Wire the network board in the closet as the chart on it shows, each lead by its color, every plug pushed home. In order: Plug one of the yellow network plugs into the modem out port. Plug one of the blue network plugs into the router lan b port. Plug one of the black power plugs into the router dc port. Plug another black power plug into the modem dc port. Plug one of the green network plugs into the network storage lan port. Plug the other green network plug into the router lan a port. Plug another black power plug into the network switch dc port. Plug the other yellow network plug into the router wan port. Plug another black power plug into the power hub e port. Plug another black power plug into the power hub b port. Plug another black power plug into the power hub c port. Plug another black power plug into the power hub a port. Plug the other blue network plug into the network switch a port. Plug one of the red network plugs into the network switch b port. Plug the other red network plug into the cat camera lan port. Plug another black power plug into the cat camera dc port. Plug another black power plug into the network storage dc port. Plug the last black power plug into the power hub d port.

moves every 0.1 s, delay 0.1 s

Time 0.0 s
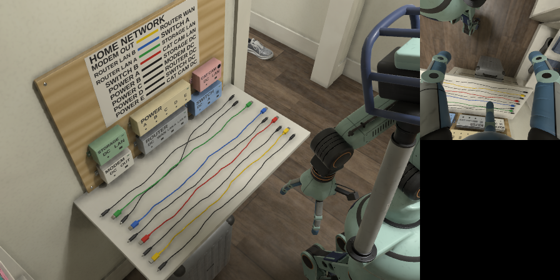C551 R570740389499600500413499451142t500418647i571541647m429541647e645653426

hold
B500501501
B501504502
B501508505
B502513508
B502517510
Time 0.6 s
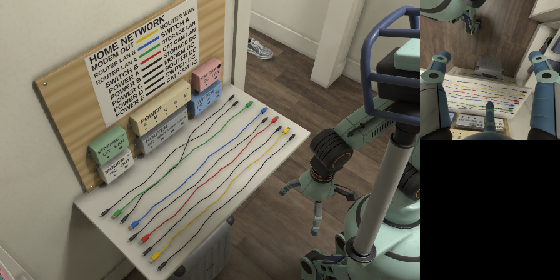C551 R569740388499600500413499450142t500418647i571541647m429541647e642653425

B503521512
B503524514
B504527517
B504530518
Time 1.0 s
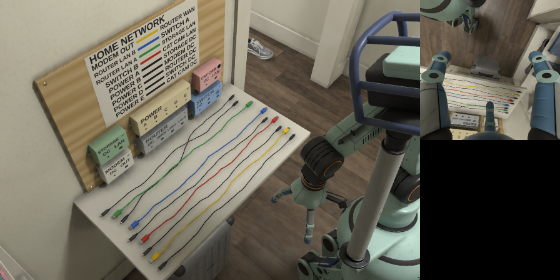C551 R561740381499600500415499447142t500418647i571541647m429541647e633653421

B504532519
B505535521
B505536522
B505537522
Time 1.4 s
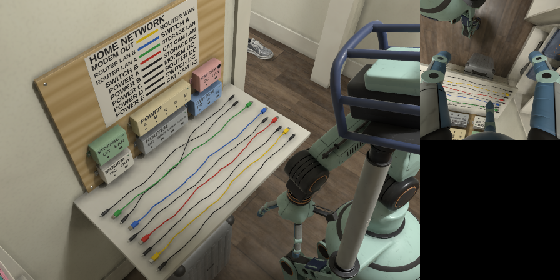C551 R550740370499600500419499442142t500418647i571541647m429541647e619653414

B505538523
B505539524
B505538523
B505537522
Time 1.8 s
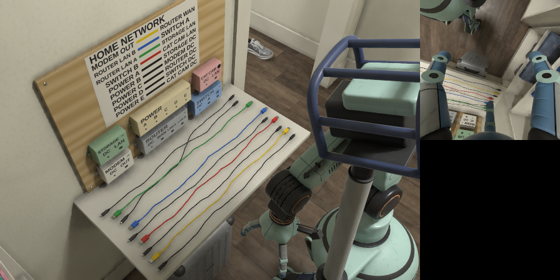C551 R539740356499600500423499436142t500418647i571541647m429541647e604653405

B504536522
B504535521
B504532519
B504530518
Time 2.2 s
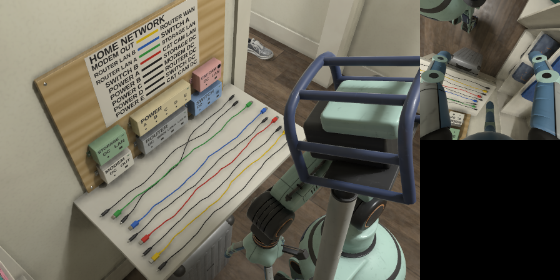C551 R528740341499600500428499431142t500418647i571541647m429541647e591653396

B504527516
B504524514
B503520512
B502516510
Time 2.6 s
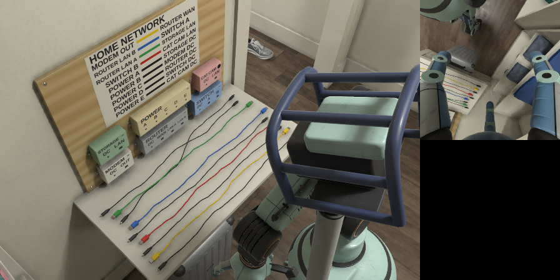C551 R522740333499600500431499428142t500418647i571541647m429541647e582653390

B502513508
B501508505
B500504503
hold
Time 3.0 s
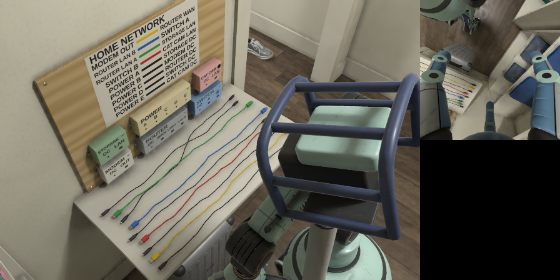C551 R519740328499600500432499427142t500418647i571541647m429541647e579653387

hold
hold
hold
R500501500
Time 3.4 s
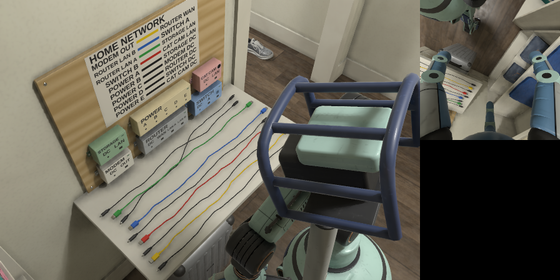C551 R520740328499600500432499427142t500418647i571541647m429541647e579653387

R501506499e500507500
R501515499e499517501
R501522499e499524502
R501522499500500500500e500525502
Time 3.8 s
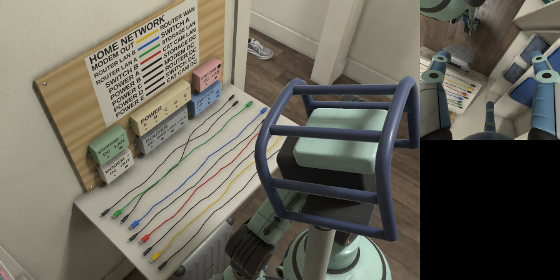C551 R520745328499600499432499427142t500418647i571541647m429541647e579658387

R499519501e500523502
R498513502e500518502
hold
hold
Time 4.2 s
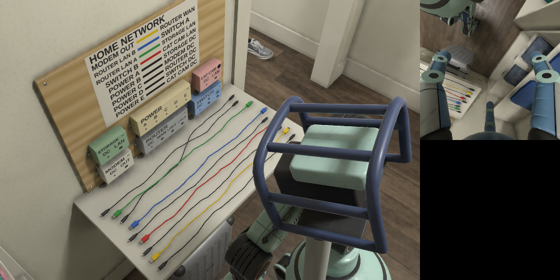C551 R520752328499600499432499427142t500418647i571541647m429541647e579666388

hold
hold
hold
hold
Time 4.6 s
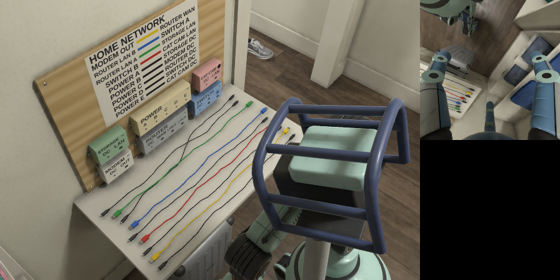C551 R519752328499600499432499427142t500418647i571541647m429541647e579666388

hold
hold
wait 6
R494502502500502500500t500507500i494497500m506497500
R488504504499503500500t500512500i490494500m510494500
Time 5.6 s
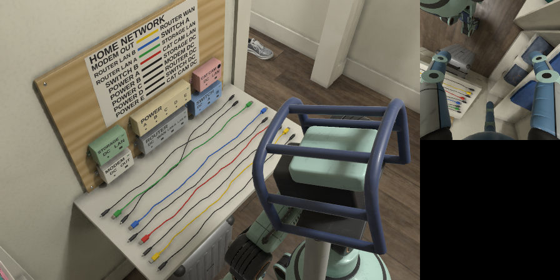C551 R519752329499600499431499427142t500420647i569540647m431540647e579666387

R481505506498505499500t500511500i490494500m510494500
R475505509497507499500t500509499i491495499m509495499
R468506513495510499500t500506500i491495500m509495500
R462507519493513499500t500505500i490495500m510495500
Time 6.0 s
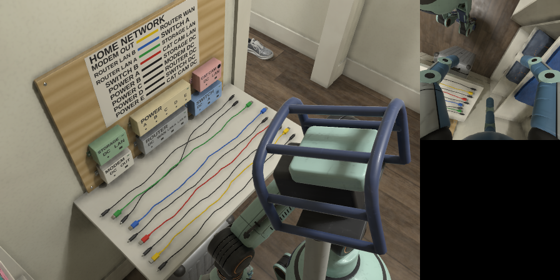C551 R508754333501600494424497435114t500434647i556532647m444532647e574666385

R457505526491517500500t500505500i490494500m510494500
R454503532489520500500t500507500i490494500m510494500
R454501537488521501500t500508500i490494500m510494500
R457499541487522502500t500508500i490494498m510494498
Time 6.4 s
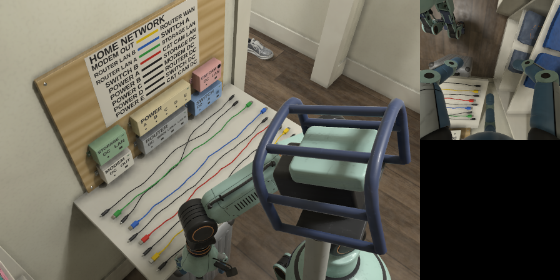C551 R489756346498598478409489460090t500442647i544525647m457525647e568668385

R461496542486522503500t500508500i490494493m510494493
R465494543487521504500t500509500i490494489m510494489
R467493543487521506500t500508500i489494489m511494489
R471492542488520507500t500512493i490494492m510494492
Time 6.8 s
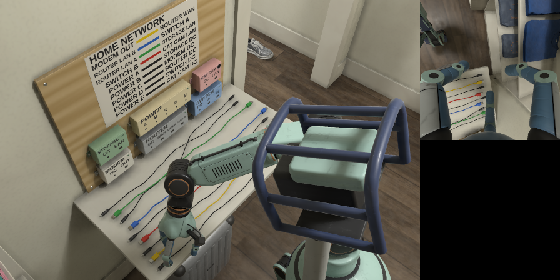C551 R471753366481590460402478498057t500454646i528516635m472516635e565669389

R477492537490518506500t500512489i491495496m509495496
R480492533491516506500t500512488
R484494527493513506500t500511492i495497500m505497500
R488495522495511505500t500509496i496498500m504498500
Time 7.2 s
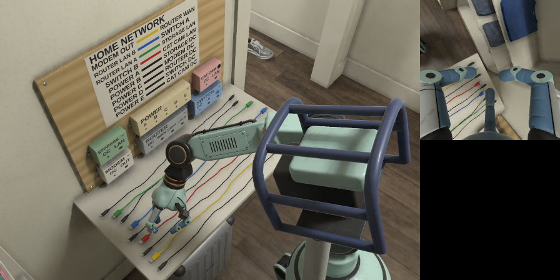C551 R463750379466583455406472520037t500469634i521512632m479512632e565669392

R492496516496508504500t500507499i496498500m504498500
R494497512497505503500t500505500i497498500m503498500
R497498506t500504500
R499499502500501500500t500504499i498499499m502499499
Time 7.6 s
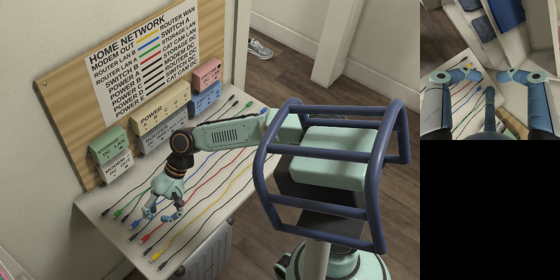C551 R460748384459579454409469529025t500477633i517510633m483510633e565669393

R500500500t500507497i493496495m507496495
Rt500501499i497499499m503499499
Rt500504498i494496497m506496497
Rt500499502i504502503m496502503
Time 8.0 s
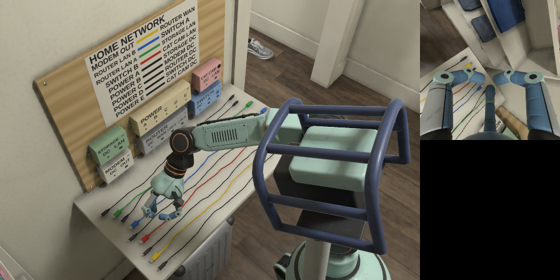C551 R460748384459579455409470529013t500482630i511507630m489507630e565669393

R500501500
R500505499e500505500
R500511499e500511500
R500516499e501517500
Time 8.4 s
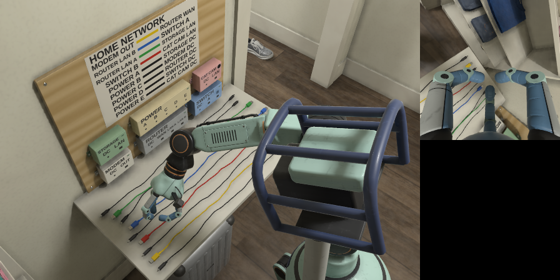C551 R460751384459579455409470529022t500481633i516509633m484509633e565672393

R500520500e501520501
R500524500e500521501
R500526501e499521501
R500526501e499521501
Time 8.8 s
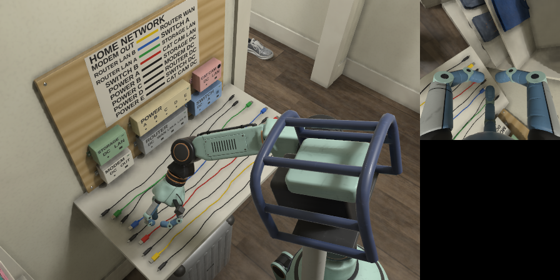C551 R460761384459579455409470529022t500481633i516509633m484509633e565681394

R500522500e499520501
R500519500e500520501
R499520500e500520502
R499520500e500520502
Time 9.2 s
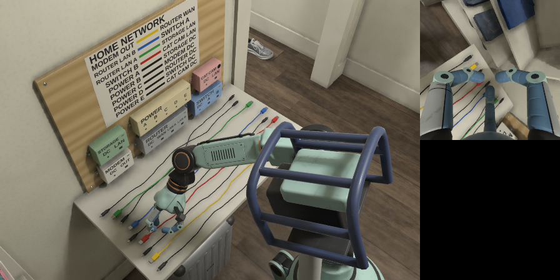C551 R460772384459579455409470529022t500481633i516509633m484509633e565689394

R500521500e500520502
R500520501e501520502
R500520501e500521503
R500522500e500522503
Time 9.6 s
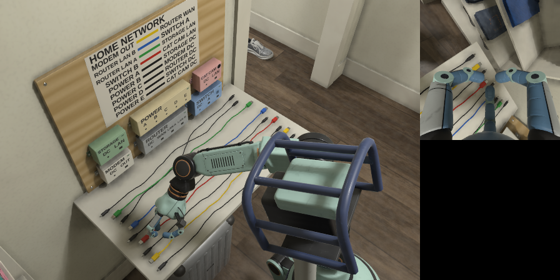C551 R460780385459579455409470529022t500481633i516509633m484509633e565698395

R500521500e500522503
R500520500e501522503
R500521500e501522503
R500519500e501521503
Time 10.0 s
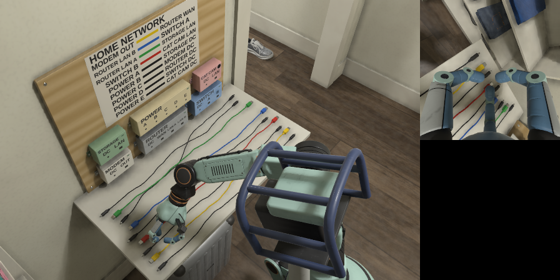C551 R460789385459579455409470529022t500481633i516509633m484509633e565708397

R500518500e501520503
R500519500e501521503
R500519500e502520503
R501517499e502519503
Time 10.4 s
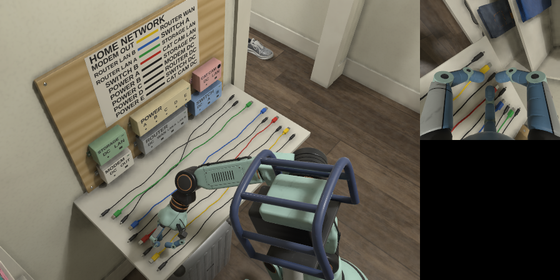C551 R460798385459579455409470529022t500481633i516509633m484509633e566717398

R501512499e503516502
R500506500e502509501
R500503500
hold
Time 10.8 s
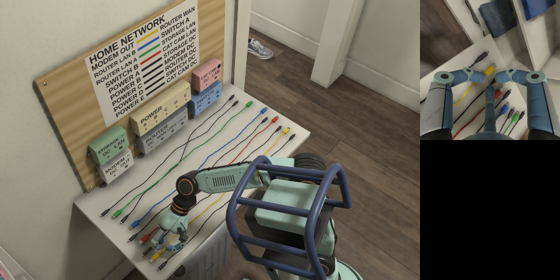C551 R460800384459579455409469529022t500481633i516509633m484509633e567721399

hold
hold
R499508500
R499514499
R499516499500500501500
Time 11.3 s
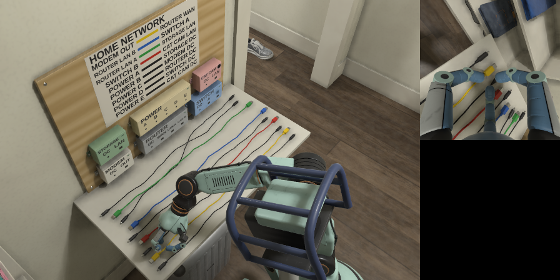C551 R460803384459579455409470529022t500481633i516509633m484509633e565722399

R500514499
R500509499
hold
hold
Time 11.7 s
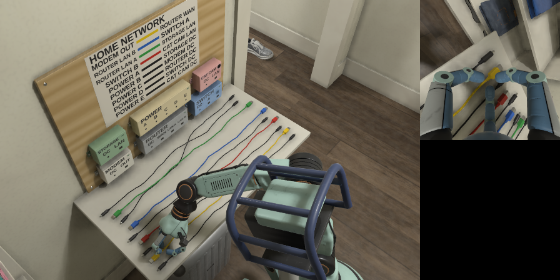C551 R460807384458579455410469529022t500481633i516509633m484509633e564722399

hold
hold
R499500500500502500500
R498501500499503500500
R498501500499504500500
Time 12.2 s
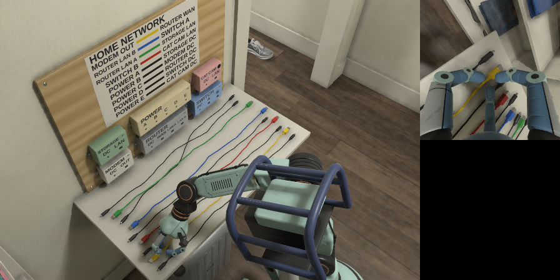C551 R460807384457579456410469531022t500481633i516509633m484509633e564722399

R497502500500505500500
R497502499501505500500
R497502499500505500500
R496503499500506500500
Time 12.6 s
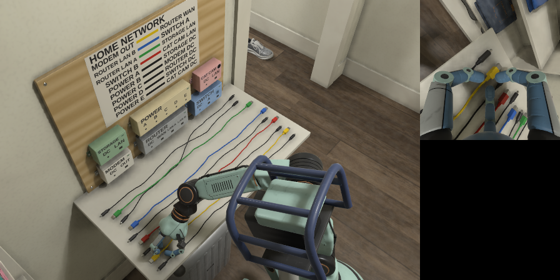C551 R458808384454579458413469537022t500481633i516509633m484509633e565722399

R496503499500506500500
R497504499500505500500
R497505500500505500500
R498506500500504500500
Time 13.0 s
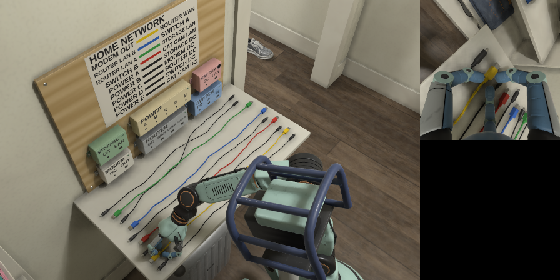C551 R457810383451579462416469544022t500481633i516509633m484509633e564722399

R498506500500504500500
R499506499
R499506499
hold
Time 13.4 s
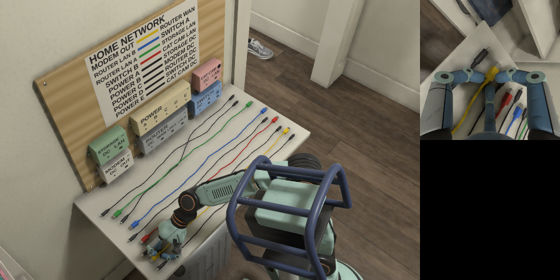C551 R456812383449579464418469548022t500481632i516509633m484510633e564722399

hold
hold
Rt500505500i496498500m504497500
hold
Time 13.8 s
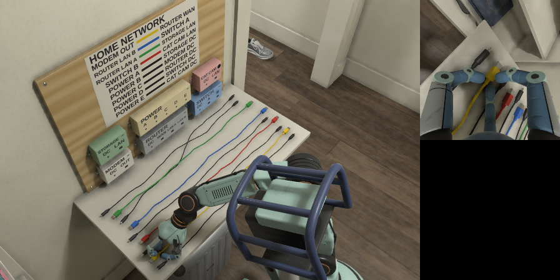C551 R456812383450579464418469548020t500482632i516509633m485509633e564722399

Rt500505500i495497500m504497500
R499503500t500504501i495497500m504497500
Rt500504501i495497500m504497500
Rt500504501i495497500m504497500
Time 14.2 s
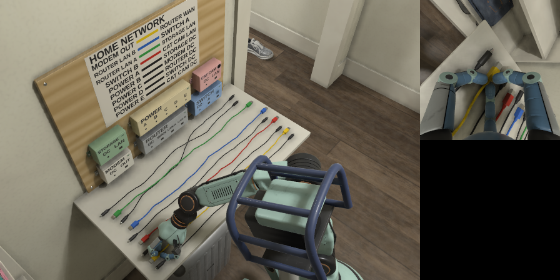C551 R456812383450579464418469548009t500488633i511506633m490507633e564722399

Rt500502498i496497497m504497497
Rt500504497i493496495m506496495
Rt500505497
Ri493496496m507496495
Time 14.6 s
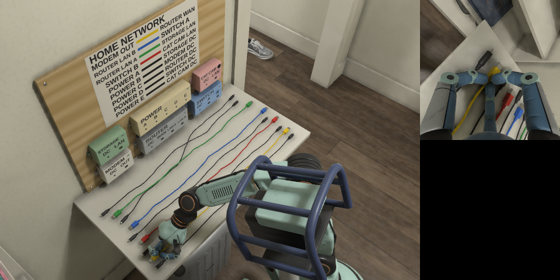C551 R456812383449579464418469548007t500488633i509506632m490506633e564722399

Rt500505497m507496495
Ri493496496m508495494
Rt500506496i493495496
Ri493495496m509494493
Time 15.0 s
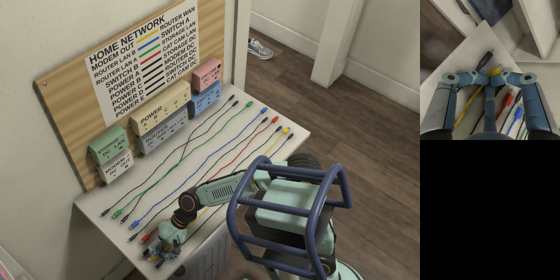C551 R456812383450579464418469548002t500490632i505503629m492506633e563722399

hold
Rt500507496i494497497m509493493
Rt500508495i493496496m510493492
Ri493496495m511493491
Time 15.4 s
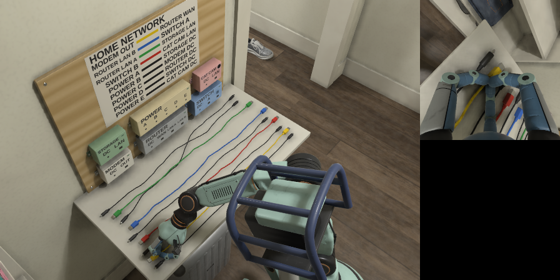C551 R456812383450579464418469548001t500490632i505503629m492506633e563722399

Rt500509494i492495494m512492490
hold
Rt500510493i491495493m513491488
hold
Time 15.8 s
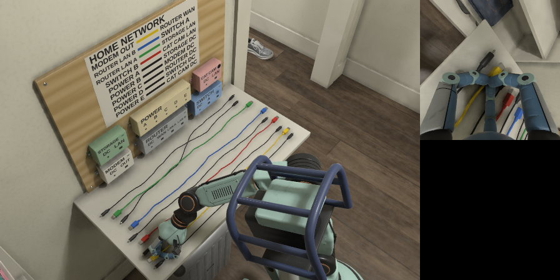C551 R456812383450579464418469548001t500490632i505502629m492506633e563722399

Rt500511492i489494492m515490487
hold
R499498500500501500500t500512492i488493491m516490486
R499492501500502500500t500513491i488493490m516489485
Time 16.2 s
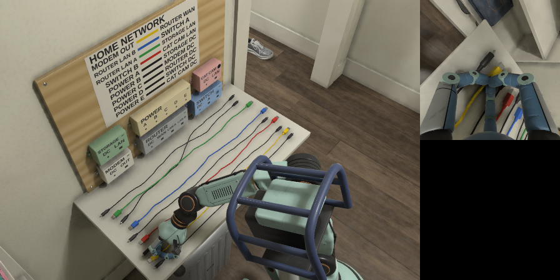C551 R456812383450579464418469548001t500490632i504502630m492506633e564722399

R498487505500505501500
R497484509500508500500t500510493i491495493m513491488
R496484513500513500500
R495487515501516500500
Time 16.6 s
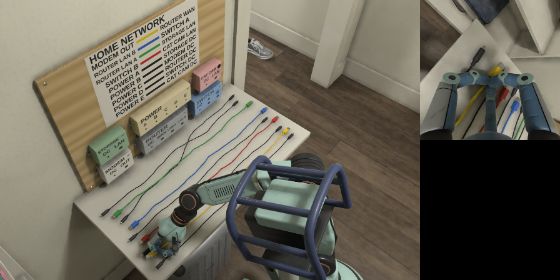C551 R455807386446579469423470556001t500490633i504503630m492506633e568721398

R494490519501519500500
R492491522500522500500
R492492525500524500500t500511492i490494492m514490487
R492493527501526500500t500512491i488493491m516489486
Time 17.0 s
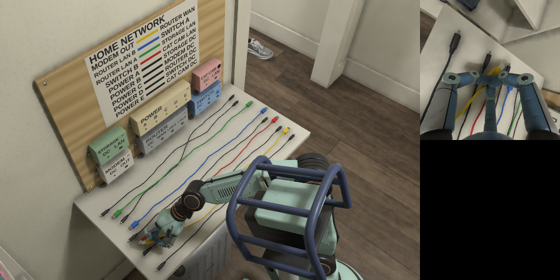C551 R451802397439579489447470579001t500490633i504502630m492506633e570720398

R491493528501527500500t500513490i487492489m517489484
R490493530501527500500t500514489i486492488m518488483
R490494532501527500500
R490493534501527500500
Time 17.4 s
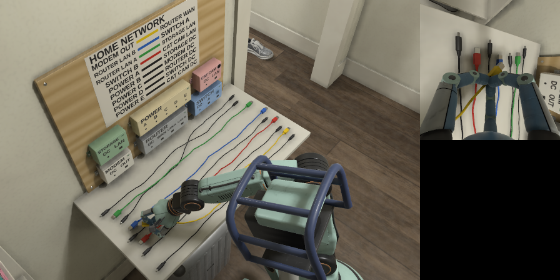C551 R448799409439579511476469592000t500490633i504502630m492506634e567721398

R489493537501527500500
R488493541501528500500
R487492546501526500500
R486491550501524500500
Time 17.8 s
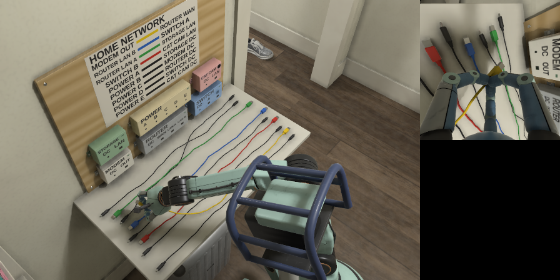C551 R443795429450579536518469593000t500490633i504502630m492506634e558724399

R484495549501520500500
R483500544501515500500
R484505536500510500500
R486509527500505500500
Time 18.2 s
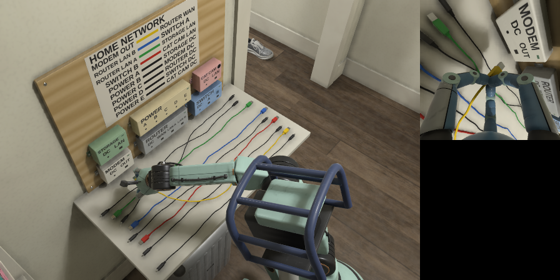C551 R437794446459579546538469587000t500490633i504502630m492506634e545730402

R488510519501502500500t500513490i487493489m517489484
R491509513501501500500t500512491i488493490m516489485
R495506507t500510493i490495493m514491488
hold
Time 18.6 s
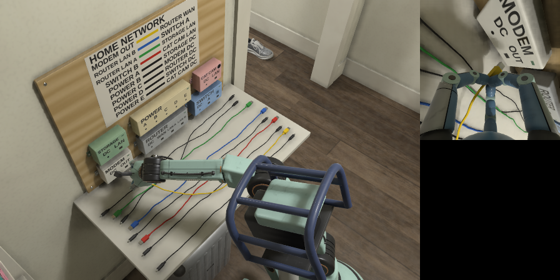C551 R432798454461579547541469586000t500490633i504502630m492506634e540734404

R500500500
hold
hold
R499501501499500501500
R497502503498499502500
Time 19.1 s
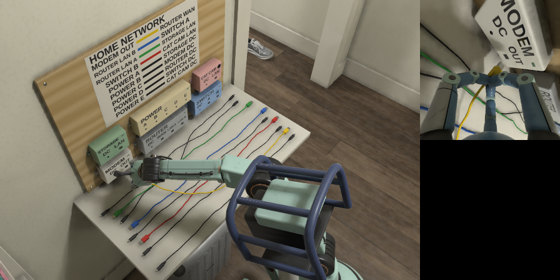C551 R432798454460579547541470586001t500490633i504502630m492506634e540734404

R496502504497499502500
R496502505497499502500
R497502504498499502500
R498502503498499502500
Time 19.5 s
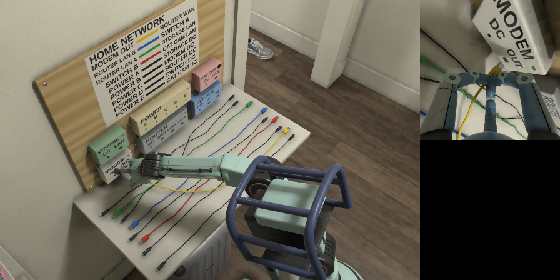C551 R430799456457579543541474588001t500490633i504502630m492506634e540734405

hold
hold
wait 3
R498498501
R496496501501500500500
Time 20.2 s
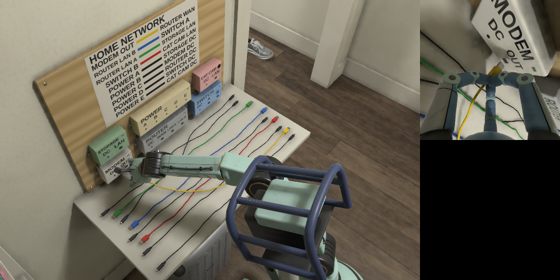C551 R430799457456579542541475588001t500490633i504502630m492506634e539734406

R496497501
R497498500501500500500
R499500501
R499502502
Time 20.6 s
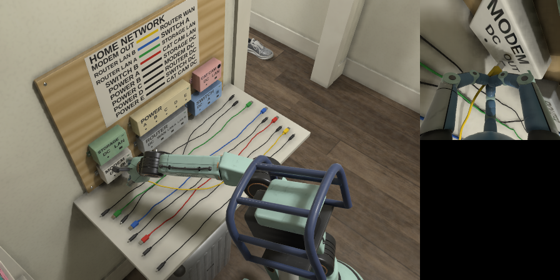C551 R429798457456579544541474588001t500490633i504502630m492506634e539735406

R500503503
R500504503
R500503503
R499503503
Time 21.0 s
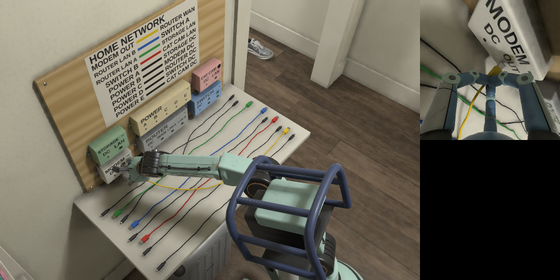C551 R429800458456579543541474588001t500490633i504502630m492506634e538736406

hold
R499500502
R498499501t500512491i489494491m515490486
R497499501t500513490i487493489m517489484
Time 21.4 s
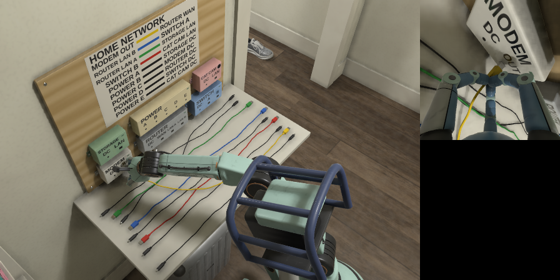C551 R428800459456579543541474588000t500490633i504502630m492506634e538736407

R498499501t500514489i486492488m518488482
hold
hold
R497499502
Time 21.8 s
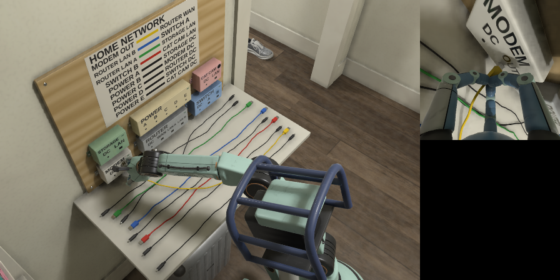C551 R428800459456579543541474588000t500490633i504502630m492506634e537736407

R495499504
R494500505
R494500505
R493500506
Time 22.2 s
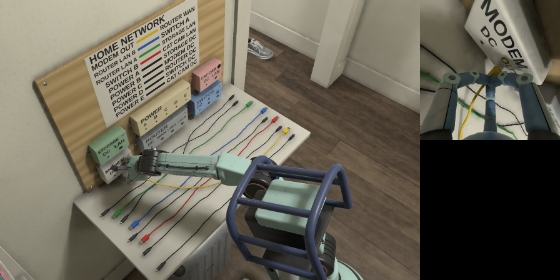C551 R427799459456579543540474588000t500490633i504502630m492506634e536737407

R493500507
R494500505
R494499505
hold
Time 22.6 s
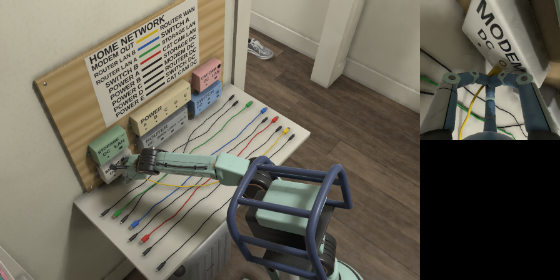C551 R426799460457579543540474588000t500490633i504502630m491506634e535738407

hold
R495500504t500513490i489494490m517490484
R496500503t500504495i498499497m508495492
R497500502t500495499i509505502m496502497
R498499500t500491500i513508503m492504499
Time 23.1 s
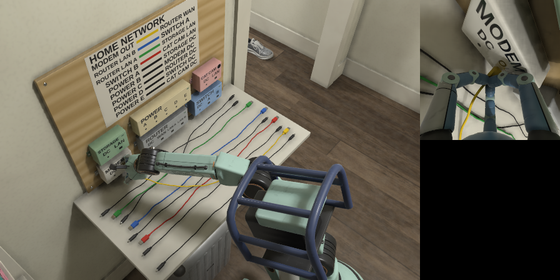C551 R426799461456579543541474588003t500488631i505502629m491505632e535738407

R501498497t500491501i513508504m491505500
R505497494i510506503
R508492491t500499500i508504502m498501500
R511487488500499500500i502501501
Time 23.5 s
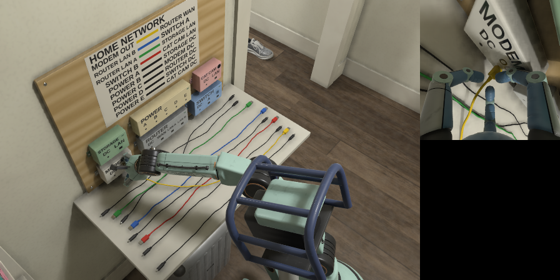C551 R428797458456578544541474588025t500480632i518511633m483510632e538736406

R511486485500494500500i499499500m501500500
R509489483500488500500
R507494482500483499500i498499499
R506498483500479499500
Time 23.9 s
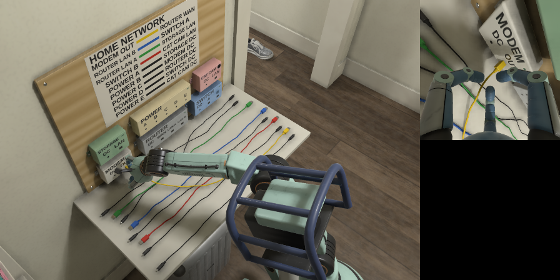C551 R432793450448578535522473594023t500481632i517510632m484510632e545730404

R505501483500476500500i499500500
R505502483500475500500
R505503482500474499500
R504503482500474499500
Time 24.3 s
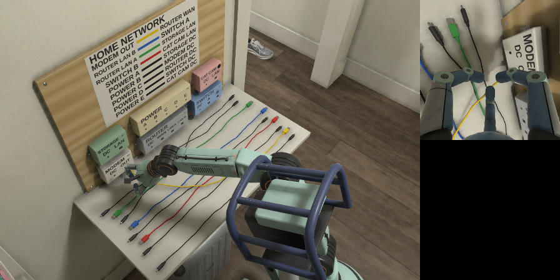C551 R434794441440579514486472595023t500481632i517510633m484510632e551728404

R504503482500473500500
R505503483500473500500
R505503483500473500500
R505503482500473501500
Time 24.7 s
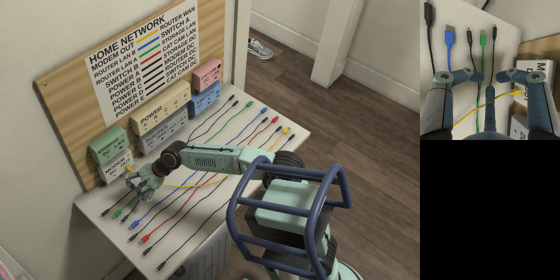C551 R435795434439579494455471585023t500481632i517510633m484510632e552728405

R505503482501473501500
R505504482501473500500
R504505483500475500500
R504506483500476500500
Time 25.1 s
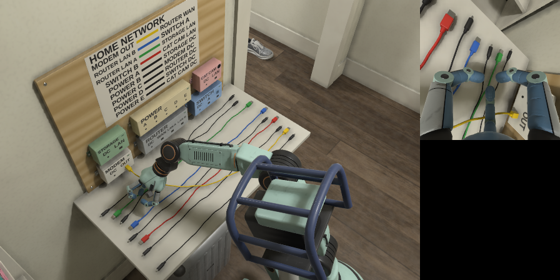C551 R438797425446579469424470557023t500481632i517510633m484510632e549730407

R504508484500478500500
R502509486500481501500
R501514487500485500500
R499516488500488500500
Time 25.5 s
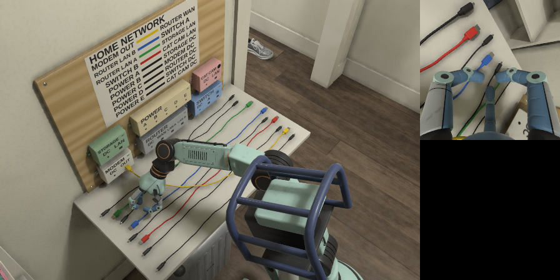C551 R439801419455579458412469537023t500481632i517510633m484510632e544733410

R498516491500492500500
R498513495500497500500
R499508497
hold
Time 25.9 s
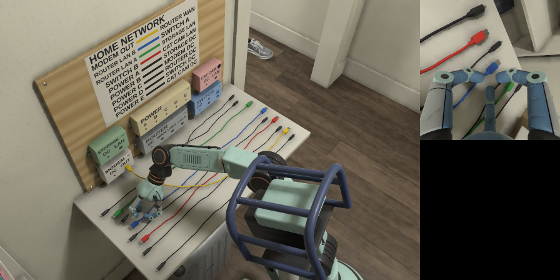C551 R438807416458579455410469531023t500481632i517510633m484510632e541735410

hold
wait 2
R498502498
R495505496
R494507495500499500500
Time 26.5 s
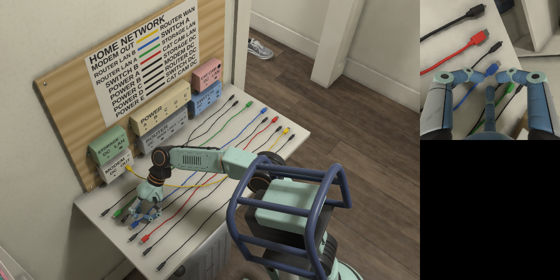C551 R437808415458579455410469531023t500481632i517510633m484510632e540735410

R495508495
R496509496
R497509497
R499507498
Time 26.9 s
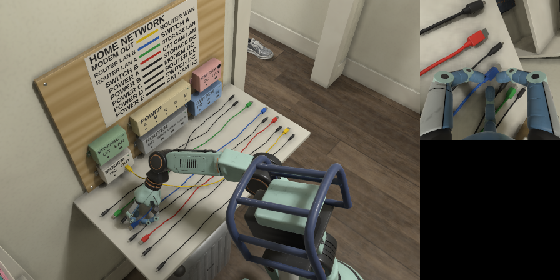C551 R435812413458579455410469530023t500481632i517510633m484510632e538737410

R500505499
R500504500
Rt500499501
hold
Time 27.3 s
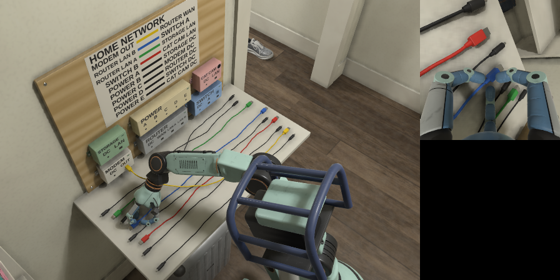C551 R435812413458579455410469530022t500482632i517510633m484510632e538737410

Rt500499502m499499501
Rt500504501i496497500m503497501
hold
Rt500505500i496497500m504497500
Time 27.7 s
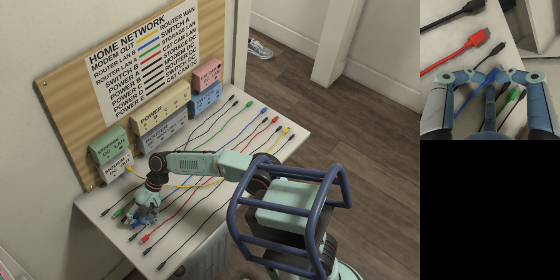C551 R435812413458579455410469530016t500485632i514508633m486509633e538737410

Rt500504500i495498500m504497500
Rt500504500i495498500m504497500
Rt500504500i495497500m504497500
Rt500499501i500499500m504497500
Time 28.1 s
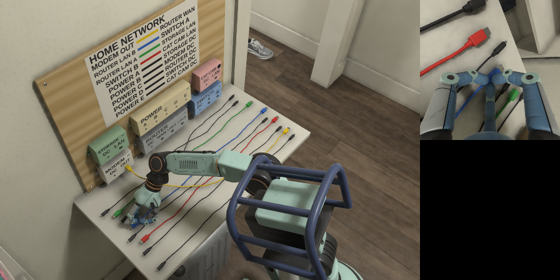C551 R435812413458579455410469530008t500489633i511507634m490506633e538737410

Rt500503498i495497497m504497497
R499503499t500504497i493496495m506496495
R499503499
Ri494497497
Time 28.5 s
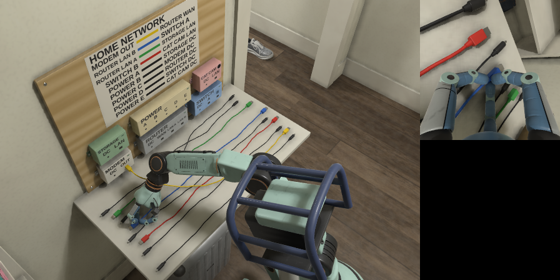C551 R435812413458579455410469530006t500488633i509505631m491506633e538737410

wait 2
R499498500500501500500
R499492500500503500500
R498487502500506500500t500505497
R498484504500510500500i497498498m506496495
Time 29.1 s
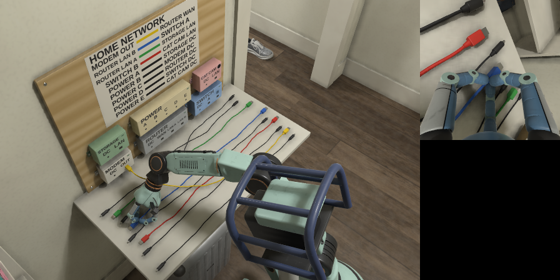C551 R435810414457579456411469533002t500489632i506503630m492506633e540736410

R498485506500514500500t500505497i497498498m507495495
R498487507500517500500t500506496i496498497m507494494
R497489508500520500500i495497497m508494494
R496489510501523500500t500507496m509493493
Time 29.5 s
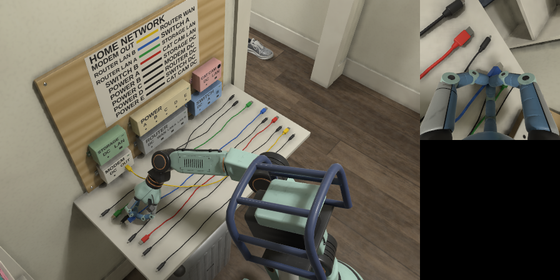C551 R434804417448579466420469552002t500490632i505503630m492506633e545731407

R497490510501525500500t500507495i494497496m510493492
R497492511500527500500t500508495
R498492513500527500500t500509494i493496495m511492491
R498492514501527499500i492496494m512492490
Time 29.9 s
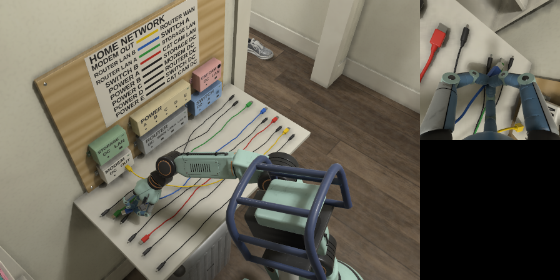C551 R432800423439579491449469580001t500490633i505503630m492506633e550728404

R500492515501527499500t500510493i491495493m513491489
R500493516501527500500
R502493518500526500500t500511492i490494492m514490487
R504492521500527500500
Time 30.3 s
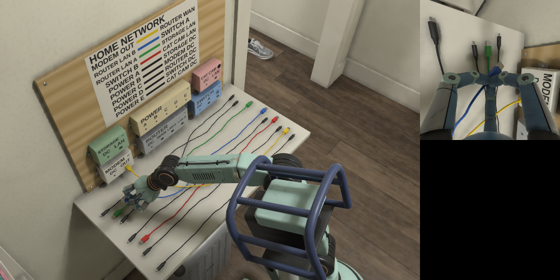C551 R432797429440579512479469593001t500490633i505503630m492506633e552727402

R507492524501528500500t500512491i489494491m515489486
R510492529501528500500
R518493537501525500500t500513491i488493490m517489485
R528496545500522500500t500513490i487492489m517488484
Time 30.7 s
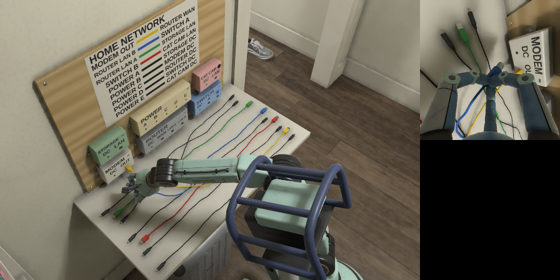C551 R437793444450579537520469593001t500490633i505503630m492507633e552727402

R536498550500515500500
R540500551500507500500t500514490i486492489m518488483
R543500552501503499500
R543501551501502499500t500513491i488493490m516489485
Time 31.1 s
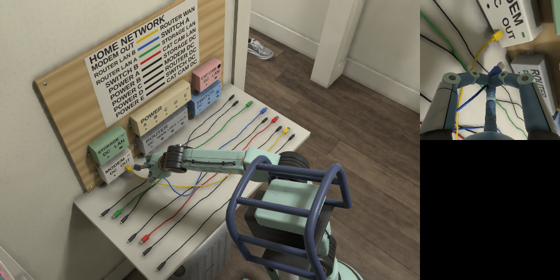C551 R452792463455579543533470589001t500491633i504503630m492507634e559724403

R542501550500502500500t500514489i487492488m518488483
R542501551t500513490i488492489m517488484
R541500549t500514489i487492488m518487483
R538501547500501499500t500511493i490494493m514490488
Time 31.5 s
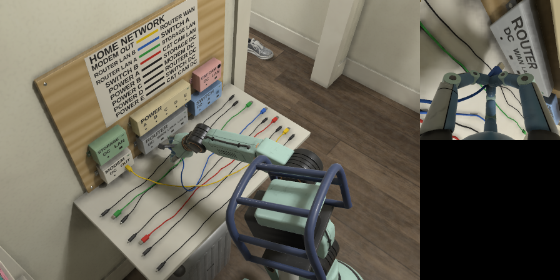C551 R473793487456578544534470589000t500491633i504503630m492507634e564723404

R532504544500502499500t500511492
R523507541
R511510534i490494492
R501512528
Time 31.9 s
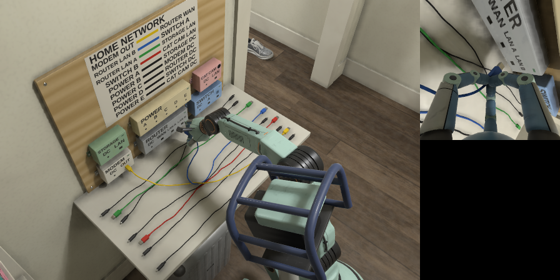C551 R483795503457579544536470588000t500491634i504503631m492507634e562725410

R495512519
R494509512
R496504505
R499502501
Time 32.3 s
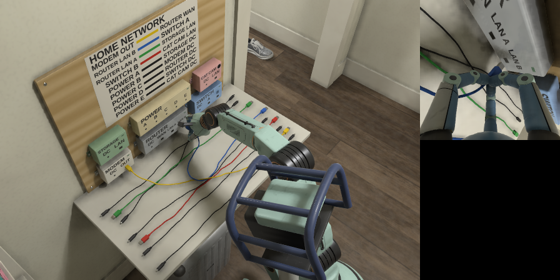C551 R481799510458579544536469588000t500491634i504503631m492507634e558728415

hold
R500500500
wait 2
R498498500500501502500
R496496501500502504500
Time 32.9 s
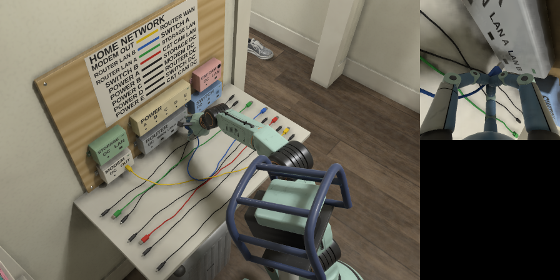C551 R481799510458579545536469588000t500491634i504503631m492507634e558728415

R496496501500501504500
R497498500500500503500
R498501501
R499502502
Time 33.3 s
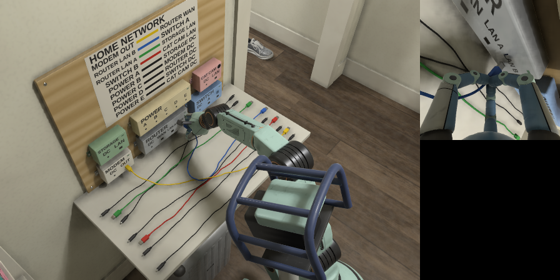C551 R479798511454576545539471588000t500491634i504503631m492507634e558728415

R500503503
R500503503
R500503503
R500502503
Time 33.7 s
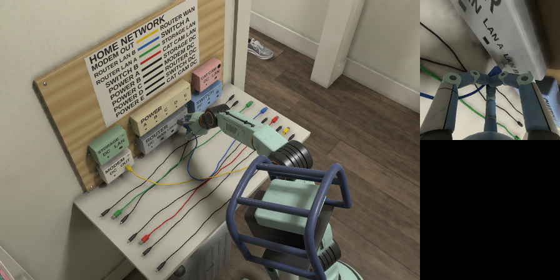C551 R479799512454577545539471588000t500491634i504503631m492507634e558729416

R499501503
hold
R498500501t500512491i489493491m515489486
R497499501t500513490i488493489m517488484
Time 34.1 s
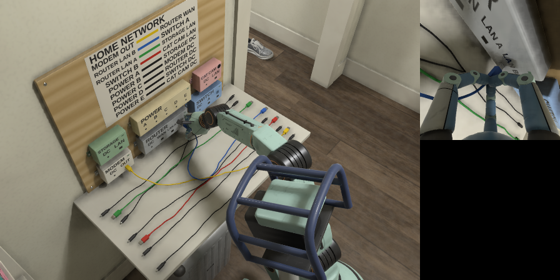C551 R479800513454577545539471588000t500491634i504503631m492507634e557729417

R498499501t500514489i486492488m518487483
Rt500515488i485491487m519487481
hold
hold
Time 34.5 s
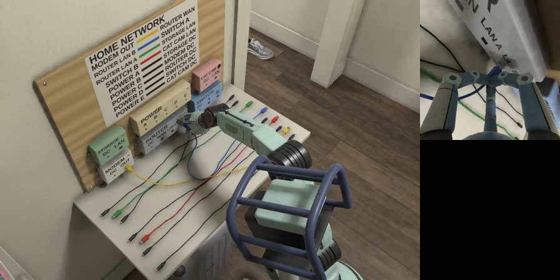C551 R479799513454577545539471588000t500491634i504503631m492507634e557729417

R497499502
R495499504
R493500506
R494500506
R493500506
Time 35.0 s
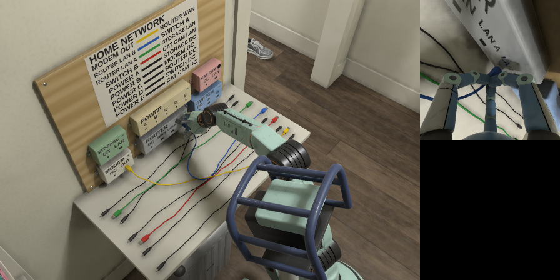C551 R478799514454577545539472588000t500491634i504503630m492506634e556730418

R493500507
R494500505
R494500506
hold
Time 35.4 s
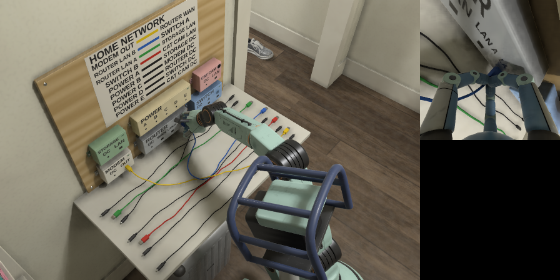C551 R477799514454577545539472588000t500490634i504502630m492506634e556731419

hold
R495500504t500513490i488493490m518489484
Rt500505494i498499496m508495491
R496500503t500494499i509505501m496501497
R498500501t500491500i513508503m492504499
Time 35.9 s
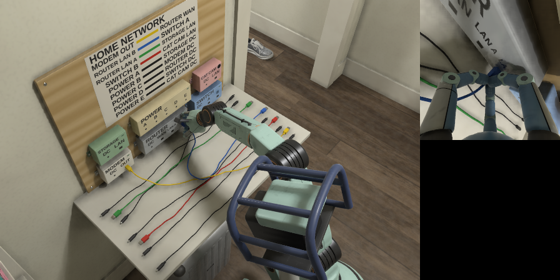C551 R477799515454577545539472588003t500489632i505503629m491505632e556731419

R501498497t500491501i513508504m491505500
R505497493
R509490490t500499500i506503502m498501500
R511485486500499500500i501501501
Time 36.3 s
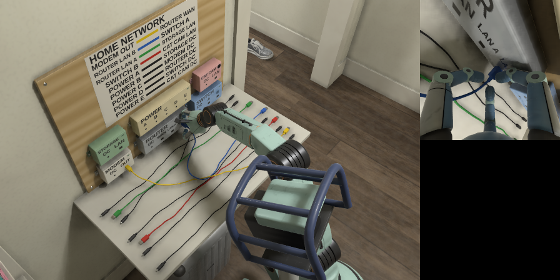C551 R479796511454576545539471588024t500480633i518510633m483510632e558729416

R505486476500494500500i499499500
R496488467500487500500
R487493461499481499500
R480498457499477499500
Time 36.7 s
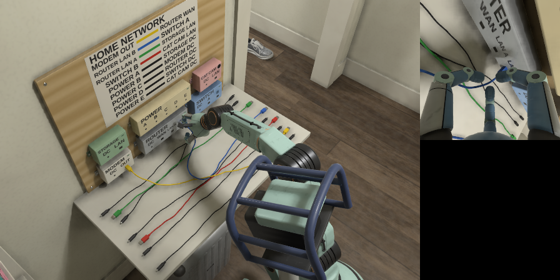C551 R476792496446577535519471594023t500481633i517509633m483510632e562725409

R475502455500474499500
R472502454500472500500
R471502454500472500500
R469502455500472500500
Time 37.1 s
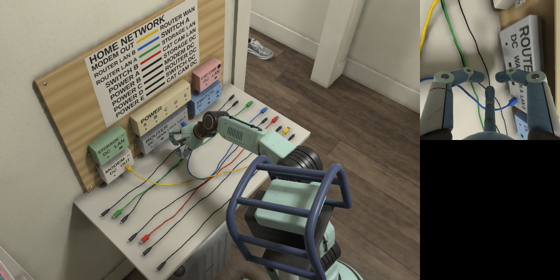C551 R466793479438577516486470594023t500481633i517509633m483510632e562724408

R468502456500471499500
R469502457499472499500
R469502456499472500500
R468502456500471500500
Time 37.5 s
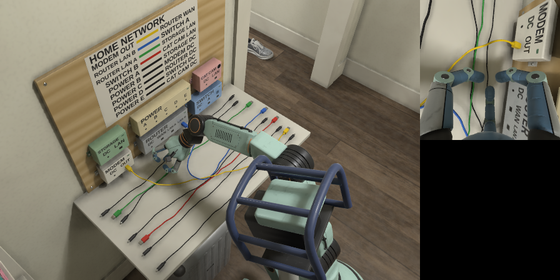C551 R452794459438578490449470581023t500481633i517509633m483510632e556728411

R468503457500472500500
R469504458500473500500
R471504458500473501500
R472506459500474501500
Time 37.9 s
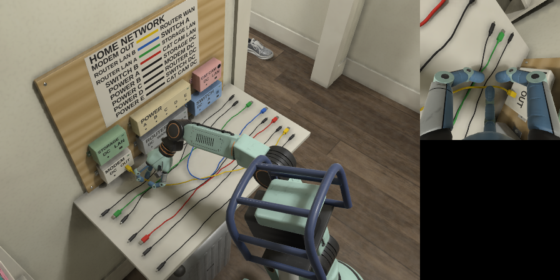C551 R439795440448579467421469553023t500481633i517509633m483510632e544735414

R475509462500476500500
R478513465500479500500
R482517473500485501500
R487519480499491501500
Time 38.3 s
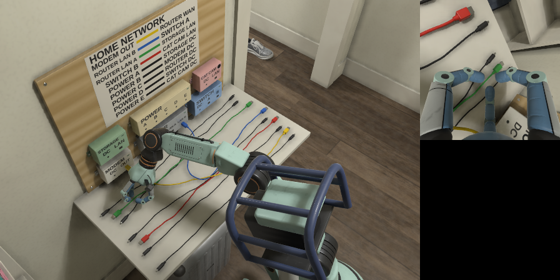C551 R429800425460579454409469526023t500481633i517509633m483510632e532744415

R492518487499495500500
R495515493
R498508497
hold
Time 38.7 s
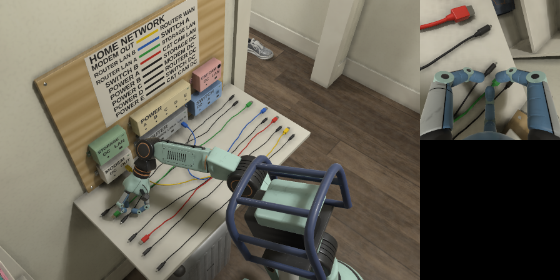C551 R427807421462579451407469522023t500481633i517509633m483510632e529747415

R500500500
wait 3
R500501500500501500500
R500501500500503500500
R500501500500504500500
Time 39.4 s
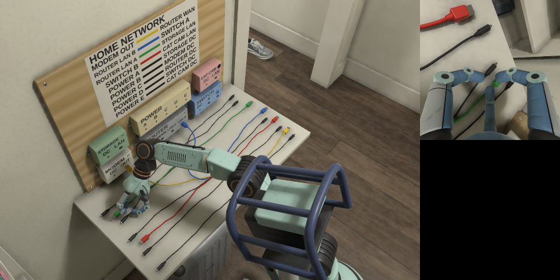C551 R427807421462579452408470524023t500481633i517509633m483510632e529746415

R500501499500504500500
R500503499500505500500
R500505499500506500500
R500507499501505500500
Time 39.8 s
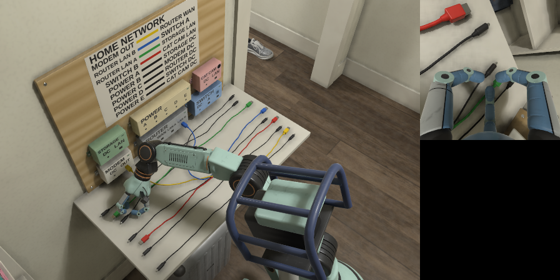C551 R427808421458579454410469530023t500481633i517509633m483510632e531744414

R499509498501504500500
R497509497
R497507497
R496505497
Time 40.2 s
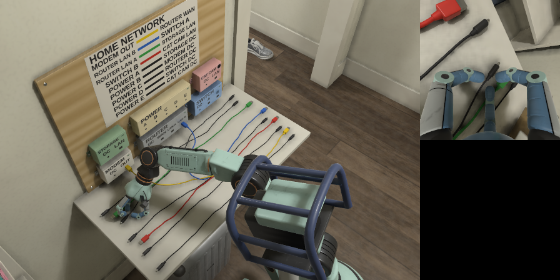C551 R426811420456579457411469534022t500481633i517509633m484509632e531743413

R497505496m500500501
R498505497499500500500
hold
Rm498499502
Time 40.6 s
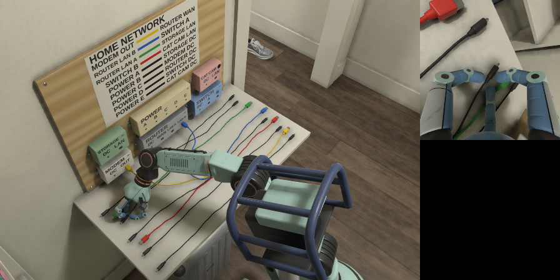C551 R425812419455579458412469535022t500481633i517509633m485510632e531743413

R498504498
Rt500505500i495498500m502497501
Rm503497501
Rt500505500i495497500m503497500
Rt500504500i495497500m503496500
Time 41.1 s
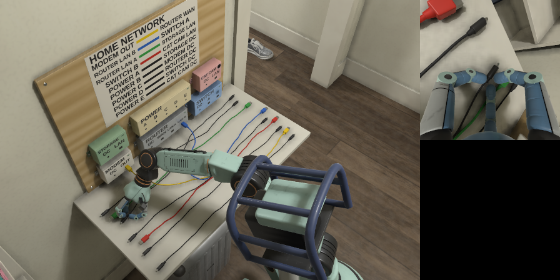C551 R425812419455579458412468535013t500486633i512507633m488509632e531744413

Rt500504500i495497500m503496500
Rt500504500i495497500
Rt500504500i495497500m503496501
Rt500500499i499499499m499498500
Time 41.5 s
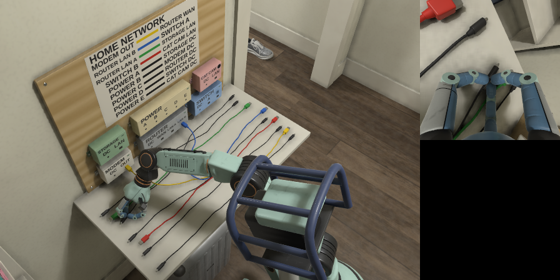C551 R425812419455579457412469535005t500489634i508505634m491508633e531744413

Rt500505496i494496495m504495496
hold
Ri494496496m504495497
Rt500504498i495497497m504495497
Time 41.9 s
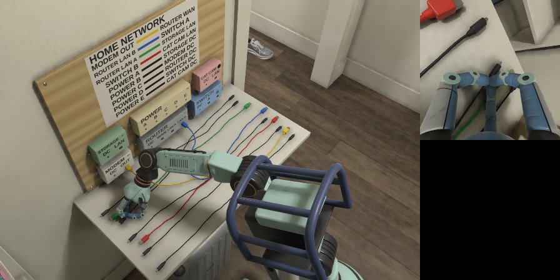C551 R425812419455579457412469535000t500492631i506503631m493506631e531744413

Rt500504498
Rt500503501i497499501m502497501
Rt500504501
Ri496498501m502496501
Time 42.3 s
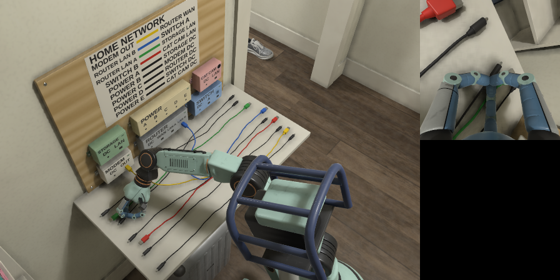C551 R425812419455579457412469535000t500493634i506504633m494506633e531744413

R500500500500500500500t500506499i495497500m504495500
Rt500507499i494496499
Rt500507498m506494498
Rt500507494i493495494m506494494
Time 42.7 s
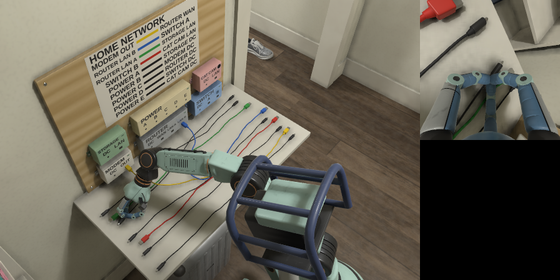C551 R425812419455579458412468535000t500494637i506504636m494506636e531743413

Rt500513490i485491487m514490488
Rt500516487i481489482m517488483
R499497499t500515488i482489484m516488485
R499492500500502500500t500512491i485491488m512491489
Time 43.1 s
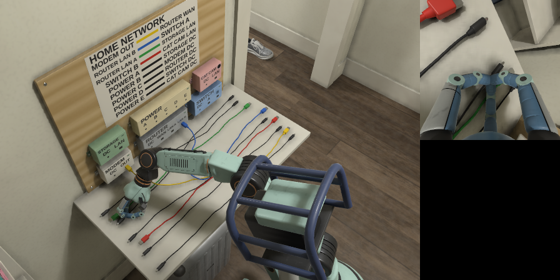C551 R425811419455579458412469535000t500495635i505504635m495505635e531744413

R500487501500505500500t500509493i489493492m509493493
R501485502500509500500m508493493
R500485504500513500500m509492492
R500487504499516500500i488493491m510492492
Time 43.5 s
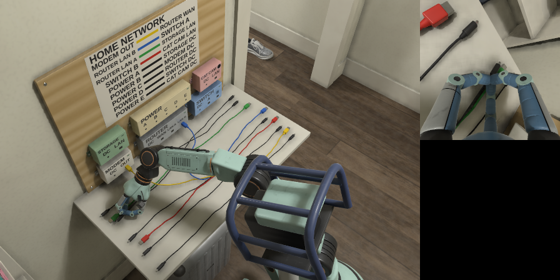C551 R424806420450579464417469546000t500494636i506503635m495505635e535740411

R500488505500520500500t500510492m510492491
R500490506500523499500t500511492i487492490m511492491
R501491507500525499500
R501492509500527499500i486492489m512491490
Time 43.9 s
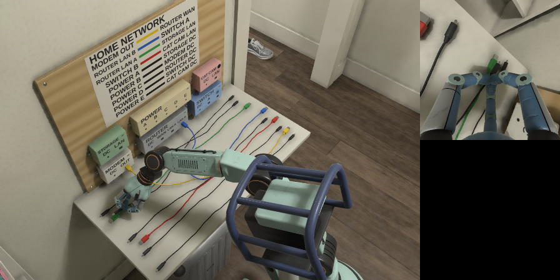C551 R424801424442579481436470571000t500495636i506503635m495505635e541734407

R502492509501527500500t500512491m512491489
R503493510501527500500i485491488m513491489
R505493511500527500500t500513490i484491487m513490488
R506492513500527500500i484490486m514490487
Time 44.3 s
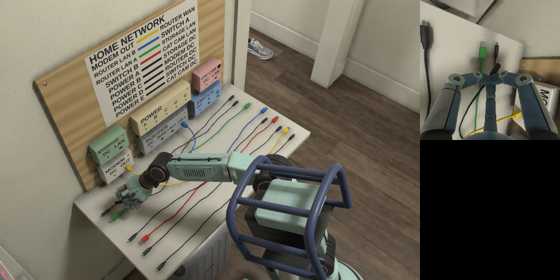C551 R426798429439579505469470590000t500495636i506503635m495505635e546730404

R507493515500527500500t500514489i483490486m515490487
R509492518500528500500i482490485m515490486
R512492521501528500500t500515488i482489484m516489485
R516492525501527500500i481489483
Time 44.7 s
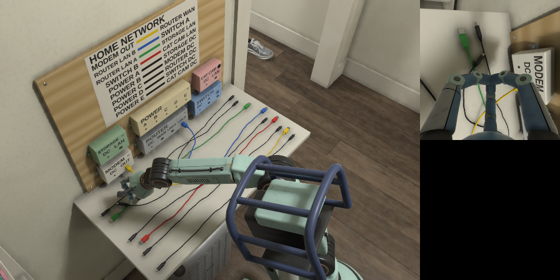C551 R430794437445579529507470595000t500495636i506503635m495505634e548729402

R523494533500526499500t500502497i498499497m502497498
R531497542500523499500t500501497
R536499547501518500500t500502497
R539500549501512500500t500509493i489494492m509493492
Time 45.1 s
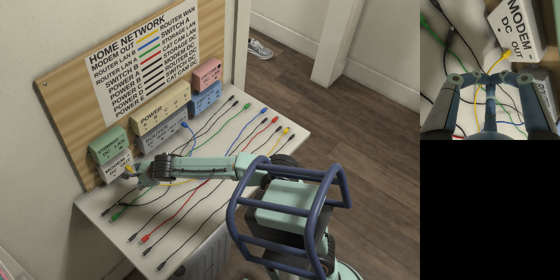C551 R443792454457578545537470588000t500493635i507504635m494504634e551727403

R535503546500508499500i488494491m510493491
R527506541500505499500t500506496i493496495m506496496
R515510536500503499500t500503497i496498497m503497498
R503512530500502500500
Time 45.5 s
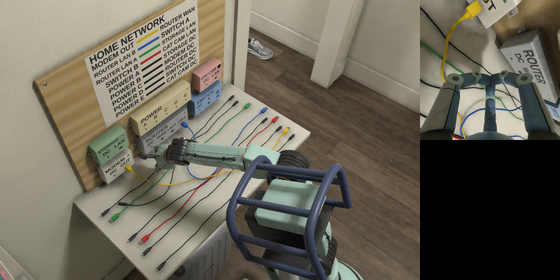C551 R455795472462579548544470585000t500493635i507503634m494504634e555726405

R496513522m503497497
R493510515i495498496
R496506508
R498502502t500504496
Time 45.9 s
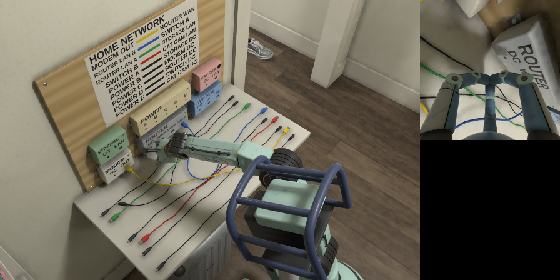C551 R453799479462579548545470584000t500493634i507503634m494504634e551729409

hold
Rt500504497
Rm504497497
R500500500
Rm503497497
hold
Rt500504497
R500496499t500501498i498500498m501498498
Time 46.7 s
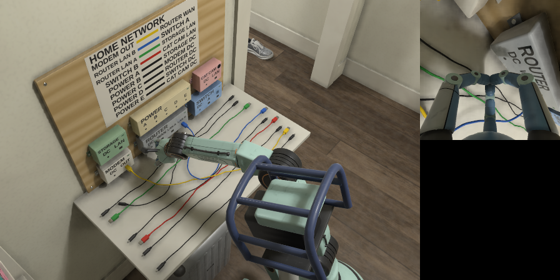C551 R453799479462579549545470584000t500492634i506503634m494504633e550729409

R499490497t500494498i504504498m495502499
R496487491499500499500t500488500i510507499m489505500
R492487483498499498500t500488500i511507500m489506500
R487492473498497497500t500493500i508505501
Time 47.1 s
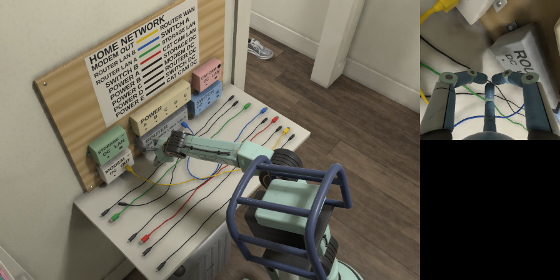C551 R451795475463580547544470585018t500482633i514509632m485508632e551729408

R484497464497497497500i503502500
R480501456495496497500m499501500
R477503449495496496500t500501500
R476503446495495495500i500499500m501500500
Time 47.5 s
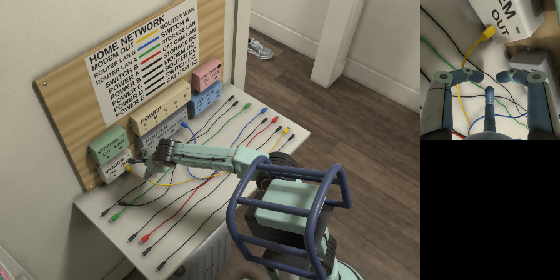C551 R443794457465584541538473589025t500480633i517511632m482510632e546730405

R474503442494495495500
R474504443494495495500i499499500m501500500
R475505444495495495500
R478506450495496496500
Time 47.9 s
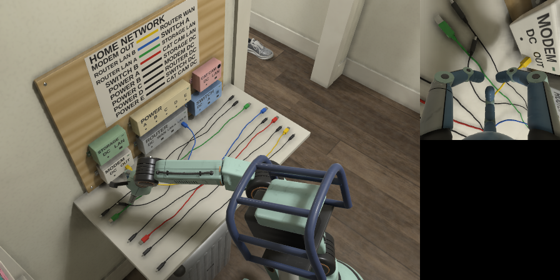C551 R432796432469590532530477593023t500480633i517510632m483510632e537735400

R479507457495496496500
R482512470497497497500
R485519480498498498500
R490519490
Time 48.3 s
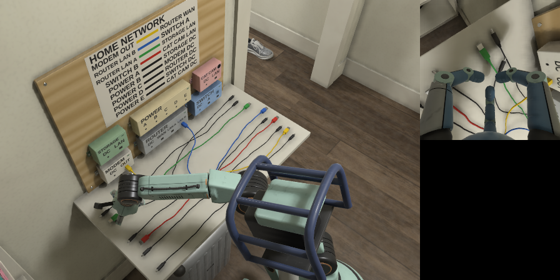C551 R424802418472592526525481595023t500480633i516509632m483510632e528741396

R494515498499499500500
R497510501
hold
hold
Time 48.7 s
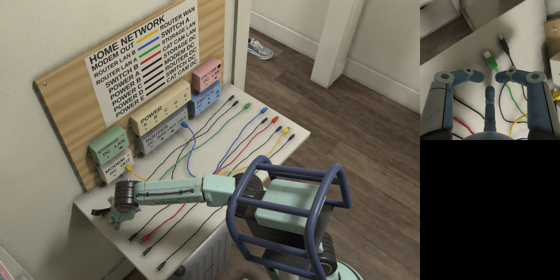C551 R422806417472593525524481595023t500480633i516509632m483510632e526742397

hold
Ri495497501
Ri495497502
Ri497498502
Ri500500503
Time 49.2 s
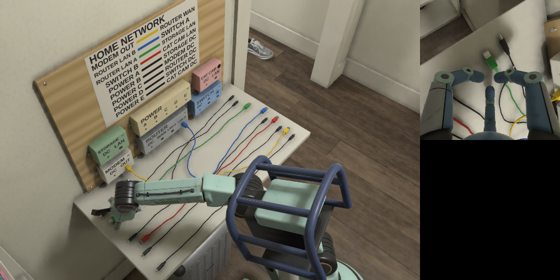C551 R422806417472593525524481595020t500481633i513507634m483510632e526742397

Ri502501504
Ri502501504
Ri503502504
Ri503502504
Ri503502504
Ri503502503
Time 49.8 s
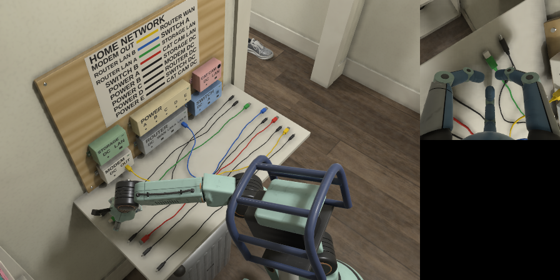C551 R422806417472593525524481595024t500481633i518511643m483510632e526742397

Ri504502503
Ri504502503
Ri504502503
R499503502
R498507505
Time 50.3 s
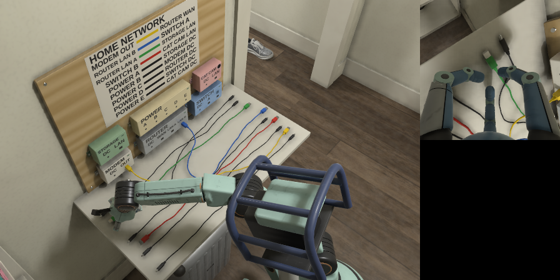C551 R422806417472593525524481595027t500481633i522513646m483510632e526743397

R498509506
R498510506
R499511506
R499511506
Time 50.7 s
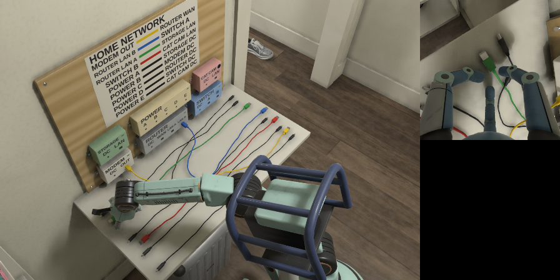C551 R421810420472593525524481595028t500481633i523513647m483510632e525744398

R499510504
R499510503
R500509502
R500510501
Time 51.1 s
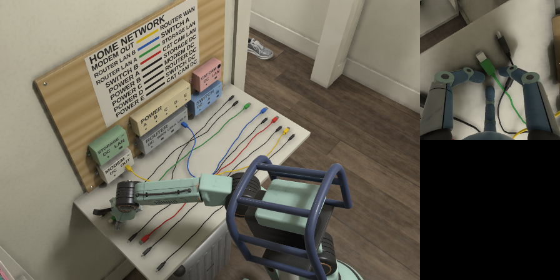C551 R421813421471592525524482595027t500481632i523513646m484510632e524744398

R502511500i500501501
R504510498i499501502
R507510496
R509510494
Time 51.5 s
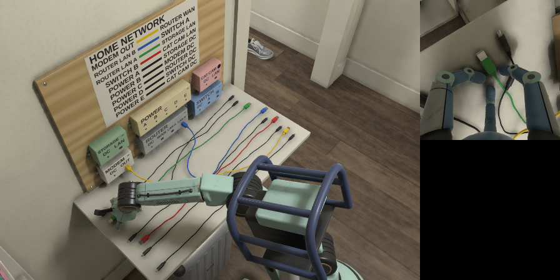C551 R422813421470592526524481595028t500483631i527514647m485510631e526743398

R511510493
R513509492
R514509491
R515509490
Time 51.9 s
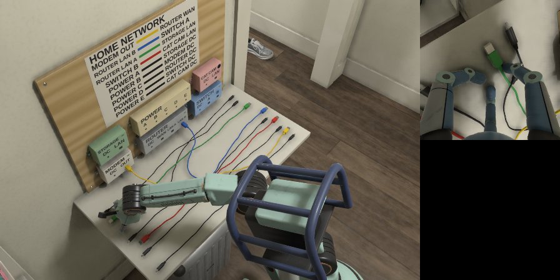C551 R427814418470592526524481595030t500483631i531517649m486510631e530739397

R514509490
R512509491
R510509493
R508509494
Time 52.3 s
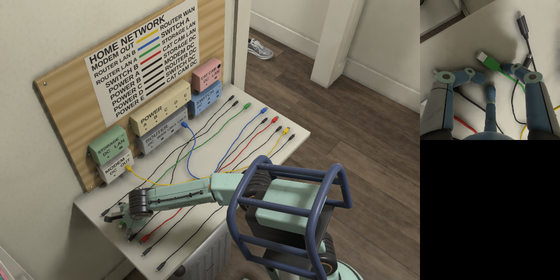C551 R431814414470592525524481595030t500483631i531518649m486510631e534736397

R505509496
hold
hold
R502504499i497498484
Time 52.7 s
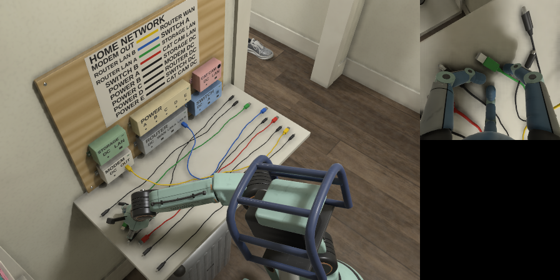C551 R432814414470592525524481595030t500483631i531518649m486510631e535735397

R501498500500499498500i497498483
R499488503501497500500
R497481506502494502500i496497496
R496481511503490504500i493496499
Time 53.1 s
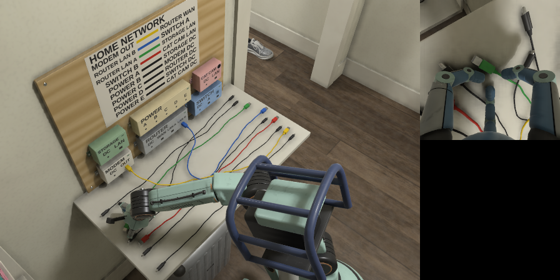C551 R432810414470592525521480596030t500481633i527516633m484510632e536734397

R494486515504487506500t500501499i497498499m503498499
R493492519504485508500t500508496i492495495m510494494
R492496520504484508500t500501500i496498500m499500500
R493500519504484508500t500498501
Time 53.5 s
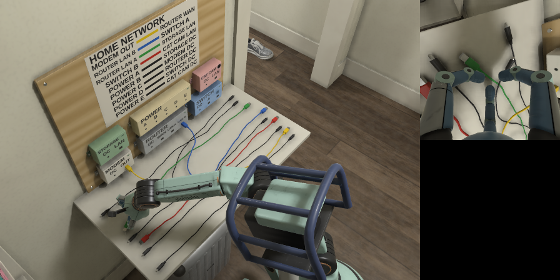C551 R429805421457587523504476597017t500485631i519511630m489506629e541732400

R493502517503485508500t500497502i501501502m496502503
R495503514502488507500t500498501i499499501m498502502
R496504512501491505500m499501501
R497504509501493504500
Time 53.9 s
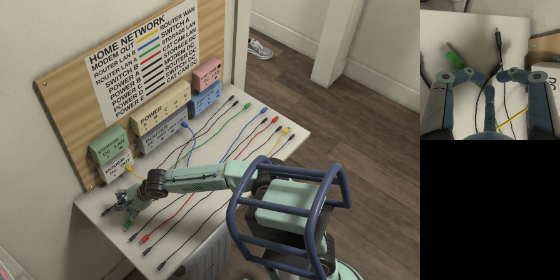C551 R426806428444581517487471595022t500482633i518510633m484509632e543731402

R498504506501495503500
R499502503
hold
hold
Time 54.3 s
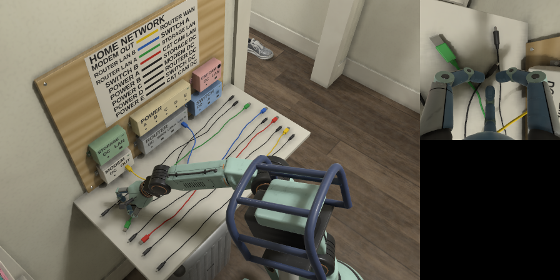C551 R425807430440579514482469594022t500481633i517510633m484510633e543731403

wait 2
R497502501500499500500
R494505503
R493507504500499500500
R493508504500499501500
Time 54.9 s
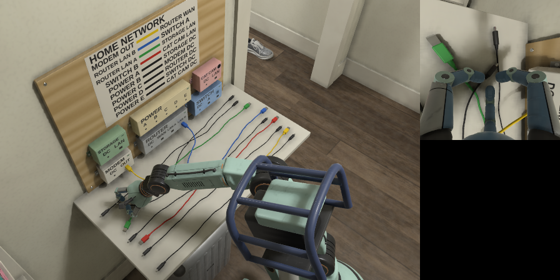C551 R424808431440579514481470593022t500481633i517509633m484510633e541733404

R495508503500499501500
R497509502500499500500
R498507501
R499505500
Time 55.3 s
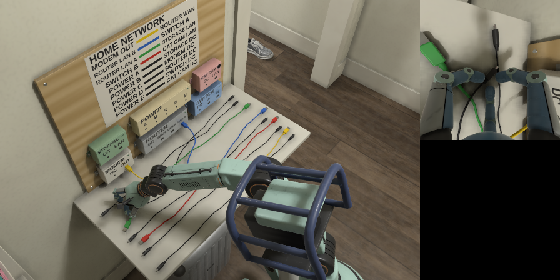C551 R422812432440579513480469593022t500481633i517509633m484510633e539734405

R500505500
hold
Rm499499500
Rt500499500
Rt500504500i495498500m503497500
hold
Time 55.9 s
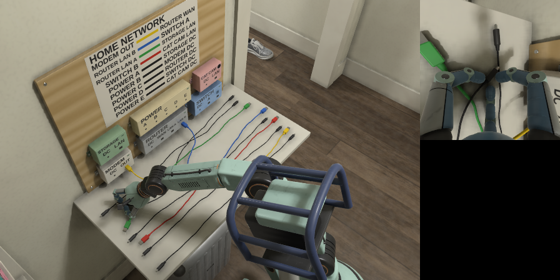C551 R422812432440579513480470593018t500484632i515509633m486509632e539734405

Rt500504501i495497500m503497501
Rt500504501i495497500m503497501
Rt500504500m503497500
Rt500504500i495497500m504496500
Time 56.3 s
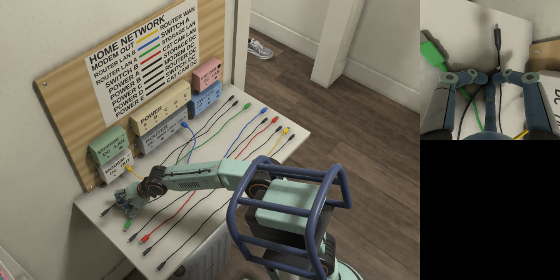C551 R422812432440579513480469593008t500488633i510506633m490507633e539734405

Rt500499500i499499500m504496500
Rt500502498i496497497m503497497
Rt500504497i494497495m504497495
Ri494498496
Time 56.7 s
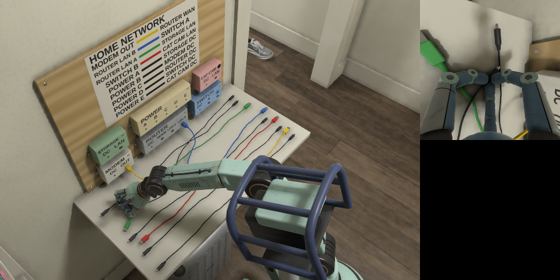C551 R422812432440579513480469593007t500488633i509505632m491506633e539734405

Rt500505497m505497495
Ri497498499m506496495
Rt500505496i497498499m506495494
Rt500506496m507494493
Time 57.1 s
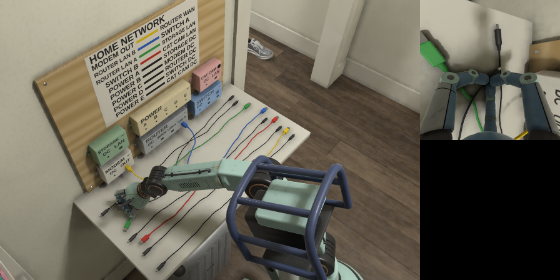C551 R422812432440579513480469593005t500489632i507504630m491507633e539734405

hold
Rt500507495i496497499m508493492
R500497501i495497499m509492491
R500491501500501500500
R502481502500505500500t500509494i494496498m511492490
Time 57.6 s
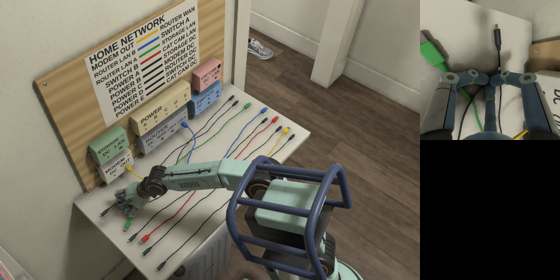C551 R422811432440579513480469593005t500489632i507504631m491506633e540734405

R504475503500509500500t500509493i493496496m511492489
R507476505500513500500t500510493i493496495m512491489
R510479508500518500500i490494492m512492491
R516479516500522500500
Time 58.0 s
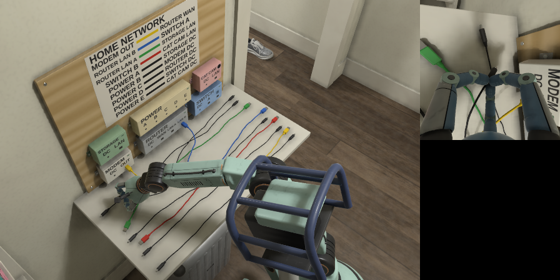C551 R425801435443579524499470595002t500490632i506503630m491506632e543731403

R524479524500524500500t500510493i490494492m513492489
R533483536501522500500t500512492i489494491m515491487
R540487546501518499500i488493490m516490486
R541493550500510499500t500513491
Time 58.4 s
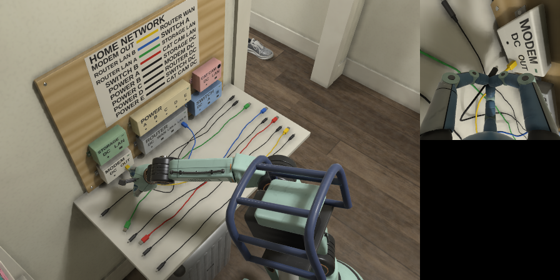C551 R439793450453579541528470591001t500490633i505503630m491506633e550728403

R541499551t500514490i487492489m517489484
R534503547500501500500t500513491i488493491m516490486
R526505543t500511492i490494492m514490487
R511510535t500512491i488493491m516489486
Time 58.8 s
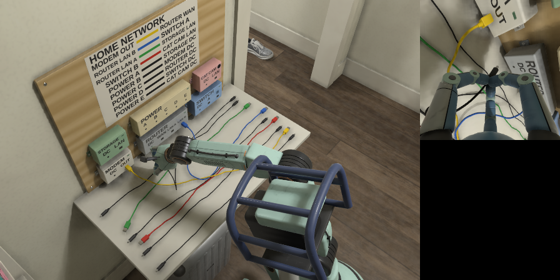C551 R454794470455579542531470590001t500490633i504503630m491506633e557725405

R499514528t500511492i489494492m515490487
R493513519i491494493m514491489
R492510512m514491488
R495505506
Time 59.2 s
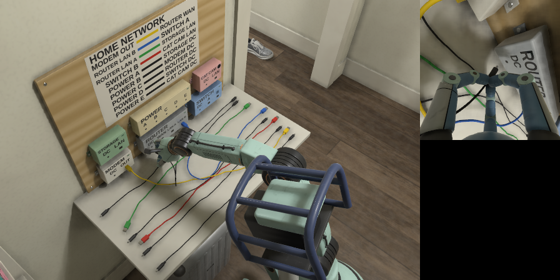C551 R452799479455579542531470590001t500490633i504503630m492506634e552729409

hold
hold
hold
hold
R499499501505503506500
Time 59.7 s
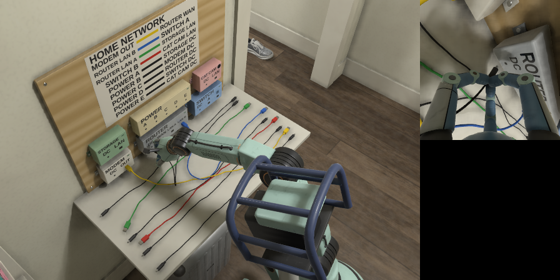C551 R452799480455579542531470590001t500490633i504503630m492506634e552729409

R498499502510505511500
R499498501511504512500i489494492m514490487
R498499500509504510500
R498499499506503507500i490494492m514491488
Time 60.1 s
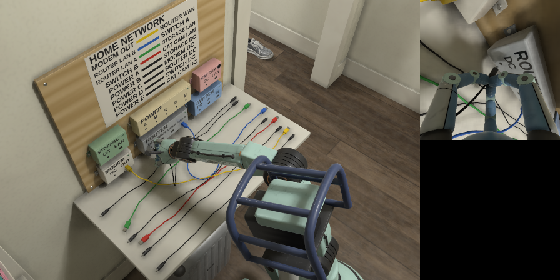C551 R451798481448566554541463584001t500490633i504503630m492506634e555727407

R498499500504502505500
R499500502
R499501503501500501500
R499502503
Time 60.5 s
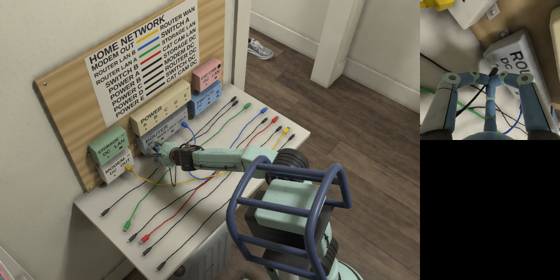C551 R450798481445560558545462581001t500490633i504503630m492506634e555727407

R499502503
R499501503
R499500502
R498500502m515490487
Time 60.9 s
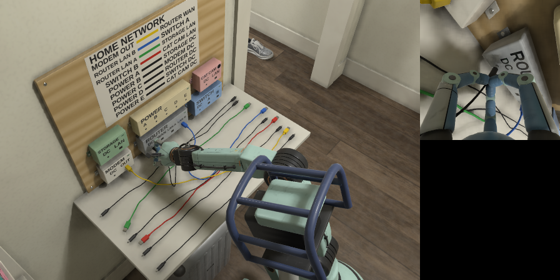C551 R450799482445560558545462581001t500490633i504503630m492506634e554727407

Rt500513490i488493490m516489485
R498499502t500514489i487492488m518488483
Rt500515489i486492488
hold
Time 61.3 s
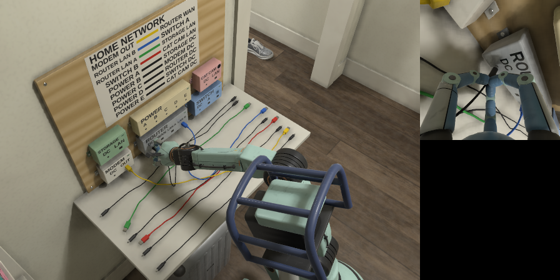C551 R449799482445560558545462581001t500490633i504503630m492506634e554727407

R499500501
hold
hold
R501500500
R504501498
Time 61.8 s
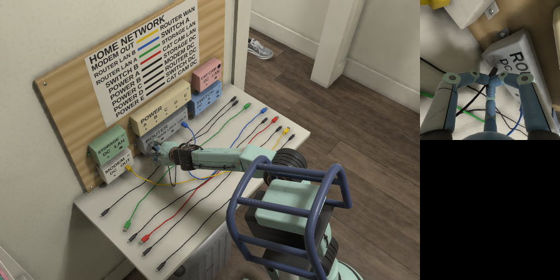C551 R449799482445560558545462581001t500491633i504503630m492506634e554727407

R504501497t500513490i487492489m517489484
R503500498t500511492i490494492m514490488
hold
R501500500
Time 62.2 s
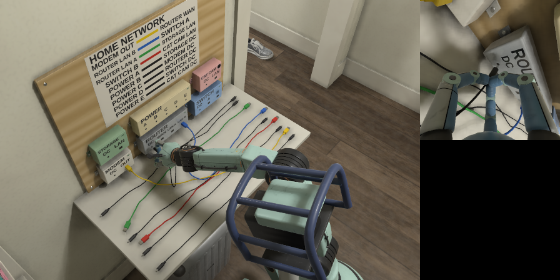C551 R451799481445559559545462581001t500491634i504503630m492506634e555727407

hold
hold
hold
hold
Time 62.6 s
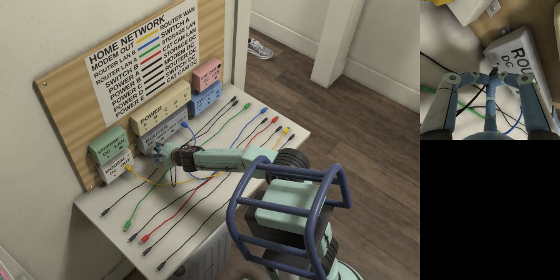C551 R451799481445559559545462581001t500491634i504503630m492506634e555727407

R498499500
R497498500500499499500
R497499501
R498501502
R499502503
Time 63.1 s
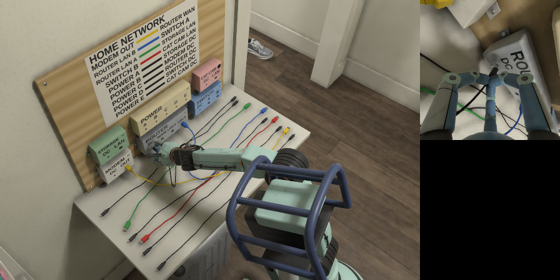C551 R450799482445560558544462581001t500491634i504503630m492506634e554727407

R499502503
R499501503
R498501503t500512491i488493491m516489486
Rt500514490i487492489m517488484
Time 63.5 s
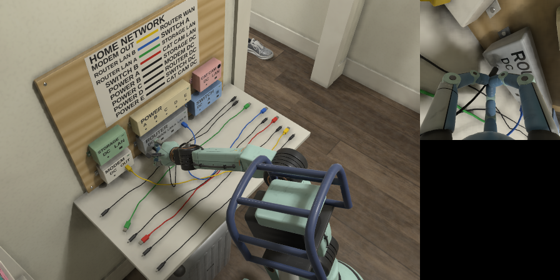C551 R450799482445560558544462581001t500491633i504503630m492506634e554727407

R497500502t500515488i486491487m519488482
hold
hold
R498500502501500501500
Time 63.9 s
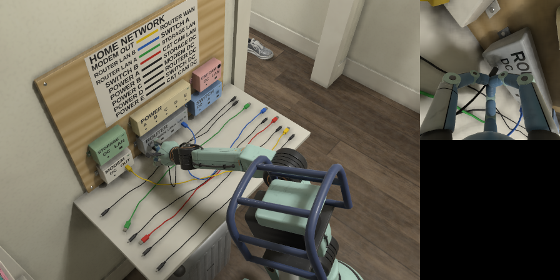C551 R449799483445560558544462581001t500491633i504503630m492506634e553728408

hold
R498500502500500500500
hold
hold
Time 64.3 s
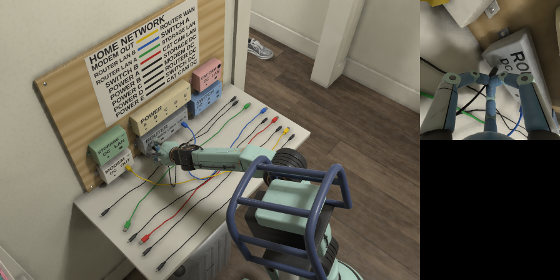C551 R449799483445560558544461581001t500491633i504503630m492507634e553728408

R496500502
R495500503
R494500505
R493500506
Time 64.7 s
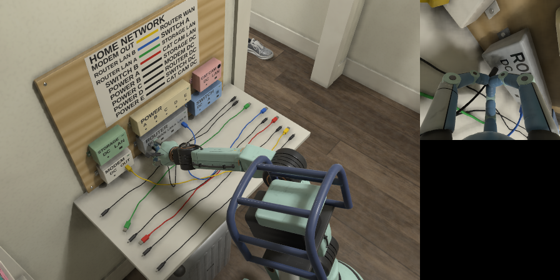C551 R449799483445560558544461581001t500490633i504503630m491506634e553728408

R493500506
R494501505
R494500504
R494500505
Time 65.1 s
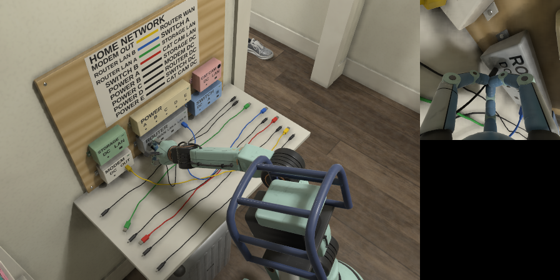C551 R448799484445560558544461581001t500490633i504503630m491506634e552729408

hold
hold
R495500504t500515489i486492489m519488483
R496500503t500509492i492495493m513491487
R497500502t500499497i503502500m502498495
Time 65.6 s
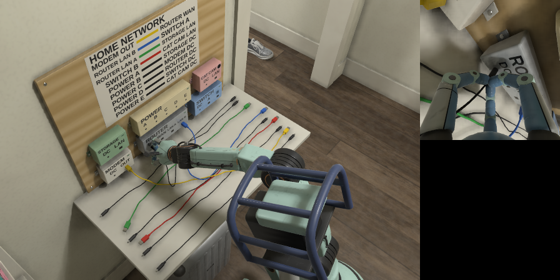C551 R448799484445560558544461581001t500490633i504502630m491506634e552728408

R498500501t500492499i512507502m493503498
R501499497t500491501i513508504m492504500
R505496493t500492501m491504501
R510490489t500497500i504502501m496502500
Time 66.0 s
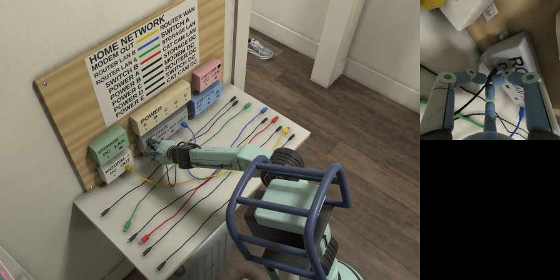C551 R448799483445560558544461581019t500482633i514509632m485509632e553728407

R512486485500498500500m499501500
R507485478499492499500m501500500
R499489473498486498500
R493495472498483497500
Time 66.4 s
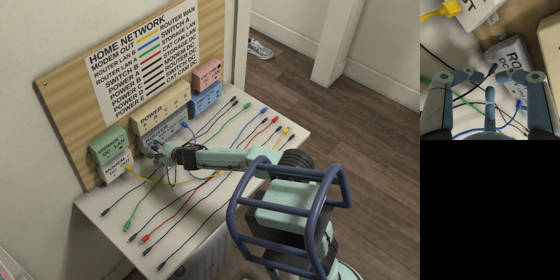C551 R451793473439561551534462586023t500480632i517510632m483510632e561724403

R491499474498482497500
R490501475498481497500
R488501474498479497500
R486501472498478497500
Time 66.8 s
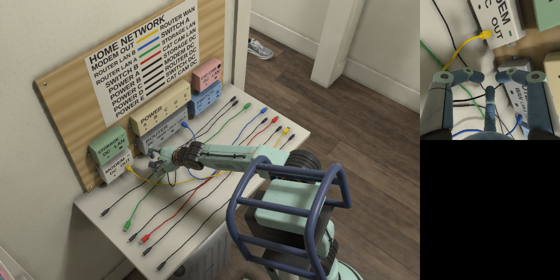C551 R447793463432564535511462592023t500480632i517509632m484510632e562723403

R484502471498477497500
R481501468498474496500
R479502468499472496500
R478502469499471496500
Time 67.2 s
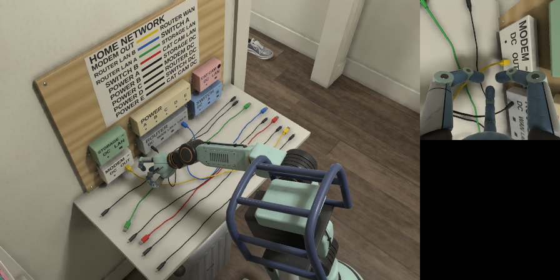C551 R440793450428569508476464590023t500480632i517509632m484510632e557726405

R476503471499472496500
R473504474500472495500
R469505478501472496500
R467506482501473496500
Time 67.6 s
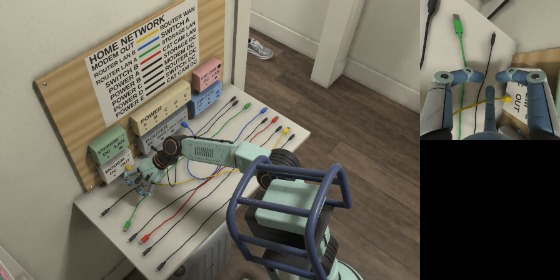C551 R427795436438575477435467569023t500480632i517509632m484510632e543734411

R467508485501475497500
R468511487501479498500
R472515490501483498500
R477519491501487499500
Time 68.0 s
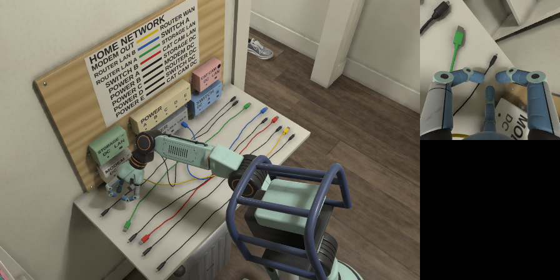C551 R415799430450578462417469546023t500480632i517509632m484510632e523754417

R482520493501492500500
R489517496500497500500
R495510498500499500500
R498504499
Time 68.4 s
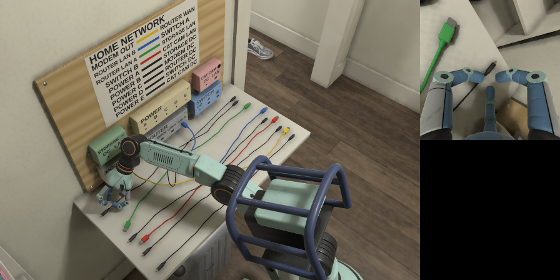C551 R409806427456579457412470536023t500480632i517509632m484510632e516764418

hold
hold
hold
R498501499500498500500
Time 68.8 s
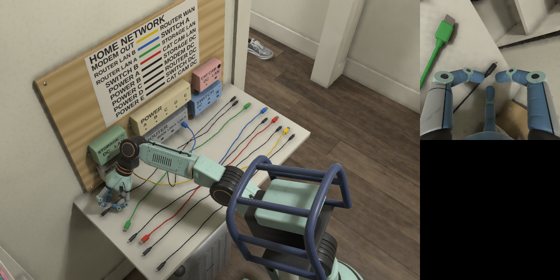C551 R409807427456579457412470536023t500480632i517509632m484510632e516764418

R496503497500497500500
R495506496500497500500
R496508495500497500500
R497509496500497500500
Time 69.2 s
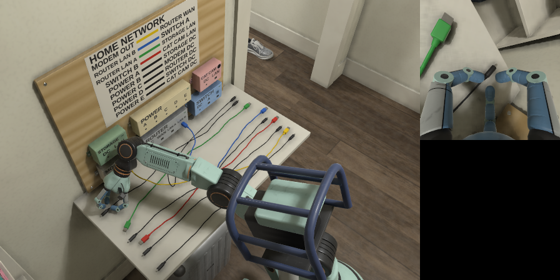C551 R407809426458579456410470532023t500480632i517509632m484510632e513769418

R497508498500498500500
R498507499
R499506499
hold
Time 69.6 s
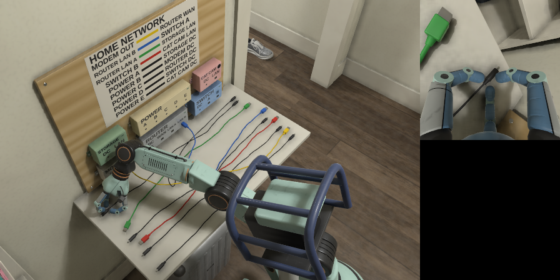C551 R406812425458579455410469530022t500481632i517509632m484510632e511771418

R500503500
Rt500500501m499499501
hold
Rt500505500i496498500m503497500
Rt500505500m504497500
Rt500505500i496498500m504497500
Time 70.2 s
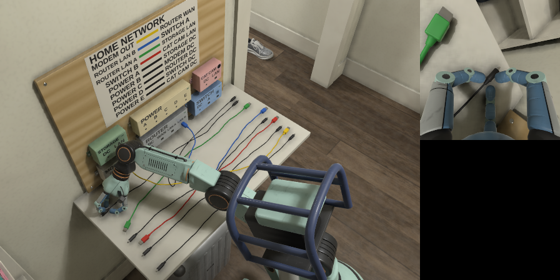C551 R406812425458579455410470530016t500485632i514508633m487509632e512771418

R500503500t500504500i496498500m503497500
R500503500t500504500i496497500m503497500
R500503500t500504500i496497500m503497500
Rt500504500i496497500m503497500
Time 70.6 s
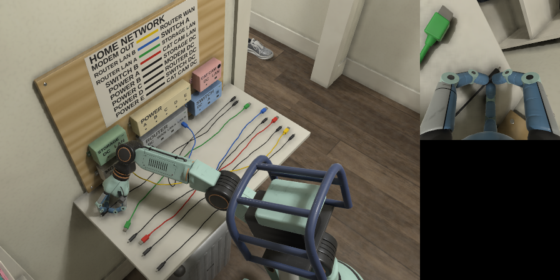C551 R406812425458579455410469530007t500489633i510506633m490507633e512770418

Rt500502498i496498497m503497497
Rt500507494i490494491m509493491
R499502500t500511490i484491485m515490485
R500497500t500513490i486492489m516489485
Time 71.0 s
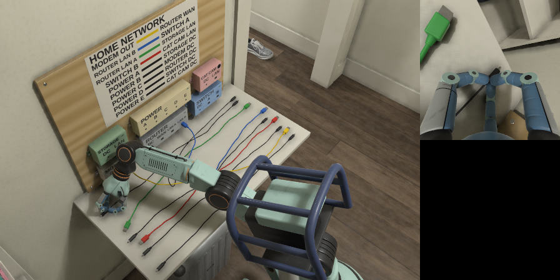C551 R406813425458579455410469530002t500490632i505503628m492507632e512771418

R501491500500502500500
R502487500500507500500t500509494i493496497m511491490
R504486501500511500500i494496497
R506487502500514500500
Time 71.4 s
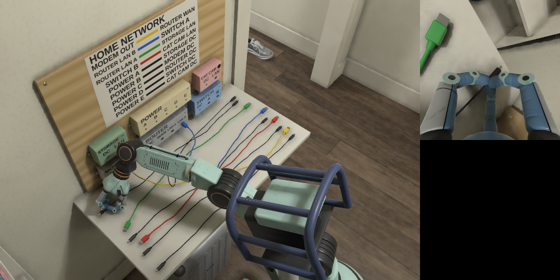C551 R407808425454579459413470539001t500490632i505503628m492507632e515763417

R507489502500517500500m511490490
R509490501500520500500t500510493i493496496m512490489
R510491502500523500500t500511492i491495494m514489487
R511493503501525500500t500512491i489494492m515488485
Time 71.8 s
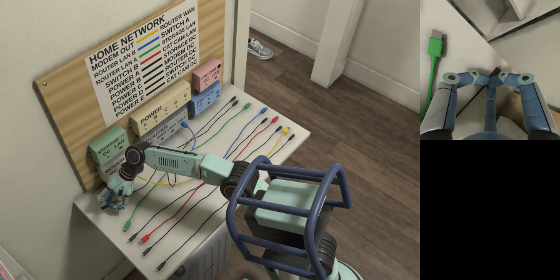C551 R410804426444578473428470562001t500490632i505503629m492507633e526747412

R511494503501526499500t500513490m516488484
R512494503501527499500i489493492m516487484
R511494504501527499500
R511494504500526500500
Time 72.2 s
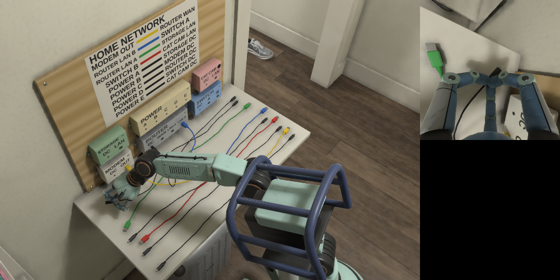C551 R415801429439579498458470586001t500490632i504502629m492506633e536737406

R511494506500526500500
R512493507500527499500
R512492508501528499500t500514490m517487483
R511491512501527500500
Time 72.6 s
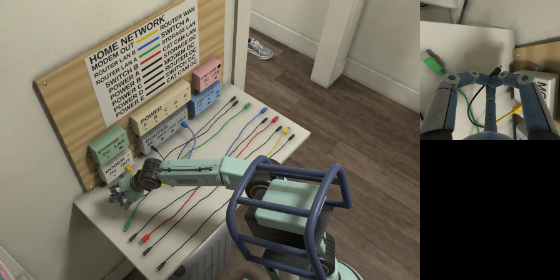C551 R420798432443579521494470595001t500490633i504502629m492506633e540733402

R509491514501526500500
R506493516500523500500
R503497518500520500500
R498504520500516499500t500513491i490494493m515487484
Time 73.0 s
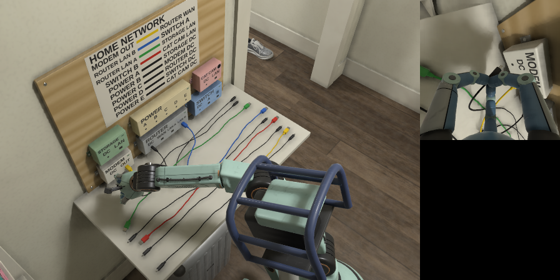C551 R423795441454579540529470591001t500490633i505502629m492506633e538734401

R493508520501512499500t500511493i492496496m512489487
R491510516501507500500
R492508511t500511492m513488486
R495505506
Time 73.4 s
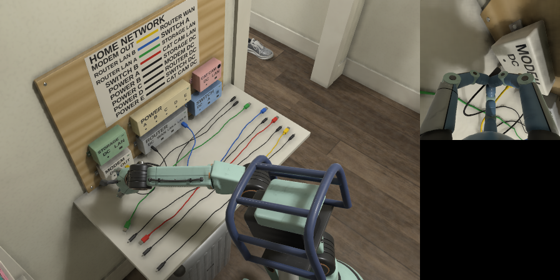C551 R421799447458579545537470588001t500491633i505503630m492506634e532739403

Ri491495493m513491488
hold
hold
hold
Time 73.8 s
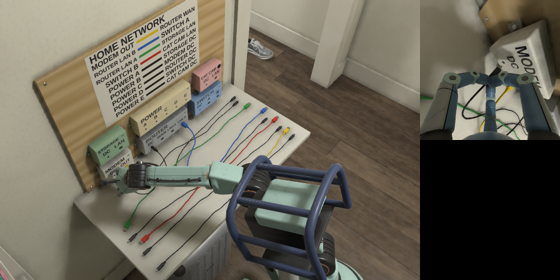C551 R420799447458579545537469588001t500491633i504503630m492506634e531739403

R497499500
R495498500501499500500
R495500501
R498501503
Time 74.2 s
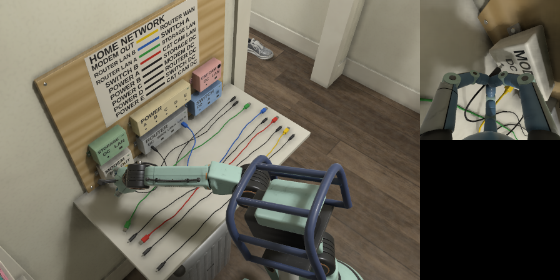C551 R418799447457578545536469588001t500491633i504503630m492506634e530740403

R499502504
R499502503
R498501502
R498500502
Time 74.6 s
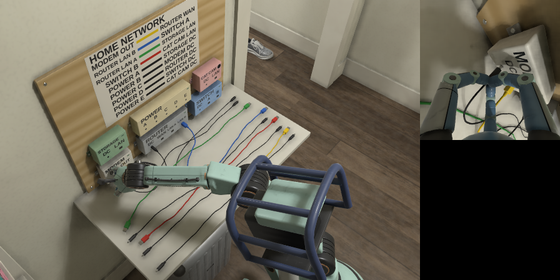C551 R418799448457578545536469588001t500491633i504503630m492506634e529741403

R498500502t500512492i490494493m514490488
Rt500513490i489494491m516489485
R498500501t500514489i487493489m517488483
Rt500515489i487492489m518488483
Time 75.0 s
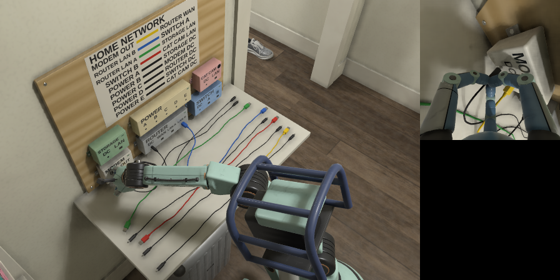C551 R418799449457578545536469588001t500491633i504503630m492506634e529741403

R499500501
hold
hold
R497500503
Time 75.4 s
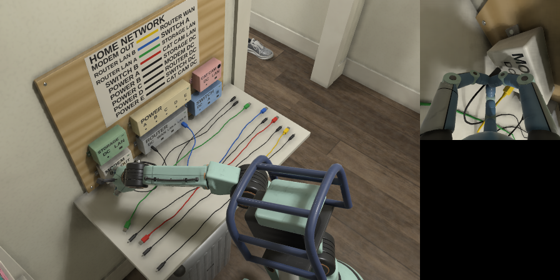C551 R418799449457578545536469588000t500491634i504503630m492506634e529741403

R496500504
R495501506
R495501506
R495501506
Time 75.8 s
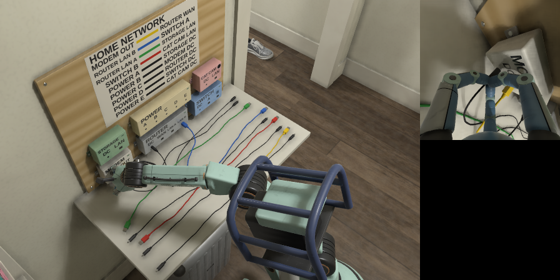C551 R417799449457578545536469588000t500490634i504502629m491506634e528742404

R494501507
R494502507
R496501505
hold
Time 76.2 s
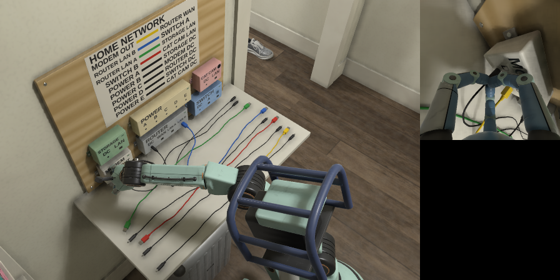C551 R416799450457579545536469588000t500490634i503502629m491506634e527743404

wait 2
Rt500513489i490494490m517490484
R498500503t500505494i499499497m508495491
R499500502t500494498i509505502m497501497
R500500501t500491499i513507503m493504499
R503499497t500490501i512507504m492505500
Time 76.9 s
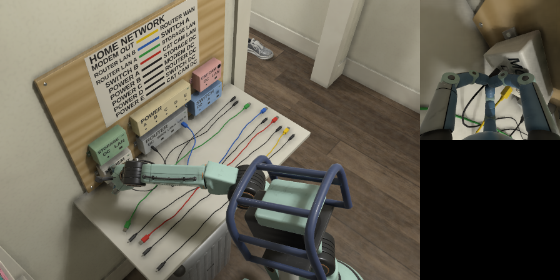C551 R416799450457578545536469588009t500485632i509505630m488507631e527743404

R505497495t500495501i511506503
R509492491i508505503m498501501
R511487488t500501500i502501501
R511486487500494500500i499499500
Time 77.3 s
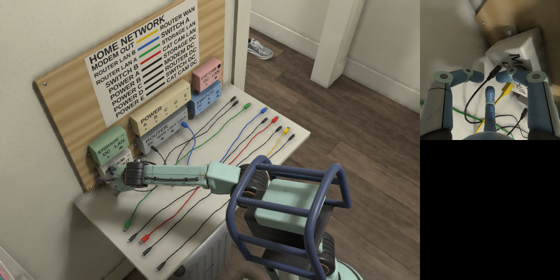C551 R419797447457578545536469588025t500480633i519511633m483510632e531739403

R509490487500487500500
R507494489499482500500i498499500
R506497490499479500500
R505500489499476499500
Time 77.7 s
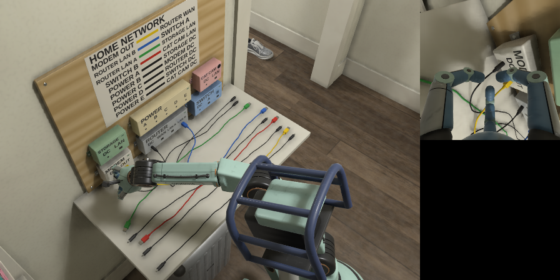C551 R422793442449578535517469593023t500481633i517510633m483510633e540733403

R505501489499475499500
R504502489499474500500
R504501490499474500500
R504502491499474500500
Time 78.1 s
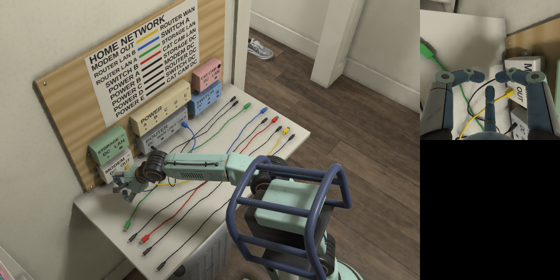C551 R424794436440579514481469593022t500481633i516510633m483510633e544731405

R503502491499473500500
R503502490500473500500
R503502490500474500500
R503503491499473500500
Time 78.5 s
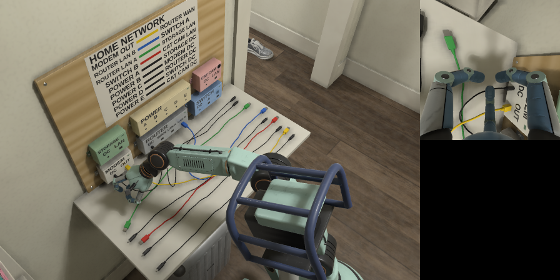C551 R426794431440579487443469576022t500481633i516510633m483510633e543733408

R503503492499473500500
R502503492499474500500
R502502491499474500500
R503503492500474500500
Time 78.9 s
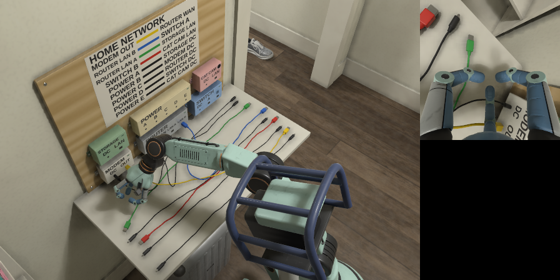C551 R427795427448579467421469553022t500481633i516510633m483510633e537738412

R503504492500474500500
R502505492499474500500
R502507492499475500500
R501508492500479500500
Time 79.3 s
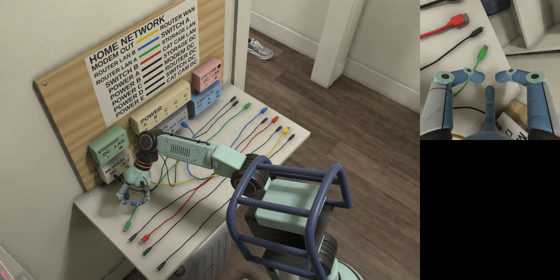C551 R429798423466579448406469515022t500481633i516510633m483510633e528748416

R501510491500481500500
R500513491499484500500
R500515492499488500500
R500515493500493500500
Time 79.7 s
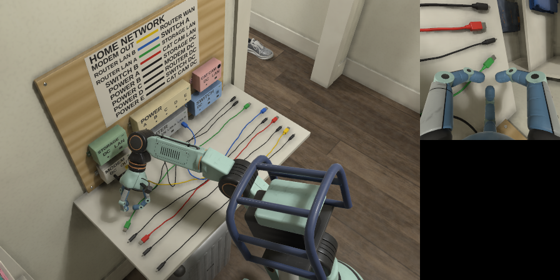C551 R429803419480579442405469492022t500481633i516509633m483510633e520757418

R500513495500496500500
R500508498
hold
R500500500
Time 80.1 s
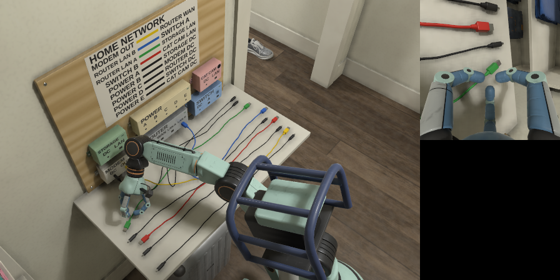C551 R429807417482579441406469488022t500481633i516510633m483510633e519758418

hold
hold
R499502497
R498504494
R497507492500501500500
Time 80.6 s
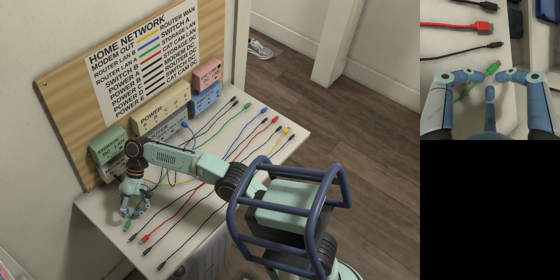C551 R429807416482579441406469488022t500481633i516509633m483510633e519758417

R498508492
R499508494
R499508497
R499508498
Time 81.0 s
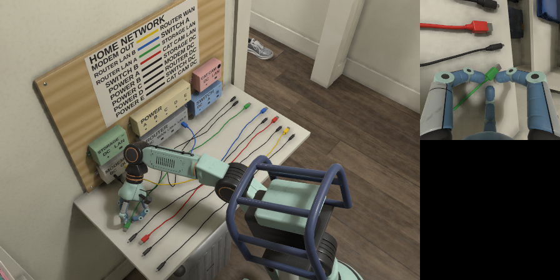C551 R428811413481579441405469489022t500481633i516509633m483510633e519757416

R499506499
R500503500
hold
hold
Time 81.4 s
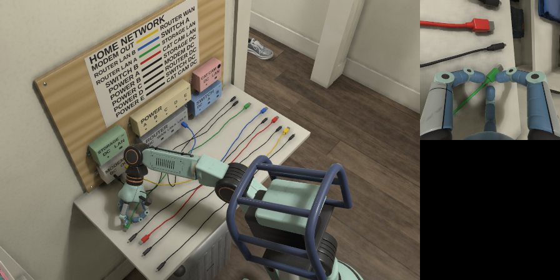C551 R428812413481579441405469489022t500482632i516509633m484510633e519757416

Rt500504500i495497499m504497500
R499503500
Rt500504500i495497500m504497500
Rt500504500i496498500m504497500
Ri496498500m504497500
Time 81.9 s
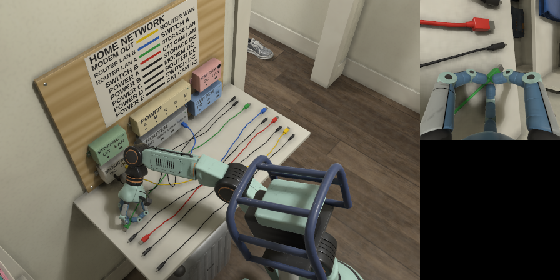C551 R428812413481579441405469489009t500487632i511506633m490507632e519757416

R500502500t500504501i499500500m504497500
Rt500499500i499499499m500499499
Rt500502498i495497496m504496496
hold
Rm504497497
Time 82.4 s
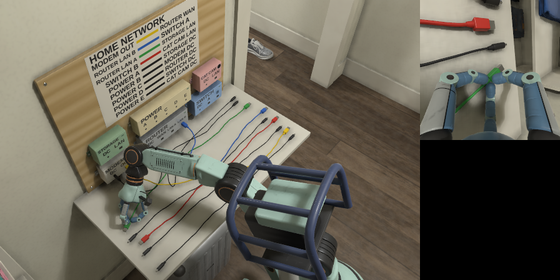C551 R428812413481579441406469489007t500488632i510506631m491506632e519757416

R500503500i497498499
Rt500503498i498499500
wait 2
R500497500500502499500
R500492501500503499500
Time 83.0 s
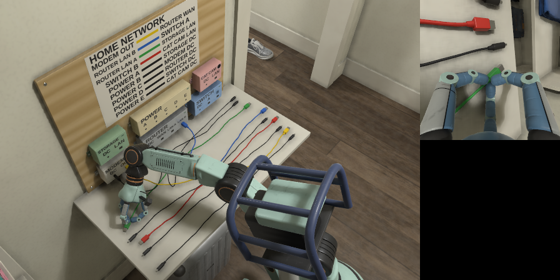C551 R428812413481579441405470490006t500488632i509505631m491506632e520757416

R500486502500506500500
R501484504500510500500t500504497i498498499m505495496
R502483506500514500500t500504498i496497497m505496496
R502484507500518500500i495497497m506495496
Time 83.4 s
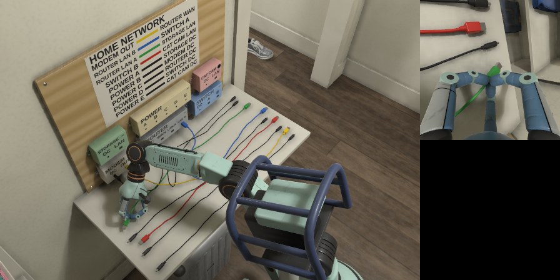C551 R428806415473579445405470504003t500489631i507503630m492506632e524751415

R502484508500521500500t500505497m507495495
R502483510501523500500t500506497i495498498m507494495
R502484511501525500500i495498496m508494493
R502485511500526500500t500507496i494497496m509493493
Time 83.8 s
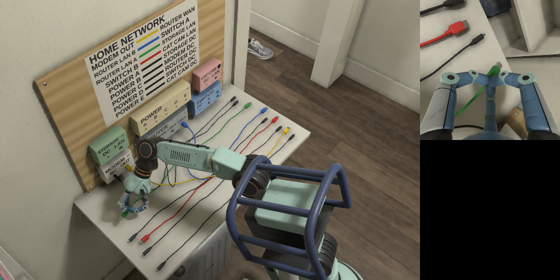C551 R428799420456579457412469535002t500489632i505503630m492506632e535740412

R503485511500527500500t500508495i493496495m510492492
R503485512501527500500i492496495m511492491
R503485512501527500500t500509494i492496494m512492490
R503486513500526499500t500510493i491495493m513491489
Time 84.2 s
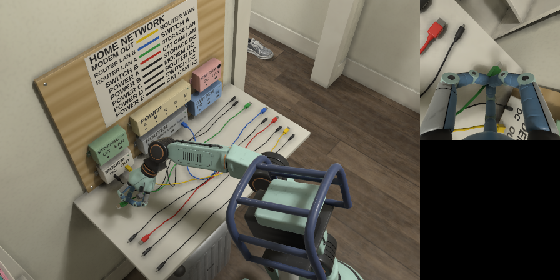C551 R429792425442579478433469567001t500490632i505502630m492506633e545732407

R503485513500527499500
R503484513501527500500t500511493i489494492m514490488
R504482515501527500500
R505481516500527499500t500512492i488494491m515489486
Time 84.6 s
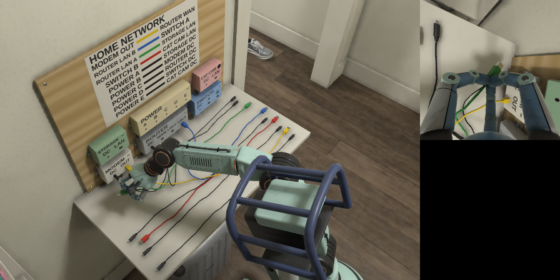C551 R431784433439579505469470590001t500490633i505502630m492506633e551728404

R505480517500527499500t500513491i487493490m517489485
R505478518501527500500t500513490i486492489m517488484
R505475521501527500500i487493489
R505475522501526500500t500514489i485492487m518487482
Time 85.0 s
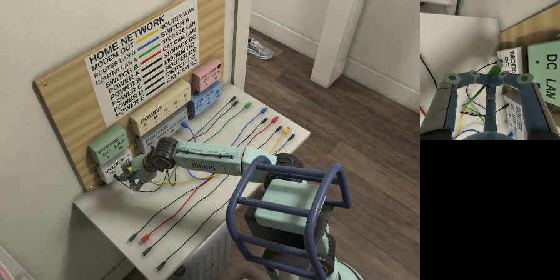C551 R433775441444579526501470595000t500490633i505502630m492506634e552727402

R503479522500523500500
R500485522500520500500
R496493523501516499500
R492500522501512499500
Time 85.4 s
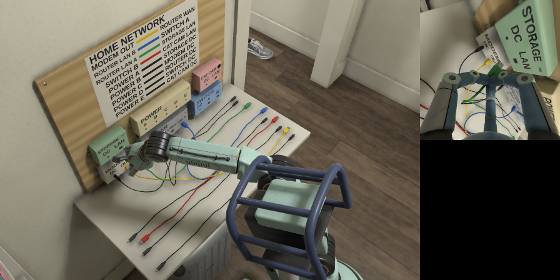C551 R434769451454579541529470591000t500490633i505503630m492506634e545730403

R490504518500508500500t500513490i487493489m517489484
R491506512t500511493i490494493m514490488
R495504505
Rt500511492i490494492
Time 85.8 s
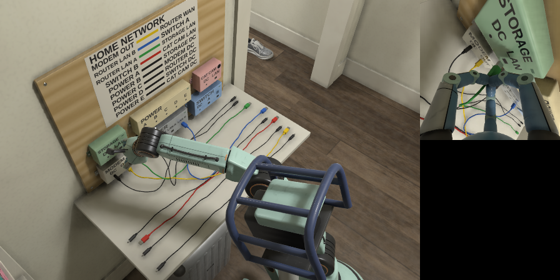C551 R430771457457579544535470589000t500491634i505503631m492506634e539734405

Ri489494492
hold
hold
R499499500504503502500
R498498500506506504500
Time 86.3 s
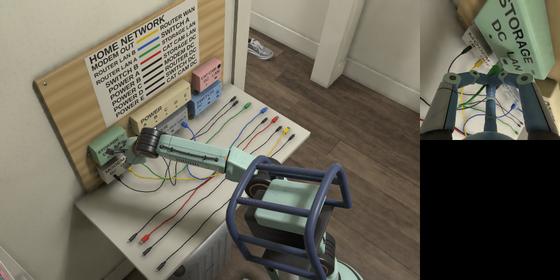C551 R430770457457578546537468587000t500490634i505503631m492506634e540734404

R498498499506506504500
R498500500504504503500
R498501502
R499502503
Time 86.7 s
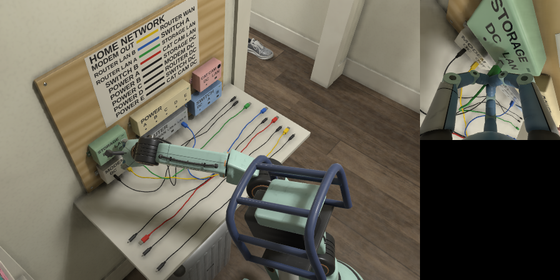C551 R429770457457573554544465583000t500490634i505503631m492506634e540733403

R499502503
R499502502
R499501502
R499501502
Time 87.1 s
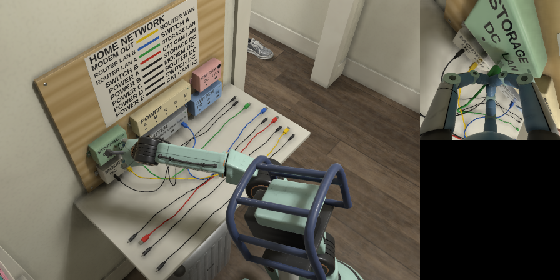C551 R429771458457573553544465583000t500490634i505502631m492506634e540734403

R498500502
Rt500512491i488493490m516489485
R498499501t500514489i486492488m518488483
Rt500515488i485491486m519487481
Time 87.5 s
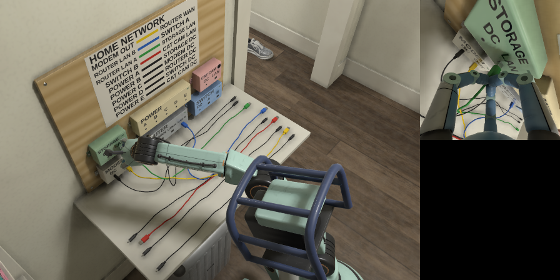C551 R429770458457573553544465583000t500490634i505502631m492506634e539734403

hold
R499500502
hold
hold
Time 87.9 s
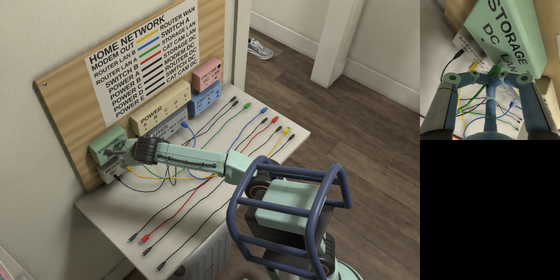C551 R429770458457573553544465583000t500491634i505502631m492506634e539734403

R497500503
R495500505
R494501506500501500500
R494500506
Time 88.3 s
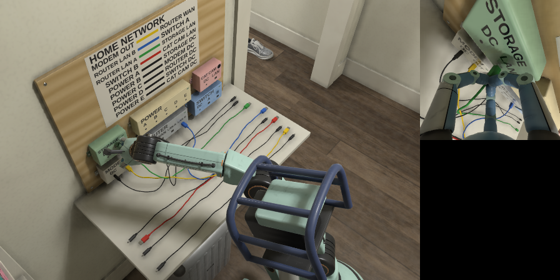C551 R428770459457573553544465583000t500490634i504502631m492506634e537735404

R493501507
R493501508
R495501506
R494501506
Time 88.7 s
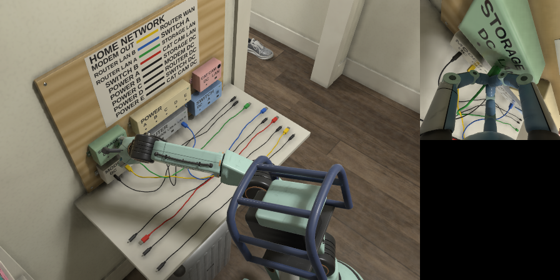C551 R427770460458573554544465583000t500490634i504502630m492506634e536736404

R494501506
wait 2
R495501505t500513490i488493490m518489484
R496501504t500505494i498499496m508495491
R497501503t500495499i509505501m496502497
R498501501t500491500i513508503m492504499
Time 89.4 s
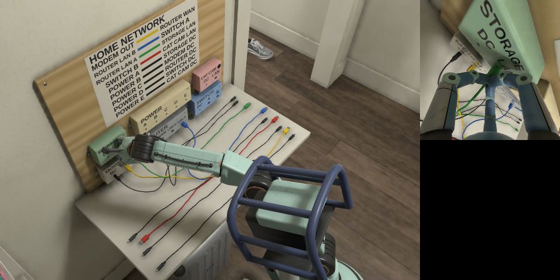C551 R426770460457573554544465583001t500489632i504502630m491505633e536736404

R502499498t500491501i512508503m491505500
R505498494i508505502m494503501
R509491490t500499500i503502501
R513486488m500500501
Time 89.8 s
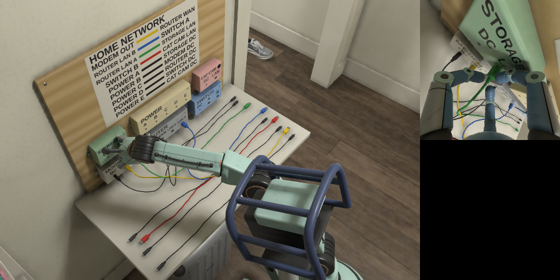C551 R428769458457573554545465582024t500480633i517510633m483510632e538734403

R522488496500504500500i499499500
R532493507499508500500m501500500
R540501519499512499500
R544508527499514499500
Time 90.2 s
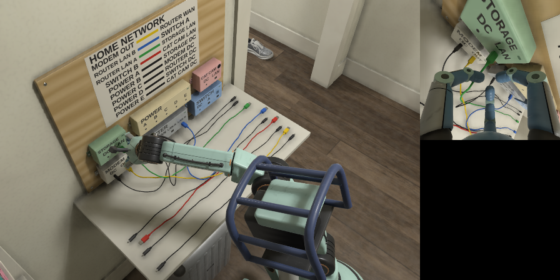C551 R441766460463573558553466578022t500481633i516509633m483510633e548729402

R546513533499516499500
R549514537499518499500
R548514538499518499500
R547515540499518499500
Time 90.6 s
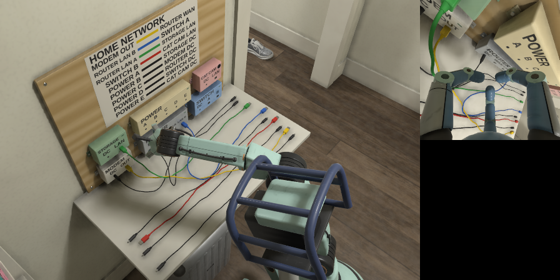C551 R462772476478574564570467563022t500481633i516509633m484510633e556725403

R547515542499518499500
R546515542498518499500
R546515543498519499500
R545515544499519499500
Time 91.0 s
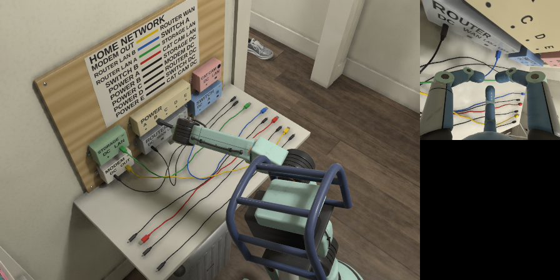C551 R481778492494576565583468546022t500481633i516509633m484510633e558725406

R545515544499518500500
R545514544499518500500
R546514545500518500500
R544516545499518499500
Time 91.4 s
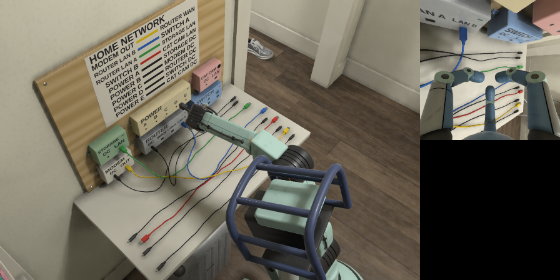C551 R501784510511577563592469522022t500481633i516509633m484510633e557728413

R542516545499518500500
R542517546500519500500
R539517545500517500500
R536517544499516500500
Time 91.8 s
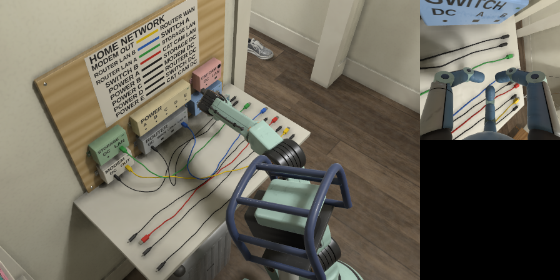C551 R520791530527578556595469497022t500481633i516509633m484510633e553736426

R531519540500514500500
R526521534500511500500
R520521525500508500500
R514521518501505500500
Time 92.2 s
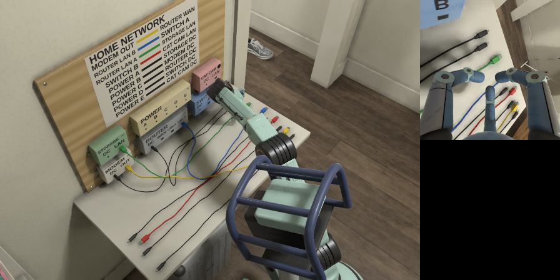C551 R534799545537579549593470479022t500481633i516509633m484510633e552746439

R508517511501503499500
R505514507
R502508503
hold
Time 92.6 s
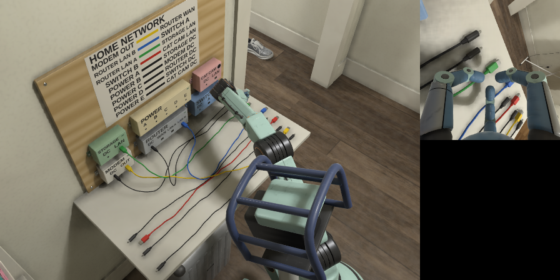C551 R538806550539579548592469476022t500481633i516509633m484510633e551749443

hold
hold
hold
R502501503
R503503506
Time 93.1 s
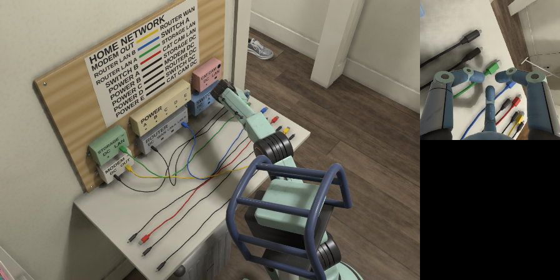C551 R538807550539579548592469476022t500481633i516509633m484510633e551750443

R504506507
R503507506
R502507504
R501508502
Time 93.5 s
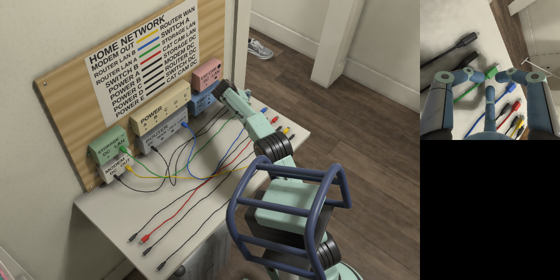C551 R539809553539579548592469476022t500481633i516509633m484510633e551752445

R501507501
R500505500
R500503500
hold
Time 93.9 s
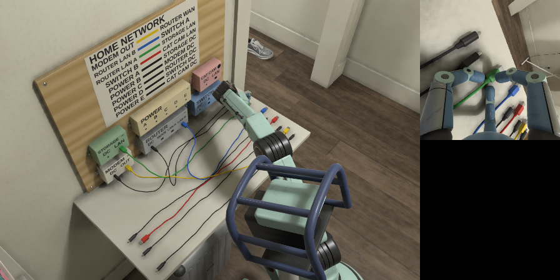C551 R539811553539579548592470476022t500481632i516509633m484510633e551752445

hold
Rt500505500i496498500m504497500
R500502500
R500503500i496498500m504497500
Rt500504500i496497500m505497500
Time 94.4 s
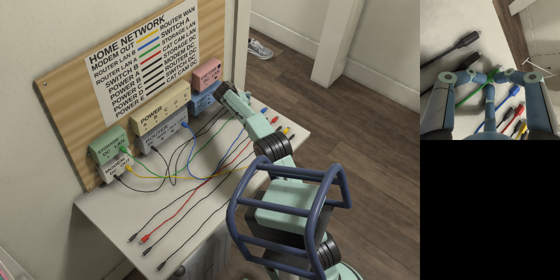C551 R539812553539579548592470476013t500486632i513507633m487507633e551752445

Rt500504500i496497500
Ri496497500m505497500
Rt500499500i499500499m501499499
Rt500503498i494497496m505497496
Rt500503497
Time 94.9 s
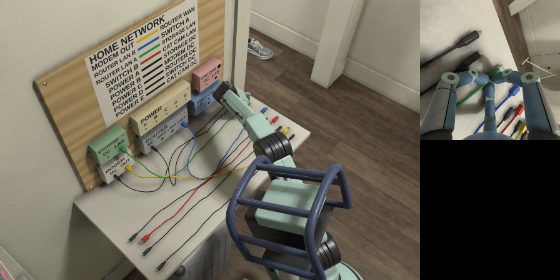C551 R539812553539579548592469476008t500488633i511506633m490506633e551752445

R499497500500499500500i495498497
R498491499500497500500
R495485495500494501500i498499499m505497496
R492483490500490501500t500504498i497498499m505496496
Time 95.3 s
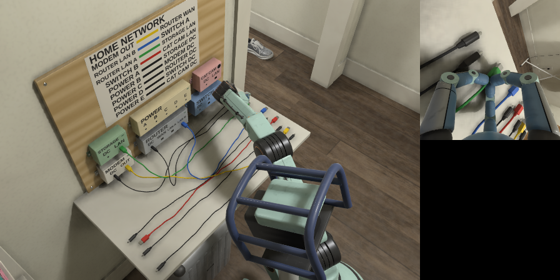C551 R539809553537579549593469479003t500489632i507504630m492506632e552749443

R488485486500486500500i497498499m506496496
R486488483500483500500t500505497i496498498m507495495
R483490480500480500500t500506497i496498498
R480491476500477500500t500506496i495498497m508494493
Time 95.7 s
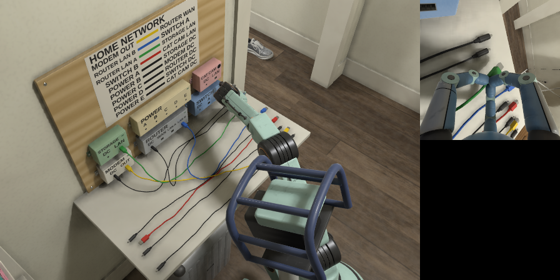C551 R533803547526579556595469500002t500489632i506503630m492506633e555739433

R477492474499475501500t500507496i495497497m509493493
R476493473499473501500i494497496m510493492
R474493472499473501500t500508495i493496495m511492491
R471492471499473501500t500509494m512492490
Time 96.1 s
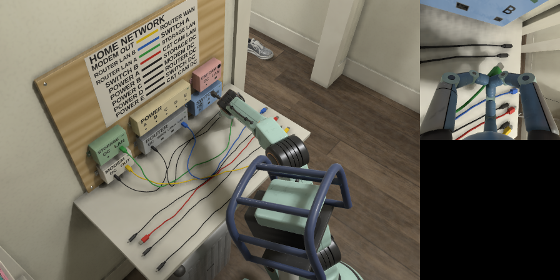C551 R520800534500579562587469540001t500490632i505503630m492506633e560730420

R467492470500473500500i492496494m512491490
R465492468500473500500t500510493i491495493m513491489
R462492465499473501500m514490488
R458492463499473501500t500511492i490494492
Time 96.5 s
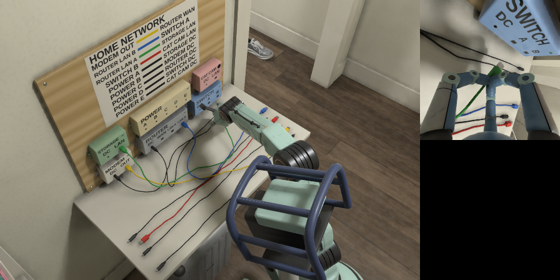C551 R507797522479578558567468567001t500490632i505503629m492506633e563726412

R457493460499476501500i489494492m515489487
R457494459499479501500t500512492i489494491m516489486
R458497463499483500500t500513491i488493490m516489485
R462502472499487500500t500513490i487493489m517488484
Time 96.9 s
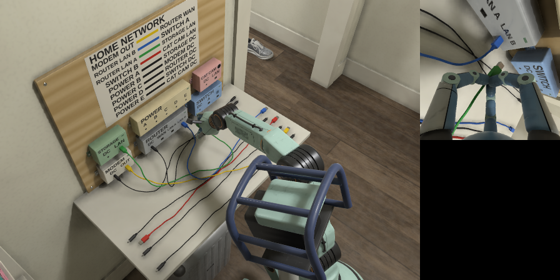C551 R488794504460578548541469585001t500490633i505503630m493506633e564724408

R466508484499491500500t500512491i488493491m516489485
R472511496499494501500t500513490i487493489m517488484
R479511503t500512491i488493490m516488485
R487509505t500511492i490494492m514490487
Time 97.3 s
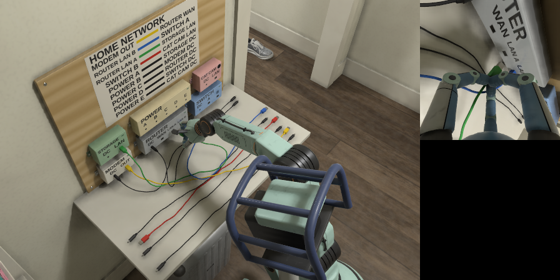C551 R474797499455579542531469590001t500491633i505503630m493507634e559727411

R494505503t500510493i491495493m513490488
R498501501
hold
hold
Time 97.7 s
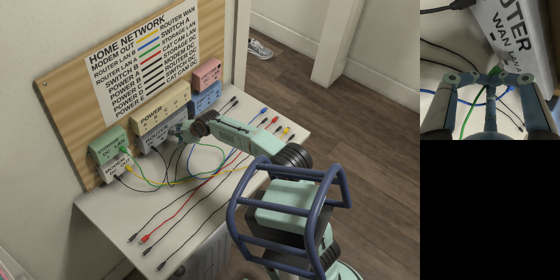C551 R471799500455579542531470590001t500490633i505503630m493506634e557728413

hold
R498500501499504503500
R497499502499508505500
R497499501499507505500
R498499500499505503500
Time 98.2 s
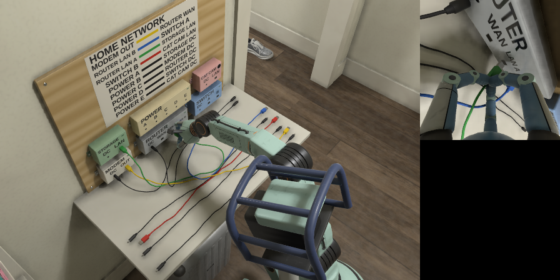C551 R471799501454577544538472588001t500490633i505503630m493506634e557728412

R499501501
R498502503500501501500
R498502503
R499502503
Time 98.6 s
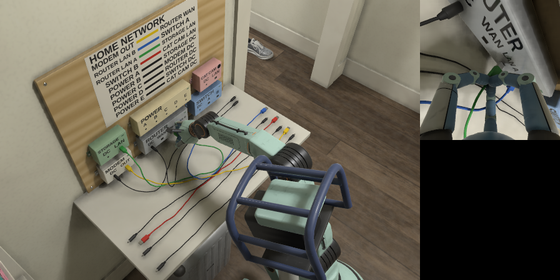C551 R470799502454576545542474587001t500490633i505503630m493506634e557728413

R499501503
R499501502
R498500501
R498499501t500512491i489494491m515489486
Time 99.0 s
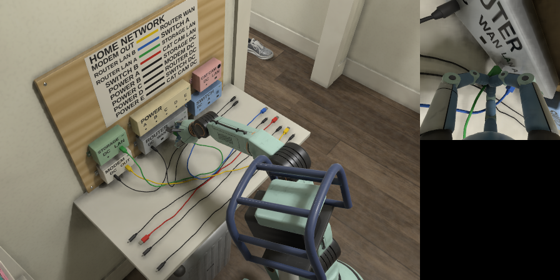C551 R469799502454576545542474587001t500490633i505503630m493506634e556729414

Rt500513491i488493490m517488485
Rt500514489i486492488m518487482
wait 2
R497500503
R494500505
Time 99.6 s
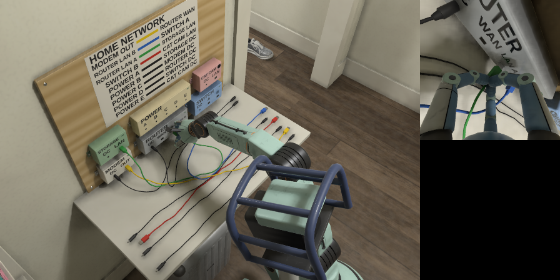C551 R469799502454576545542474587001t500490633i505503630m493506634e556729414

R493500506
R494500506
R494500507
R493500507
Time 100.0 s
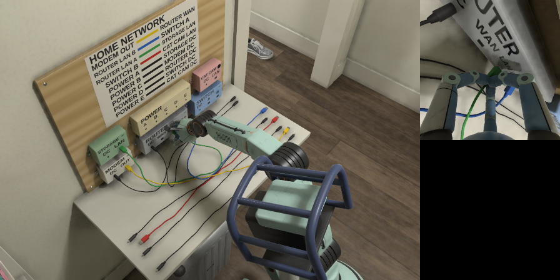C551 R468799504454576545542474587000t500490633i504502630m492506634e554730415

R494500505
R494500506
R494500506
hold
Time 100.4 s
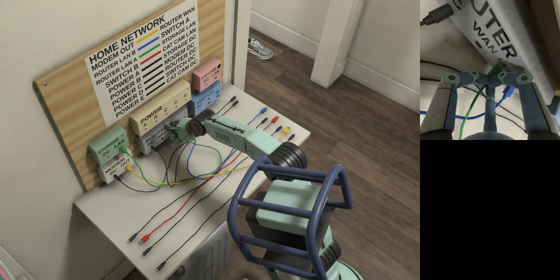C551 R467799504454576545542474587000t500490633i504502629m492505634e554730416

hold
R495500505t500513491i489494491m517490485
R495500504t500505495i498499497m507495492
R496500503t500495499i508506502m496502498
R498500501t500492500i512508503m492504499
R501498498t500491501i513509504m491505500
R505497494i509505503m494503501
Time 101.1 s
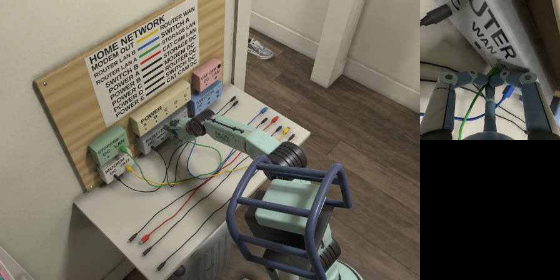C551 R467799505454576545542474587014t500484632i512507631m487508632e554730415

R509490489t500498500
R514486487500501499500i501500501
R525485489500506499500t500501500
R536488494500512499500i499499500
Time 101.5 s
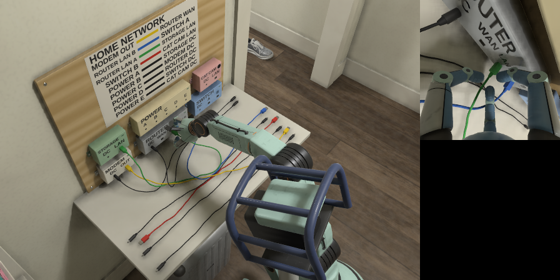C551 R472795500455576546543473586024t500480632i518510633m483510632e560726409

R547494498500517499500
R556500502500522498500
R561503503500525498500
R565504504500527498500
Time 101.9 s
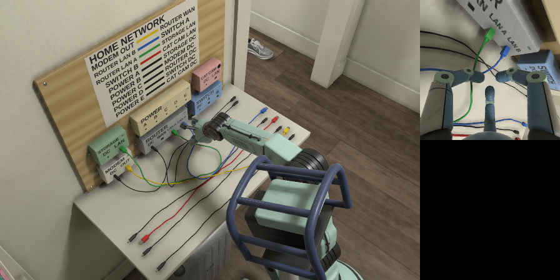C551 R494793500470576557565473571023t500481632i517509633m483510632e569721400

R565503504499527498500
R566504505499527497500
R567504504499527497500
R567503504499528498500
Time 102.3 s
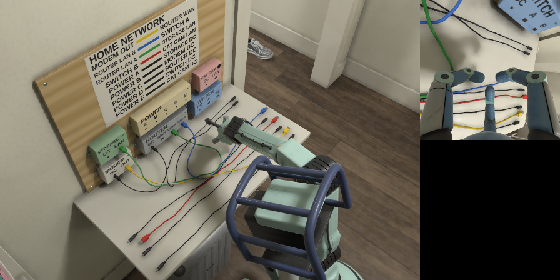C551 R527795501498578563589472537023t500481632i517509633m483510632e574719394

R566503504499528498500
R565504504499527497500
R565504503499527497500
R563504503499526498500
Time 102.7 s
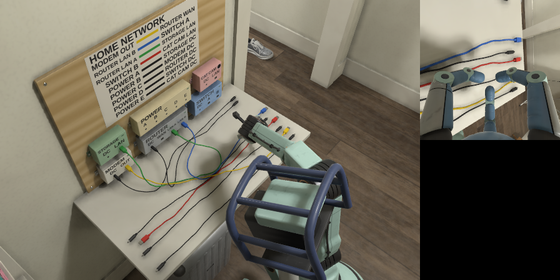C551 R555796502523578558596471501023t500481632i517509633m483510632e575719391

R557506503499524499500
R548510504499520499500
R536515505499514498500
R526519505499510498500
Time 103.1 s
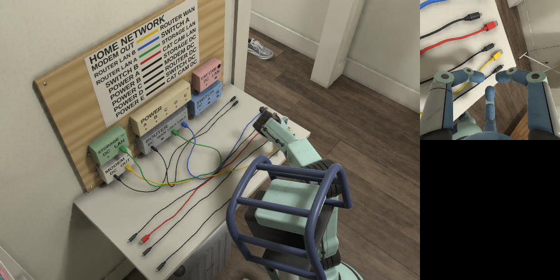C551 R575799503538579548592471475023t500481632i517509633m483510632e572719395

R516518505
R509514504500502500500
R503508502
hold
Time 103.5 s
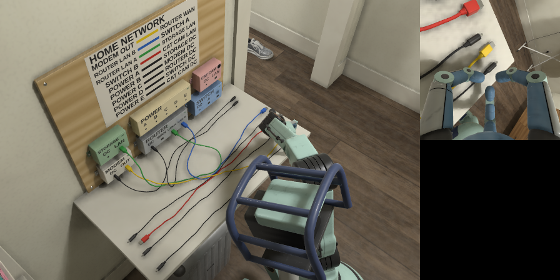C551 R582806505542579545590470470023t500481632i517509633m483510632e571720400

hold
R500500500
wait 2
R502502503
R504505505
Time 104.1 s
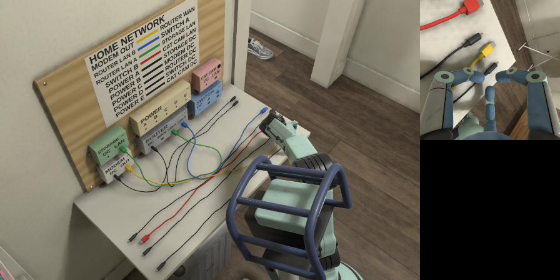C551 R582807505542579545590470470023t500481632i517509633m483510632e571720400

R505507506
R505508506
R503508505
R502509503
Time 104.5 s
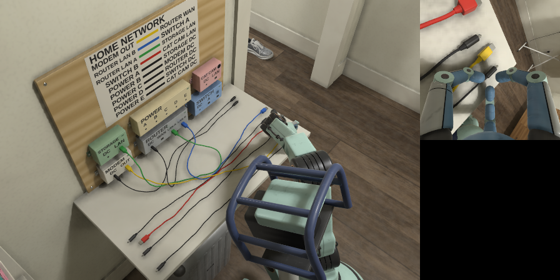C551 R584810508542579545590470470023t500481632i517509633m483510632e570721403

R501507501
R501506500
R501506500t500499501
hold
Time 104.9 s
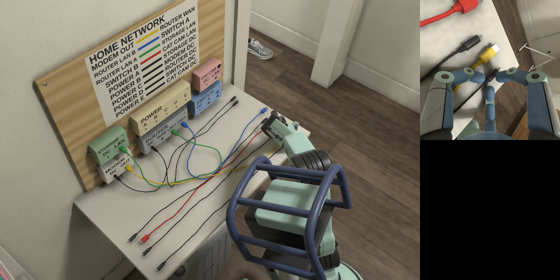C551 R584812508541579546591471470022t500482631i517509633m483510632e570721404

Rt500498502
hold
Rt500504502i495498500m504497501
Rt500504501m504497500
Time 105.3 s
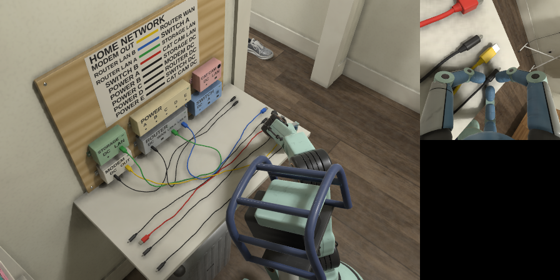C551 R584812508541579546591471469020t500483632i516509633m484510633e570721404

R502504500t500505500i495497500m504497500
Rt500504500i495497500m504497500
Rt500504500i495497500m504497500
Rt500504501i495497500m504497500
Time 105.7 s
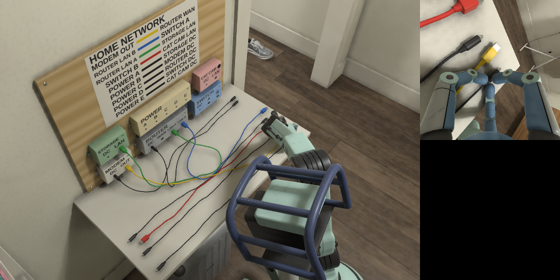C551 R584812508541579546591471470008t500488632i510506633m489506633e570722404

Rt500499501i498499500m501500500
Rt500505497i492495494m508496494
Rt500507495i490494492m511494492
Rt500506496i492495494m509495493
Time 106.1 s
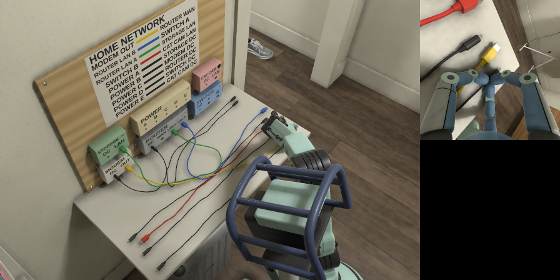C551 R584812508541579546591471470004t500489633i506503630m490506634e570722404

R501503500t500506496i494497497m510494493
Rt500506496i495497497m509494493
Rt500507496i494497497
Rt500508495i493496496m511493491
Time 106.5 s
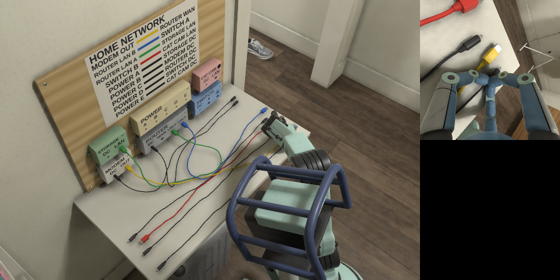C551 R584812508541579546591471470002t500489632i504502629m491506633e570722404

R501502500
Rt500509494i492495495m512492490
Ri491495494m513492489
R501501500
R500497501500499499500t500511493i490494493m514491488
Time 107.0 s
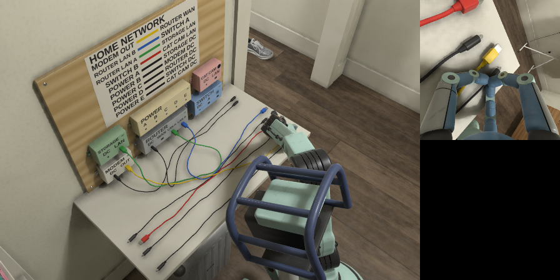C551 R584812508541579546591470470001t500489633i504502629m491506633e570722404

R498492502500497499500t500511492i490494492m515490487
R494487504500493499500
R489484507500490500500t500510493i491494493m514491488
R485485510500486500500i491495493
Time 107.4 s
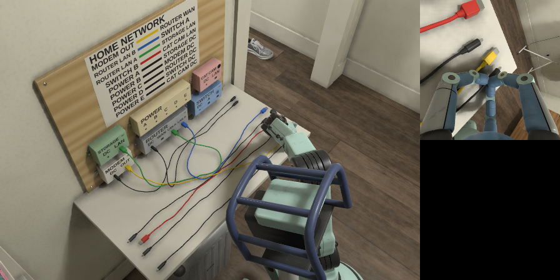C551 R581807510537579549593470478001t500490633i504502630m491506634e571721402

R482487512500482500500
R479488514500478500500
R476489516500475501500
R473491517500474501500t500511492m515490487
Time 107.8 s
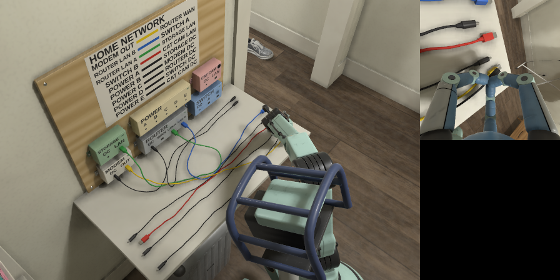C551 R573802516524579557595469503001t500490633i504502630m491506634e571720400

R472492518500473501500t500512491i489493491m516490485
R470493517500473501500t500513490i487492489m518489483
R469493516500473501500t500514490m519488483
R467493515500473501500
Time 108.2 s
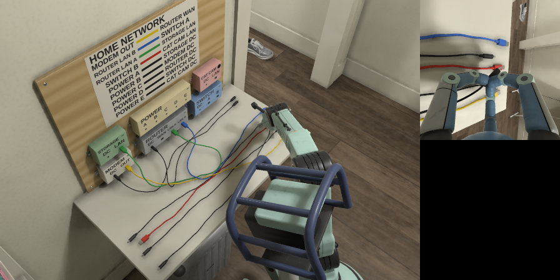C551 R560799523500579561586469540001t500490633i504502629m491506634e571721404

R464492514500472501500t500514489
R461492512500471501500
R458492511500471501500i486492488m519488482
R455493509500472501500
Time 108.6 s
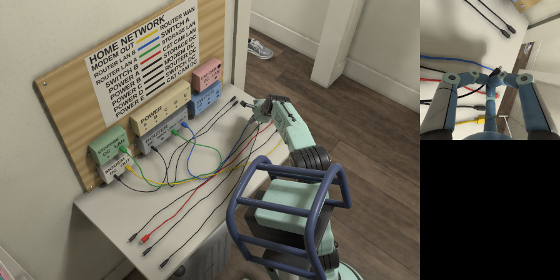C551 R544795529475579556563469571001t500490633i504502630m492506634e570724412

R451493506500473501500
R447495499500477501500
R443498492500483501500
R445501488500490501500
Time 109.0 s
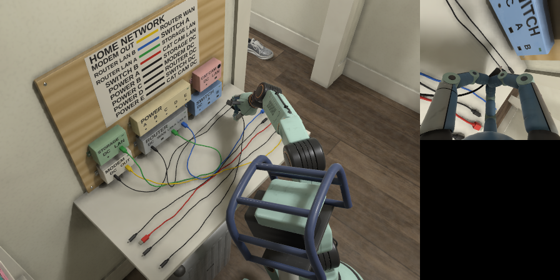C551 R519792529457579543532469589001t500490633i504502630m492506634e567728419

R452505488
R464510497
R473514506t500513490i488493490m517489483
R482513510t500511492i491494493m514490487
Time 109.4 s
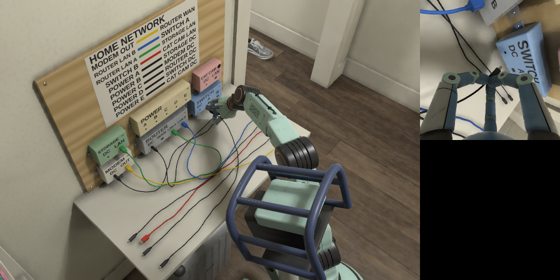C551 R503795527455579542529469591001t500490633i504502630m492506634e562731423

R488510508
R494505504
hold
hold
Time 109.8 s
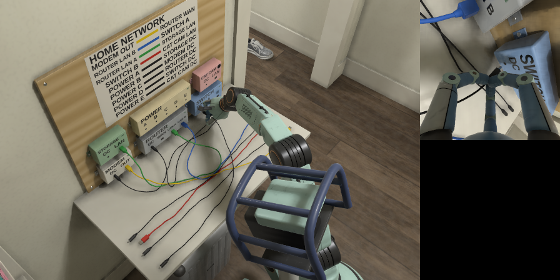C551 R498799530455579541529469591001t500490633i504502630m492506634e560733426

hold
hold
R498499502500502500500
R495498503500504500500
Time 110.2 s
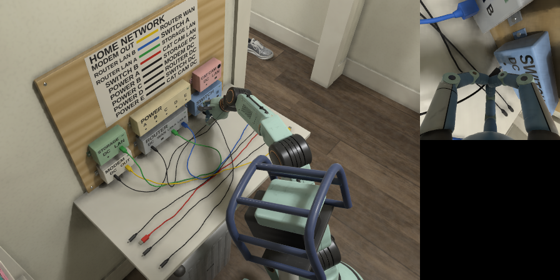C551 R498799531455579542530469590001t500490633i504502630m492506634e560733426

R495498502500504499500
R497499501499503499500
R498501502
R499502503500501500500
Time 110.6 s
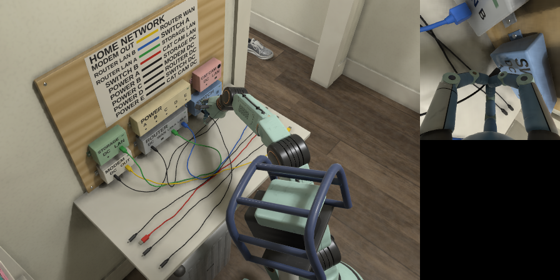C551 R497798531457579543534470589001t500490633i504502630m492506634e559734427

R499502503
R499502502
R498501502
R498501502
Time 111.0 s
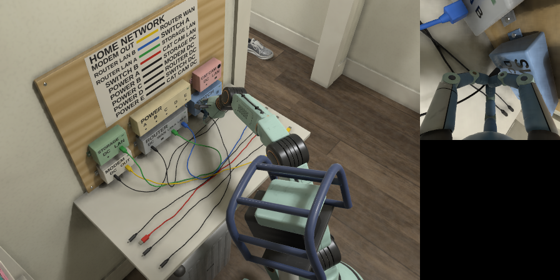C551 R496799532458579544535470589001t500490633i504502630m491506634e558734428

R498500502i490494493m515490486
Rt500513490i488493491m517489484
R498499501t500514489i487493489m518488482
Ri486492488m519487481
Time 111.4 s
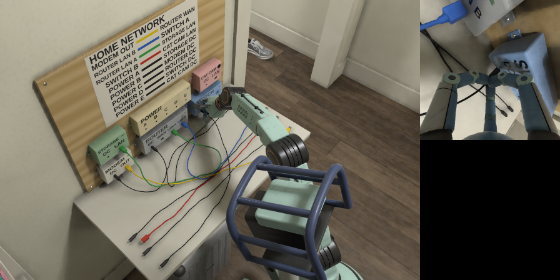C551 R496799533458579544535470589001t500490633i504502630m491506634e558735428

Rt500515489
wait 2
R497500503
R495500505
R494500505
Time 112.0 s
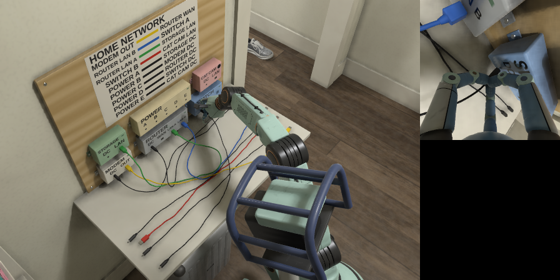C551 R495799533458580543534470589000t500490634i503502630m491506634e558735428

R494501505
R494501506i487493489m519489482
R494501506
R495501505
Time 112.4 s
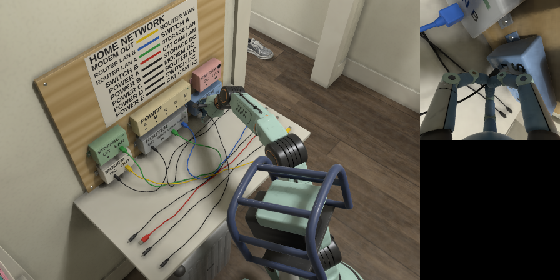C551 R494799534458580543534470589000t500489634i503501629m491505634e557736430

R495500505
hold
Ri487493489m520489482
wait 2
R496500504t500508495i493496495m511494492
R497500503t500501500i499500500m501500500
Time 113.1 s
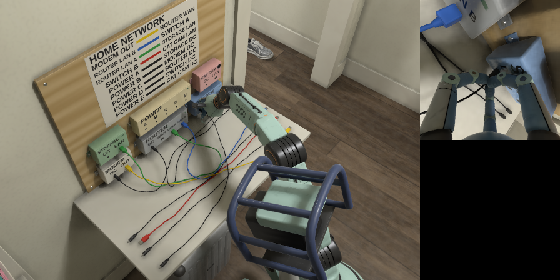C551 R494799534458580543534470589000t500489634i503501629m490505634e557736430

R498500502t500498500i502501500m498501500
R500501500t500496500i504502500m497502500
R502500497t500491500i512507500m492505499
R505497495t500494499i515509502m494504499
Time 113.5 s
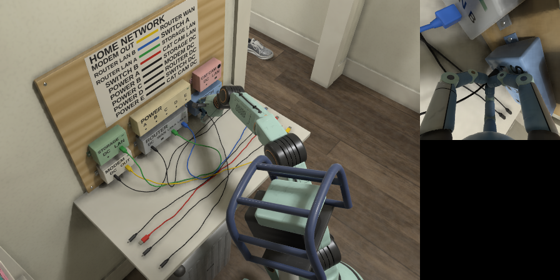C551 R494799534457579544535470589006t500486634i505502629m488507634e558735429

R509491491
R514487488500501500500i505503502m499501499
R522486486500505500500m500500499
R531488487500510500500i499500501
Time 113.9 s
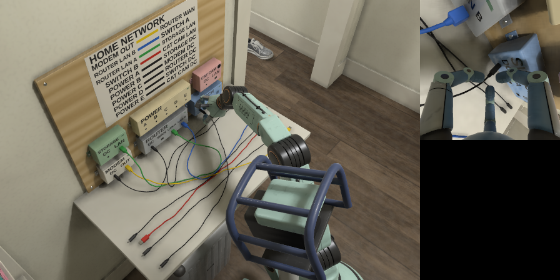C551 R499795530458579545536469588023t500481633i517510632m483510633e561730422

R540494488499516500500
R546499488499521499500
R551503488500524499500
R554504488500526499500
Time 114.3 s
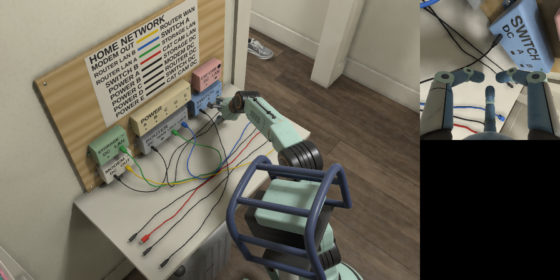C551 R520793524473579555561470574023t500481633i517510632m483510633e567724410

R556505487500527499500
R556505487500527499500
R556504488500527499500
R556504488500527499500
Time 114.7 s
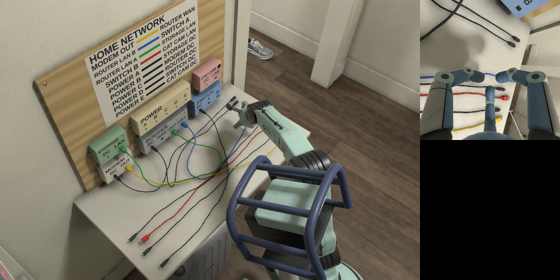C551 R542795519493579561582470548023t500481633i516510632m483510633e571720400

R554504488500526499500
R553505488500525499500
R548507490500523499500
R541510493499520499500
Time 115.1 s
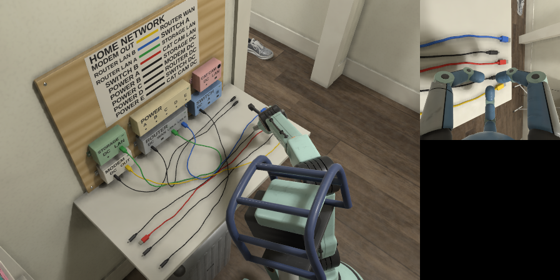C551 R565797513515579560594470516023t500481633i516510632m483510633e572719395

R531515497499515499500
R523519501500510499500
R513517503500506499500
R507514503
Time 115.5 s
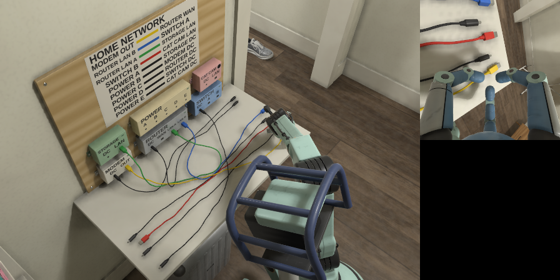C551 R579804512527579555595470497023t500481633i516510632m483510633e571720399

R503508502
hold
hold
hold
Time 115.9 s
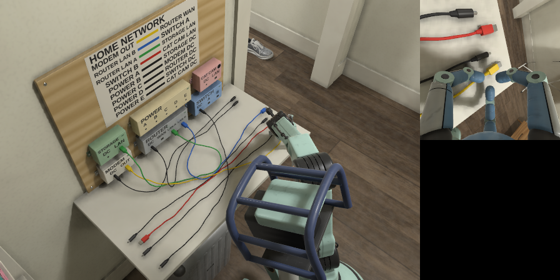C551 R579806513527579555595470496023t500481633i516510632m483510633e571720400

hold
R501502502500501500500
R502503505500503500500
R502505507500504500500
R502508507500504500500
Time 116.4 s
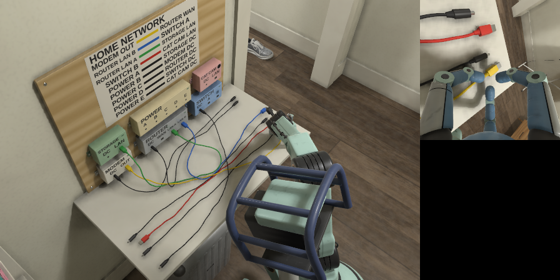C551 R580808515529579554595470493023t500481633i516510632m483510633e571721403

R503509505500503500500
R502508504500502500500
R501507502
R500506501
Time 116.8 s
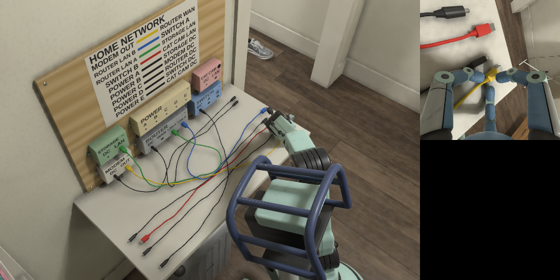C551 R581811517531579553595470490023t500481633i516510632m483510633e570722407

hold
hold
hold
Rt500505500i496497500m504497500
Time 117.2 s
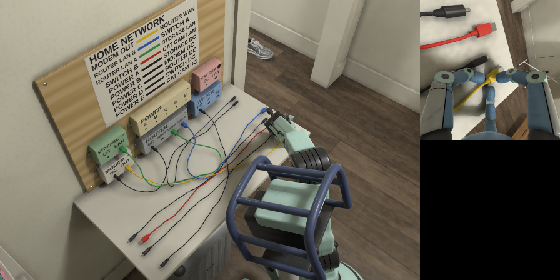C551 R581812517531579553595470490022t500482632i516510632m484510633e570722407

R500503500
Ri496497500m504497500
Rt500504500i496497500m504497500
R501502500t500504500i496498500m504497500
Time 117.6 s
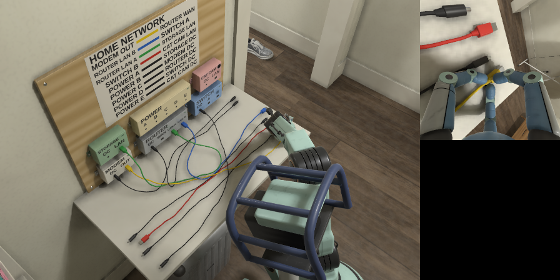C551 R581812517531579553595470490011t500487632i512507633m489507632e570722407

Rt500504500i495498500m504497500
Rt500500499i498500499m501499499
Rt500503498i494497496m505497496
hold
Rt500503498i495498497
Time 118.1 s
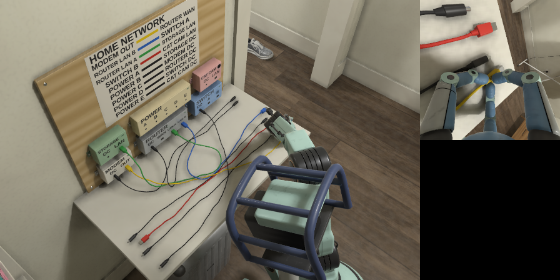C551 R581812516531579553595470490008t500488633i510505632m490507633e570722407

R501503501i497499499
hold
Ri498499500m504496497
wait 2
R500500501
R499497501
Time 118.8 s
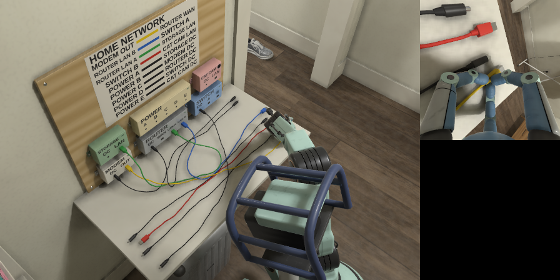C551 R581812516531579553595470490007t500488632i509505631m490506633e570722407

R499493501
R498490500t500504497m504497496
R498490500i496498497m506497496
R498492501t500505497i495497496m506496495
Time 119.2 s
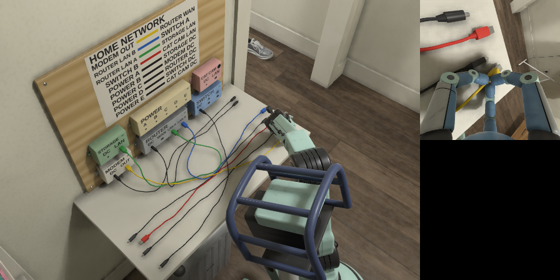C551 R580808517531579553595470490005t500489632i508505631m491506632e570722406

Ri494497496m507495495
Rt500505497i496498498m507495495
R500500500t500506497i496498498
Rt500507496i495497497m509494493
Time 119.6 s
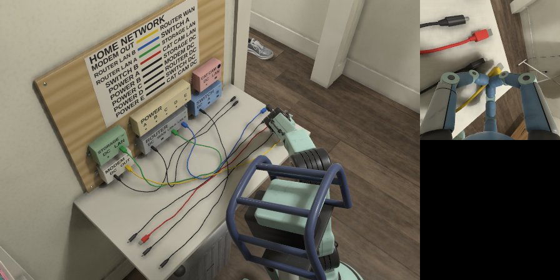C551 R580807517531579553595470490002t500490632i505503629m492506632e570722405

Rm510493493
Rt500508495i493496496m510492492
Ri493496495m511492491
Rt500509494i492495494m512491490
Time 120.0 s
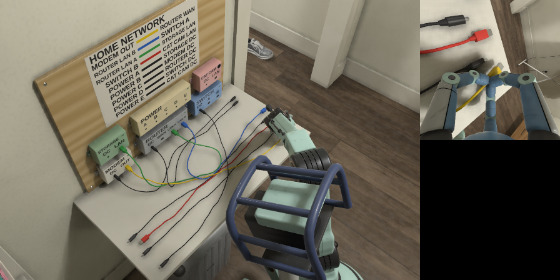C551 R580807517531579553595470490001t500490632i505503630m492506633e570722405

R500499500
R499495500
R497489501500499500500
R490485502500496500500
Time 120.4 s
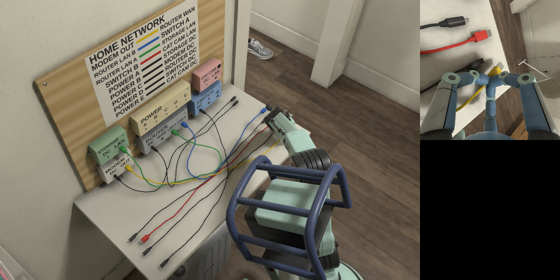C551 R579804517530579553595470491001t500490632i505503629m492506633e570722405

R483484503500492500500
R473485505500488500500
R465487506500484500500
R457490507500480500500
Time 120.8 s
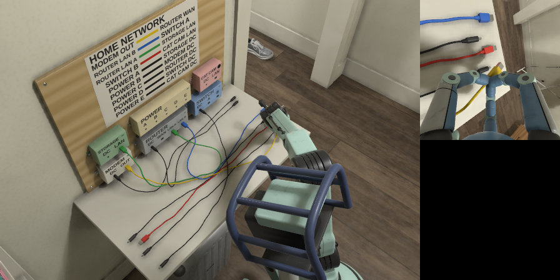C551 R568798519522579558595469506001t500490632i505503629m492506633e571721403

R451493505500477500500t500511493i491495493m513491489
R445495499500475501500t500512492i489494492m515490487
R441495492500474501500t500513491i488493490m516489485
R441496483500475501500t500514490i487492489m517488484
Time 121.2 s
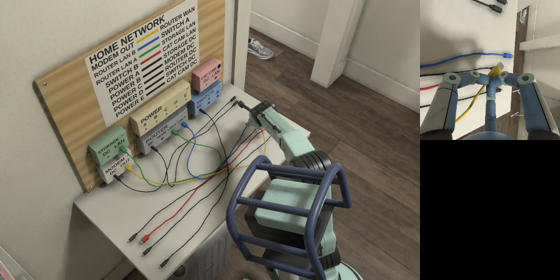C551 R544796519501579562587469539001t500491633i505503630m492507633e570721402

R440497476500476501500m518488483
R442498473500478501500
R442498471500479501500
R443499471499481501500
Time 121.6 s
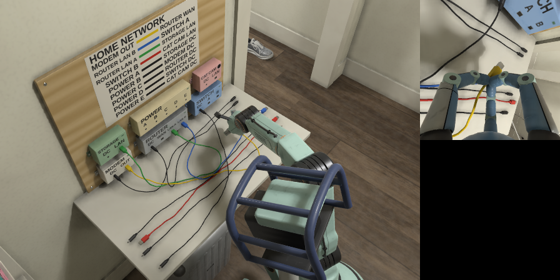C551 R518794509481579559570469565001t500491633i505503630m492507634e571720399

R442499471499482501500
R443499471499485501500
R443498471499487501500
R444498472500488501500
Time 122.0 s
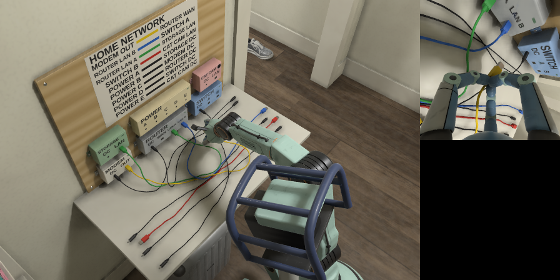C551 R490793495467579552551469580001t500491633i505503630m492507634e569721401

R447499475500490501500
R451502480499493500500
R456506487499495500500
R464509497500496501500t500513490i488493490m516488485
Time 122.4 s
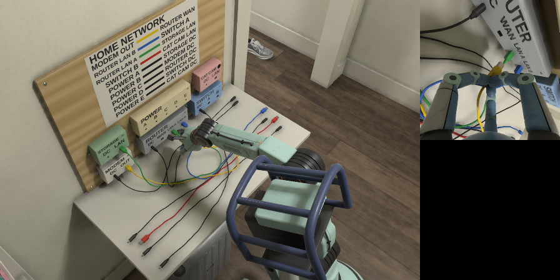C551 R471794488463579548544469584001t500491633i505503630m492507634e561724405

R473511504500497501500i487492489m517488484
R482511507i488493490m516488485
R489509507t500511492i489493492m515489487
R495504505t500510492i491494493m513490488
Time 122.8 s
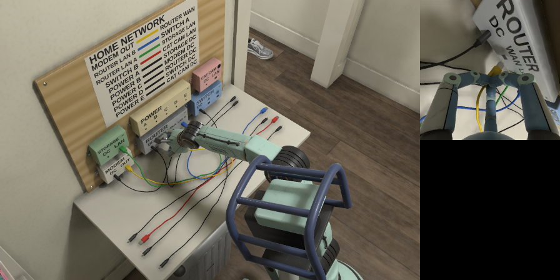C551 R462799490461579547542470586001t500491633i505503630m492507634e554728410

hold
Rt500511492i490494493
hold
hold
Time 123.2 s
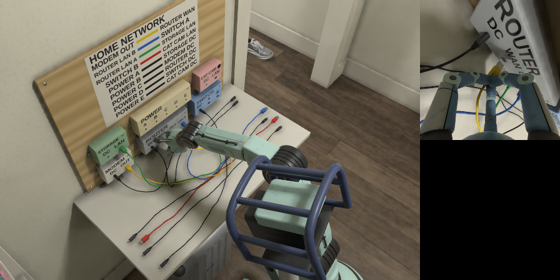C551 R462799490461579547542470586001t500491633i505503630m492507634e554728410

R498499500501500505500
R495499500502500509500
R496500501501500507500
R498501502
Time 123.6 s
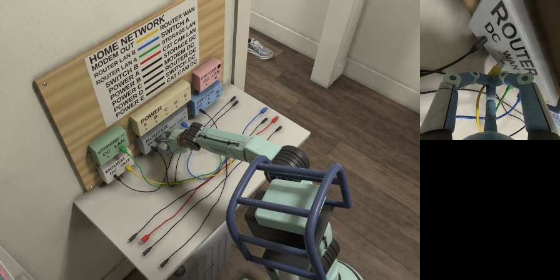C551 R460799491454574548544472585001t500491633i505503630m492507634e555728410

R499502503
R499502503
R498502503
R498501502
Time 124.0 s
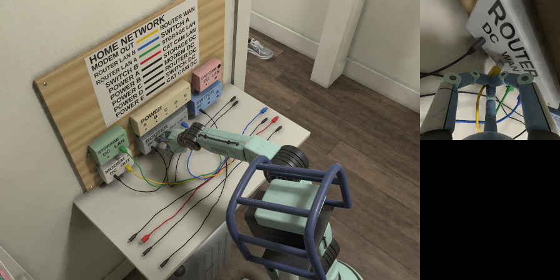C551 R460800492454574548544472585001t500491633i505503630m492507634e555728411

R498500501
R498499501t500512491i489493491m515489486
Rt500513490i487492489m517488484
Rt500515488i486492487m518487482
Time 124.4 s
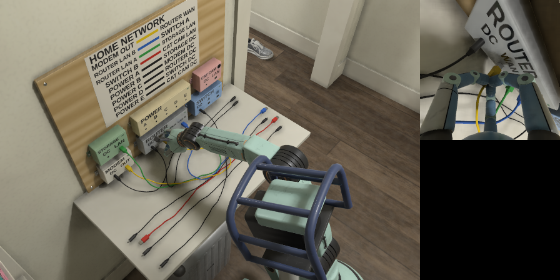C551 R460799492454574548544472585001t500491633i505503630m492507634e554728411

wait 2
R497500503t500515489
R495500505
R494500506
R494500506
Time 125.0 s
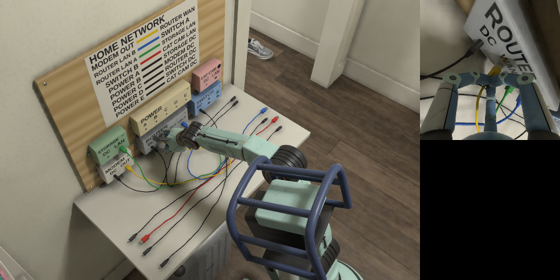C551 R459799493454575548544472585000t500491633i504503630m492507634e553729412

R493500506
R493500507
R494500505
R494500506
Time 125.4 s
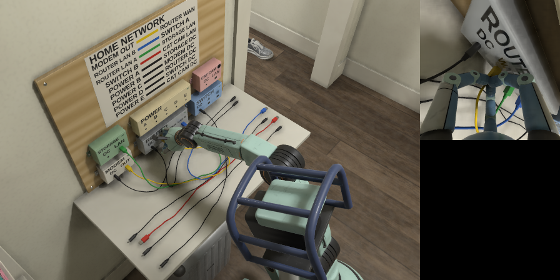C551 R458799494454575548544472585000t500491633i504503630m492506634e552730412

hold
hold
R495500505t500513490i489493490m517489484
R496500504t500504495i498498497m507494492
R497500503t500494499i508504502m496501498
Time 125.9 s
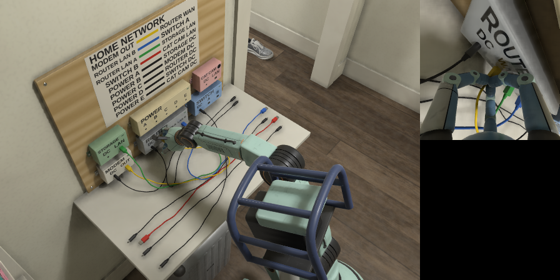C551 R458799494454575548544472585000t500491633i504503630m492506634e552730412

R498500501t500491500i512507503m492504499
R501498497t500490501i513508504m491505500
R505497493m494503501
R509491490t500498500i503502501
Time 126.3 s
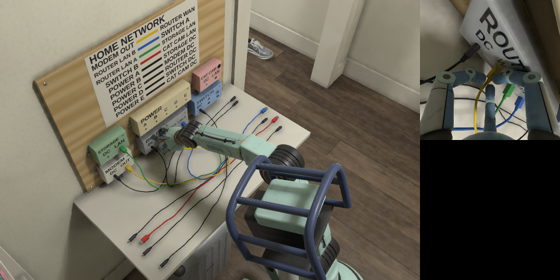C551 R458799493454574548544472585023t500480633i517510633m484510632e553729411

R513486488500501500500t500501500
R522485494500506500500
R532487502500512499500i499499500
R541494512500517498500
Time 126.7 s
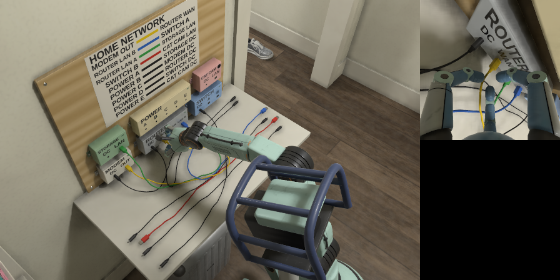C551 R466793490457574551550472582023t500481633i517510633m483510632e560725406

R546500519499522498500
R552503525499525498500
R555503526499527498500
R556503526499527498500
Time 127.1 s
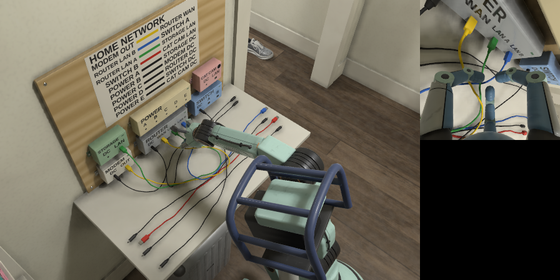C551 R487793499476576561573472563023t500481633i517509633m483510632e564723404

R556504526499528497500
R556504527499528497500
R555504526499527498500
R555503526499527498500
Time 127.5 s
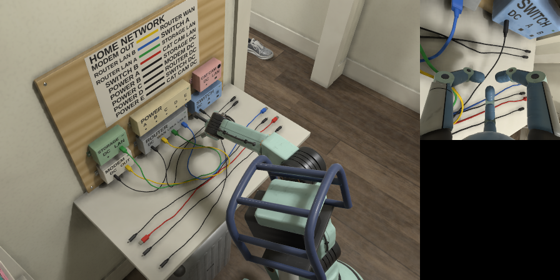C551 R512795510503577563591471530022t500481633i517509633m483510632e564724407

R556503526499528498500
R554504525499527498500
R552504524499525499500
R547507522499523499500
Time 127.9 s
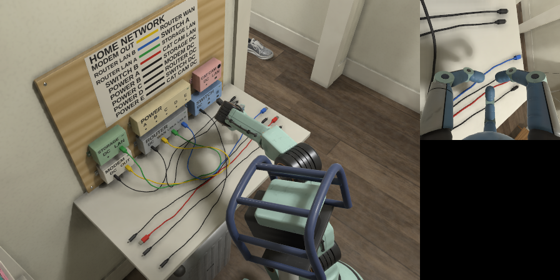C551 R536796520528578555595470493022t500481633i517509633m483510632e562727414

R541510520499520499500
R531515516500514499500
R521518512500508499500
R513518508500504499500
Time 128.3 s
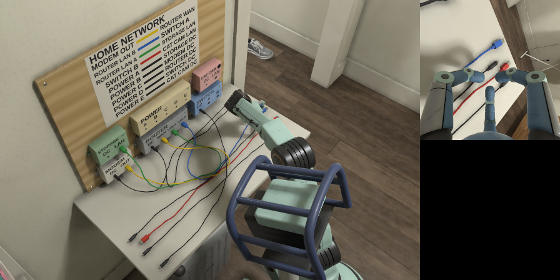C551 R553801527541579546591470470022t500481633i517509633m483510632e561731423

R507514505500502499500
R502507502
R500503500500500500500
R500501500
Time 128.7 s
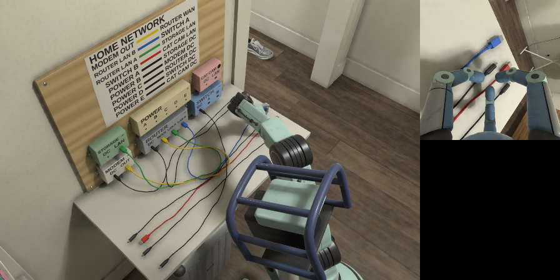C551 R555806529543579544589469468022t500481633i517509633m483510632e560732425

hold
hold
hold
R502502502
R504504504
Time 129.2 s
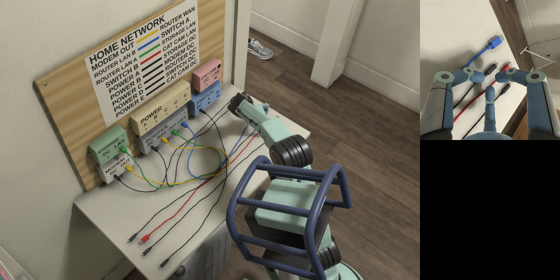C551 R556807530543579544590469468022t500481633i517509633m483510632e560732425

R504507505
R504508505
R503508504500499500500
R502508502
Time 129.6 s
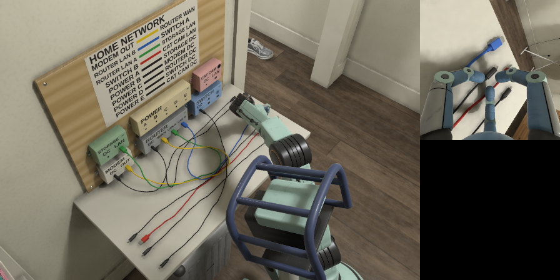C551 R557810532543579544590469468022t500481633i517509633m483510632e560733427

R501507501
R501506501
hold
Rm500499500
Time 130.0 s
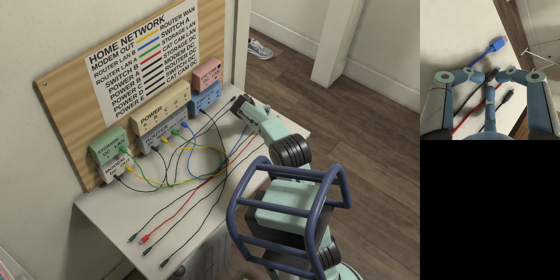C551 R558811532542579545590470468022t500481632i517509633m484510632e560734427

hold
Rm500499501
Rt500505501i495498500m503497501
Rt500505500m504497500
Rt500505500i495497500m504497500
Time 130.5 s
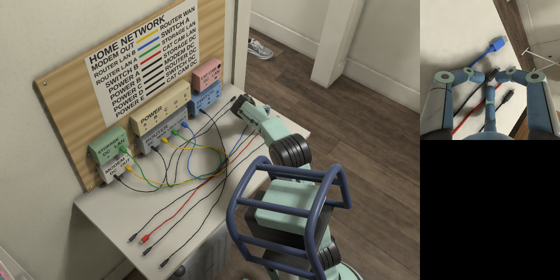C551 R558811532542579545590470468018t500483633i514508633m485509633e560734427

Rt500505500i495497500m504497500
Ri495497500m504497500
Rt500505500i495497500m504497500
Rt500500499i495497500m500499500
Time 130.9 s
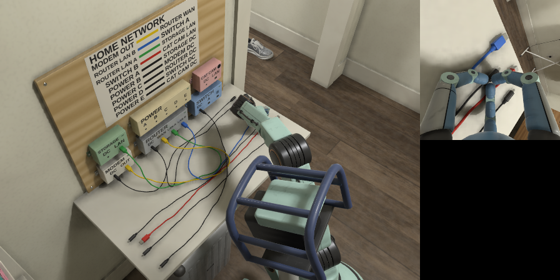C551 R558812532542579545590470469007t500488633i509505633m490507633e560734427

Rt500500499i497498499
Rt500505497i495497496m505495496
hold
hold
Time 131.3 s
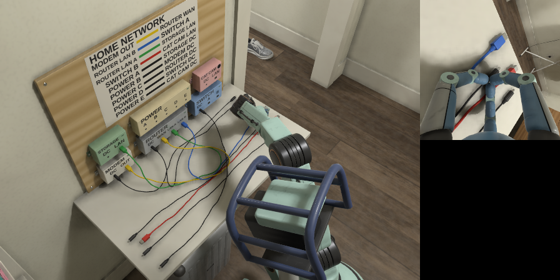C551 R558811532542579545590470468004t500489633i506503632m490507633e560734427

Rt500505497i496498497m506495495
R501503500t500506496i496498497m506494495
Rm506493495
Rt500507496i495497496m507493494
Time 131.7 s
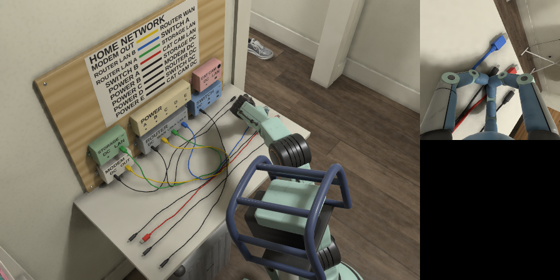C551 R558812532542579545590470468002t500489633i504502630m492508632e560734427

hold
Rt500508495i494497495m508492493
hold
R501501500t500509494i493496494m509491492
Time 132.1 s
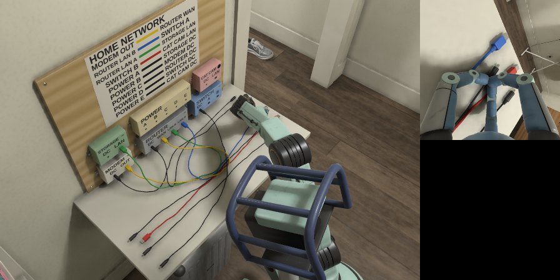C551 R558812532542579545590470468001t500489633i504502630m493508632e560734427

R500497500500499499500
R499492501500498500500t500510493i491495493m510490491
R497487502500494500500
R495484503500490500500t500511493i490494492m510489490
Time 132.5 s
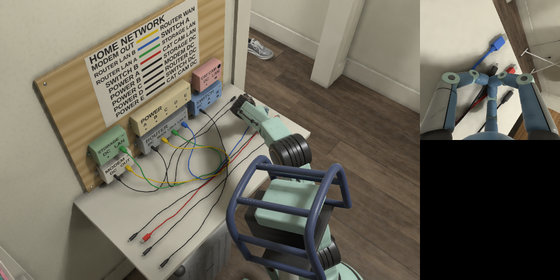C551 R557810532541579546591470471000t500491632i504502631m494507631e561733426

R493485503500486500500t500509494i489494490m511490490
R491488503500484500500t500510494i488493490
R494492502500488500500t500510493i487493489m512490489
R498497501t500511493i486493488m513490488
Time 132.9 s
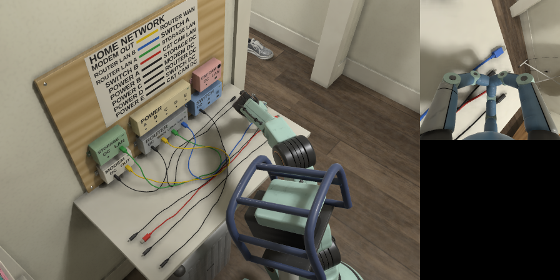C551 R554804534531579553595469490000t500492631i504502631m494506631e563730422

Rt500511492i486492487m513489487
R500500500i485492487m514489487
R501500499t500507494i489495490m510491490
R501501498500501500500t500498498i500501496m499497496
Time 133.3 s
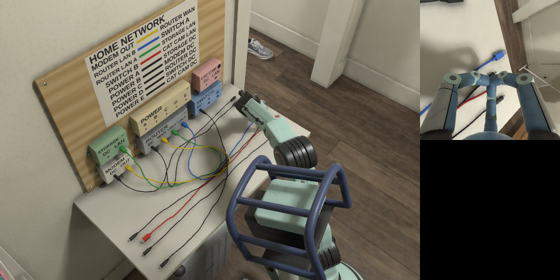C551 R554803534530579554595469491000t500492631i504502631m495506631e563730422

R501502498t500489501i510508501m489502500
R501502497500501500500t500487502i513510502m487504502
R502502496500502500500t500491502i511507503
R503503496500502500500m496503502
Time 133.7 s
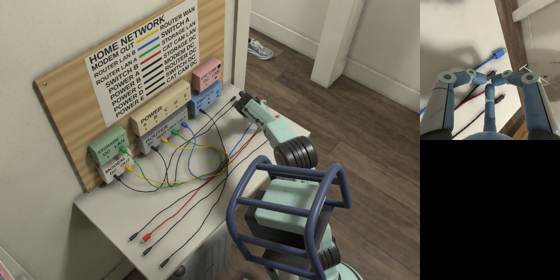C551 R554804533531579553595470490019t500481632i514509632m485508632e563729421

R502503496500502500500
R502503496500502500500t500501500
R502503496500502500500i500499500
R502502496500502500500i499499500
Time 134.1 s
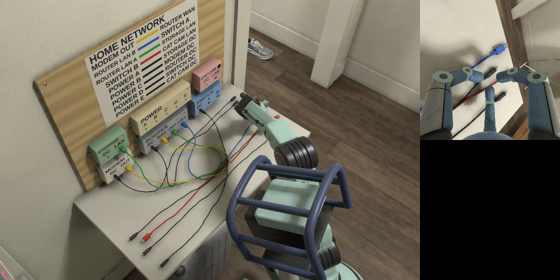C551 R555805531533579552594470487025t500480633i518511632m482510633e563729420

R502502497500502500500m501500500
R501502498
R501502499499501499500
R500500499
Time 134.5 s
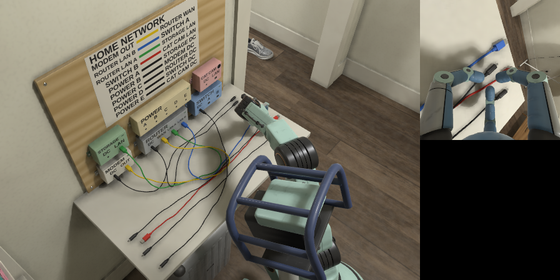C551 R556806530534579552594470485023t500480633i517510632m483510633e563729420

R500500500500500500500
hold
hold
R501502502
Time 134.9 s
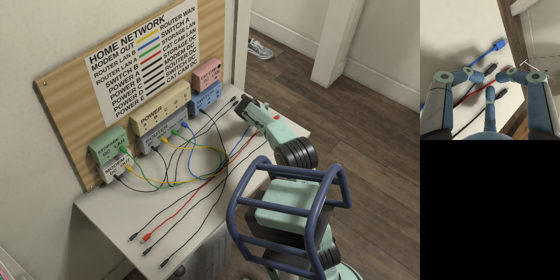C551 R556806529534579551594469485023t500480633i517510632m483510633e563729420

R503504505
R503506506
R503508506
R502508504
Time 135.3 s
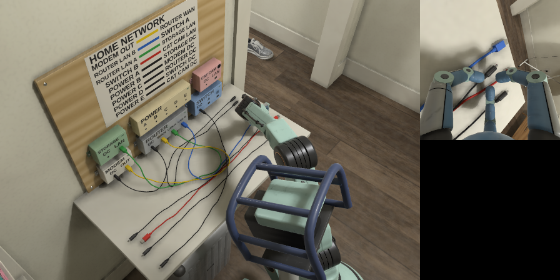C551 R557808531534579551594469485023t500480633i517510632m483510633e563730423

R502508503500501500500
R501507501
R501506501
hold
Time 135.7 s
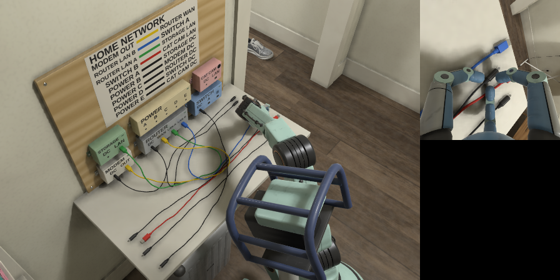C551 R558811532534579551594470484022t500481632i517510632m483510633e562731424

Rt500500501m500499500
hold
hold
Rt500505500i496498500m504497499
R501504500m504497500
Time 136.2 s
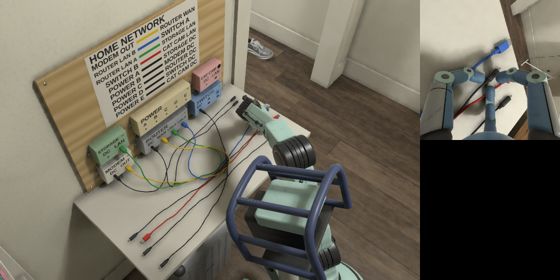C551 R558811532534579551594470484022t500481632i517510632m484510633e562731424

Ri496497500m504497500
Rt500504500i496497500m504497500
Ri496497500m504497500
Rt500504501i496498500m504497500
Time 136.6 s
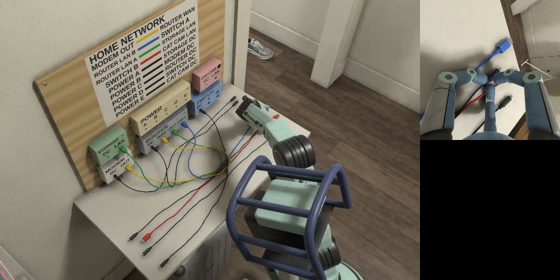C551 R558812532534579551594470484008t500488632i511506633m490506633e562731424

Rt500499501i495498500m500499500
Ri495498500m499500499
Ri495497500
Rt500502499i497498498m503498498
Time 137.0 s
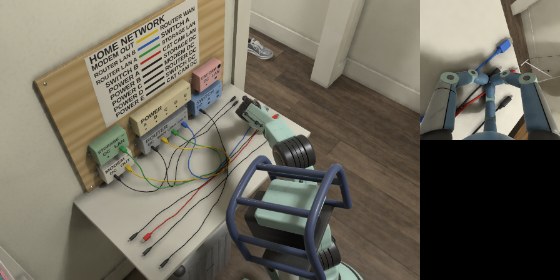C551 R558811532534579551594470484006t500488632i507504633m490506632e562731424

Rt500504498i496498496m506496497
hold
Rm504497498
hold
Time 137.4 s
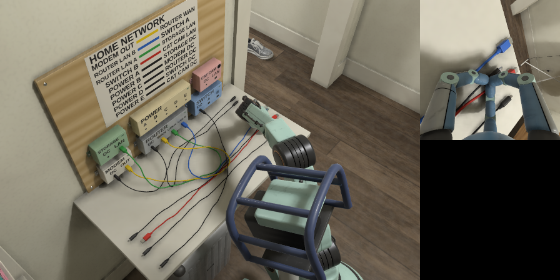C551 R558812532534579551594470484001t500490631i505502631m493505631e562731424

Rt500502499i497499498m503498498
Rt500503499i496499498m504497498
Ri495498497m505497497
Rt500504498
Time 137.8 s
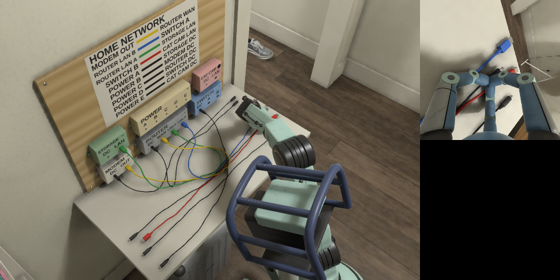C551 R558812532534579551594470484000t500490631i506502631m493504631e562731424

Ri493497496m506496496
R501502501t500502498i496499497m504497497
Rt500492501i506505500m494503500
Rt500482503i517512502m484509502
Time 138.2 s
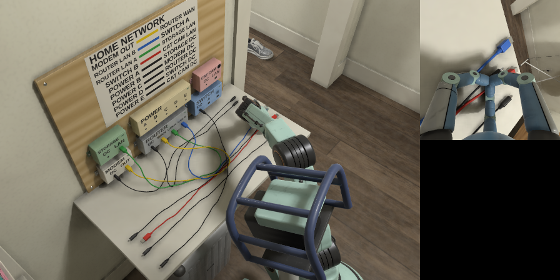C551 R558812532534579551594470484000t500490631i506502631m493504631e562731424

Rt500479502i521513502m480511502
Rt500480502m482511502
Rt500483502m486508501
Rt500486502m488506501
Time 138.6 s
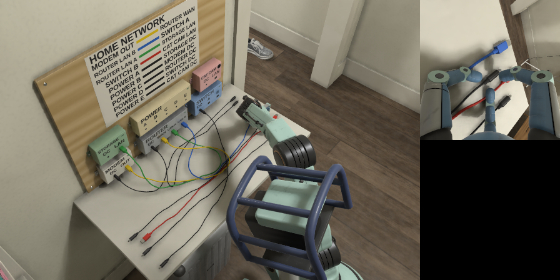C551 R558811533534579551594470484043t500471631i526515632m475516631e563731424

hold
R499504500t500491502m493502502
R499503500m495500502
Rt500494502m497499502
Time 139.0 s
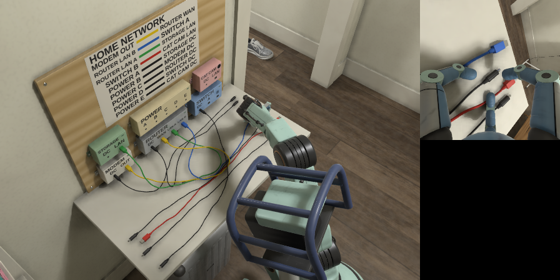C551 R558811532534579551594470484052t500466631i527516632m469519632e563731424

R499503501t500496503m498498502
R499502500t500498502
Rt500499502m500497501
Rt500501501
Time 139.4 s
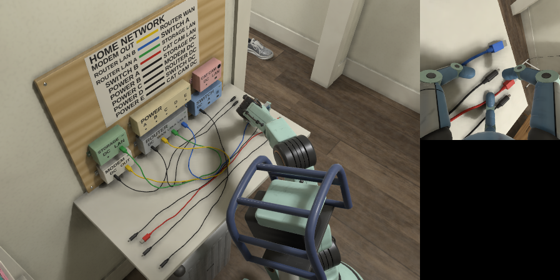C551 R558810533534579551594470484053t500464634i527516632m469519633e563731424

R499502500t500502501m501496500
Rt500503501m502496500
R500502500t500504500
Rt500504500m502497500
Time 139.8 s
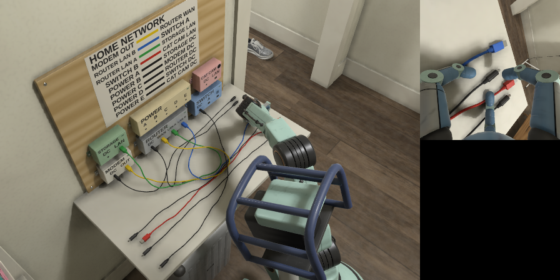C551 R558810532534579551594470484050t500466634i527516632m471516633e563731424

Rt500504500
R501501500m501498500
Rt500502500
R501502500
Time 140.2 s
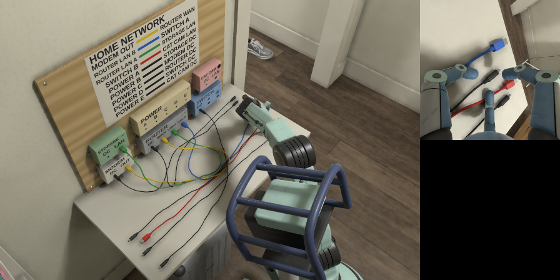C551 R558810532534579551594470484045t500470634i527516632m473514633e563731424

Rm500500499
hold
Rm500501499
Rm500501500
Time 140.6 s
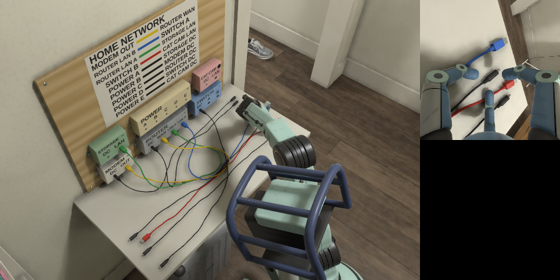C551 R558810532534579551594470484045t500470634i527516632m473514632e563731423

Rt500499500
hold
hold
R500498500t500507499i490494500m510495500
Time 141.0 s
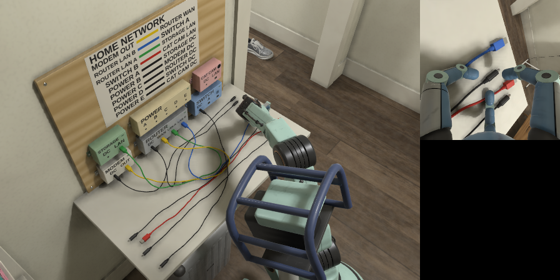C551 R558810532534579551594470484045t500470634i527516632m473515632e563731423

R500496500
R499495499t500506499i491495500m506497500
R498494497t500504499m504498500
R498495496m502499500
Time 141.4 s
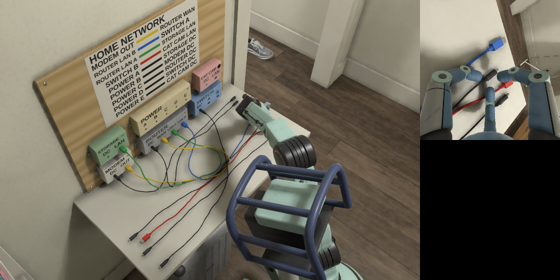C551 R557808532534579551594469484027t500477633i518510632m482511632e563730423

R498496496t500503500
R498498496t500500499i498499499m502499499
R498499496500500499500t500504497i493496496m507496496
R498499496t500502499i498499499m502499499
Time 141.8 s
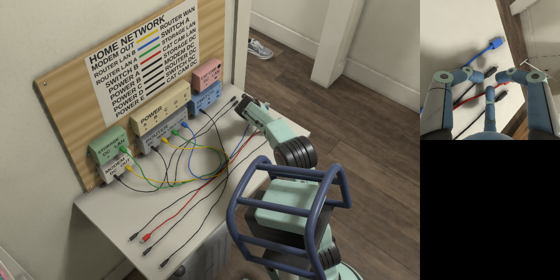C551 R557807530535579551594469484022t500479632i516509632m484509632e563729421

R498499497t500501501i502501501m498501501
hold
hold
hold
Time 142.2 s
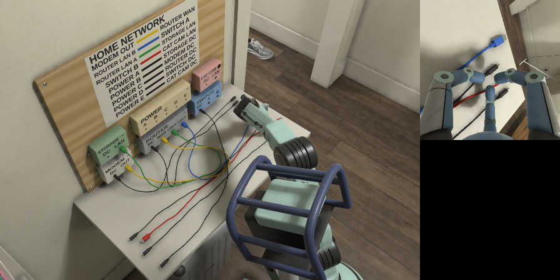C551 R556807529535579551594468484021t500481632i516509632m484509632e563729421

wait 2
R501502503500501500500
R503504505500502500500
R504506506500502500500
R504507506500502500500
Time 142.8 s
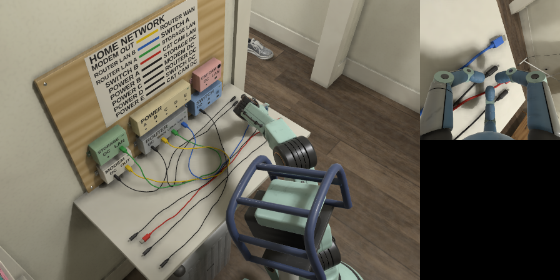C551 R557808531536579550593469482022t500481632i516509632m484510632e562730423

R503508505500502500500
R501508503
R501507501
R500506500
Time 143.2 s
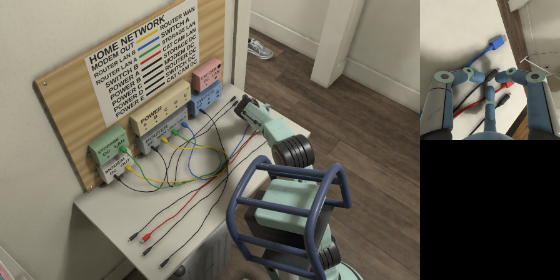C551 R558811533537579549593469480022t500481632i516509632m484510632e562732425

hold
Rm499500501
Rt500499501
Rm498499501
Rt500504501i496498501m502497501
R501504500m503497501
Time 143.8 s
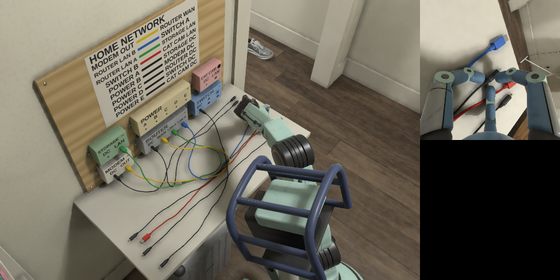C551 R558811532537579549593469480020t500482633i515509632m485510632e562732425

Rt500505500i496498500
Rt500505500i495497500m503496500
Rt500504500i495497500m503496500
Rt500504500i495497500m503496500
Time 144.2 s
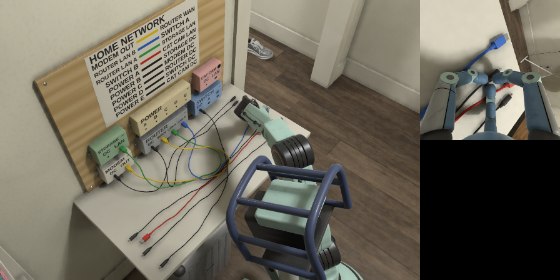C551 R558812532537579549593468480007t500489633i509505633m490508632e562732425

Rt500505500i495497500m503496501
Rt500503498i496497497m503496498
Rt500509493i489493491m511492491
Rt500514489i483490485m517488485
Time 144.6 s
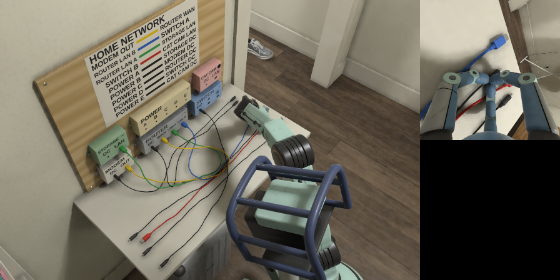C551 R558812532537579549593469480003t500490634i506503631m491508633e562732425

Rt500515488i484491486m518488484
Ri485492488
Rm516487484
hold
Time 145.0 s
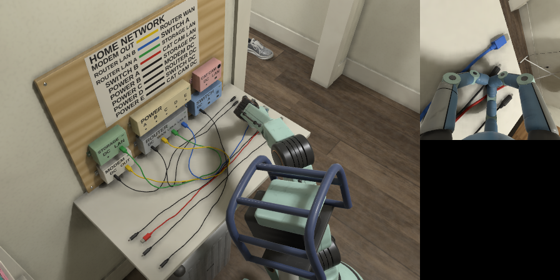C551 R558812532537579549593469480001t500491633i504502630m493508633e562732425

hold
hold
R501500501
R501499501
R500498501
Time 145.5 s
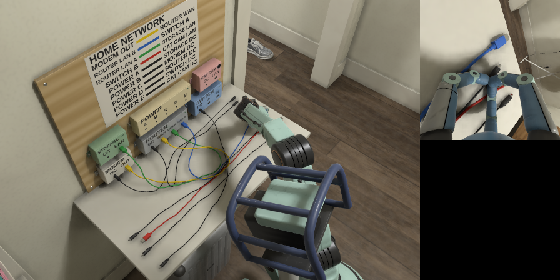C551 R558812532537579549593468480001t500490633i504502630m493508633e562732425

R500498500t500511492i490494492m512489488
R500497500i490494493m511489489
R500497500
R500497500
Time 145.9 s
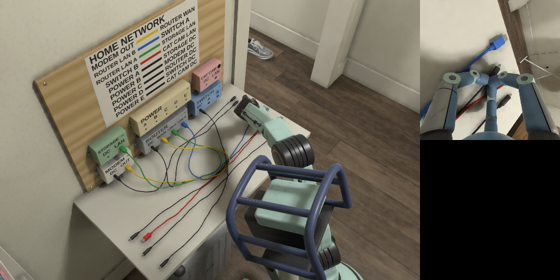C551 R558811533537579549593469480001t500490633i504502630m493508633e562732425

R500497500
R500497500
R500498500
hold
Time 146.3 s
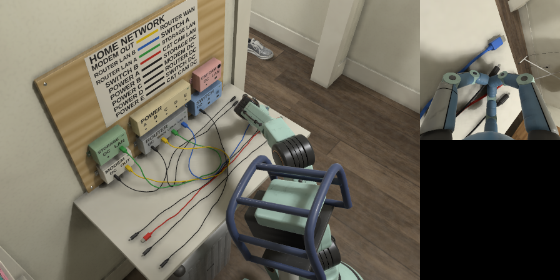C551 R558809532537579549593469480001t500490633i504502630m493508633e562731424

hold
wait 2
R499495500
R499489501500498500500
R497486502500494500500
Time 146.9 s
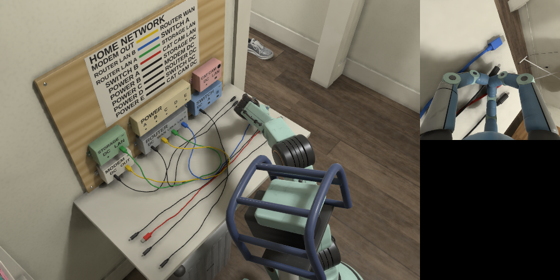C551 R558808533537579550593469481001t500490633i504502630m493508633e562731424

R494485502500490500500
R492486503500486500500
R491489504500483500500
R489491505500479501500
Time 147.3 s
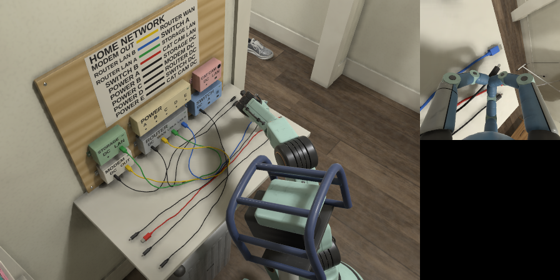C551 R555802534528578555595468497001t500490633i504502630m493508633e564728420

R486493505500477501500
R485493505500475501500t500512492i489494492m512489488
R484494505499474500500t500511492i490494492m511490489
R483492505500473500500t500512491i489494491m512489488
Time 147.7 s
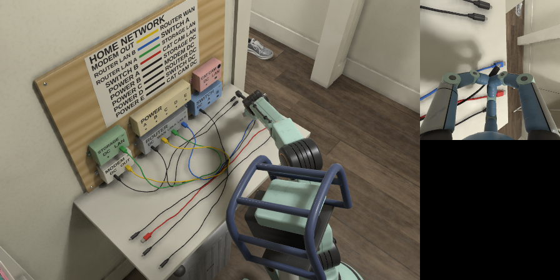C551 R548799536507579561590469530001t500490634i504502631m493508634e566727417

R481490503500473501500t500513490i488493489m514488486
R480488501500473501500t500514489i486492488m515487484
R478487500500473501500t500515488i485491487m516487483
R475484498500473501500
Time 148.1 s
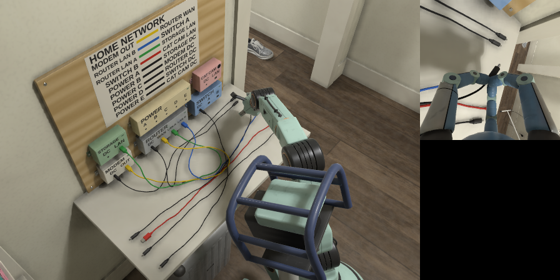C551 R539794537483579559571468563001t500491633i504502630m493508633e568727418

R471481495500473501500
R465476490500474501500
R459473485500476501500
R455471475500488500500
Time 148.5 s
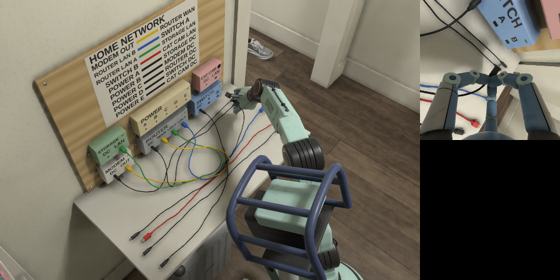C551 R525785534462578549543468585001t500491634i504502630m493508633e567727419

R453471467499500500500
R453470463499506500500t500514490i487492489m513487487
R456473465500507500500t500510494i489494491m510490491
R460477470500506500500t500511493i487493489m511489489
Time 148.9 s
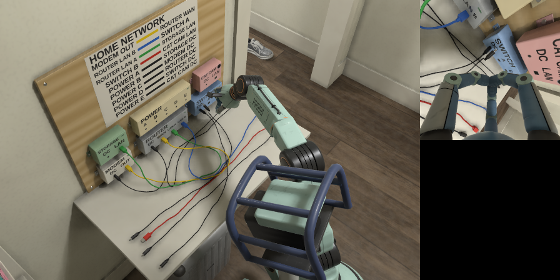C551 R505772521462579548542468585000t500493632i504502631m495507632e565724411

R470483479t500513491i485492486m514488486
R486493491t500513490
Ri484491486
R500501500
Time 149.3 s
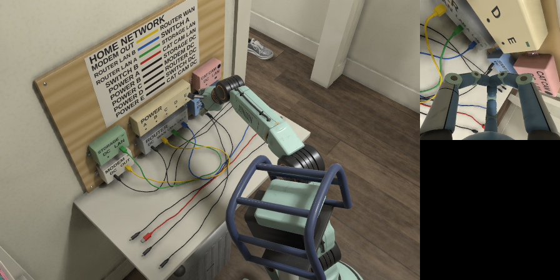C551 R495767513464579550546468583000t500493632i504502631m495507632e564724409

Rt500510493i487493489m511489489
R500500500t500506496i492497494m506492494
Rt500501498i498500498m500495498
R501500501t500499499i500502499m498497499
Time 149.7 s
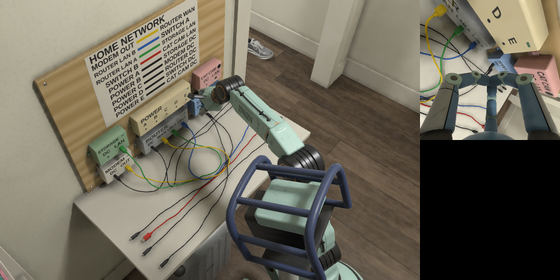C551 R495767513464579550546469583000t500492633i505502632m494506632e564724409

R505503504500499500500t500496499i503504500m495500499
R510507508500498500500t500491500i509507501m491504500
R515512512499496500500t500489501i512508502m490505501
R518516515499495500500i509505501
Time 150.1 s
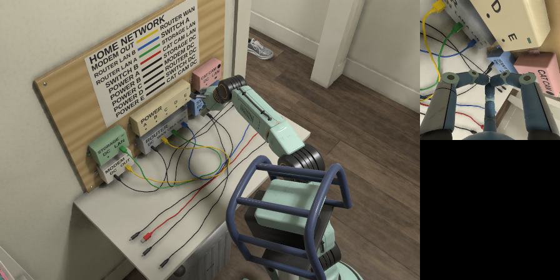C551 R498769515463579549544469584012t500485632i510508632m487507632e565725411

R523521519499494500500
R524528521499493499500t500499500m499501500
R523537522498492499500
R519542520498492499500t500501500i500499500m501500500
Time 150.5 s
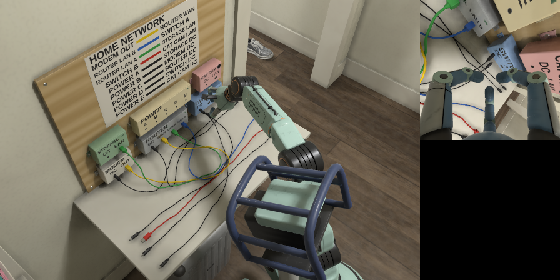C551 R507779524459580543535470589025t500479633i517511633m482510633e565727417

R512543516499493499500
R504540510499495499500
R500535505500497499500m501500500
R498528502500498499500
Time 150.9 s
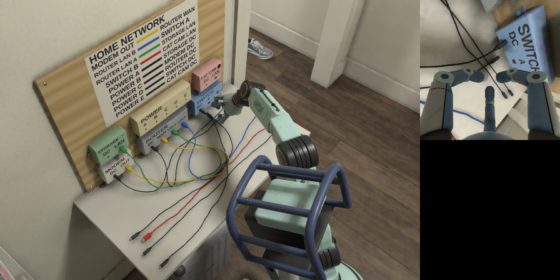C551 R511798530456582537526472592024t500480633i517510632m483510633e564731425

R498520501
R498514500i500499500
R498506500
hold
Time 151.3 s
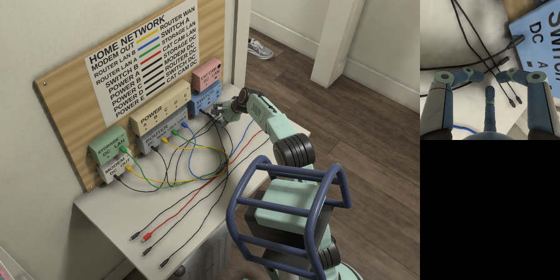C551 R511806530456582537524471593023t500480633i517510632m483510633e563732427

R500500500
hold
hold
R498502502
R495505504
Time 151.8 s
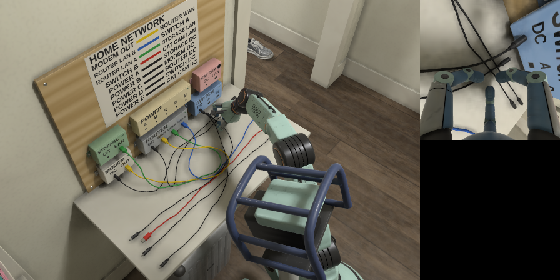C551 R510806531456582537525471593023t500480633i517509632m483510633e563733427

R494508505
R494509505
R496509503
R497508502
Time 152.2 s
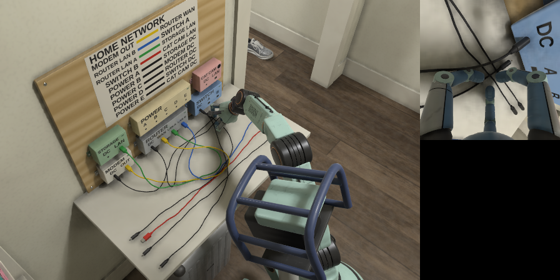C551 R508810532456582537525471593023t500480633i517509632m483510633e561735430

R498508501
R499506501
R500504500
hold
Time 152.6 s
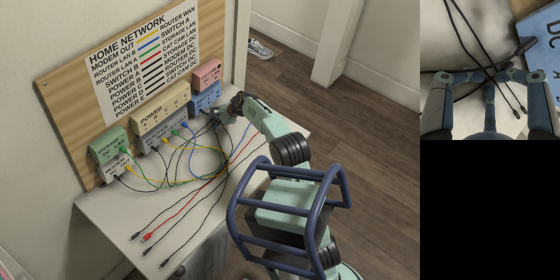C551 R507812532456582537525471593023t500481633i517509632m484510633e561735431

hold
Rt500505500i496498500m504497500
R500503500
Rt500505500i496498500m504497500
R500503500t500504500i496498500m504497500
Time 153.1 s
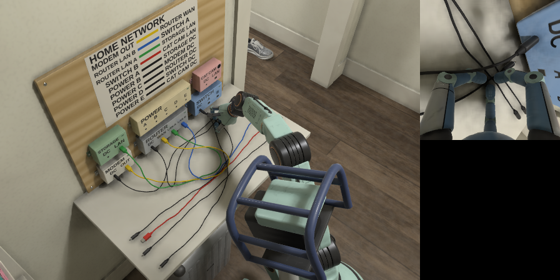C551 R508812532456582537525471593014t500486632i513508633m488508632e561735431

Rt500504500i496498500m504497500
Rt500504500i496498500m503497500
R499502501t500504500i496498500m503497500
Rt500504500i496497500m503497500
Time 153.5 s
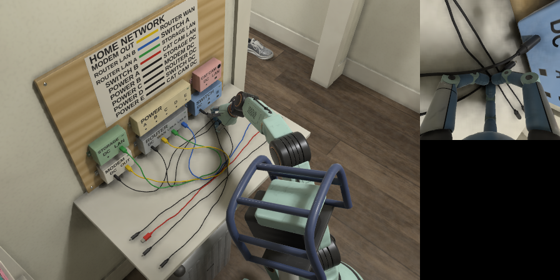C551 R508813533456582537524471593003t500491632i509505633m493506632e561735431

Rt500504500i496497500m503497500
Rt500505500i495497499m503497500
Rt500505500i494497499m504496500
Rt500506499
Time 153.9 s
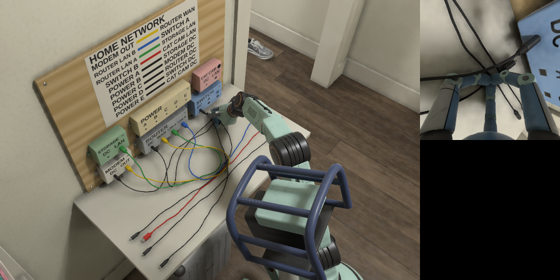C551 R508812533456582537524471593000t500494634i507504635m494505634e561735431

Rt500502498i493496497m505495498
Rt500505496i494496495m505496496
Rt500509493i489493490m510493491
Rt500513490i485491486m514491487
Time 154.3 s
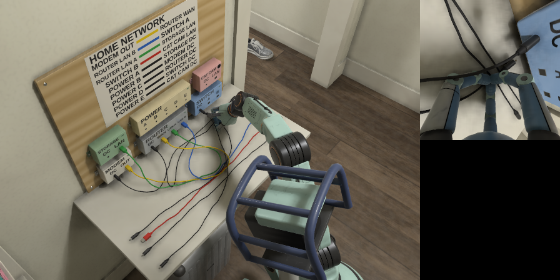C551 R508812533456582537525471593000t500494635i506504635m495505634e561735431

Rt500513490i484491485m515490486
Ri484491486
hold
hold
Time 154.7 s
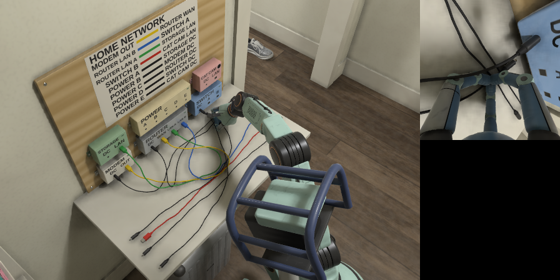C551 R508812533456582537525471593000t500494634i506504635m495505634e561735431

hold
hold
hold
hold
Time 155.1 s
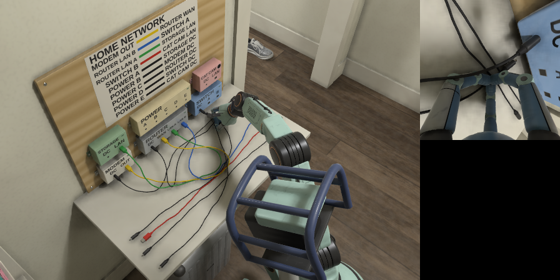C551 R508812533456582537525471593000t500494634i506504635m495505634e561735431

R499501500499500499500t500512491i485491487m514490488
R499501500497500497500t500506494i492495491m507494492
R499501501495500495500t500495498i502501496m497500497
R499501501494500494500t500490499i508504498m492503499
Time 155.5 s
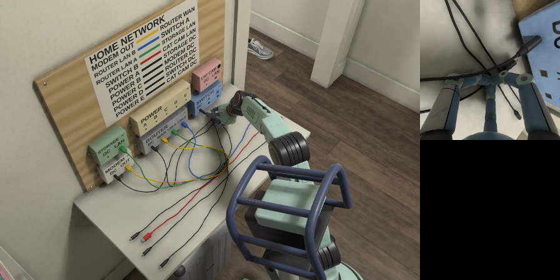C551 R507813533461586533523475594001t500492632i508504633m493505632e560737432

R499501500494500493500t500490500i507504499m491503500
R500501500494500493500m491504501
R500502501495500494500t500495500
R500502501497500496500m495502501
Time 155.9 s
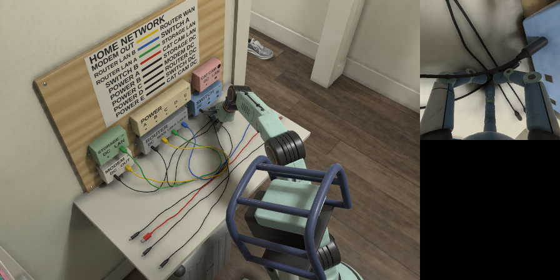C551 R507813533468591526521480596016t500484632i513507632m486508632e558741436

R500502500499500498500t500497501
hold
Rt500501500i497499498m500499500
Rt500505498i493496495m506497497
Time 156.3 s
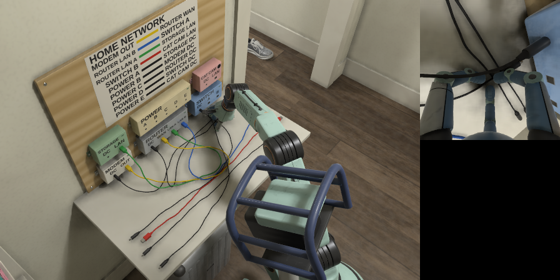C551 R508813532470592525521480596016t500483631i512507631m485509631e557741437

Rt500508496i489494493m510494494
R499502500t500511494i486492490m514492490
Rt500510495i489493492m512493492
R500501500t500496505i504503506m496503506
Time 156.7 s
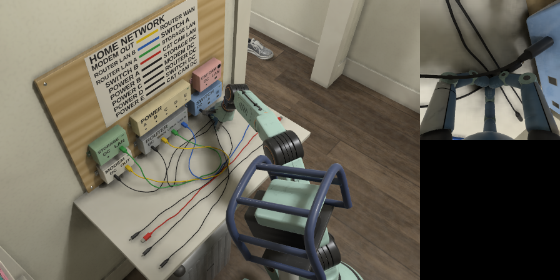C551 R507814532470592525521480596000t500491628i505503627m492504628e557741437

Rt500500505i501501505m500501505
Rt500501503i500500504m500500504
Rt500503502i498499502m502498502
Rt500504501i497498501m503498501
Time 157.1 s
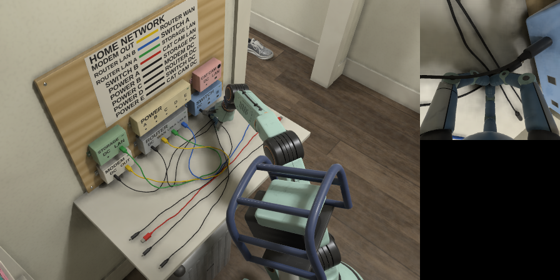C551 R508813532470592526521480596000t500491632i506504632m493505632e557741437

R500501500t500504500i496498500m504497500
Rt500505500i495497500
R499502501t500506499i494496499m505496499
Rt500507499m506496499
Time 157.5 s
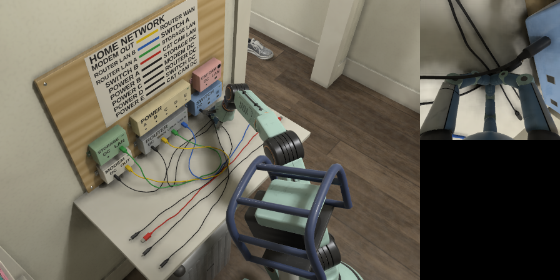C551 R508813532470592526521480596000t500493635i505503635m493504634e558741437

Rt500507494i491494492m509495493
Rt500513490i483490485m516490486
R500503500t500517485i478487477m521487479
R501502499i479487478
R503502498i479487479
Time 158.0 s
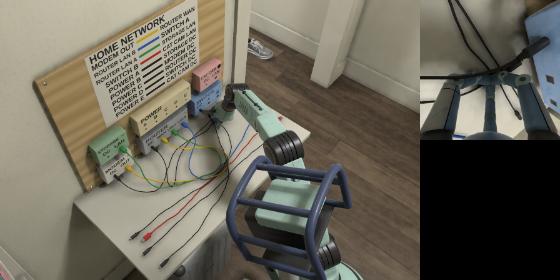C551 R508813532470592526521480596000t500494635i504503635m494504635e558741436

R505502497m520487480
R507502496
R508502494
R509502493
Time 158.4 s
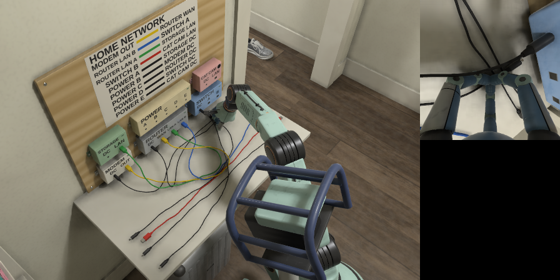C551 R510813530470592526521480596000t500494635i504503635m494504634e559739434

R510502493
R511502494
R509502494
R507502495
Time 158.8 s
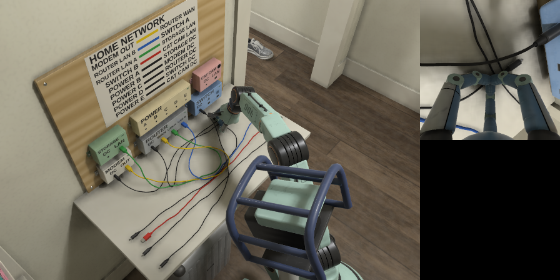C551 R514813528470592526521480596000t500494635i504503635m494504634e561736432

R505502496
R504501498
hold
hold
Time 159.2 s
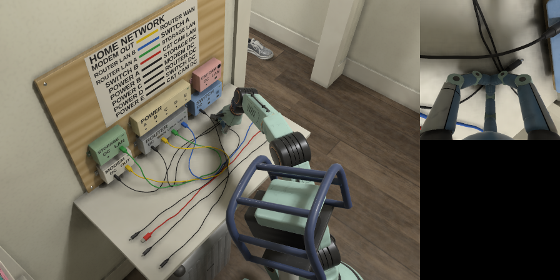C551 R516813527470592526521480596000t500494635i504503635m494504634e561735431

hold
hold
R500498500
R500495500501500501500t500513489i484490483m516490484
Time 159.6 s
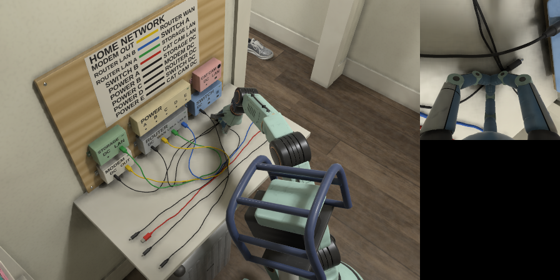C551 R516813527470592525521480596000t500494635i504503635m494504634e561735430

R499493501t500501494i496497491m504497492
R499492502502501502500t500490498i509504497m493504498
R498493503503501503500t500487500i512506498m490505499
R498494503503501504500t500488501i512506500m489506501
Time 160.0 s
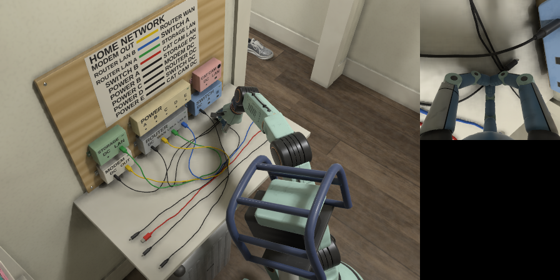C551 R515810527468590529522478595010t500486632i510506632m489507632e562734429

R498495504503501504500t500495500i506504501m494503501
R498496504504501504500
R497497504504501504500
R497497504504502505500
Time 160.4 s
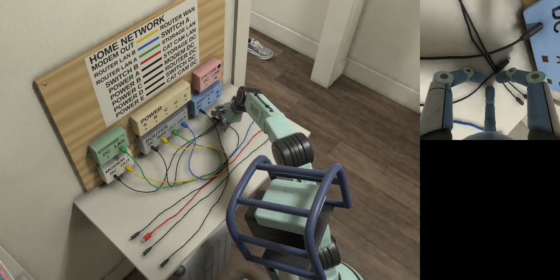C551 R514808529463587533525475594023t500481633i516510632m483510632e563733428

R498498504503501505500
R498498503503501504500
R498498503503501503500
R498499502503501503500
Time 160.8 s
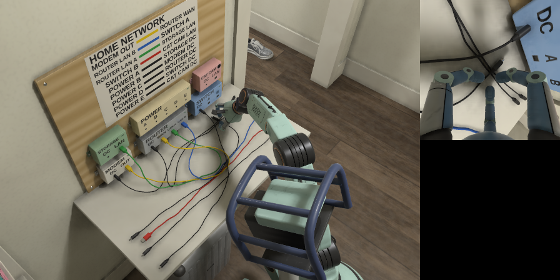C551 R513807531459583538528472592023t500481632i516510632m483510633e563732427

R498499502503501503500
R498499502
R498500502501500502500
R499500502502500502500
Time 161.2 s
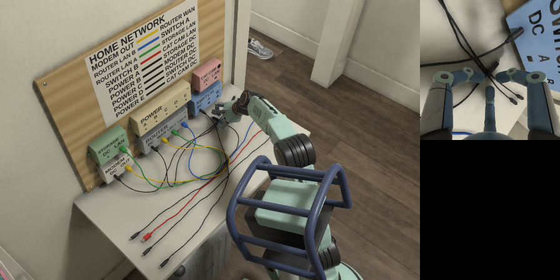C551 R512806532456580541530470591023t500481632i516510632m483510633e563732426

hold
hold
hold
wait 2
R498501501500499500500
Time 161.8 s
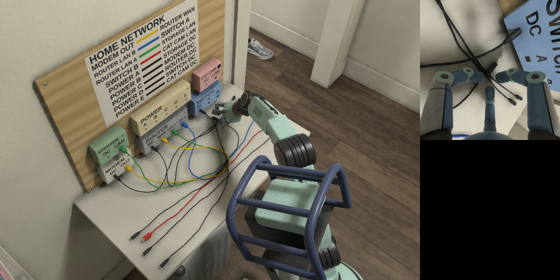C551 R512806532455579542531469590023t500481632i516510632m483510633e563732426

R497502502500497500500
R496503503500496500500
R496504504500495500500
R496505504500495500500
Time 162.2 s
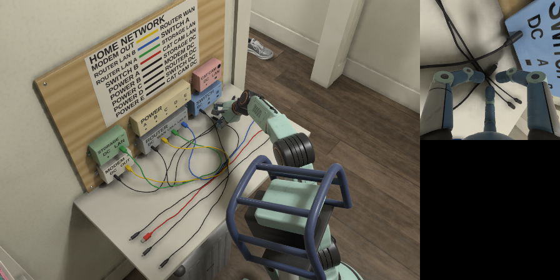C551 R510807533453579540526469592023t500481632i516510632m483510633e563733428

R496506504500495500500
R497507504500496500500
R497508503500497500500
R498508502500498500500
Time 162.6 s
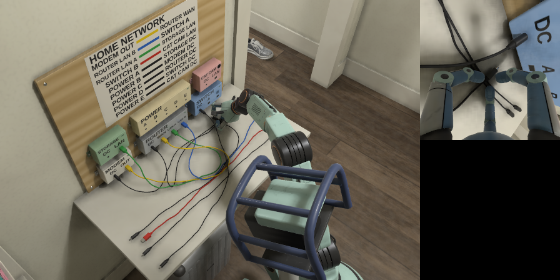C551 R509810535451579537520469593023t500481632i516510632m483510633e562736432

R499506501
R500504500
hold
hold
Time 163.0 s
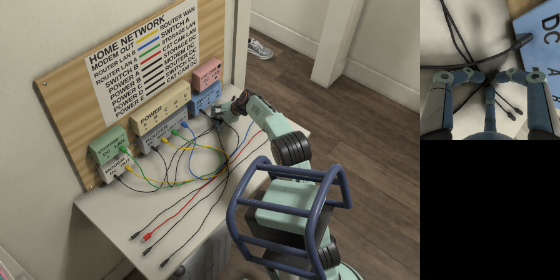C551 R508811535450579537519469593022t500481632i516510632m484510632e562736432

Rt500505500i496497500m503497500
hold
Rt500500501i496497500m504497500
R500503501t500498500i496497500m504496500
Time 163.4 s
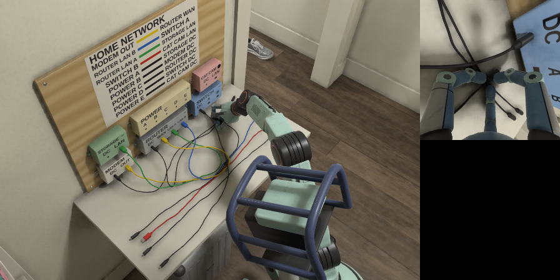C551 R509812535451579537519469593015t500484632i513507633m487509632e562736432

Ri496498500
Ri495498500m504496500
Ri495498500m504496500
Ri498499500m504496500
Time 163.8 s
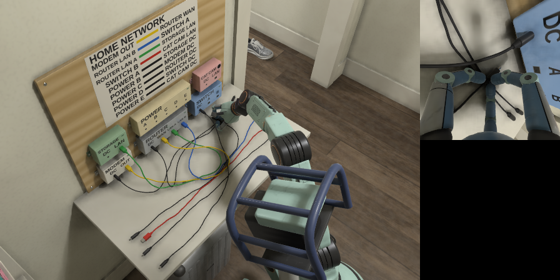C551 R509812535450579537519469593010t500483632i508505633m490507633e562736433

Ri500500499m504496500
Rt500503499i496497497m504497497
Rt500504499i494496496m504497496
Ri494497497m504498496
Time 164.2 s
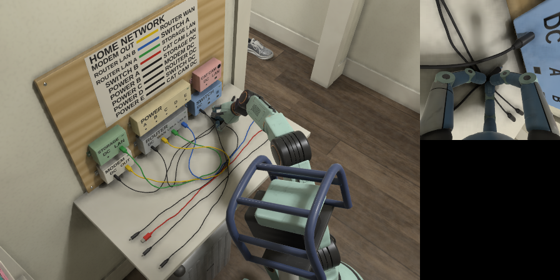C551 R508812535450579536519469593004t500485631i506503631m493503632e562736433

R500501500t500503499i494497497m505498496
Rt500504499i494497497m506498496
Rt500504498i493497496m507497495
Rt500504498i492497496m508497495
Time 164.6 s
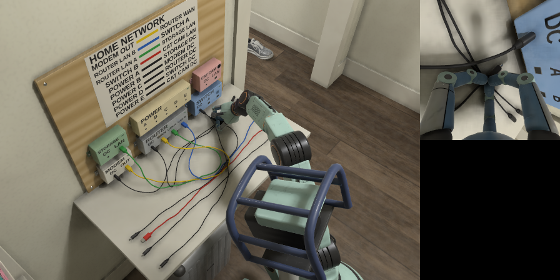C551 R508812535451579536519469593000t500488631i505501631m493502631e562736433

R500501500t500501500i495499498m505499498
hold
hold
R499502500t500502499i494498497m506498497
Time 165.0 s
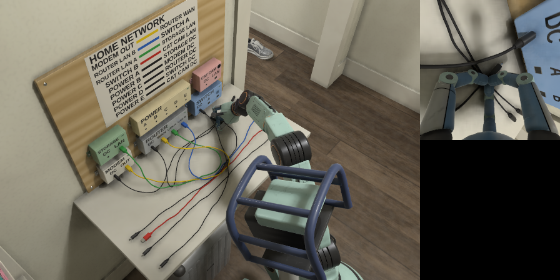C551 R509812535451579536519469593000t500488631i505501631m494502632e562736433

Ri493498496m507498496
R499500500t500503499i493497496
R499497500i492497495m508497495
R500496500t500501499i494498497m505499497
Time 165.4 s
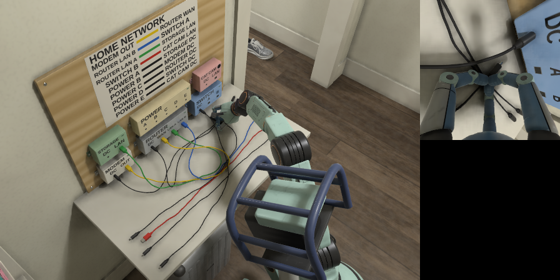C551 R508812535451579536519469593000t500489631i505501632m494502632e562736432

Rm506499497
Rt500504502i496499501m505499501
Rt500503502
R500498500t500504501i498501500m503500499
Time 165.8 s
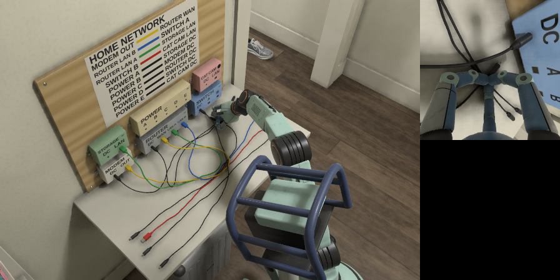C551 R508811535451579536519469593000t500490634i505502635m493502635e562736432

R500494500t500505499i497500498m504500497
R500491500500499500500t500506495i492496492m510496492
R500489501500498501500t500503497i495497496m506497495
R500489501501497501500
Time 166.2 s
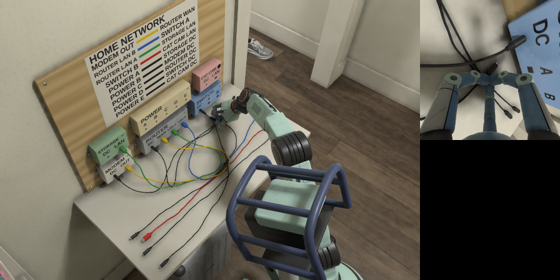C551 R509807535449579536518469593000t500491633i505502634m494502634e563736432

R499490501501497501500i496498497m505498496
R499491501501497501500
R499493501501497502500m505498496
R499495501500497502500i496498497
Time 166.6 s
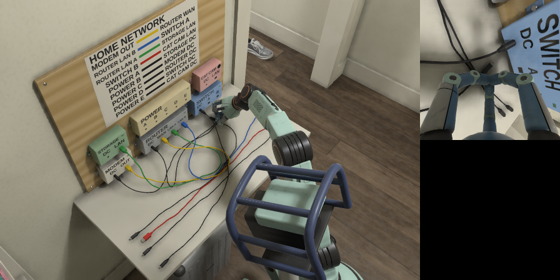C551 R508803535446577534514468594000t500491633i506503634m493503634e563735432

R500497501500497501500i497498497
R500499501m504498496
hold
hold
Rt500498502i496497500m505498500
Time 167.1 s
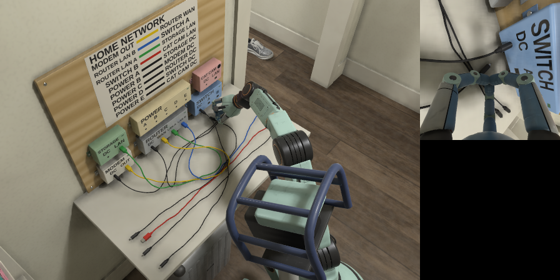C551 R508803536445577533512468594000t500491633i506503634m493503634e563736433

Rt500496505i506503505m495503505
hold
Ri506504505m494504505
Rt500499501i504503504m496503504
Rt500500501i503502504m497502504
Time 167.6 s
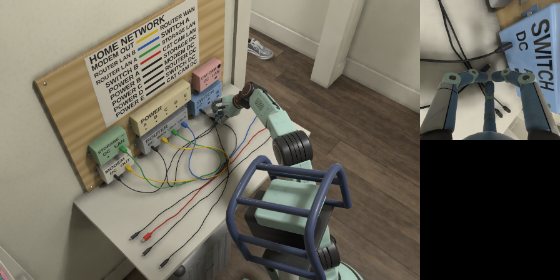C551 R508803536445577533512468594011t500487638i512506640m487506640e563736433

Ri502502503m498502503
Ri502502503m497502503
Rt500499501i503502503m497502503
Rt500498503i503502503m497502503
Rt500497504
Rt500496504
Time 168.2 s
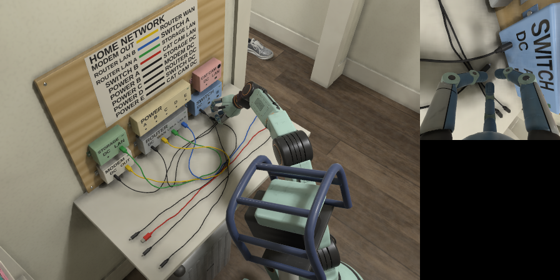C551 R508803536445577533512468594021t500485641i517510646m482510646e563736433

Rt500484504
Rt500484504i501500501
Rt500487502
Rt500494501
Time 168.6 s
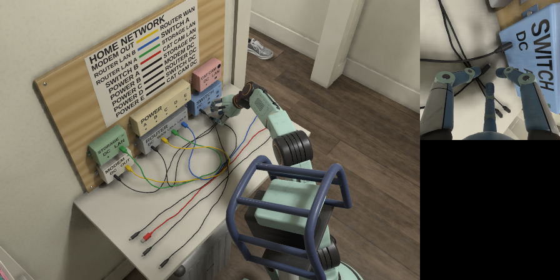C551 R508803536445577533512468594033t500469646i518510647m482510646e563736433

hold
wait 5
Rt500511500
hold
Rt500510500
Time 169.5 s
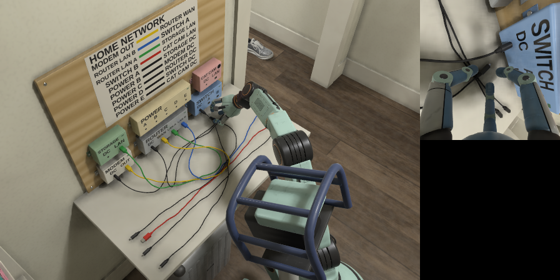C551 R508803536445577533512468594031t500472647i519510647m482510646e563736433

hold
hold
hold
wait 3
R499501500500500499500
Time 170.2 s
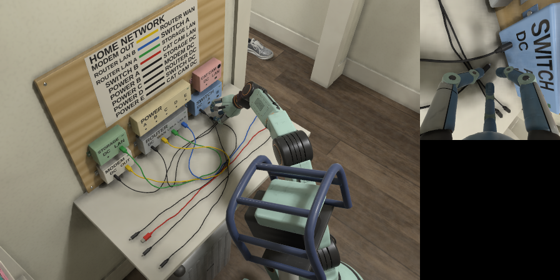C551 R508803536445577533512468594026t500479647i519510647m482510646e563736433

R497502500499499498500
R495503501498499497500
R494504502498499497500
R494506501498498497500
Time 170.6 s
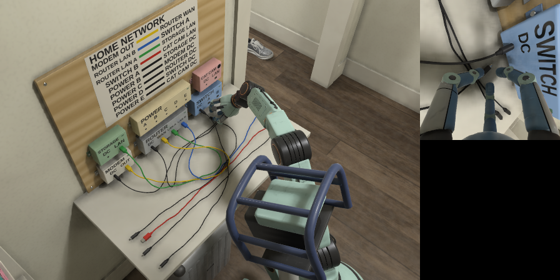C551 R506804536448579531510470595026t500479647i519510647m482510646e562738435

R495508501498498497500
R496509501499499498500
R497507501
R498506500500500499500
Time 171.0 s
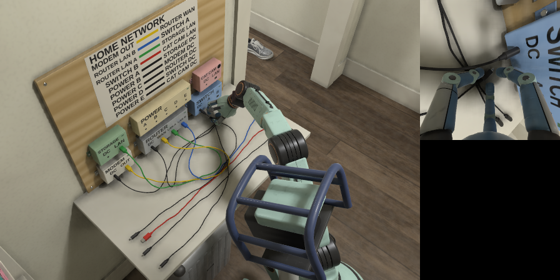C551 R504808536450581529507471595026t500479647i519510647m482510646e561740437

R499505500
R500503500
hold
hold
Rt500498501
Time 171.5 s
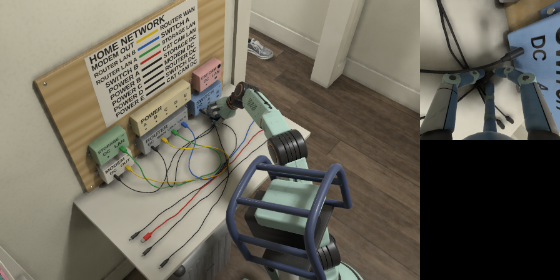C551 R504809536450582529507471595026t500479646i519510647m482510646e561740437

hold
R500502500t500497501
Rt500496501
hold
Rt500495501
Rt500495502
Rt500495502
hold
Rt500495502
Rt500497502m506497501
Rt500506502
Rt500506502m506497501
Rt500505501m507496499
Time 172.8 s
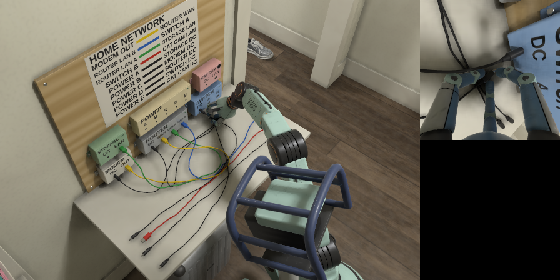C551 R504809536450582528507471595019t500484648i519510647m487508648e561740437

Rt500502501m506496499
Rt500502501m508495498
Rm508494498
R499503501m509493496
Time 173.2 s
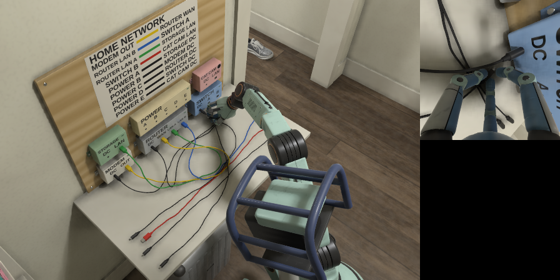C551 R504809536450582528507471595014t500486649i519510647m492506648e561740437

R499503501m509490494
Rm506490494
Rm502490496
Rm499490496
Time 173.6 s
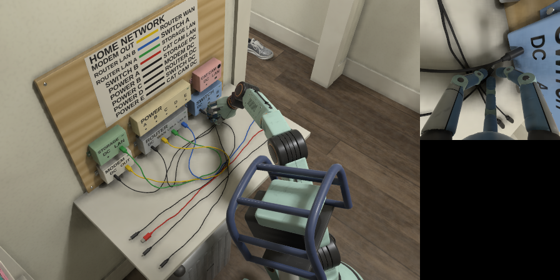C551 R504809536450582528507471595013t500486649i519510647m495505647e561740437

Rm497490497
Rm496490497
R501503499
R503503498
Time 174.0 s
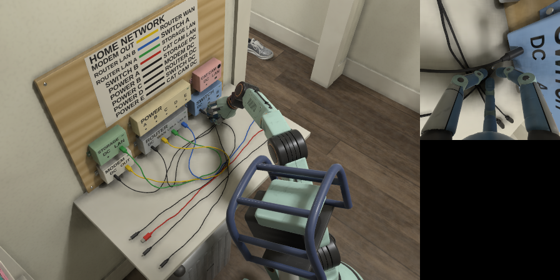C551 R505809536450582529507471595014t500486649i519510647m491504646e561740437

R506502497m501490497
R509502496m503490497
R511502495m505491498
R512502495
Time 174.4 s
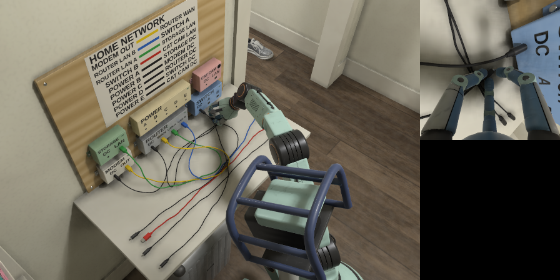C551 R508808534450582529507471595014t500485650i519510647m491503647e562738435

R511502496
R509502496
R506502497
hold
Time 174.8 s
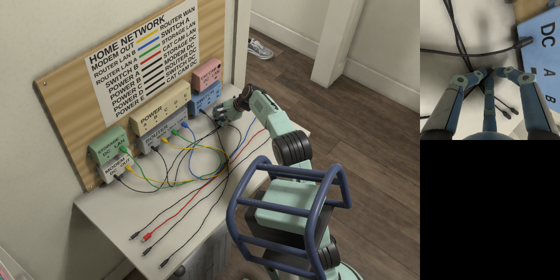C551 R511808533450582529507471595014t500484650i519510647m492503648e563736433

R500502501
R498502503
R495502505
R492502507
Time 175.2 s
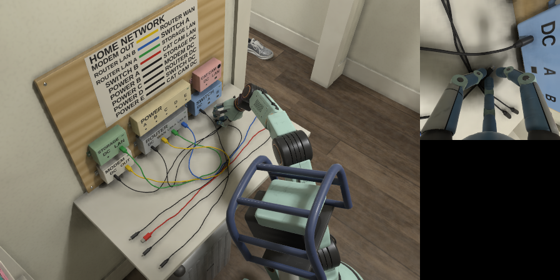C551 R511808534450582528507471595014t500484650i519510647m492502648e563737434

R490502509
R489502510
R489502509
R489502508
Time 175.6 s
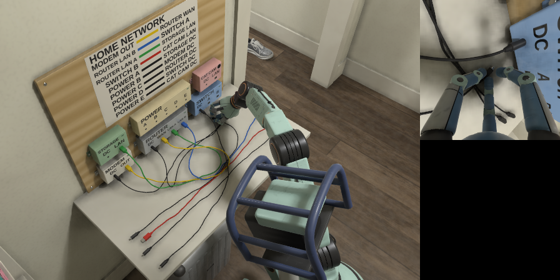C551 R507808537450582528507471596015t500484650i519510647m492502648e561740438

R492502506
R495502504
hold
hold
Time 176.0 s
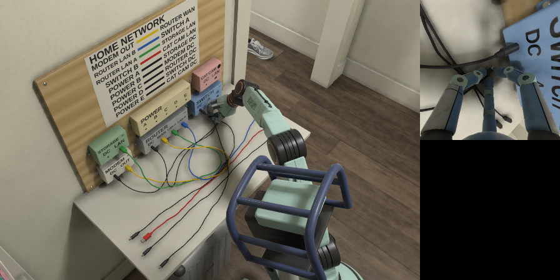C551 R505808539450582528507471595015t500484650i519510647m492502648e560742439

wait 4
R500502500
R502502500
R504502499
R505502498
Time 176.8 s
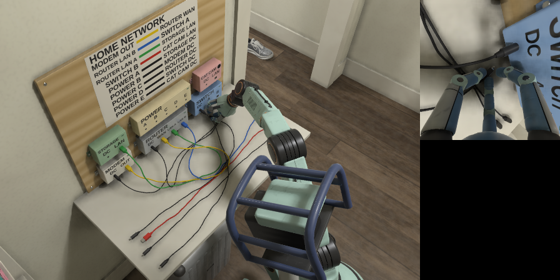C551 R505808539450582529507471595014t500484650i519510647m492502648e561741439

R506502498
R506502498
R504502499
R503502499
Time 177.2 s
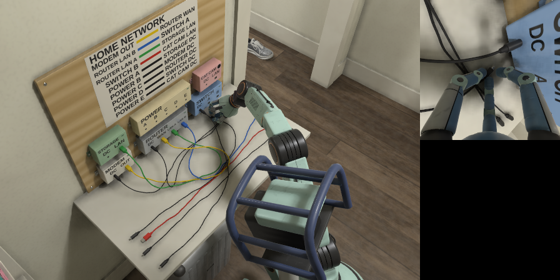C551 R507808538450582529507471595014t500484650i519510647m492502648e562740438

hold
hold
hold
R500498500t500492499i510506497m506498488
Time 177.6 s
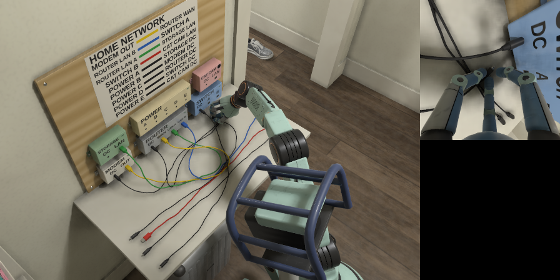C551 R508808537450582529507471595014t500484650i519510647m492502648e562740438

R501496500t500472496i509506486m508498485
R502494499
R503494498i502501491
R504496498500499501500i495497497
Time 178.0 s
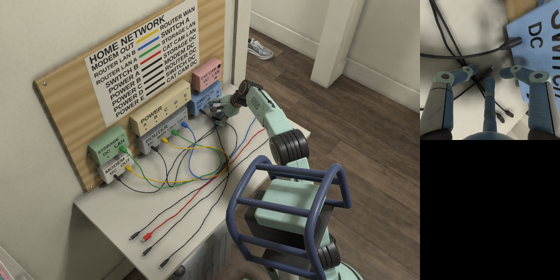C551 R508806537450582528507471595032t500459647i526515634m501500633e562739437

R505498498i495497499
R505499498t500493500i495497499
R504500498t500476500i495497500
R503501499500500501500t500475500
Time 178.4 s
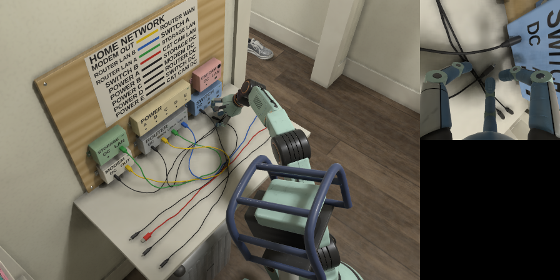C551 R510806536449581528506471596033t500451647i521512632m501500633e563738436

R503502499t500486501i498499499m491505499
Rt500505501i492496494m493504494
Rt500518501i487492490m500500490
Rt500520500i487492490m505497490
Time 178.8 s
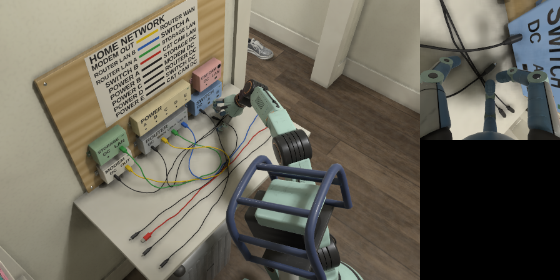C551 R511806536448581528507471596040t500438648i514508629m495503628e564738436

Rt500513500i493496495m504497495
Ri496498498m503499498
Rt500473499i508506508m488509509
Rt500479499
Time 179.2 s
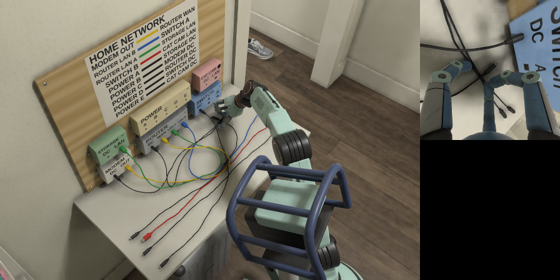C551 R511806536448581528507471596030t500448649i509504627m494502626e563738436

Rt500486498
Rt500494498
hold
Rm499501500
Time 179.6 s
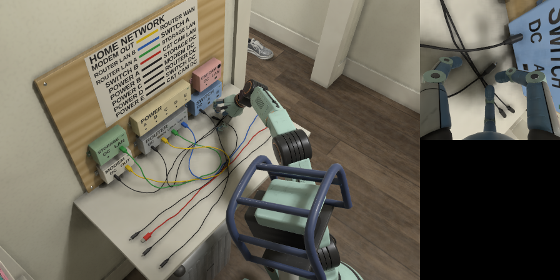C551 R511806536448581528507471596051t500436647i516509633m484509633e563738436

Rt500492502i495498497m505498497
Rt500503503i489494492m511494492
Rt500513503i484491488m516491488
Rt500514502
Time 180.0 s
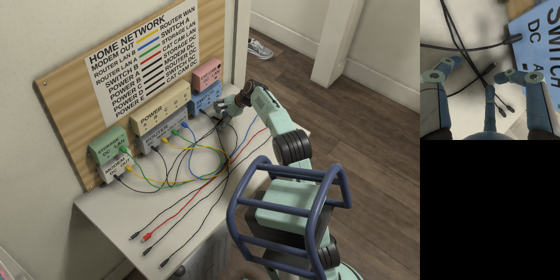C551 R511805535448581527507472596035t500439650i507504626m493504626e564738436

Rt500512501i494496497m506496496
Rm506499497
hold
Rt500501499
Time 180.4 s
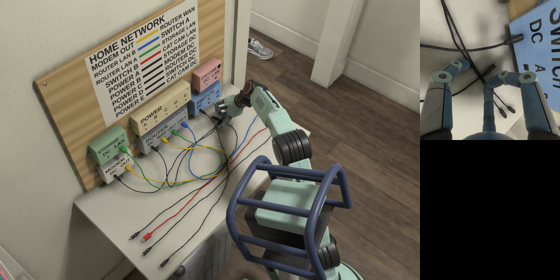C551 R511806536448581528507472596026t500451650i506501626m493501626e563738436

Ri494499496
hold
hold
hold
hold
hold
hold
hold
hold
hold
hold
hold
hold
hold
hold
hold
hold
hold
hold
hold
hold
hold
Ri495499496
hold
hold
hold
hold
hold
hold
hold
hold
hold
hold
hold
hold
hold
hold
hold
hold
Rm505499496
hold
hold
hold
hold
hold
Ri495500497
hold
hold
hold
hold
hold
hold
hold
hold
hold
hold
hold
hold
hold
hold
hold
hold
hold
hold
hold
hold
hold
hold
hold
hold
hold
hold
hold
hold
hold
hold
hold
hold
Rm505500496
hold
hold
hold
hold
hold
hold
hold
hold
hold
hold
hold
hold
hold
hold
hold
hold
hold
hold
hold
hold
hold
hold
hold
hold
hold
hold
hold
hold
hold
hold
hold
hold
Rm506500496
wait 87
Ri494500497
hold
hold
hold
Ri495500496
hold
hold
Ri495500497
hold
Ri494500497
hold
hold
hold
hold
hold
hold
hold
hold
hold
hold
hold
hold
hold
hold
hold
hold
Ri495499496
Ri495499496
Ri495500497
hold
hold
hold
hold
hold
hold
hold
hold
hold
Ri494500497
hold
hold
Ri495499496
hold
hold
Ri495500497
hold
hold
hold
hold
hold
hold
Ri494500497
hold
hold
Ri495499496
hold
hold
Ri495500497
hold
hold
hold
hold
hold
hold
hold
hold
hold
hold
hold
Ri494500497
hold
Ri495499496
Ri495499496
hold
Ri495500497
hold
hold
hold
hold
Ri494500497
hold
hold
Ri495499496
hold
hold
Ri495500497
hold
hold
hold
hold
hold
hold
hold
hold
hold
hold
hold
hold
hold
hold
hold
hold
Ri494500497
hold
hold
Ri495499496
hold
hold
Ri495500497
hold
hold
hold
hold
hold
hold
R501497500
R502494500
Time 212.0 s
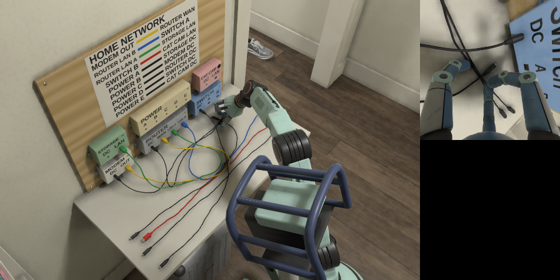C551 R511805536449581528507471596026t500451650i506501625m493501626e564738436

R503492500
R502493500
R502494501
R502495501
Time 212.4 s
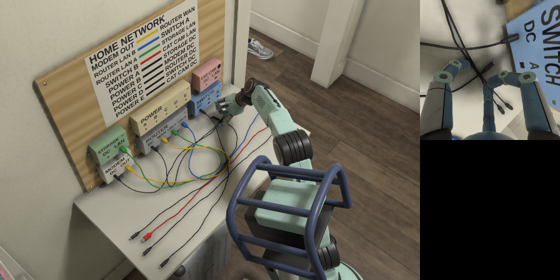C551 R512803536449581528507471596026t500451650i506501625m493501626e564737435

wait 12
Ri494500497
hold
Ri495499496
Ri495499496
hold
Ri495500497
R501499499
R504497497
R508495496
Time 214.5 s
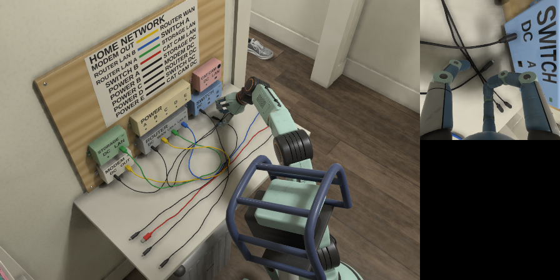C551 R513802536449581528507471596026t500451650i506501625m493501626e564737434

R510493494
R512493493
R512492493
R512493494i494500497
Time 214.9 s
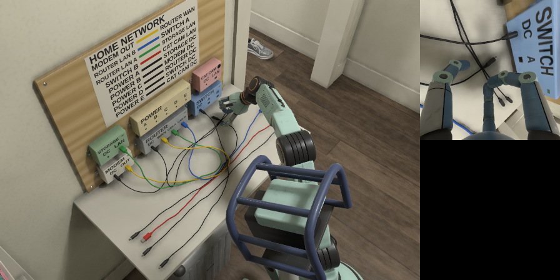C551 R518799533448581528507471595026t500451650i506501625m493501626e566734431

R510494495
R507495496i495499496
Ri495499496
hold
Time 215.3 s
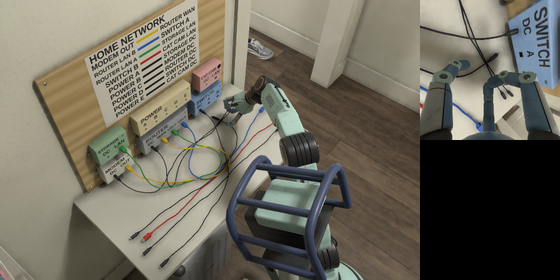C551 R521797531448581528507471595025t500451650i506501625m493501626e567732429

Ri495500497
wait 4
Rt500499501i495500499m505500498
Rt500492501i509508514m492508513
Rt500477499i538524525m463524525
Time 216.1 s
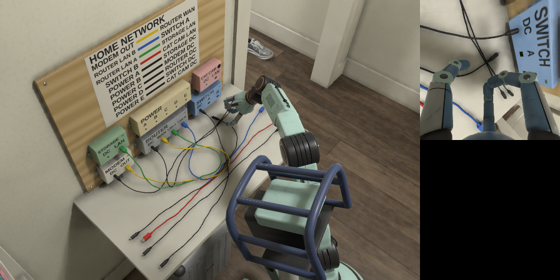C551 R521797531449581528507471596036t500445651i510505635m489505634e567732429

Rt500471496i558535519m443535519
Rt500478496i546527508m452529507
Ri528517497m469518496
Rt500496499i515509496m485508496
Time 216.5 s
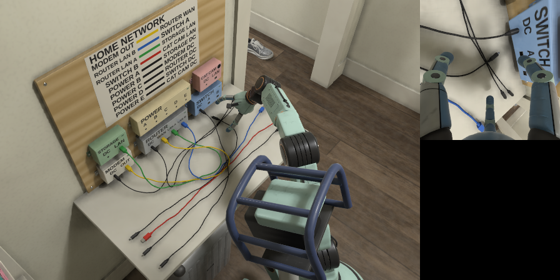C551 R521797531449581528507471596135t500419647i562536649m436537649e567732429

hold
Rm497502499
hold
Rt500507500i494497500m506497500
Rt500513500i490494500m510494500
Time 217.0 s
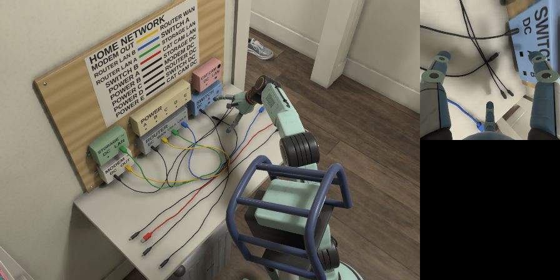C551 R521797531449581528507471596142t500420647i569540647m431540647e567732429

Ri491494499m509495499
Rt500508499i491495499m509495499
Rt500506500i491495500m509495500
Rt500505500i490494500m510494500
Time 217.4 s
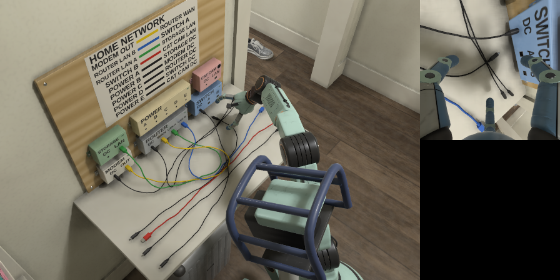C551 R521797531449581528507471596115t500433647i556532647m444532647e567732429

Rt500506500i490494500m511494500
Rt500507500i490494500m510494500
Rt500508500i490494500m510494500
Rt500508499i490494497m510494497
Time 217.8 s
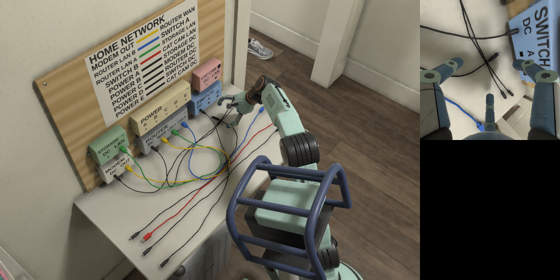C551 R521797531449581528507471596090t500442647i544525647m456525647e567732429

Rt500508499i490494493m510494493
Rt500509500i489494489m511494489
Rt500510499i489494489m511494489
Rt500512494i490494493m510494493
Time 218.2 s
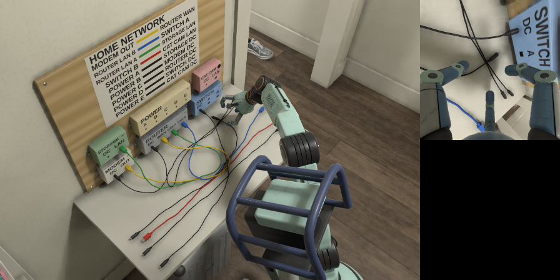C551 R521797531449581528507471596056t500455646i528516634m472516634e567732429

Rt500512490i491495497m509495497
Rt500512488i495497499
Rt500511492i495497499m505497499
Rt500508496i495497500m505497500
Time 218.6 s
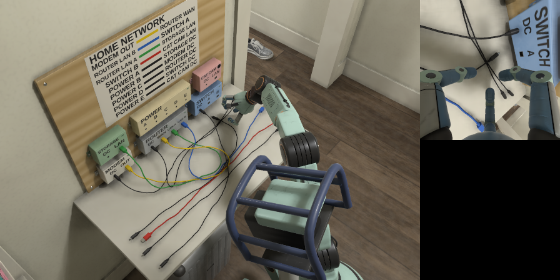C551 R521797531449581528507471596034t500471633i520512632m480511632e567732429

Rt500506499
Rt500505500
Rt500504500
Ri498499499m502499499
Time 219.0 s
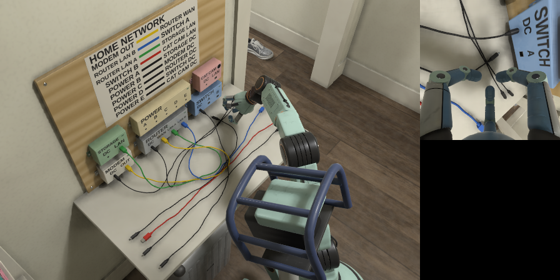C551 R521797531449581528507471596025t500477633i517510633m483510633e567732429

Rt500506497i492496495m508496495
Rt500502499i497498498m503498498
Rt500506497i494496496m506496496
Rt500500502i504502503m495502503
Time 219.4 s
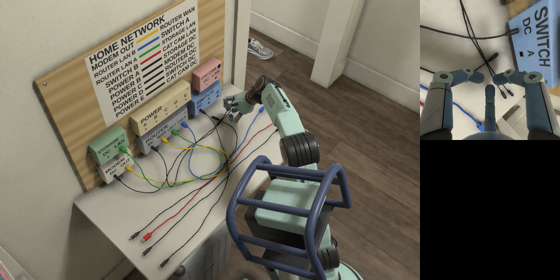C551 R521797531449581528507471596015t500481631i512507630m488507630e567732429

R500501500m495503503
R499501500i505503503
hold
R499501501
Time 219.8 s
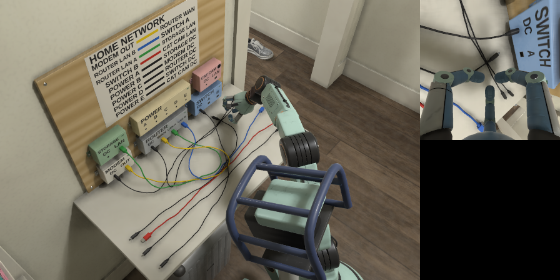C551 R521797531449581528507471596021t500481633i516509632m484509632e567732429

R498502501
hold
R498501500
R498502501
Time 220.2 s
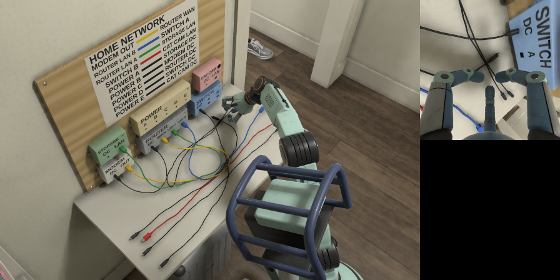C551 R520797531449581528507471596022t500481633i516509633m484509632e567733429

R497502501
R497502501
R497502501
R497503501
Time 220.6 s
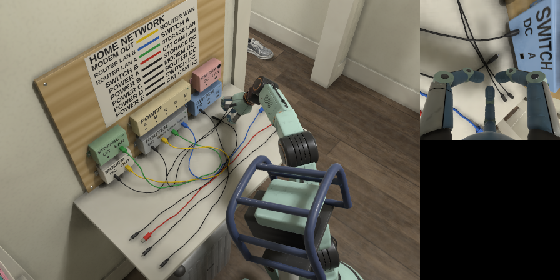C551 R519798532449581528507471596022t500481633i516509633m484509632e567733430

R497502501
R497502501
R497503502
R497503502
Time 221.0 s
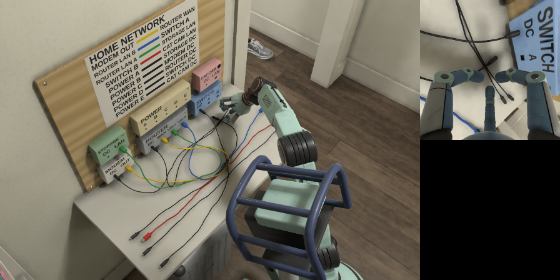C551 R518800532449581528507471596022t500481633i516509633m484509632e566734431

R497503502
R496503501
R496503501
R497503502
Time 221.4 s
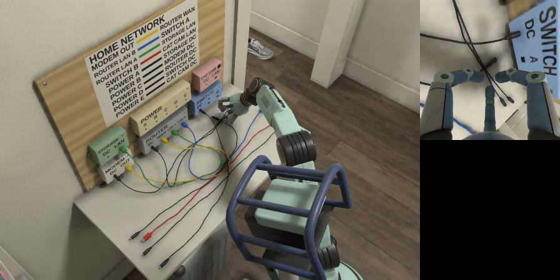C551 R516801533449581528507471596022t500481633i516509633m484509632e566735432

R497503502
R496503501
R496503501
R496503501
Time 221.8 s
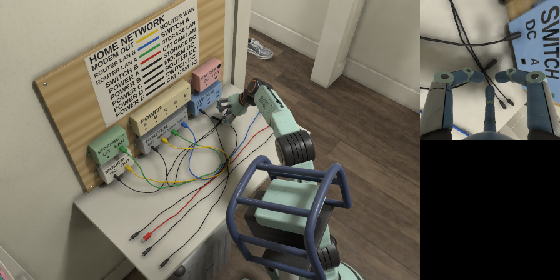C551 R514802534449581528507471596022t500481633i516509633m484509632e565735433

R496503501
R496503502
R497503502
R497503502
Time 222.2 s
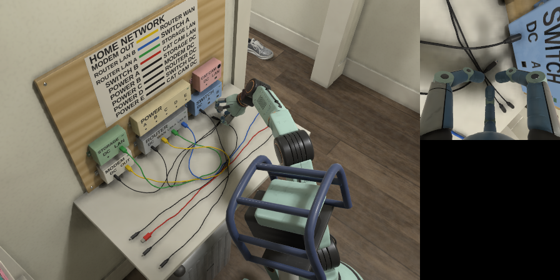C551 R513804534449581528507471596022t500481633i516509633m484509632e564736434

R497502501
R497502501
R497502501
R497503502
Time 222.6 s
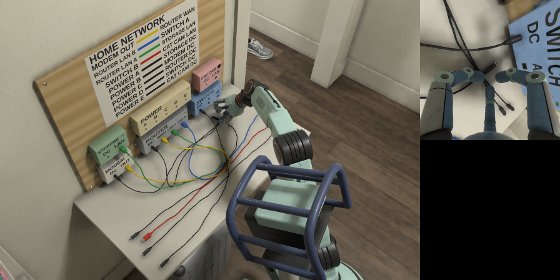C551 R512805535449581528507471596022t500481633i516509633m484509632e564737435

R497503501
R497502501
R498502501
R498502501
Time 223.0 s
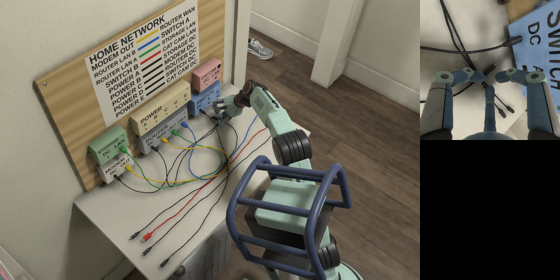C551 R511806536449581528507471596022t500481633i516509633m484509632e563738435

hold
R499501500
R499501500
hold
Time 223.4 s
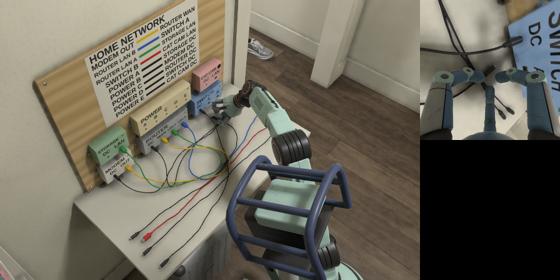C551 R510806536449581528507471596022t500481633i516509633m484509632e563738436

hold
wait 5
R497501502
R494503503
R491504504
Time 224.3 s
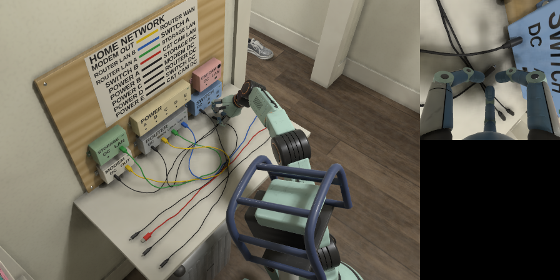C551 R509807536449581528507471596022t500481633i516509633m484509632e562739437

R491504505
R492506505
R492508504
R494508503
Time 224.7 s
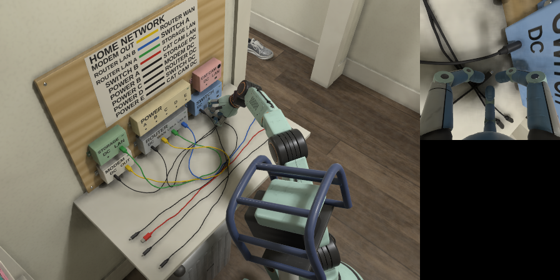C551 R505809538449581528507471596022t500481633i516509633m484509632e561742439

R496508502
R498507501
R499505500500499500500
R499503500
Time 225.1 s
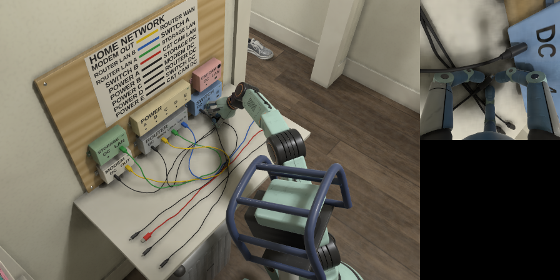C551 R504812539448581528506471596022t500481633i516509633m484510632e560743440

R499502501500500500500
hold
hold
R500503500t500506500i496498500m503497501
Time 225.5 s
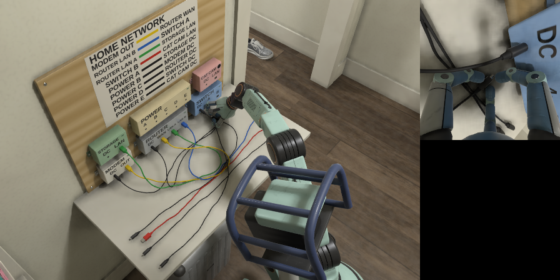C551 R504812539449581528506471595022t500481633i516509633m484510632e560743440

hold
R500504500t500505500i496498500m504497500
R499504500t500504500i496498500m504497500
Rt500499500i496498500m500499500
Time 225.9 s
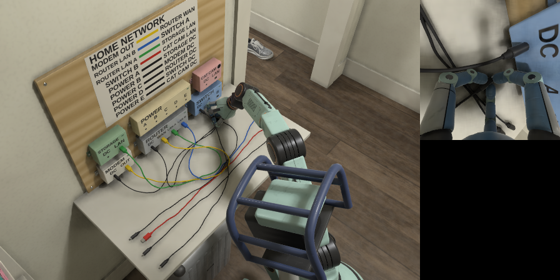C551 R504812539449581528506471595011t500487633i512507633m489509633e560743440

Ri496497500
Ri496497500
Rt500500501i499500500m499498500
Rt500504498i495498496m504496497
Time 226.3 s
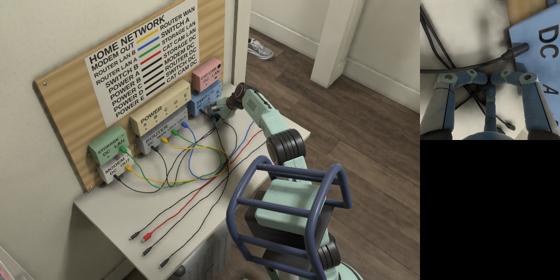C551 R504812539449581528506471595010t500486633i509505633m489508633e560743440

hold
hold
Ri495497497m505495497
R500502500t500504497i494497496m506495496
hold
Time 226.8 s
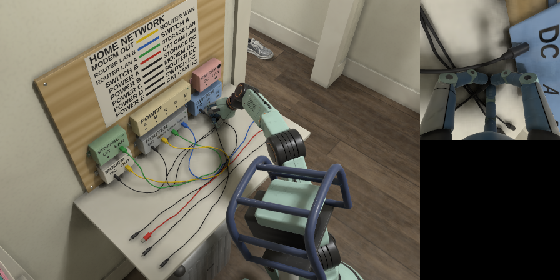C551 R504812539449581528506471595009t500487632i509505632m489508632e560743440

R499501500t500506497i493496495m507494495
Rt500506496i492496494m508493494
hold
R500501500t500507495i491495493m509493493
Rt500508495i490494492m510492492
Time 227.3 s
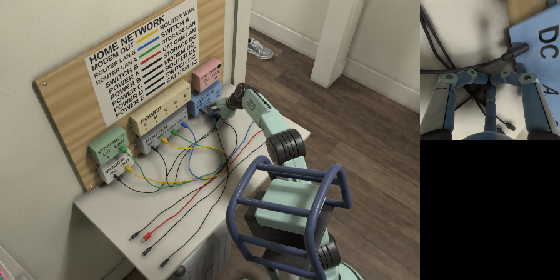C551 R504812539449581528506471595008t500487632i508505632m489508632e560743440

hold
Rt500509494i489494491m511492491
hold
hold
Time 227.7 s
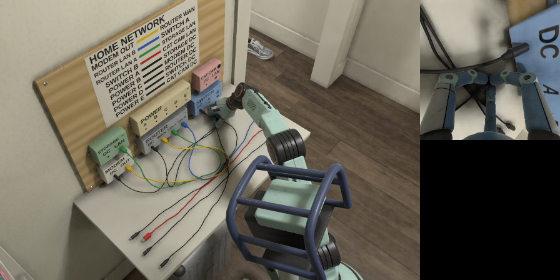C551 R504812539449581528506471595008t500487633i508504632m489508632e560743440

R500500500
R500499500
R500497500i491496493m510492492
R500495500t500507496i493497496m508493494
R500495500
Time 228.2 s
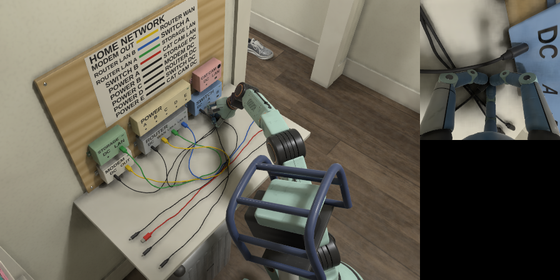C551 R504811539448581528506471596007t500487633i507504631m489508632e560743440

R501495500t500507495
R502494500
R502494499
R501496499
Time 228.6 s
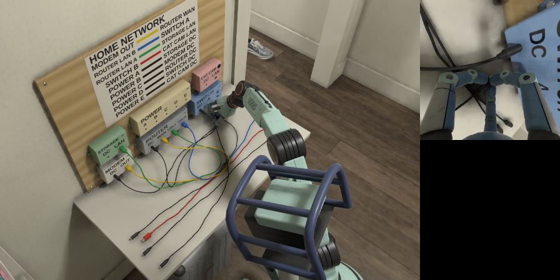C551 R504809539448581528506471596007t500487633i507504632m489508633e561742439

R501497500
hold
hold
hold
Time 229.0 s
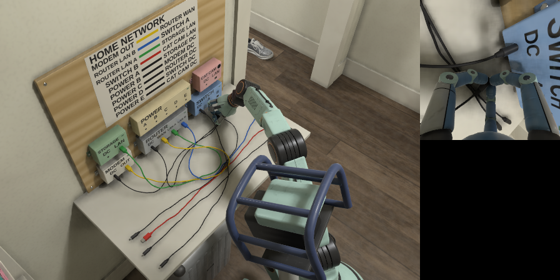C551 R505808539448581528506471595007t500487633i507504632m489508633e561742439

R501500499500501500500
R502500499i494497496m508492493
R502499500500502500500
R503499501500503500500
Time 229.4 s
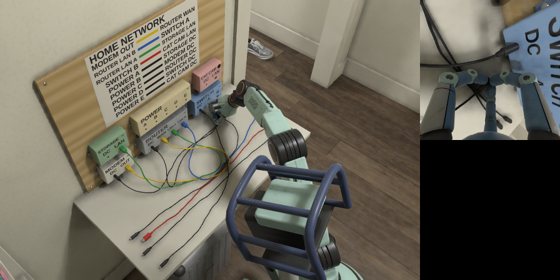C551 R505808539449581529508471595007t500487633i507504632m489508633e561741439

R503499500500503500500
R504499500500503500500
R505499500500504500500
R506499500500505500500
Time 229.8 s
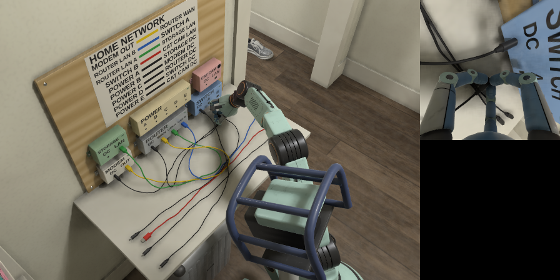C551 R507807539450581531513471595007t500487633i507504632m489508633e562740437

R506499500500505499500
R506499500500505499500
R506499500500506500500
R508499500500507500500
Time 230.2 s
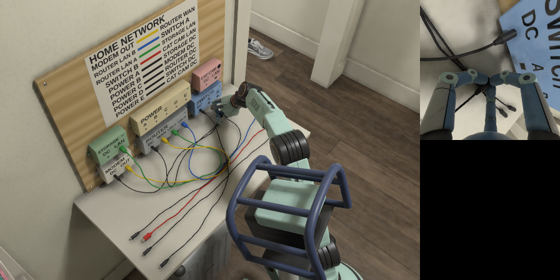C551 R510807539453581535520471593007t500487633i507504632m489508633e562738435

R509499500500507500500
R508498500500507500500
R509499500500508500500
R510499500500508500500
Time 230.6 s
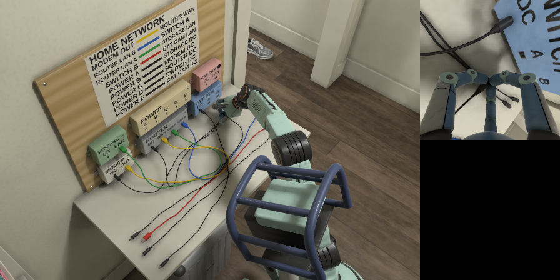C551 R514806539457581540531471591007t500487633i507504632m489508633e563736432

R510500500500508499500
R509500500500508499500m508491493
R509501499500508500500
R508500500500507500500
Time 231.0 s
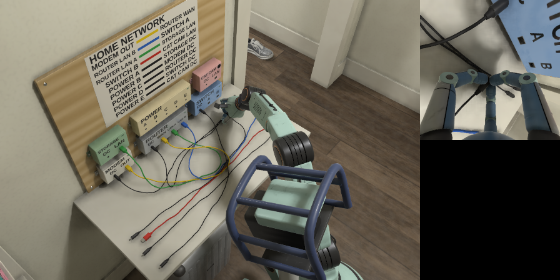C551 R519807539463581546542471586007t500487633i507504632m489508633e563734430

R508501500500507499500
R507502500500506499500
R507502500500506500500
R506503500500505500500i495497497m508491492
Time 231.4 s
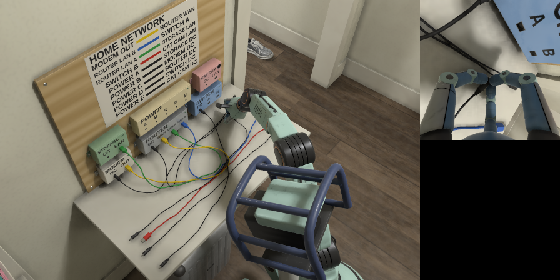C551 R521807539467581549549471582007t500487633i507504632m489508633e564733428

R506504500500505500500
R505505500500504500500
R504506500500503500500
R504508500500503500500
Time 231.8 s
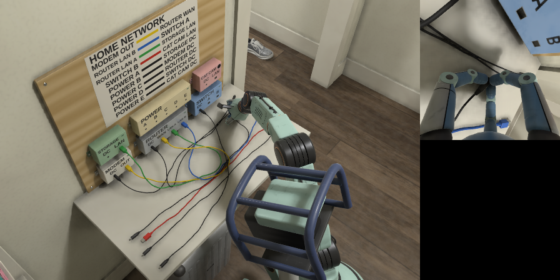C551 R524809539470581550554471579007t500487633i507504632m489508633e564733428

R502507500
R501506499500501500500
R501505499500501499500
R501504500
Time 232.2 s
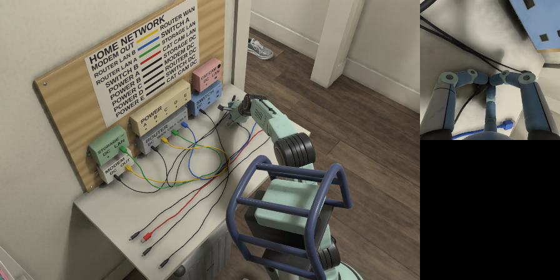C551 R525812539471581551556471578007t500487633i507504632m489508633e564733428

hold
Rt500508494m508490492
Rt500509493i493497496m509489491
R500502500t500510492i492496495m510489489
Rm511488489
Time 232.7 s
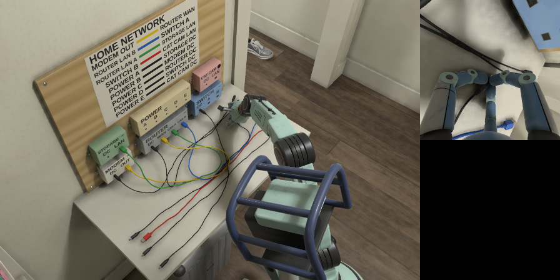C551 R525812539472581551556470577007t500487633i507504632m489508633e563733428

hold
R500500500
hold
hold
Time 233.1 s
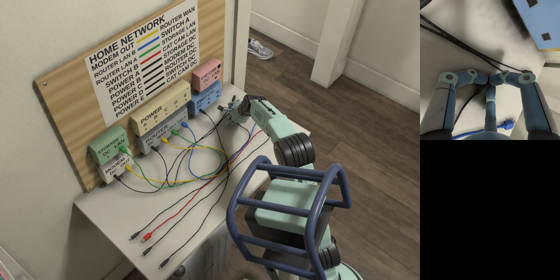C551 R525812539472581551556471577007t500487633i507504632m489508633e563733428

hold
Rt500509494i493496496m510491491
R500501500t500504497i497498498m504495496
R500502500t500499500i501500500m499500500
Rt500497500i502501500m497501500
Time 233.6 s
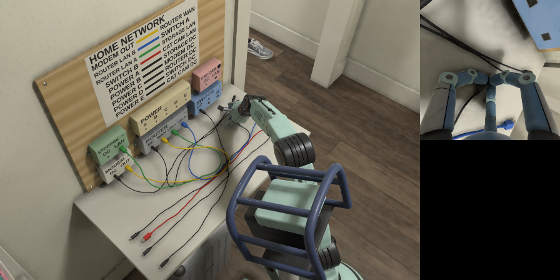C551 R525812539472581551556470577007t500487633i507504631m489508633e563733428

Rt500495500i504503500m495503500
Rt500493500i509506501m493503500
Rt500493501i508505501m493502500
Rt500494501i505503501
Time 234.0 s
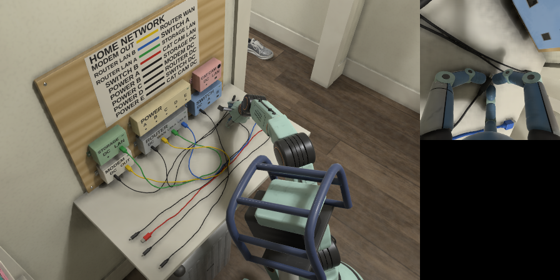C551 R525812539472581551556471577021t500482632i515509632m484511632e564733428

Rt500495501m495500500
R500502500m496500501
hold
R500500500t500500501i499499500m498500501
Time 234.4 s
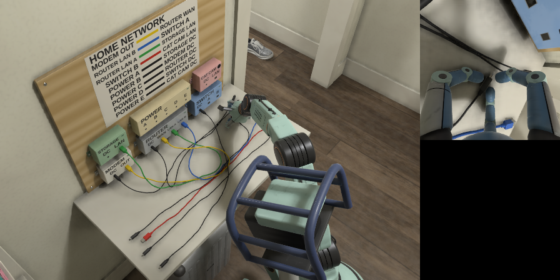C551 R525812539472581551556471578025t500479632i516509632m481511632e564733428

R500498500t500505499i495497497m504497498
R501496499t500509497i490494494m510494495
R502493497501500501500t500509496i490495494m511494494
R503492495t500497502i505503503m499501503
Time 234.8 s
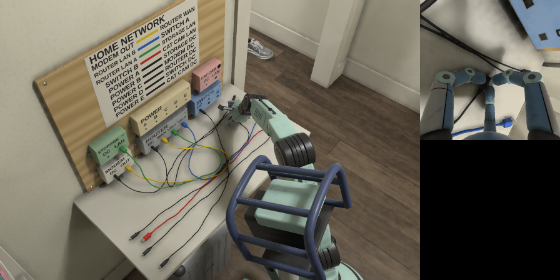C551 R525810539471581551556471577008t500487629i508505628m489506628e564732427

R504492493
R505493490501500500500m494503504
R506495488501500501500
R506496489501500501500
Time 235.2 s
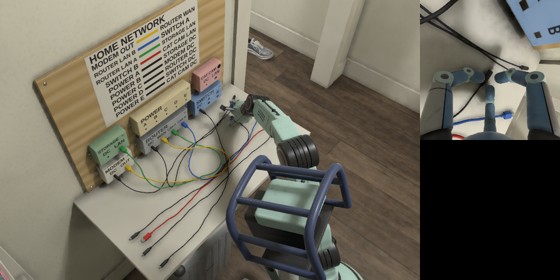C551 R527807534470580553557470577022t500481633i516509633m484509632e565729422

R505498491
R505500492501500500500
R504500494
hold
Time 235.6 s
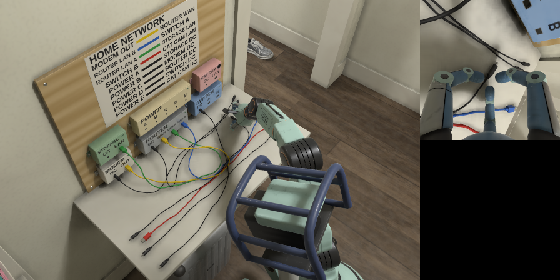C551 R529807531470579554557469576022t500480633i516510633m483509633e567727418

R501500499
hold
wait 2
R500500500500499500500
R500500501500497500500
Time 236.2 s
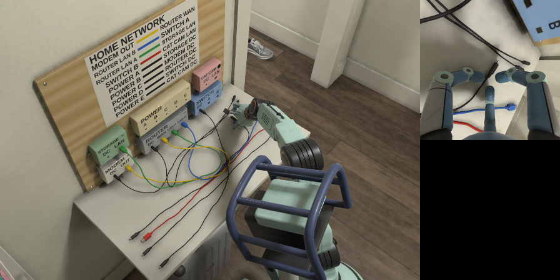C551 R529806531470579554556469577022t500480633i516510633m483509633e567727418

R500500501500496501500
R501499502500495501500
R501499502500495500500
R501500502500494500500
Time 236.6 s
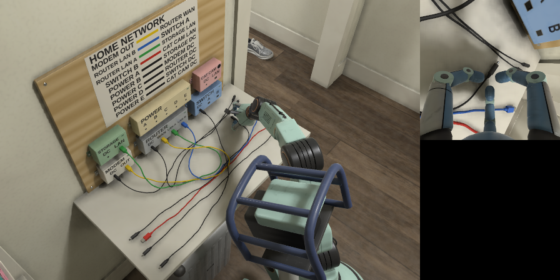C551 R530806531466579552552470580022t500480633i516510633m483509633e567727419

R501500502500493500500
R501499502500493500500
R501499503500493500500
R501500503500492500500
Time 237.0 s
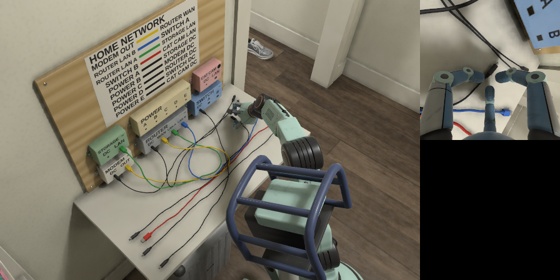C551 R530806532462579548543469585022t500480633i516509633m483509633e568728421

R500501504500492500500
R499502504500494500500
R497505505500496500500
R495508506
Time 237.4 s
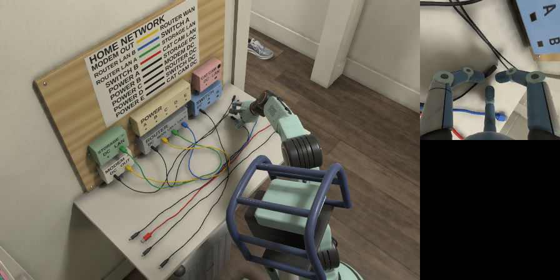C551 R530807534457579544534469589022t500480633i516510633m483509633e568730425

R496510505
R497509502
R499508501
R500507501
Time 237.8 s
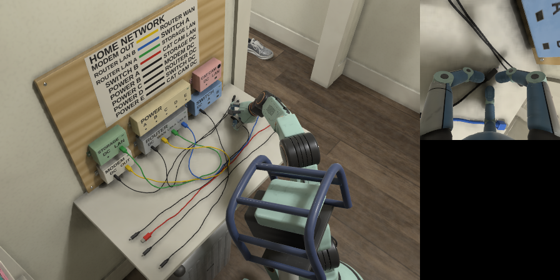C551 R528811535457579543534470589022t500480633i516510633m483509633e567732428

R500504500
hold
hold
Rt500506500i496497500m503498501
hold
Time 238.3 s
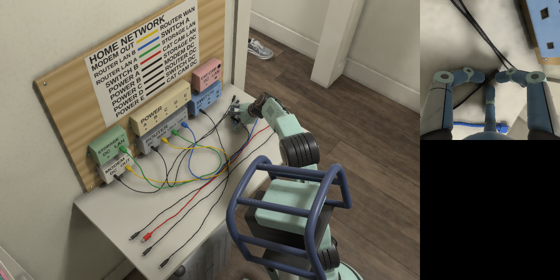C551 R528812535457579543534469589021t500481632i516509633m484510632e567732428

Rt500505500i495497500m504497500
R499502500t500504500i495498500m504497500
Rt500504500i495498500m504497500
Rt500504500i495497500m504497500
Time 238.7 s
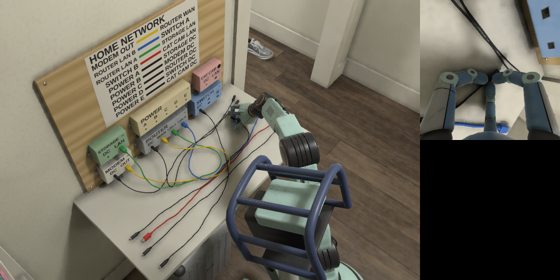C551 R528812535457579543533469589008t500488632i510506633m489507633e567732428

Rt500499500i500499500m502498500
Rt500505496i493496494m506495494
Rt500510492i487493489m512492489
Rt500514489i483491485m517490484
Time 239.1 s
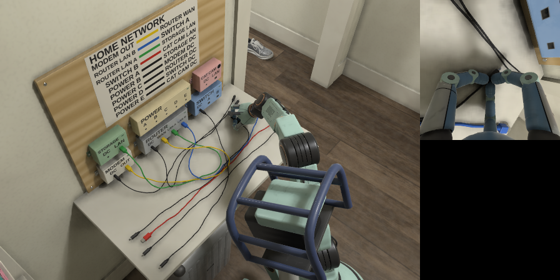C551 R528812535457579544534469589003t500489633i506503629m491506633e567732428

Rt500513490i487493490
R500501500t500512492i489494493m514490487
Rt500511493i491494494m513490488
Rt500509493i492495494m512491489
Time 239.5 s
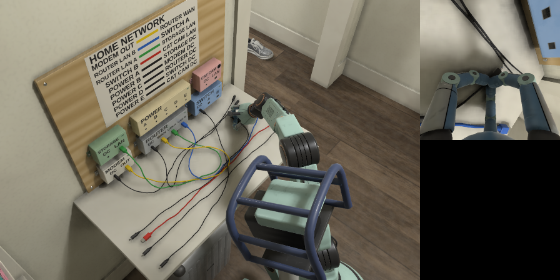C551 R528812535457579543534469589001t500490632i504503628m492507633e567732428

Rt500511492i490494493m514490488
Rt500513490i488493491m516489485
Ri487493490m517489484
hold
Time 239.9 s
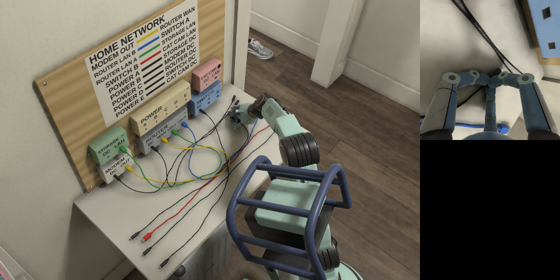C551 R528812535457579544533469589001t500490633i504503629m492507633e567732428

R500499500t500514490i487492490
R500496500
R500493501t500512491i489493492m515489486
R500490500t500510493i492495494m513491489
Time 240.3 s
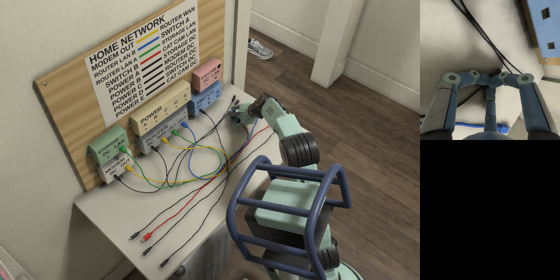C551 R528811535457579543534470589001t500491633i504503629m492507633e567731427

R500489500
R500489500i491494494
R500491500
R500493500
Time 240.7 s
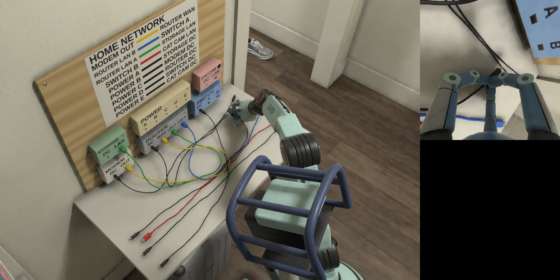C551 R528807535457579543534469589001t500491633i504503629m492507634e567731426

R500495501
Rt500511492
R500500500m513491488
hold
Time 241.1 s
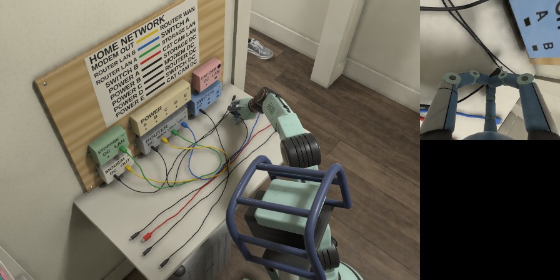C551 R528805535457579543534469589001t500491633i504503629m492506634e567731426

hold
R500494500
R499488500
R494483498500499500500
R487479495
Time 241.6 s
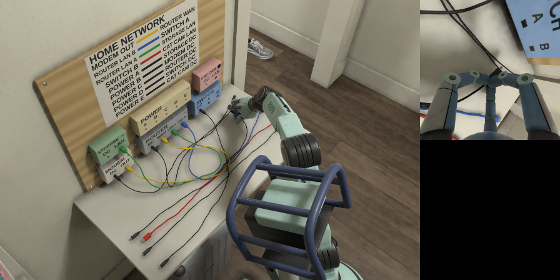C551 R528802535457579543533469589001t500491633i504503629m492506634e568730425

R477476489500498500500
R470475483500498500500
R466468477
R463462472
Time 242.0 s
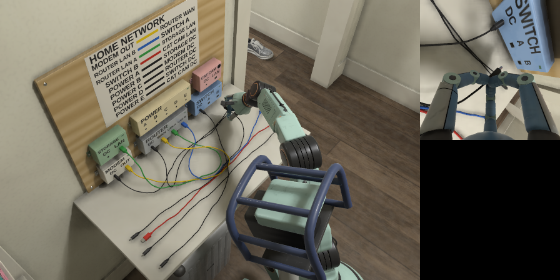C551 R515789528456579542531469590001t500491633i504503629m492506634e566727419

R462458470
R462460471500501500500
R464464474500502500500
R466470479
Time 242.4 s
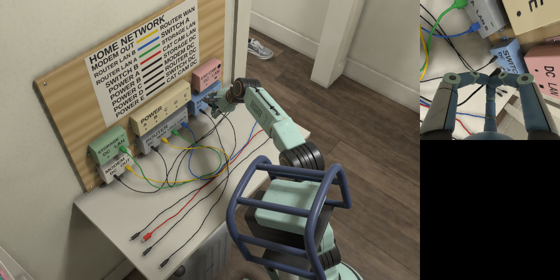C551 R499772516457579544533469589001t500491633i504503629m492506634e565725411

R470485492499501501500
R473499504
R479508509500500500500
R487508508
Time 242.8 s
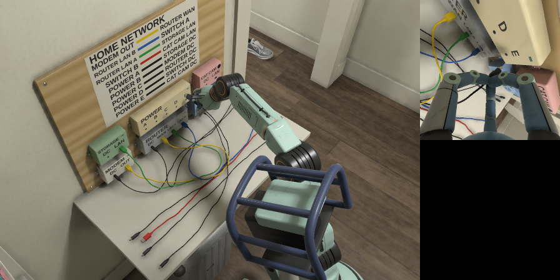C551 R488769515457579543534470589001t500491633i504503629m492506634e561728415

R495505505
hold
hold
hold
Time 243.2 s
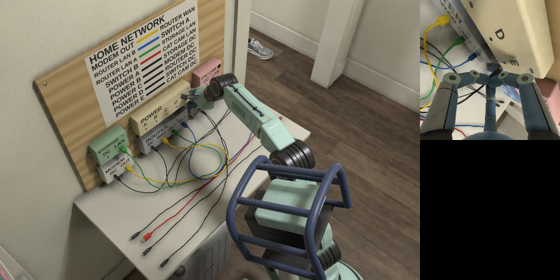C551 R486771517457579544534470589001t500491633i504503629m492506634e560729417

hold
R497498501499500499500
R495497501498500498500
R495499501498500498500
R497500501
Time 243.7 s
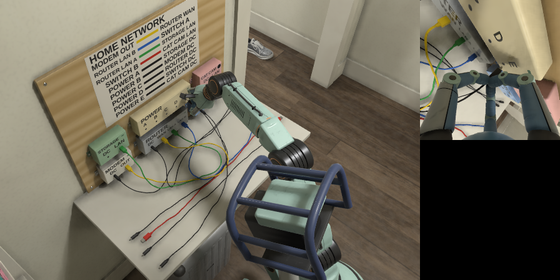C551 R484770517458581542533471590001t500491633i504503629m492506634e558730419

R498500502500499499500
R498501503
R498502503500500500500
R499502503
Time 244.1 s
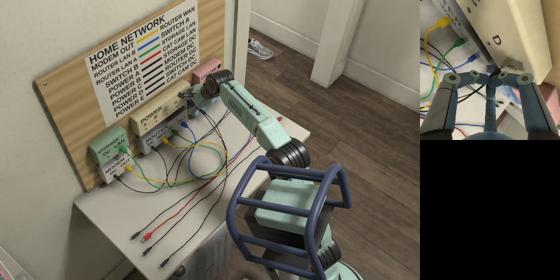C551 R483770518459581541533471590001t500491633i504503629m492506634e557731421

R499501503
hold
R498500502t500512491i489494492m515490487
Rt500513490i488493491m517489485
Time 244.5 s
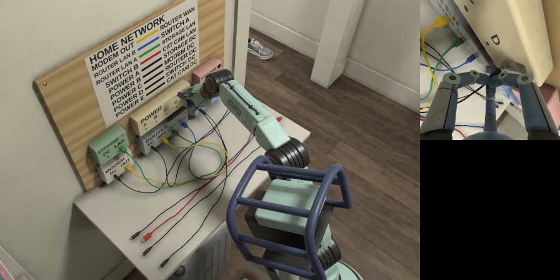C551 R483771518459581541533471590001t500490633i504503629m492506634e557732421

R498500501t500515489i487492489m518488483
R498500501
hold
hold
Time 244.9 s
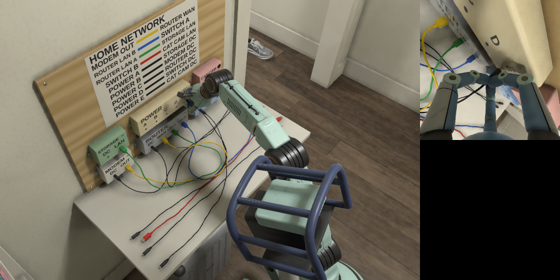C551 R483770519459581541533471590000t500491633i504503629m491506634e557732421

R497500503
R496499504
R495500504
R494501504
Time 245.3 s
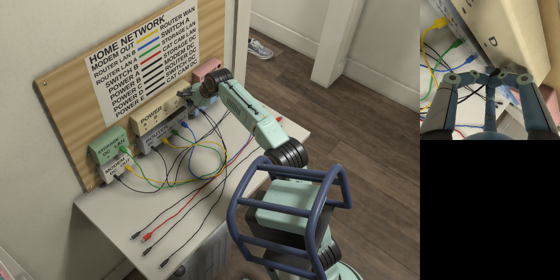C551 R483770519459581541533471590000t500490634i503502629m491506634e556732422

R494501505
R494501506i487492489
R494501506
R493501506
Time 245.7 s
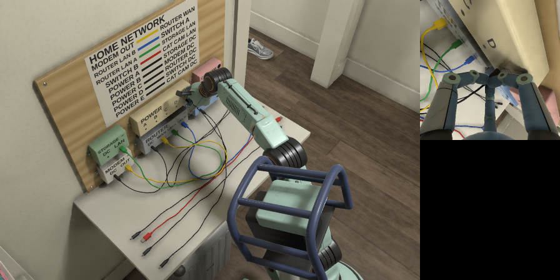C551 R482770520459581541533471590000t500490634i503502629m491505634e555733423

hold
hold
R496501503t500515488
R497501502t500510491i493496493m513493487
R498501501t500499497i505502500m502499495
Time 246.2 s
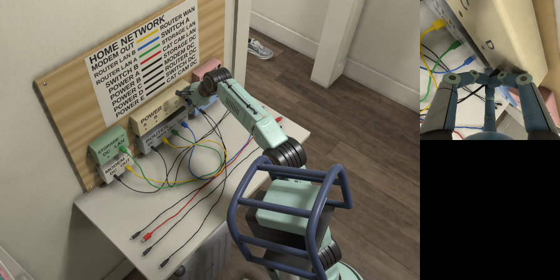C551 R481770520459581542533471590001t500490633i503502629m490505634e555733423

R500501500t500492499i513507503m494504498
R502499498t500491501i514508504m493504500
R505497495t500493501i514508504m492504501
R509492491i512507503m496502501
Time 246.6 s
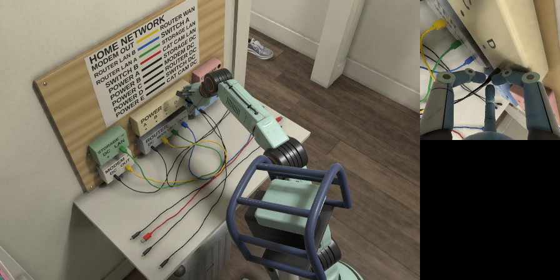C551 R482769519458581542533470590020t500481633i515509632m484509632e557732421

R514488490499500499500m499501500
R523491497498499498500i499500500
R531500508498497498500i496498499
R537512520497496497500
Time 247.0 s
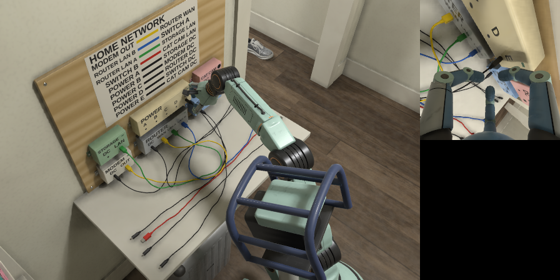C551 R492767518459582540530471591025t500480633i519511633m483510633e560729419

R540521528496495496500
R541527534496494496500i499499500
R544529537496494496500
R545529538496494495500
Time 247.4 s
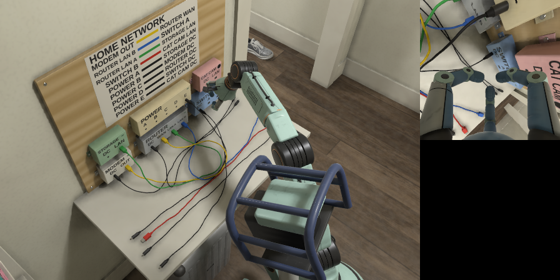C551 R510777531461587531521475595023t500480633i517510633m483510633e563735430

R544529538496494495500
R543529538497495495500
R540528535497495495500
R534528530498495496500
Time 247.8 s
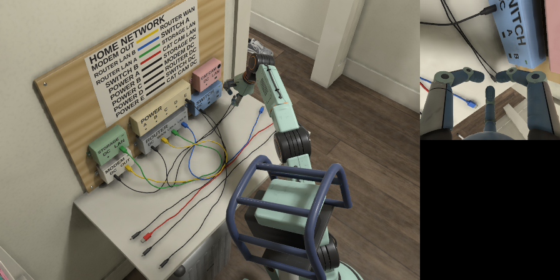C551 R529790547465591523511480597023t500480633i517510633m483510633e567748448

R528528527498496497500
R518527520499498498500
R509527515499499498500
R501520508
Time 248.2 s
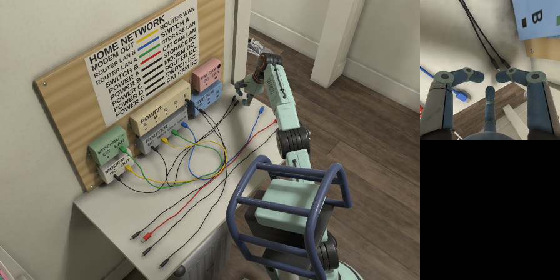C551 R538801556468593519506482598023t500480633i517510633m483510633e571761459

R498515505
R499508502
hold
R500500500
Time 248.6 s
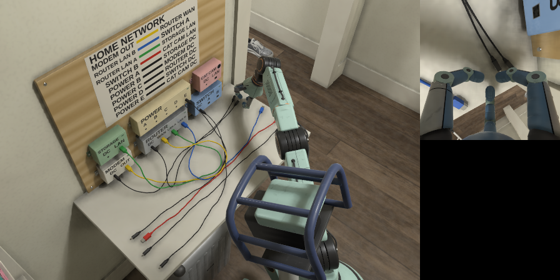C551 R538806557468593519506482598023t500480633i517510633m483510633e570762460

hold
Ri495497502
hold
Ri497498502
Ri500500503
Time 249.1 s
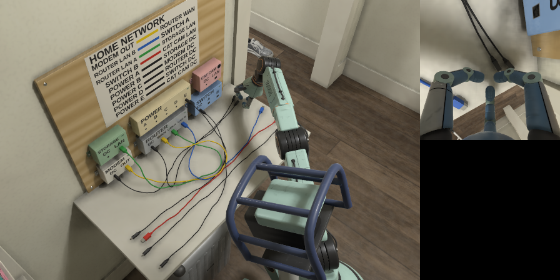C551 R538806557468593519506482598021t500480633i514508637m483510633e570762460

Ri502501504
Ri502501504
Ri503502504
Ri503502504
Ri504502504
Ri504502503
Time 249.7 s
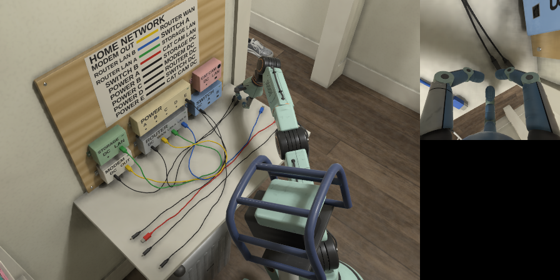C551 R538806557468593519506482598024t500481633i518510643m483510633e570762460

Ri504502503
Ri504502503
hold
R500500500500499500500
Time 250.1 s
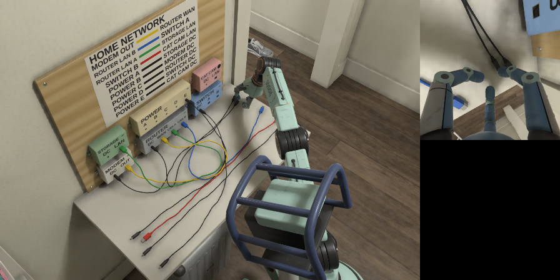C551 R538806557468593519506482598028t500480633i523513646m483510633e570762460

R497502499
R494504498
R491505497
R491505496
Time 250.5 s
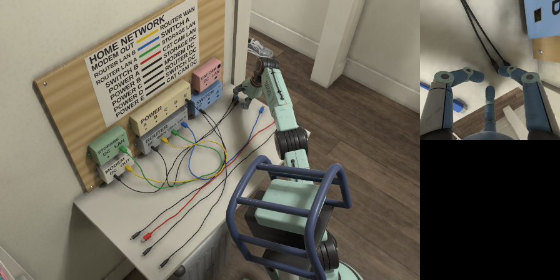C551 R536807556468593519505482598028t500480633i523513646m483510633e569761460

R491507496
R492508497
R494508498
R496508499
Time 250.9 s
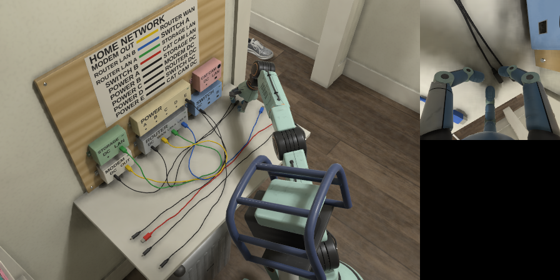C551 R532810555468593519505482598028t500480633i523513646m483510633e567760458

R498506499
R500505499
R502503498
R504501496
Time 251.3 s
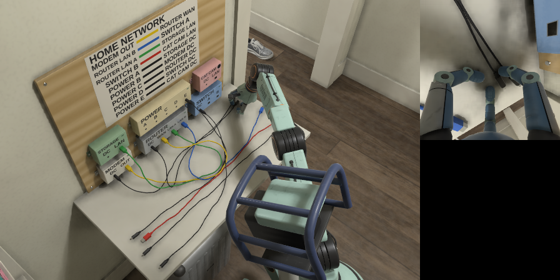C551 R532813555468593519505482598028t500480633i523513646m483510633e567759457

R506500494
R507500493
R508500492
R510500491
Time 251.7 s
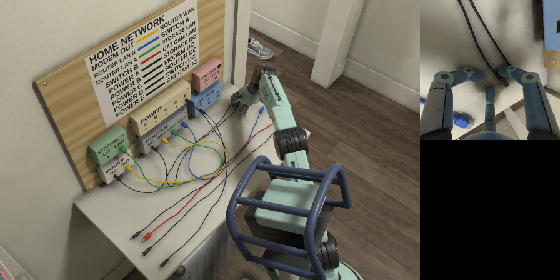C551 R535813551468593519505482598028t500480633i523513646m483510632e568754454

R511500490
R510500489
R509500490
R509500492
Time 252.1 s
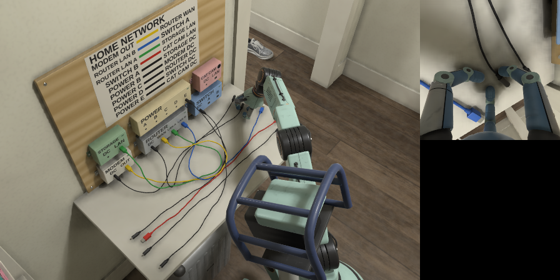C551 R540813547468593519505482598028t500480633i523513647m483510632e569748449

R508500494
R506499495m500499500
R503500497
hold
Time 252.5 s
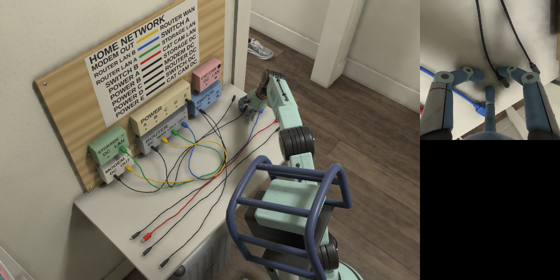C551 R542813545468593519505482598028t500480633i523513647m483510632e570746447

hold
hold
hold
R499494499500501500500i505503486
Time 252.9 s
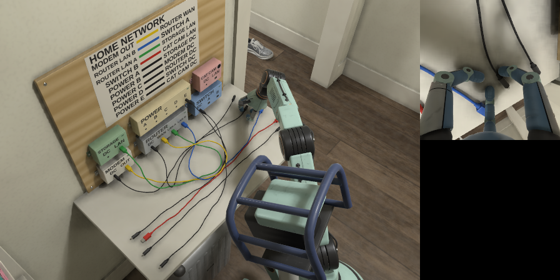C551 R542812545468593519505482598028t500480633i523513646m483509632e570746447

R499488500500503500500
R499486500501506501500i503502489
R499487501501510502500i496498497
R498489501501514502500i494497499
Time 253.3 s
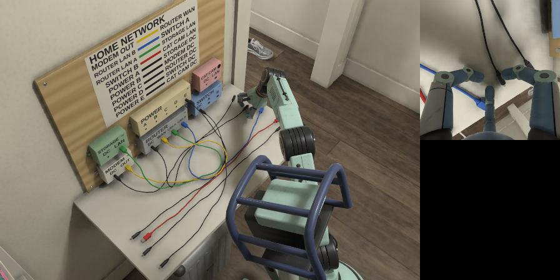C551 R541807545468592523514481597029t500480633i525514633m483509632e570744445

R497493501502517502500t500501499i498499499m502499499
R496496500503520502500t500506496i494497496m508496495
R497497500503522502500t500501500i496498500m500501500
R497498500503524502500t500499501
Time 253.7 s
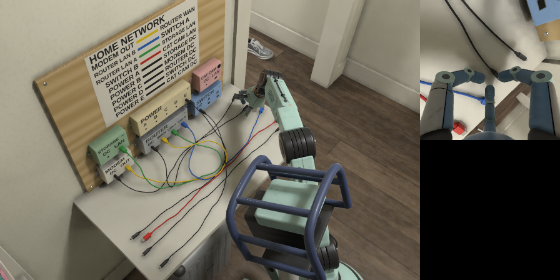C551 R540805546474590534542479588019t500484631i519511631m487507630e568739439

R496499501504525502500t500497502i498499502m496502503
R496499500504525501500
R496499500504526501500
R496499500505526500500
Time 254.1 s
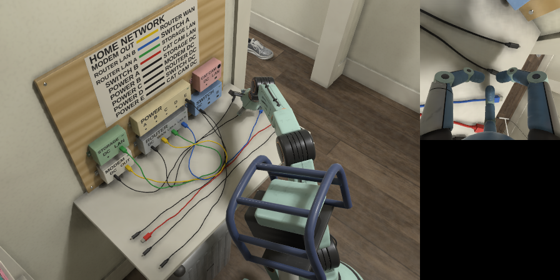C551 R539804547487587547572476565023t500481633i517510632m484509633e565736433

R496500500505526500500
R496501500504526500500
R496501499504526499500
R496501500505525499500
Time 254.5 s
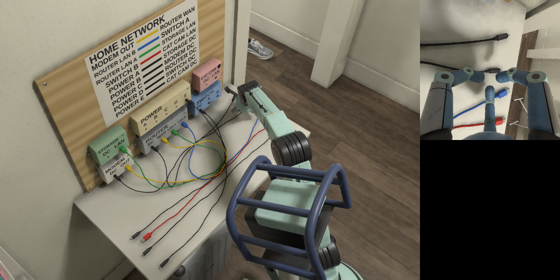C551 R538804547506584554591473531022t500481633i517510632m484509633e561736432

R496502500505524499500
R496503500504522499500
R496503500503519498500
R497503499502516498500
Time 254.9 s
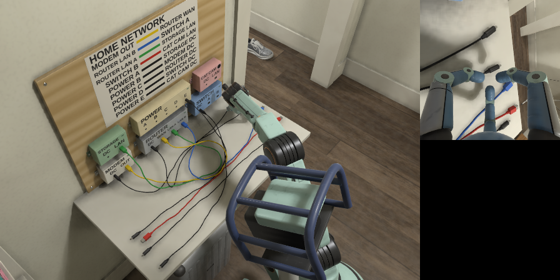C551 R536805546525581554596471499022t500481633i517510632m484509633e556740435

R498503499502512499500
R499502499502509499500
R499501500501507499500
hold
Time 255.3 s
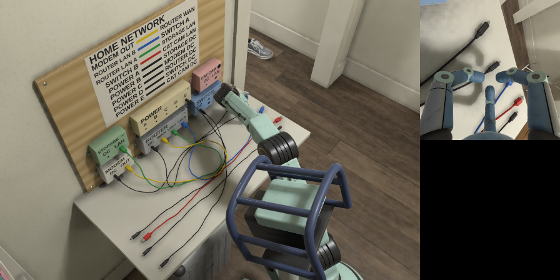C551 R536806546534579551594470484022t500481633i517510632m484509633e553744437

hold
hold
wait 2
R502502503500502500500
R504504507500503500500
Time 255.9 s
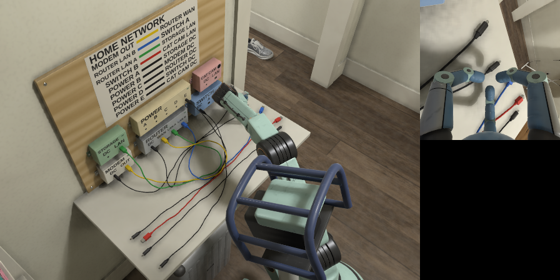C551 R536806546535579551594470483022t500481633i517510632m484509633e553745438

R505506510500503500500
R505508509500503500500
R504508507500503500500
R503509506500502500500
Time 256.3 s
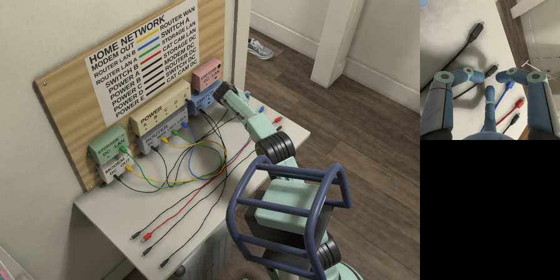C551 R538809550537579549593470479022t500481633i517510632m484509633e552749442

R501507503
R501507501
R500504500
hold
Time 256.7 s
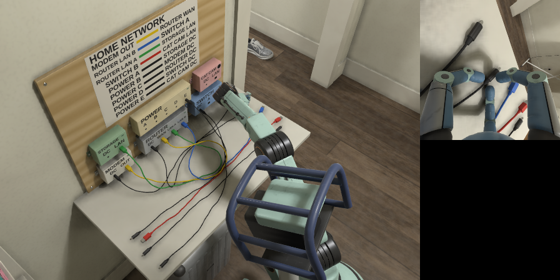C551 R539811551537579549593470478022t500481632i517510632m484509633e552749443

hold
Rt500505500i496497500m504497500
R500503500
Rt500505500i496497500m504497500
R500503501t500504500i496498500m504497500
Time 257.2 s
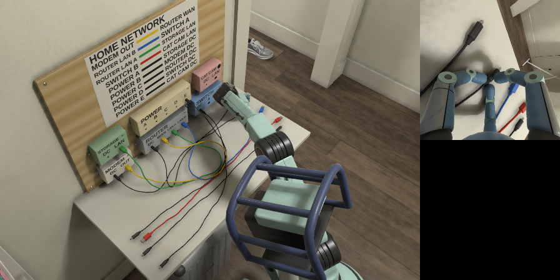C551 R539812551537579548593470478013t500486632i513507633m488507633e552749443

Rt500504500i496498500m504497500
Rt500504501i496498500m504497500
Rt500499501i496498500m500499500
Rt500502497i496498497m504497496
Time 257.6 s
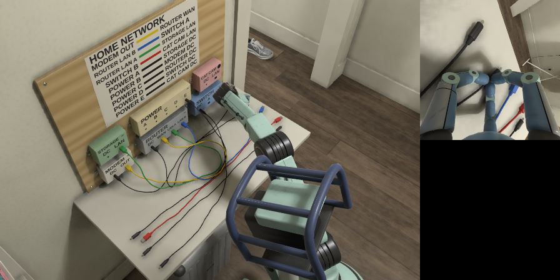C551 R539812551537579548593470478007t500489633i510506633m491506634e552750443

Rt500505495i493496494m508495493
R500502500t500504497i496498497m505497496
Rm505496496
R500502500t500504497i500500501m505495495
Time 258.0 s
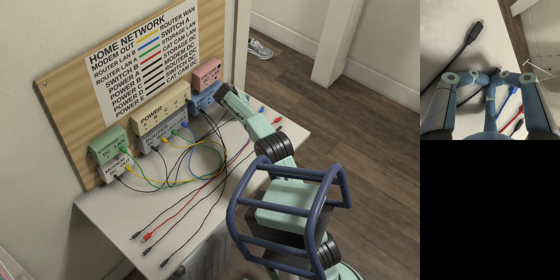C551 R539812551537579548593470478003t500490632i506504629m492506632e552750443

Rt500505497i499500501m506494495
hold
Rt500506496i498499500m507493493
hold
Rt500507495i497498500m509492492
R500499500t500508494i497498499m509491491
R499493499
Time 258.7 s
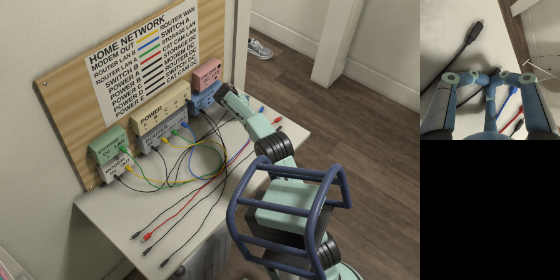C551 R539812551537579548593470478002t500490632i506503630m492506633e552750443

R497485497500498500500t500509493i496498498m511490489
R494477493500494500500
R490472487500490500500t500510493i496498499m511489489
R485468481500485500500m511489488
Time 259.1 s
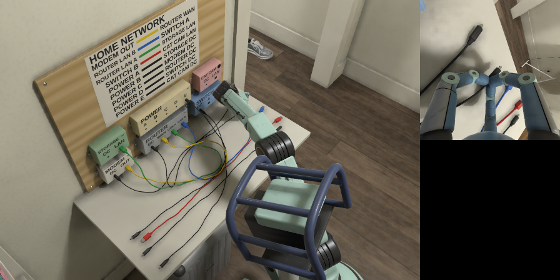C551 R536803548533579551594470486002t500490632i506503629m492506633e553745438

R480466475500480500500t500510492m512488487
R476464470500476500500t500512490i494497497m514488485
R471463467500474500500m514487484
R467462466499473501500t500513491i488493490m517490485
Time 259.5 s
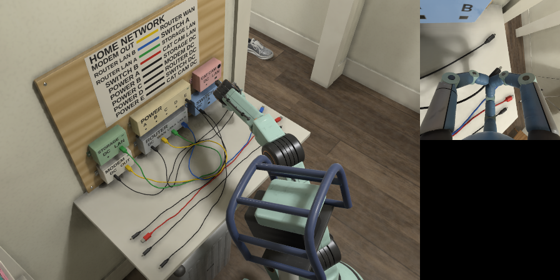C551 R527790538518579559594469513002t500490632i505503629m492506633e558732423

R463463465499473501500
R460464465499473501500t500513490i488493490m518489484
R456466463499473500500
R454471460499473500500
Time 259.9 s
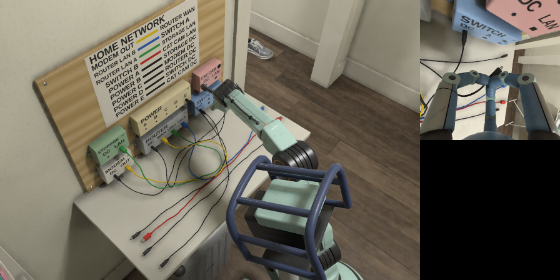C551 R509774523493579561581469549001t500490633i505503629m492506633e562725411

R452479458499474501500
R452488456499475501500
R451494455499478501500
R452496455499481501500
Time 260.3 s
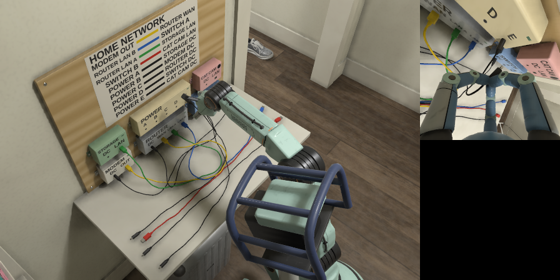C551 R488766504471579554557469576001t500490633i505503629m492506633e564723405

R455498459499485501500
R458500464499489500500
R463505476499492500500
R467511491500495501500t500512491i489494492m516489486
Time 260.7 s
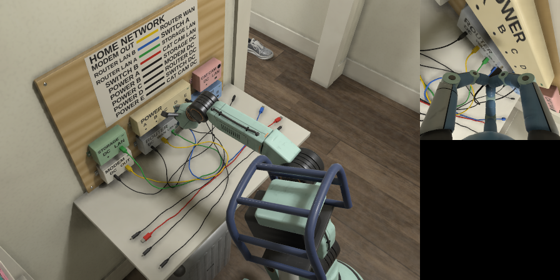C551 R467766486461579547540469586001t500490633i505503629m492506633e561724405

R475513502500497501500t500511492i491495493m514490487
R483512506t500510493i492495495m513491489
R491507506
hold
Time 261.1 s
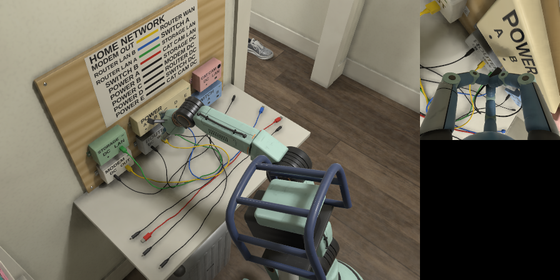C551 R459770488459579545538469587001t500490633i505503629m492506633e555727409

R500500501
hold
hold
hold
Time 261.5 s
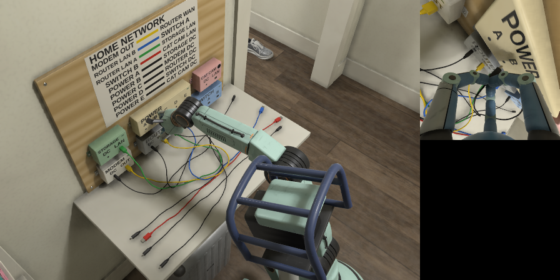C551 R459770488459579546538469587001t500490633i505503629m492506634e555727409

R497499501499499499500
R494499502497499497500
R495501503
R498502503
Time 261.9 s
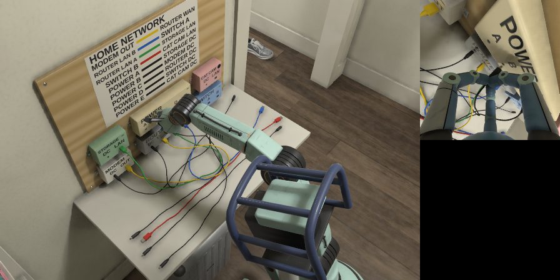C551 R457770489460581543536471588001t500490633i505503629m492506634e552729411

R500501503
R499502503
R498502503
hold
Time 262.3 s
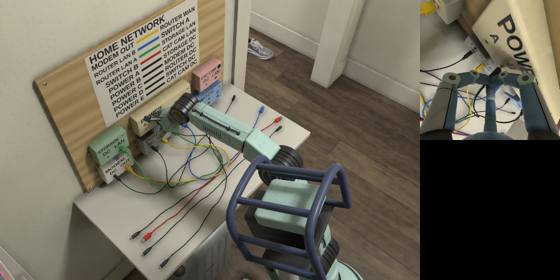C551 R457771490460581543536471588001t500490633i505503629m492506634e551730412

R498499501t500511492i491495493m514490487
Rt500512491i489494492m516489486
R498500501t500514490i488493490m517489484
Rt500514489i487493489m518488483
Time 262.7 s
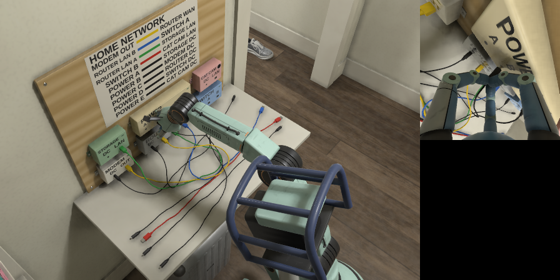C551 R457771490460581543536471588001t500490633i505503629m492506634e551730412

hold
hold
R497500503
R495500504
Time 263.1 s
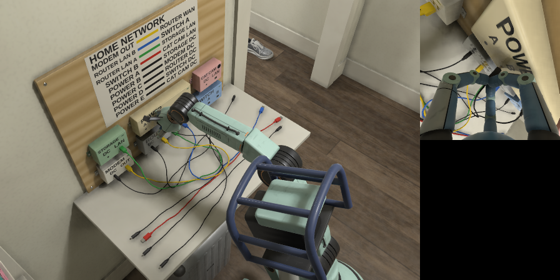C551 R457771490461581543536471589001t500490633i504502629m492506634e550731412

R494500504
R494501505
R494501505
R494501506
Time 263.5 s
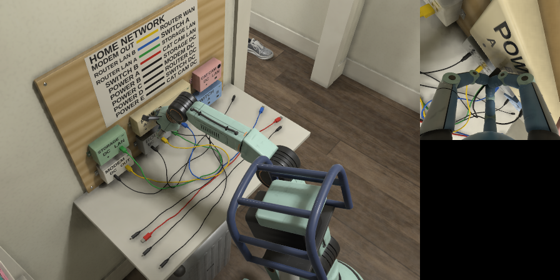C551 R456770491461581543536471589000t500490633i504502629m491505634e549732413

R494502506
R495501504
hold
hold
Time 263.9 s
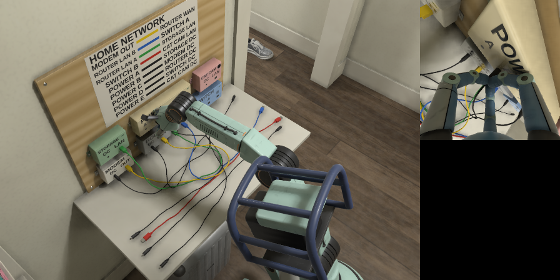C551 R455771491460581543536471588000t500490633i504502629m491505634e549732414

hold
R496501503t500513491i490494492m517490485
R497501502t500504495i499499498m508495492
R498501501t500494499i509505502m496502497
R499501500t500491500i513507504m492504499
R501499498i514509504
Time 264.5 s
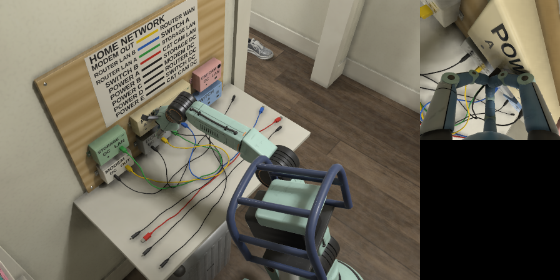C551 R455771491460581544537471588008t500485632i506504629m489507631e550731413

R504497495i515509504
R508492491t500499500i511506503
R513486489i508504502
R522486497499499499500i499499500
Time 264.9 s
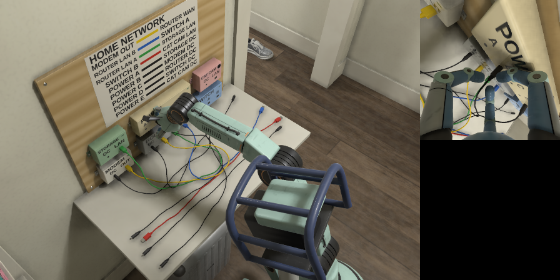C551 R458768488460581543536471588025t500481633i521512633m484509633e553729410

R531489509i496498499
R538495522498498498500i495497499
R543500532498497498500
R545504540498497498500
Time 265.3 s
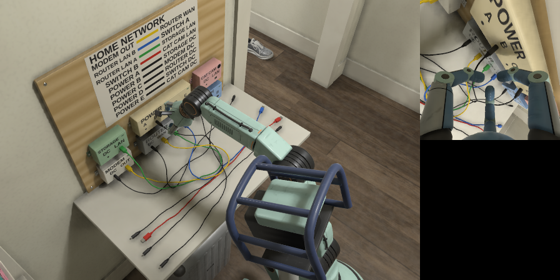C551 R474765496460582540533472590023t500481633i517510633m484509633e560726410

R546504544498497498500
R546505547498497498500
R544507548498497498500
R543511547498497498500
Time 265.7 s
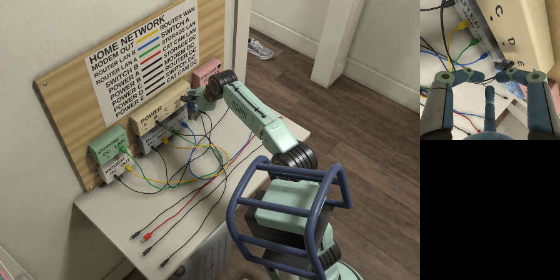C551 R492767512461584536528474592022t500481633i517509632m484509633e561729418

R543516547499497498500
R542521545499498498500
R541526544499498498500
R539529544499497498500
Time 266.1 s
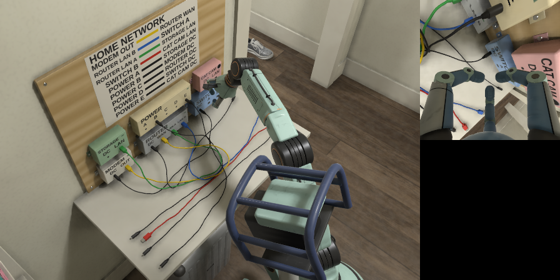C551 R511774532461586532524475594022t500481633i517509632m484509633e563736433

R538530543499497498500
R536530542499498498500
R532530540499498498500
R527532537499498498500
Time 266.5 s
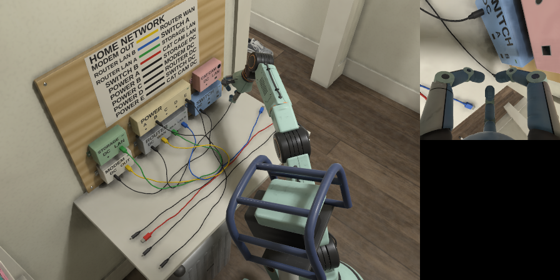C551 R529789552463588528518477596022t500481633i517509632m484509633e568751451

R520531530
R512529523500499500500
R505525516
R500521510
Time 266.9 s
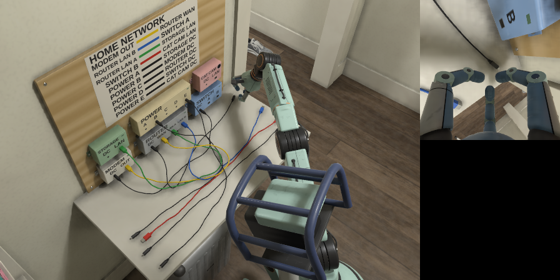C551 R535800562463589527516478596022t500481633i517509632m484509633e571766463

R498514505500500499500
R498507503
hold
R500500500
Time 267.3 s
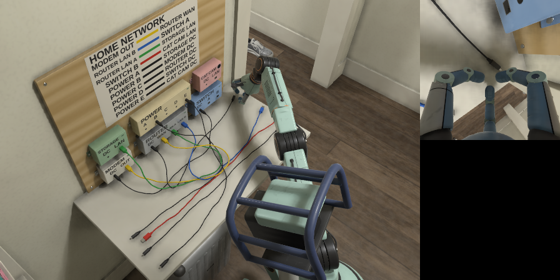C551 R534806565464589526516478596022t500481633i517509632m484509633e571769464

hold
hold
Ri494497502
Ri495497502
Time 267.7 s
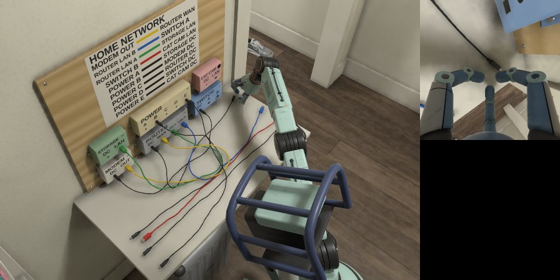C551 R534805564464589527516478596022t500481633i517509633m484509633e570769464

Ri497498502
Ri501501503
Ri502501504
Ri502502504
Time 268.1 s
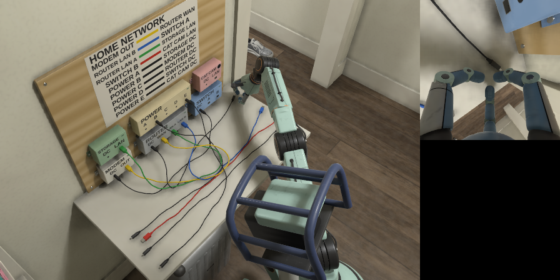C551 R534805564464589527516478596021t500481633i515509639m484509633e570769464

Ri502502504
Ri503502504
Ri504502504
Ri504502503
Ri504502503
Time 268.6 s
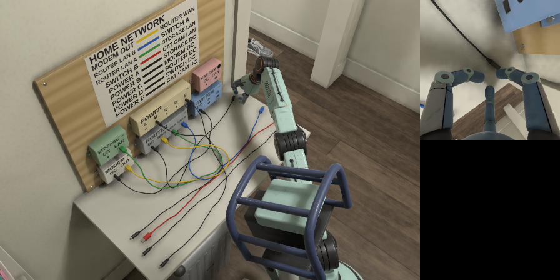C551 R534805564464589527516478596024t500481633i519511643m484509633e570769464

Ri504502503
hold
R497502499
R494504498
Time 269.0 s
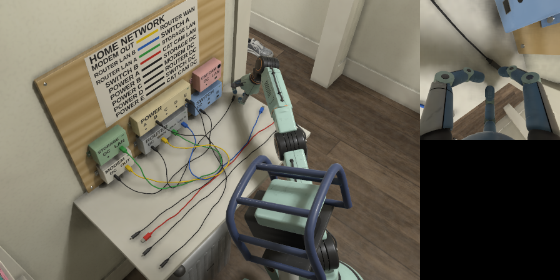C551 R534806564464589527516478596027t500481633i523513646m484509633e570768464

R492505496
R491506496
R491507497
R493508498
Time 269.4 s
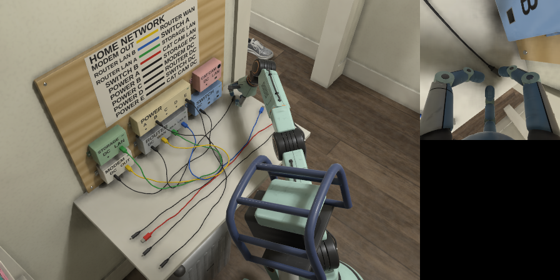C551 R530809563464589527516478596027t500481633i523513646m484509633e568765462

R495508498
R497507498
R498506499
R499505499
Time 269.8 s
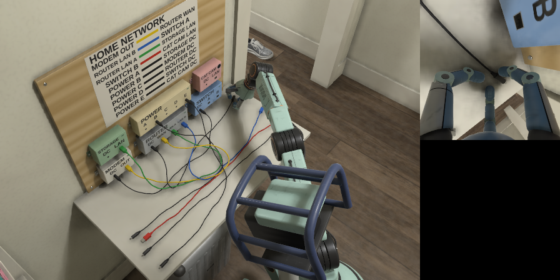C551 R529812562464589527516478596027t500481633i523513646m484509633e567764461

R501503498
R504501496
R506500495
R507500493
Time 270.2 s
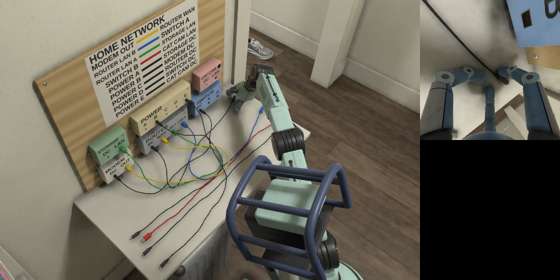C551 R530812561464589527516478596027t500481633i523513646m484509632e567761459

R508500492
R509500491
R511500489
R512500488
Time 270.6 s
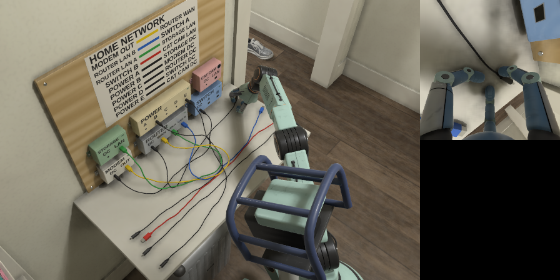C551 R534812557464589527516478596027t500481633i523513646m484509632e568754454

R511500489
R510500490
R509500491
R508500492500500500500
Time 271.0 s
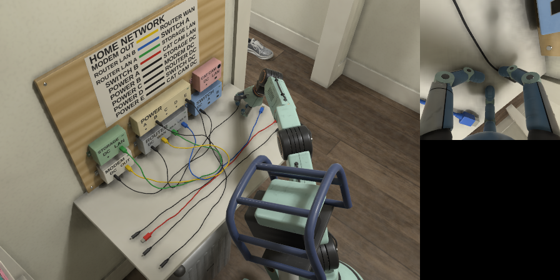C551 R538812552464589527516478596027t500481633i523513646m484509632e570748450

R507500493
R505500494
R503501497
hold
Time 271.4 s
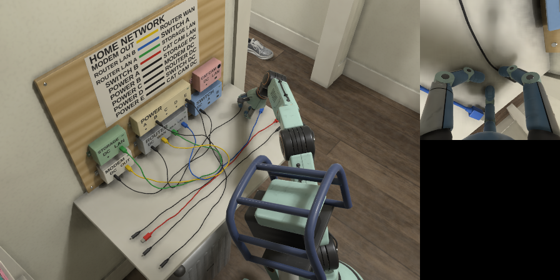C551 R540812550464589527516477596027t500481633i523513646m484509632e570746447

R500500500
hold
R500499500i509505496
R500494500i505503486
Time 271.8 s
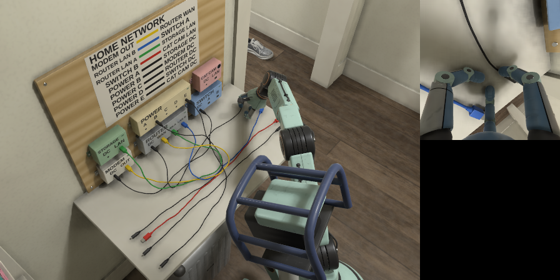C551 R540812550464589527516478596028t500481633i524514645m484509632e570746447

R500489500500502500500
R499486501501506501500i497498492
R498486501501510501500i493496498
R498490501501513501500i495497500m501500500
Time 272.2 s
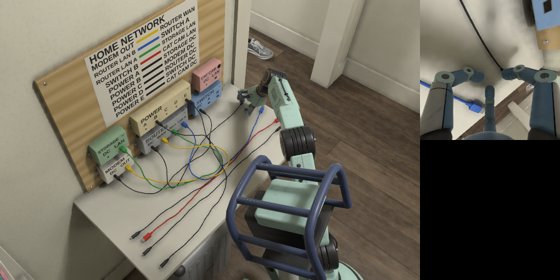C551 R540806550466589531526477594027t500481633i523513633m484509632e570744445

R498493501501516501500t500505497i494497496m507496496
R497496501502519502500t500500499i496498500m500501500
R497497502503521502500t500499501i496498501m498501501
R497498501503523501500
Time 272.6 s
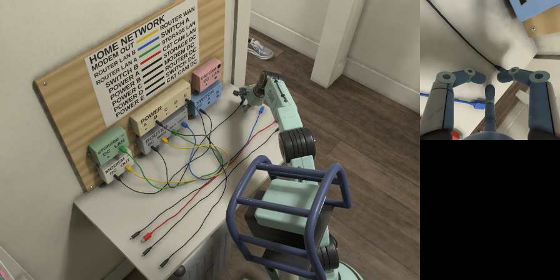C551 R539805551473587542550476583022t500482632i518511632m485509632e568740440

R496499501503525501500t500499501i498499500
R496499501503526501500
R497499501504526500500
R497501501504525500500
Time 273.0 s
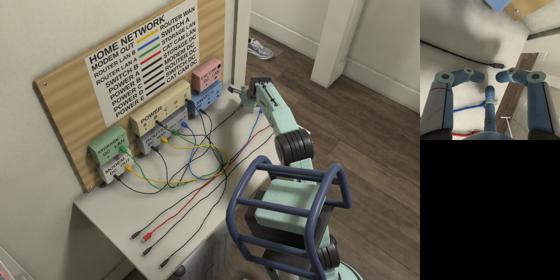C551 R538804552489584553577473558022t500481633i517510633m484509633e564738435

R496501501503525500500
R496502501503525499500
R496502501504523499500
R497503501503520499500
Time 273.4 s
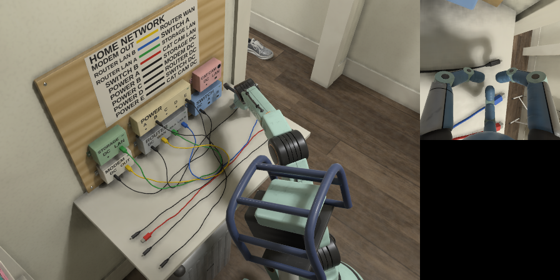C551 R537805553511581557593471523022t500481633i517510633m484509633e560740436

R498503501503518499500
R498503501502515499500
R498502500502513499500
R499503500501510499500
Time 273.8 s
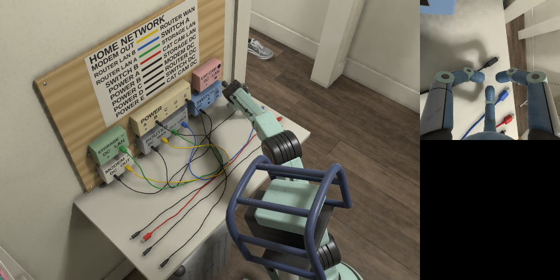C551 R537806553523579556595470503022t500481633i517510633m484509633e556743439

R499502500501506500500
R500501500501503500500
hold
hold
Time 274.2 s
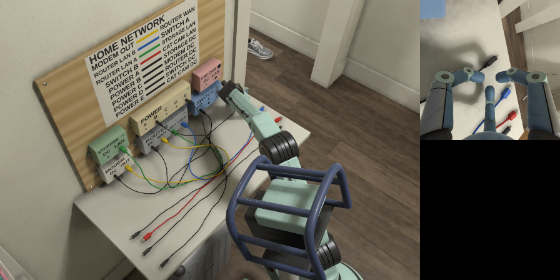C551 R537806553527579556595470497022t500481633i517510633m484509633e555745439

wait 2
R499500501500498500500
R498500503500497500500
R497499505499496500500
R497500506499495500500
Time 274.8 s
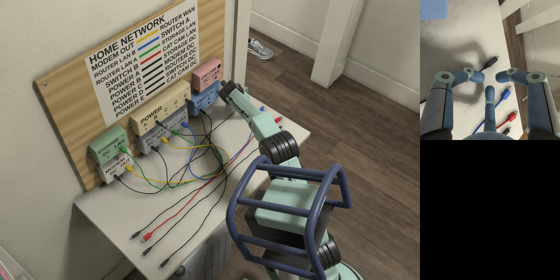C551 R536806554525579556595470500022t500481633i517510633m484509633e555745440

R498501508500495500500
R498501510501495500500
R499505511500496500500
R502509510
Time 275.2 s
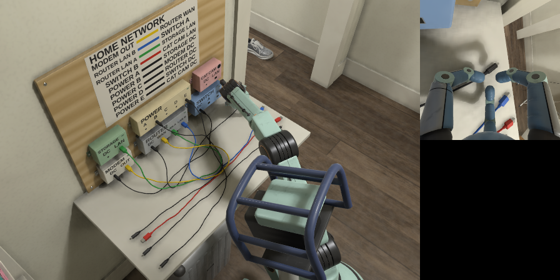C551 R535807558521579558595469507022t500481633i517510633m484509633e555747442

R502510507500499500500
R501509503
R501508501
R500507501
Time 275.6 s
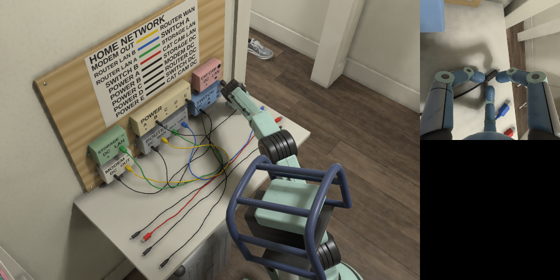C551 R536811560520579558595469508022t500481633i517510633m484509633e555749444

R500504500
hold
hold
Rt500504500i496497500m504498500
hold
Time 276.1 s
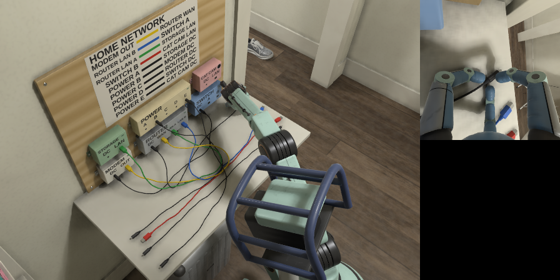C551 R536812560520579558595470508017t500484632i515509633m486509633e555749444

R500503500t500504500i496497500m504497500
R500503501t500504501i495497500m504497500
Rm504497500
Rt500504500i495498500m504497500
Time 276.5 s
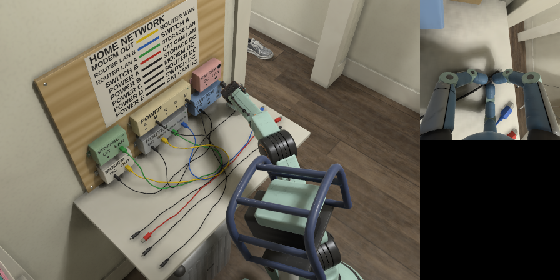C551 R536812560520579558595470508007t500488633i510506633m490506633e555749444

Rt500500499i499500500m500499500
Rt500503497i495497496m505497496
hold
R500503500
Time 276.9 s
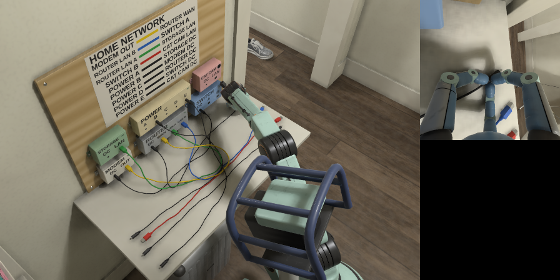C551 R536812560520579558595469508006t500488633i508505631m490506633e555749444

Rt500504497i497498499
Rt500505497m506496496
Rm506495495
Rt500506496i497498499m507494494
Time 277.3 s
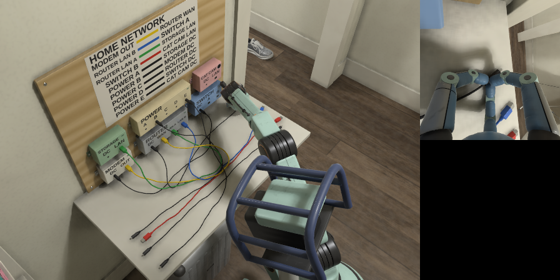C551 R536812560520579558595469508005t500489633i507504630m491506633e555749444

hold
R501500499t500507495i496498499m508493493
R502496497m509492492
R502488494500498500500t500507495i493496495m510494492
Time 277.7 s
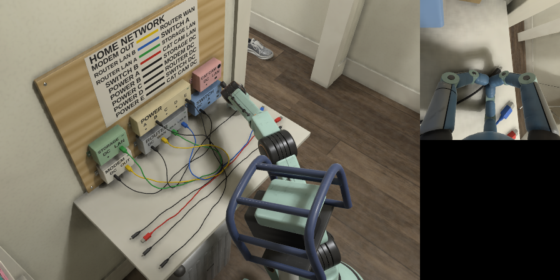C551 R536811560520579558595469508002t500490632i506503629m491506632e555748444

R500481489500495500500t500508495i493496495m511493492
R495476483500491500500t500509494i492496495m511493491
R490474478500487500500i492496495m512492490
R484473474500483501500t500510493i491495494m513491489
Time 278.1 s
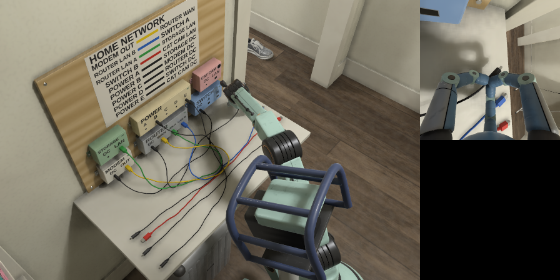C551 R534802553513579560593469520001t500490632i505503629m492506633e558740435

R479472470500479501500i490495493m514491488
R475472467499477500500t500511492i490494492
R471471465499476500500t500512492i489494492m515490487
R467469464499475500500t500512491i489494491m516490486
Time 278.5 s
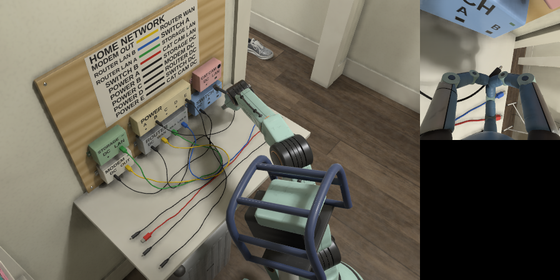C551 R522790539493579561581469550001t500490633i504503629m492506633e562730422

R464467462499474501500t500513490i488493490m516489485
R462467462499475501500i487492490m517488484
R459467463499477501500
R458470463499479500500
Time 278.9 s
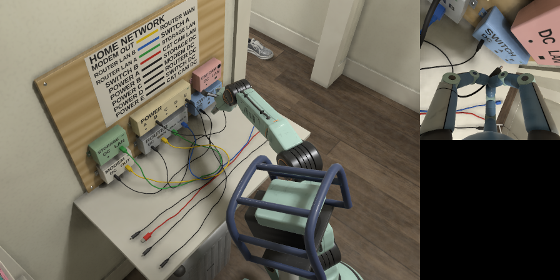C551 R505775522471579554558469575001t500490633i504502629m492506633e564725412

R458474462499480500500
R458479460499482501500
R458485458499485501500t500514489i487492489m518488483
R460492462500488500500
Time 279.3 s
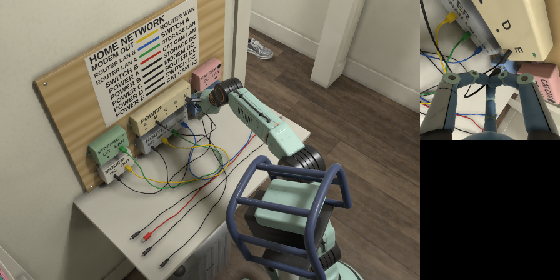C551 R485766503458579544535469588001t500490633i504502630m492506634e565724407

R463498470500490500500
R466504480499492501500
R470510492499495501500
R477511500499497500500t500513490i488493490m516489485
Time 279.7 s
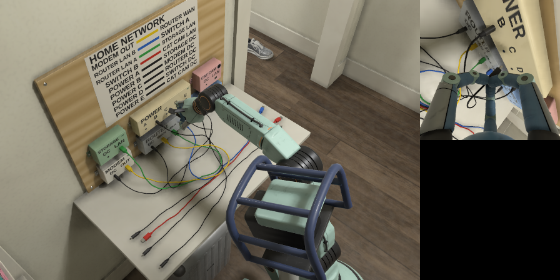C551 R472768496454579540527469591001t500490633i504502630m492506634e561725409

R484510504t500511492i491495493m513491488
R492507505
R497503502
hold
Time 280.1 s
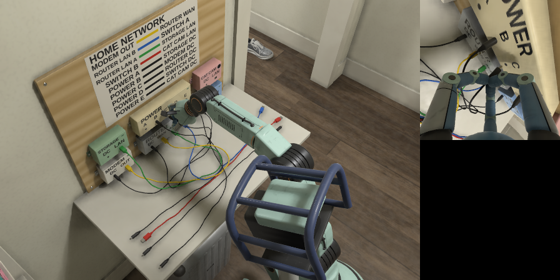C551 R468771497453579539525470592001t500490633i504502630m492506634e558727411

hold
hold
hold
R498499501500504500500
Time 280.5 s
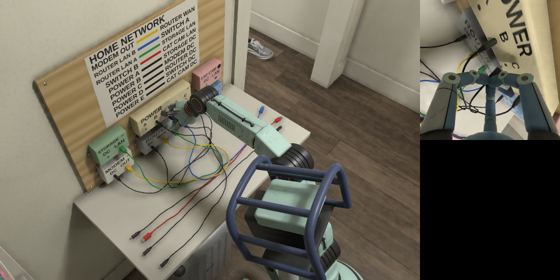C551 R468770497453579539526470592001t500490633i504502630m492506634e558727411

R496498502500508499500
R496498502500508499500
R497499501500506499500
R498500501
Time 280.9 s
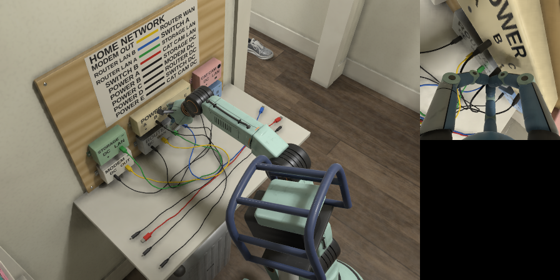C551 R466770498458580544535470589001t500490633i504502630m492506634e556728412

R499501502
R499502503
R499502503
R499501503
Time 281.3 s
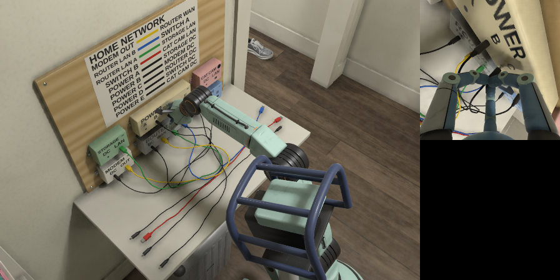C551 R466771499459580544535470589001t500490633i504502630m492506634e555729413

R499500502
R498500502i490494493m514490488
R497500502t500513491i489494491m516490486
Rt500514490i487493490m517489484
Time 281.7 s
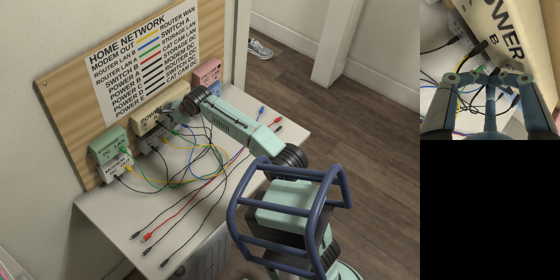C551 R466770500459580544535470589001t500490633i504502630m492506634e554729413

Rt500515489i486492488m518488483
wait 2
R497501503
R495501504
R494502505
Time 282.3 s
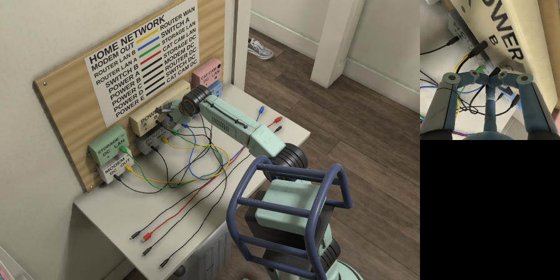C551 R465770500459580544535470589001t500490633i504502630m492506634e554730414

R494502506
R494502507
R494502507
R495502505
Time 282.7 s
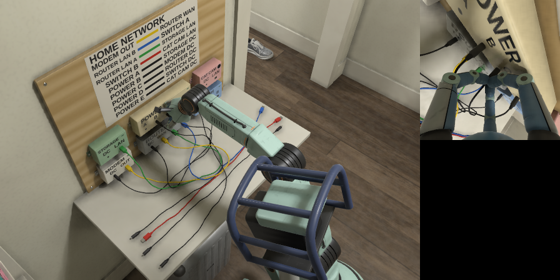C551 R464770501459580543535470589000t500490634i503502629m491505634e552731415

R495501506i488493489
hold
hold
R496502504
R497502504t500510492i494497494m514493488
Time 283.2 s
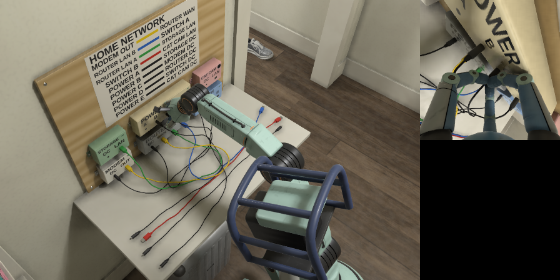C551 R464770501459580543535470589000t500489634i503501629m491505634e552731415

R498501503t500500497i505503500m502499495
R499501501t500492499i512507503m494504498
R502500498t500492500i514509504m493505500
R505497495i515509505
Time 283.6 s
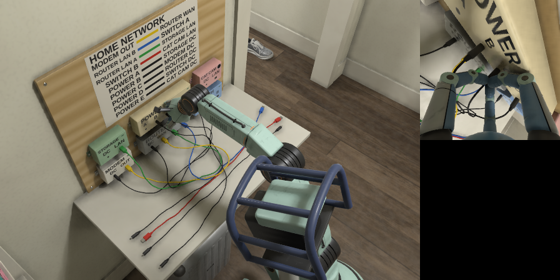C551 R464770501458579544535469588014t500483632i511506631m487507632e554730414

R509491491i510506503
R514486488499501500500i507504502
R525488492500506500500i499500500
R537494498500513499500i497498499
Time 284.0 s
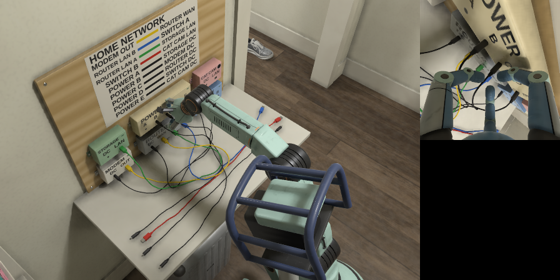C551 R469766497459580545537470588025t500481633i520512634m484510633e559726409

R547502505500519500500
R554510510500523500500
R558513512500526499500
R561513513500528499500
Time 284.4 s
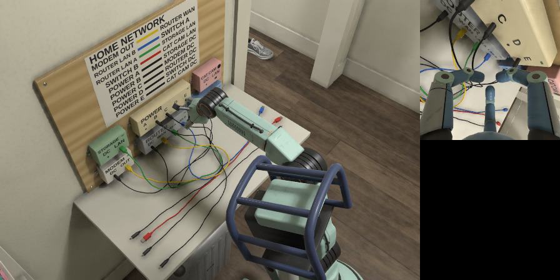C551 R494769501476579556564470570023t500481633i517510633m484510633e568721402

R562514514500528499500
R563516514500528499500
R561519513500528499500
R561522513500528499500
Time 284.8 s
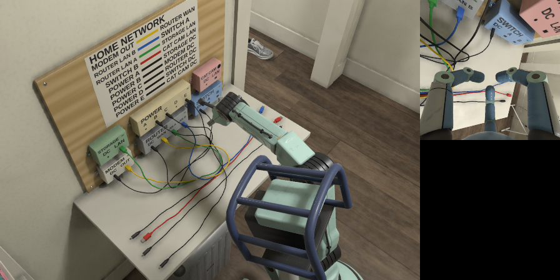C551 R518775506497579561585470543023t500481633i517510633m484510633e572720398

R560524513500527499500
R560527513500527499500
R558529512501527499500
R555529511501525499500
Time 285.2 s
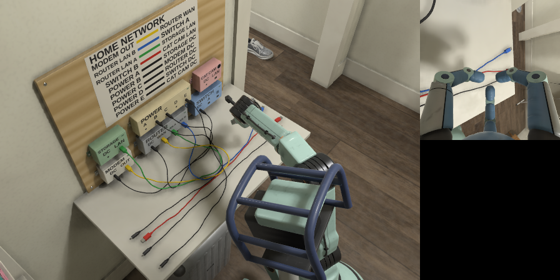C551 R545785511520580557595471507023t500481633i517510633m484510633e571720400

R549529510500522499500
R540528510500518499500
R529528509500512499500
R520526508500507499500
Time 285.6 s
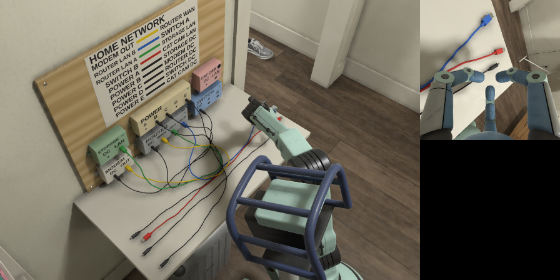C551 R565798515536579549593470479023t500481633i517510633m484510633e568723407

R512521506500504499500
R506516504
R503509502
hold
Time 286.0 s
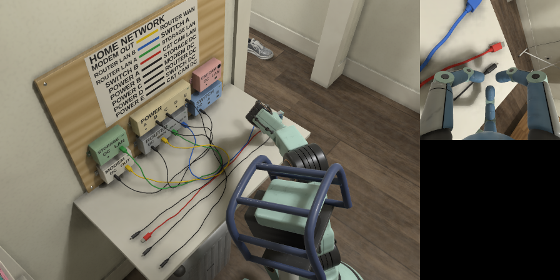C551 R570806517539579547592470474023t500481633i517510633m484510633e567724411

hold
hold
hold
R502502502
R504504504
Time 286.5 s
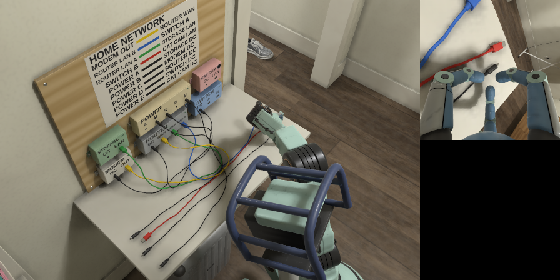C551 R570807518539579547592470474023t500481633i517510633m484510633e567724411

R505506505
R505507505
R504508504
R502508502
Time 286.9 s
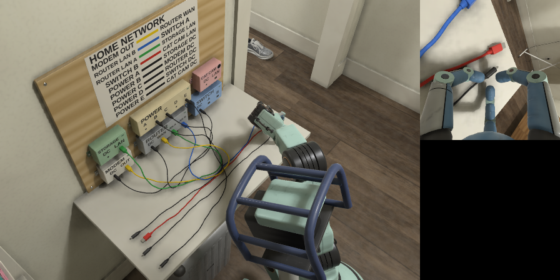C551 R572810520539579547592470474023t500481633i517510633m484510633e567725413

R501507501
R500506500
R500503500
hold
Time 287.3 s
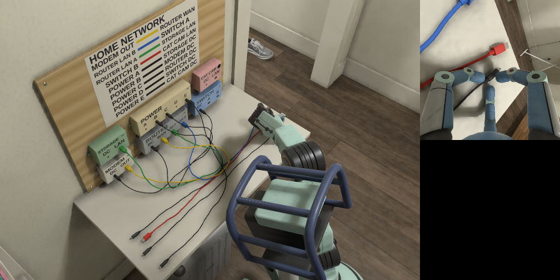C551 R572812520539579547592470474022t500482632i517510633m484510633e567725414

R501502500
hold
Rt500504500i496498500m504497500
R500503501
R499503502t500504500i496498500m504497500
Rt500504501i496498500m504497500
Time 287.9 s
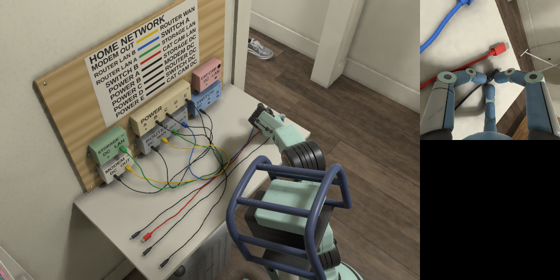C551 R572812520539579547592470474012t500486632i513508633m488507633e567726415

R499503501t500503501i496498500m504497500
Rt500504501i496497500m504497500
Rt500502500i496497500m502498500
Rt500502498i497498498m503497497
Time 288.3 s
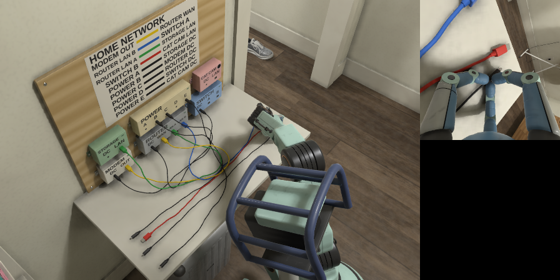C551 R571812520539579547592470474007t500489634i511506633m491506634e567726415

Rt500507494i490495492m510494491
R501501501
R500497501500499500500t500508494i492496494m510493491
R499491501500497500500t500508495i494497497m510492492
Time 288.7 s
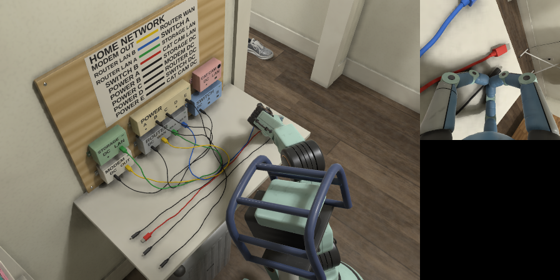C551 R571812520539579547592470475002t500490632i505503628m492506633e567726415

R495485503500494500500i493496496m511492491
R492483505500490500500t500509494m512491490
R489485507500486500500t500510493i492496495m513491489
R487488508500483500500
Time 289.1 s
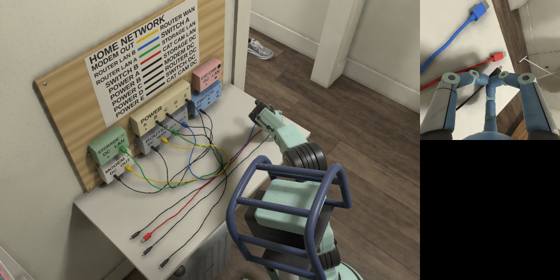C551 R568805523532579552595469488001t500490633i505503629m492506633e568724412

R484489509500480500500
R481490510500478501500
R480491511500476501500i491495494m514490488
R479491511500474501500
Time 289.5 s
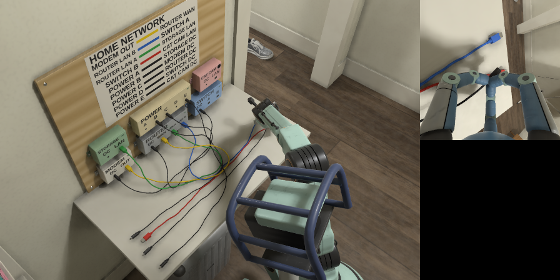C551 R558800528511579560592470524001t500490633i505503629m492506633e569723410

R477490511500473501500t500512491i490494492m515489486
R476489510500473500500t500513490i489494491m517489484
R474488509500473500500t500514489i488493490m518488483
R472487507500473501500
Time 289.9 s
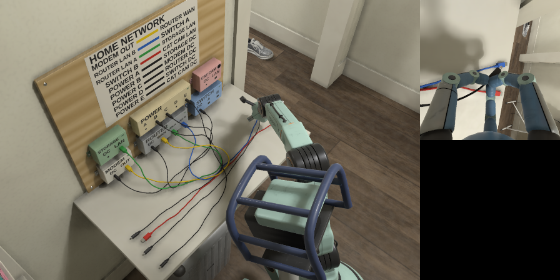C551 R547795532487579560576469557001t500490633i505502629m492506633e569724411

R469485506500473501500
R466483504500472501500
R463480500500473501500
R459476496500473501500
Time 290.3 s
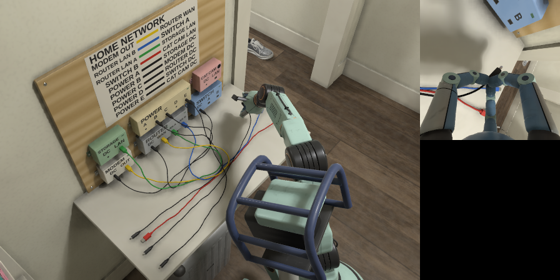C551 R534788533467579552552469580001t500490633i505502629m492506633e569726416

R456471488500477501500
R454467479500482501500
R455467469500490500500
R456471463499496500500
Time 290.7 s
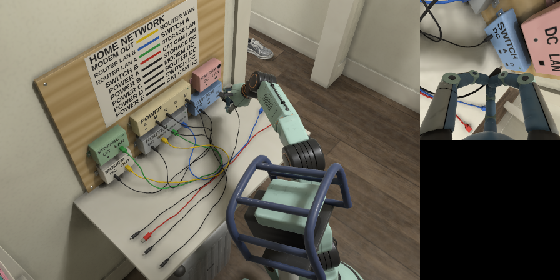C551 R514775525455579542530469590001t500490633i505502629m492506633e567726415

R454479458t500513490i489494492m516488484
R453487457500499501500t500511492i491496494m514490487
R453492457500498501500
R452494455i492496494m514491488
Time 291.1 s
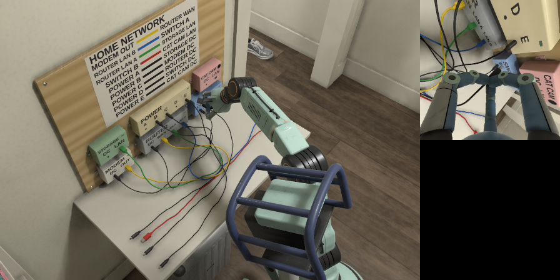C551 R491768504454579541528469591001t500490633i505502629m492506634e567723406

R452495457t500512492i490495493m515490487
R453495457500499500500t500511492i491495494m514490488
R453495457i492495494
R455495459t500512491i490494492m516489486
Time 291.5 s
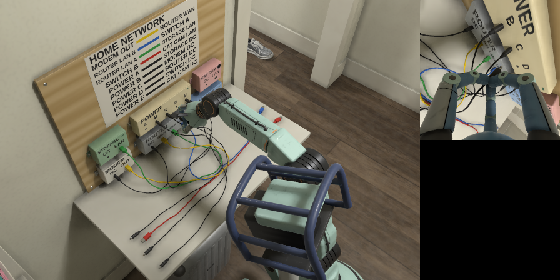C551 R473766487454579541527469591001t500490633i505503629m492506634e565722403

R459498466499499500500t500511492i491495494m514490488
R462501475
R466507488
R473511499500499501500
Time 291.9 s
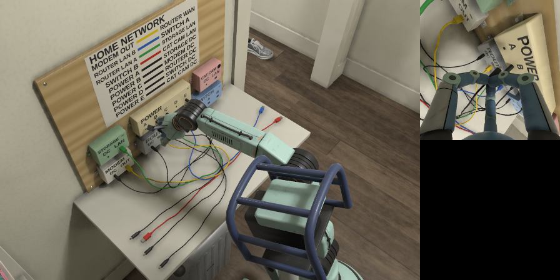C551 R456767477454579540527469591001t500490633i505503630m492506634e558725406

R481511505
R488509506
R495505504
R499502502
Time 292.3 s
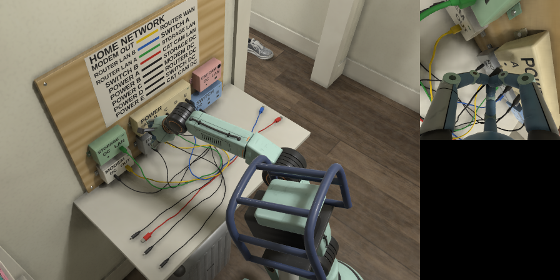C551 R450771479453579540526470592001t500490633i505503630m492506634e553728408

hold
R500500500
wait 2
R498499500500505499500
R496497501499509498500
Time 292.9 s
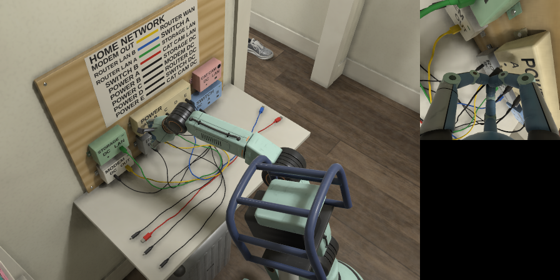C551 R450771479453579540527470591001t500490633i505503630m492506634e552728408

R495497501499508498500
R497499501499506499500
R498500501
R498501502
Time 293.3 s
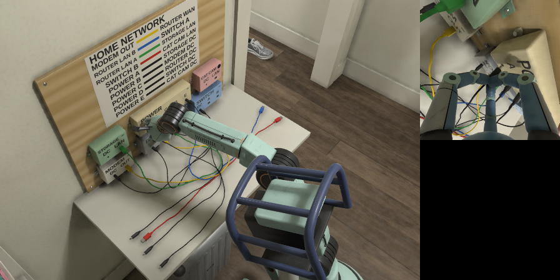C551 R449770479460580544536470588001t500490633i505503630m492506634e549730410

R499502503
R499502503
R499501502
R498501502
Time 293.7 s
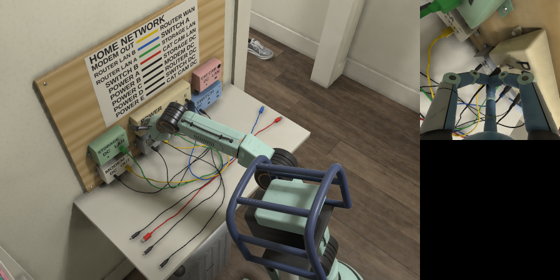C551 R448771480460581544536471588001t500490633i505503630m492506634e548731410

R498500502
Rt500512491i490494492m516489486
Rt500514490i488493491m517488484
R498500501t500515489i487492489m519487482
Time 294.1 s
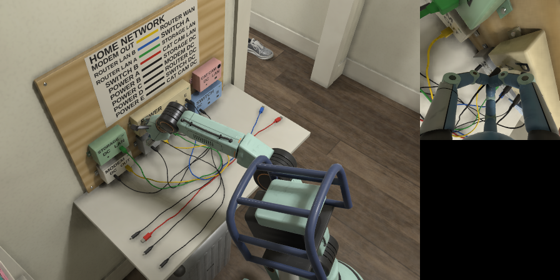C551 R448770481460581543536471588001t500490634i505502630m492506634e547731410

hold
hold
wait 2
R498500503
R496500504
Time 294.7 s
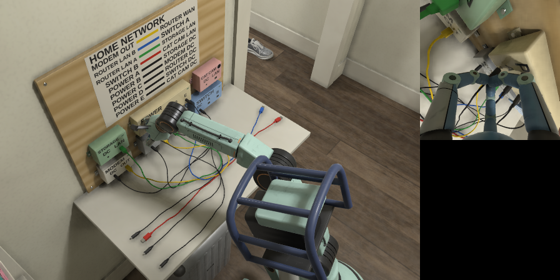C551 R447770481460581543536471588000t500490634i504502630m492506634e547732411

R495501505
R494501506
R494501506
R494502507i487493489
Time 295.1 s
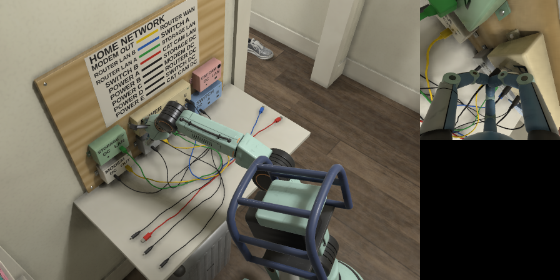C551 R447770481460581543536471588000t500490634i504502629m492505634e545733411

R495502506
R495501505501500500500
R495501505
hold
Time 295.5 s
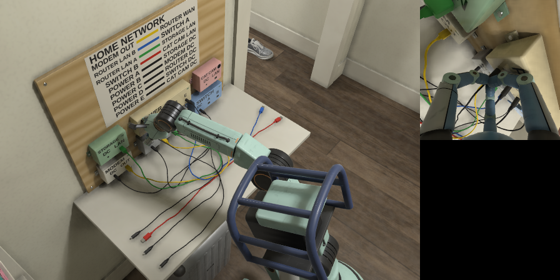C551 R446770482460581544536470588000t500490634i504502629m491505634e545733412

hold
R496501504t500513490i490494491m518489484
R497501503t500505494i498499497m508495491
R498501502t500495498i509505502m496502497
R499501501t500491499i513508503m492504498
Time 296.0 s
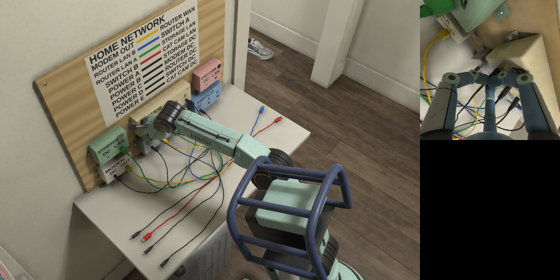C551 R446771482460580544536470588004t500487632i505502629m490506632e545733411

R502499498i515509504m493504500
R504497496i515509505
R508492492t500499500i511507503
R513487489499501499500i508505502
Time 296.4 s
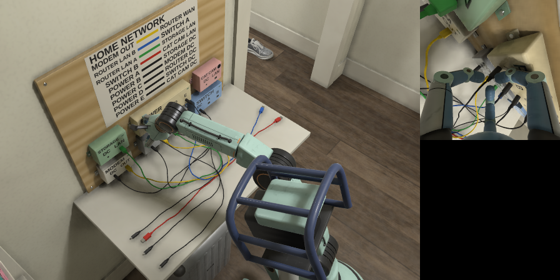C551 R449768479460580544537470588025t500481632i520512633m484509632e548731410

R522486495499504499500i501500500
R530489505500507500500i496497499
R539495517500511500500i495497499
R544501525500514500500
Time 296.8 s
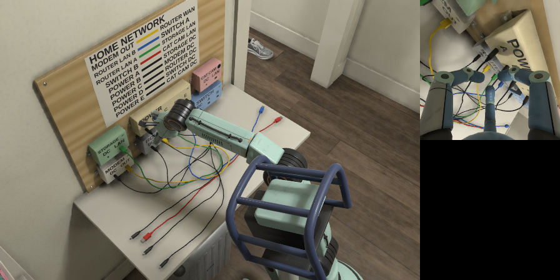C551 R461764482464580548545470584023t500481632i519511633m484510633e556726406

R548505530500516500500
R551506533500518500500
R552505534500518499500
R553506535501518499500
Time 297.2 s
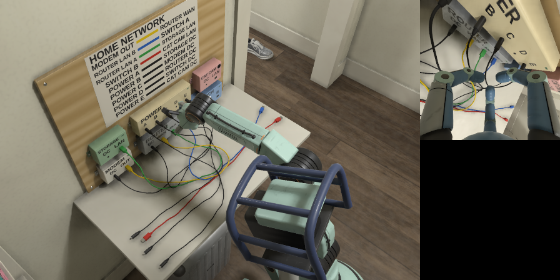C551 R486767498479580556567471568022t500481632i517510632m484510633e563723405

R552508535501518499500
R552511534500518499500
R552515534500518500500
R551519533501518500500
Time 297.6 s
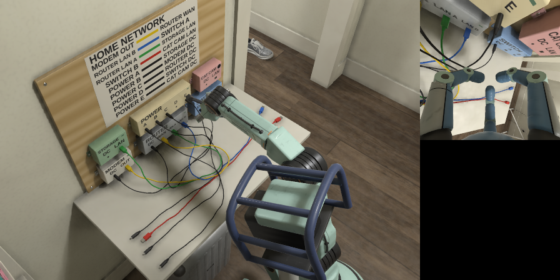C551 R506771510491580559581471551022t500481632i517510632m484510633e566723405

R551523533501518499500
R549525532501517499500
R549528533501517499500
R548528532501516499500
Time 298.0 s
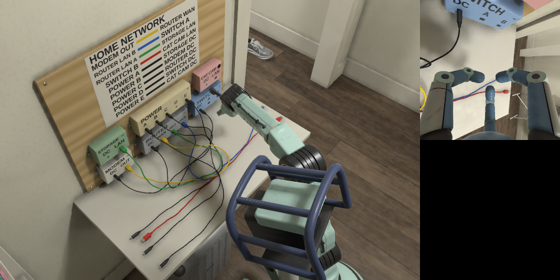C551 R528782524507580560591470529022t500481632i517510632m484510633e565725410

R546529530501516499500
R543528527501515499500
R536528524500512499500
R529528522500510500500
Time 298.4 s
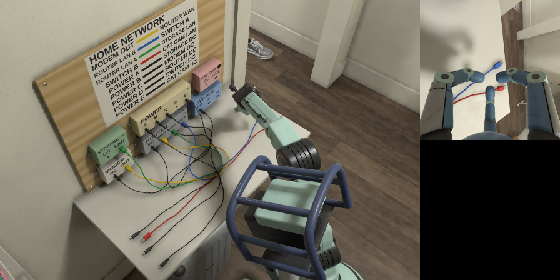C551 R549796537521580557595470507022t500481632i517510632m484510633e564729420

R521527517501507500500
R515524512501504499500
R508519508501502499500
R504514506
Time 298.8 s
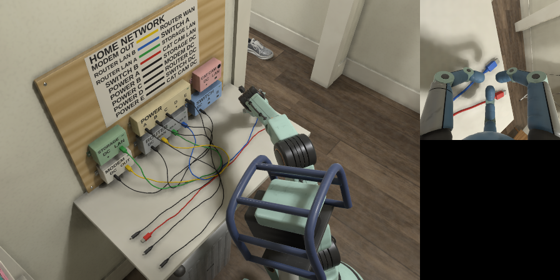C551 R555804542525579556595469501022t500481632i517510632m484510633e563732426

R502508503
R501502501500500500500
R500500500
hold
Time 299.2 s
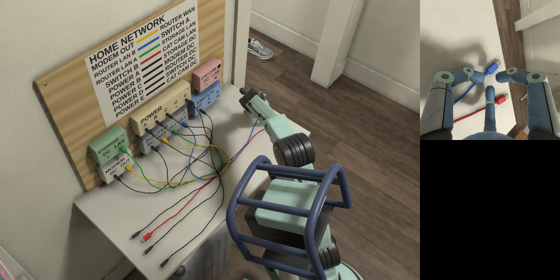C551 R555806543525579556595469501022t500481632i517510632m484510633e563733427

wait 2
R500502503
R501504506
R502506507
R502508506
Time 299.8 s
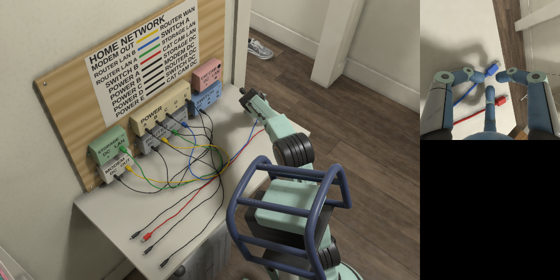C551 R555808544525579556595469501022t500481632i517510632m484510633e563734429

R502508505
R501508503
R501507501
R500506501
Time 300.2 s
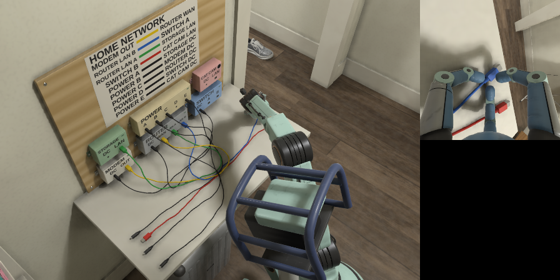C551 R556811546525579556595469501022t500481632i517510632m484510633e563735431

R500503500
hold
Rt500499501
hold
Rt500504501i496498500m504497500
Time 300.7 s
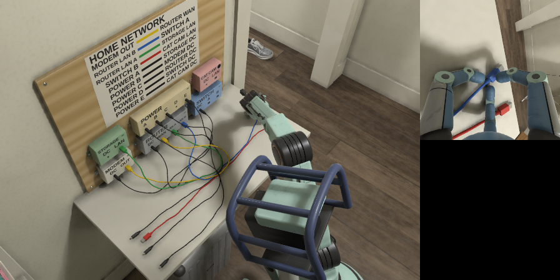C551 R556811546524579556595470501022t500482632i517510632m484510633e563735431

R501503500
Rt500505500i496497500m504497500
R501503501t500504500i496497500m504497500
R500503501t500504500i496497500m504497500
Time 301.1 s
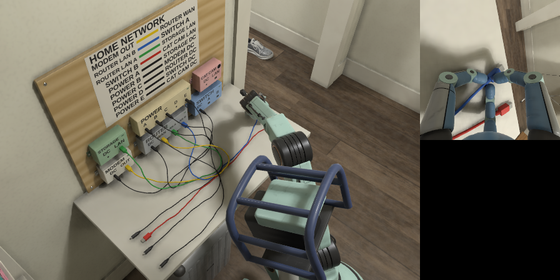C551 R556812546524579556595470501011t500487632i512507633m489507633e563735431

Rt500504500i495498500m504497500
R500503500t500500499i499500499m501499499
Rt500503498i494497496m505497496
hold
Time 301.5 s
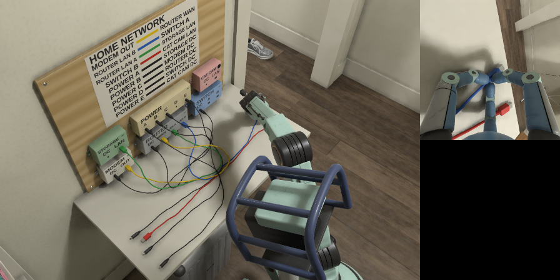C551 R556812546525579557595469501008t500489632i511506632m490506633e562735431

R500502501t500502498i495497497
R500498501
R498492500500498500500i497498499
R495486499500494500500t500503498m504496497
R492484498500490500500t500504498i497499498m504496496
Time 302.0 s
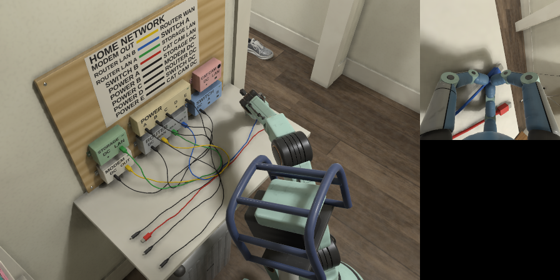C551 R555810546523579557595469504004t500489632i508504630m492506632e563734430

R489486497500487501500i497498498m505496496
R486487495500484501500t500505498i496498498m506495496
R483489495500480500500t500505497m507495495
R480491494500477500500t500506497i496498498m508494494
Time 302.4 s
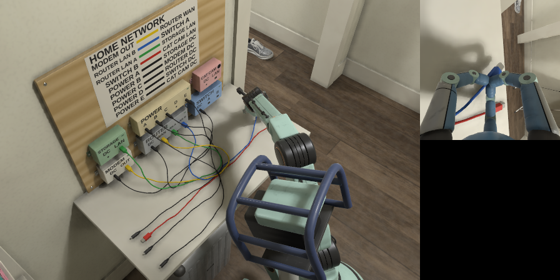C551 R549803544508579561591469527002t500490632i506503629m492506632e565731425

R477492493500475501500t500507496i495497497m509493493
R476492492499474501500i494497496m510493492
R474492492499473500500t500508495i493496496
R472491492500473501500t500509494i493496495m511492490
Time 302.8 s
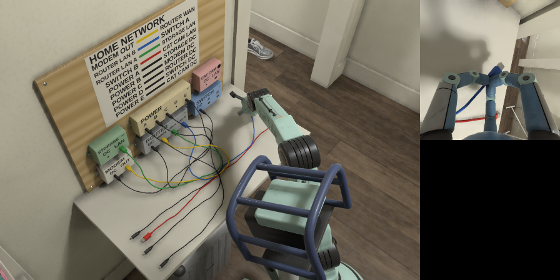C551 R539800541488579560577469555001t500490632i505503629m492506633e566729422

R468490489500474501500i492496495m512491490
R466490489500476501500t500510493i491495494m513491489
R462492491500477501500
R462496495499481500500t500511492i490494492m514490487
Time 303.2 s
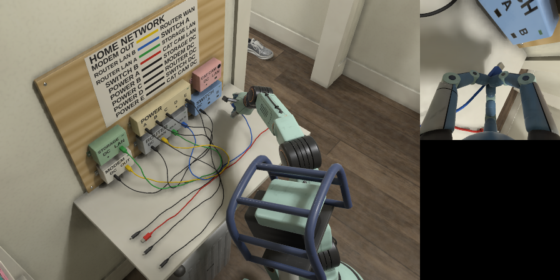C551 R522796537465579551549469582001t500491633i505503630m492506633e566729423

R467502502499486500500t500512492i489494492m515489487
R473508508500491501500t500512491i489494491m515489486
R481510510500495501500t500511492i490494492m514490487
R488508508i491495493m514490488
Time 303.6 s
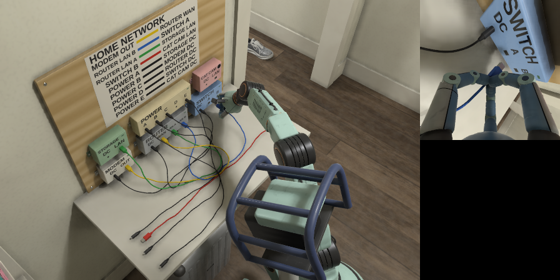C551 R511798538458579545537470588001t500491633i505503630m492506633e562734429

R495504504
hold
R500500500
hold
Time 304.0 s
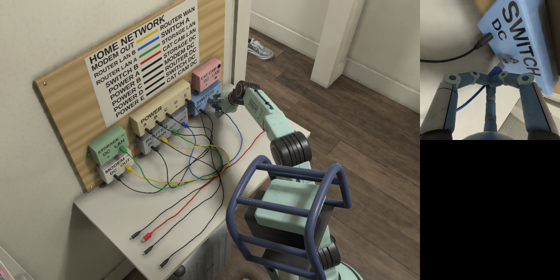C551 R509799540458579544536470588001t500491633i505503630m492506633e562735431

hold
R497499501498502504500
R495498502496503508500
R496499503496502506500
R498501503
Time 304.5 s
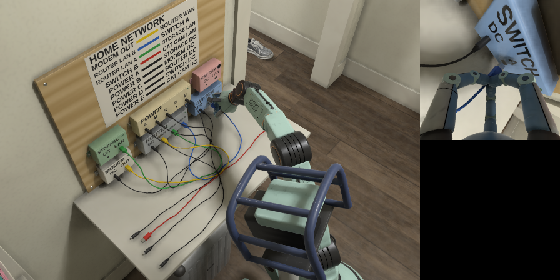C551 R507799541453578543540475588001t500491633i505503630m492506633e562736432

R498502503
hold
R499501502
R499501502
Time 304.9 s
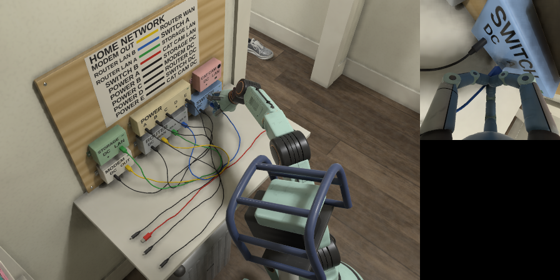C551 R507799542453578542540477588001t500491633i505503630m492506634e562737433

R498500502
R498499501
Rt500512492i489494492m515489487
Rt500513490i488493490m517488484
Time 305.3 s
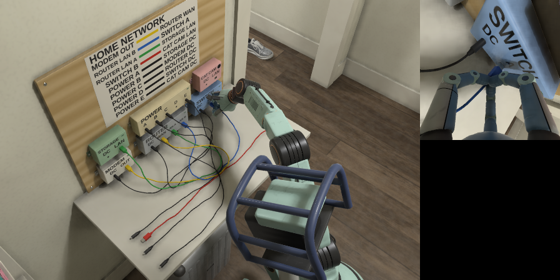C551 R506799542453578542540477588001t500491633i505503630m492506634e561737434

Rt500514489i486492488m518488482
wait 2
R497500503
R495500505
R493500506
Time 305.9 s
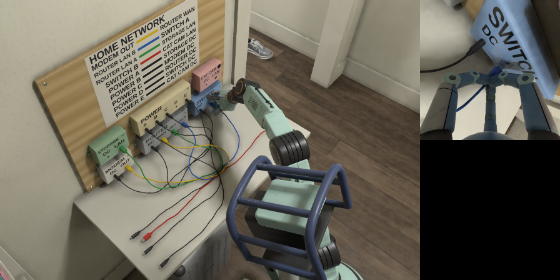C551 R506799543453578542540477589000t500491633i505503630m492506634e561738435

R494500505
R493501506
R492501506
R493501505
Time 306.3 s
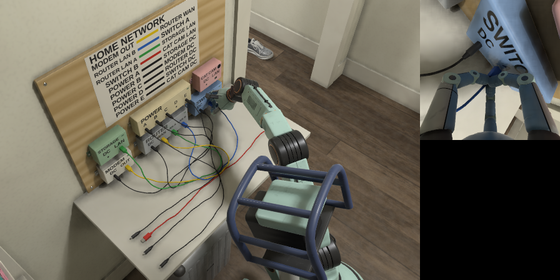C551 R505799544453578542540477589000t500490633i504502629m492506634e560739436

R494500505
hold
R494500505
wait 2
R494500504t500513490i489494491m517490485
R495500503t500505495i498499497m507495492
R496500502t500495499i508505502m496502498
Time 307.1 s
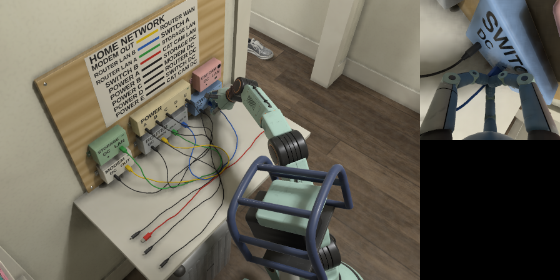C551 R505799544453578542540477589000t500490633i504502629m492505633e560739436

R498500501t500491500i512508503m492504499
R501498497t500490501i513508504m491505500
R505497493t500494501i509506503m494503501
R509491490t500499500i507504503
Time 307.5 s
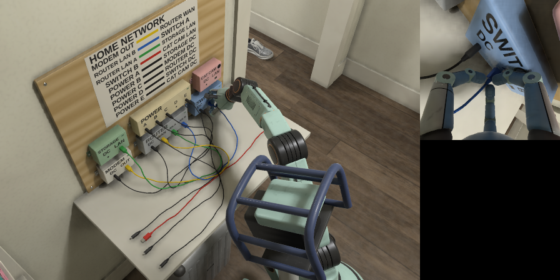C551 R505799543453578542540477588021t500481633i515509631m484509632e561738434

R512487488500501500500i502501501m500500501
R518485487500507499500i499499500
R525488488500513499500
R528494492500518499500
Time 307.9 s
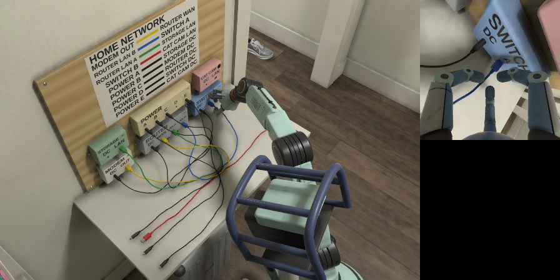C551 R511793538456578546546476585024t500481632i518510633m483510633e564732426

R530500494500522498500
R531503494500525497500
R532503494500527497500
R534503495500528498500
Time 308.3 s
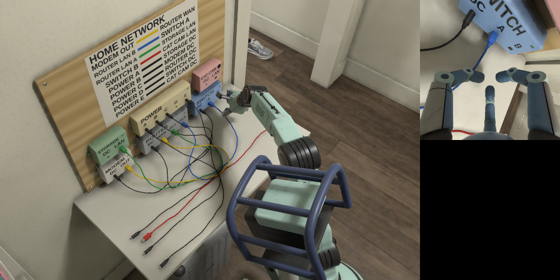C551 R525793535475578557572475565023t500481632i517510633m483510633e566727417

R533504495500527498500
R533503495500527497500
R534503494500528497500
R534503494500528497500
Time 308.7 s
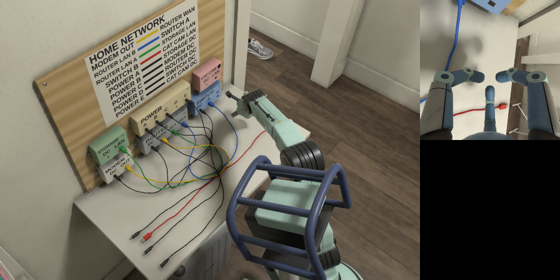C551 R542795533504579562592473528023t500481632i517510633m483510633e566725414

R534503495499528497500
R532503495499527498500
R531504495499526498500
R529506495499523498500
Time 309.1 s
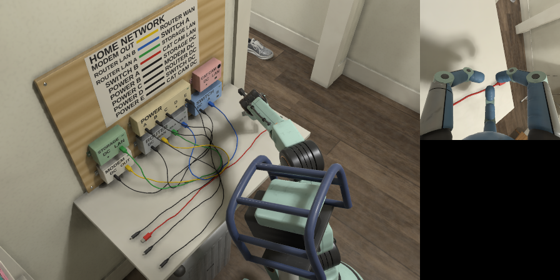C551 R555796530526579556596472495023t500481632i517510633m483510633e566726416

R526509497499520498500
R523514499499517498500
R518519502499512499500
R512519503500507499500
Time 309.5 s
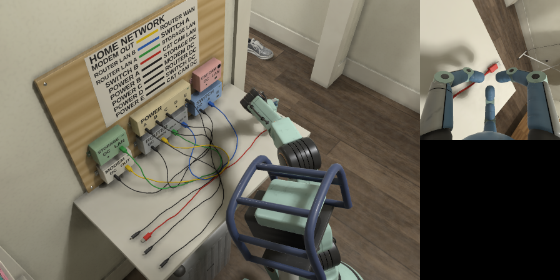C551 R566801529542579545590470469023t500481632i517510633m483510633e565729421

R507514503500503499500
R503507501
R501503500
hold
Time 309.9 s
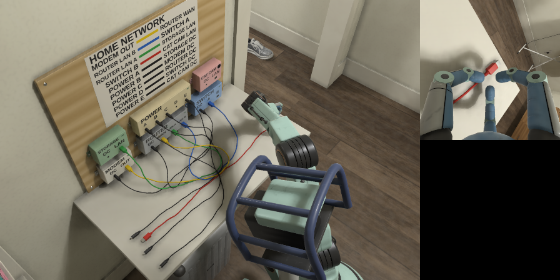C551 R569806530544579543589469465023t500481632i517510633m483510633e564730423

hold
hold
R502502502
R503504505
R504507506
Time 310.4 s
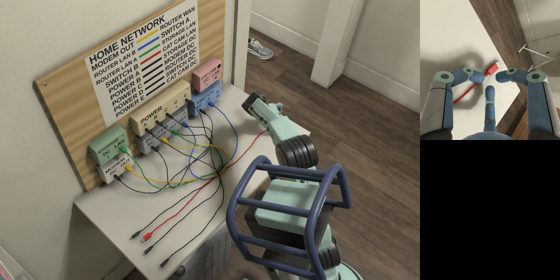C551 R570807531544579543589469465023t500481632i517510633m483510633e564731424

R504508505
R503509503
R502508502
R501507501
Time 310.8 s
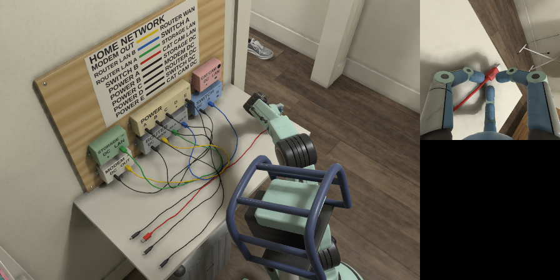C551 R571811532544579543589469466023t500481632i517510633m483510633e564732426

R500505501
R500503500
hold
Rt500499501
hold
Rt500504501i496497500m505497500
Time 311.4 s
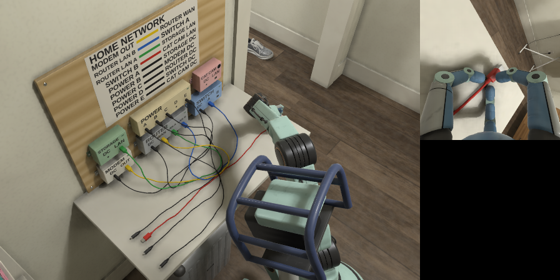C551 R571812532544579543589470465022t500482632i517510633m484510633e564732427

hold
R500503500t500505500i495497500
Rt500504500i495498500m505497500
Rt500504500i495498500m505497500
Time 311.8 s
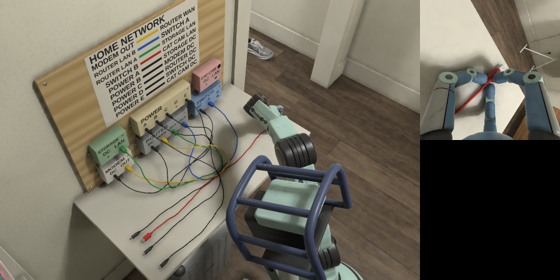C551 R571812532544579543589470465010t500487632i512507633m489507633e564732427

Rt500504501i495497500m505497500
R501502501500500500500t500504500i499500499m500499499
Rt500502498i495498497m505497496
Rt500503497i494497496m506496495
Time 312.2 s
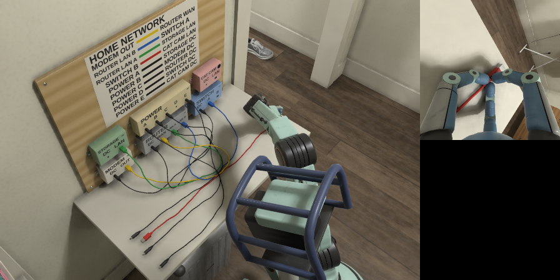C551 R571812532544579543589470465007t500490633i511506633m490506634e564732427

Rt500503497i493496496m507495495
R500503500i494497497
Rm507496496
hold
Rt500504497i494497497m507496495
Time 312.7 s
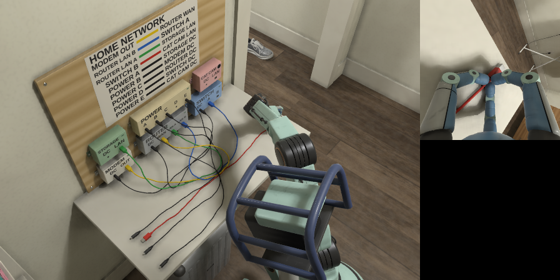C551 R571812532544579543589470465005t500489633i510505631m491506633e564732427

Rt500505497m508495495
R500502501i493496497m509495494
R500497501t500506496i493496497m509494494
R499492501500498500500i493496497m509494493
R496485501500494500500t500507495i495497497m510493492
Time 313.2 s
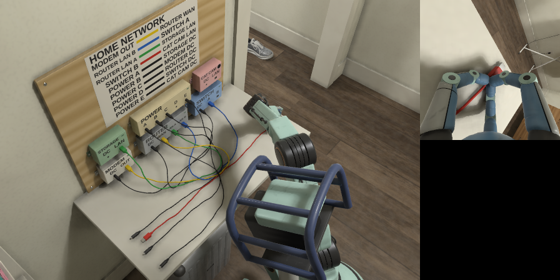C551 R571811532544579543589470466001t500490633i506503630m492506633e564732426

R493483502500490500500t500508495i494497497
R490485503500487500500i493497496m511492491
R489488503500483500500t500509494i493496495m512492490
R487490504500480500500t500510493i492496494m513491489
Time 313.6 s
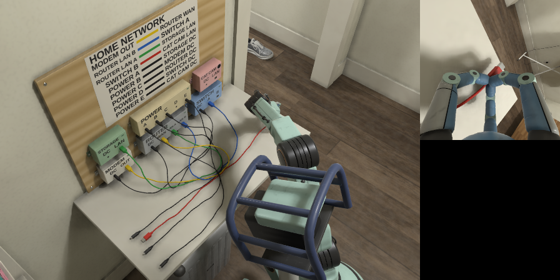C551 R568805534536579550593469481001t500490633i505503630m492506634e566729422

R485491504500477501500
R482493505500475501500i491495493m514490488
R481493505500474501500t500511492i490495492m515490487
R480494505500474501500t500512491i489494492m516489486
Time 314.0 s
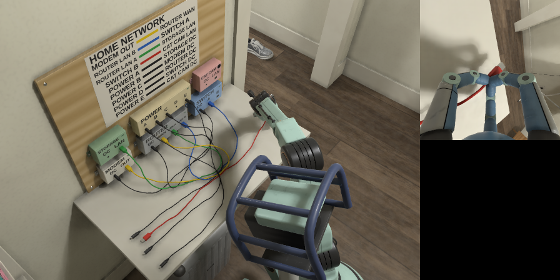C551 R560801536517579559594469514001t500490633i505503630m492506634e567727417

R479493505500473501500i489494491m516489485
R478493505500473500500t500513490i488493490m517488484
R477494506500474500500i487493490m518488484
R475494506500473501500t500514489i487493489m518488483
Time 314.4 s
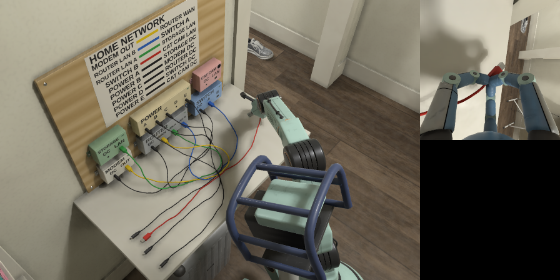C551 R550798538494579561582469548000t500491633i505503630m493506634e568726418

R472494507500473501500
R469494507500474501500i486493488m519487482
R466494508500475501500
R463495511500478501500
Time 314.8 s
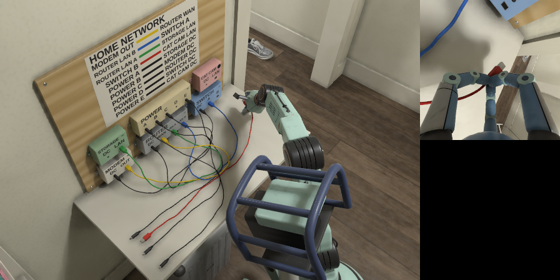C551 R535795541469579553554469578000t500491633i505502630m493506634e568730424

R463499513500482500500
R469505515500488500500
R475510515500493501500
R483511513500497501500t500513490i488493490m517488484
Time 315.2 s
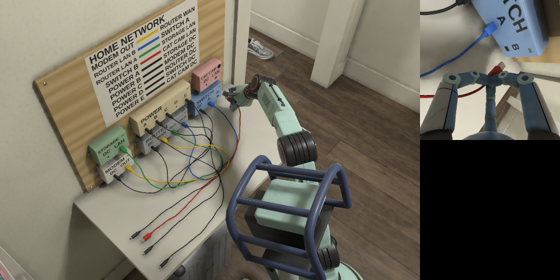C551 R523796547460579546539469587000t500491633i505502630m493506634e565737435

R490509509t500511492i491495493m514490487
R495504505
hold
R500500500
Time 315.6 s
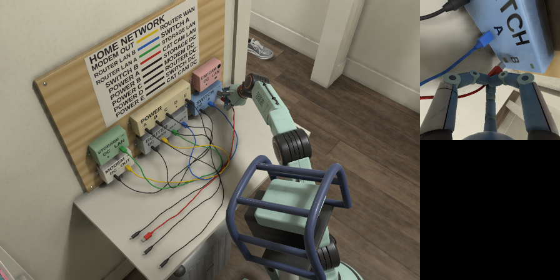C551 R518799550459579545538470588000t500490633i505502630m493506634e564739438

hold
hold
R498499501496500501500
R495499502492500503500
R496501503494500502500
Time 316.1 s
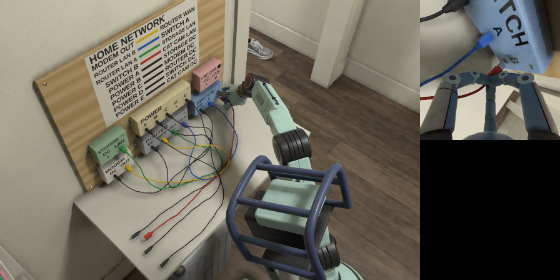C551 R518799550458580542538473589000t500490633i505502630m493506634e564742441

R498501503
R498501503
R499502503
R499502502
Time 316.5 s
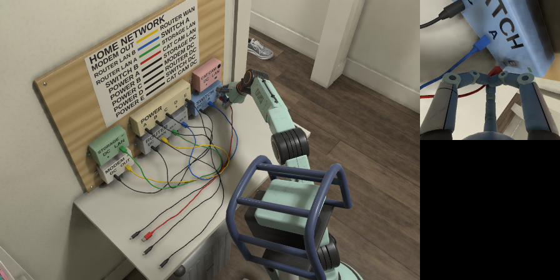C551 R517799552457581539538477589000t500490633i505502630m493506634e564743443

R499500502
R498500502
R498500501
Rt500512491i489494492m516489486
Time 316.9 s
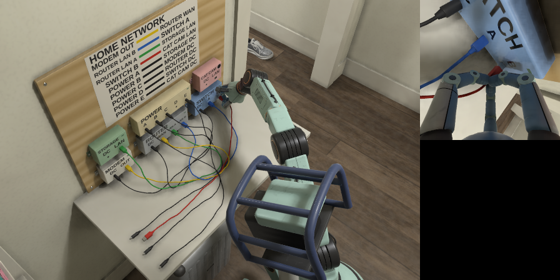C551 R516800552457581539538477589000t500490633i505502630m493506634e563744443

Rt500514490i487493490m517488484
R499500501t500515489i486493488m519487482
hold
hold
R497500503i486492488
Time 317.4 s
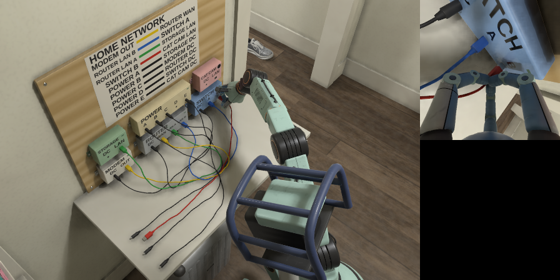C551 R516799552457581539538477589000t500491634i505502630m493506634e563744443

R495500505
R494500506
R494499505
R494500506t500515488
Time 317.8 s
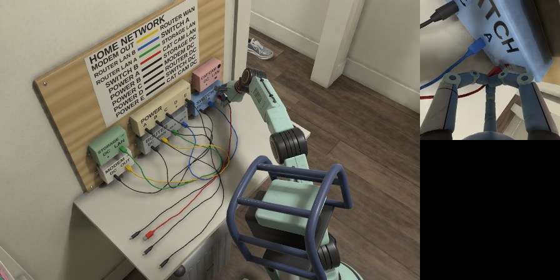C551 R515799553457581539538477590000t500490634i505502630m492505634e563746445

R493501506
R494501506
R495500505
hold
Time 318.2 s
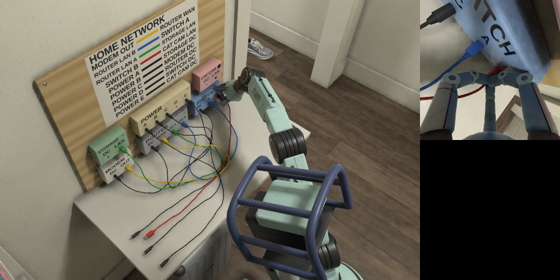C551 R514799554457581539538477590000t500490634i505501630m492505634e563747446

hold
Rt500514489i489495490m517490483
R496500503t500505494i497500496m508495491
R497500502t500495498i508506501m496502497
R498500500t500491500i512508503m491505499
R501498497i513509505m491505500
R504496494t500496501i514508505m494503501
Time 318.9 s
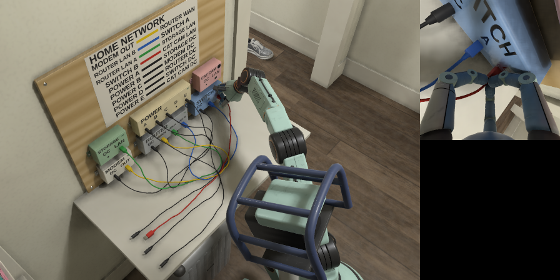C551 R514799554456581540538477589013t500483632i510506630m487508632e563746444

R509491490i510506503
R511484486i505503501
R506477479499497500500i499499500
R497472472499493500500i496498499
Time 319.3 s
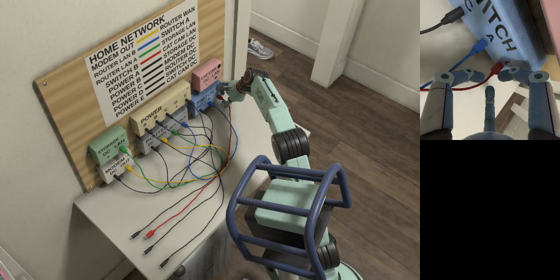C551 R517793547456581539537477590025t500481633i520512633m483509632e565740438

R489468464500489499500i496498499
R483466458501487499500
R478465452501484500500
R476468448500482500500
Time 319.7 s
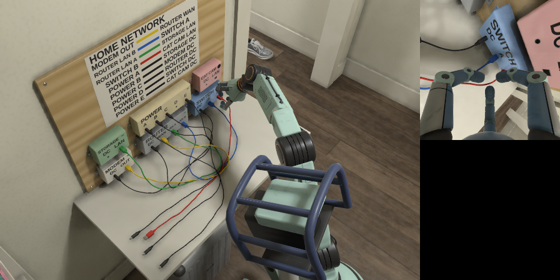C551 R511778529450581531519475595023t500481633i517510633m483509632e565731426

R474475445500481500500
R473483443500481500500
R472491440500480500500
R472498440500479500500
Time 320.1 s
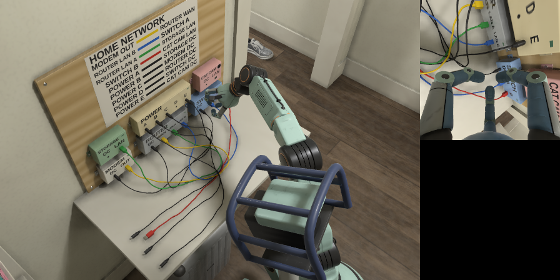C551 R498770504443580517492474596022t500481633i517510633m483509632e566725413

R472503440500479501500
R472506439500479501500
R472507439500479500500
R472507440500479500500
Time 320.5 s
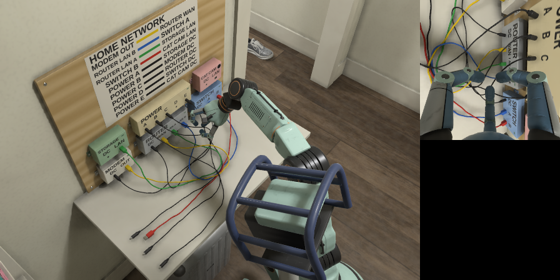C551 R488772481440580503467473590022t500481633i517510633m483509632e568722403

R472508439500479501500
R472509438500479501500
R472511439499479501500
R472514440499479501500
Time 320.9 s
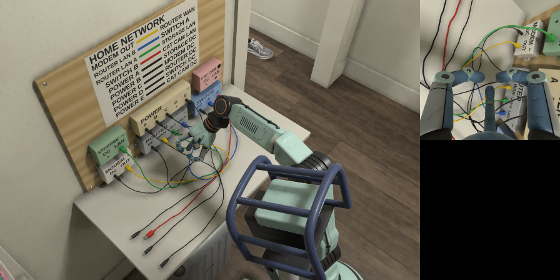C551 R476775454442580485442471576022t500481633i517510633m483509632e570720399

R473520442500479501500
R474524444500480501500
R475529446499482501500
R477532450499483501500
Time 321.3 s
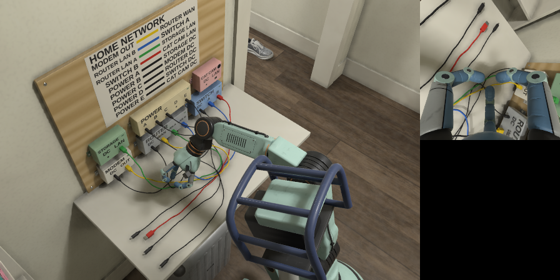C551 R463786426449579468421470553022t500481633i517510633m483509632e567721401

R480532457500485501500
R483532463500488501500
R486529474500492501500
R489527481499495500500
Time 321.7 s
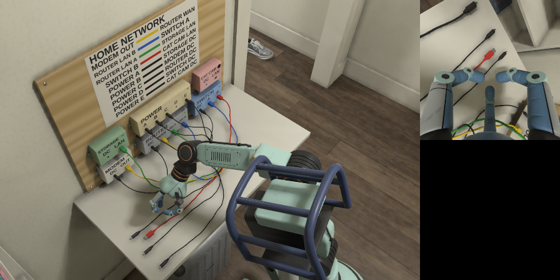C551 R456798411454579460413470539022t500481633i517510633m483509632e560724403

R492521487499497500500
R495515493
R498508497
hold
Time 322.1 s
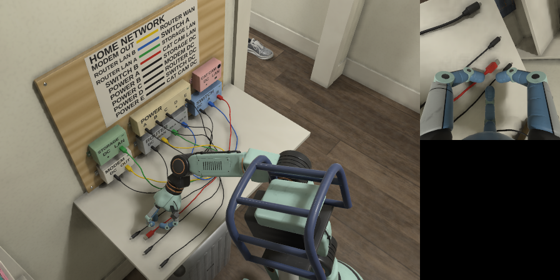C551 R453806407456579457412470536022t500481633i517510633m483509632e556726404

hold
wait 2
R498503498
R495505496500499500500
R494508495
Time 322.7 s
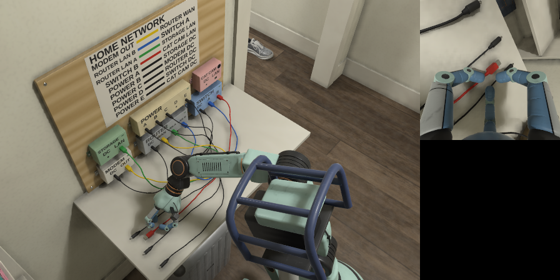C551 R452807406456579457412470536022t500481633i517510633m483509632e555726404

R494509495
R496510496
R497509497500499500500
R498507498
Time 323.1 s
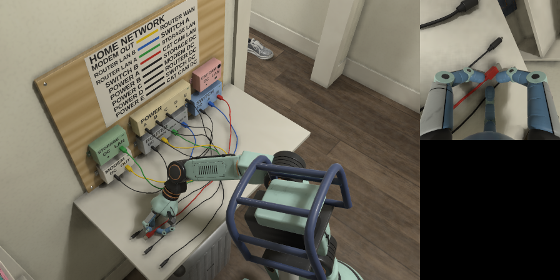C551 R450811404456579457411470535022t500481633i517510633m483509632e552727404

R499506499
hold
hold
R499504499500500500500
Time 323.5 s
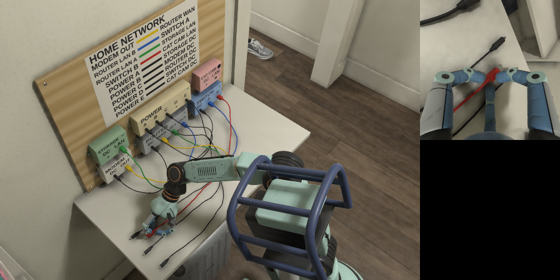C551 R450812404456579457411470534022t500481633i517510633m484510632e552727404

Rt500499500m499499501
Rt500504500i496497500m503497501
hold
Rt500504500i496497500m503497500
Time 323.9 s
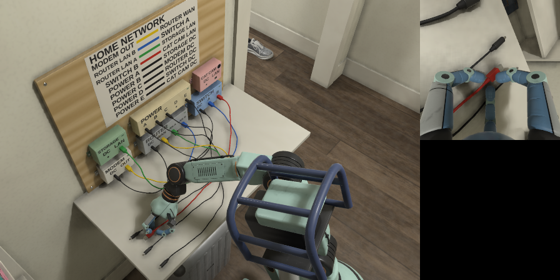C551 R450812404456579457411470534018t500483632i515509633m485510633e552727404

Rt500504500i496497500m504497500
Rt500504500i495498500m504497500
Rt500504500i495498500m503497500
R499503500t500504500i498499500m503496500
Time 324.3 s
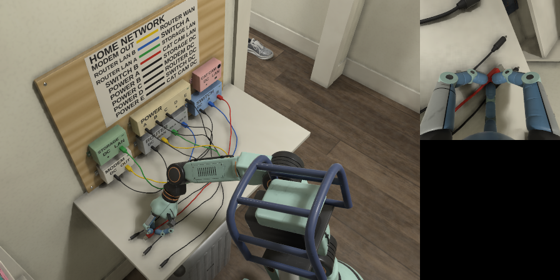C551 R450812404456579457411470534008t500488632i510506633m490507632e552727404

Rt500502499i496498497m503497498
Rt500504497i494496495m505496496
Ri494496496
hold
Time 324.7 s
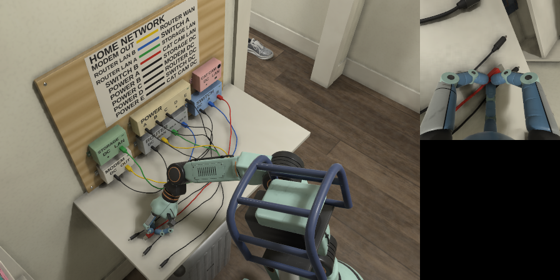C551 R450812404456579457411469534005t500488633i508504631m491507632e552727405

Ri496498499m504496497
hold
hold
Rt500504497i497499498m505495496
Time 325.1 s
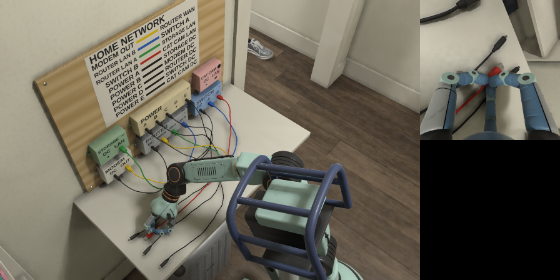C551 R450812404456579457411470534002t500489632i505503630m492507632e552727405

hold
R500497500t500505497i496498498m506494495
R500491502500501500500
R502484506500504500500t500506496i495497497m508493494
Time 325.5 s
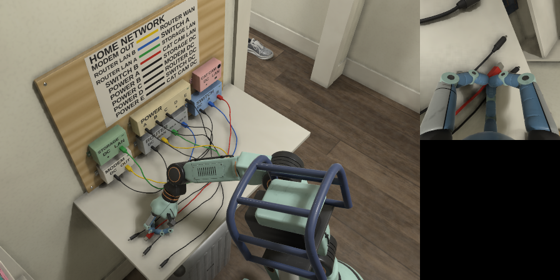C551 R450811404456579457411470535002t500489632i505502630m492507632e553727404

R506478511500506500500t500507495i494497496
R510472518500509500500t500508495m509492493
R512468524500512500500i493497495m510492492
R516465532500516500500t500509494i492496494m510492491
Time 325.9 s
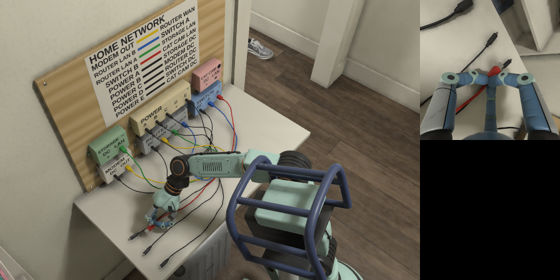C551 R453801410452579462416470544001t500489633i505502630m493507632e561724402

R519465538500519500500m511491490
R522465543500522500500t500510493i491496493
R523468547500523500500i491495493m512490489
R525472550500523500500t500511492i490495492m512490488
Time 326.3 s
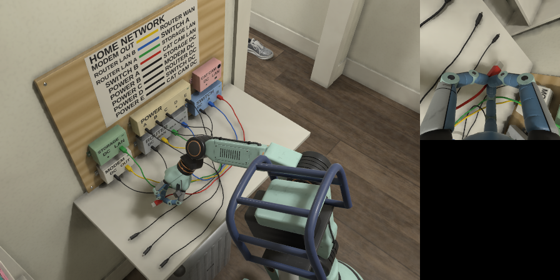C551 R463784431441579480435470570001t500489633i504502630m493507632e572720397

R527477553501524499500m513489488
R528483555501525499500t500512491i489494491m514489487
R528489555501524499500i488494490m514488486
R529492556501523499500t500514490i487493489m515488485
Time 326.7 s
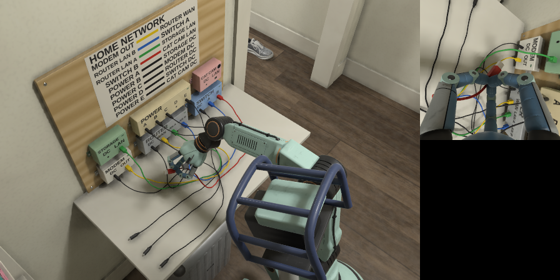C551 R473776451438579499460470587001t500489633i504502630m493507632e576719393

R530493558501522500500
R529494557501521500500
R529494557500520499500
R529494557500519499500i486493488m515486485
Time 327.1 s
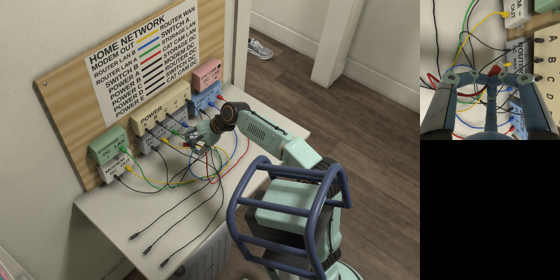C551 R487773476441579518489470595000t500490633i504502630m494508632e573719395

R530494558501518499500
R530494557501517499500
R530494557501516500500
R529494557501514500500t500514489
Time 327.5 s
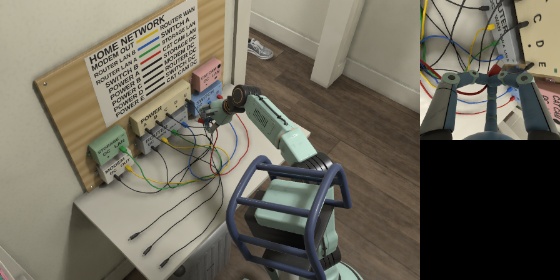C551 R500770501448579532513471595000t500490633i504502630m494508632e569722403

R530493559501512500500
R529493557501510499500
R527494554501509499500
R521497549501507500500
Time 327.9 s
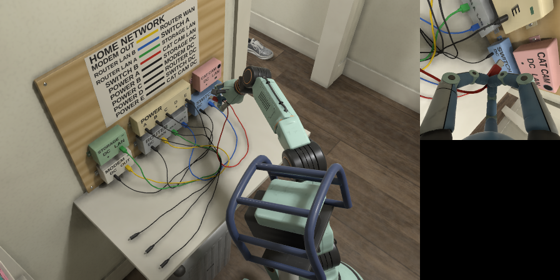C551 R513766525455579541529470591000t500490633i504502630m494508632e567728420

R513502544501505500500
R505506537501503500500
R498509529501502500500
R494509520t500513491i488494490m512486487
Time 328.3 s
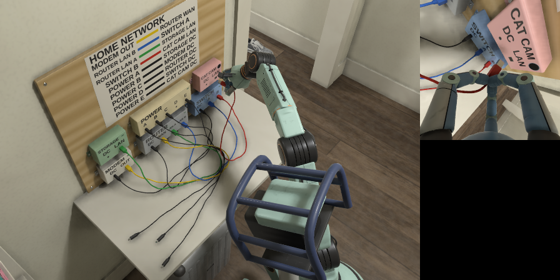C551 R518768543457579543535470589000t500490633i504502630m494508632e566737435

R493508512t500511493i491495493m510487490
R496505506
hold
Ri490495492
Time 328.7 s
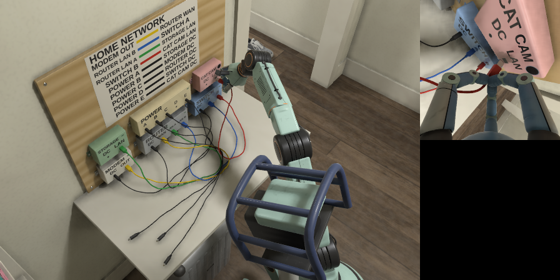C551 R516770548458579544535469588000t500489633i504501630m494507633e565739438

Rm510487489
hold
hold
R498499500494505502500
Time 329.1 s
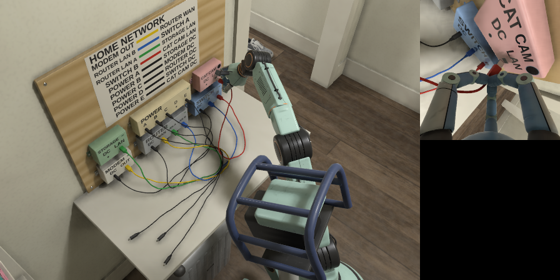C551 R516770548458579544535469588000t500489634i504501631m494507633e565739438

R497498501488510504500
R497499502487511505500t500512491i489495491m511487488
R498499501490509505500t500513490i488494489m513486486
R499498500493506504500t500513491i489495491m512487488
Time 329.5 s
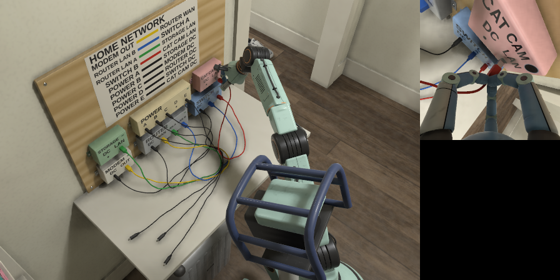C551 R515770548458583538548485586000t500489633i504501630m494507633e564746446

R499499500495503503500t500512492i490495492m510487489
R499501502
R499502503
R499501503
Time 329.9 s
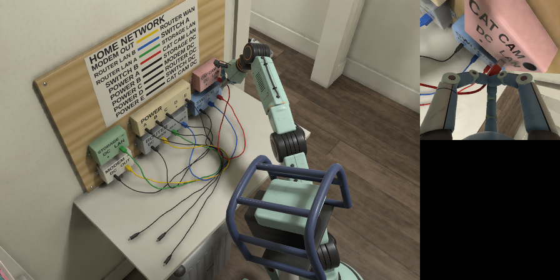C551 R515770548457583535552492585000t500490634i504501631m494507633e564750449

R499502503
R499502503
R499501502
R498499501
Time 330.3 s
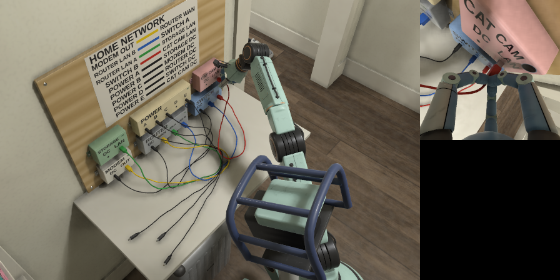C551 R514770549457583535552492585000t500489634i504501631m494507633e564752451

Rt500512491i489495491m511487488
Rt500514490i488494489m513486486
Rt500515489i486493488m514485484
Ri485493487m515485484
R499500501
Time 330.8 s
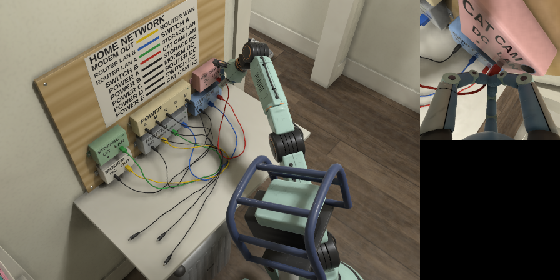C551 R514770549457583535552492585000t500490634i504501631m494507633e564752451

hold
Rm515485483
R498500501
R497500503
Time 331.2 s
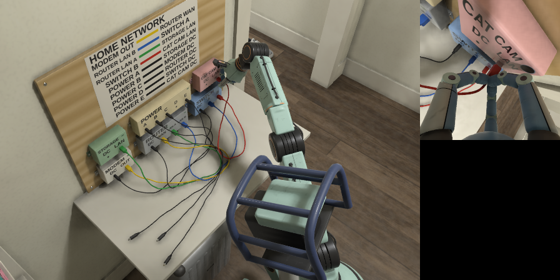C551 R514770550457583535552492585000t500490634i504501631m494507633e564753452

R495501505
R494501505e497530521
R495501504e497537522
R496503503e498525515
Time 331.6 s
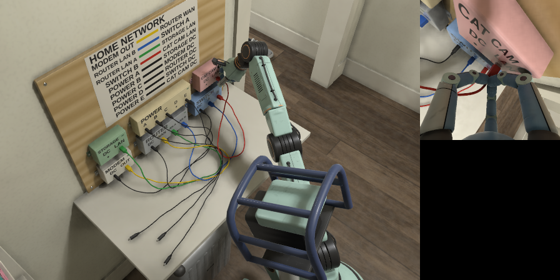C551 R513770551457583535552492585000t500489634i504501631m494507633e563764459

Rm516487484e498510505
R496503502i486493487
hold
R495502503e498496495
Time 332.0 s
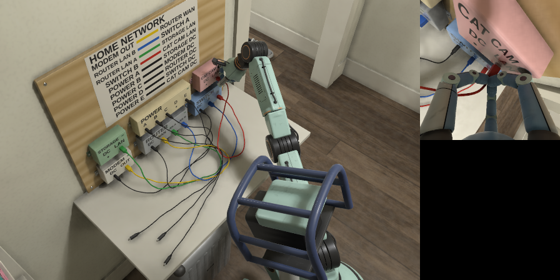C551 R514770551457583535552492585000t500489634i504501631m494507633e563766461

R493501505502501502500e499469481
R494502503504501503500e500447462
R495504501505501503500e501455464
R494504503504502502500e500478480
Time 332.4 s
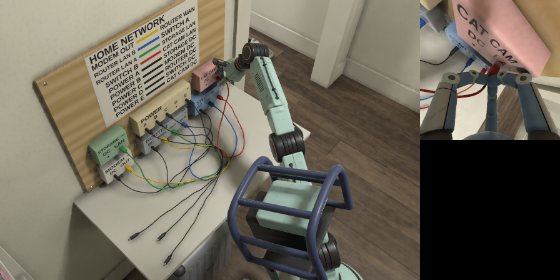C551 R513770551455580538553490584000t500490633i504501631m496508631e564750449

R494502505503501502500
R493502505
R494501505
R494502506
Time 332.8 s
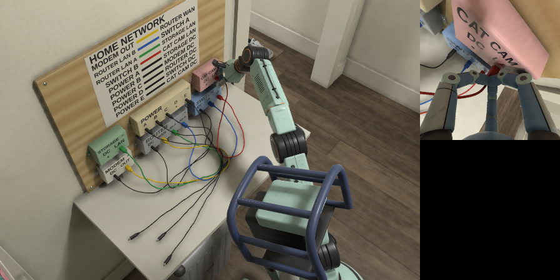C551 R512770551454579541554489583000t500490632i504501631m496507631e563748447

R494502506501501500500
hold
hold
R495503504t500512492i488494490m512490489
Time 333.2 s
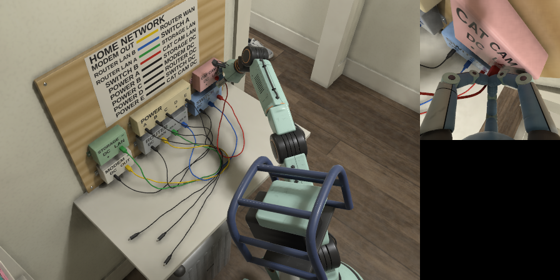C551 R512770552454579541554488583000t500490632i504501631m496507631e563748447

R495503503t500505497i495498496m505496496
R496503502t500499500i501500500m499500500
R497502501t500497500i502502500m497501500
R500500498t500495500i504503500m496502500
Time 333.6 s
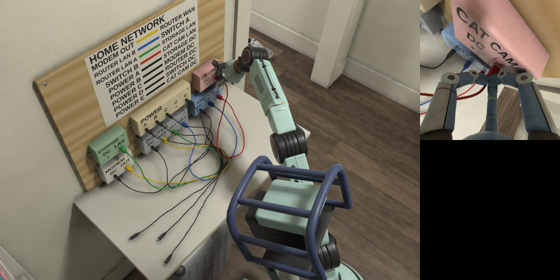C551 R512770552454578542555488583002t500489632i505501630m494509632e563746446

R503498493t500489501i510507501m491503500
R507491488i510507502m491502501
R508485483500499500500t500497501m493500501
R501487474500495499500t500501500
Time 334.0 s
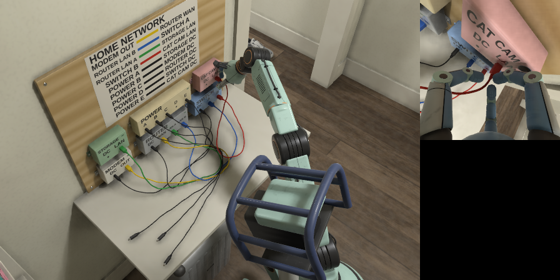C551 R514767547454578542554488583021t500479633i515508632m485510632e565741440

R491491465500491499500m498499500
R481497456501487499500
R475502450501483499500i500501500
R472505446501481498500
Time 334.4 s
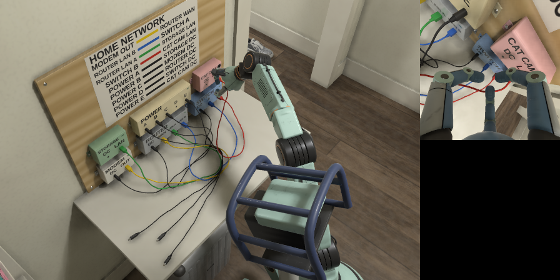C551 R507765528448578534537486592022t500481633i516509632m484509633e565731426

R469506444501481498500
R468507442501480499500
R468507441502479499500
R468506442502479499500
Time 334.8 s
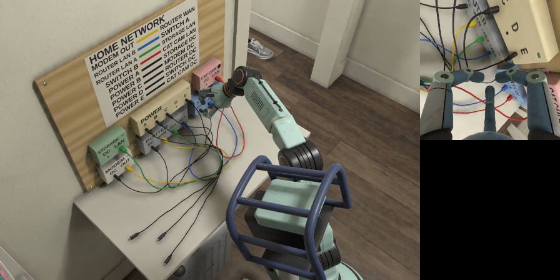C551 R493768503442579520509482598022t500481633i516510632m484509633e566725412

R469505443501480499500
R468506442501479500500
R468506441502479500500
R469506442502480500500
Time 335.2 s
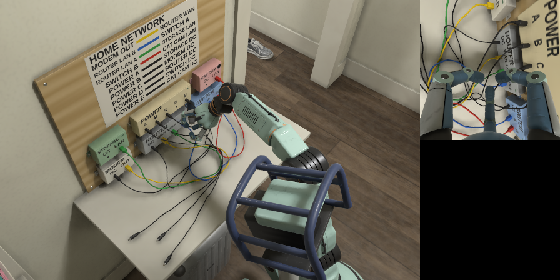C551 R479771478439579505480478595022t500481633i516510632m484509633e567722404

R468506441501479500500
R468506442501479500500
R469507443502480501500
R469510443502480501500
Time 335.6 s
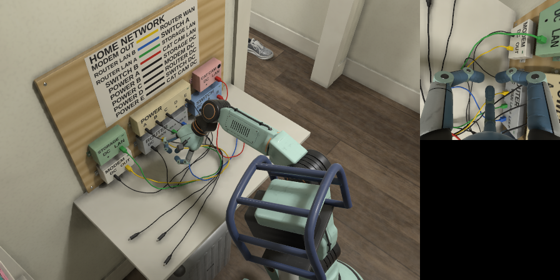C551 R465774452440579490452475584022t500481633i516510632m484509633e568721401

R469515444501480501500
R469522445501480501500
R471526446501481501500
R473531449501482501500
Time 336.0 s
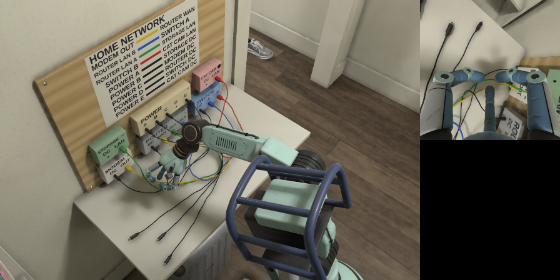C551 R452783428444579475430472566022t500481633i516510632m484509633e563723402

R475534454501484502500
R477534461501486502500
R480533468500489501500
R484530476500492501500
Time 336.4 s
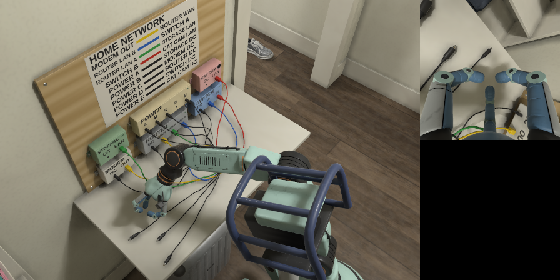C551 R442797410449579465419470550022t500481633i516510632m484509633e553727404

R488526483500495501500
R492520489
R495515494500499500500
R498508497
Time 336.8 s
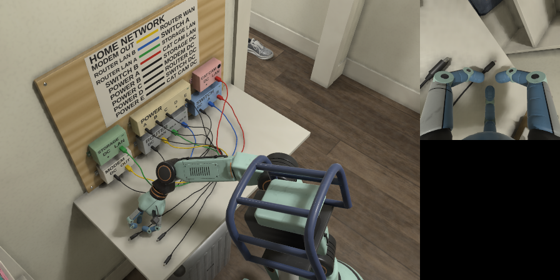C551 R438806404451579463417469546022t500481633i516510632m484509633e548729404

hold
R500500500
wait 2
R498502498
R496505495
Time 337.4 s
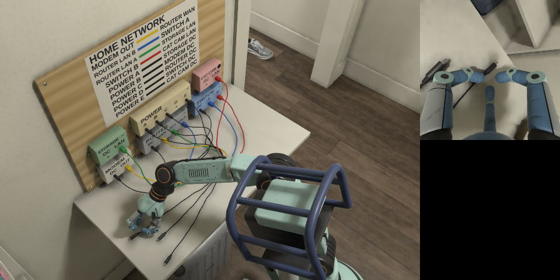C551 R438807404451579463416469546022t500481633i516510632m484509633e547730404

R495507494
R496508495
R497509497
R498509498
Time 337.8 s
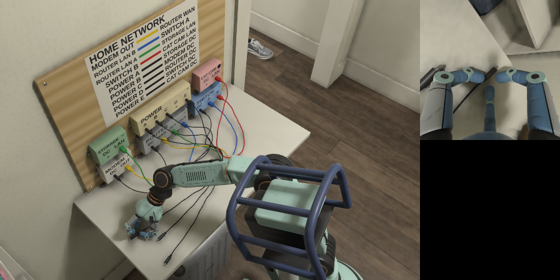C551 R436811402451579463416469545022t500481633i516510632m484509633e545731404

R499507498
R499505499
hold
hold
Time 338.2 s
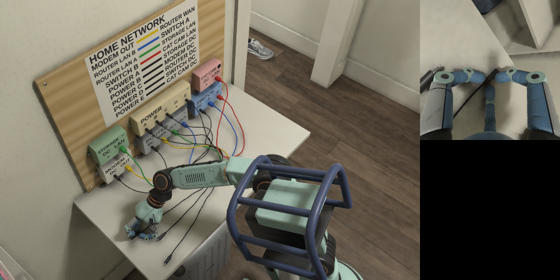C551 R436812401451579463416469546022t500481632i516510632m484510632e544731404

Rt500505500i496497500m503497500
R499504499
Ri496497500m503497500
Rt500503501i496498500m503497501
Rt500503501i496498500m503497501
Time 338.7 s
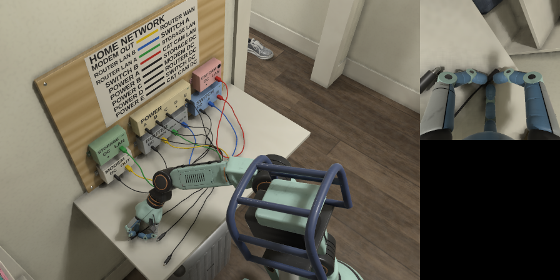C551 R436812401451579463416469546012t500486632i512507632m488508632e544731404

Rt500504501i496498500m503497501
Rt500504500i496498500m503497500
Rt500502498i496498497m503497497
Rt500503497i495497496m504496496
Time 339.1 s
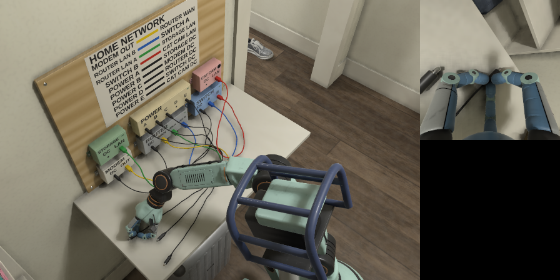C551 R436812401451579463417469545006t500489633i509505632m491507633e544731404

hold
Ri497498498m504496496
Rt500504497m505495495
hold
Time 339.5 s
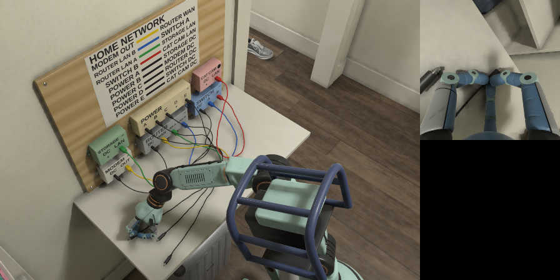C551 R435812401451579463417469546005t500489633i508504630m491507633e544731404

Rt500505496i497498499m507494494
hold
Rt500506495i496498499m508493493
hold
R500499500t500507494i495497498m509492491
R501494501499501500500
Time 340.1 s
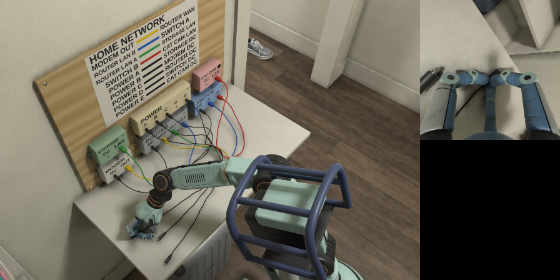C551 R436812401451579463416469545005t500489633i507504630m491507633e544731404

R502485504500502500500t500509494i494497498m511491490
R505477509500504500500t500509493i493496497m512491489
R508472515500507500500i493496496
R512467522500511500500t500509494i491495493m512492490
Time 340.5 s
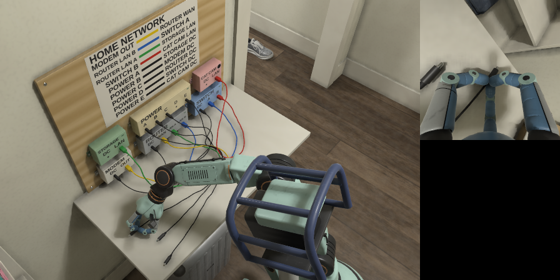C551 R438802406448579467421469553002t500490632i506503630m491506632e549728404

R517462529500514500500
R520459535500517500500
R523459541500520500500t500510493i491495494m513491489
R526461546500522499500t500511492i490494492m515491487
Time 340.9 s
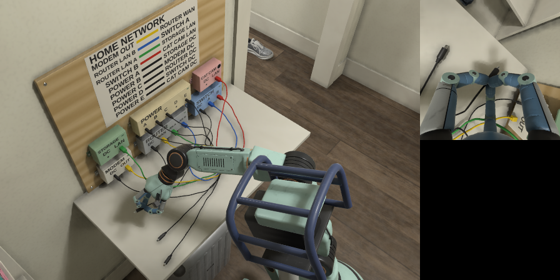C551 R446786420441578480435469569002t500490632i505503629m491506633e562723401

R528467550500523499500t500513491i488493491m516490486
R529474553501523499500i487493490m517489485
R532481556501523500500t500513490m517489484
R533488557501523500500t500514490i487492490m518489484
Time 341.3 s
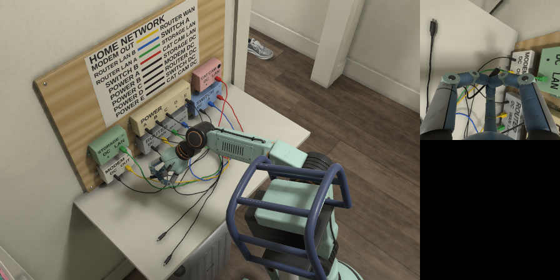C551 R459774443438578500462470587001t500490633i504503629m491506633e572720398

R534492559501523499500
R533495559501522499500
R533495559500521499500
R533495559500519499500
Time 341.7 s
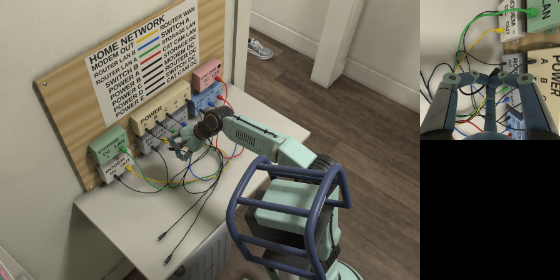C551 R474771469441579519491470595001t500490633i504503629m492506634e573719396

R534495560501518500500t500514489i486492489m518488483
R534496560501517500500
R535495560501516499500
R534495560501514499500
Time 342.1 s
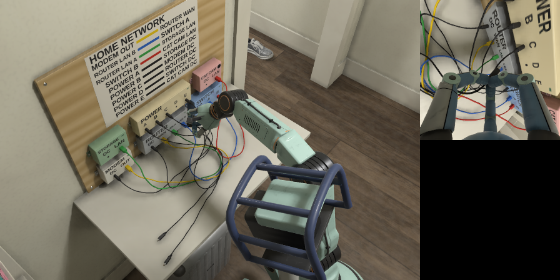C551 R490768495448579533515470594001t500490633i504503630m491506634e569721401

R533495558501512499500
R534495559501511500500
R530497555501509500500
R523499550501506500500
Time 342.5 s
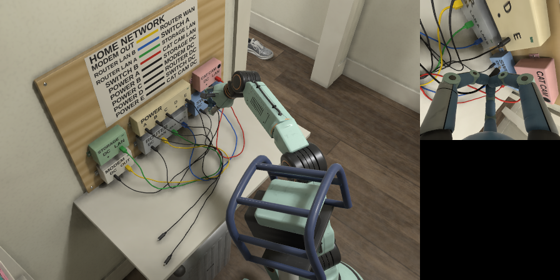C551 R505766522454579541530470591001t500490633i504503630m491506634e566726414

R513504543501504500500
R504509537501504500500
R496511527
R493510518
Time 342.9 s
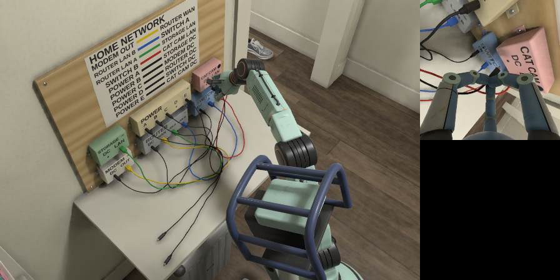C551 R507769535456579543534470589001t500490633i504503630m491506634e563733427

R494507510t500513490i488493490m517489484
Rt500511492i491494493m514491488
hold
hold
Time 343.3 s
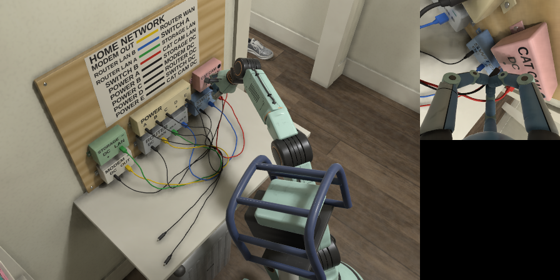C551 R506770538456579544534469589001t500490634i504503630m491506634e562734430

hold
hold
R497499501503500503500
R495498502506501506500
R496499502
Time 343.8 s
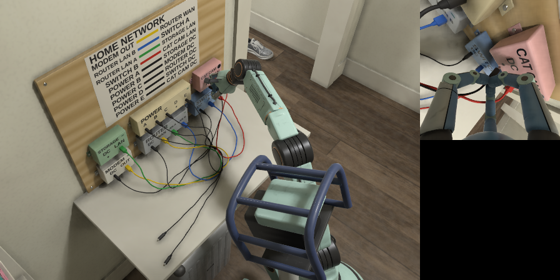C551 R504770538453574548536467587001t500490634i504503630m491506634e563733427

R498501503502500502500
R499502504
R499502503500500500500
hold
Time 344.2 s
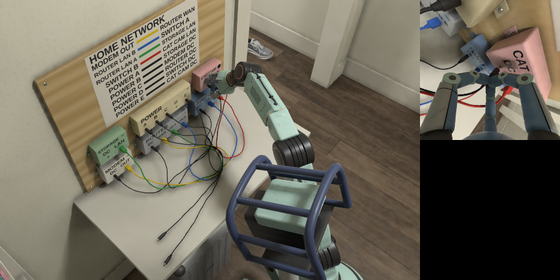C551 R504770540452573549536466587001t500490634i504503630m491506634e563733428

R498501502
Rt500512491i489494492m516490486
R498500502t500514490i488493490m517489484
Rt500515488i486492488m519488482
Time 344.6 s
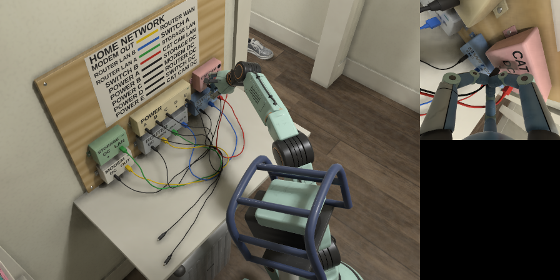C551 R503770540452573549536466587001t500490634i504503630m491506634e562733428

hold
hold
R497501502
R495501504
R494500505
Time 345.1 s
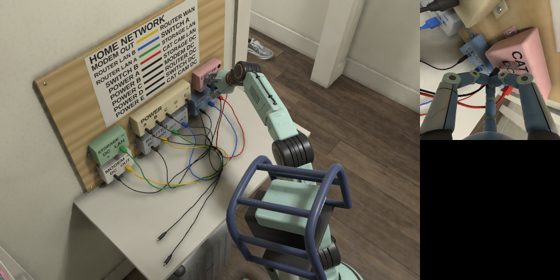C551 R503770540452573549536466587001t500490633i504503630m491506634e562734429

R494500505
R494501505
R494501506
R494501507
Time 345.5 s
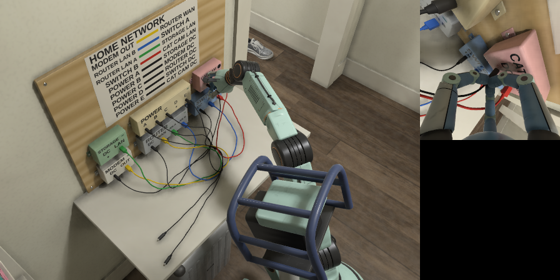C551 R502770541452573548536466587001t500490634i503502629m491505634e562735430

R495501505
hold
hold
R496501503t500513490i489494491m517490485
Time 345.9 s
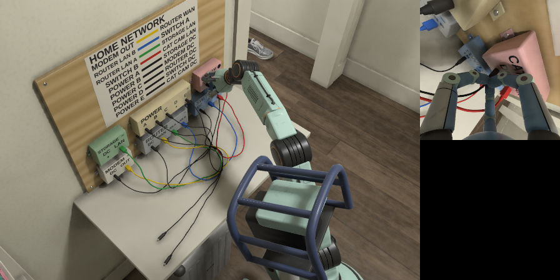C551 R502770541452573548536466587001t500490634i503502629m491505634e561735431

R497501503t500505494i498499497m508495491
R498501502t500495499i509505502m497502497
R500500500t500491500i513508504m493505499
R503499497t500491501i513508505m492505501
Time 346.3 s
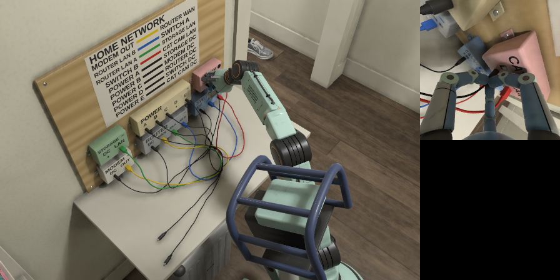C551 R501770542452573549536466587010t500485632i510506630m488507631e562735430

R507497494t500495500i508505502
R510491491t500499500m498501501
R511487486500499500500i501500500
R506487476500496500500i499499500
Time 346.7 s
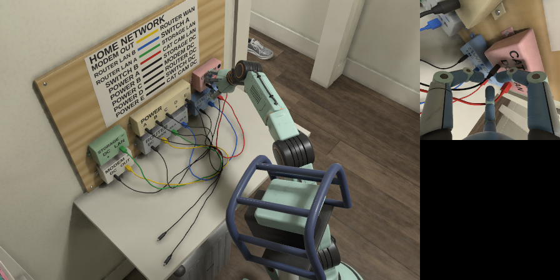C551 R506766536451573548535466587024t500480633i517510633m483510633e564731426

R500491467499491499500
R492498458499486499500
R486505452499482499500
R482508446499480499500
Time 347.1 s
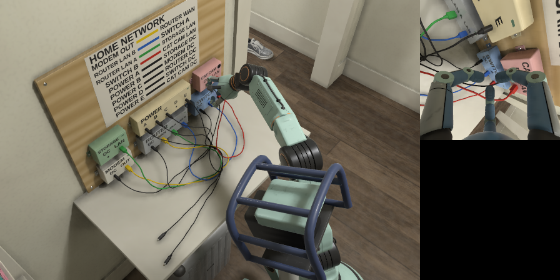C551 R501766517443574537515466593023t500481633i516509632m483510633e566726414

R480509443499479499500
R480510440499478499500
R480509441498478499500
R480509441498477499500
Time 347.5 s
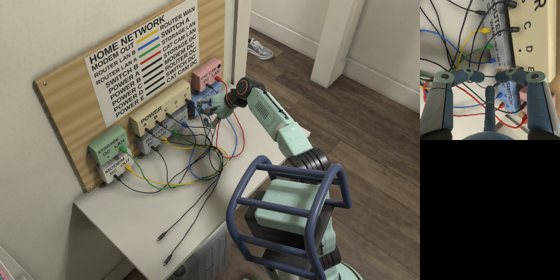C551 R492770491436575516485467593022t500481633i516509632m483510633e569722403

R479509440499477499500
R480510440499477499500
R480510440499477499500
R480511440499477498500
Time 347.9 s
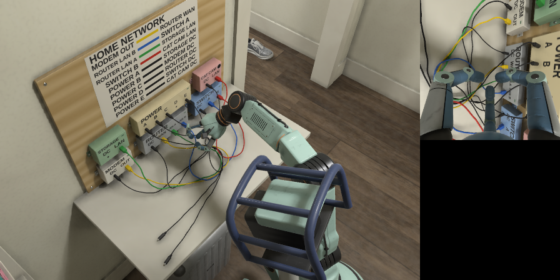C551 R484774468435576498458467585022t500481633i516509632m483510633e572720397

R480511440499477498500
R480513441499477499500
R480515440500477499500
R480518441500478499500
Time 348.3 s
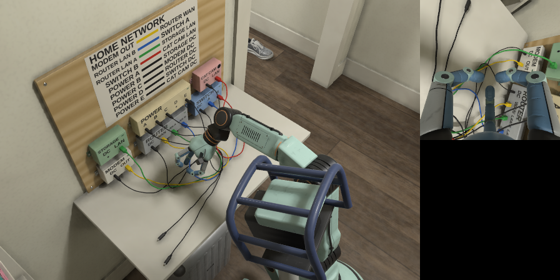C551 R474781438442578475429468563022t500481633i516509632m483510633e574719396

R481522444500479499500
R482526447499479499500
R484528450499481499500
R485529457500484500500
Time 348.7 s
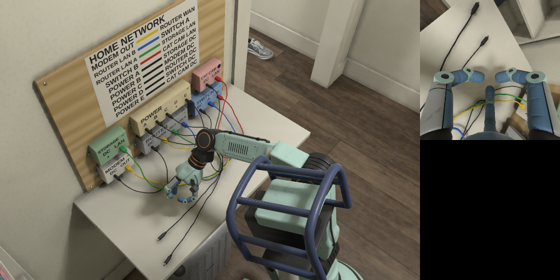C551 R467792416453579460414469540022t500481633i516509632m483510633e570720399

R487529465500487500500
R490527474500491500500
R492524482500495500500
R494519488500497500500
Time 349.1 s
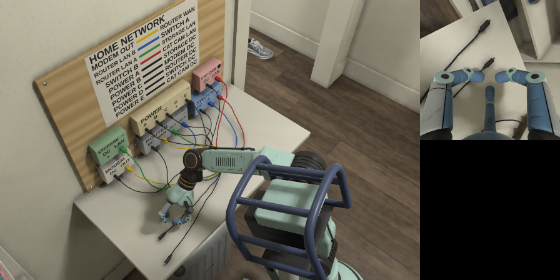C551 R463802406458579455410469530022t500481633i516509632m483510633e564722401

R496515493
R498508497
hold
hold
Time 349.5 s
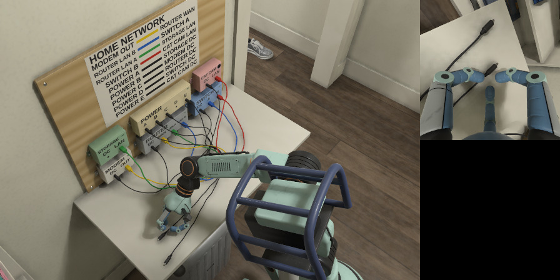C551 R462806404458579455410469529022t500481633i516509632m483510633e562723402

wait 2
R498502498
R496505496
R494508495
R495509495
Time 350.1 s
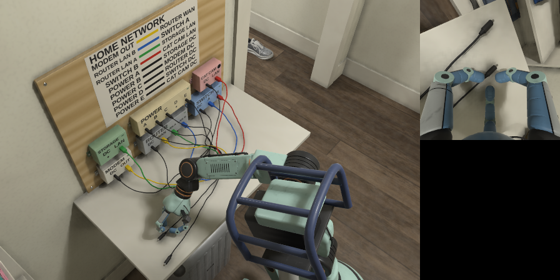C551 R461808403458579455410469529022t500481633i516509632m483510633e561724402

R496509496500499500500
R498509498
R498508499
R499506499
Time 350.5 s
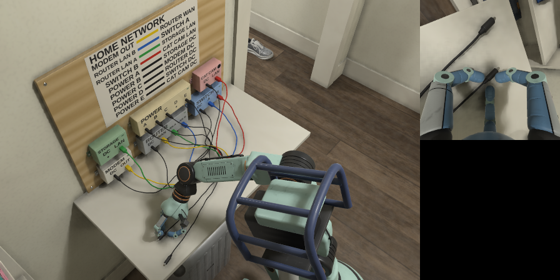C551 R459812402459579454409469529022t500481633i516509632m483510633e558724403

R500504500
Rm500499500
R500503500
hold
Rt500505500i496498500m504496500
hold
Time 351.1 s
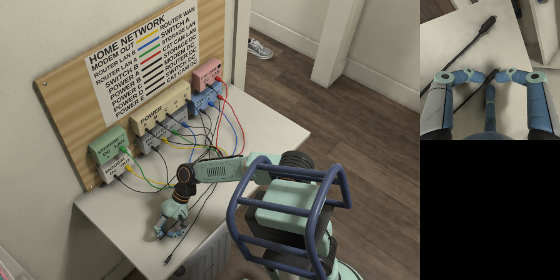C551 R459812402459579455409469529021t500481632i516509632m484510633e558724403

Rt500505500i496498500m504496500
Rt500504500i496497500m504497500
Rt500504500i496497500m504497500
Rt500504500i496497500m504497500
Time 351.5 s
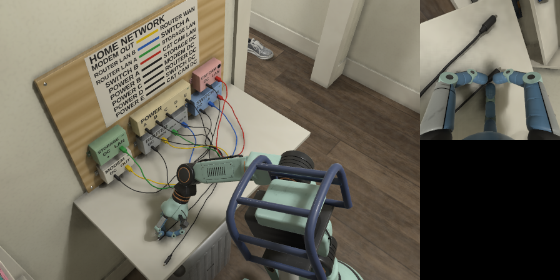C551 R459812402459579455409469529008t500488632i511506633m490507633e558725403

Rt500499500i499500500m500499500
Rt500504496i493497495m506495494
Rt500509492i487493489m513491488
Rt500513490i484491486m517489484
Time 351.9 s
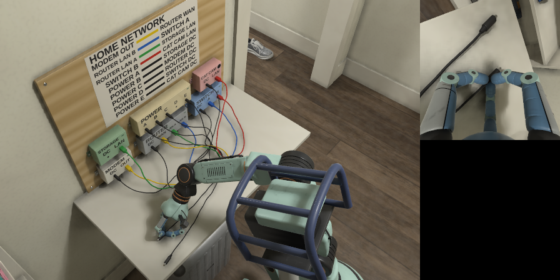C551 R459812402459579454409469529005t500488633i508505631m491506633e558725403

Ri487493490m516489485
Rt500512492i490495494m514490487
Rt500513491i489495493m516489485
hold
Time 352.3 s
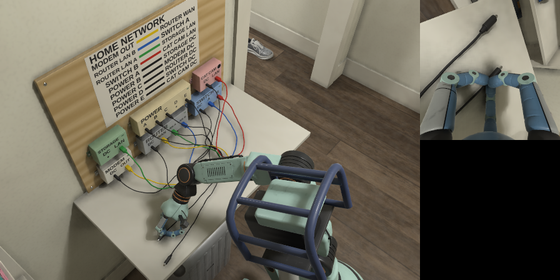C551 R460813402459579454409469529001t500490632i505502628m492506633e558725403

Ri488494492m517488484
Rm517487484
hold
hold
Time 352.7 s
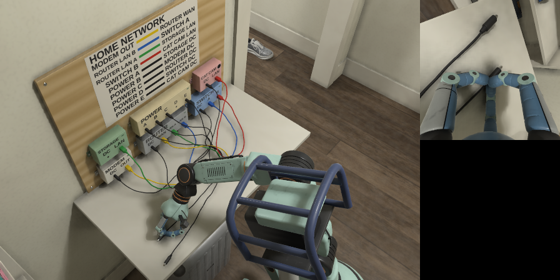C551 R460813402459579455409469529001t500490632i505502629m492506633e558725403

R499496500499501500500t500514490m517487483
R499491500499502500500
R497485503500505500500t500513491i490495493m516488484
R495481505500509500500t500510492i492496495m513489487
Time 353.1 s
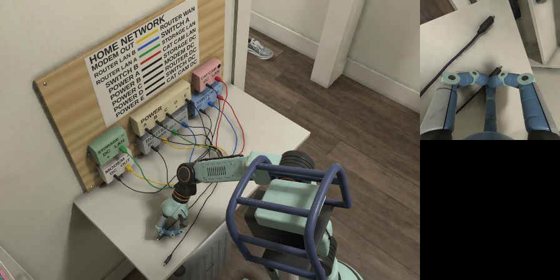C551 R459809402457579456410469532001t500490633i504502629m492506634e560724402

R493481507500513500500
R492482508500516500500m513491488
R491484509500519500500
R489484511500523500500
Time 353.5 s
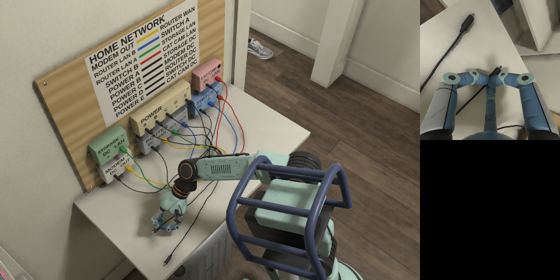C551 R456802405449579465418469549001t500490633i505502629m492506634e565722400

R488485512501524500500
R487485513501525500500t500511492m514490488
R487485514500526500500t500513490i490495493m516489485
R487484515500526500500t500511491i491496494m514490487
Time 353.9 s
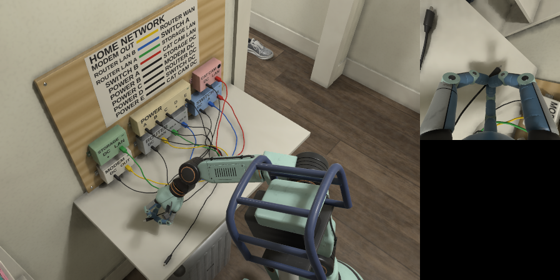C551 R450795411440579485441469575001t500490633i505502629m492506634e568721399

R486482515501526500500t500513490i490495493m516489485
R485482516501526500500t500514489i488494492m517488484
R484482517500527500500i488493491m518488483
R483481518500527500500i487493491
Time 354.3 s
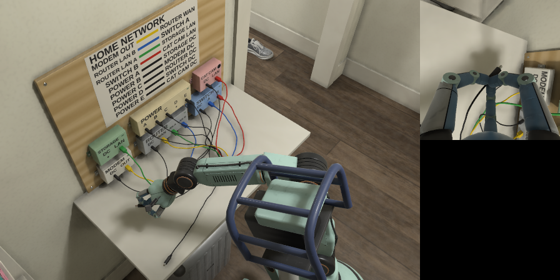C551 R443787420440579512479470593000t500490633i505502629m493506634e565721399

R482478519501526500500t500515488m518487482
R481476521501526500500
R478473524501526500500
R475471526501524501500
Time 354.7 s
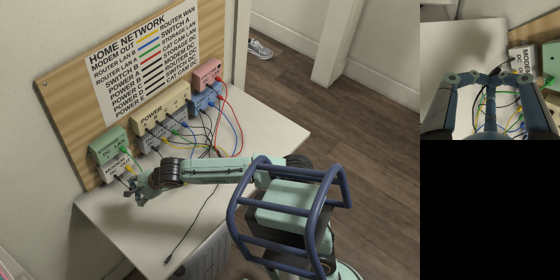C551 R436777428447579531510469595000t500490633i504502630m492506634e553725399

R473475528501520501500
R473481528500516500500
R476494525500511500500
R481504521501506500500
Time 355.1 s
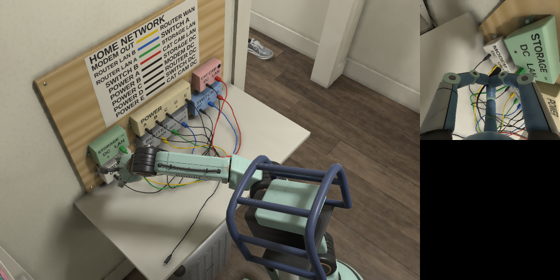C551 R425768442458579545537470588000t500490633i504502630m492506634e535736400

R486507516
R490507510t500514489i489494492m516488484
R495505505t500513490i491495494m515489486
R499501502500501501500t500512491i492495495m513489488
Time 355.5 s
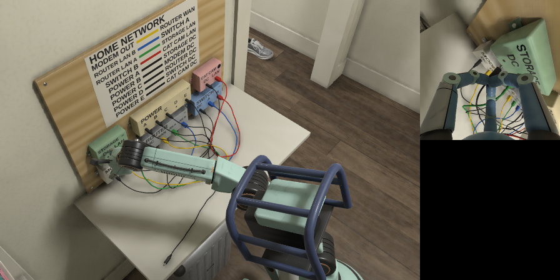C551 R420770447459579546539469587000t500490633i504502630m492506634e529741401

hold
hold
Rm514490488
hold
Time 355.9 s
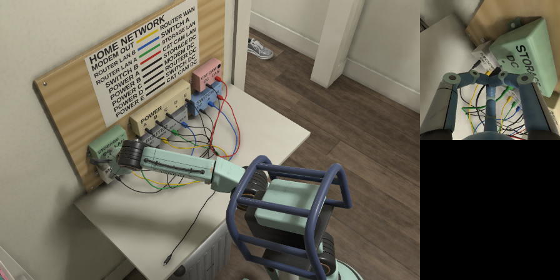C551 R420770447459579546540470587000t500490634i504502630m492506634e529741401

hold
R497499501499499498500
R494498501499498497500
R494500502499498498500
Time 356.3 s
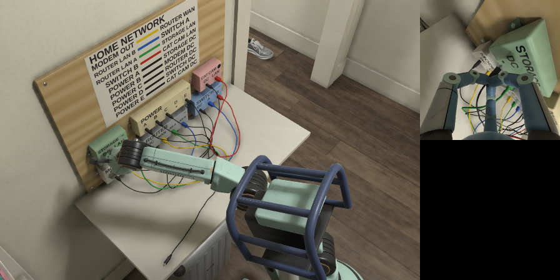C551 R420770447460580545538470587000t500490634i505502630m493506634e526744402

R497501502
R499501503
R499502503
R499502503
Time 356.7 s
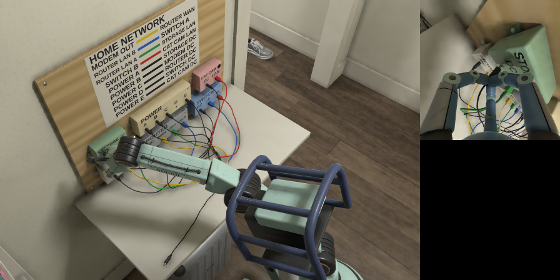C551 R418771448460580544537470588000t500490634i505502630m493506634e524745402

R499501502
R498500502t500513490i491495494m515489486
Rt500514488i489494492m516489484
Rt500515487i488493491m518488482
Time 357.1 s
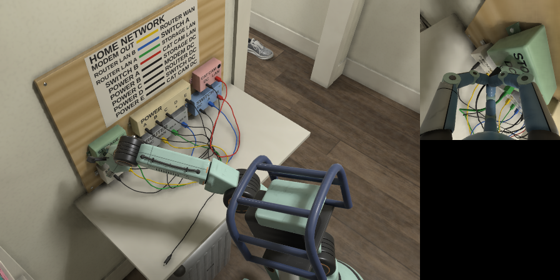C551 R418771449460580544537470588000t500490634i504502630m492506634e524746402

Ri487492490
Rt500516487m519487482
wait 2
R497500503
R495500504
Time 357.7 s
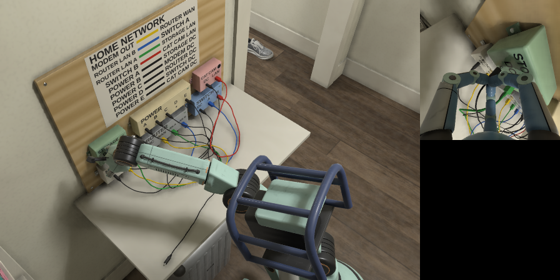C551 R418771449460581544537470588000t500490634i504502630m492506634e523747402

R495501506
R495501506
R494501506t500515488
R494502507
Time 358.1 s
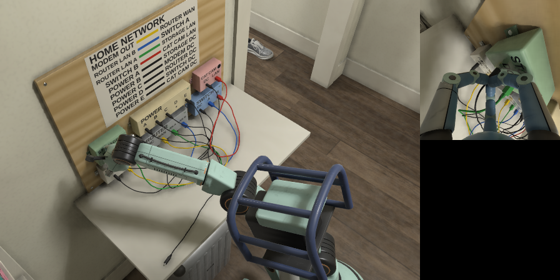C551 R417770449460581544537470588000t500490634i504502630m492506635e521749403

R494502507m520488481
R496502505i486492488
R496501505
R496501505
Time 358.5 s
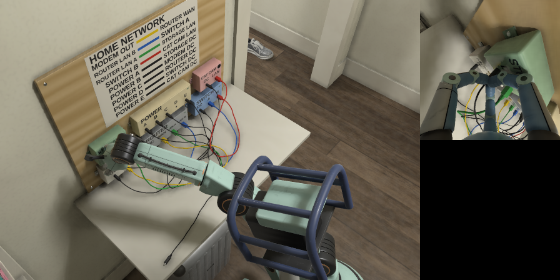C551 R416770450461581544537470588000t500490634i503502630m491505635e519751403

hold
hold
R497501504t500514489i489494490m518489483
R497501503t500505494i498499497m508495491
R498501502t500495499i509506502m497502497
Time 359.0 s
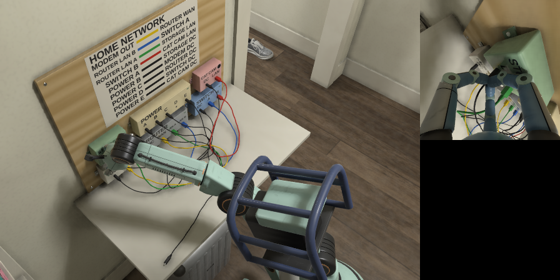C551 R416770450461581544537470588001t500489633i503502629m491505634e520751403

R500501500t500491500i513508503m492504498
R503500498i516509504
R505498496t500496500i516509504
R509492492i512506503
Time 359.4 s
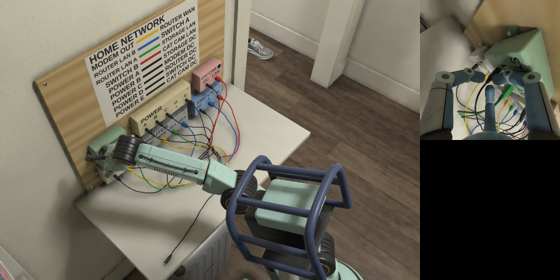C551 R417770449460580545537470588021t500481633i515509632m484509632e523747402

R512487488499499499500i508504502
R516488483500494500500i500500501
R518494479500488500500i496498499
R521500477499483500500i495497499
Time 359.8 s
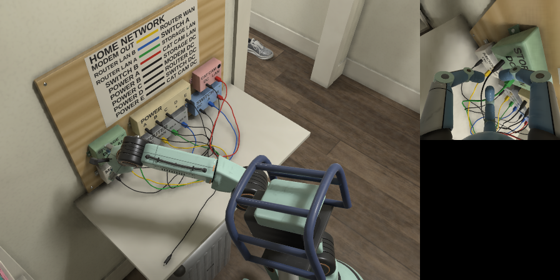C551 R423766442456580541529469591025t500481633i520512633m483509632e533737401

R522507476499479500500i496498499
R523512475499476500500
R523514474499475500500
R523514473499474500500
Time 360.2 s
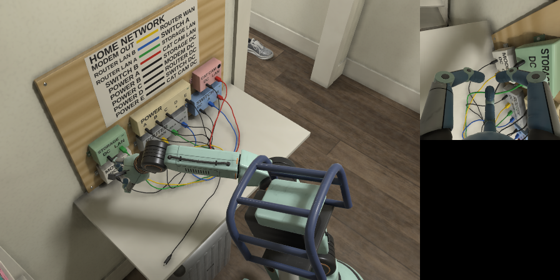C551 R432770431445580524497469595022t500481633i517510632m483509632e552726400

R523515473499474500500
R523515473499474500500
R523516473499474500500
R523516473499473500500
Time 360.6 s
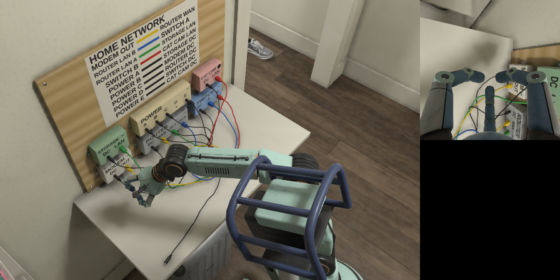C551 R442777418439579502462469587022t500481633i517510632m483509632e565722399

R524517474499473500500
R523517474499474500500
R523517473499473500500
R523517473499473500500
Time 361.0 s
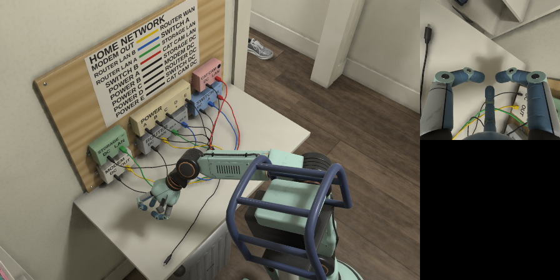C551 R452785406443579478431468565022t500481633i516510632m483509632e571720398

R523517474498474500500
R523517474498474499500
R521518475499475499500
R519520477499478500500
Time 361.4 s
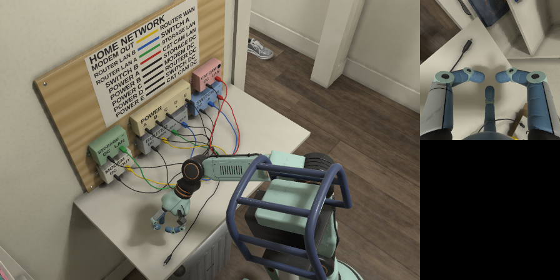C551 R463792394455579458412469536022t500481633i516510632m483509632e571720398

R516521479499481500500
R511522482500485499500
R506523485500489499500
R502520489499494500500
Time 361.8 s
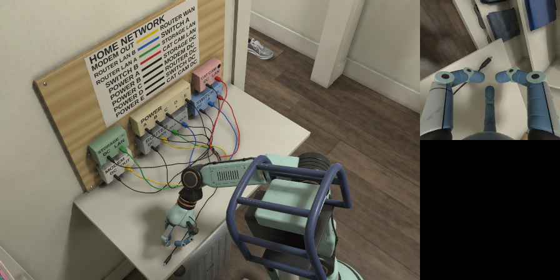C551 R468802385466579449406469515022t500481633i516510632m483509632e568721399

R500514494499497500500
R500508497
hold
hold
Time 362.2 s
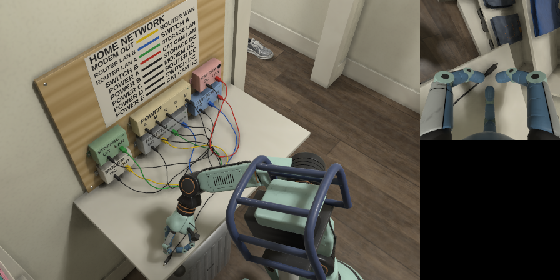C551 R468806384467578447406469513022t500481633i516510632m483509632e566721399

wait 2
R498503498
R497506495
R496508494
R496509494
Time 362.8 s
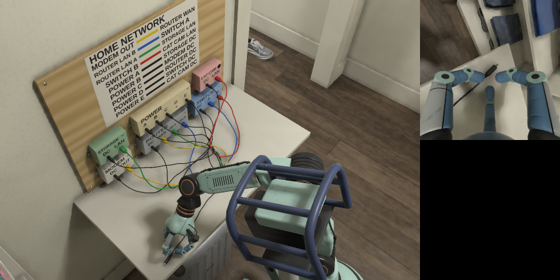C551 R467808382467578447406469513022t500481633i516510632m483509632e564722399

R497510496
R498509498
R499507499
R499506499
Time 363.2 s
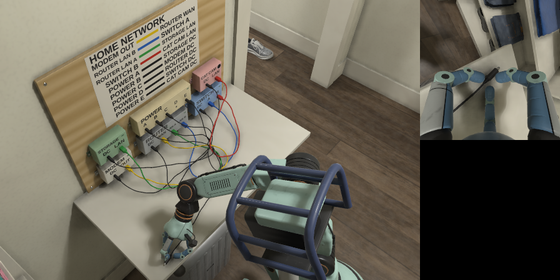C551 R466812381467578447406469513022t500481633i516510632m483509632e562723400

hold
Rm500500501
hold
R499503499500500500500m499500501
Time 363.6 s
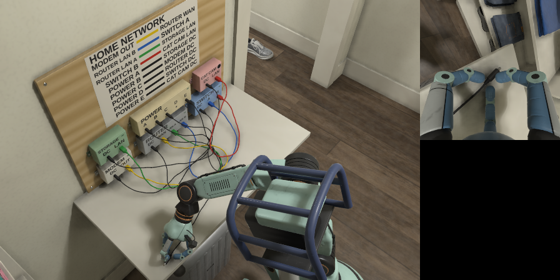C551 R466812381467579448406469513022t500481632i516510632m484510632e562723400

hold
Rt500504500i496498500m503497500
hold
Rt500504500i496497500m503497500
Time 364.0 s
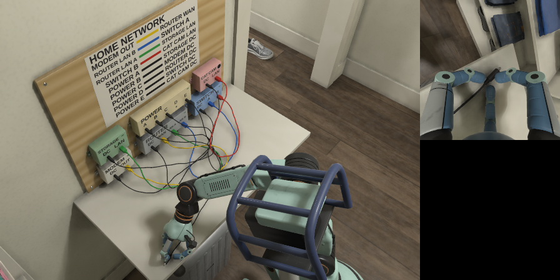C551 R466812381467579448406469513016t500484632i514508633m487509632e562723400

R500503500t500504500i496497500m503497500
Rt500504501i496497500m503497501
Rt500504501i496498500m503497501
Rt500504500i495498500m503497500
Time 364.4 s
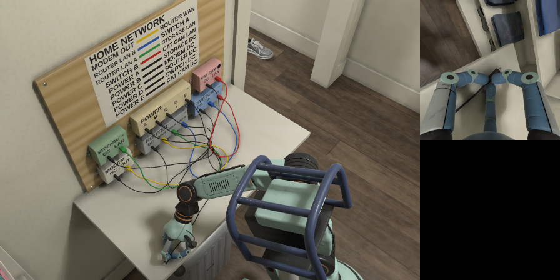C551 R466812381467579448406469513007t500489633i510506633m491507633e562723400

R500502499t500502498i496498497m502497497
Rt500507494i490494492m509493492
Rt500511490i484491486m515490485
Rt500513489m517489484
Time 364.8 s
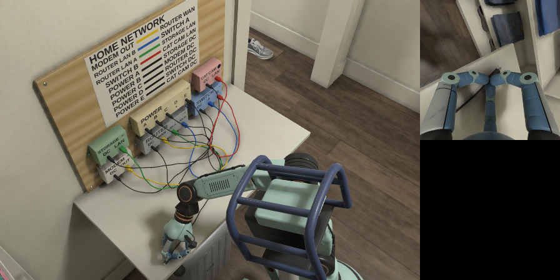C551 R466813381467579448406469513001t500490632i505503628m492506632e562723400

Ri487493490m516489485
Rt500513491i488493491
hold
hold
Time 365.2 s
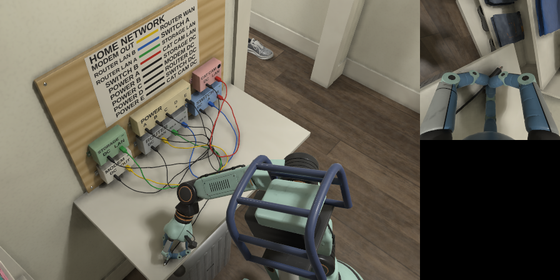C551 R466813381467579448406469513001t500490632i504503628m492507632e562723400

R499496501500501500500
R498490503500502500500
R496484510499505500500t500512491i489493492m515489486
R493481518499509500500t500509494i492495495m512491490
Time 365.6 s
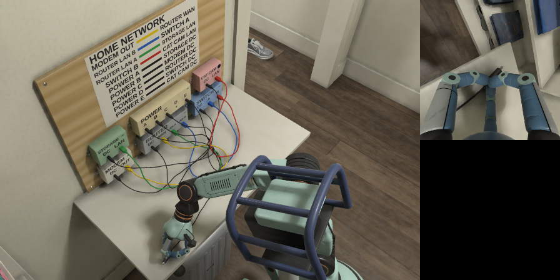C551 R465809383465579449406469517001t500491632i504503629m492507633e563722399

R490481527500514500500
R486482534500518500500t500510493
R484483541500521500500m513491489
R483483547501524500500t500511492i491494493m513491488
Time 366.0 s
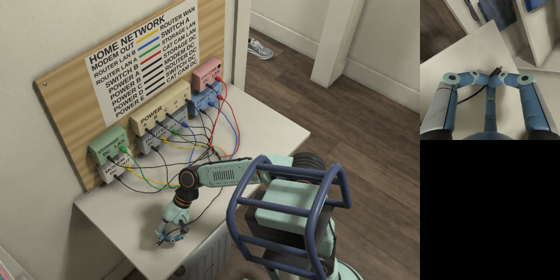C551 R459801398453578459413469540001t500490633i504503629m492506633e566721399

R486482549501527500500
R490479549500528500500t500512491i489494491m515490486
R497476549501528500500t500513490i488493490m517489485
R503474548501528500500t500514489i487492489m517488483
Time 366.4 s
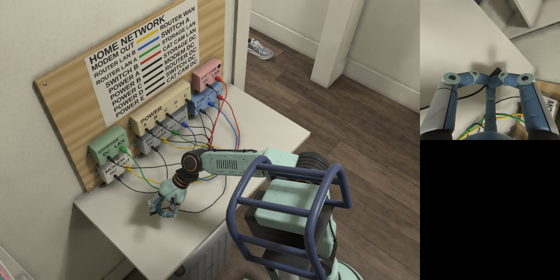C551 R455792419441579480436470570001t500491633i504503629m492506633e569721399

R509471547501528500500
R513471546501528499500
R516472548501528500500
R517475550501528500500
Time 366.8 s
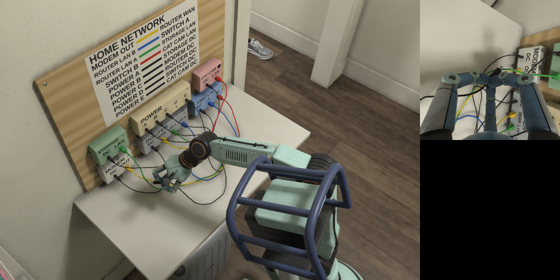C551 R460779440438579505469470590001t500491633i504503629m492506633e574719396

R519478554501529500500
R521482558501528499500
R522486560501526499500
R523488562501524499500
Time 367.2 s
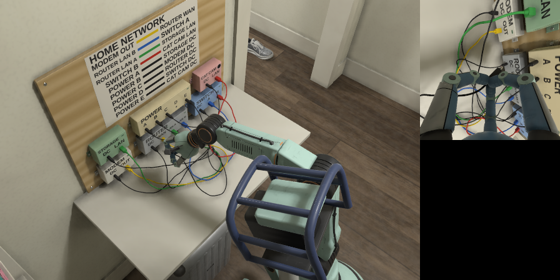C551 R469771466446579529507470595001t500490633i504503629m492506633e573719396

R522489561501521500500
R521489561501518500500
R516493554501513499500
R511498550501510499500
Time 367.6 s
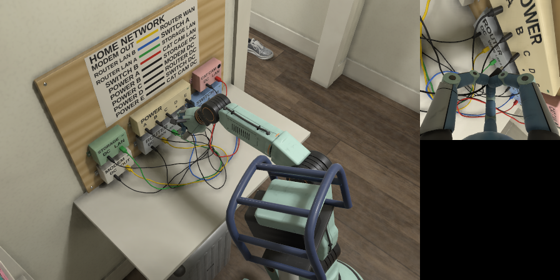C551 R479766494456579543532470590001t500490633i504503629m492506633e567722403

R503504540501507500500
R496508532501504500500
R492509522501502500500
R493509514t500511492i491495493m513491488
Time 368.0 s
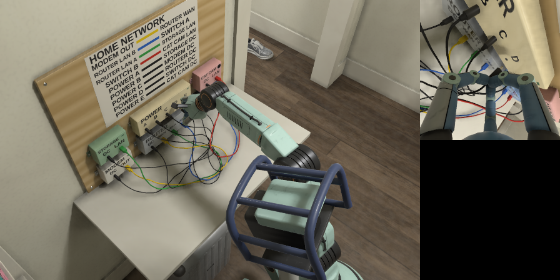C551 R478769506458579545537470588001t500490633i504503629m492506633e560726411

R496505506t500510493i491495494m513491489
hold
hold
Rt500511492
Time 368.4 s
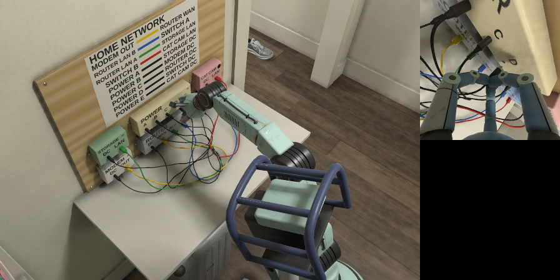C551 R477770507458579546537469587001t500490633i504503629m492506634e559727413

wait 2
R496499501499499499500
R494499502498497498500
R495500503498497498500
R498501503
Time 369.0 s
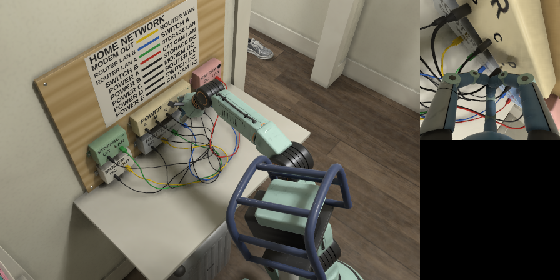C551 R475770508458580543534470589001t500491633i504503629m492506634e557729415

R499502503
R499503503
R498502502
R498501502
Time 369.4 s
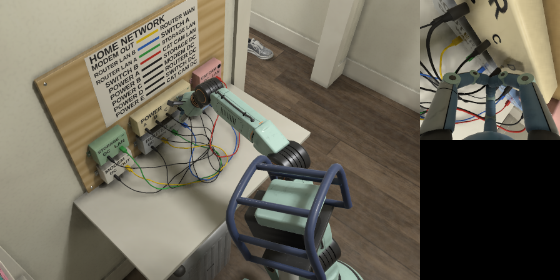C551 R475771509459580543534470589001t500491633i504503629m492506634e556730416

R498500502t500512491i489494492m515490486
Rt500513490i488493491m516489485
R498499501t500514489i487492489m518488483
hold
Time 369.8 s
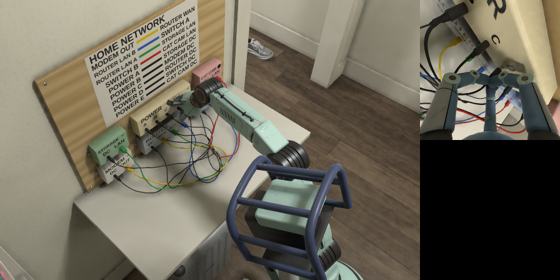C551 R474771509459581542534470589000t500490633i504503629m492506634e556730417

hold
hold
R497500502
R495500504
R495500505
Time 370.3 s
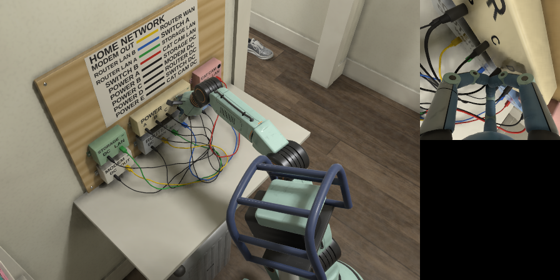C551 R474771509459581542534470589000t500490633i504502629m491506634e555730417

R494500505
R494500505
R494501505t500515489
R494502506
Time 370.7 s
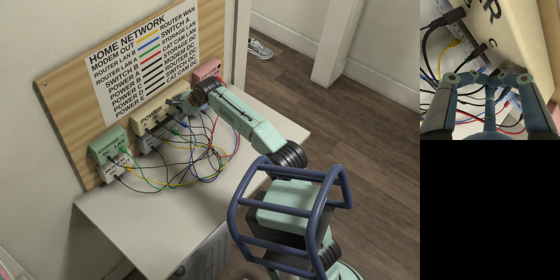C551 R473770510459581542534470589000t500490633i503502629m491505634e554731418

R494502505
hold
hold
R497500503t500513490i490494491m517490485
R498500502t500505495i499499498m508496492
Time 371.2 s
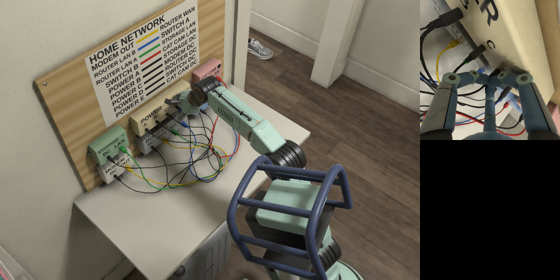C551 R473770510459581542534470589000t500490633i503502629m491505634e554732419

R499501501t500495498i509505502m497502497
R500500499t500491500i513508504m493504499
R502499497t500492501i515509505
R504497495i514508504
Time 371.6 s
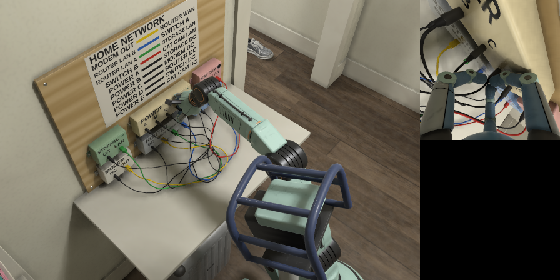C551 R473770510458580543534470589016t500482633i512507632m486508632e555730417

R507494493t500499500i510505502
R510489491i507504501
R513486487i499500500
R516483485i496498499
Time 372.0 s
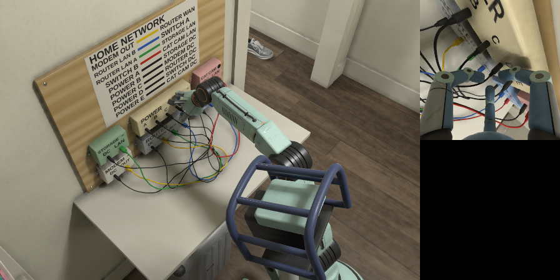C551 R477766506458580543534470589025t500481633i521512633m484509633e559727413

R520481481500499500500i495497499
R524481478
R527481476500499501500
R529481475500499501500
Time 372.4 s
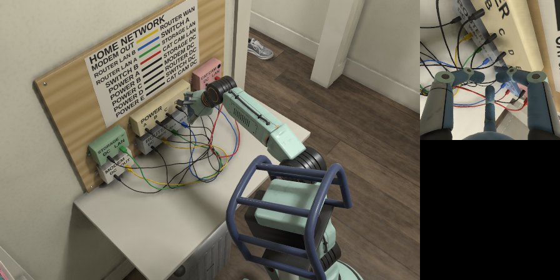C551 R488757495457579543533470589022t500481633i517510632m484509633e568722403

R527482475500499500500
R524484477500499500500
R520487482500499500500
R518488484500499500500
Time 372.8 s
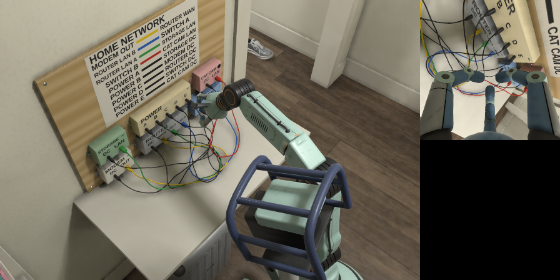C551 R497751487455579543532470590022t500481633i516510632m484509633e576718391

R514491487
R511493490
R506496495
hold
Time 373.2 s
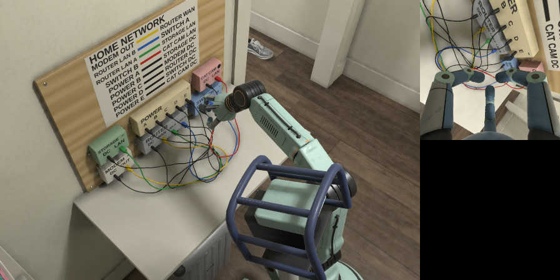C551 R502748482455579542532469590022t500481633i516510632m484509633e579718386

hold
hold
hold
hold
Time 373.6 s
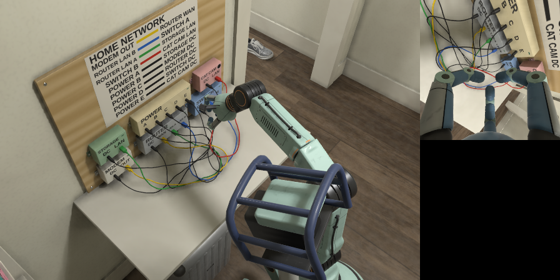C551 R502748482455579542532470590022t500481633i516510632m484509633e579718387

hold
hold
hold
hold
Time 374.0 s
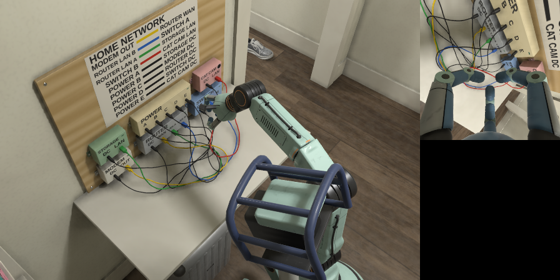C551 R502748482455579542531470590022t500481633i516510632m484509633e579718387

hold
hold
hold
hold
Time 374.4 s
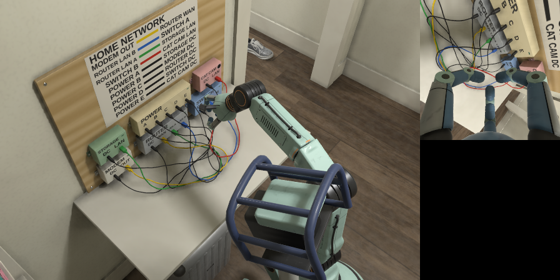C551 R502748482455579542531470590022t500481633i516510632m484509633e579718387

done
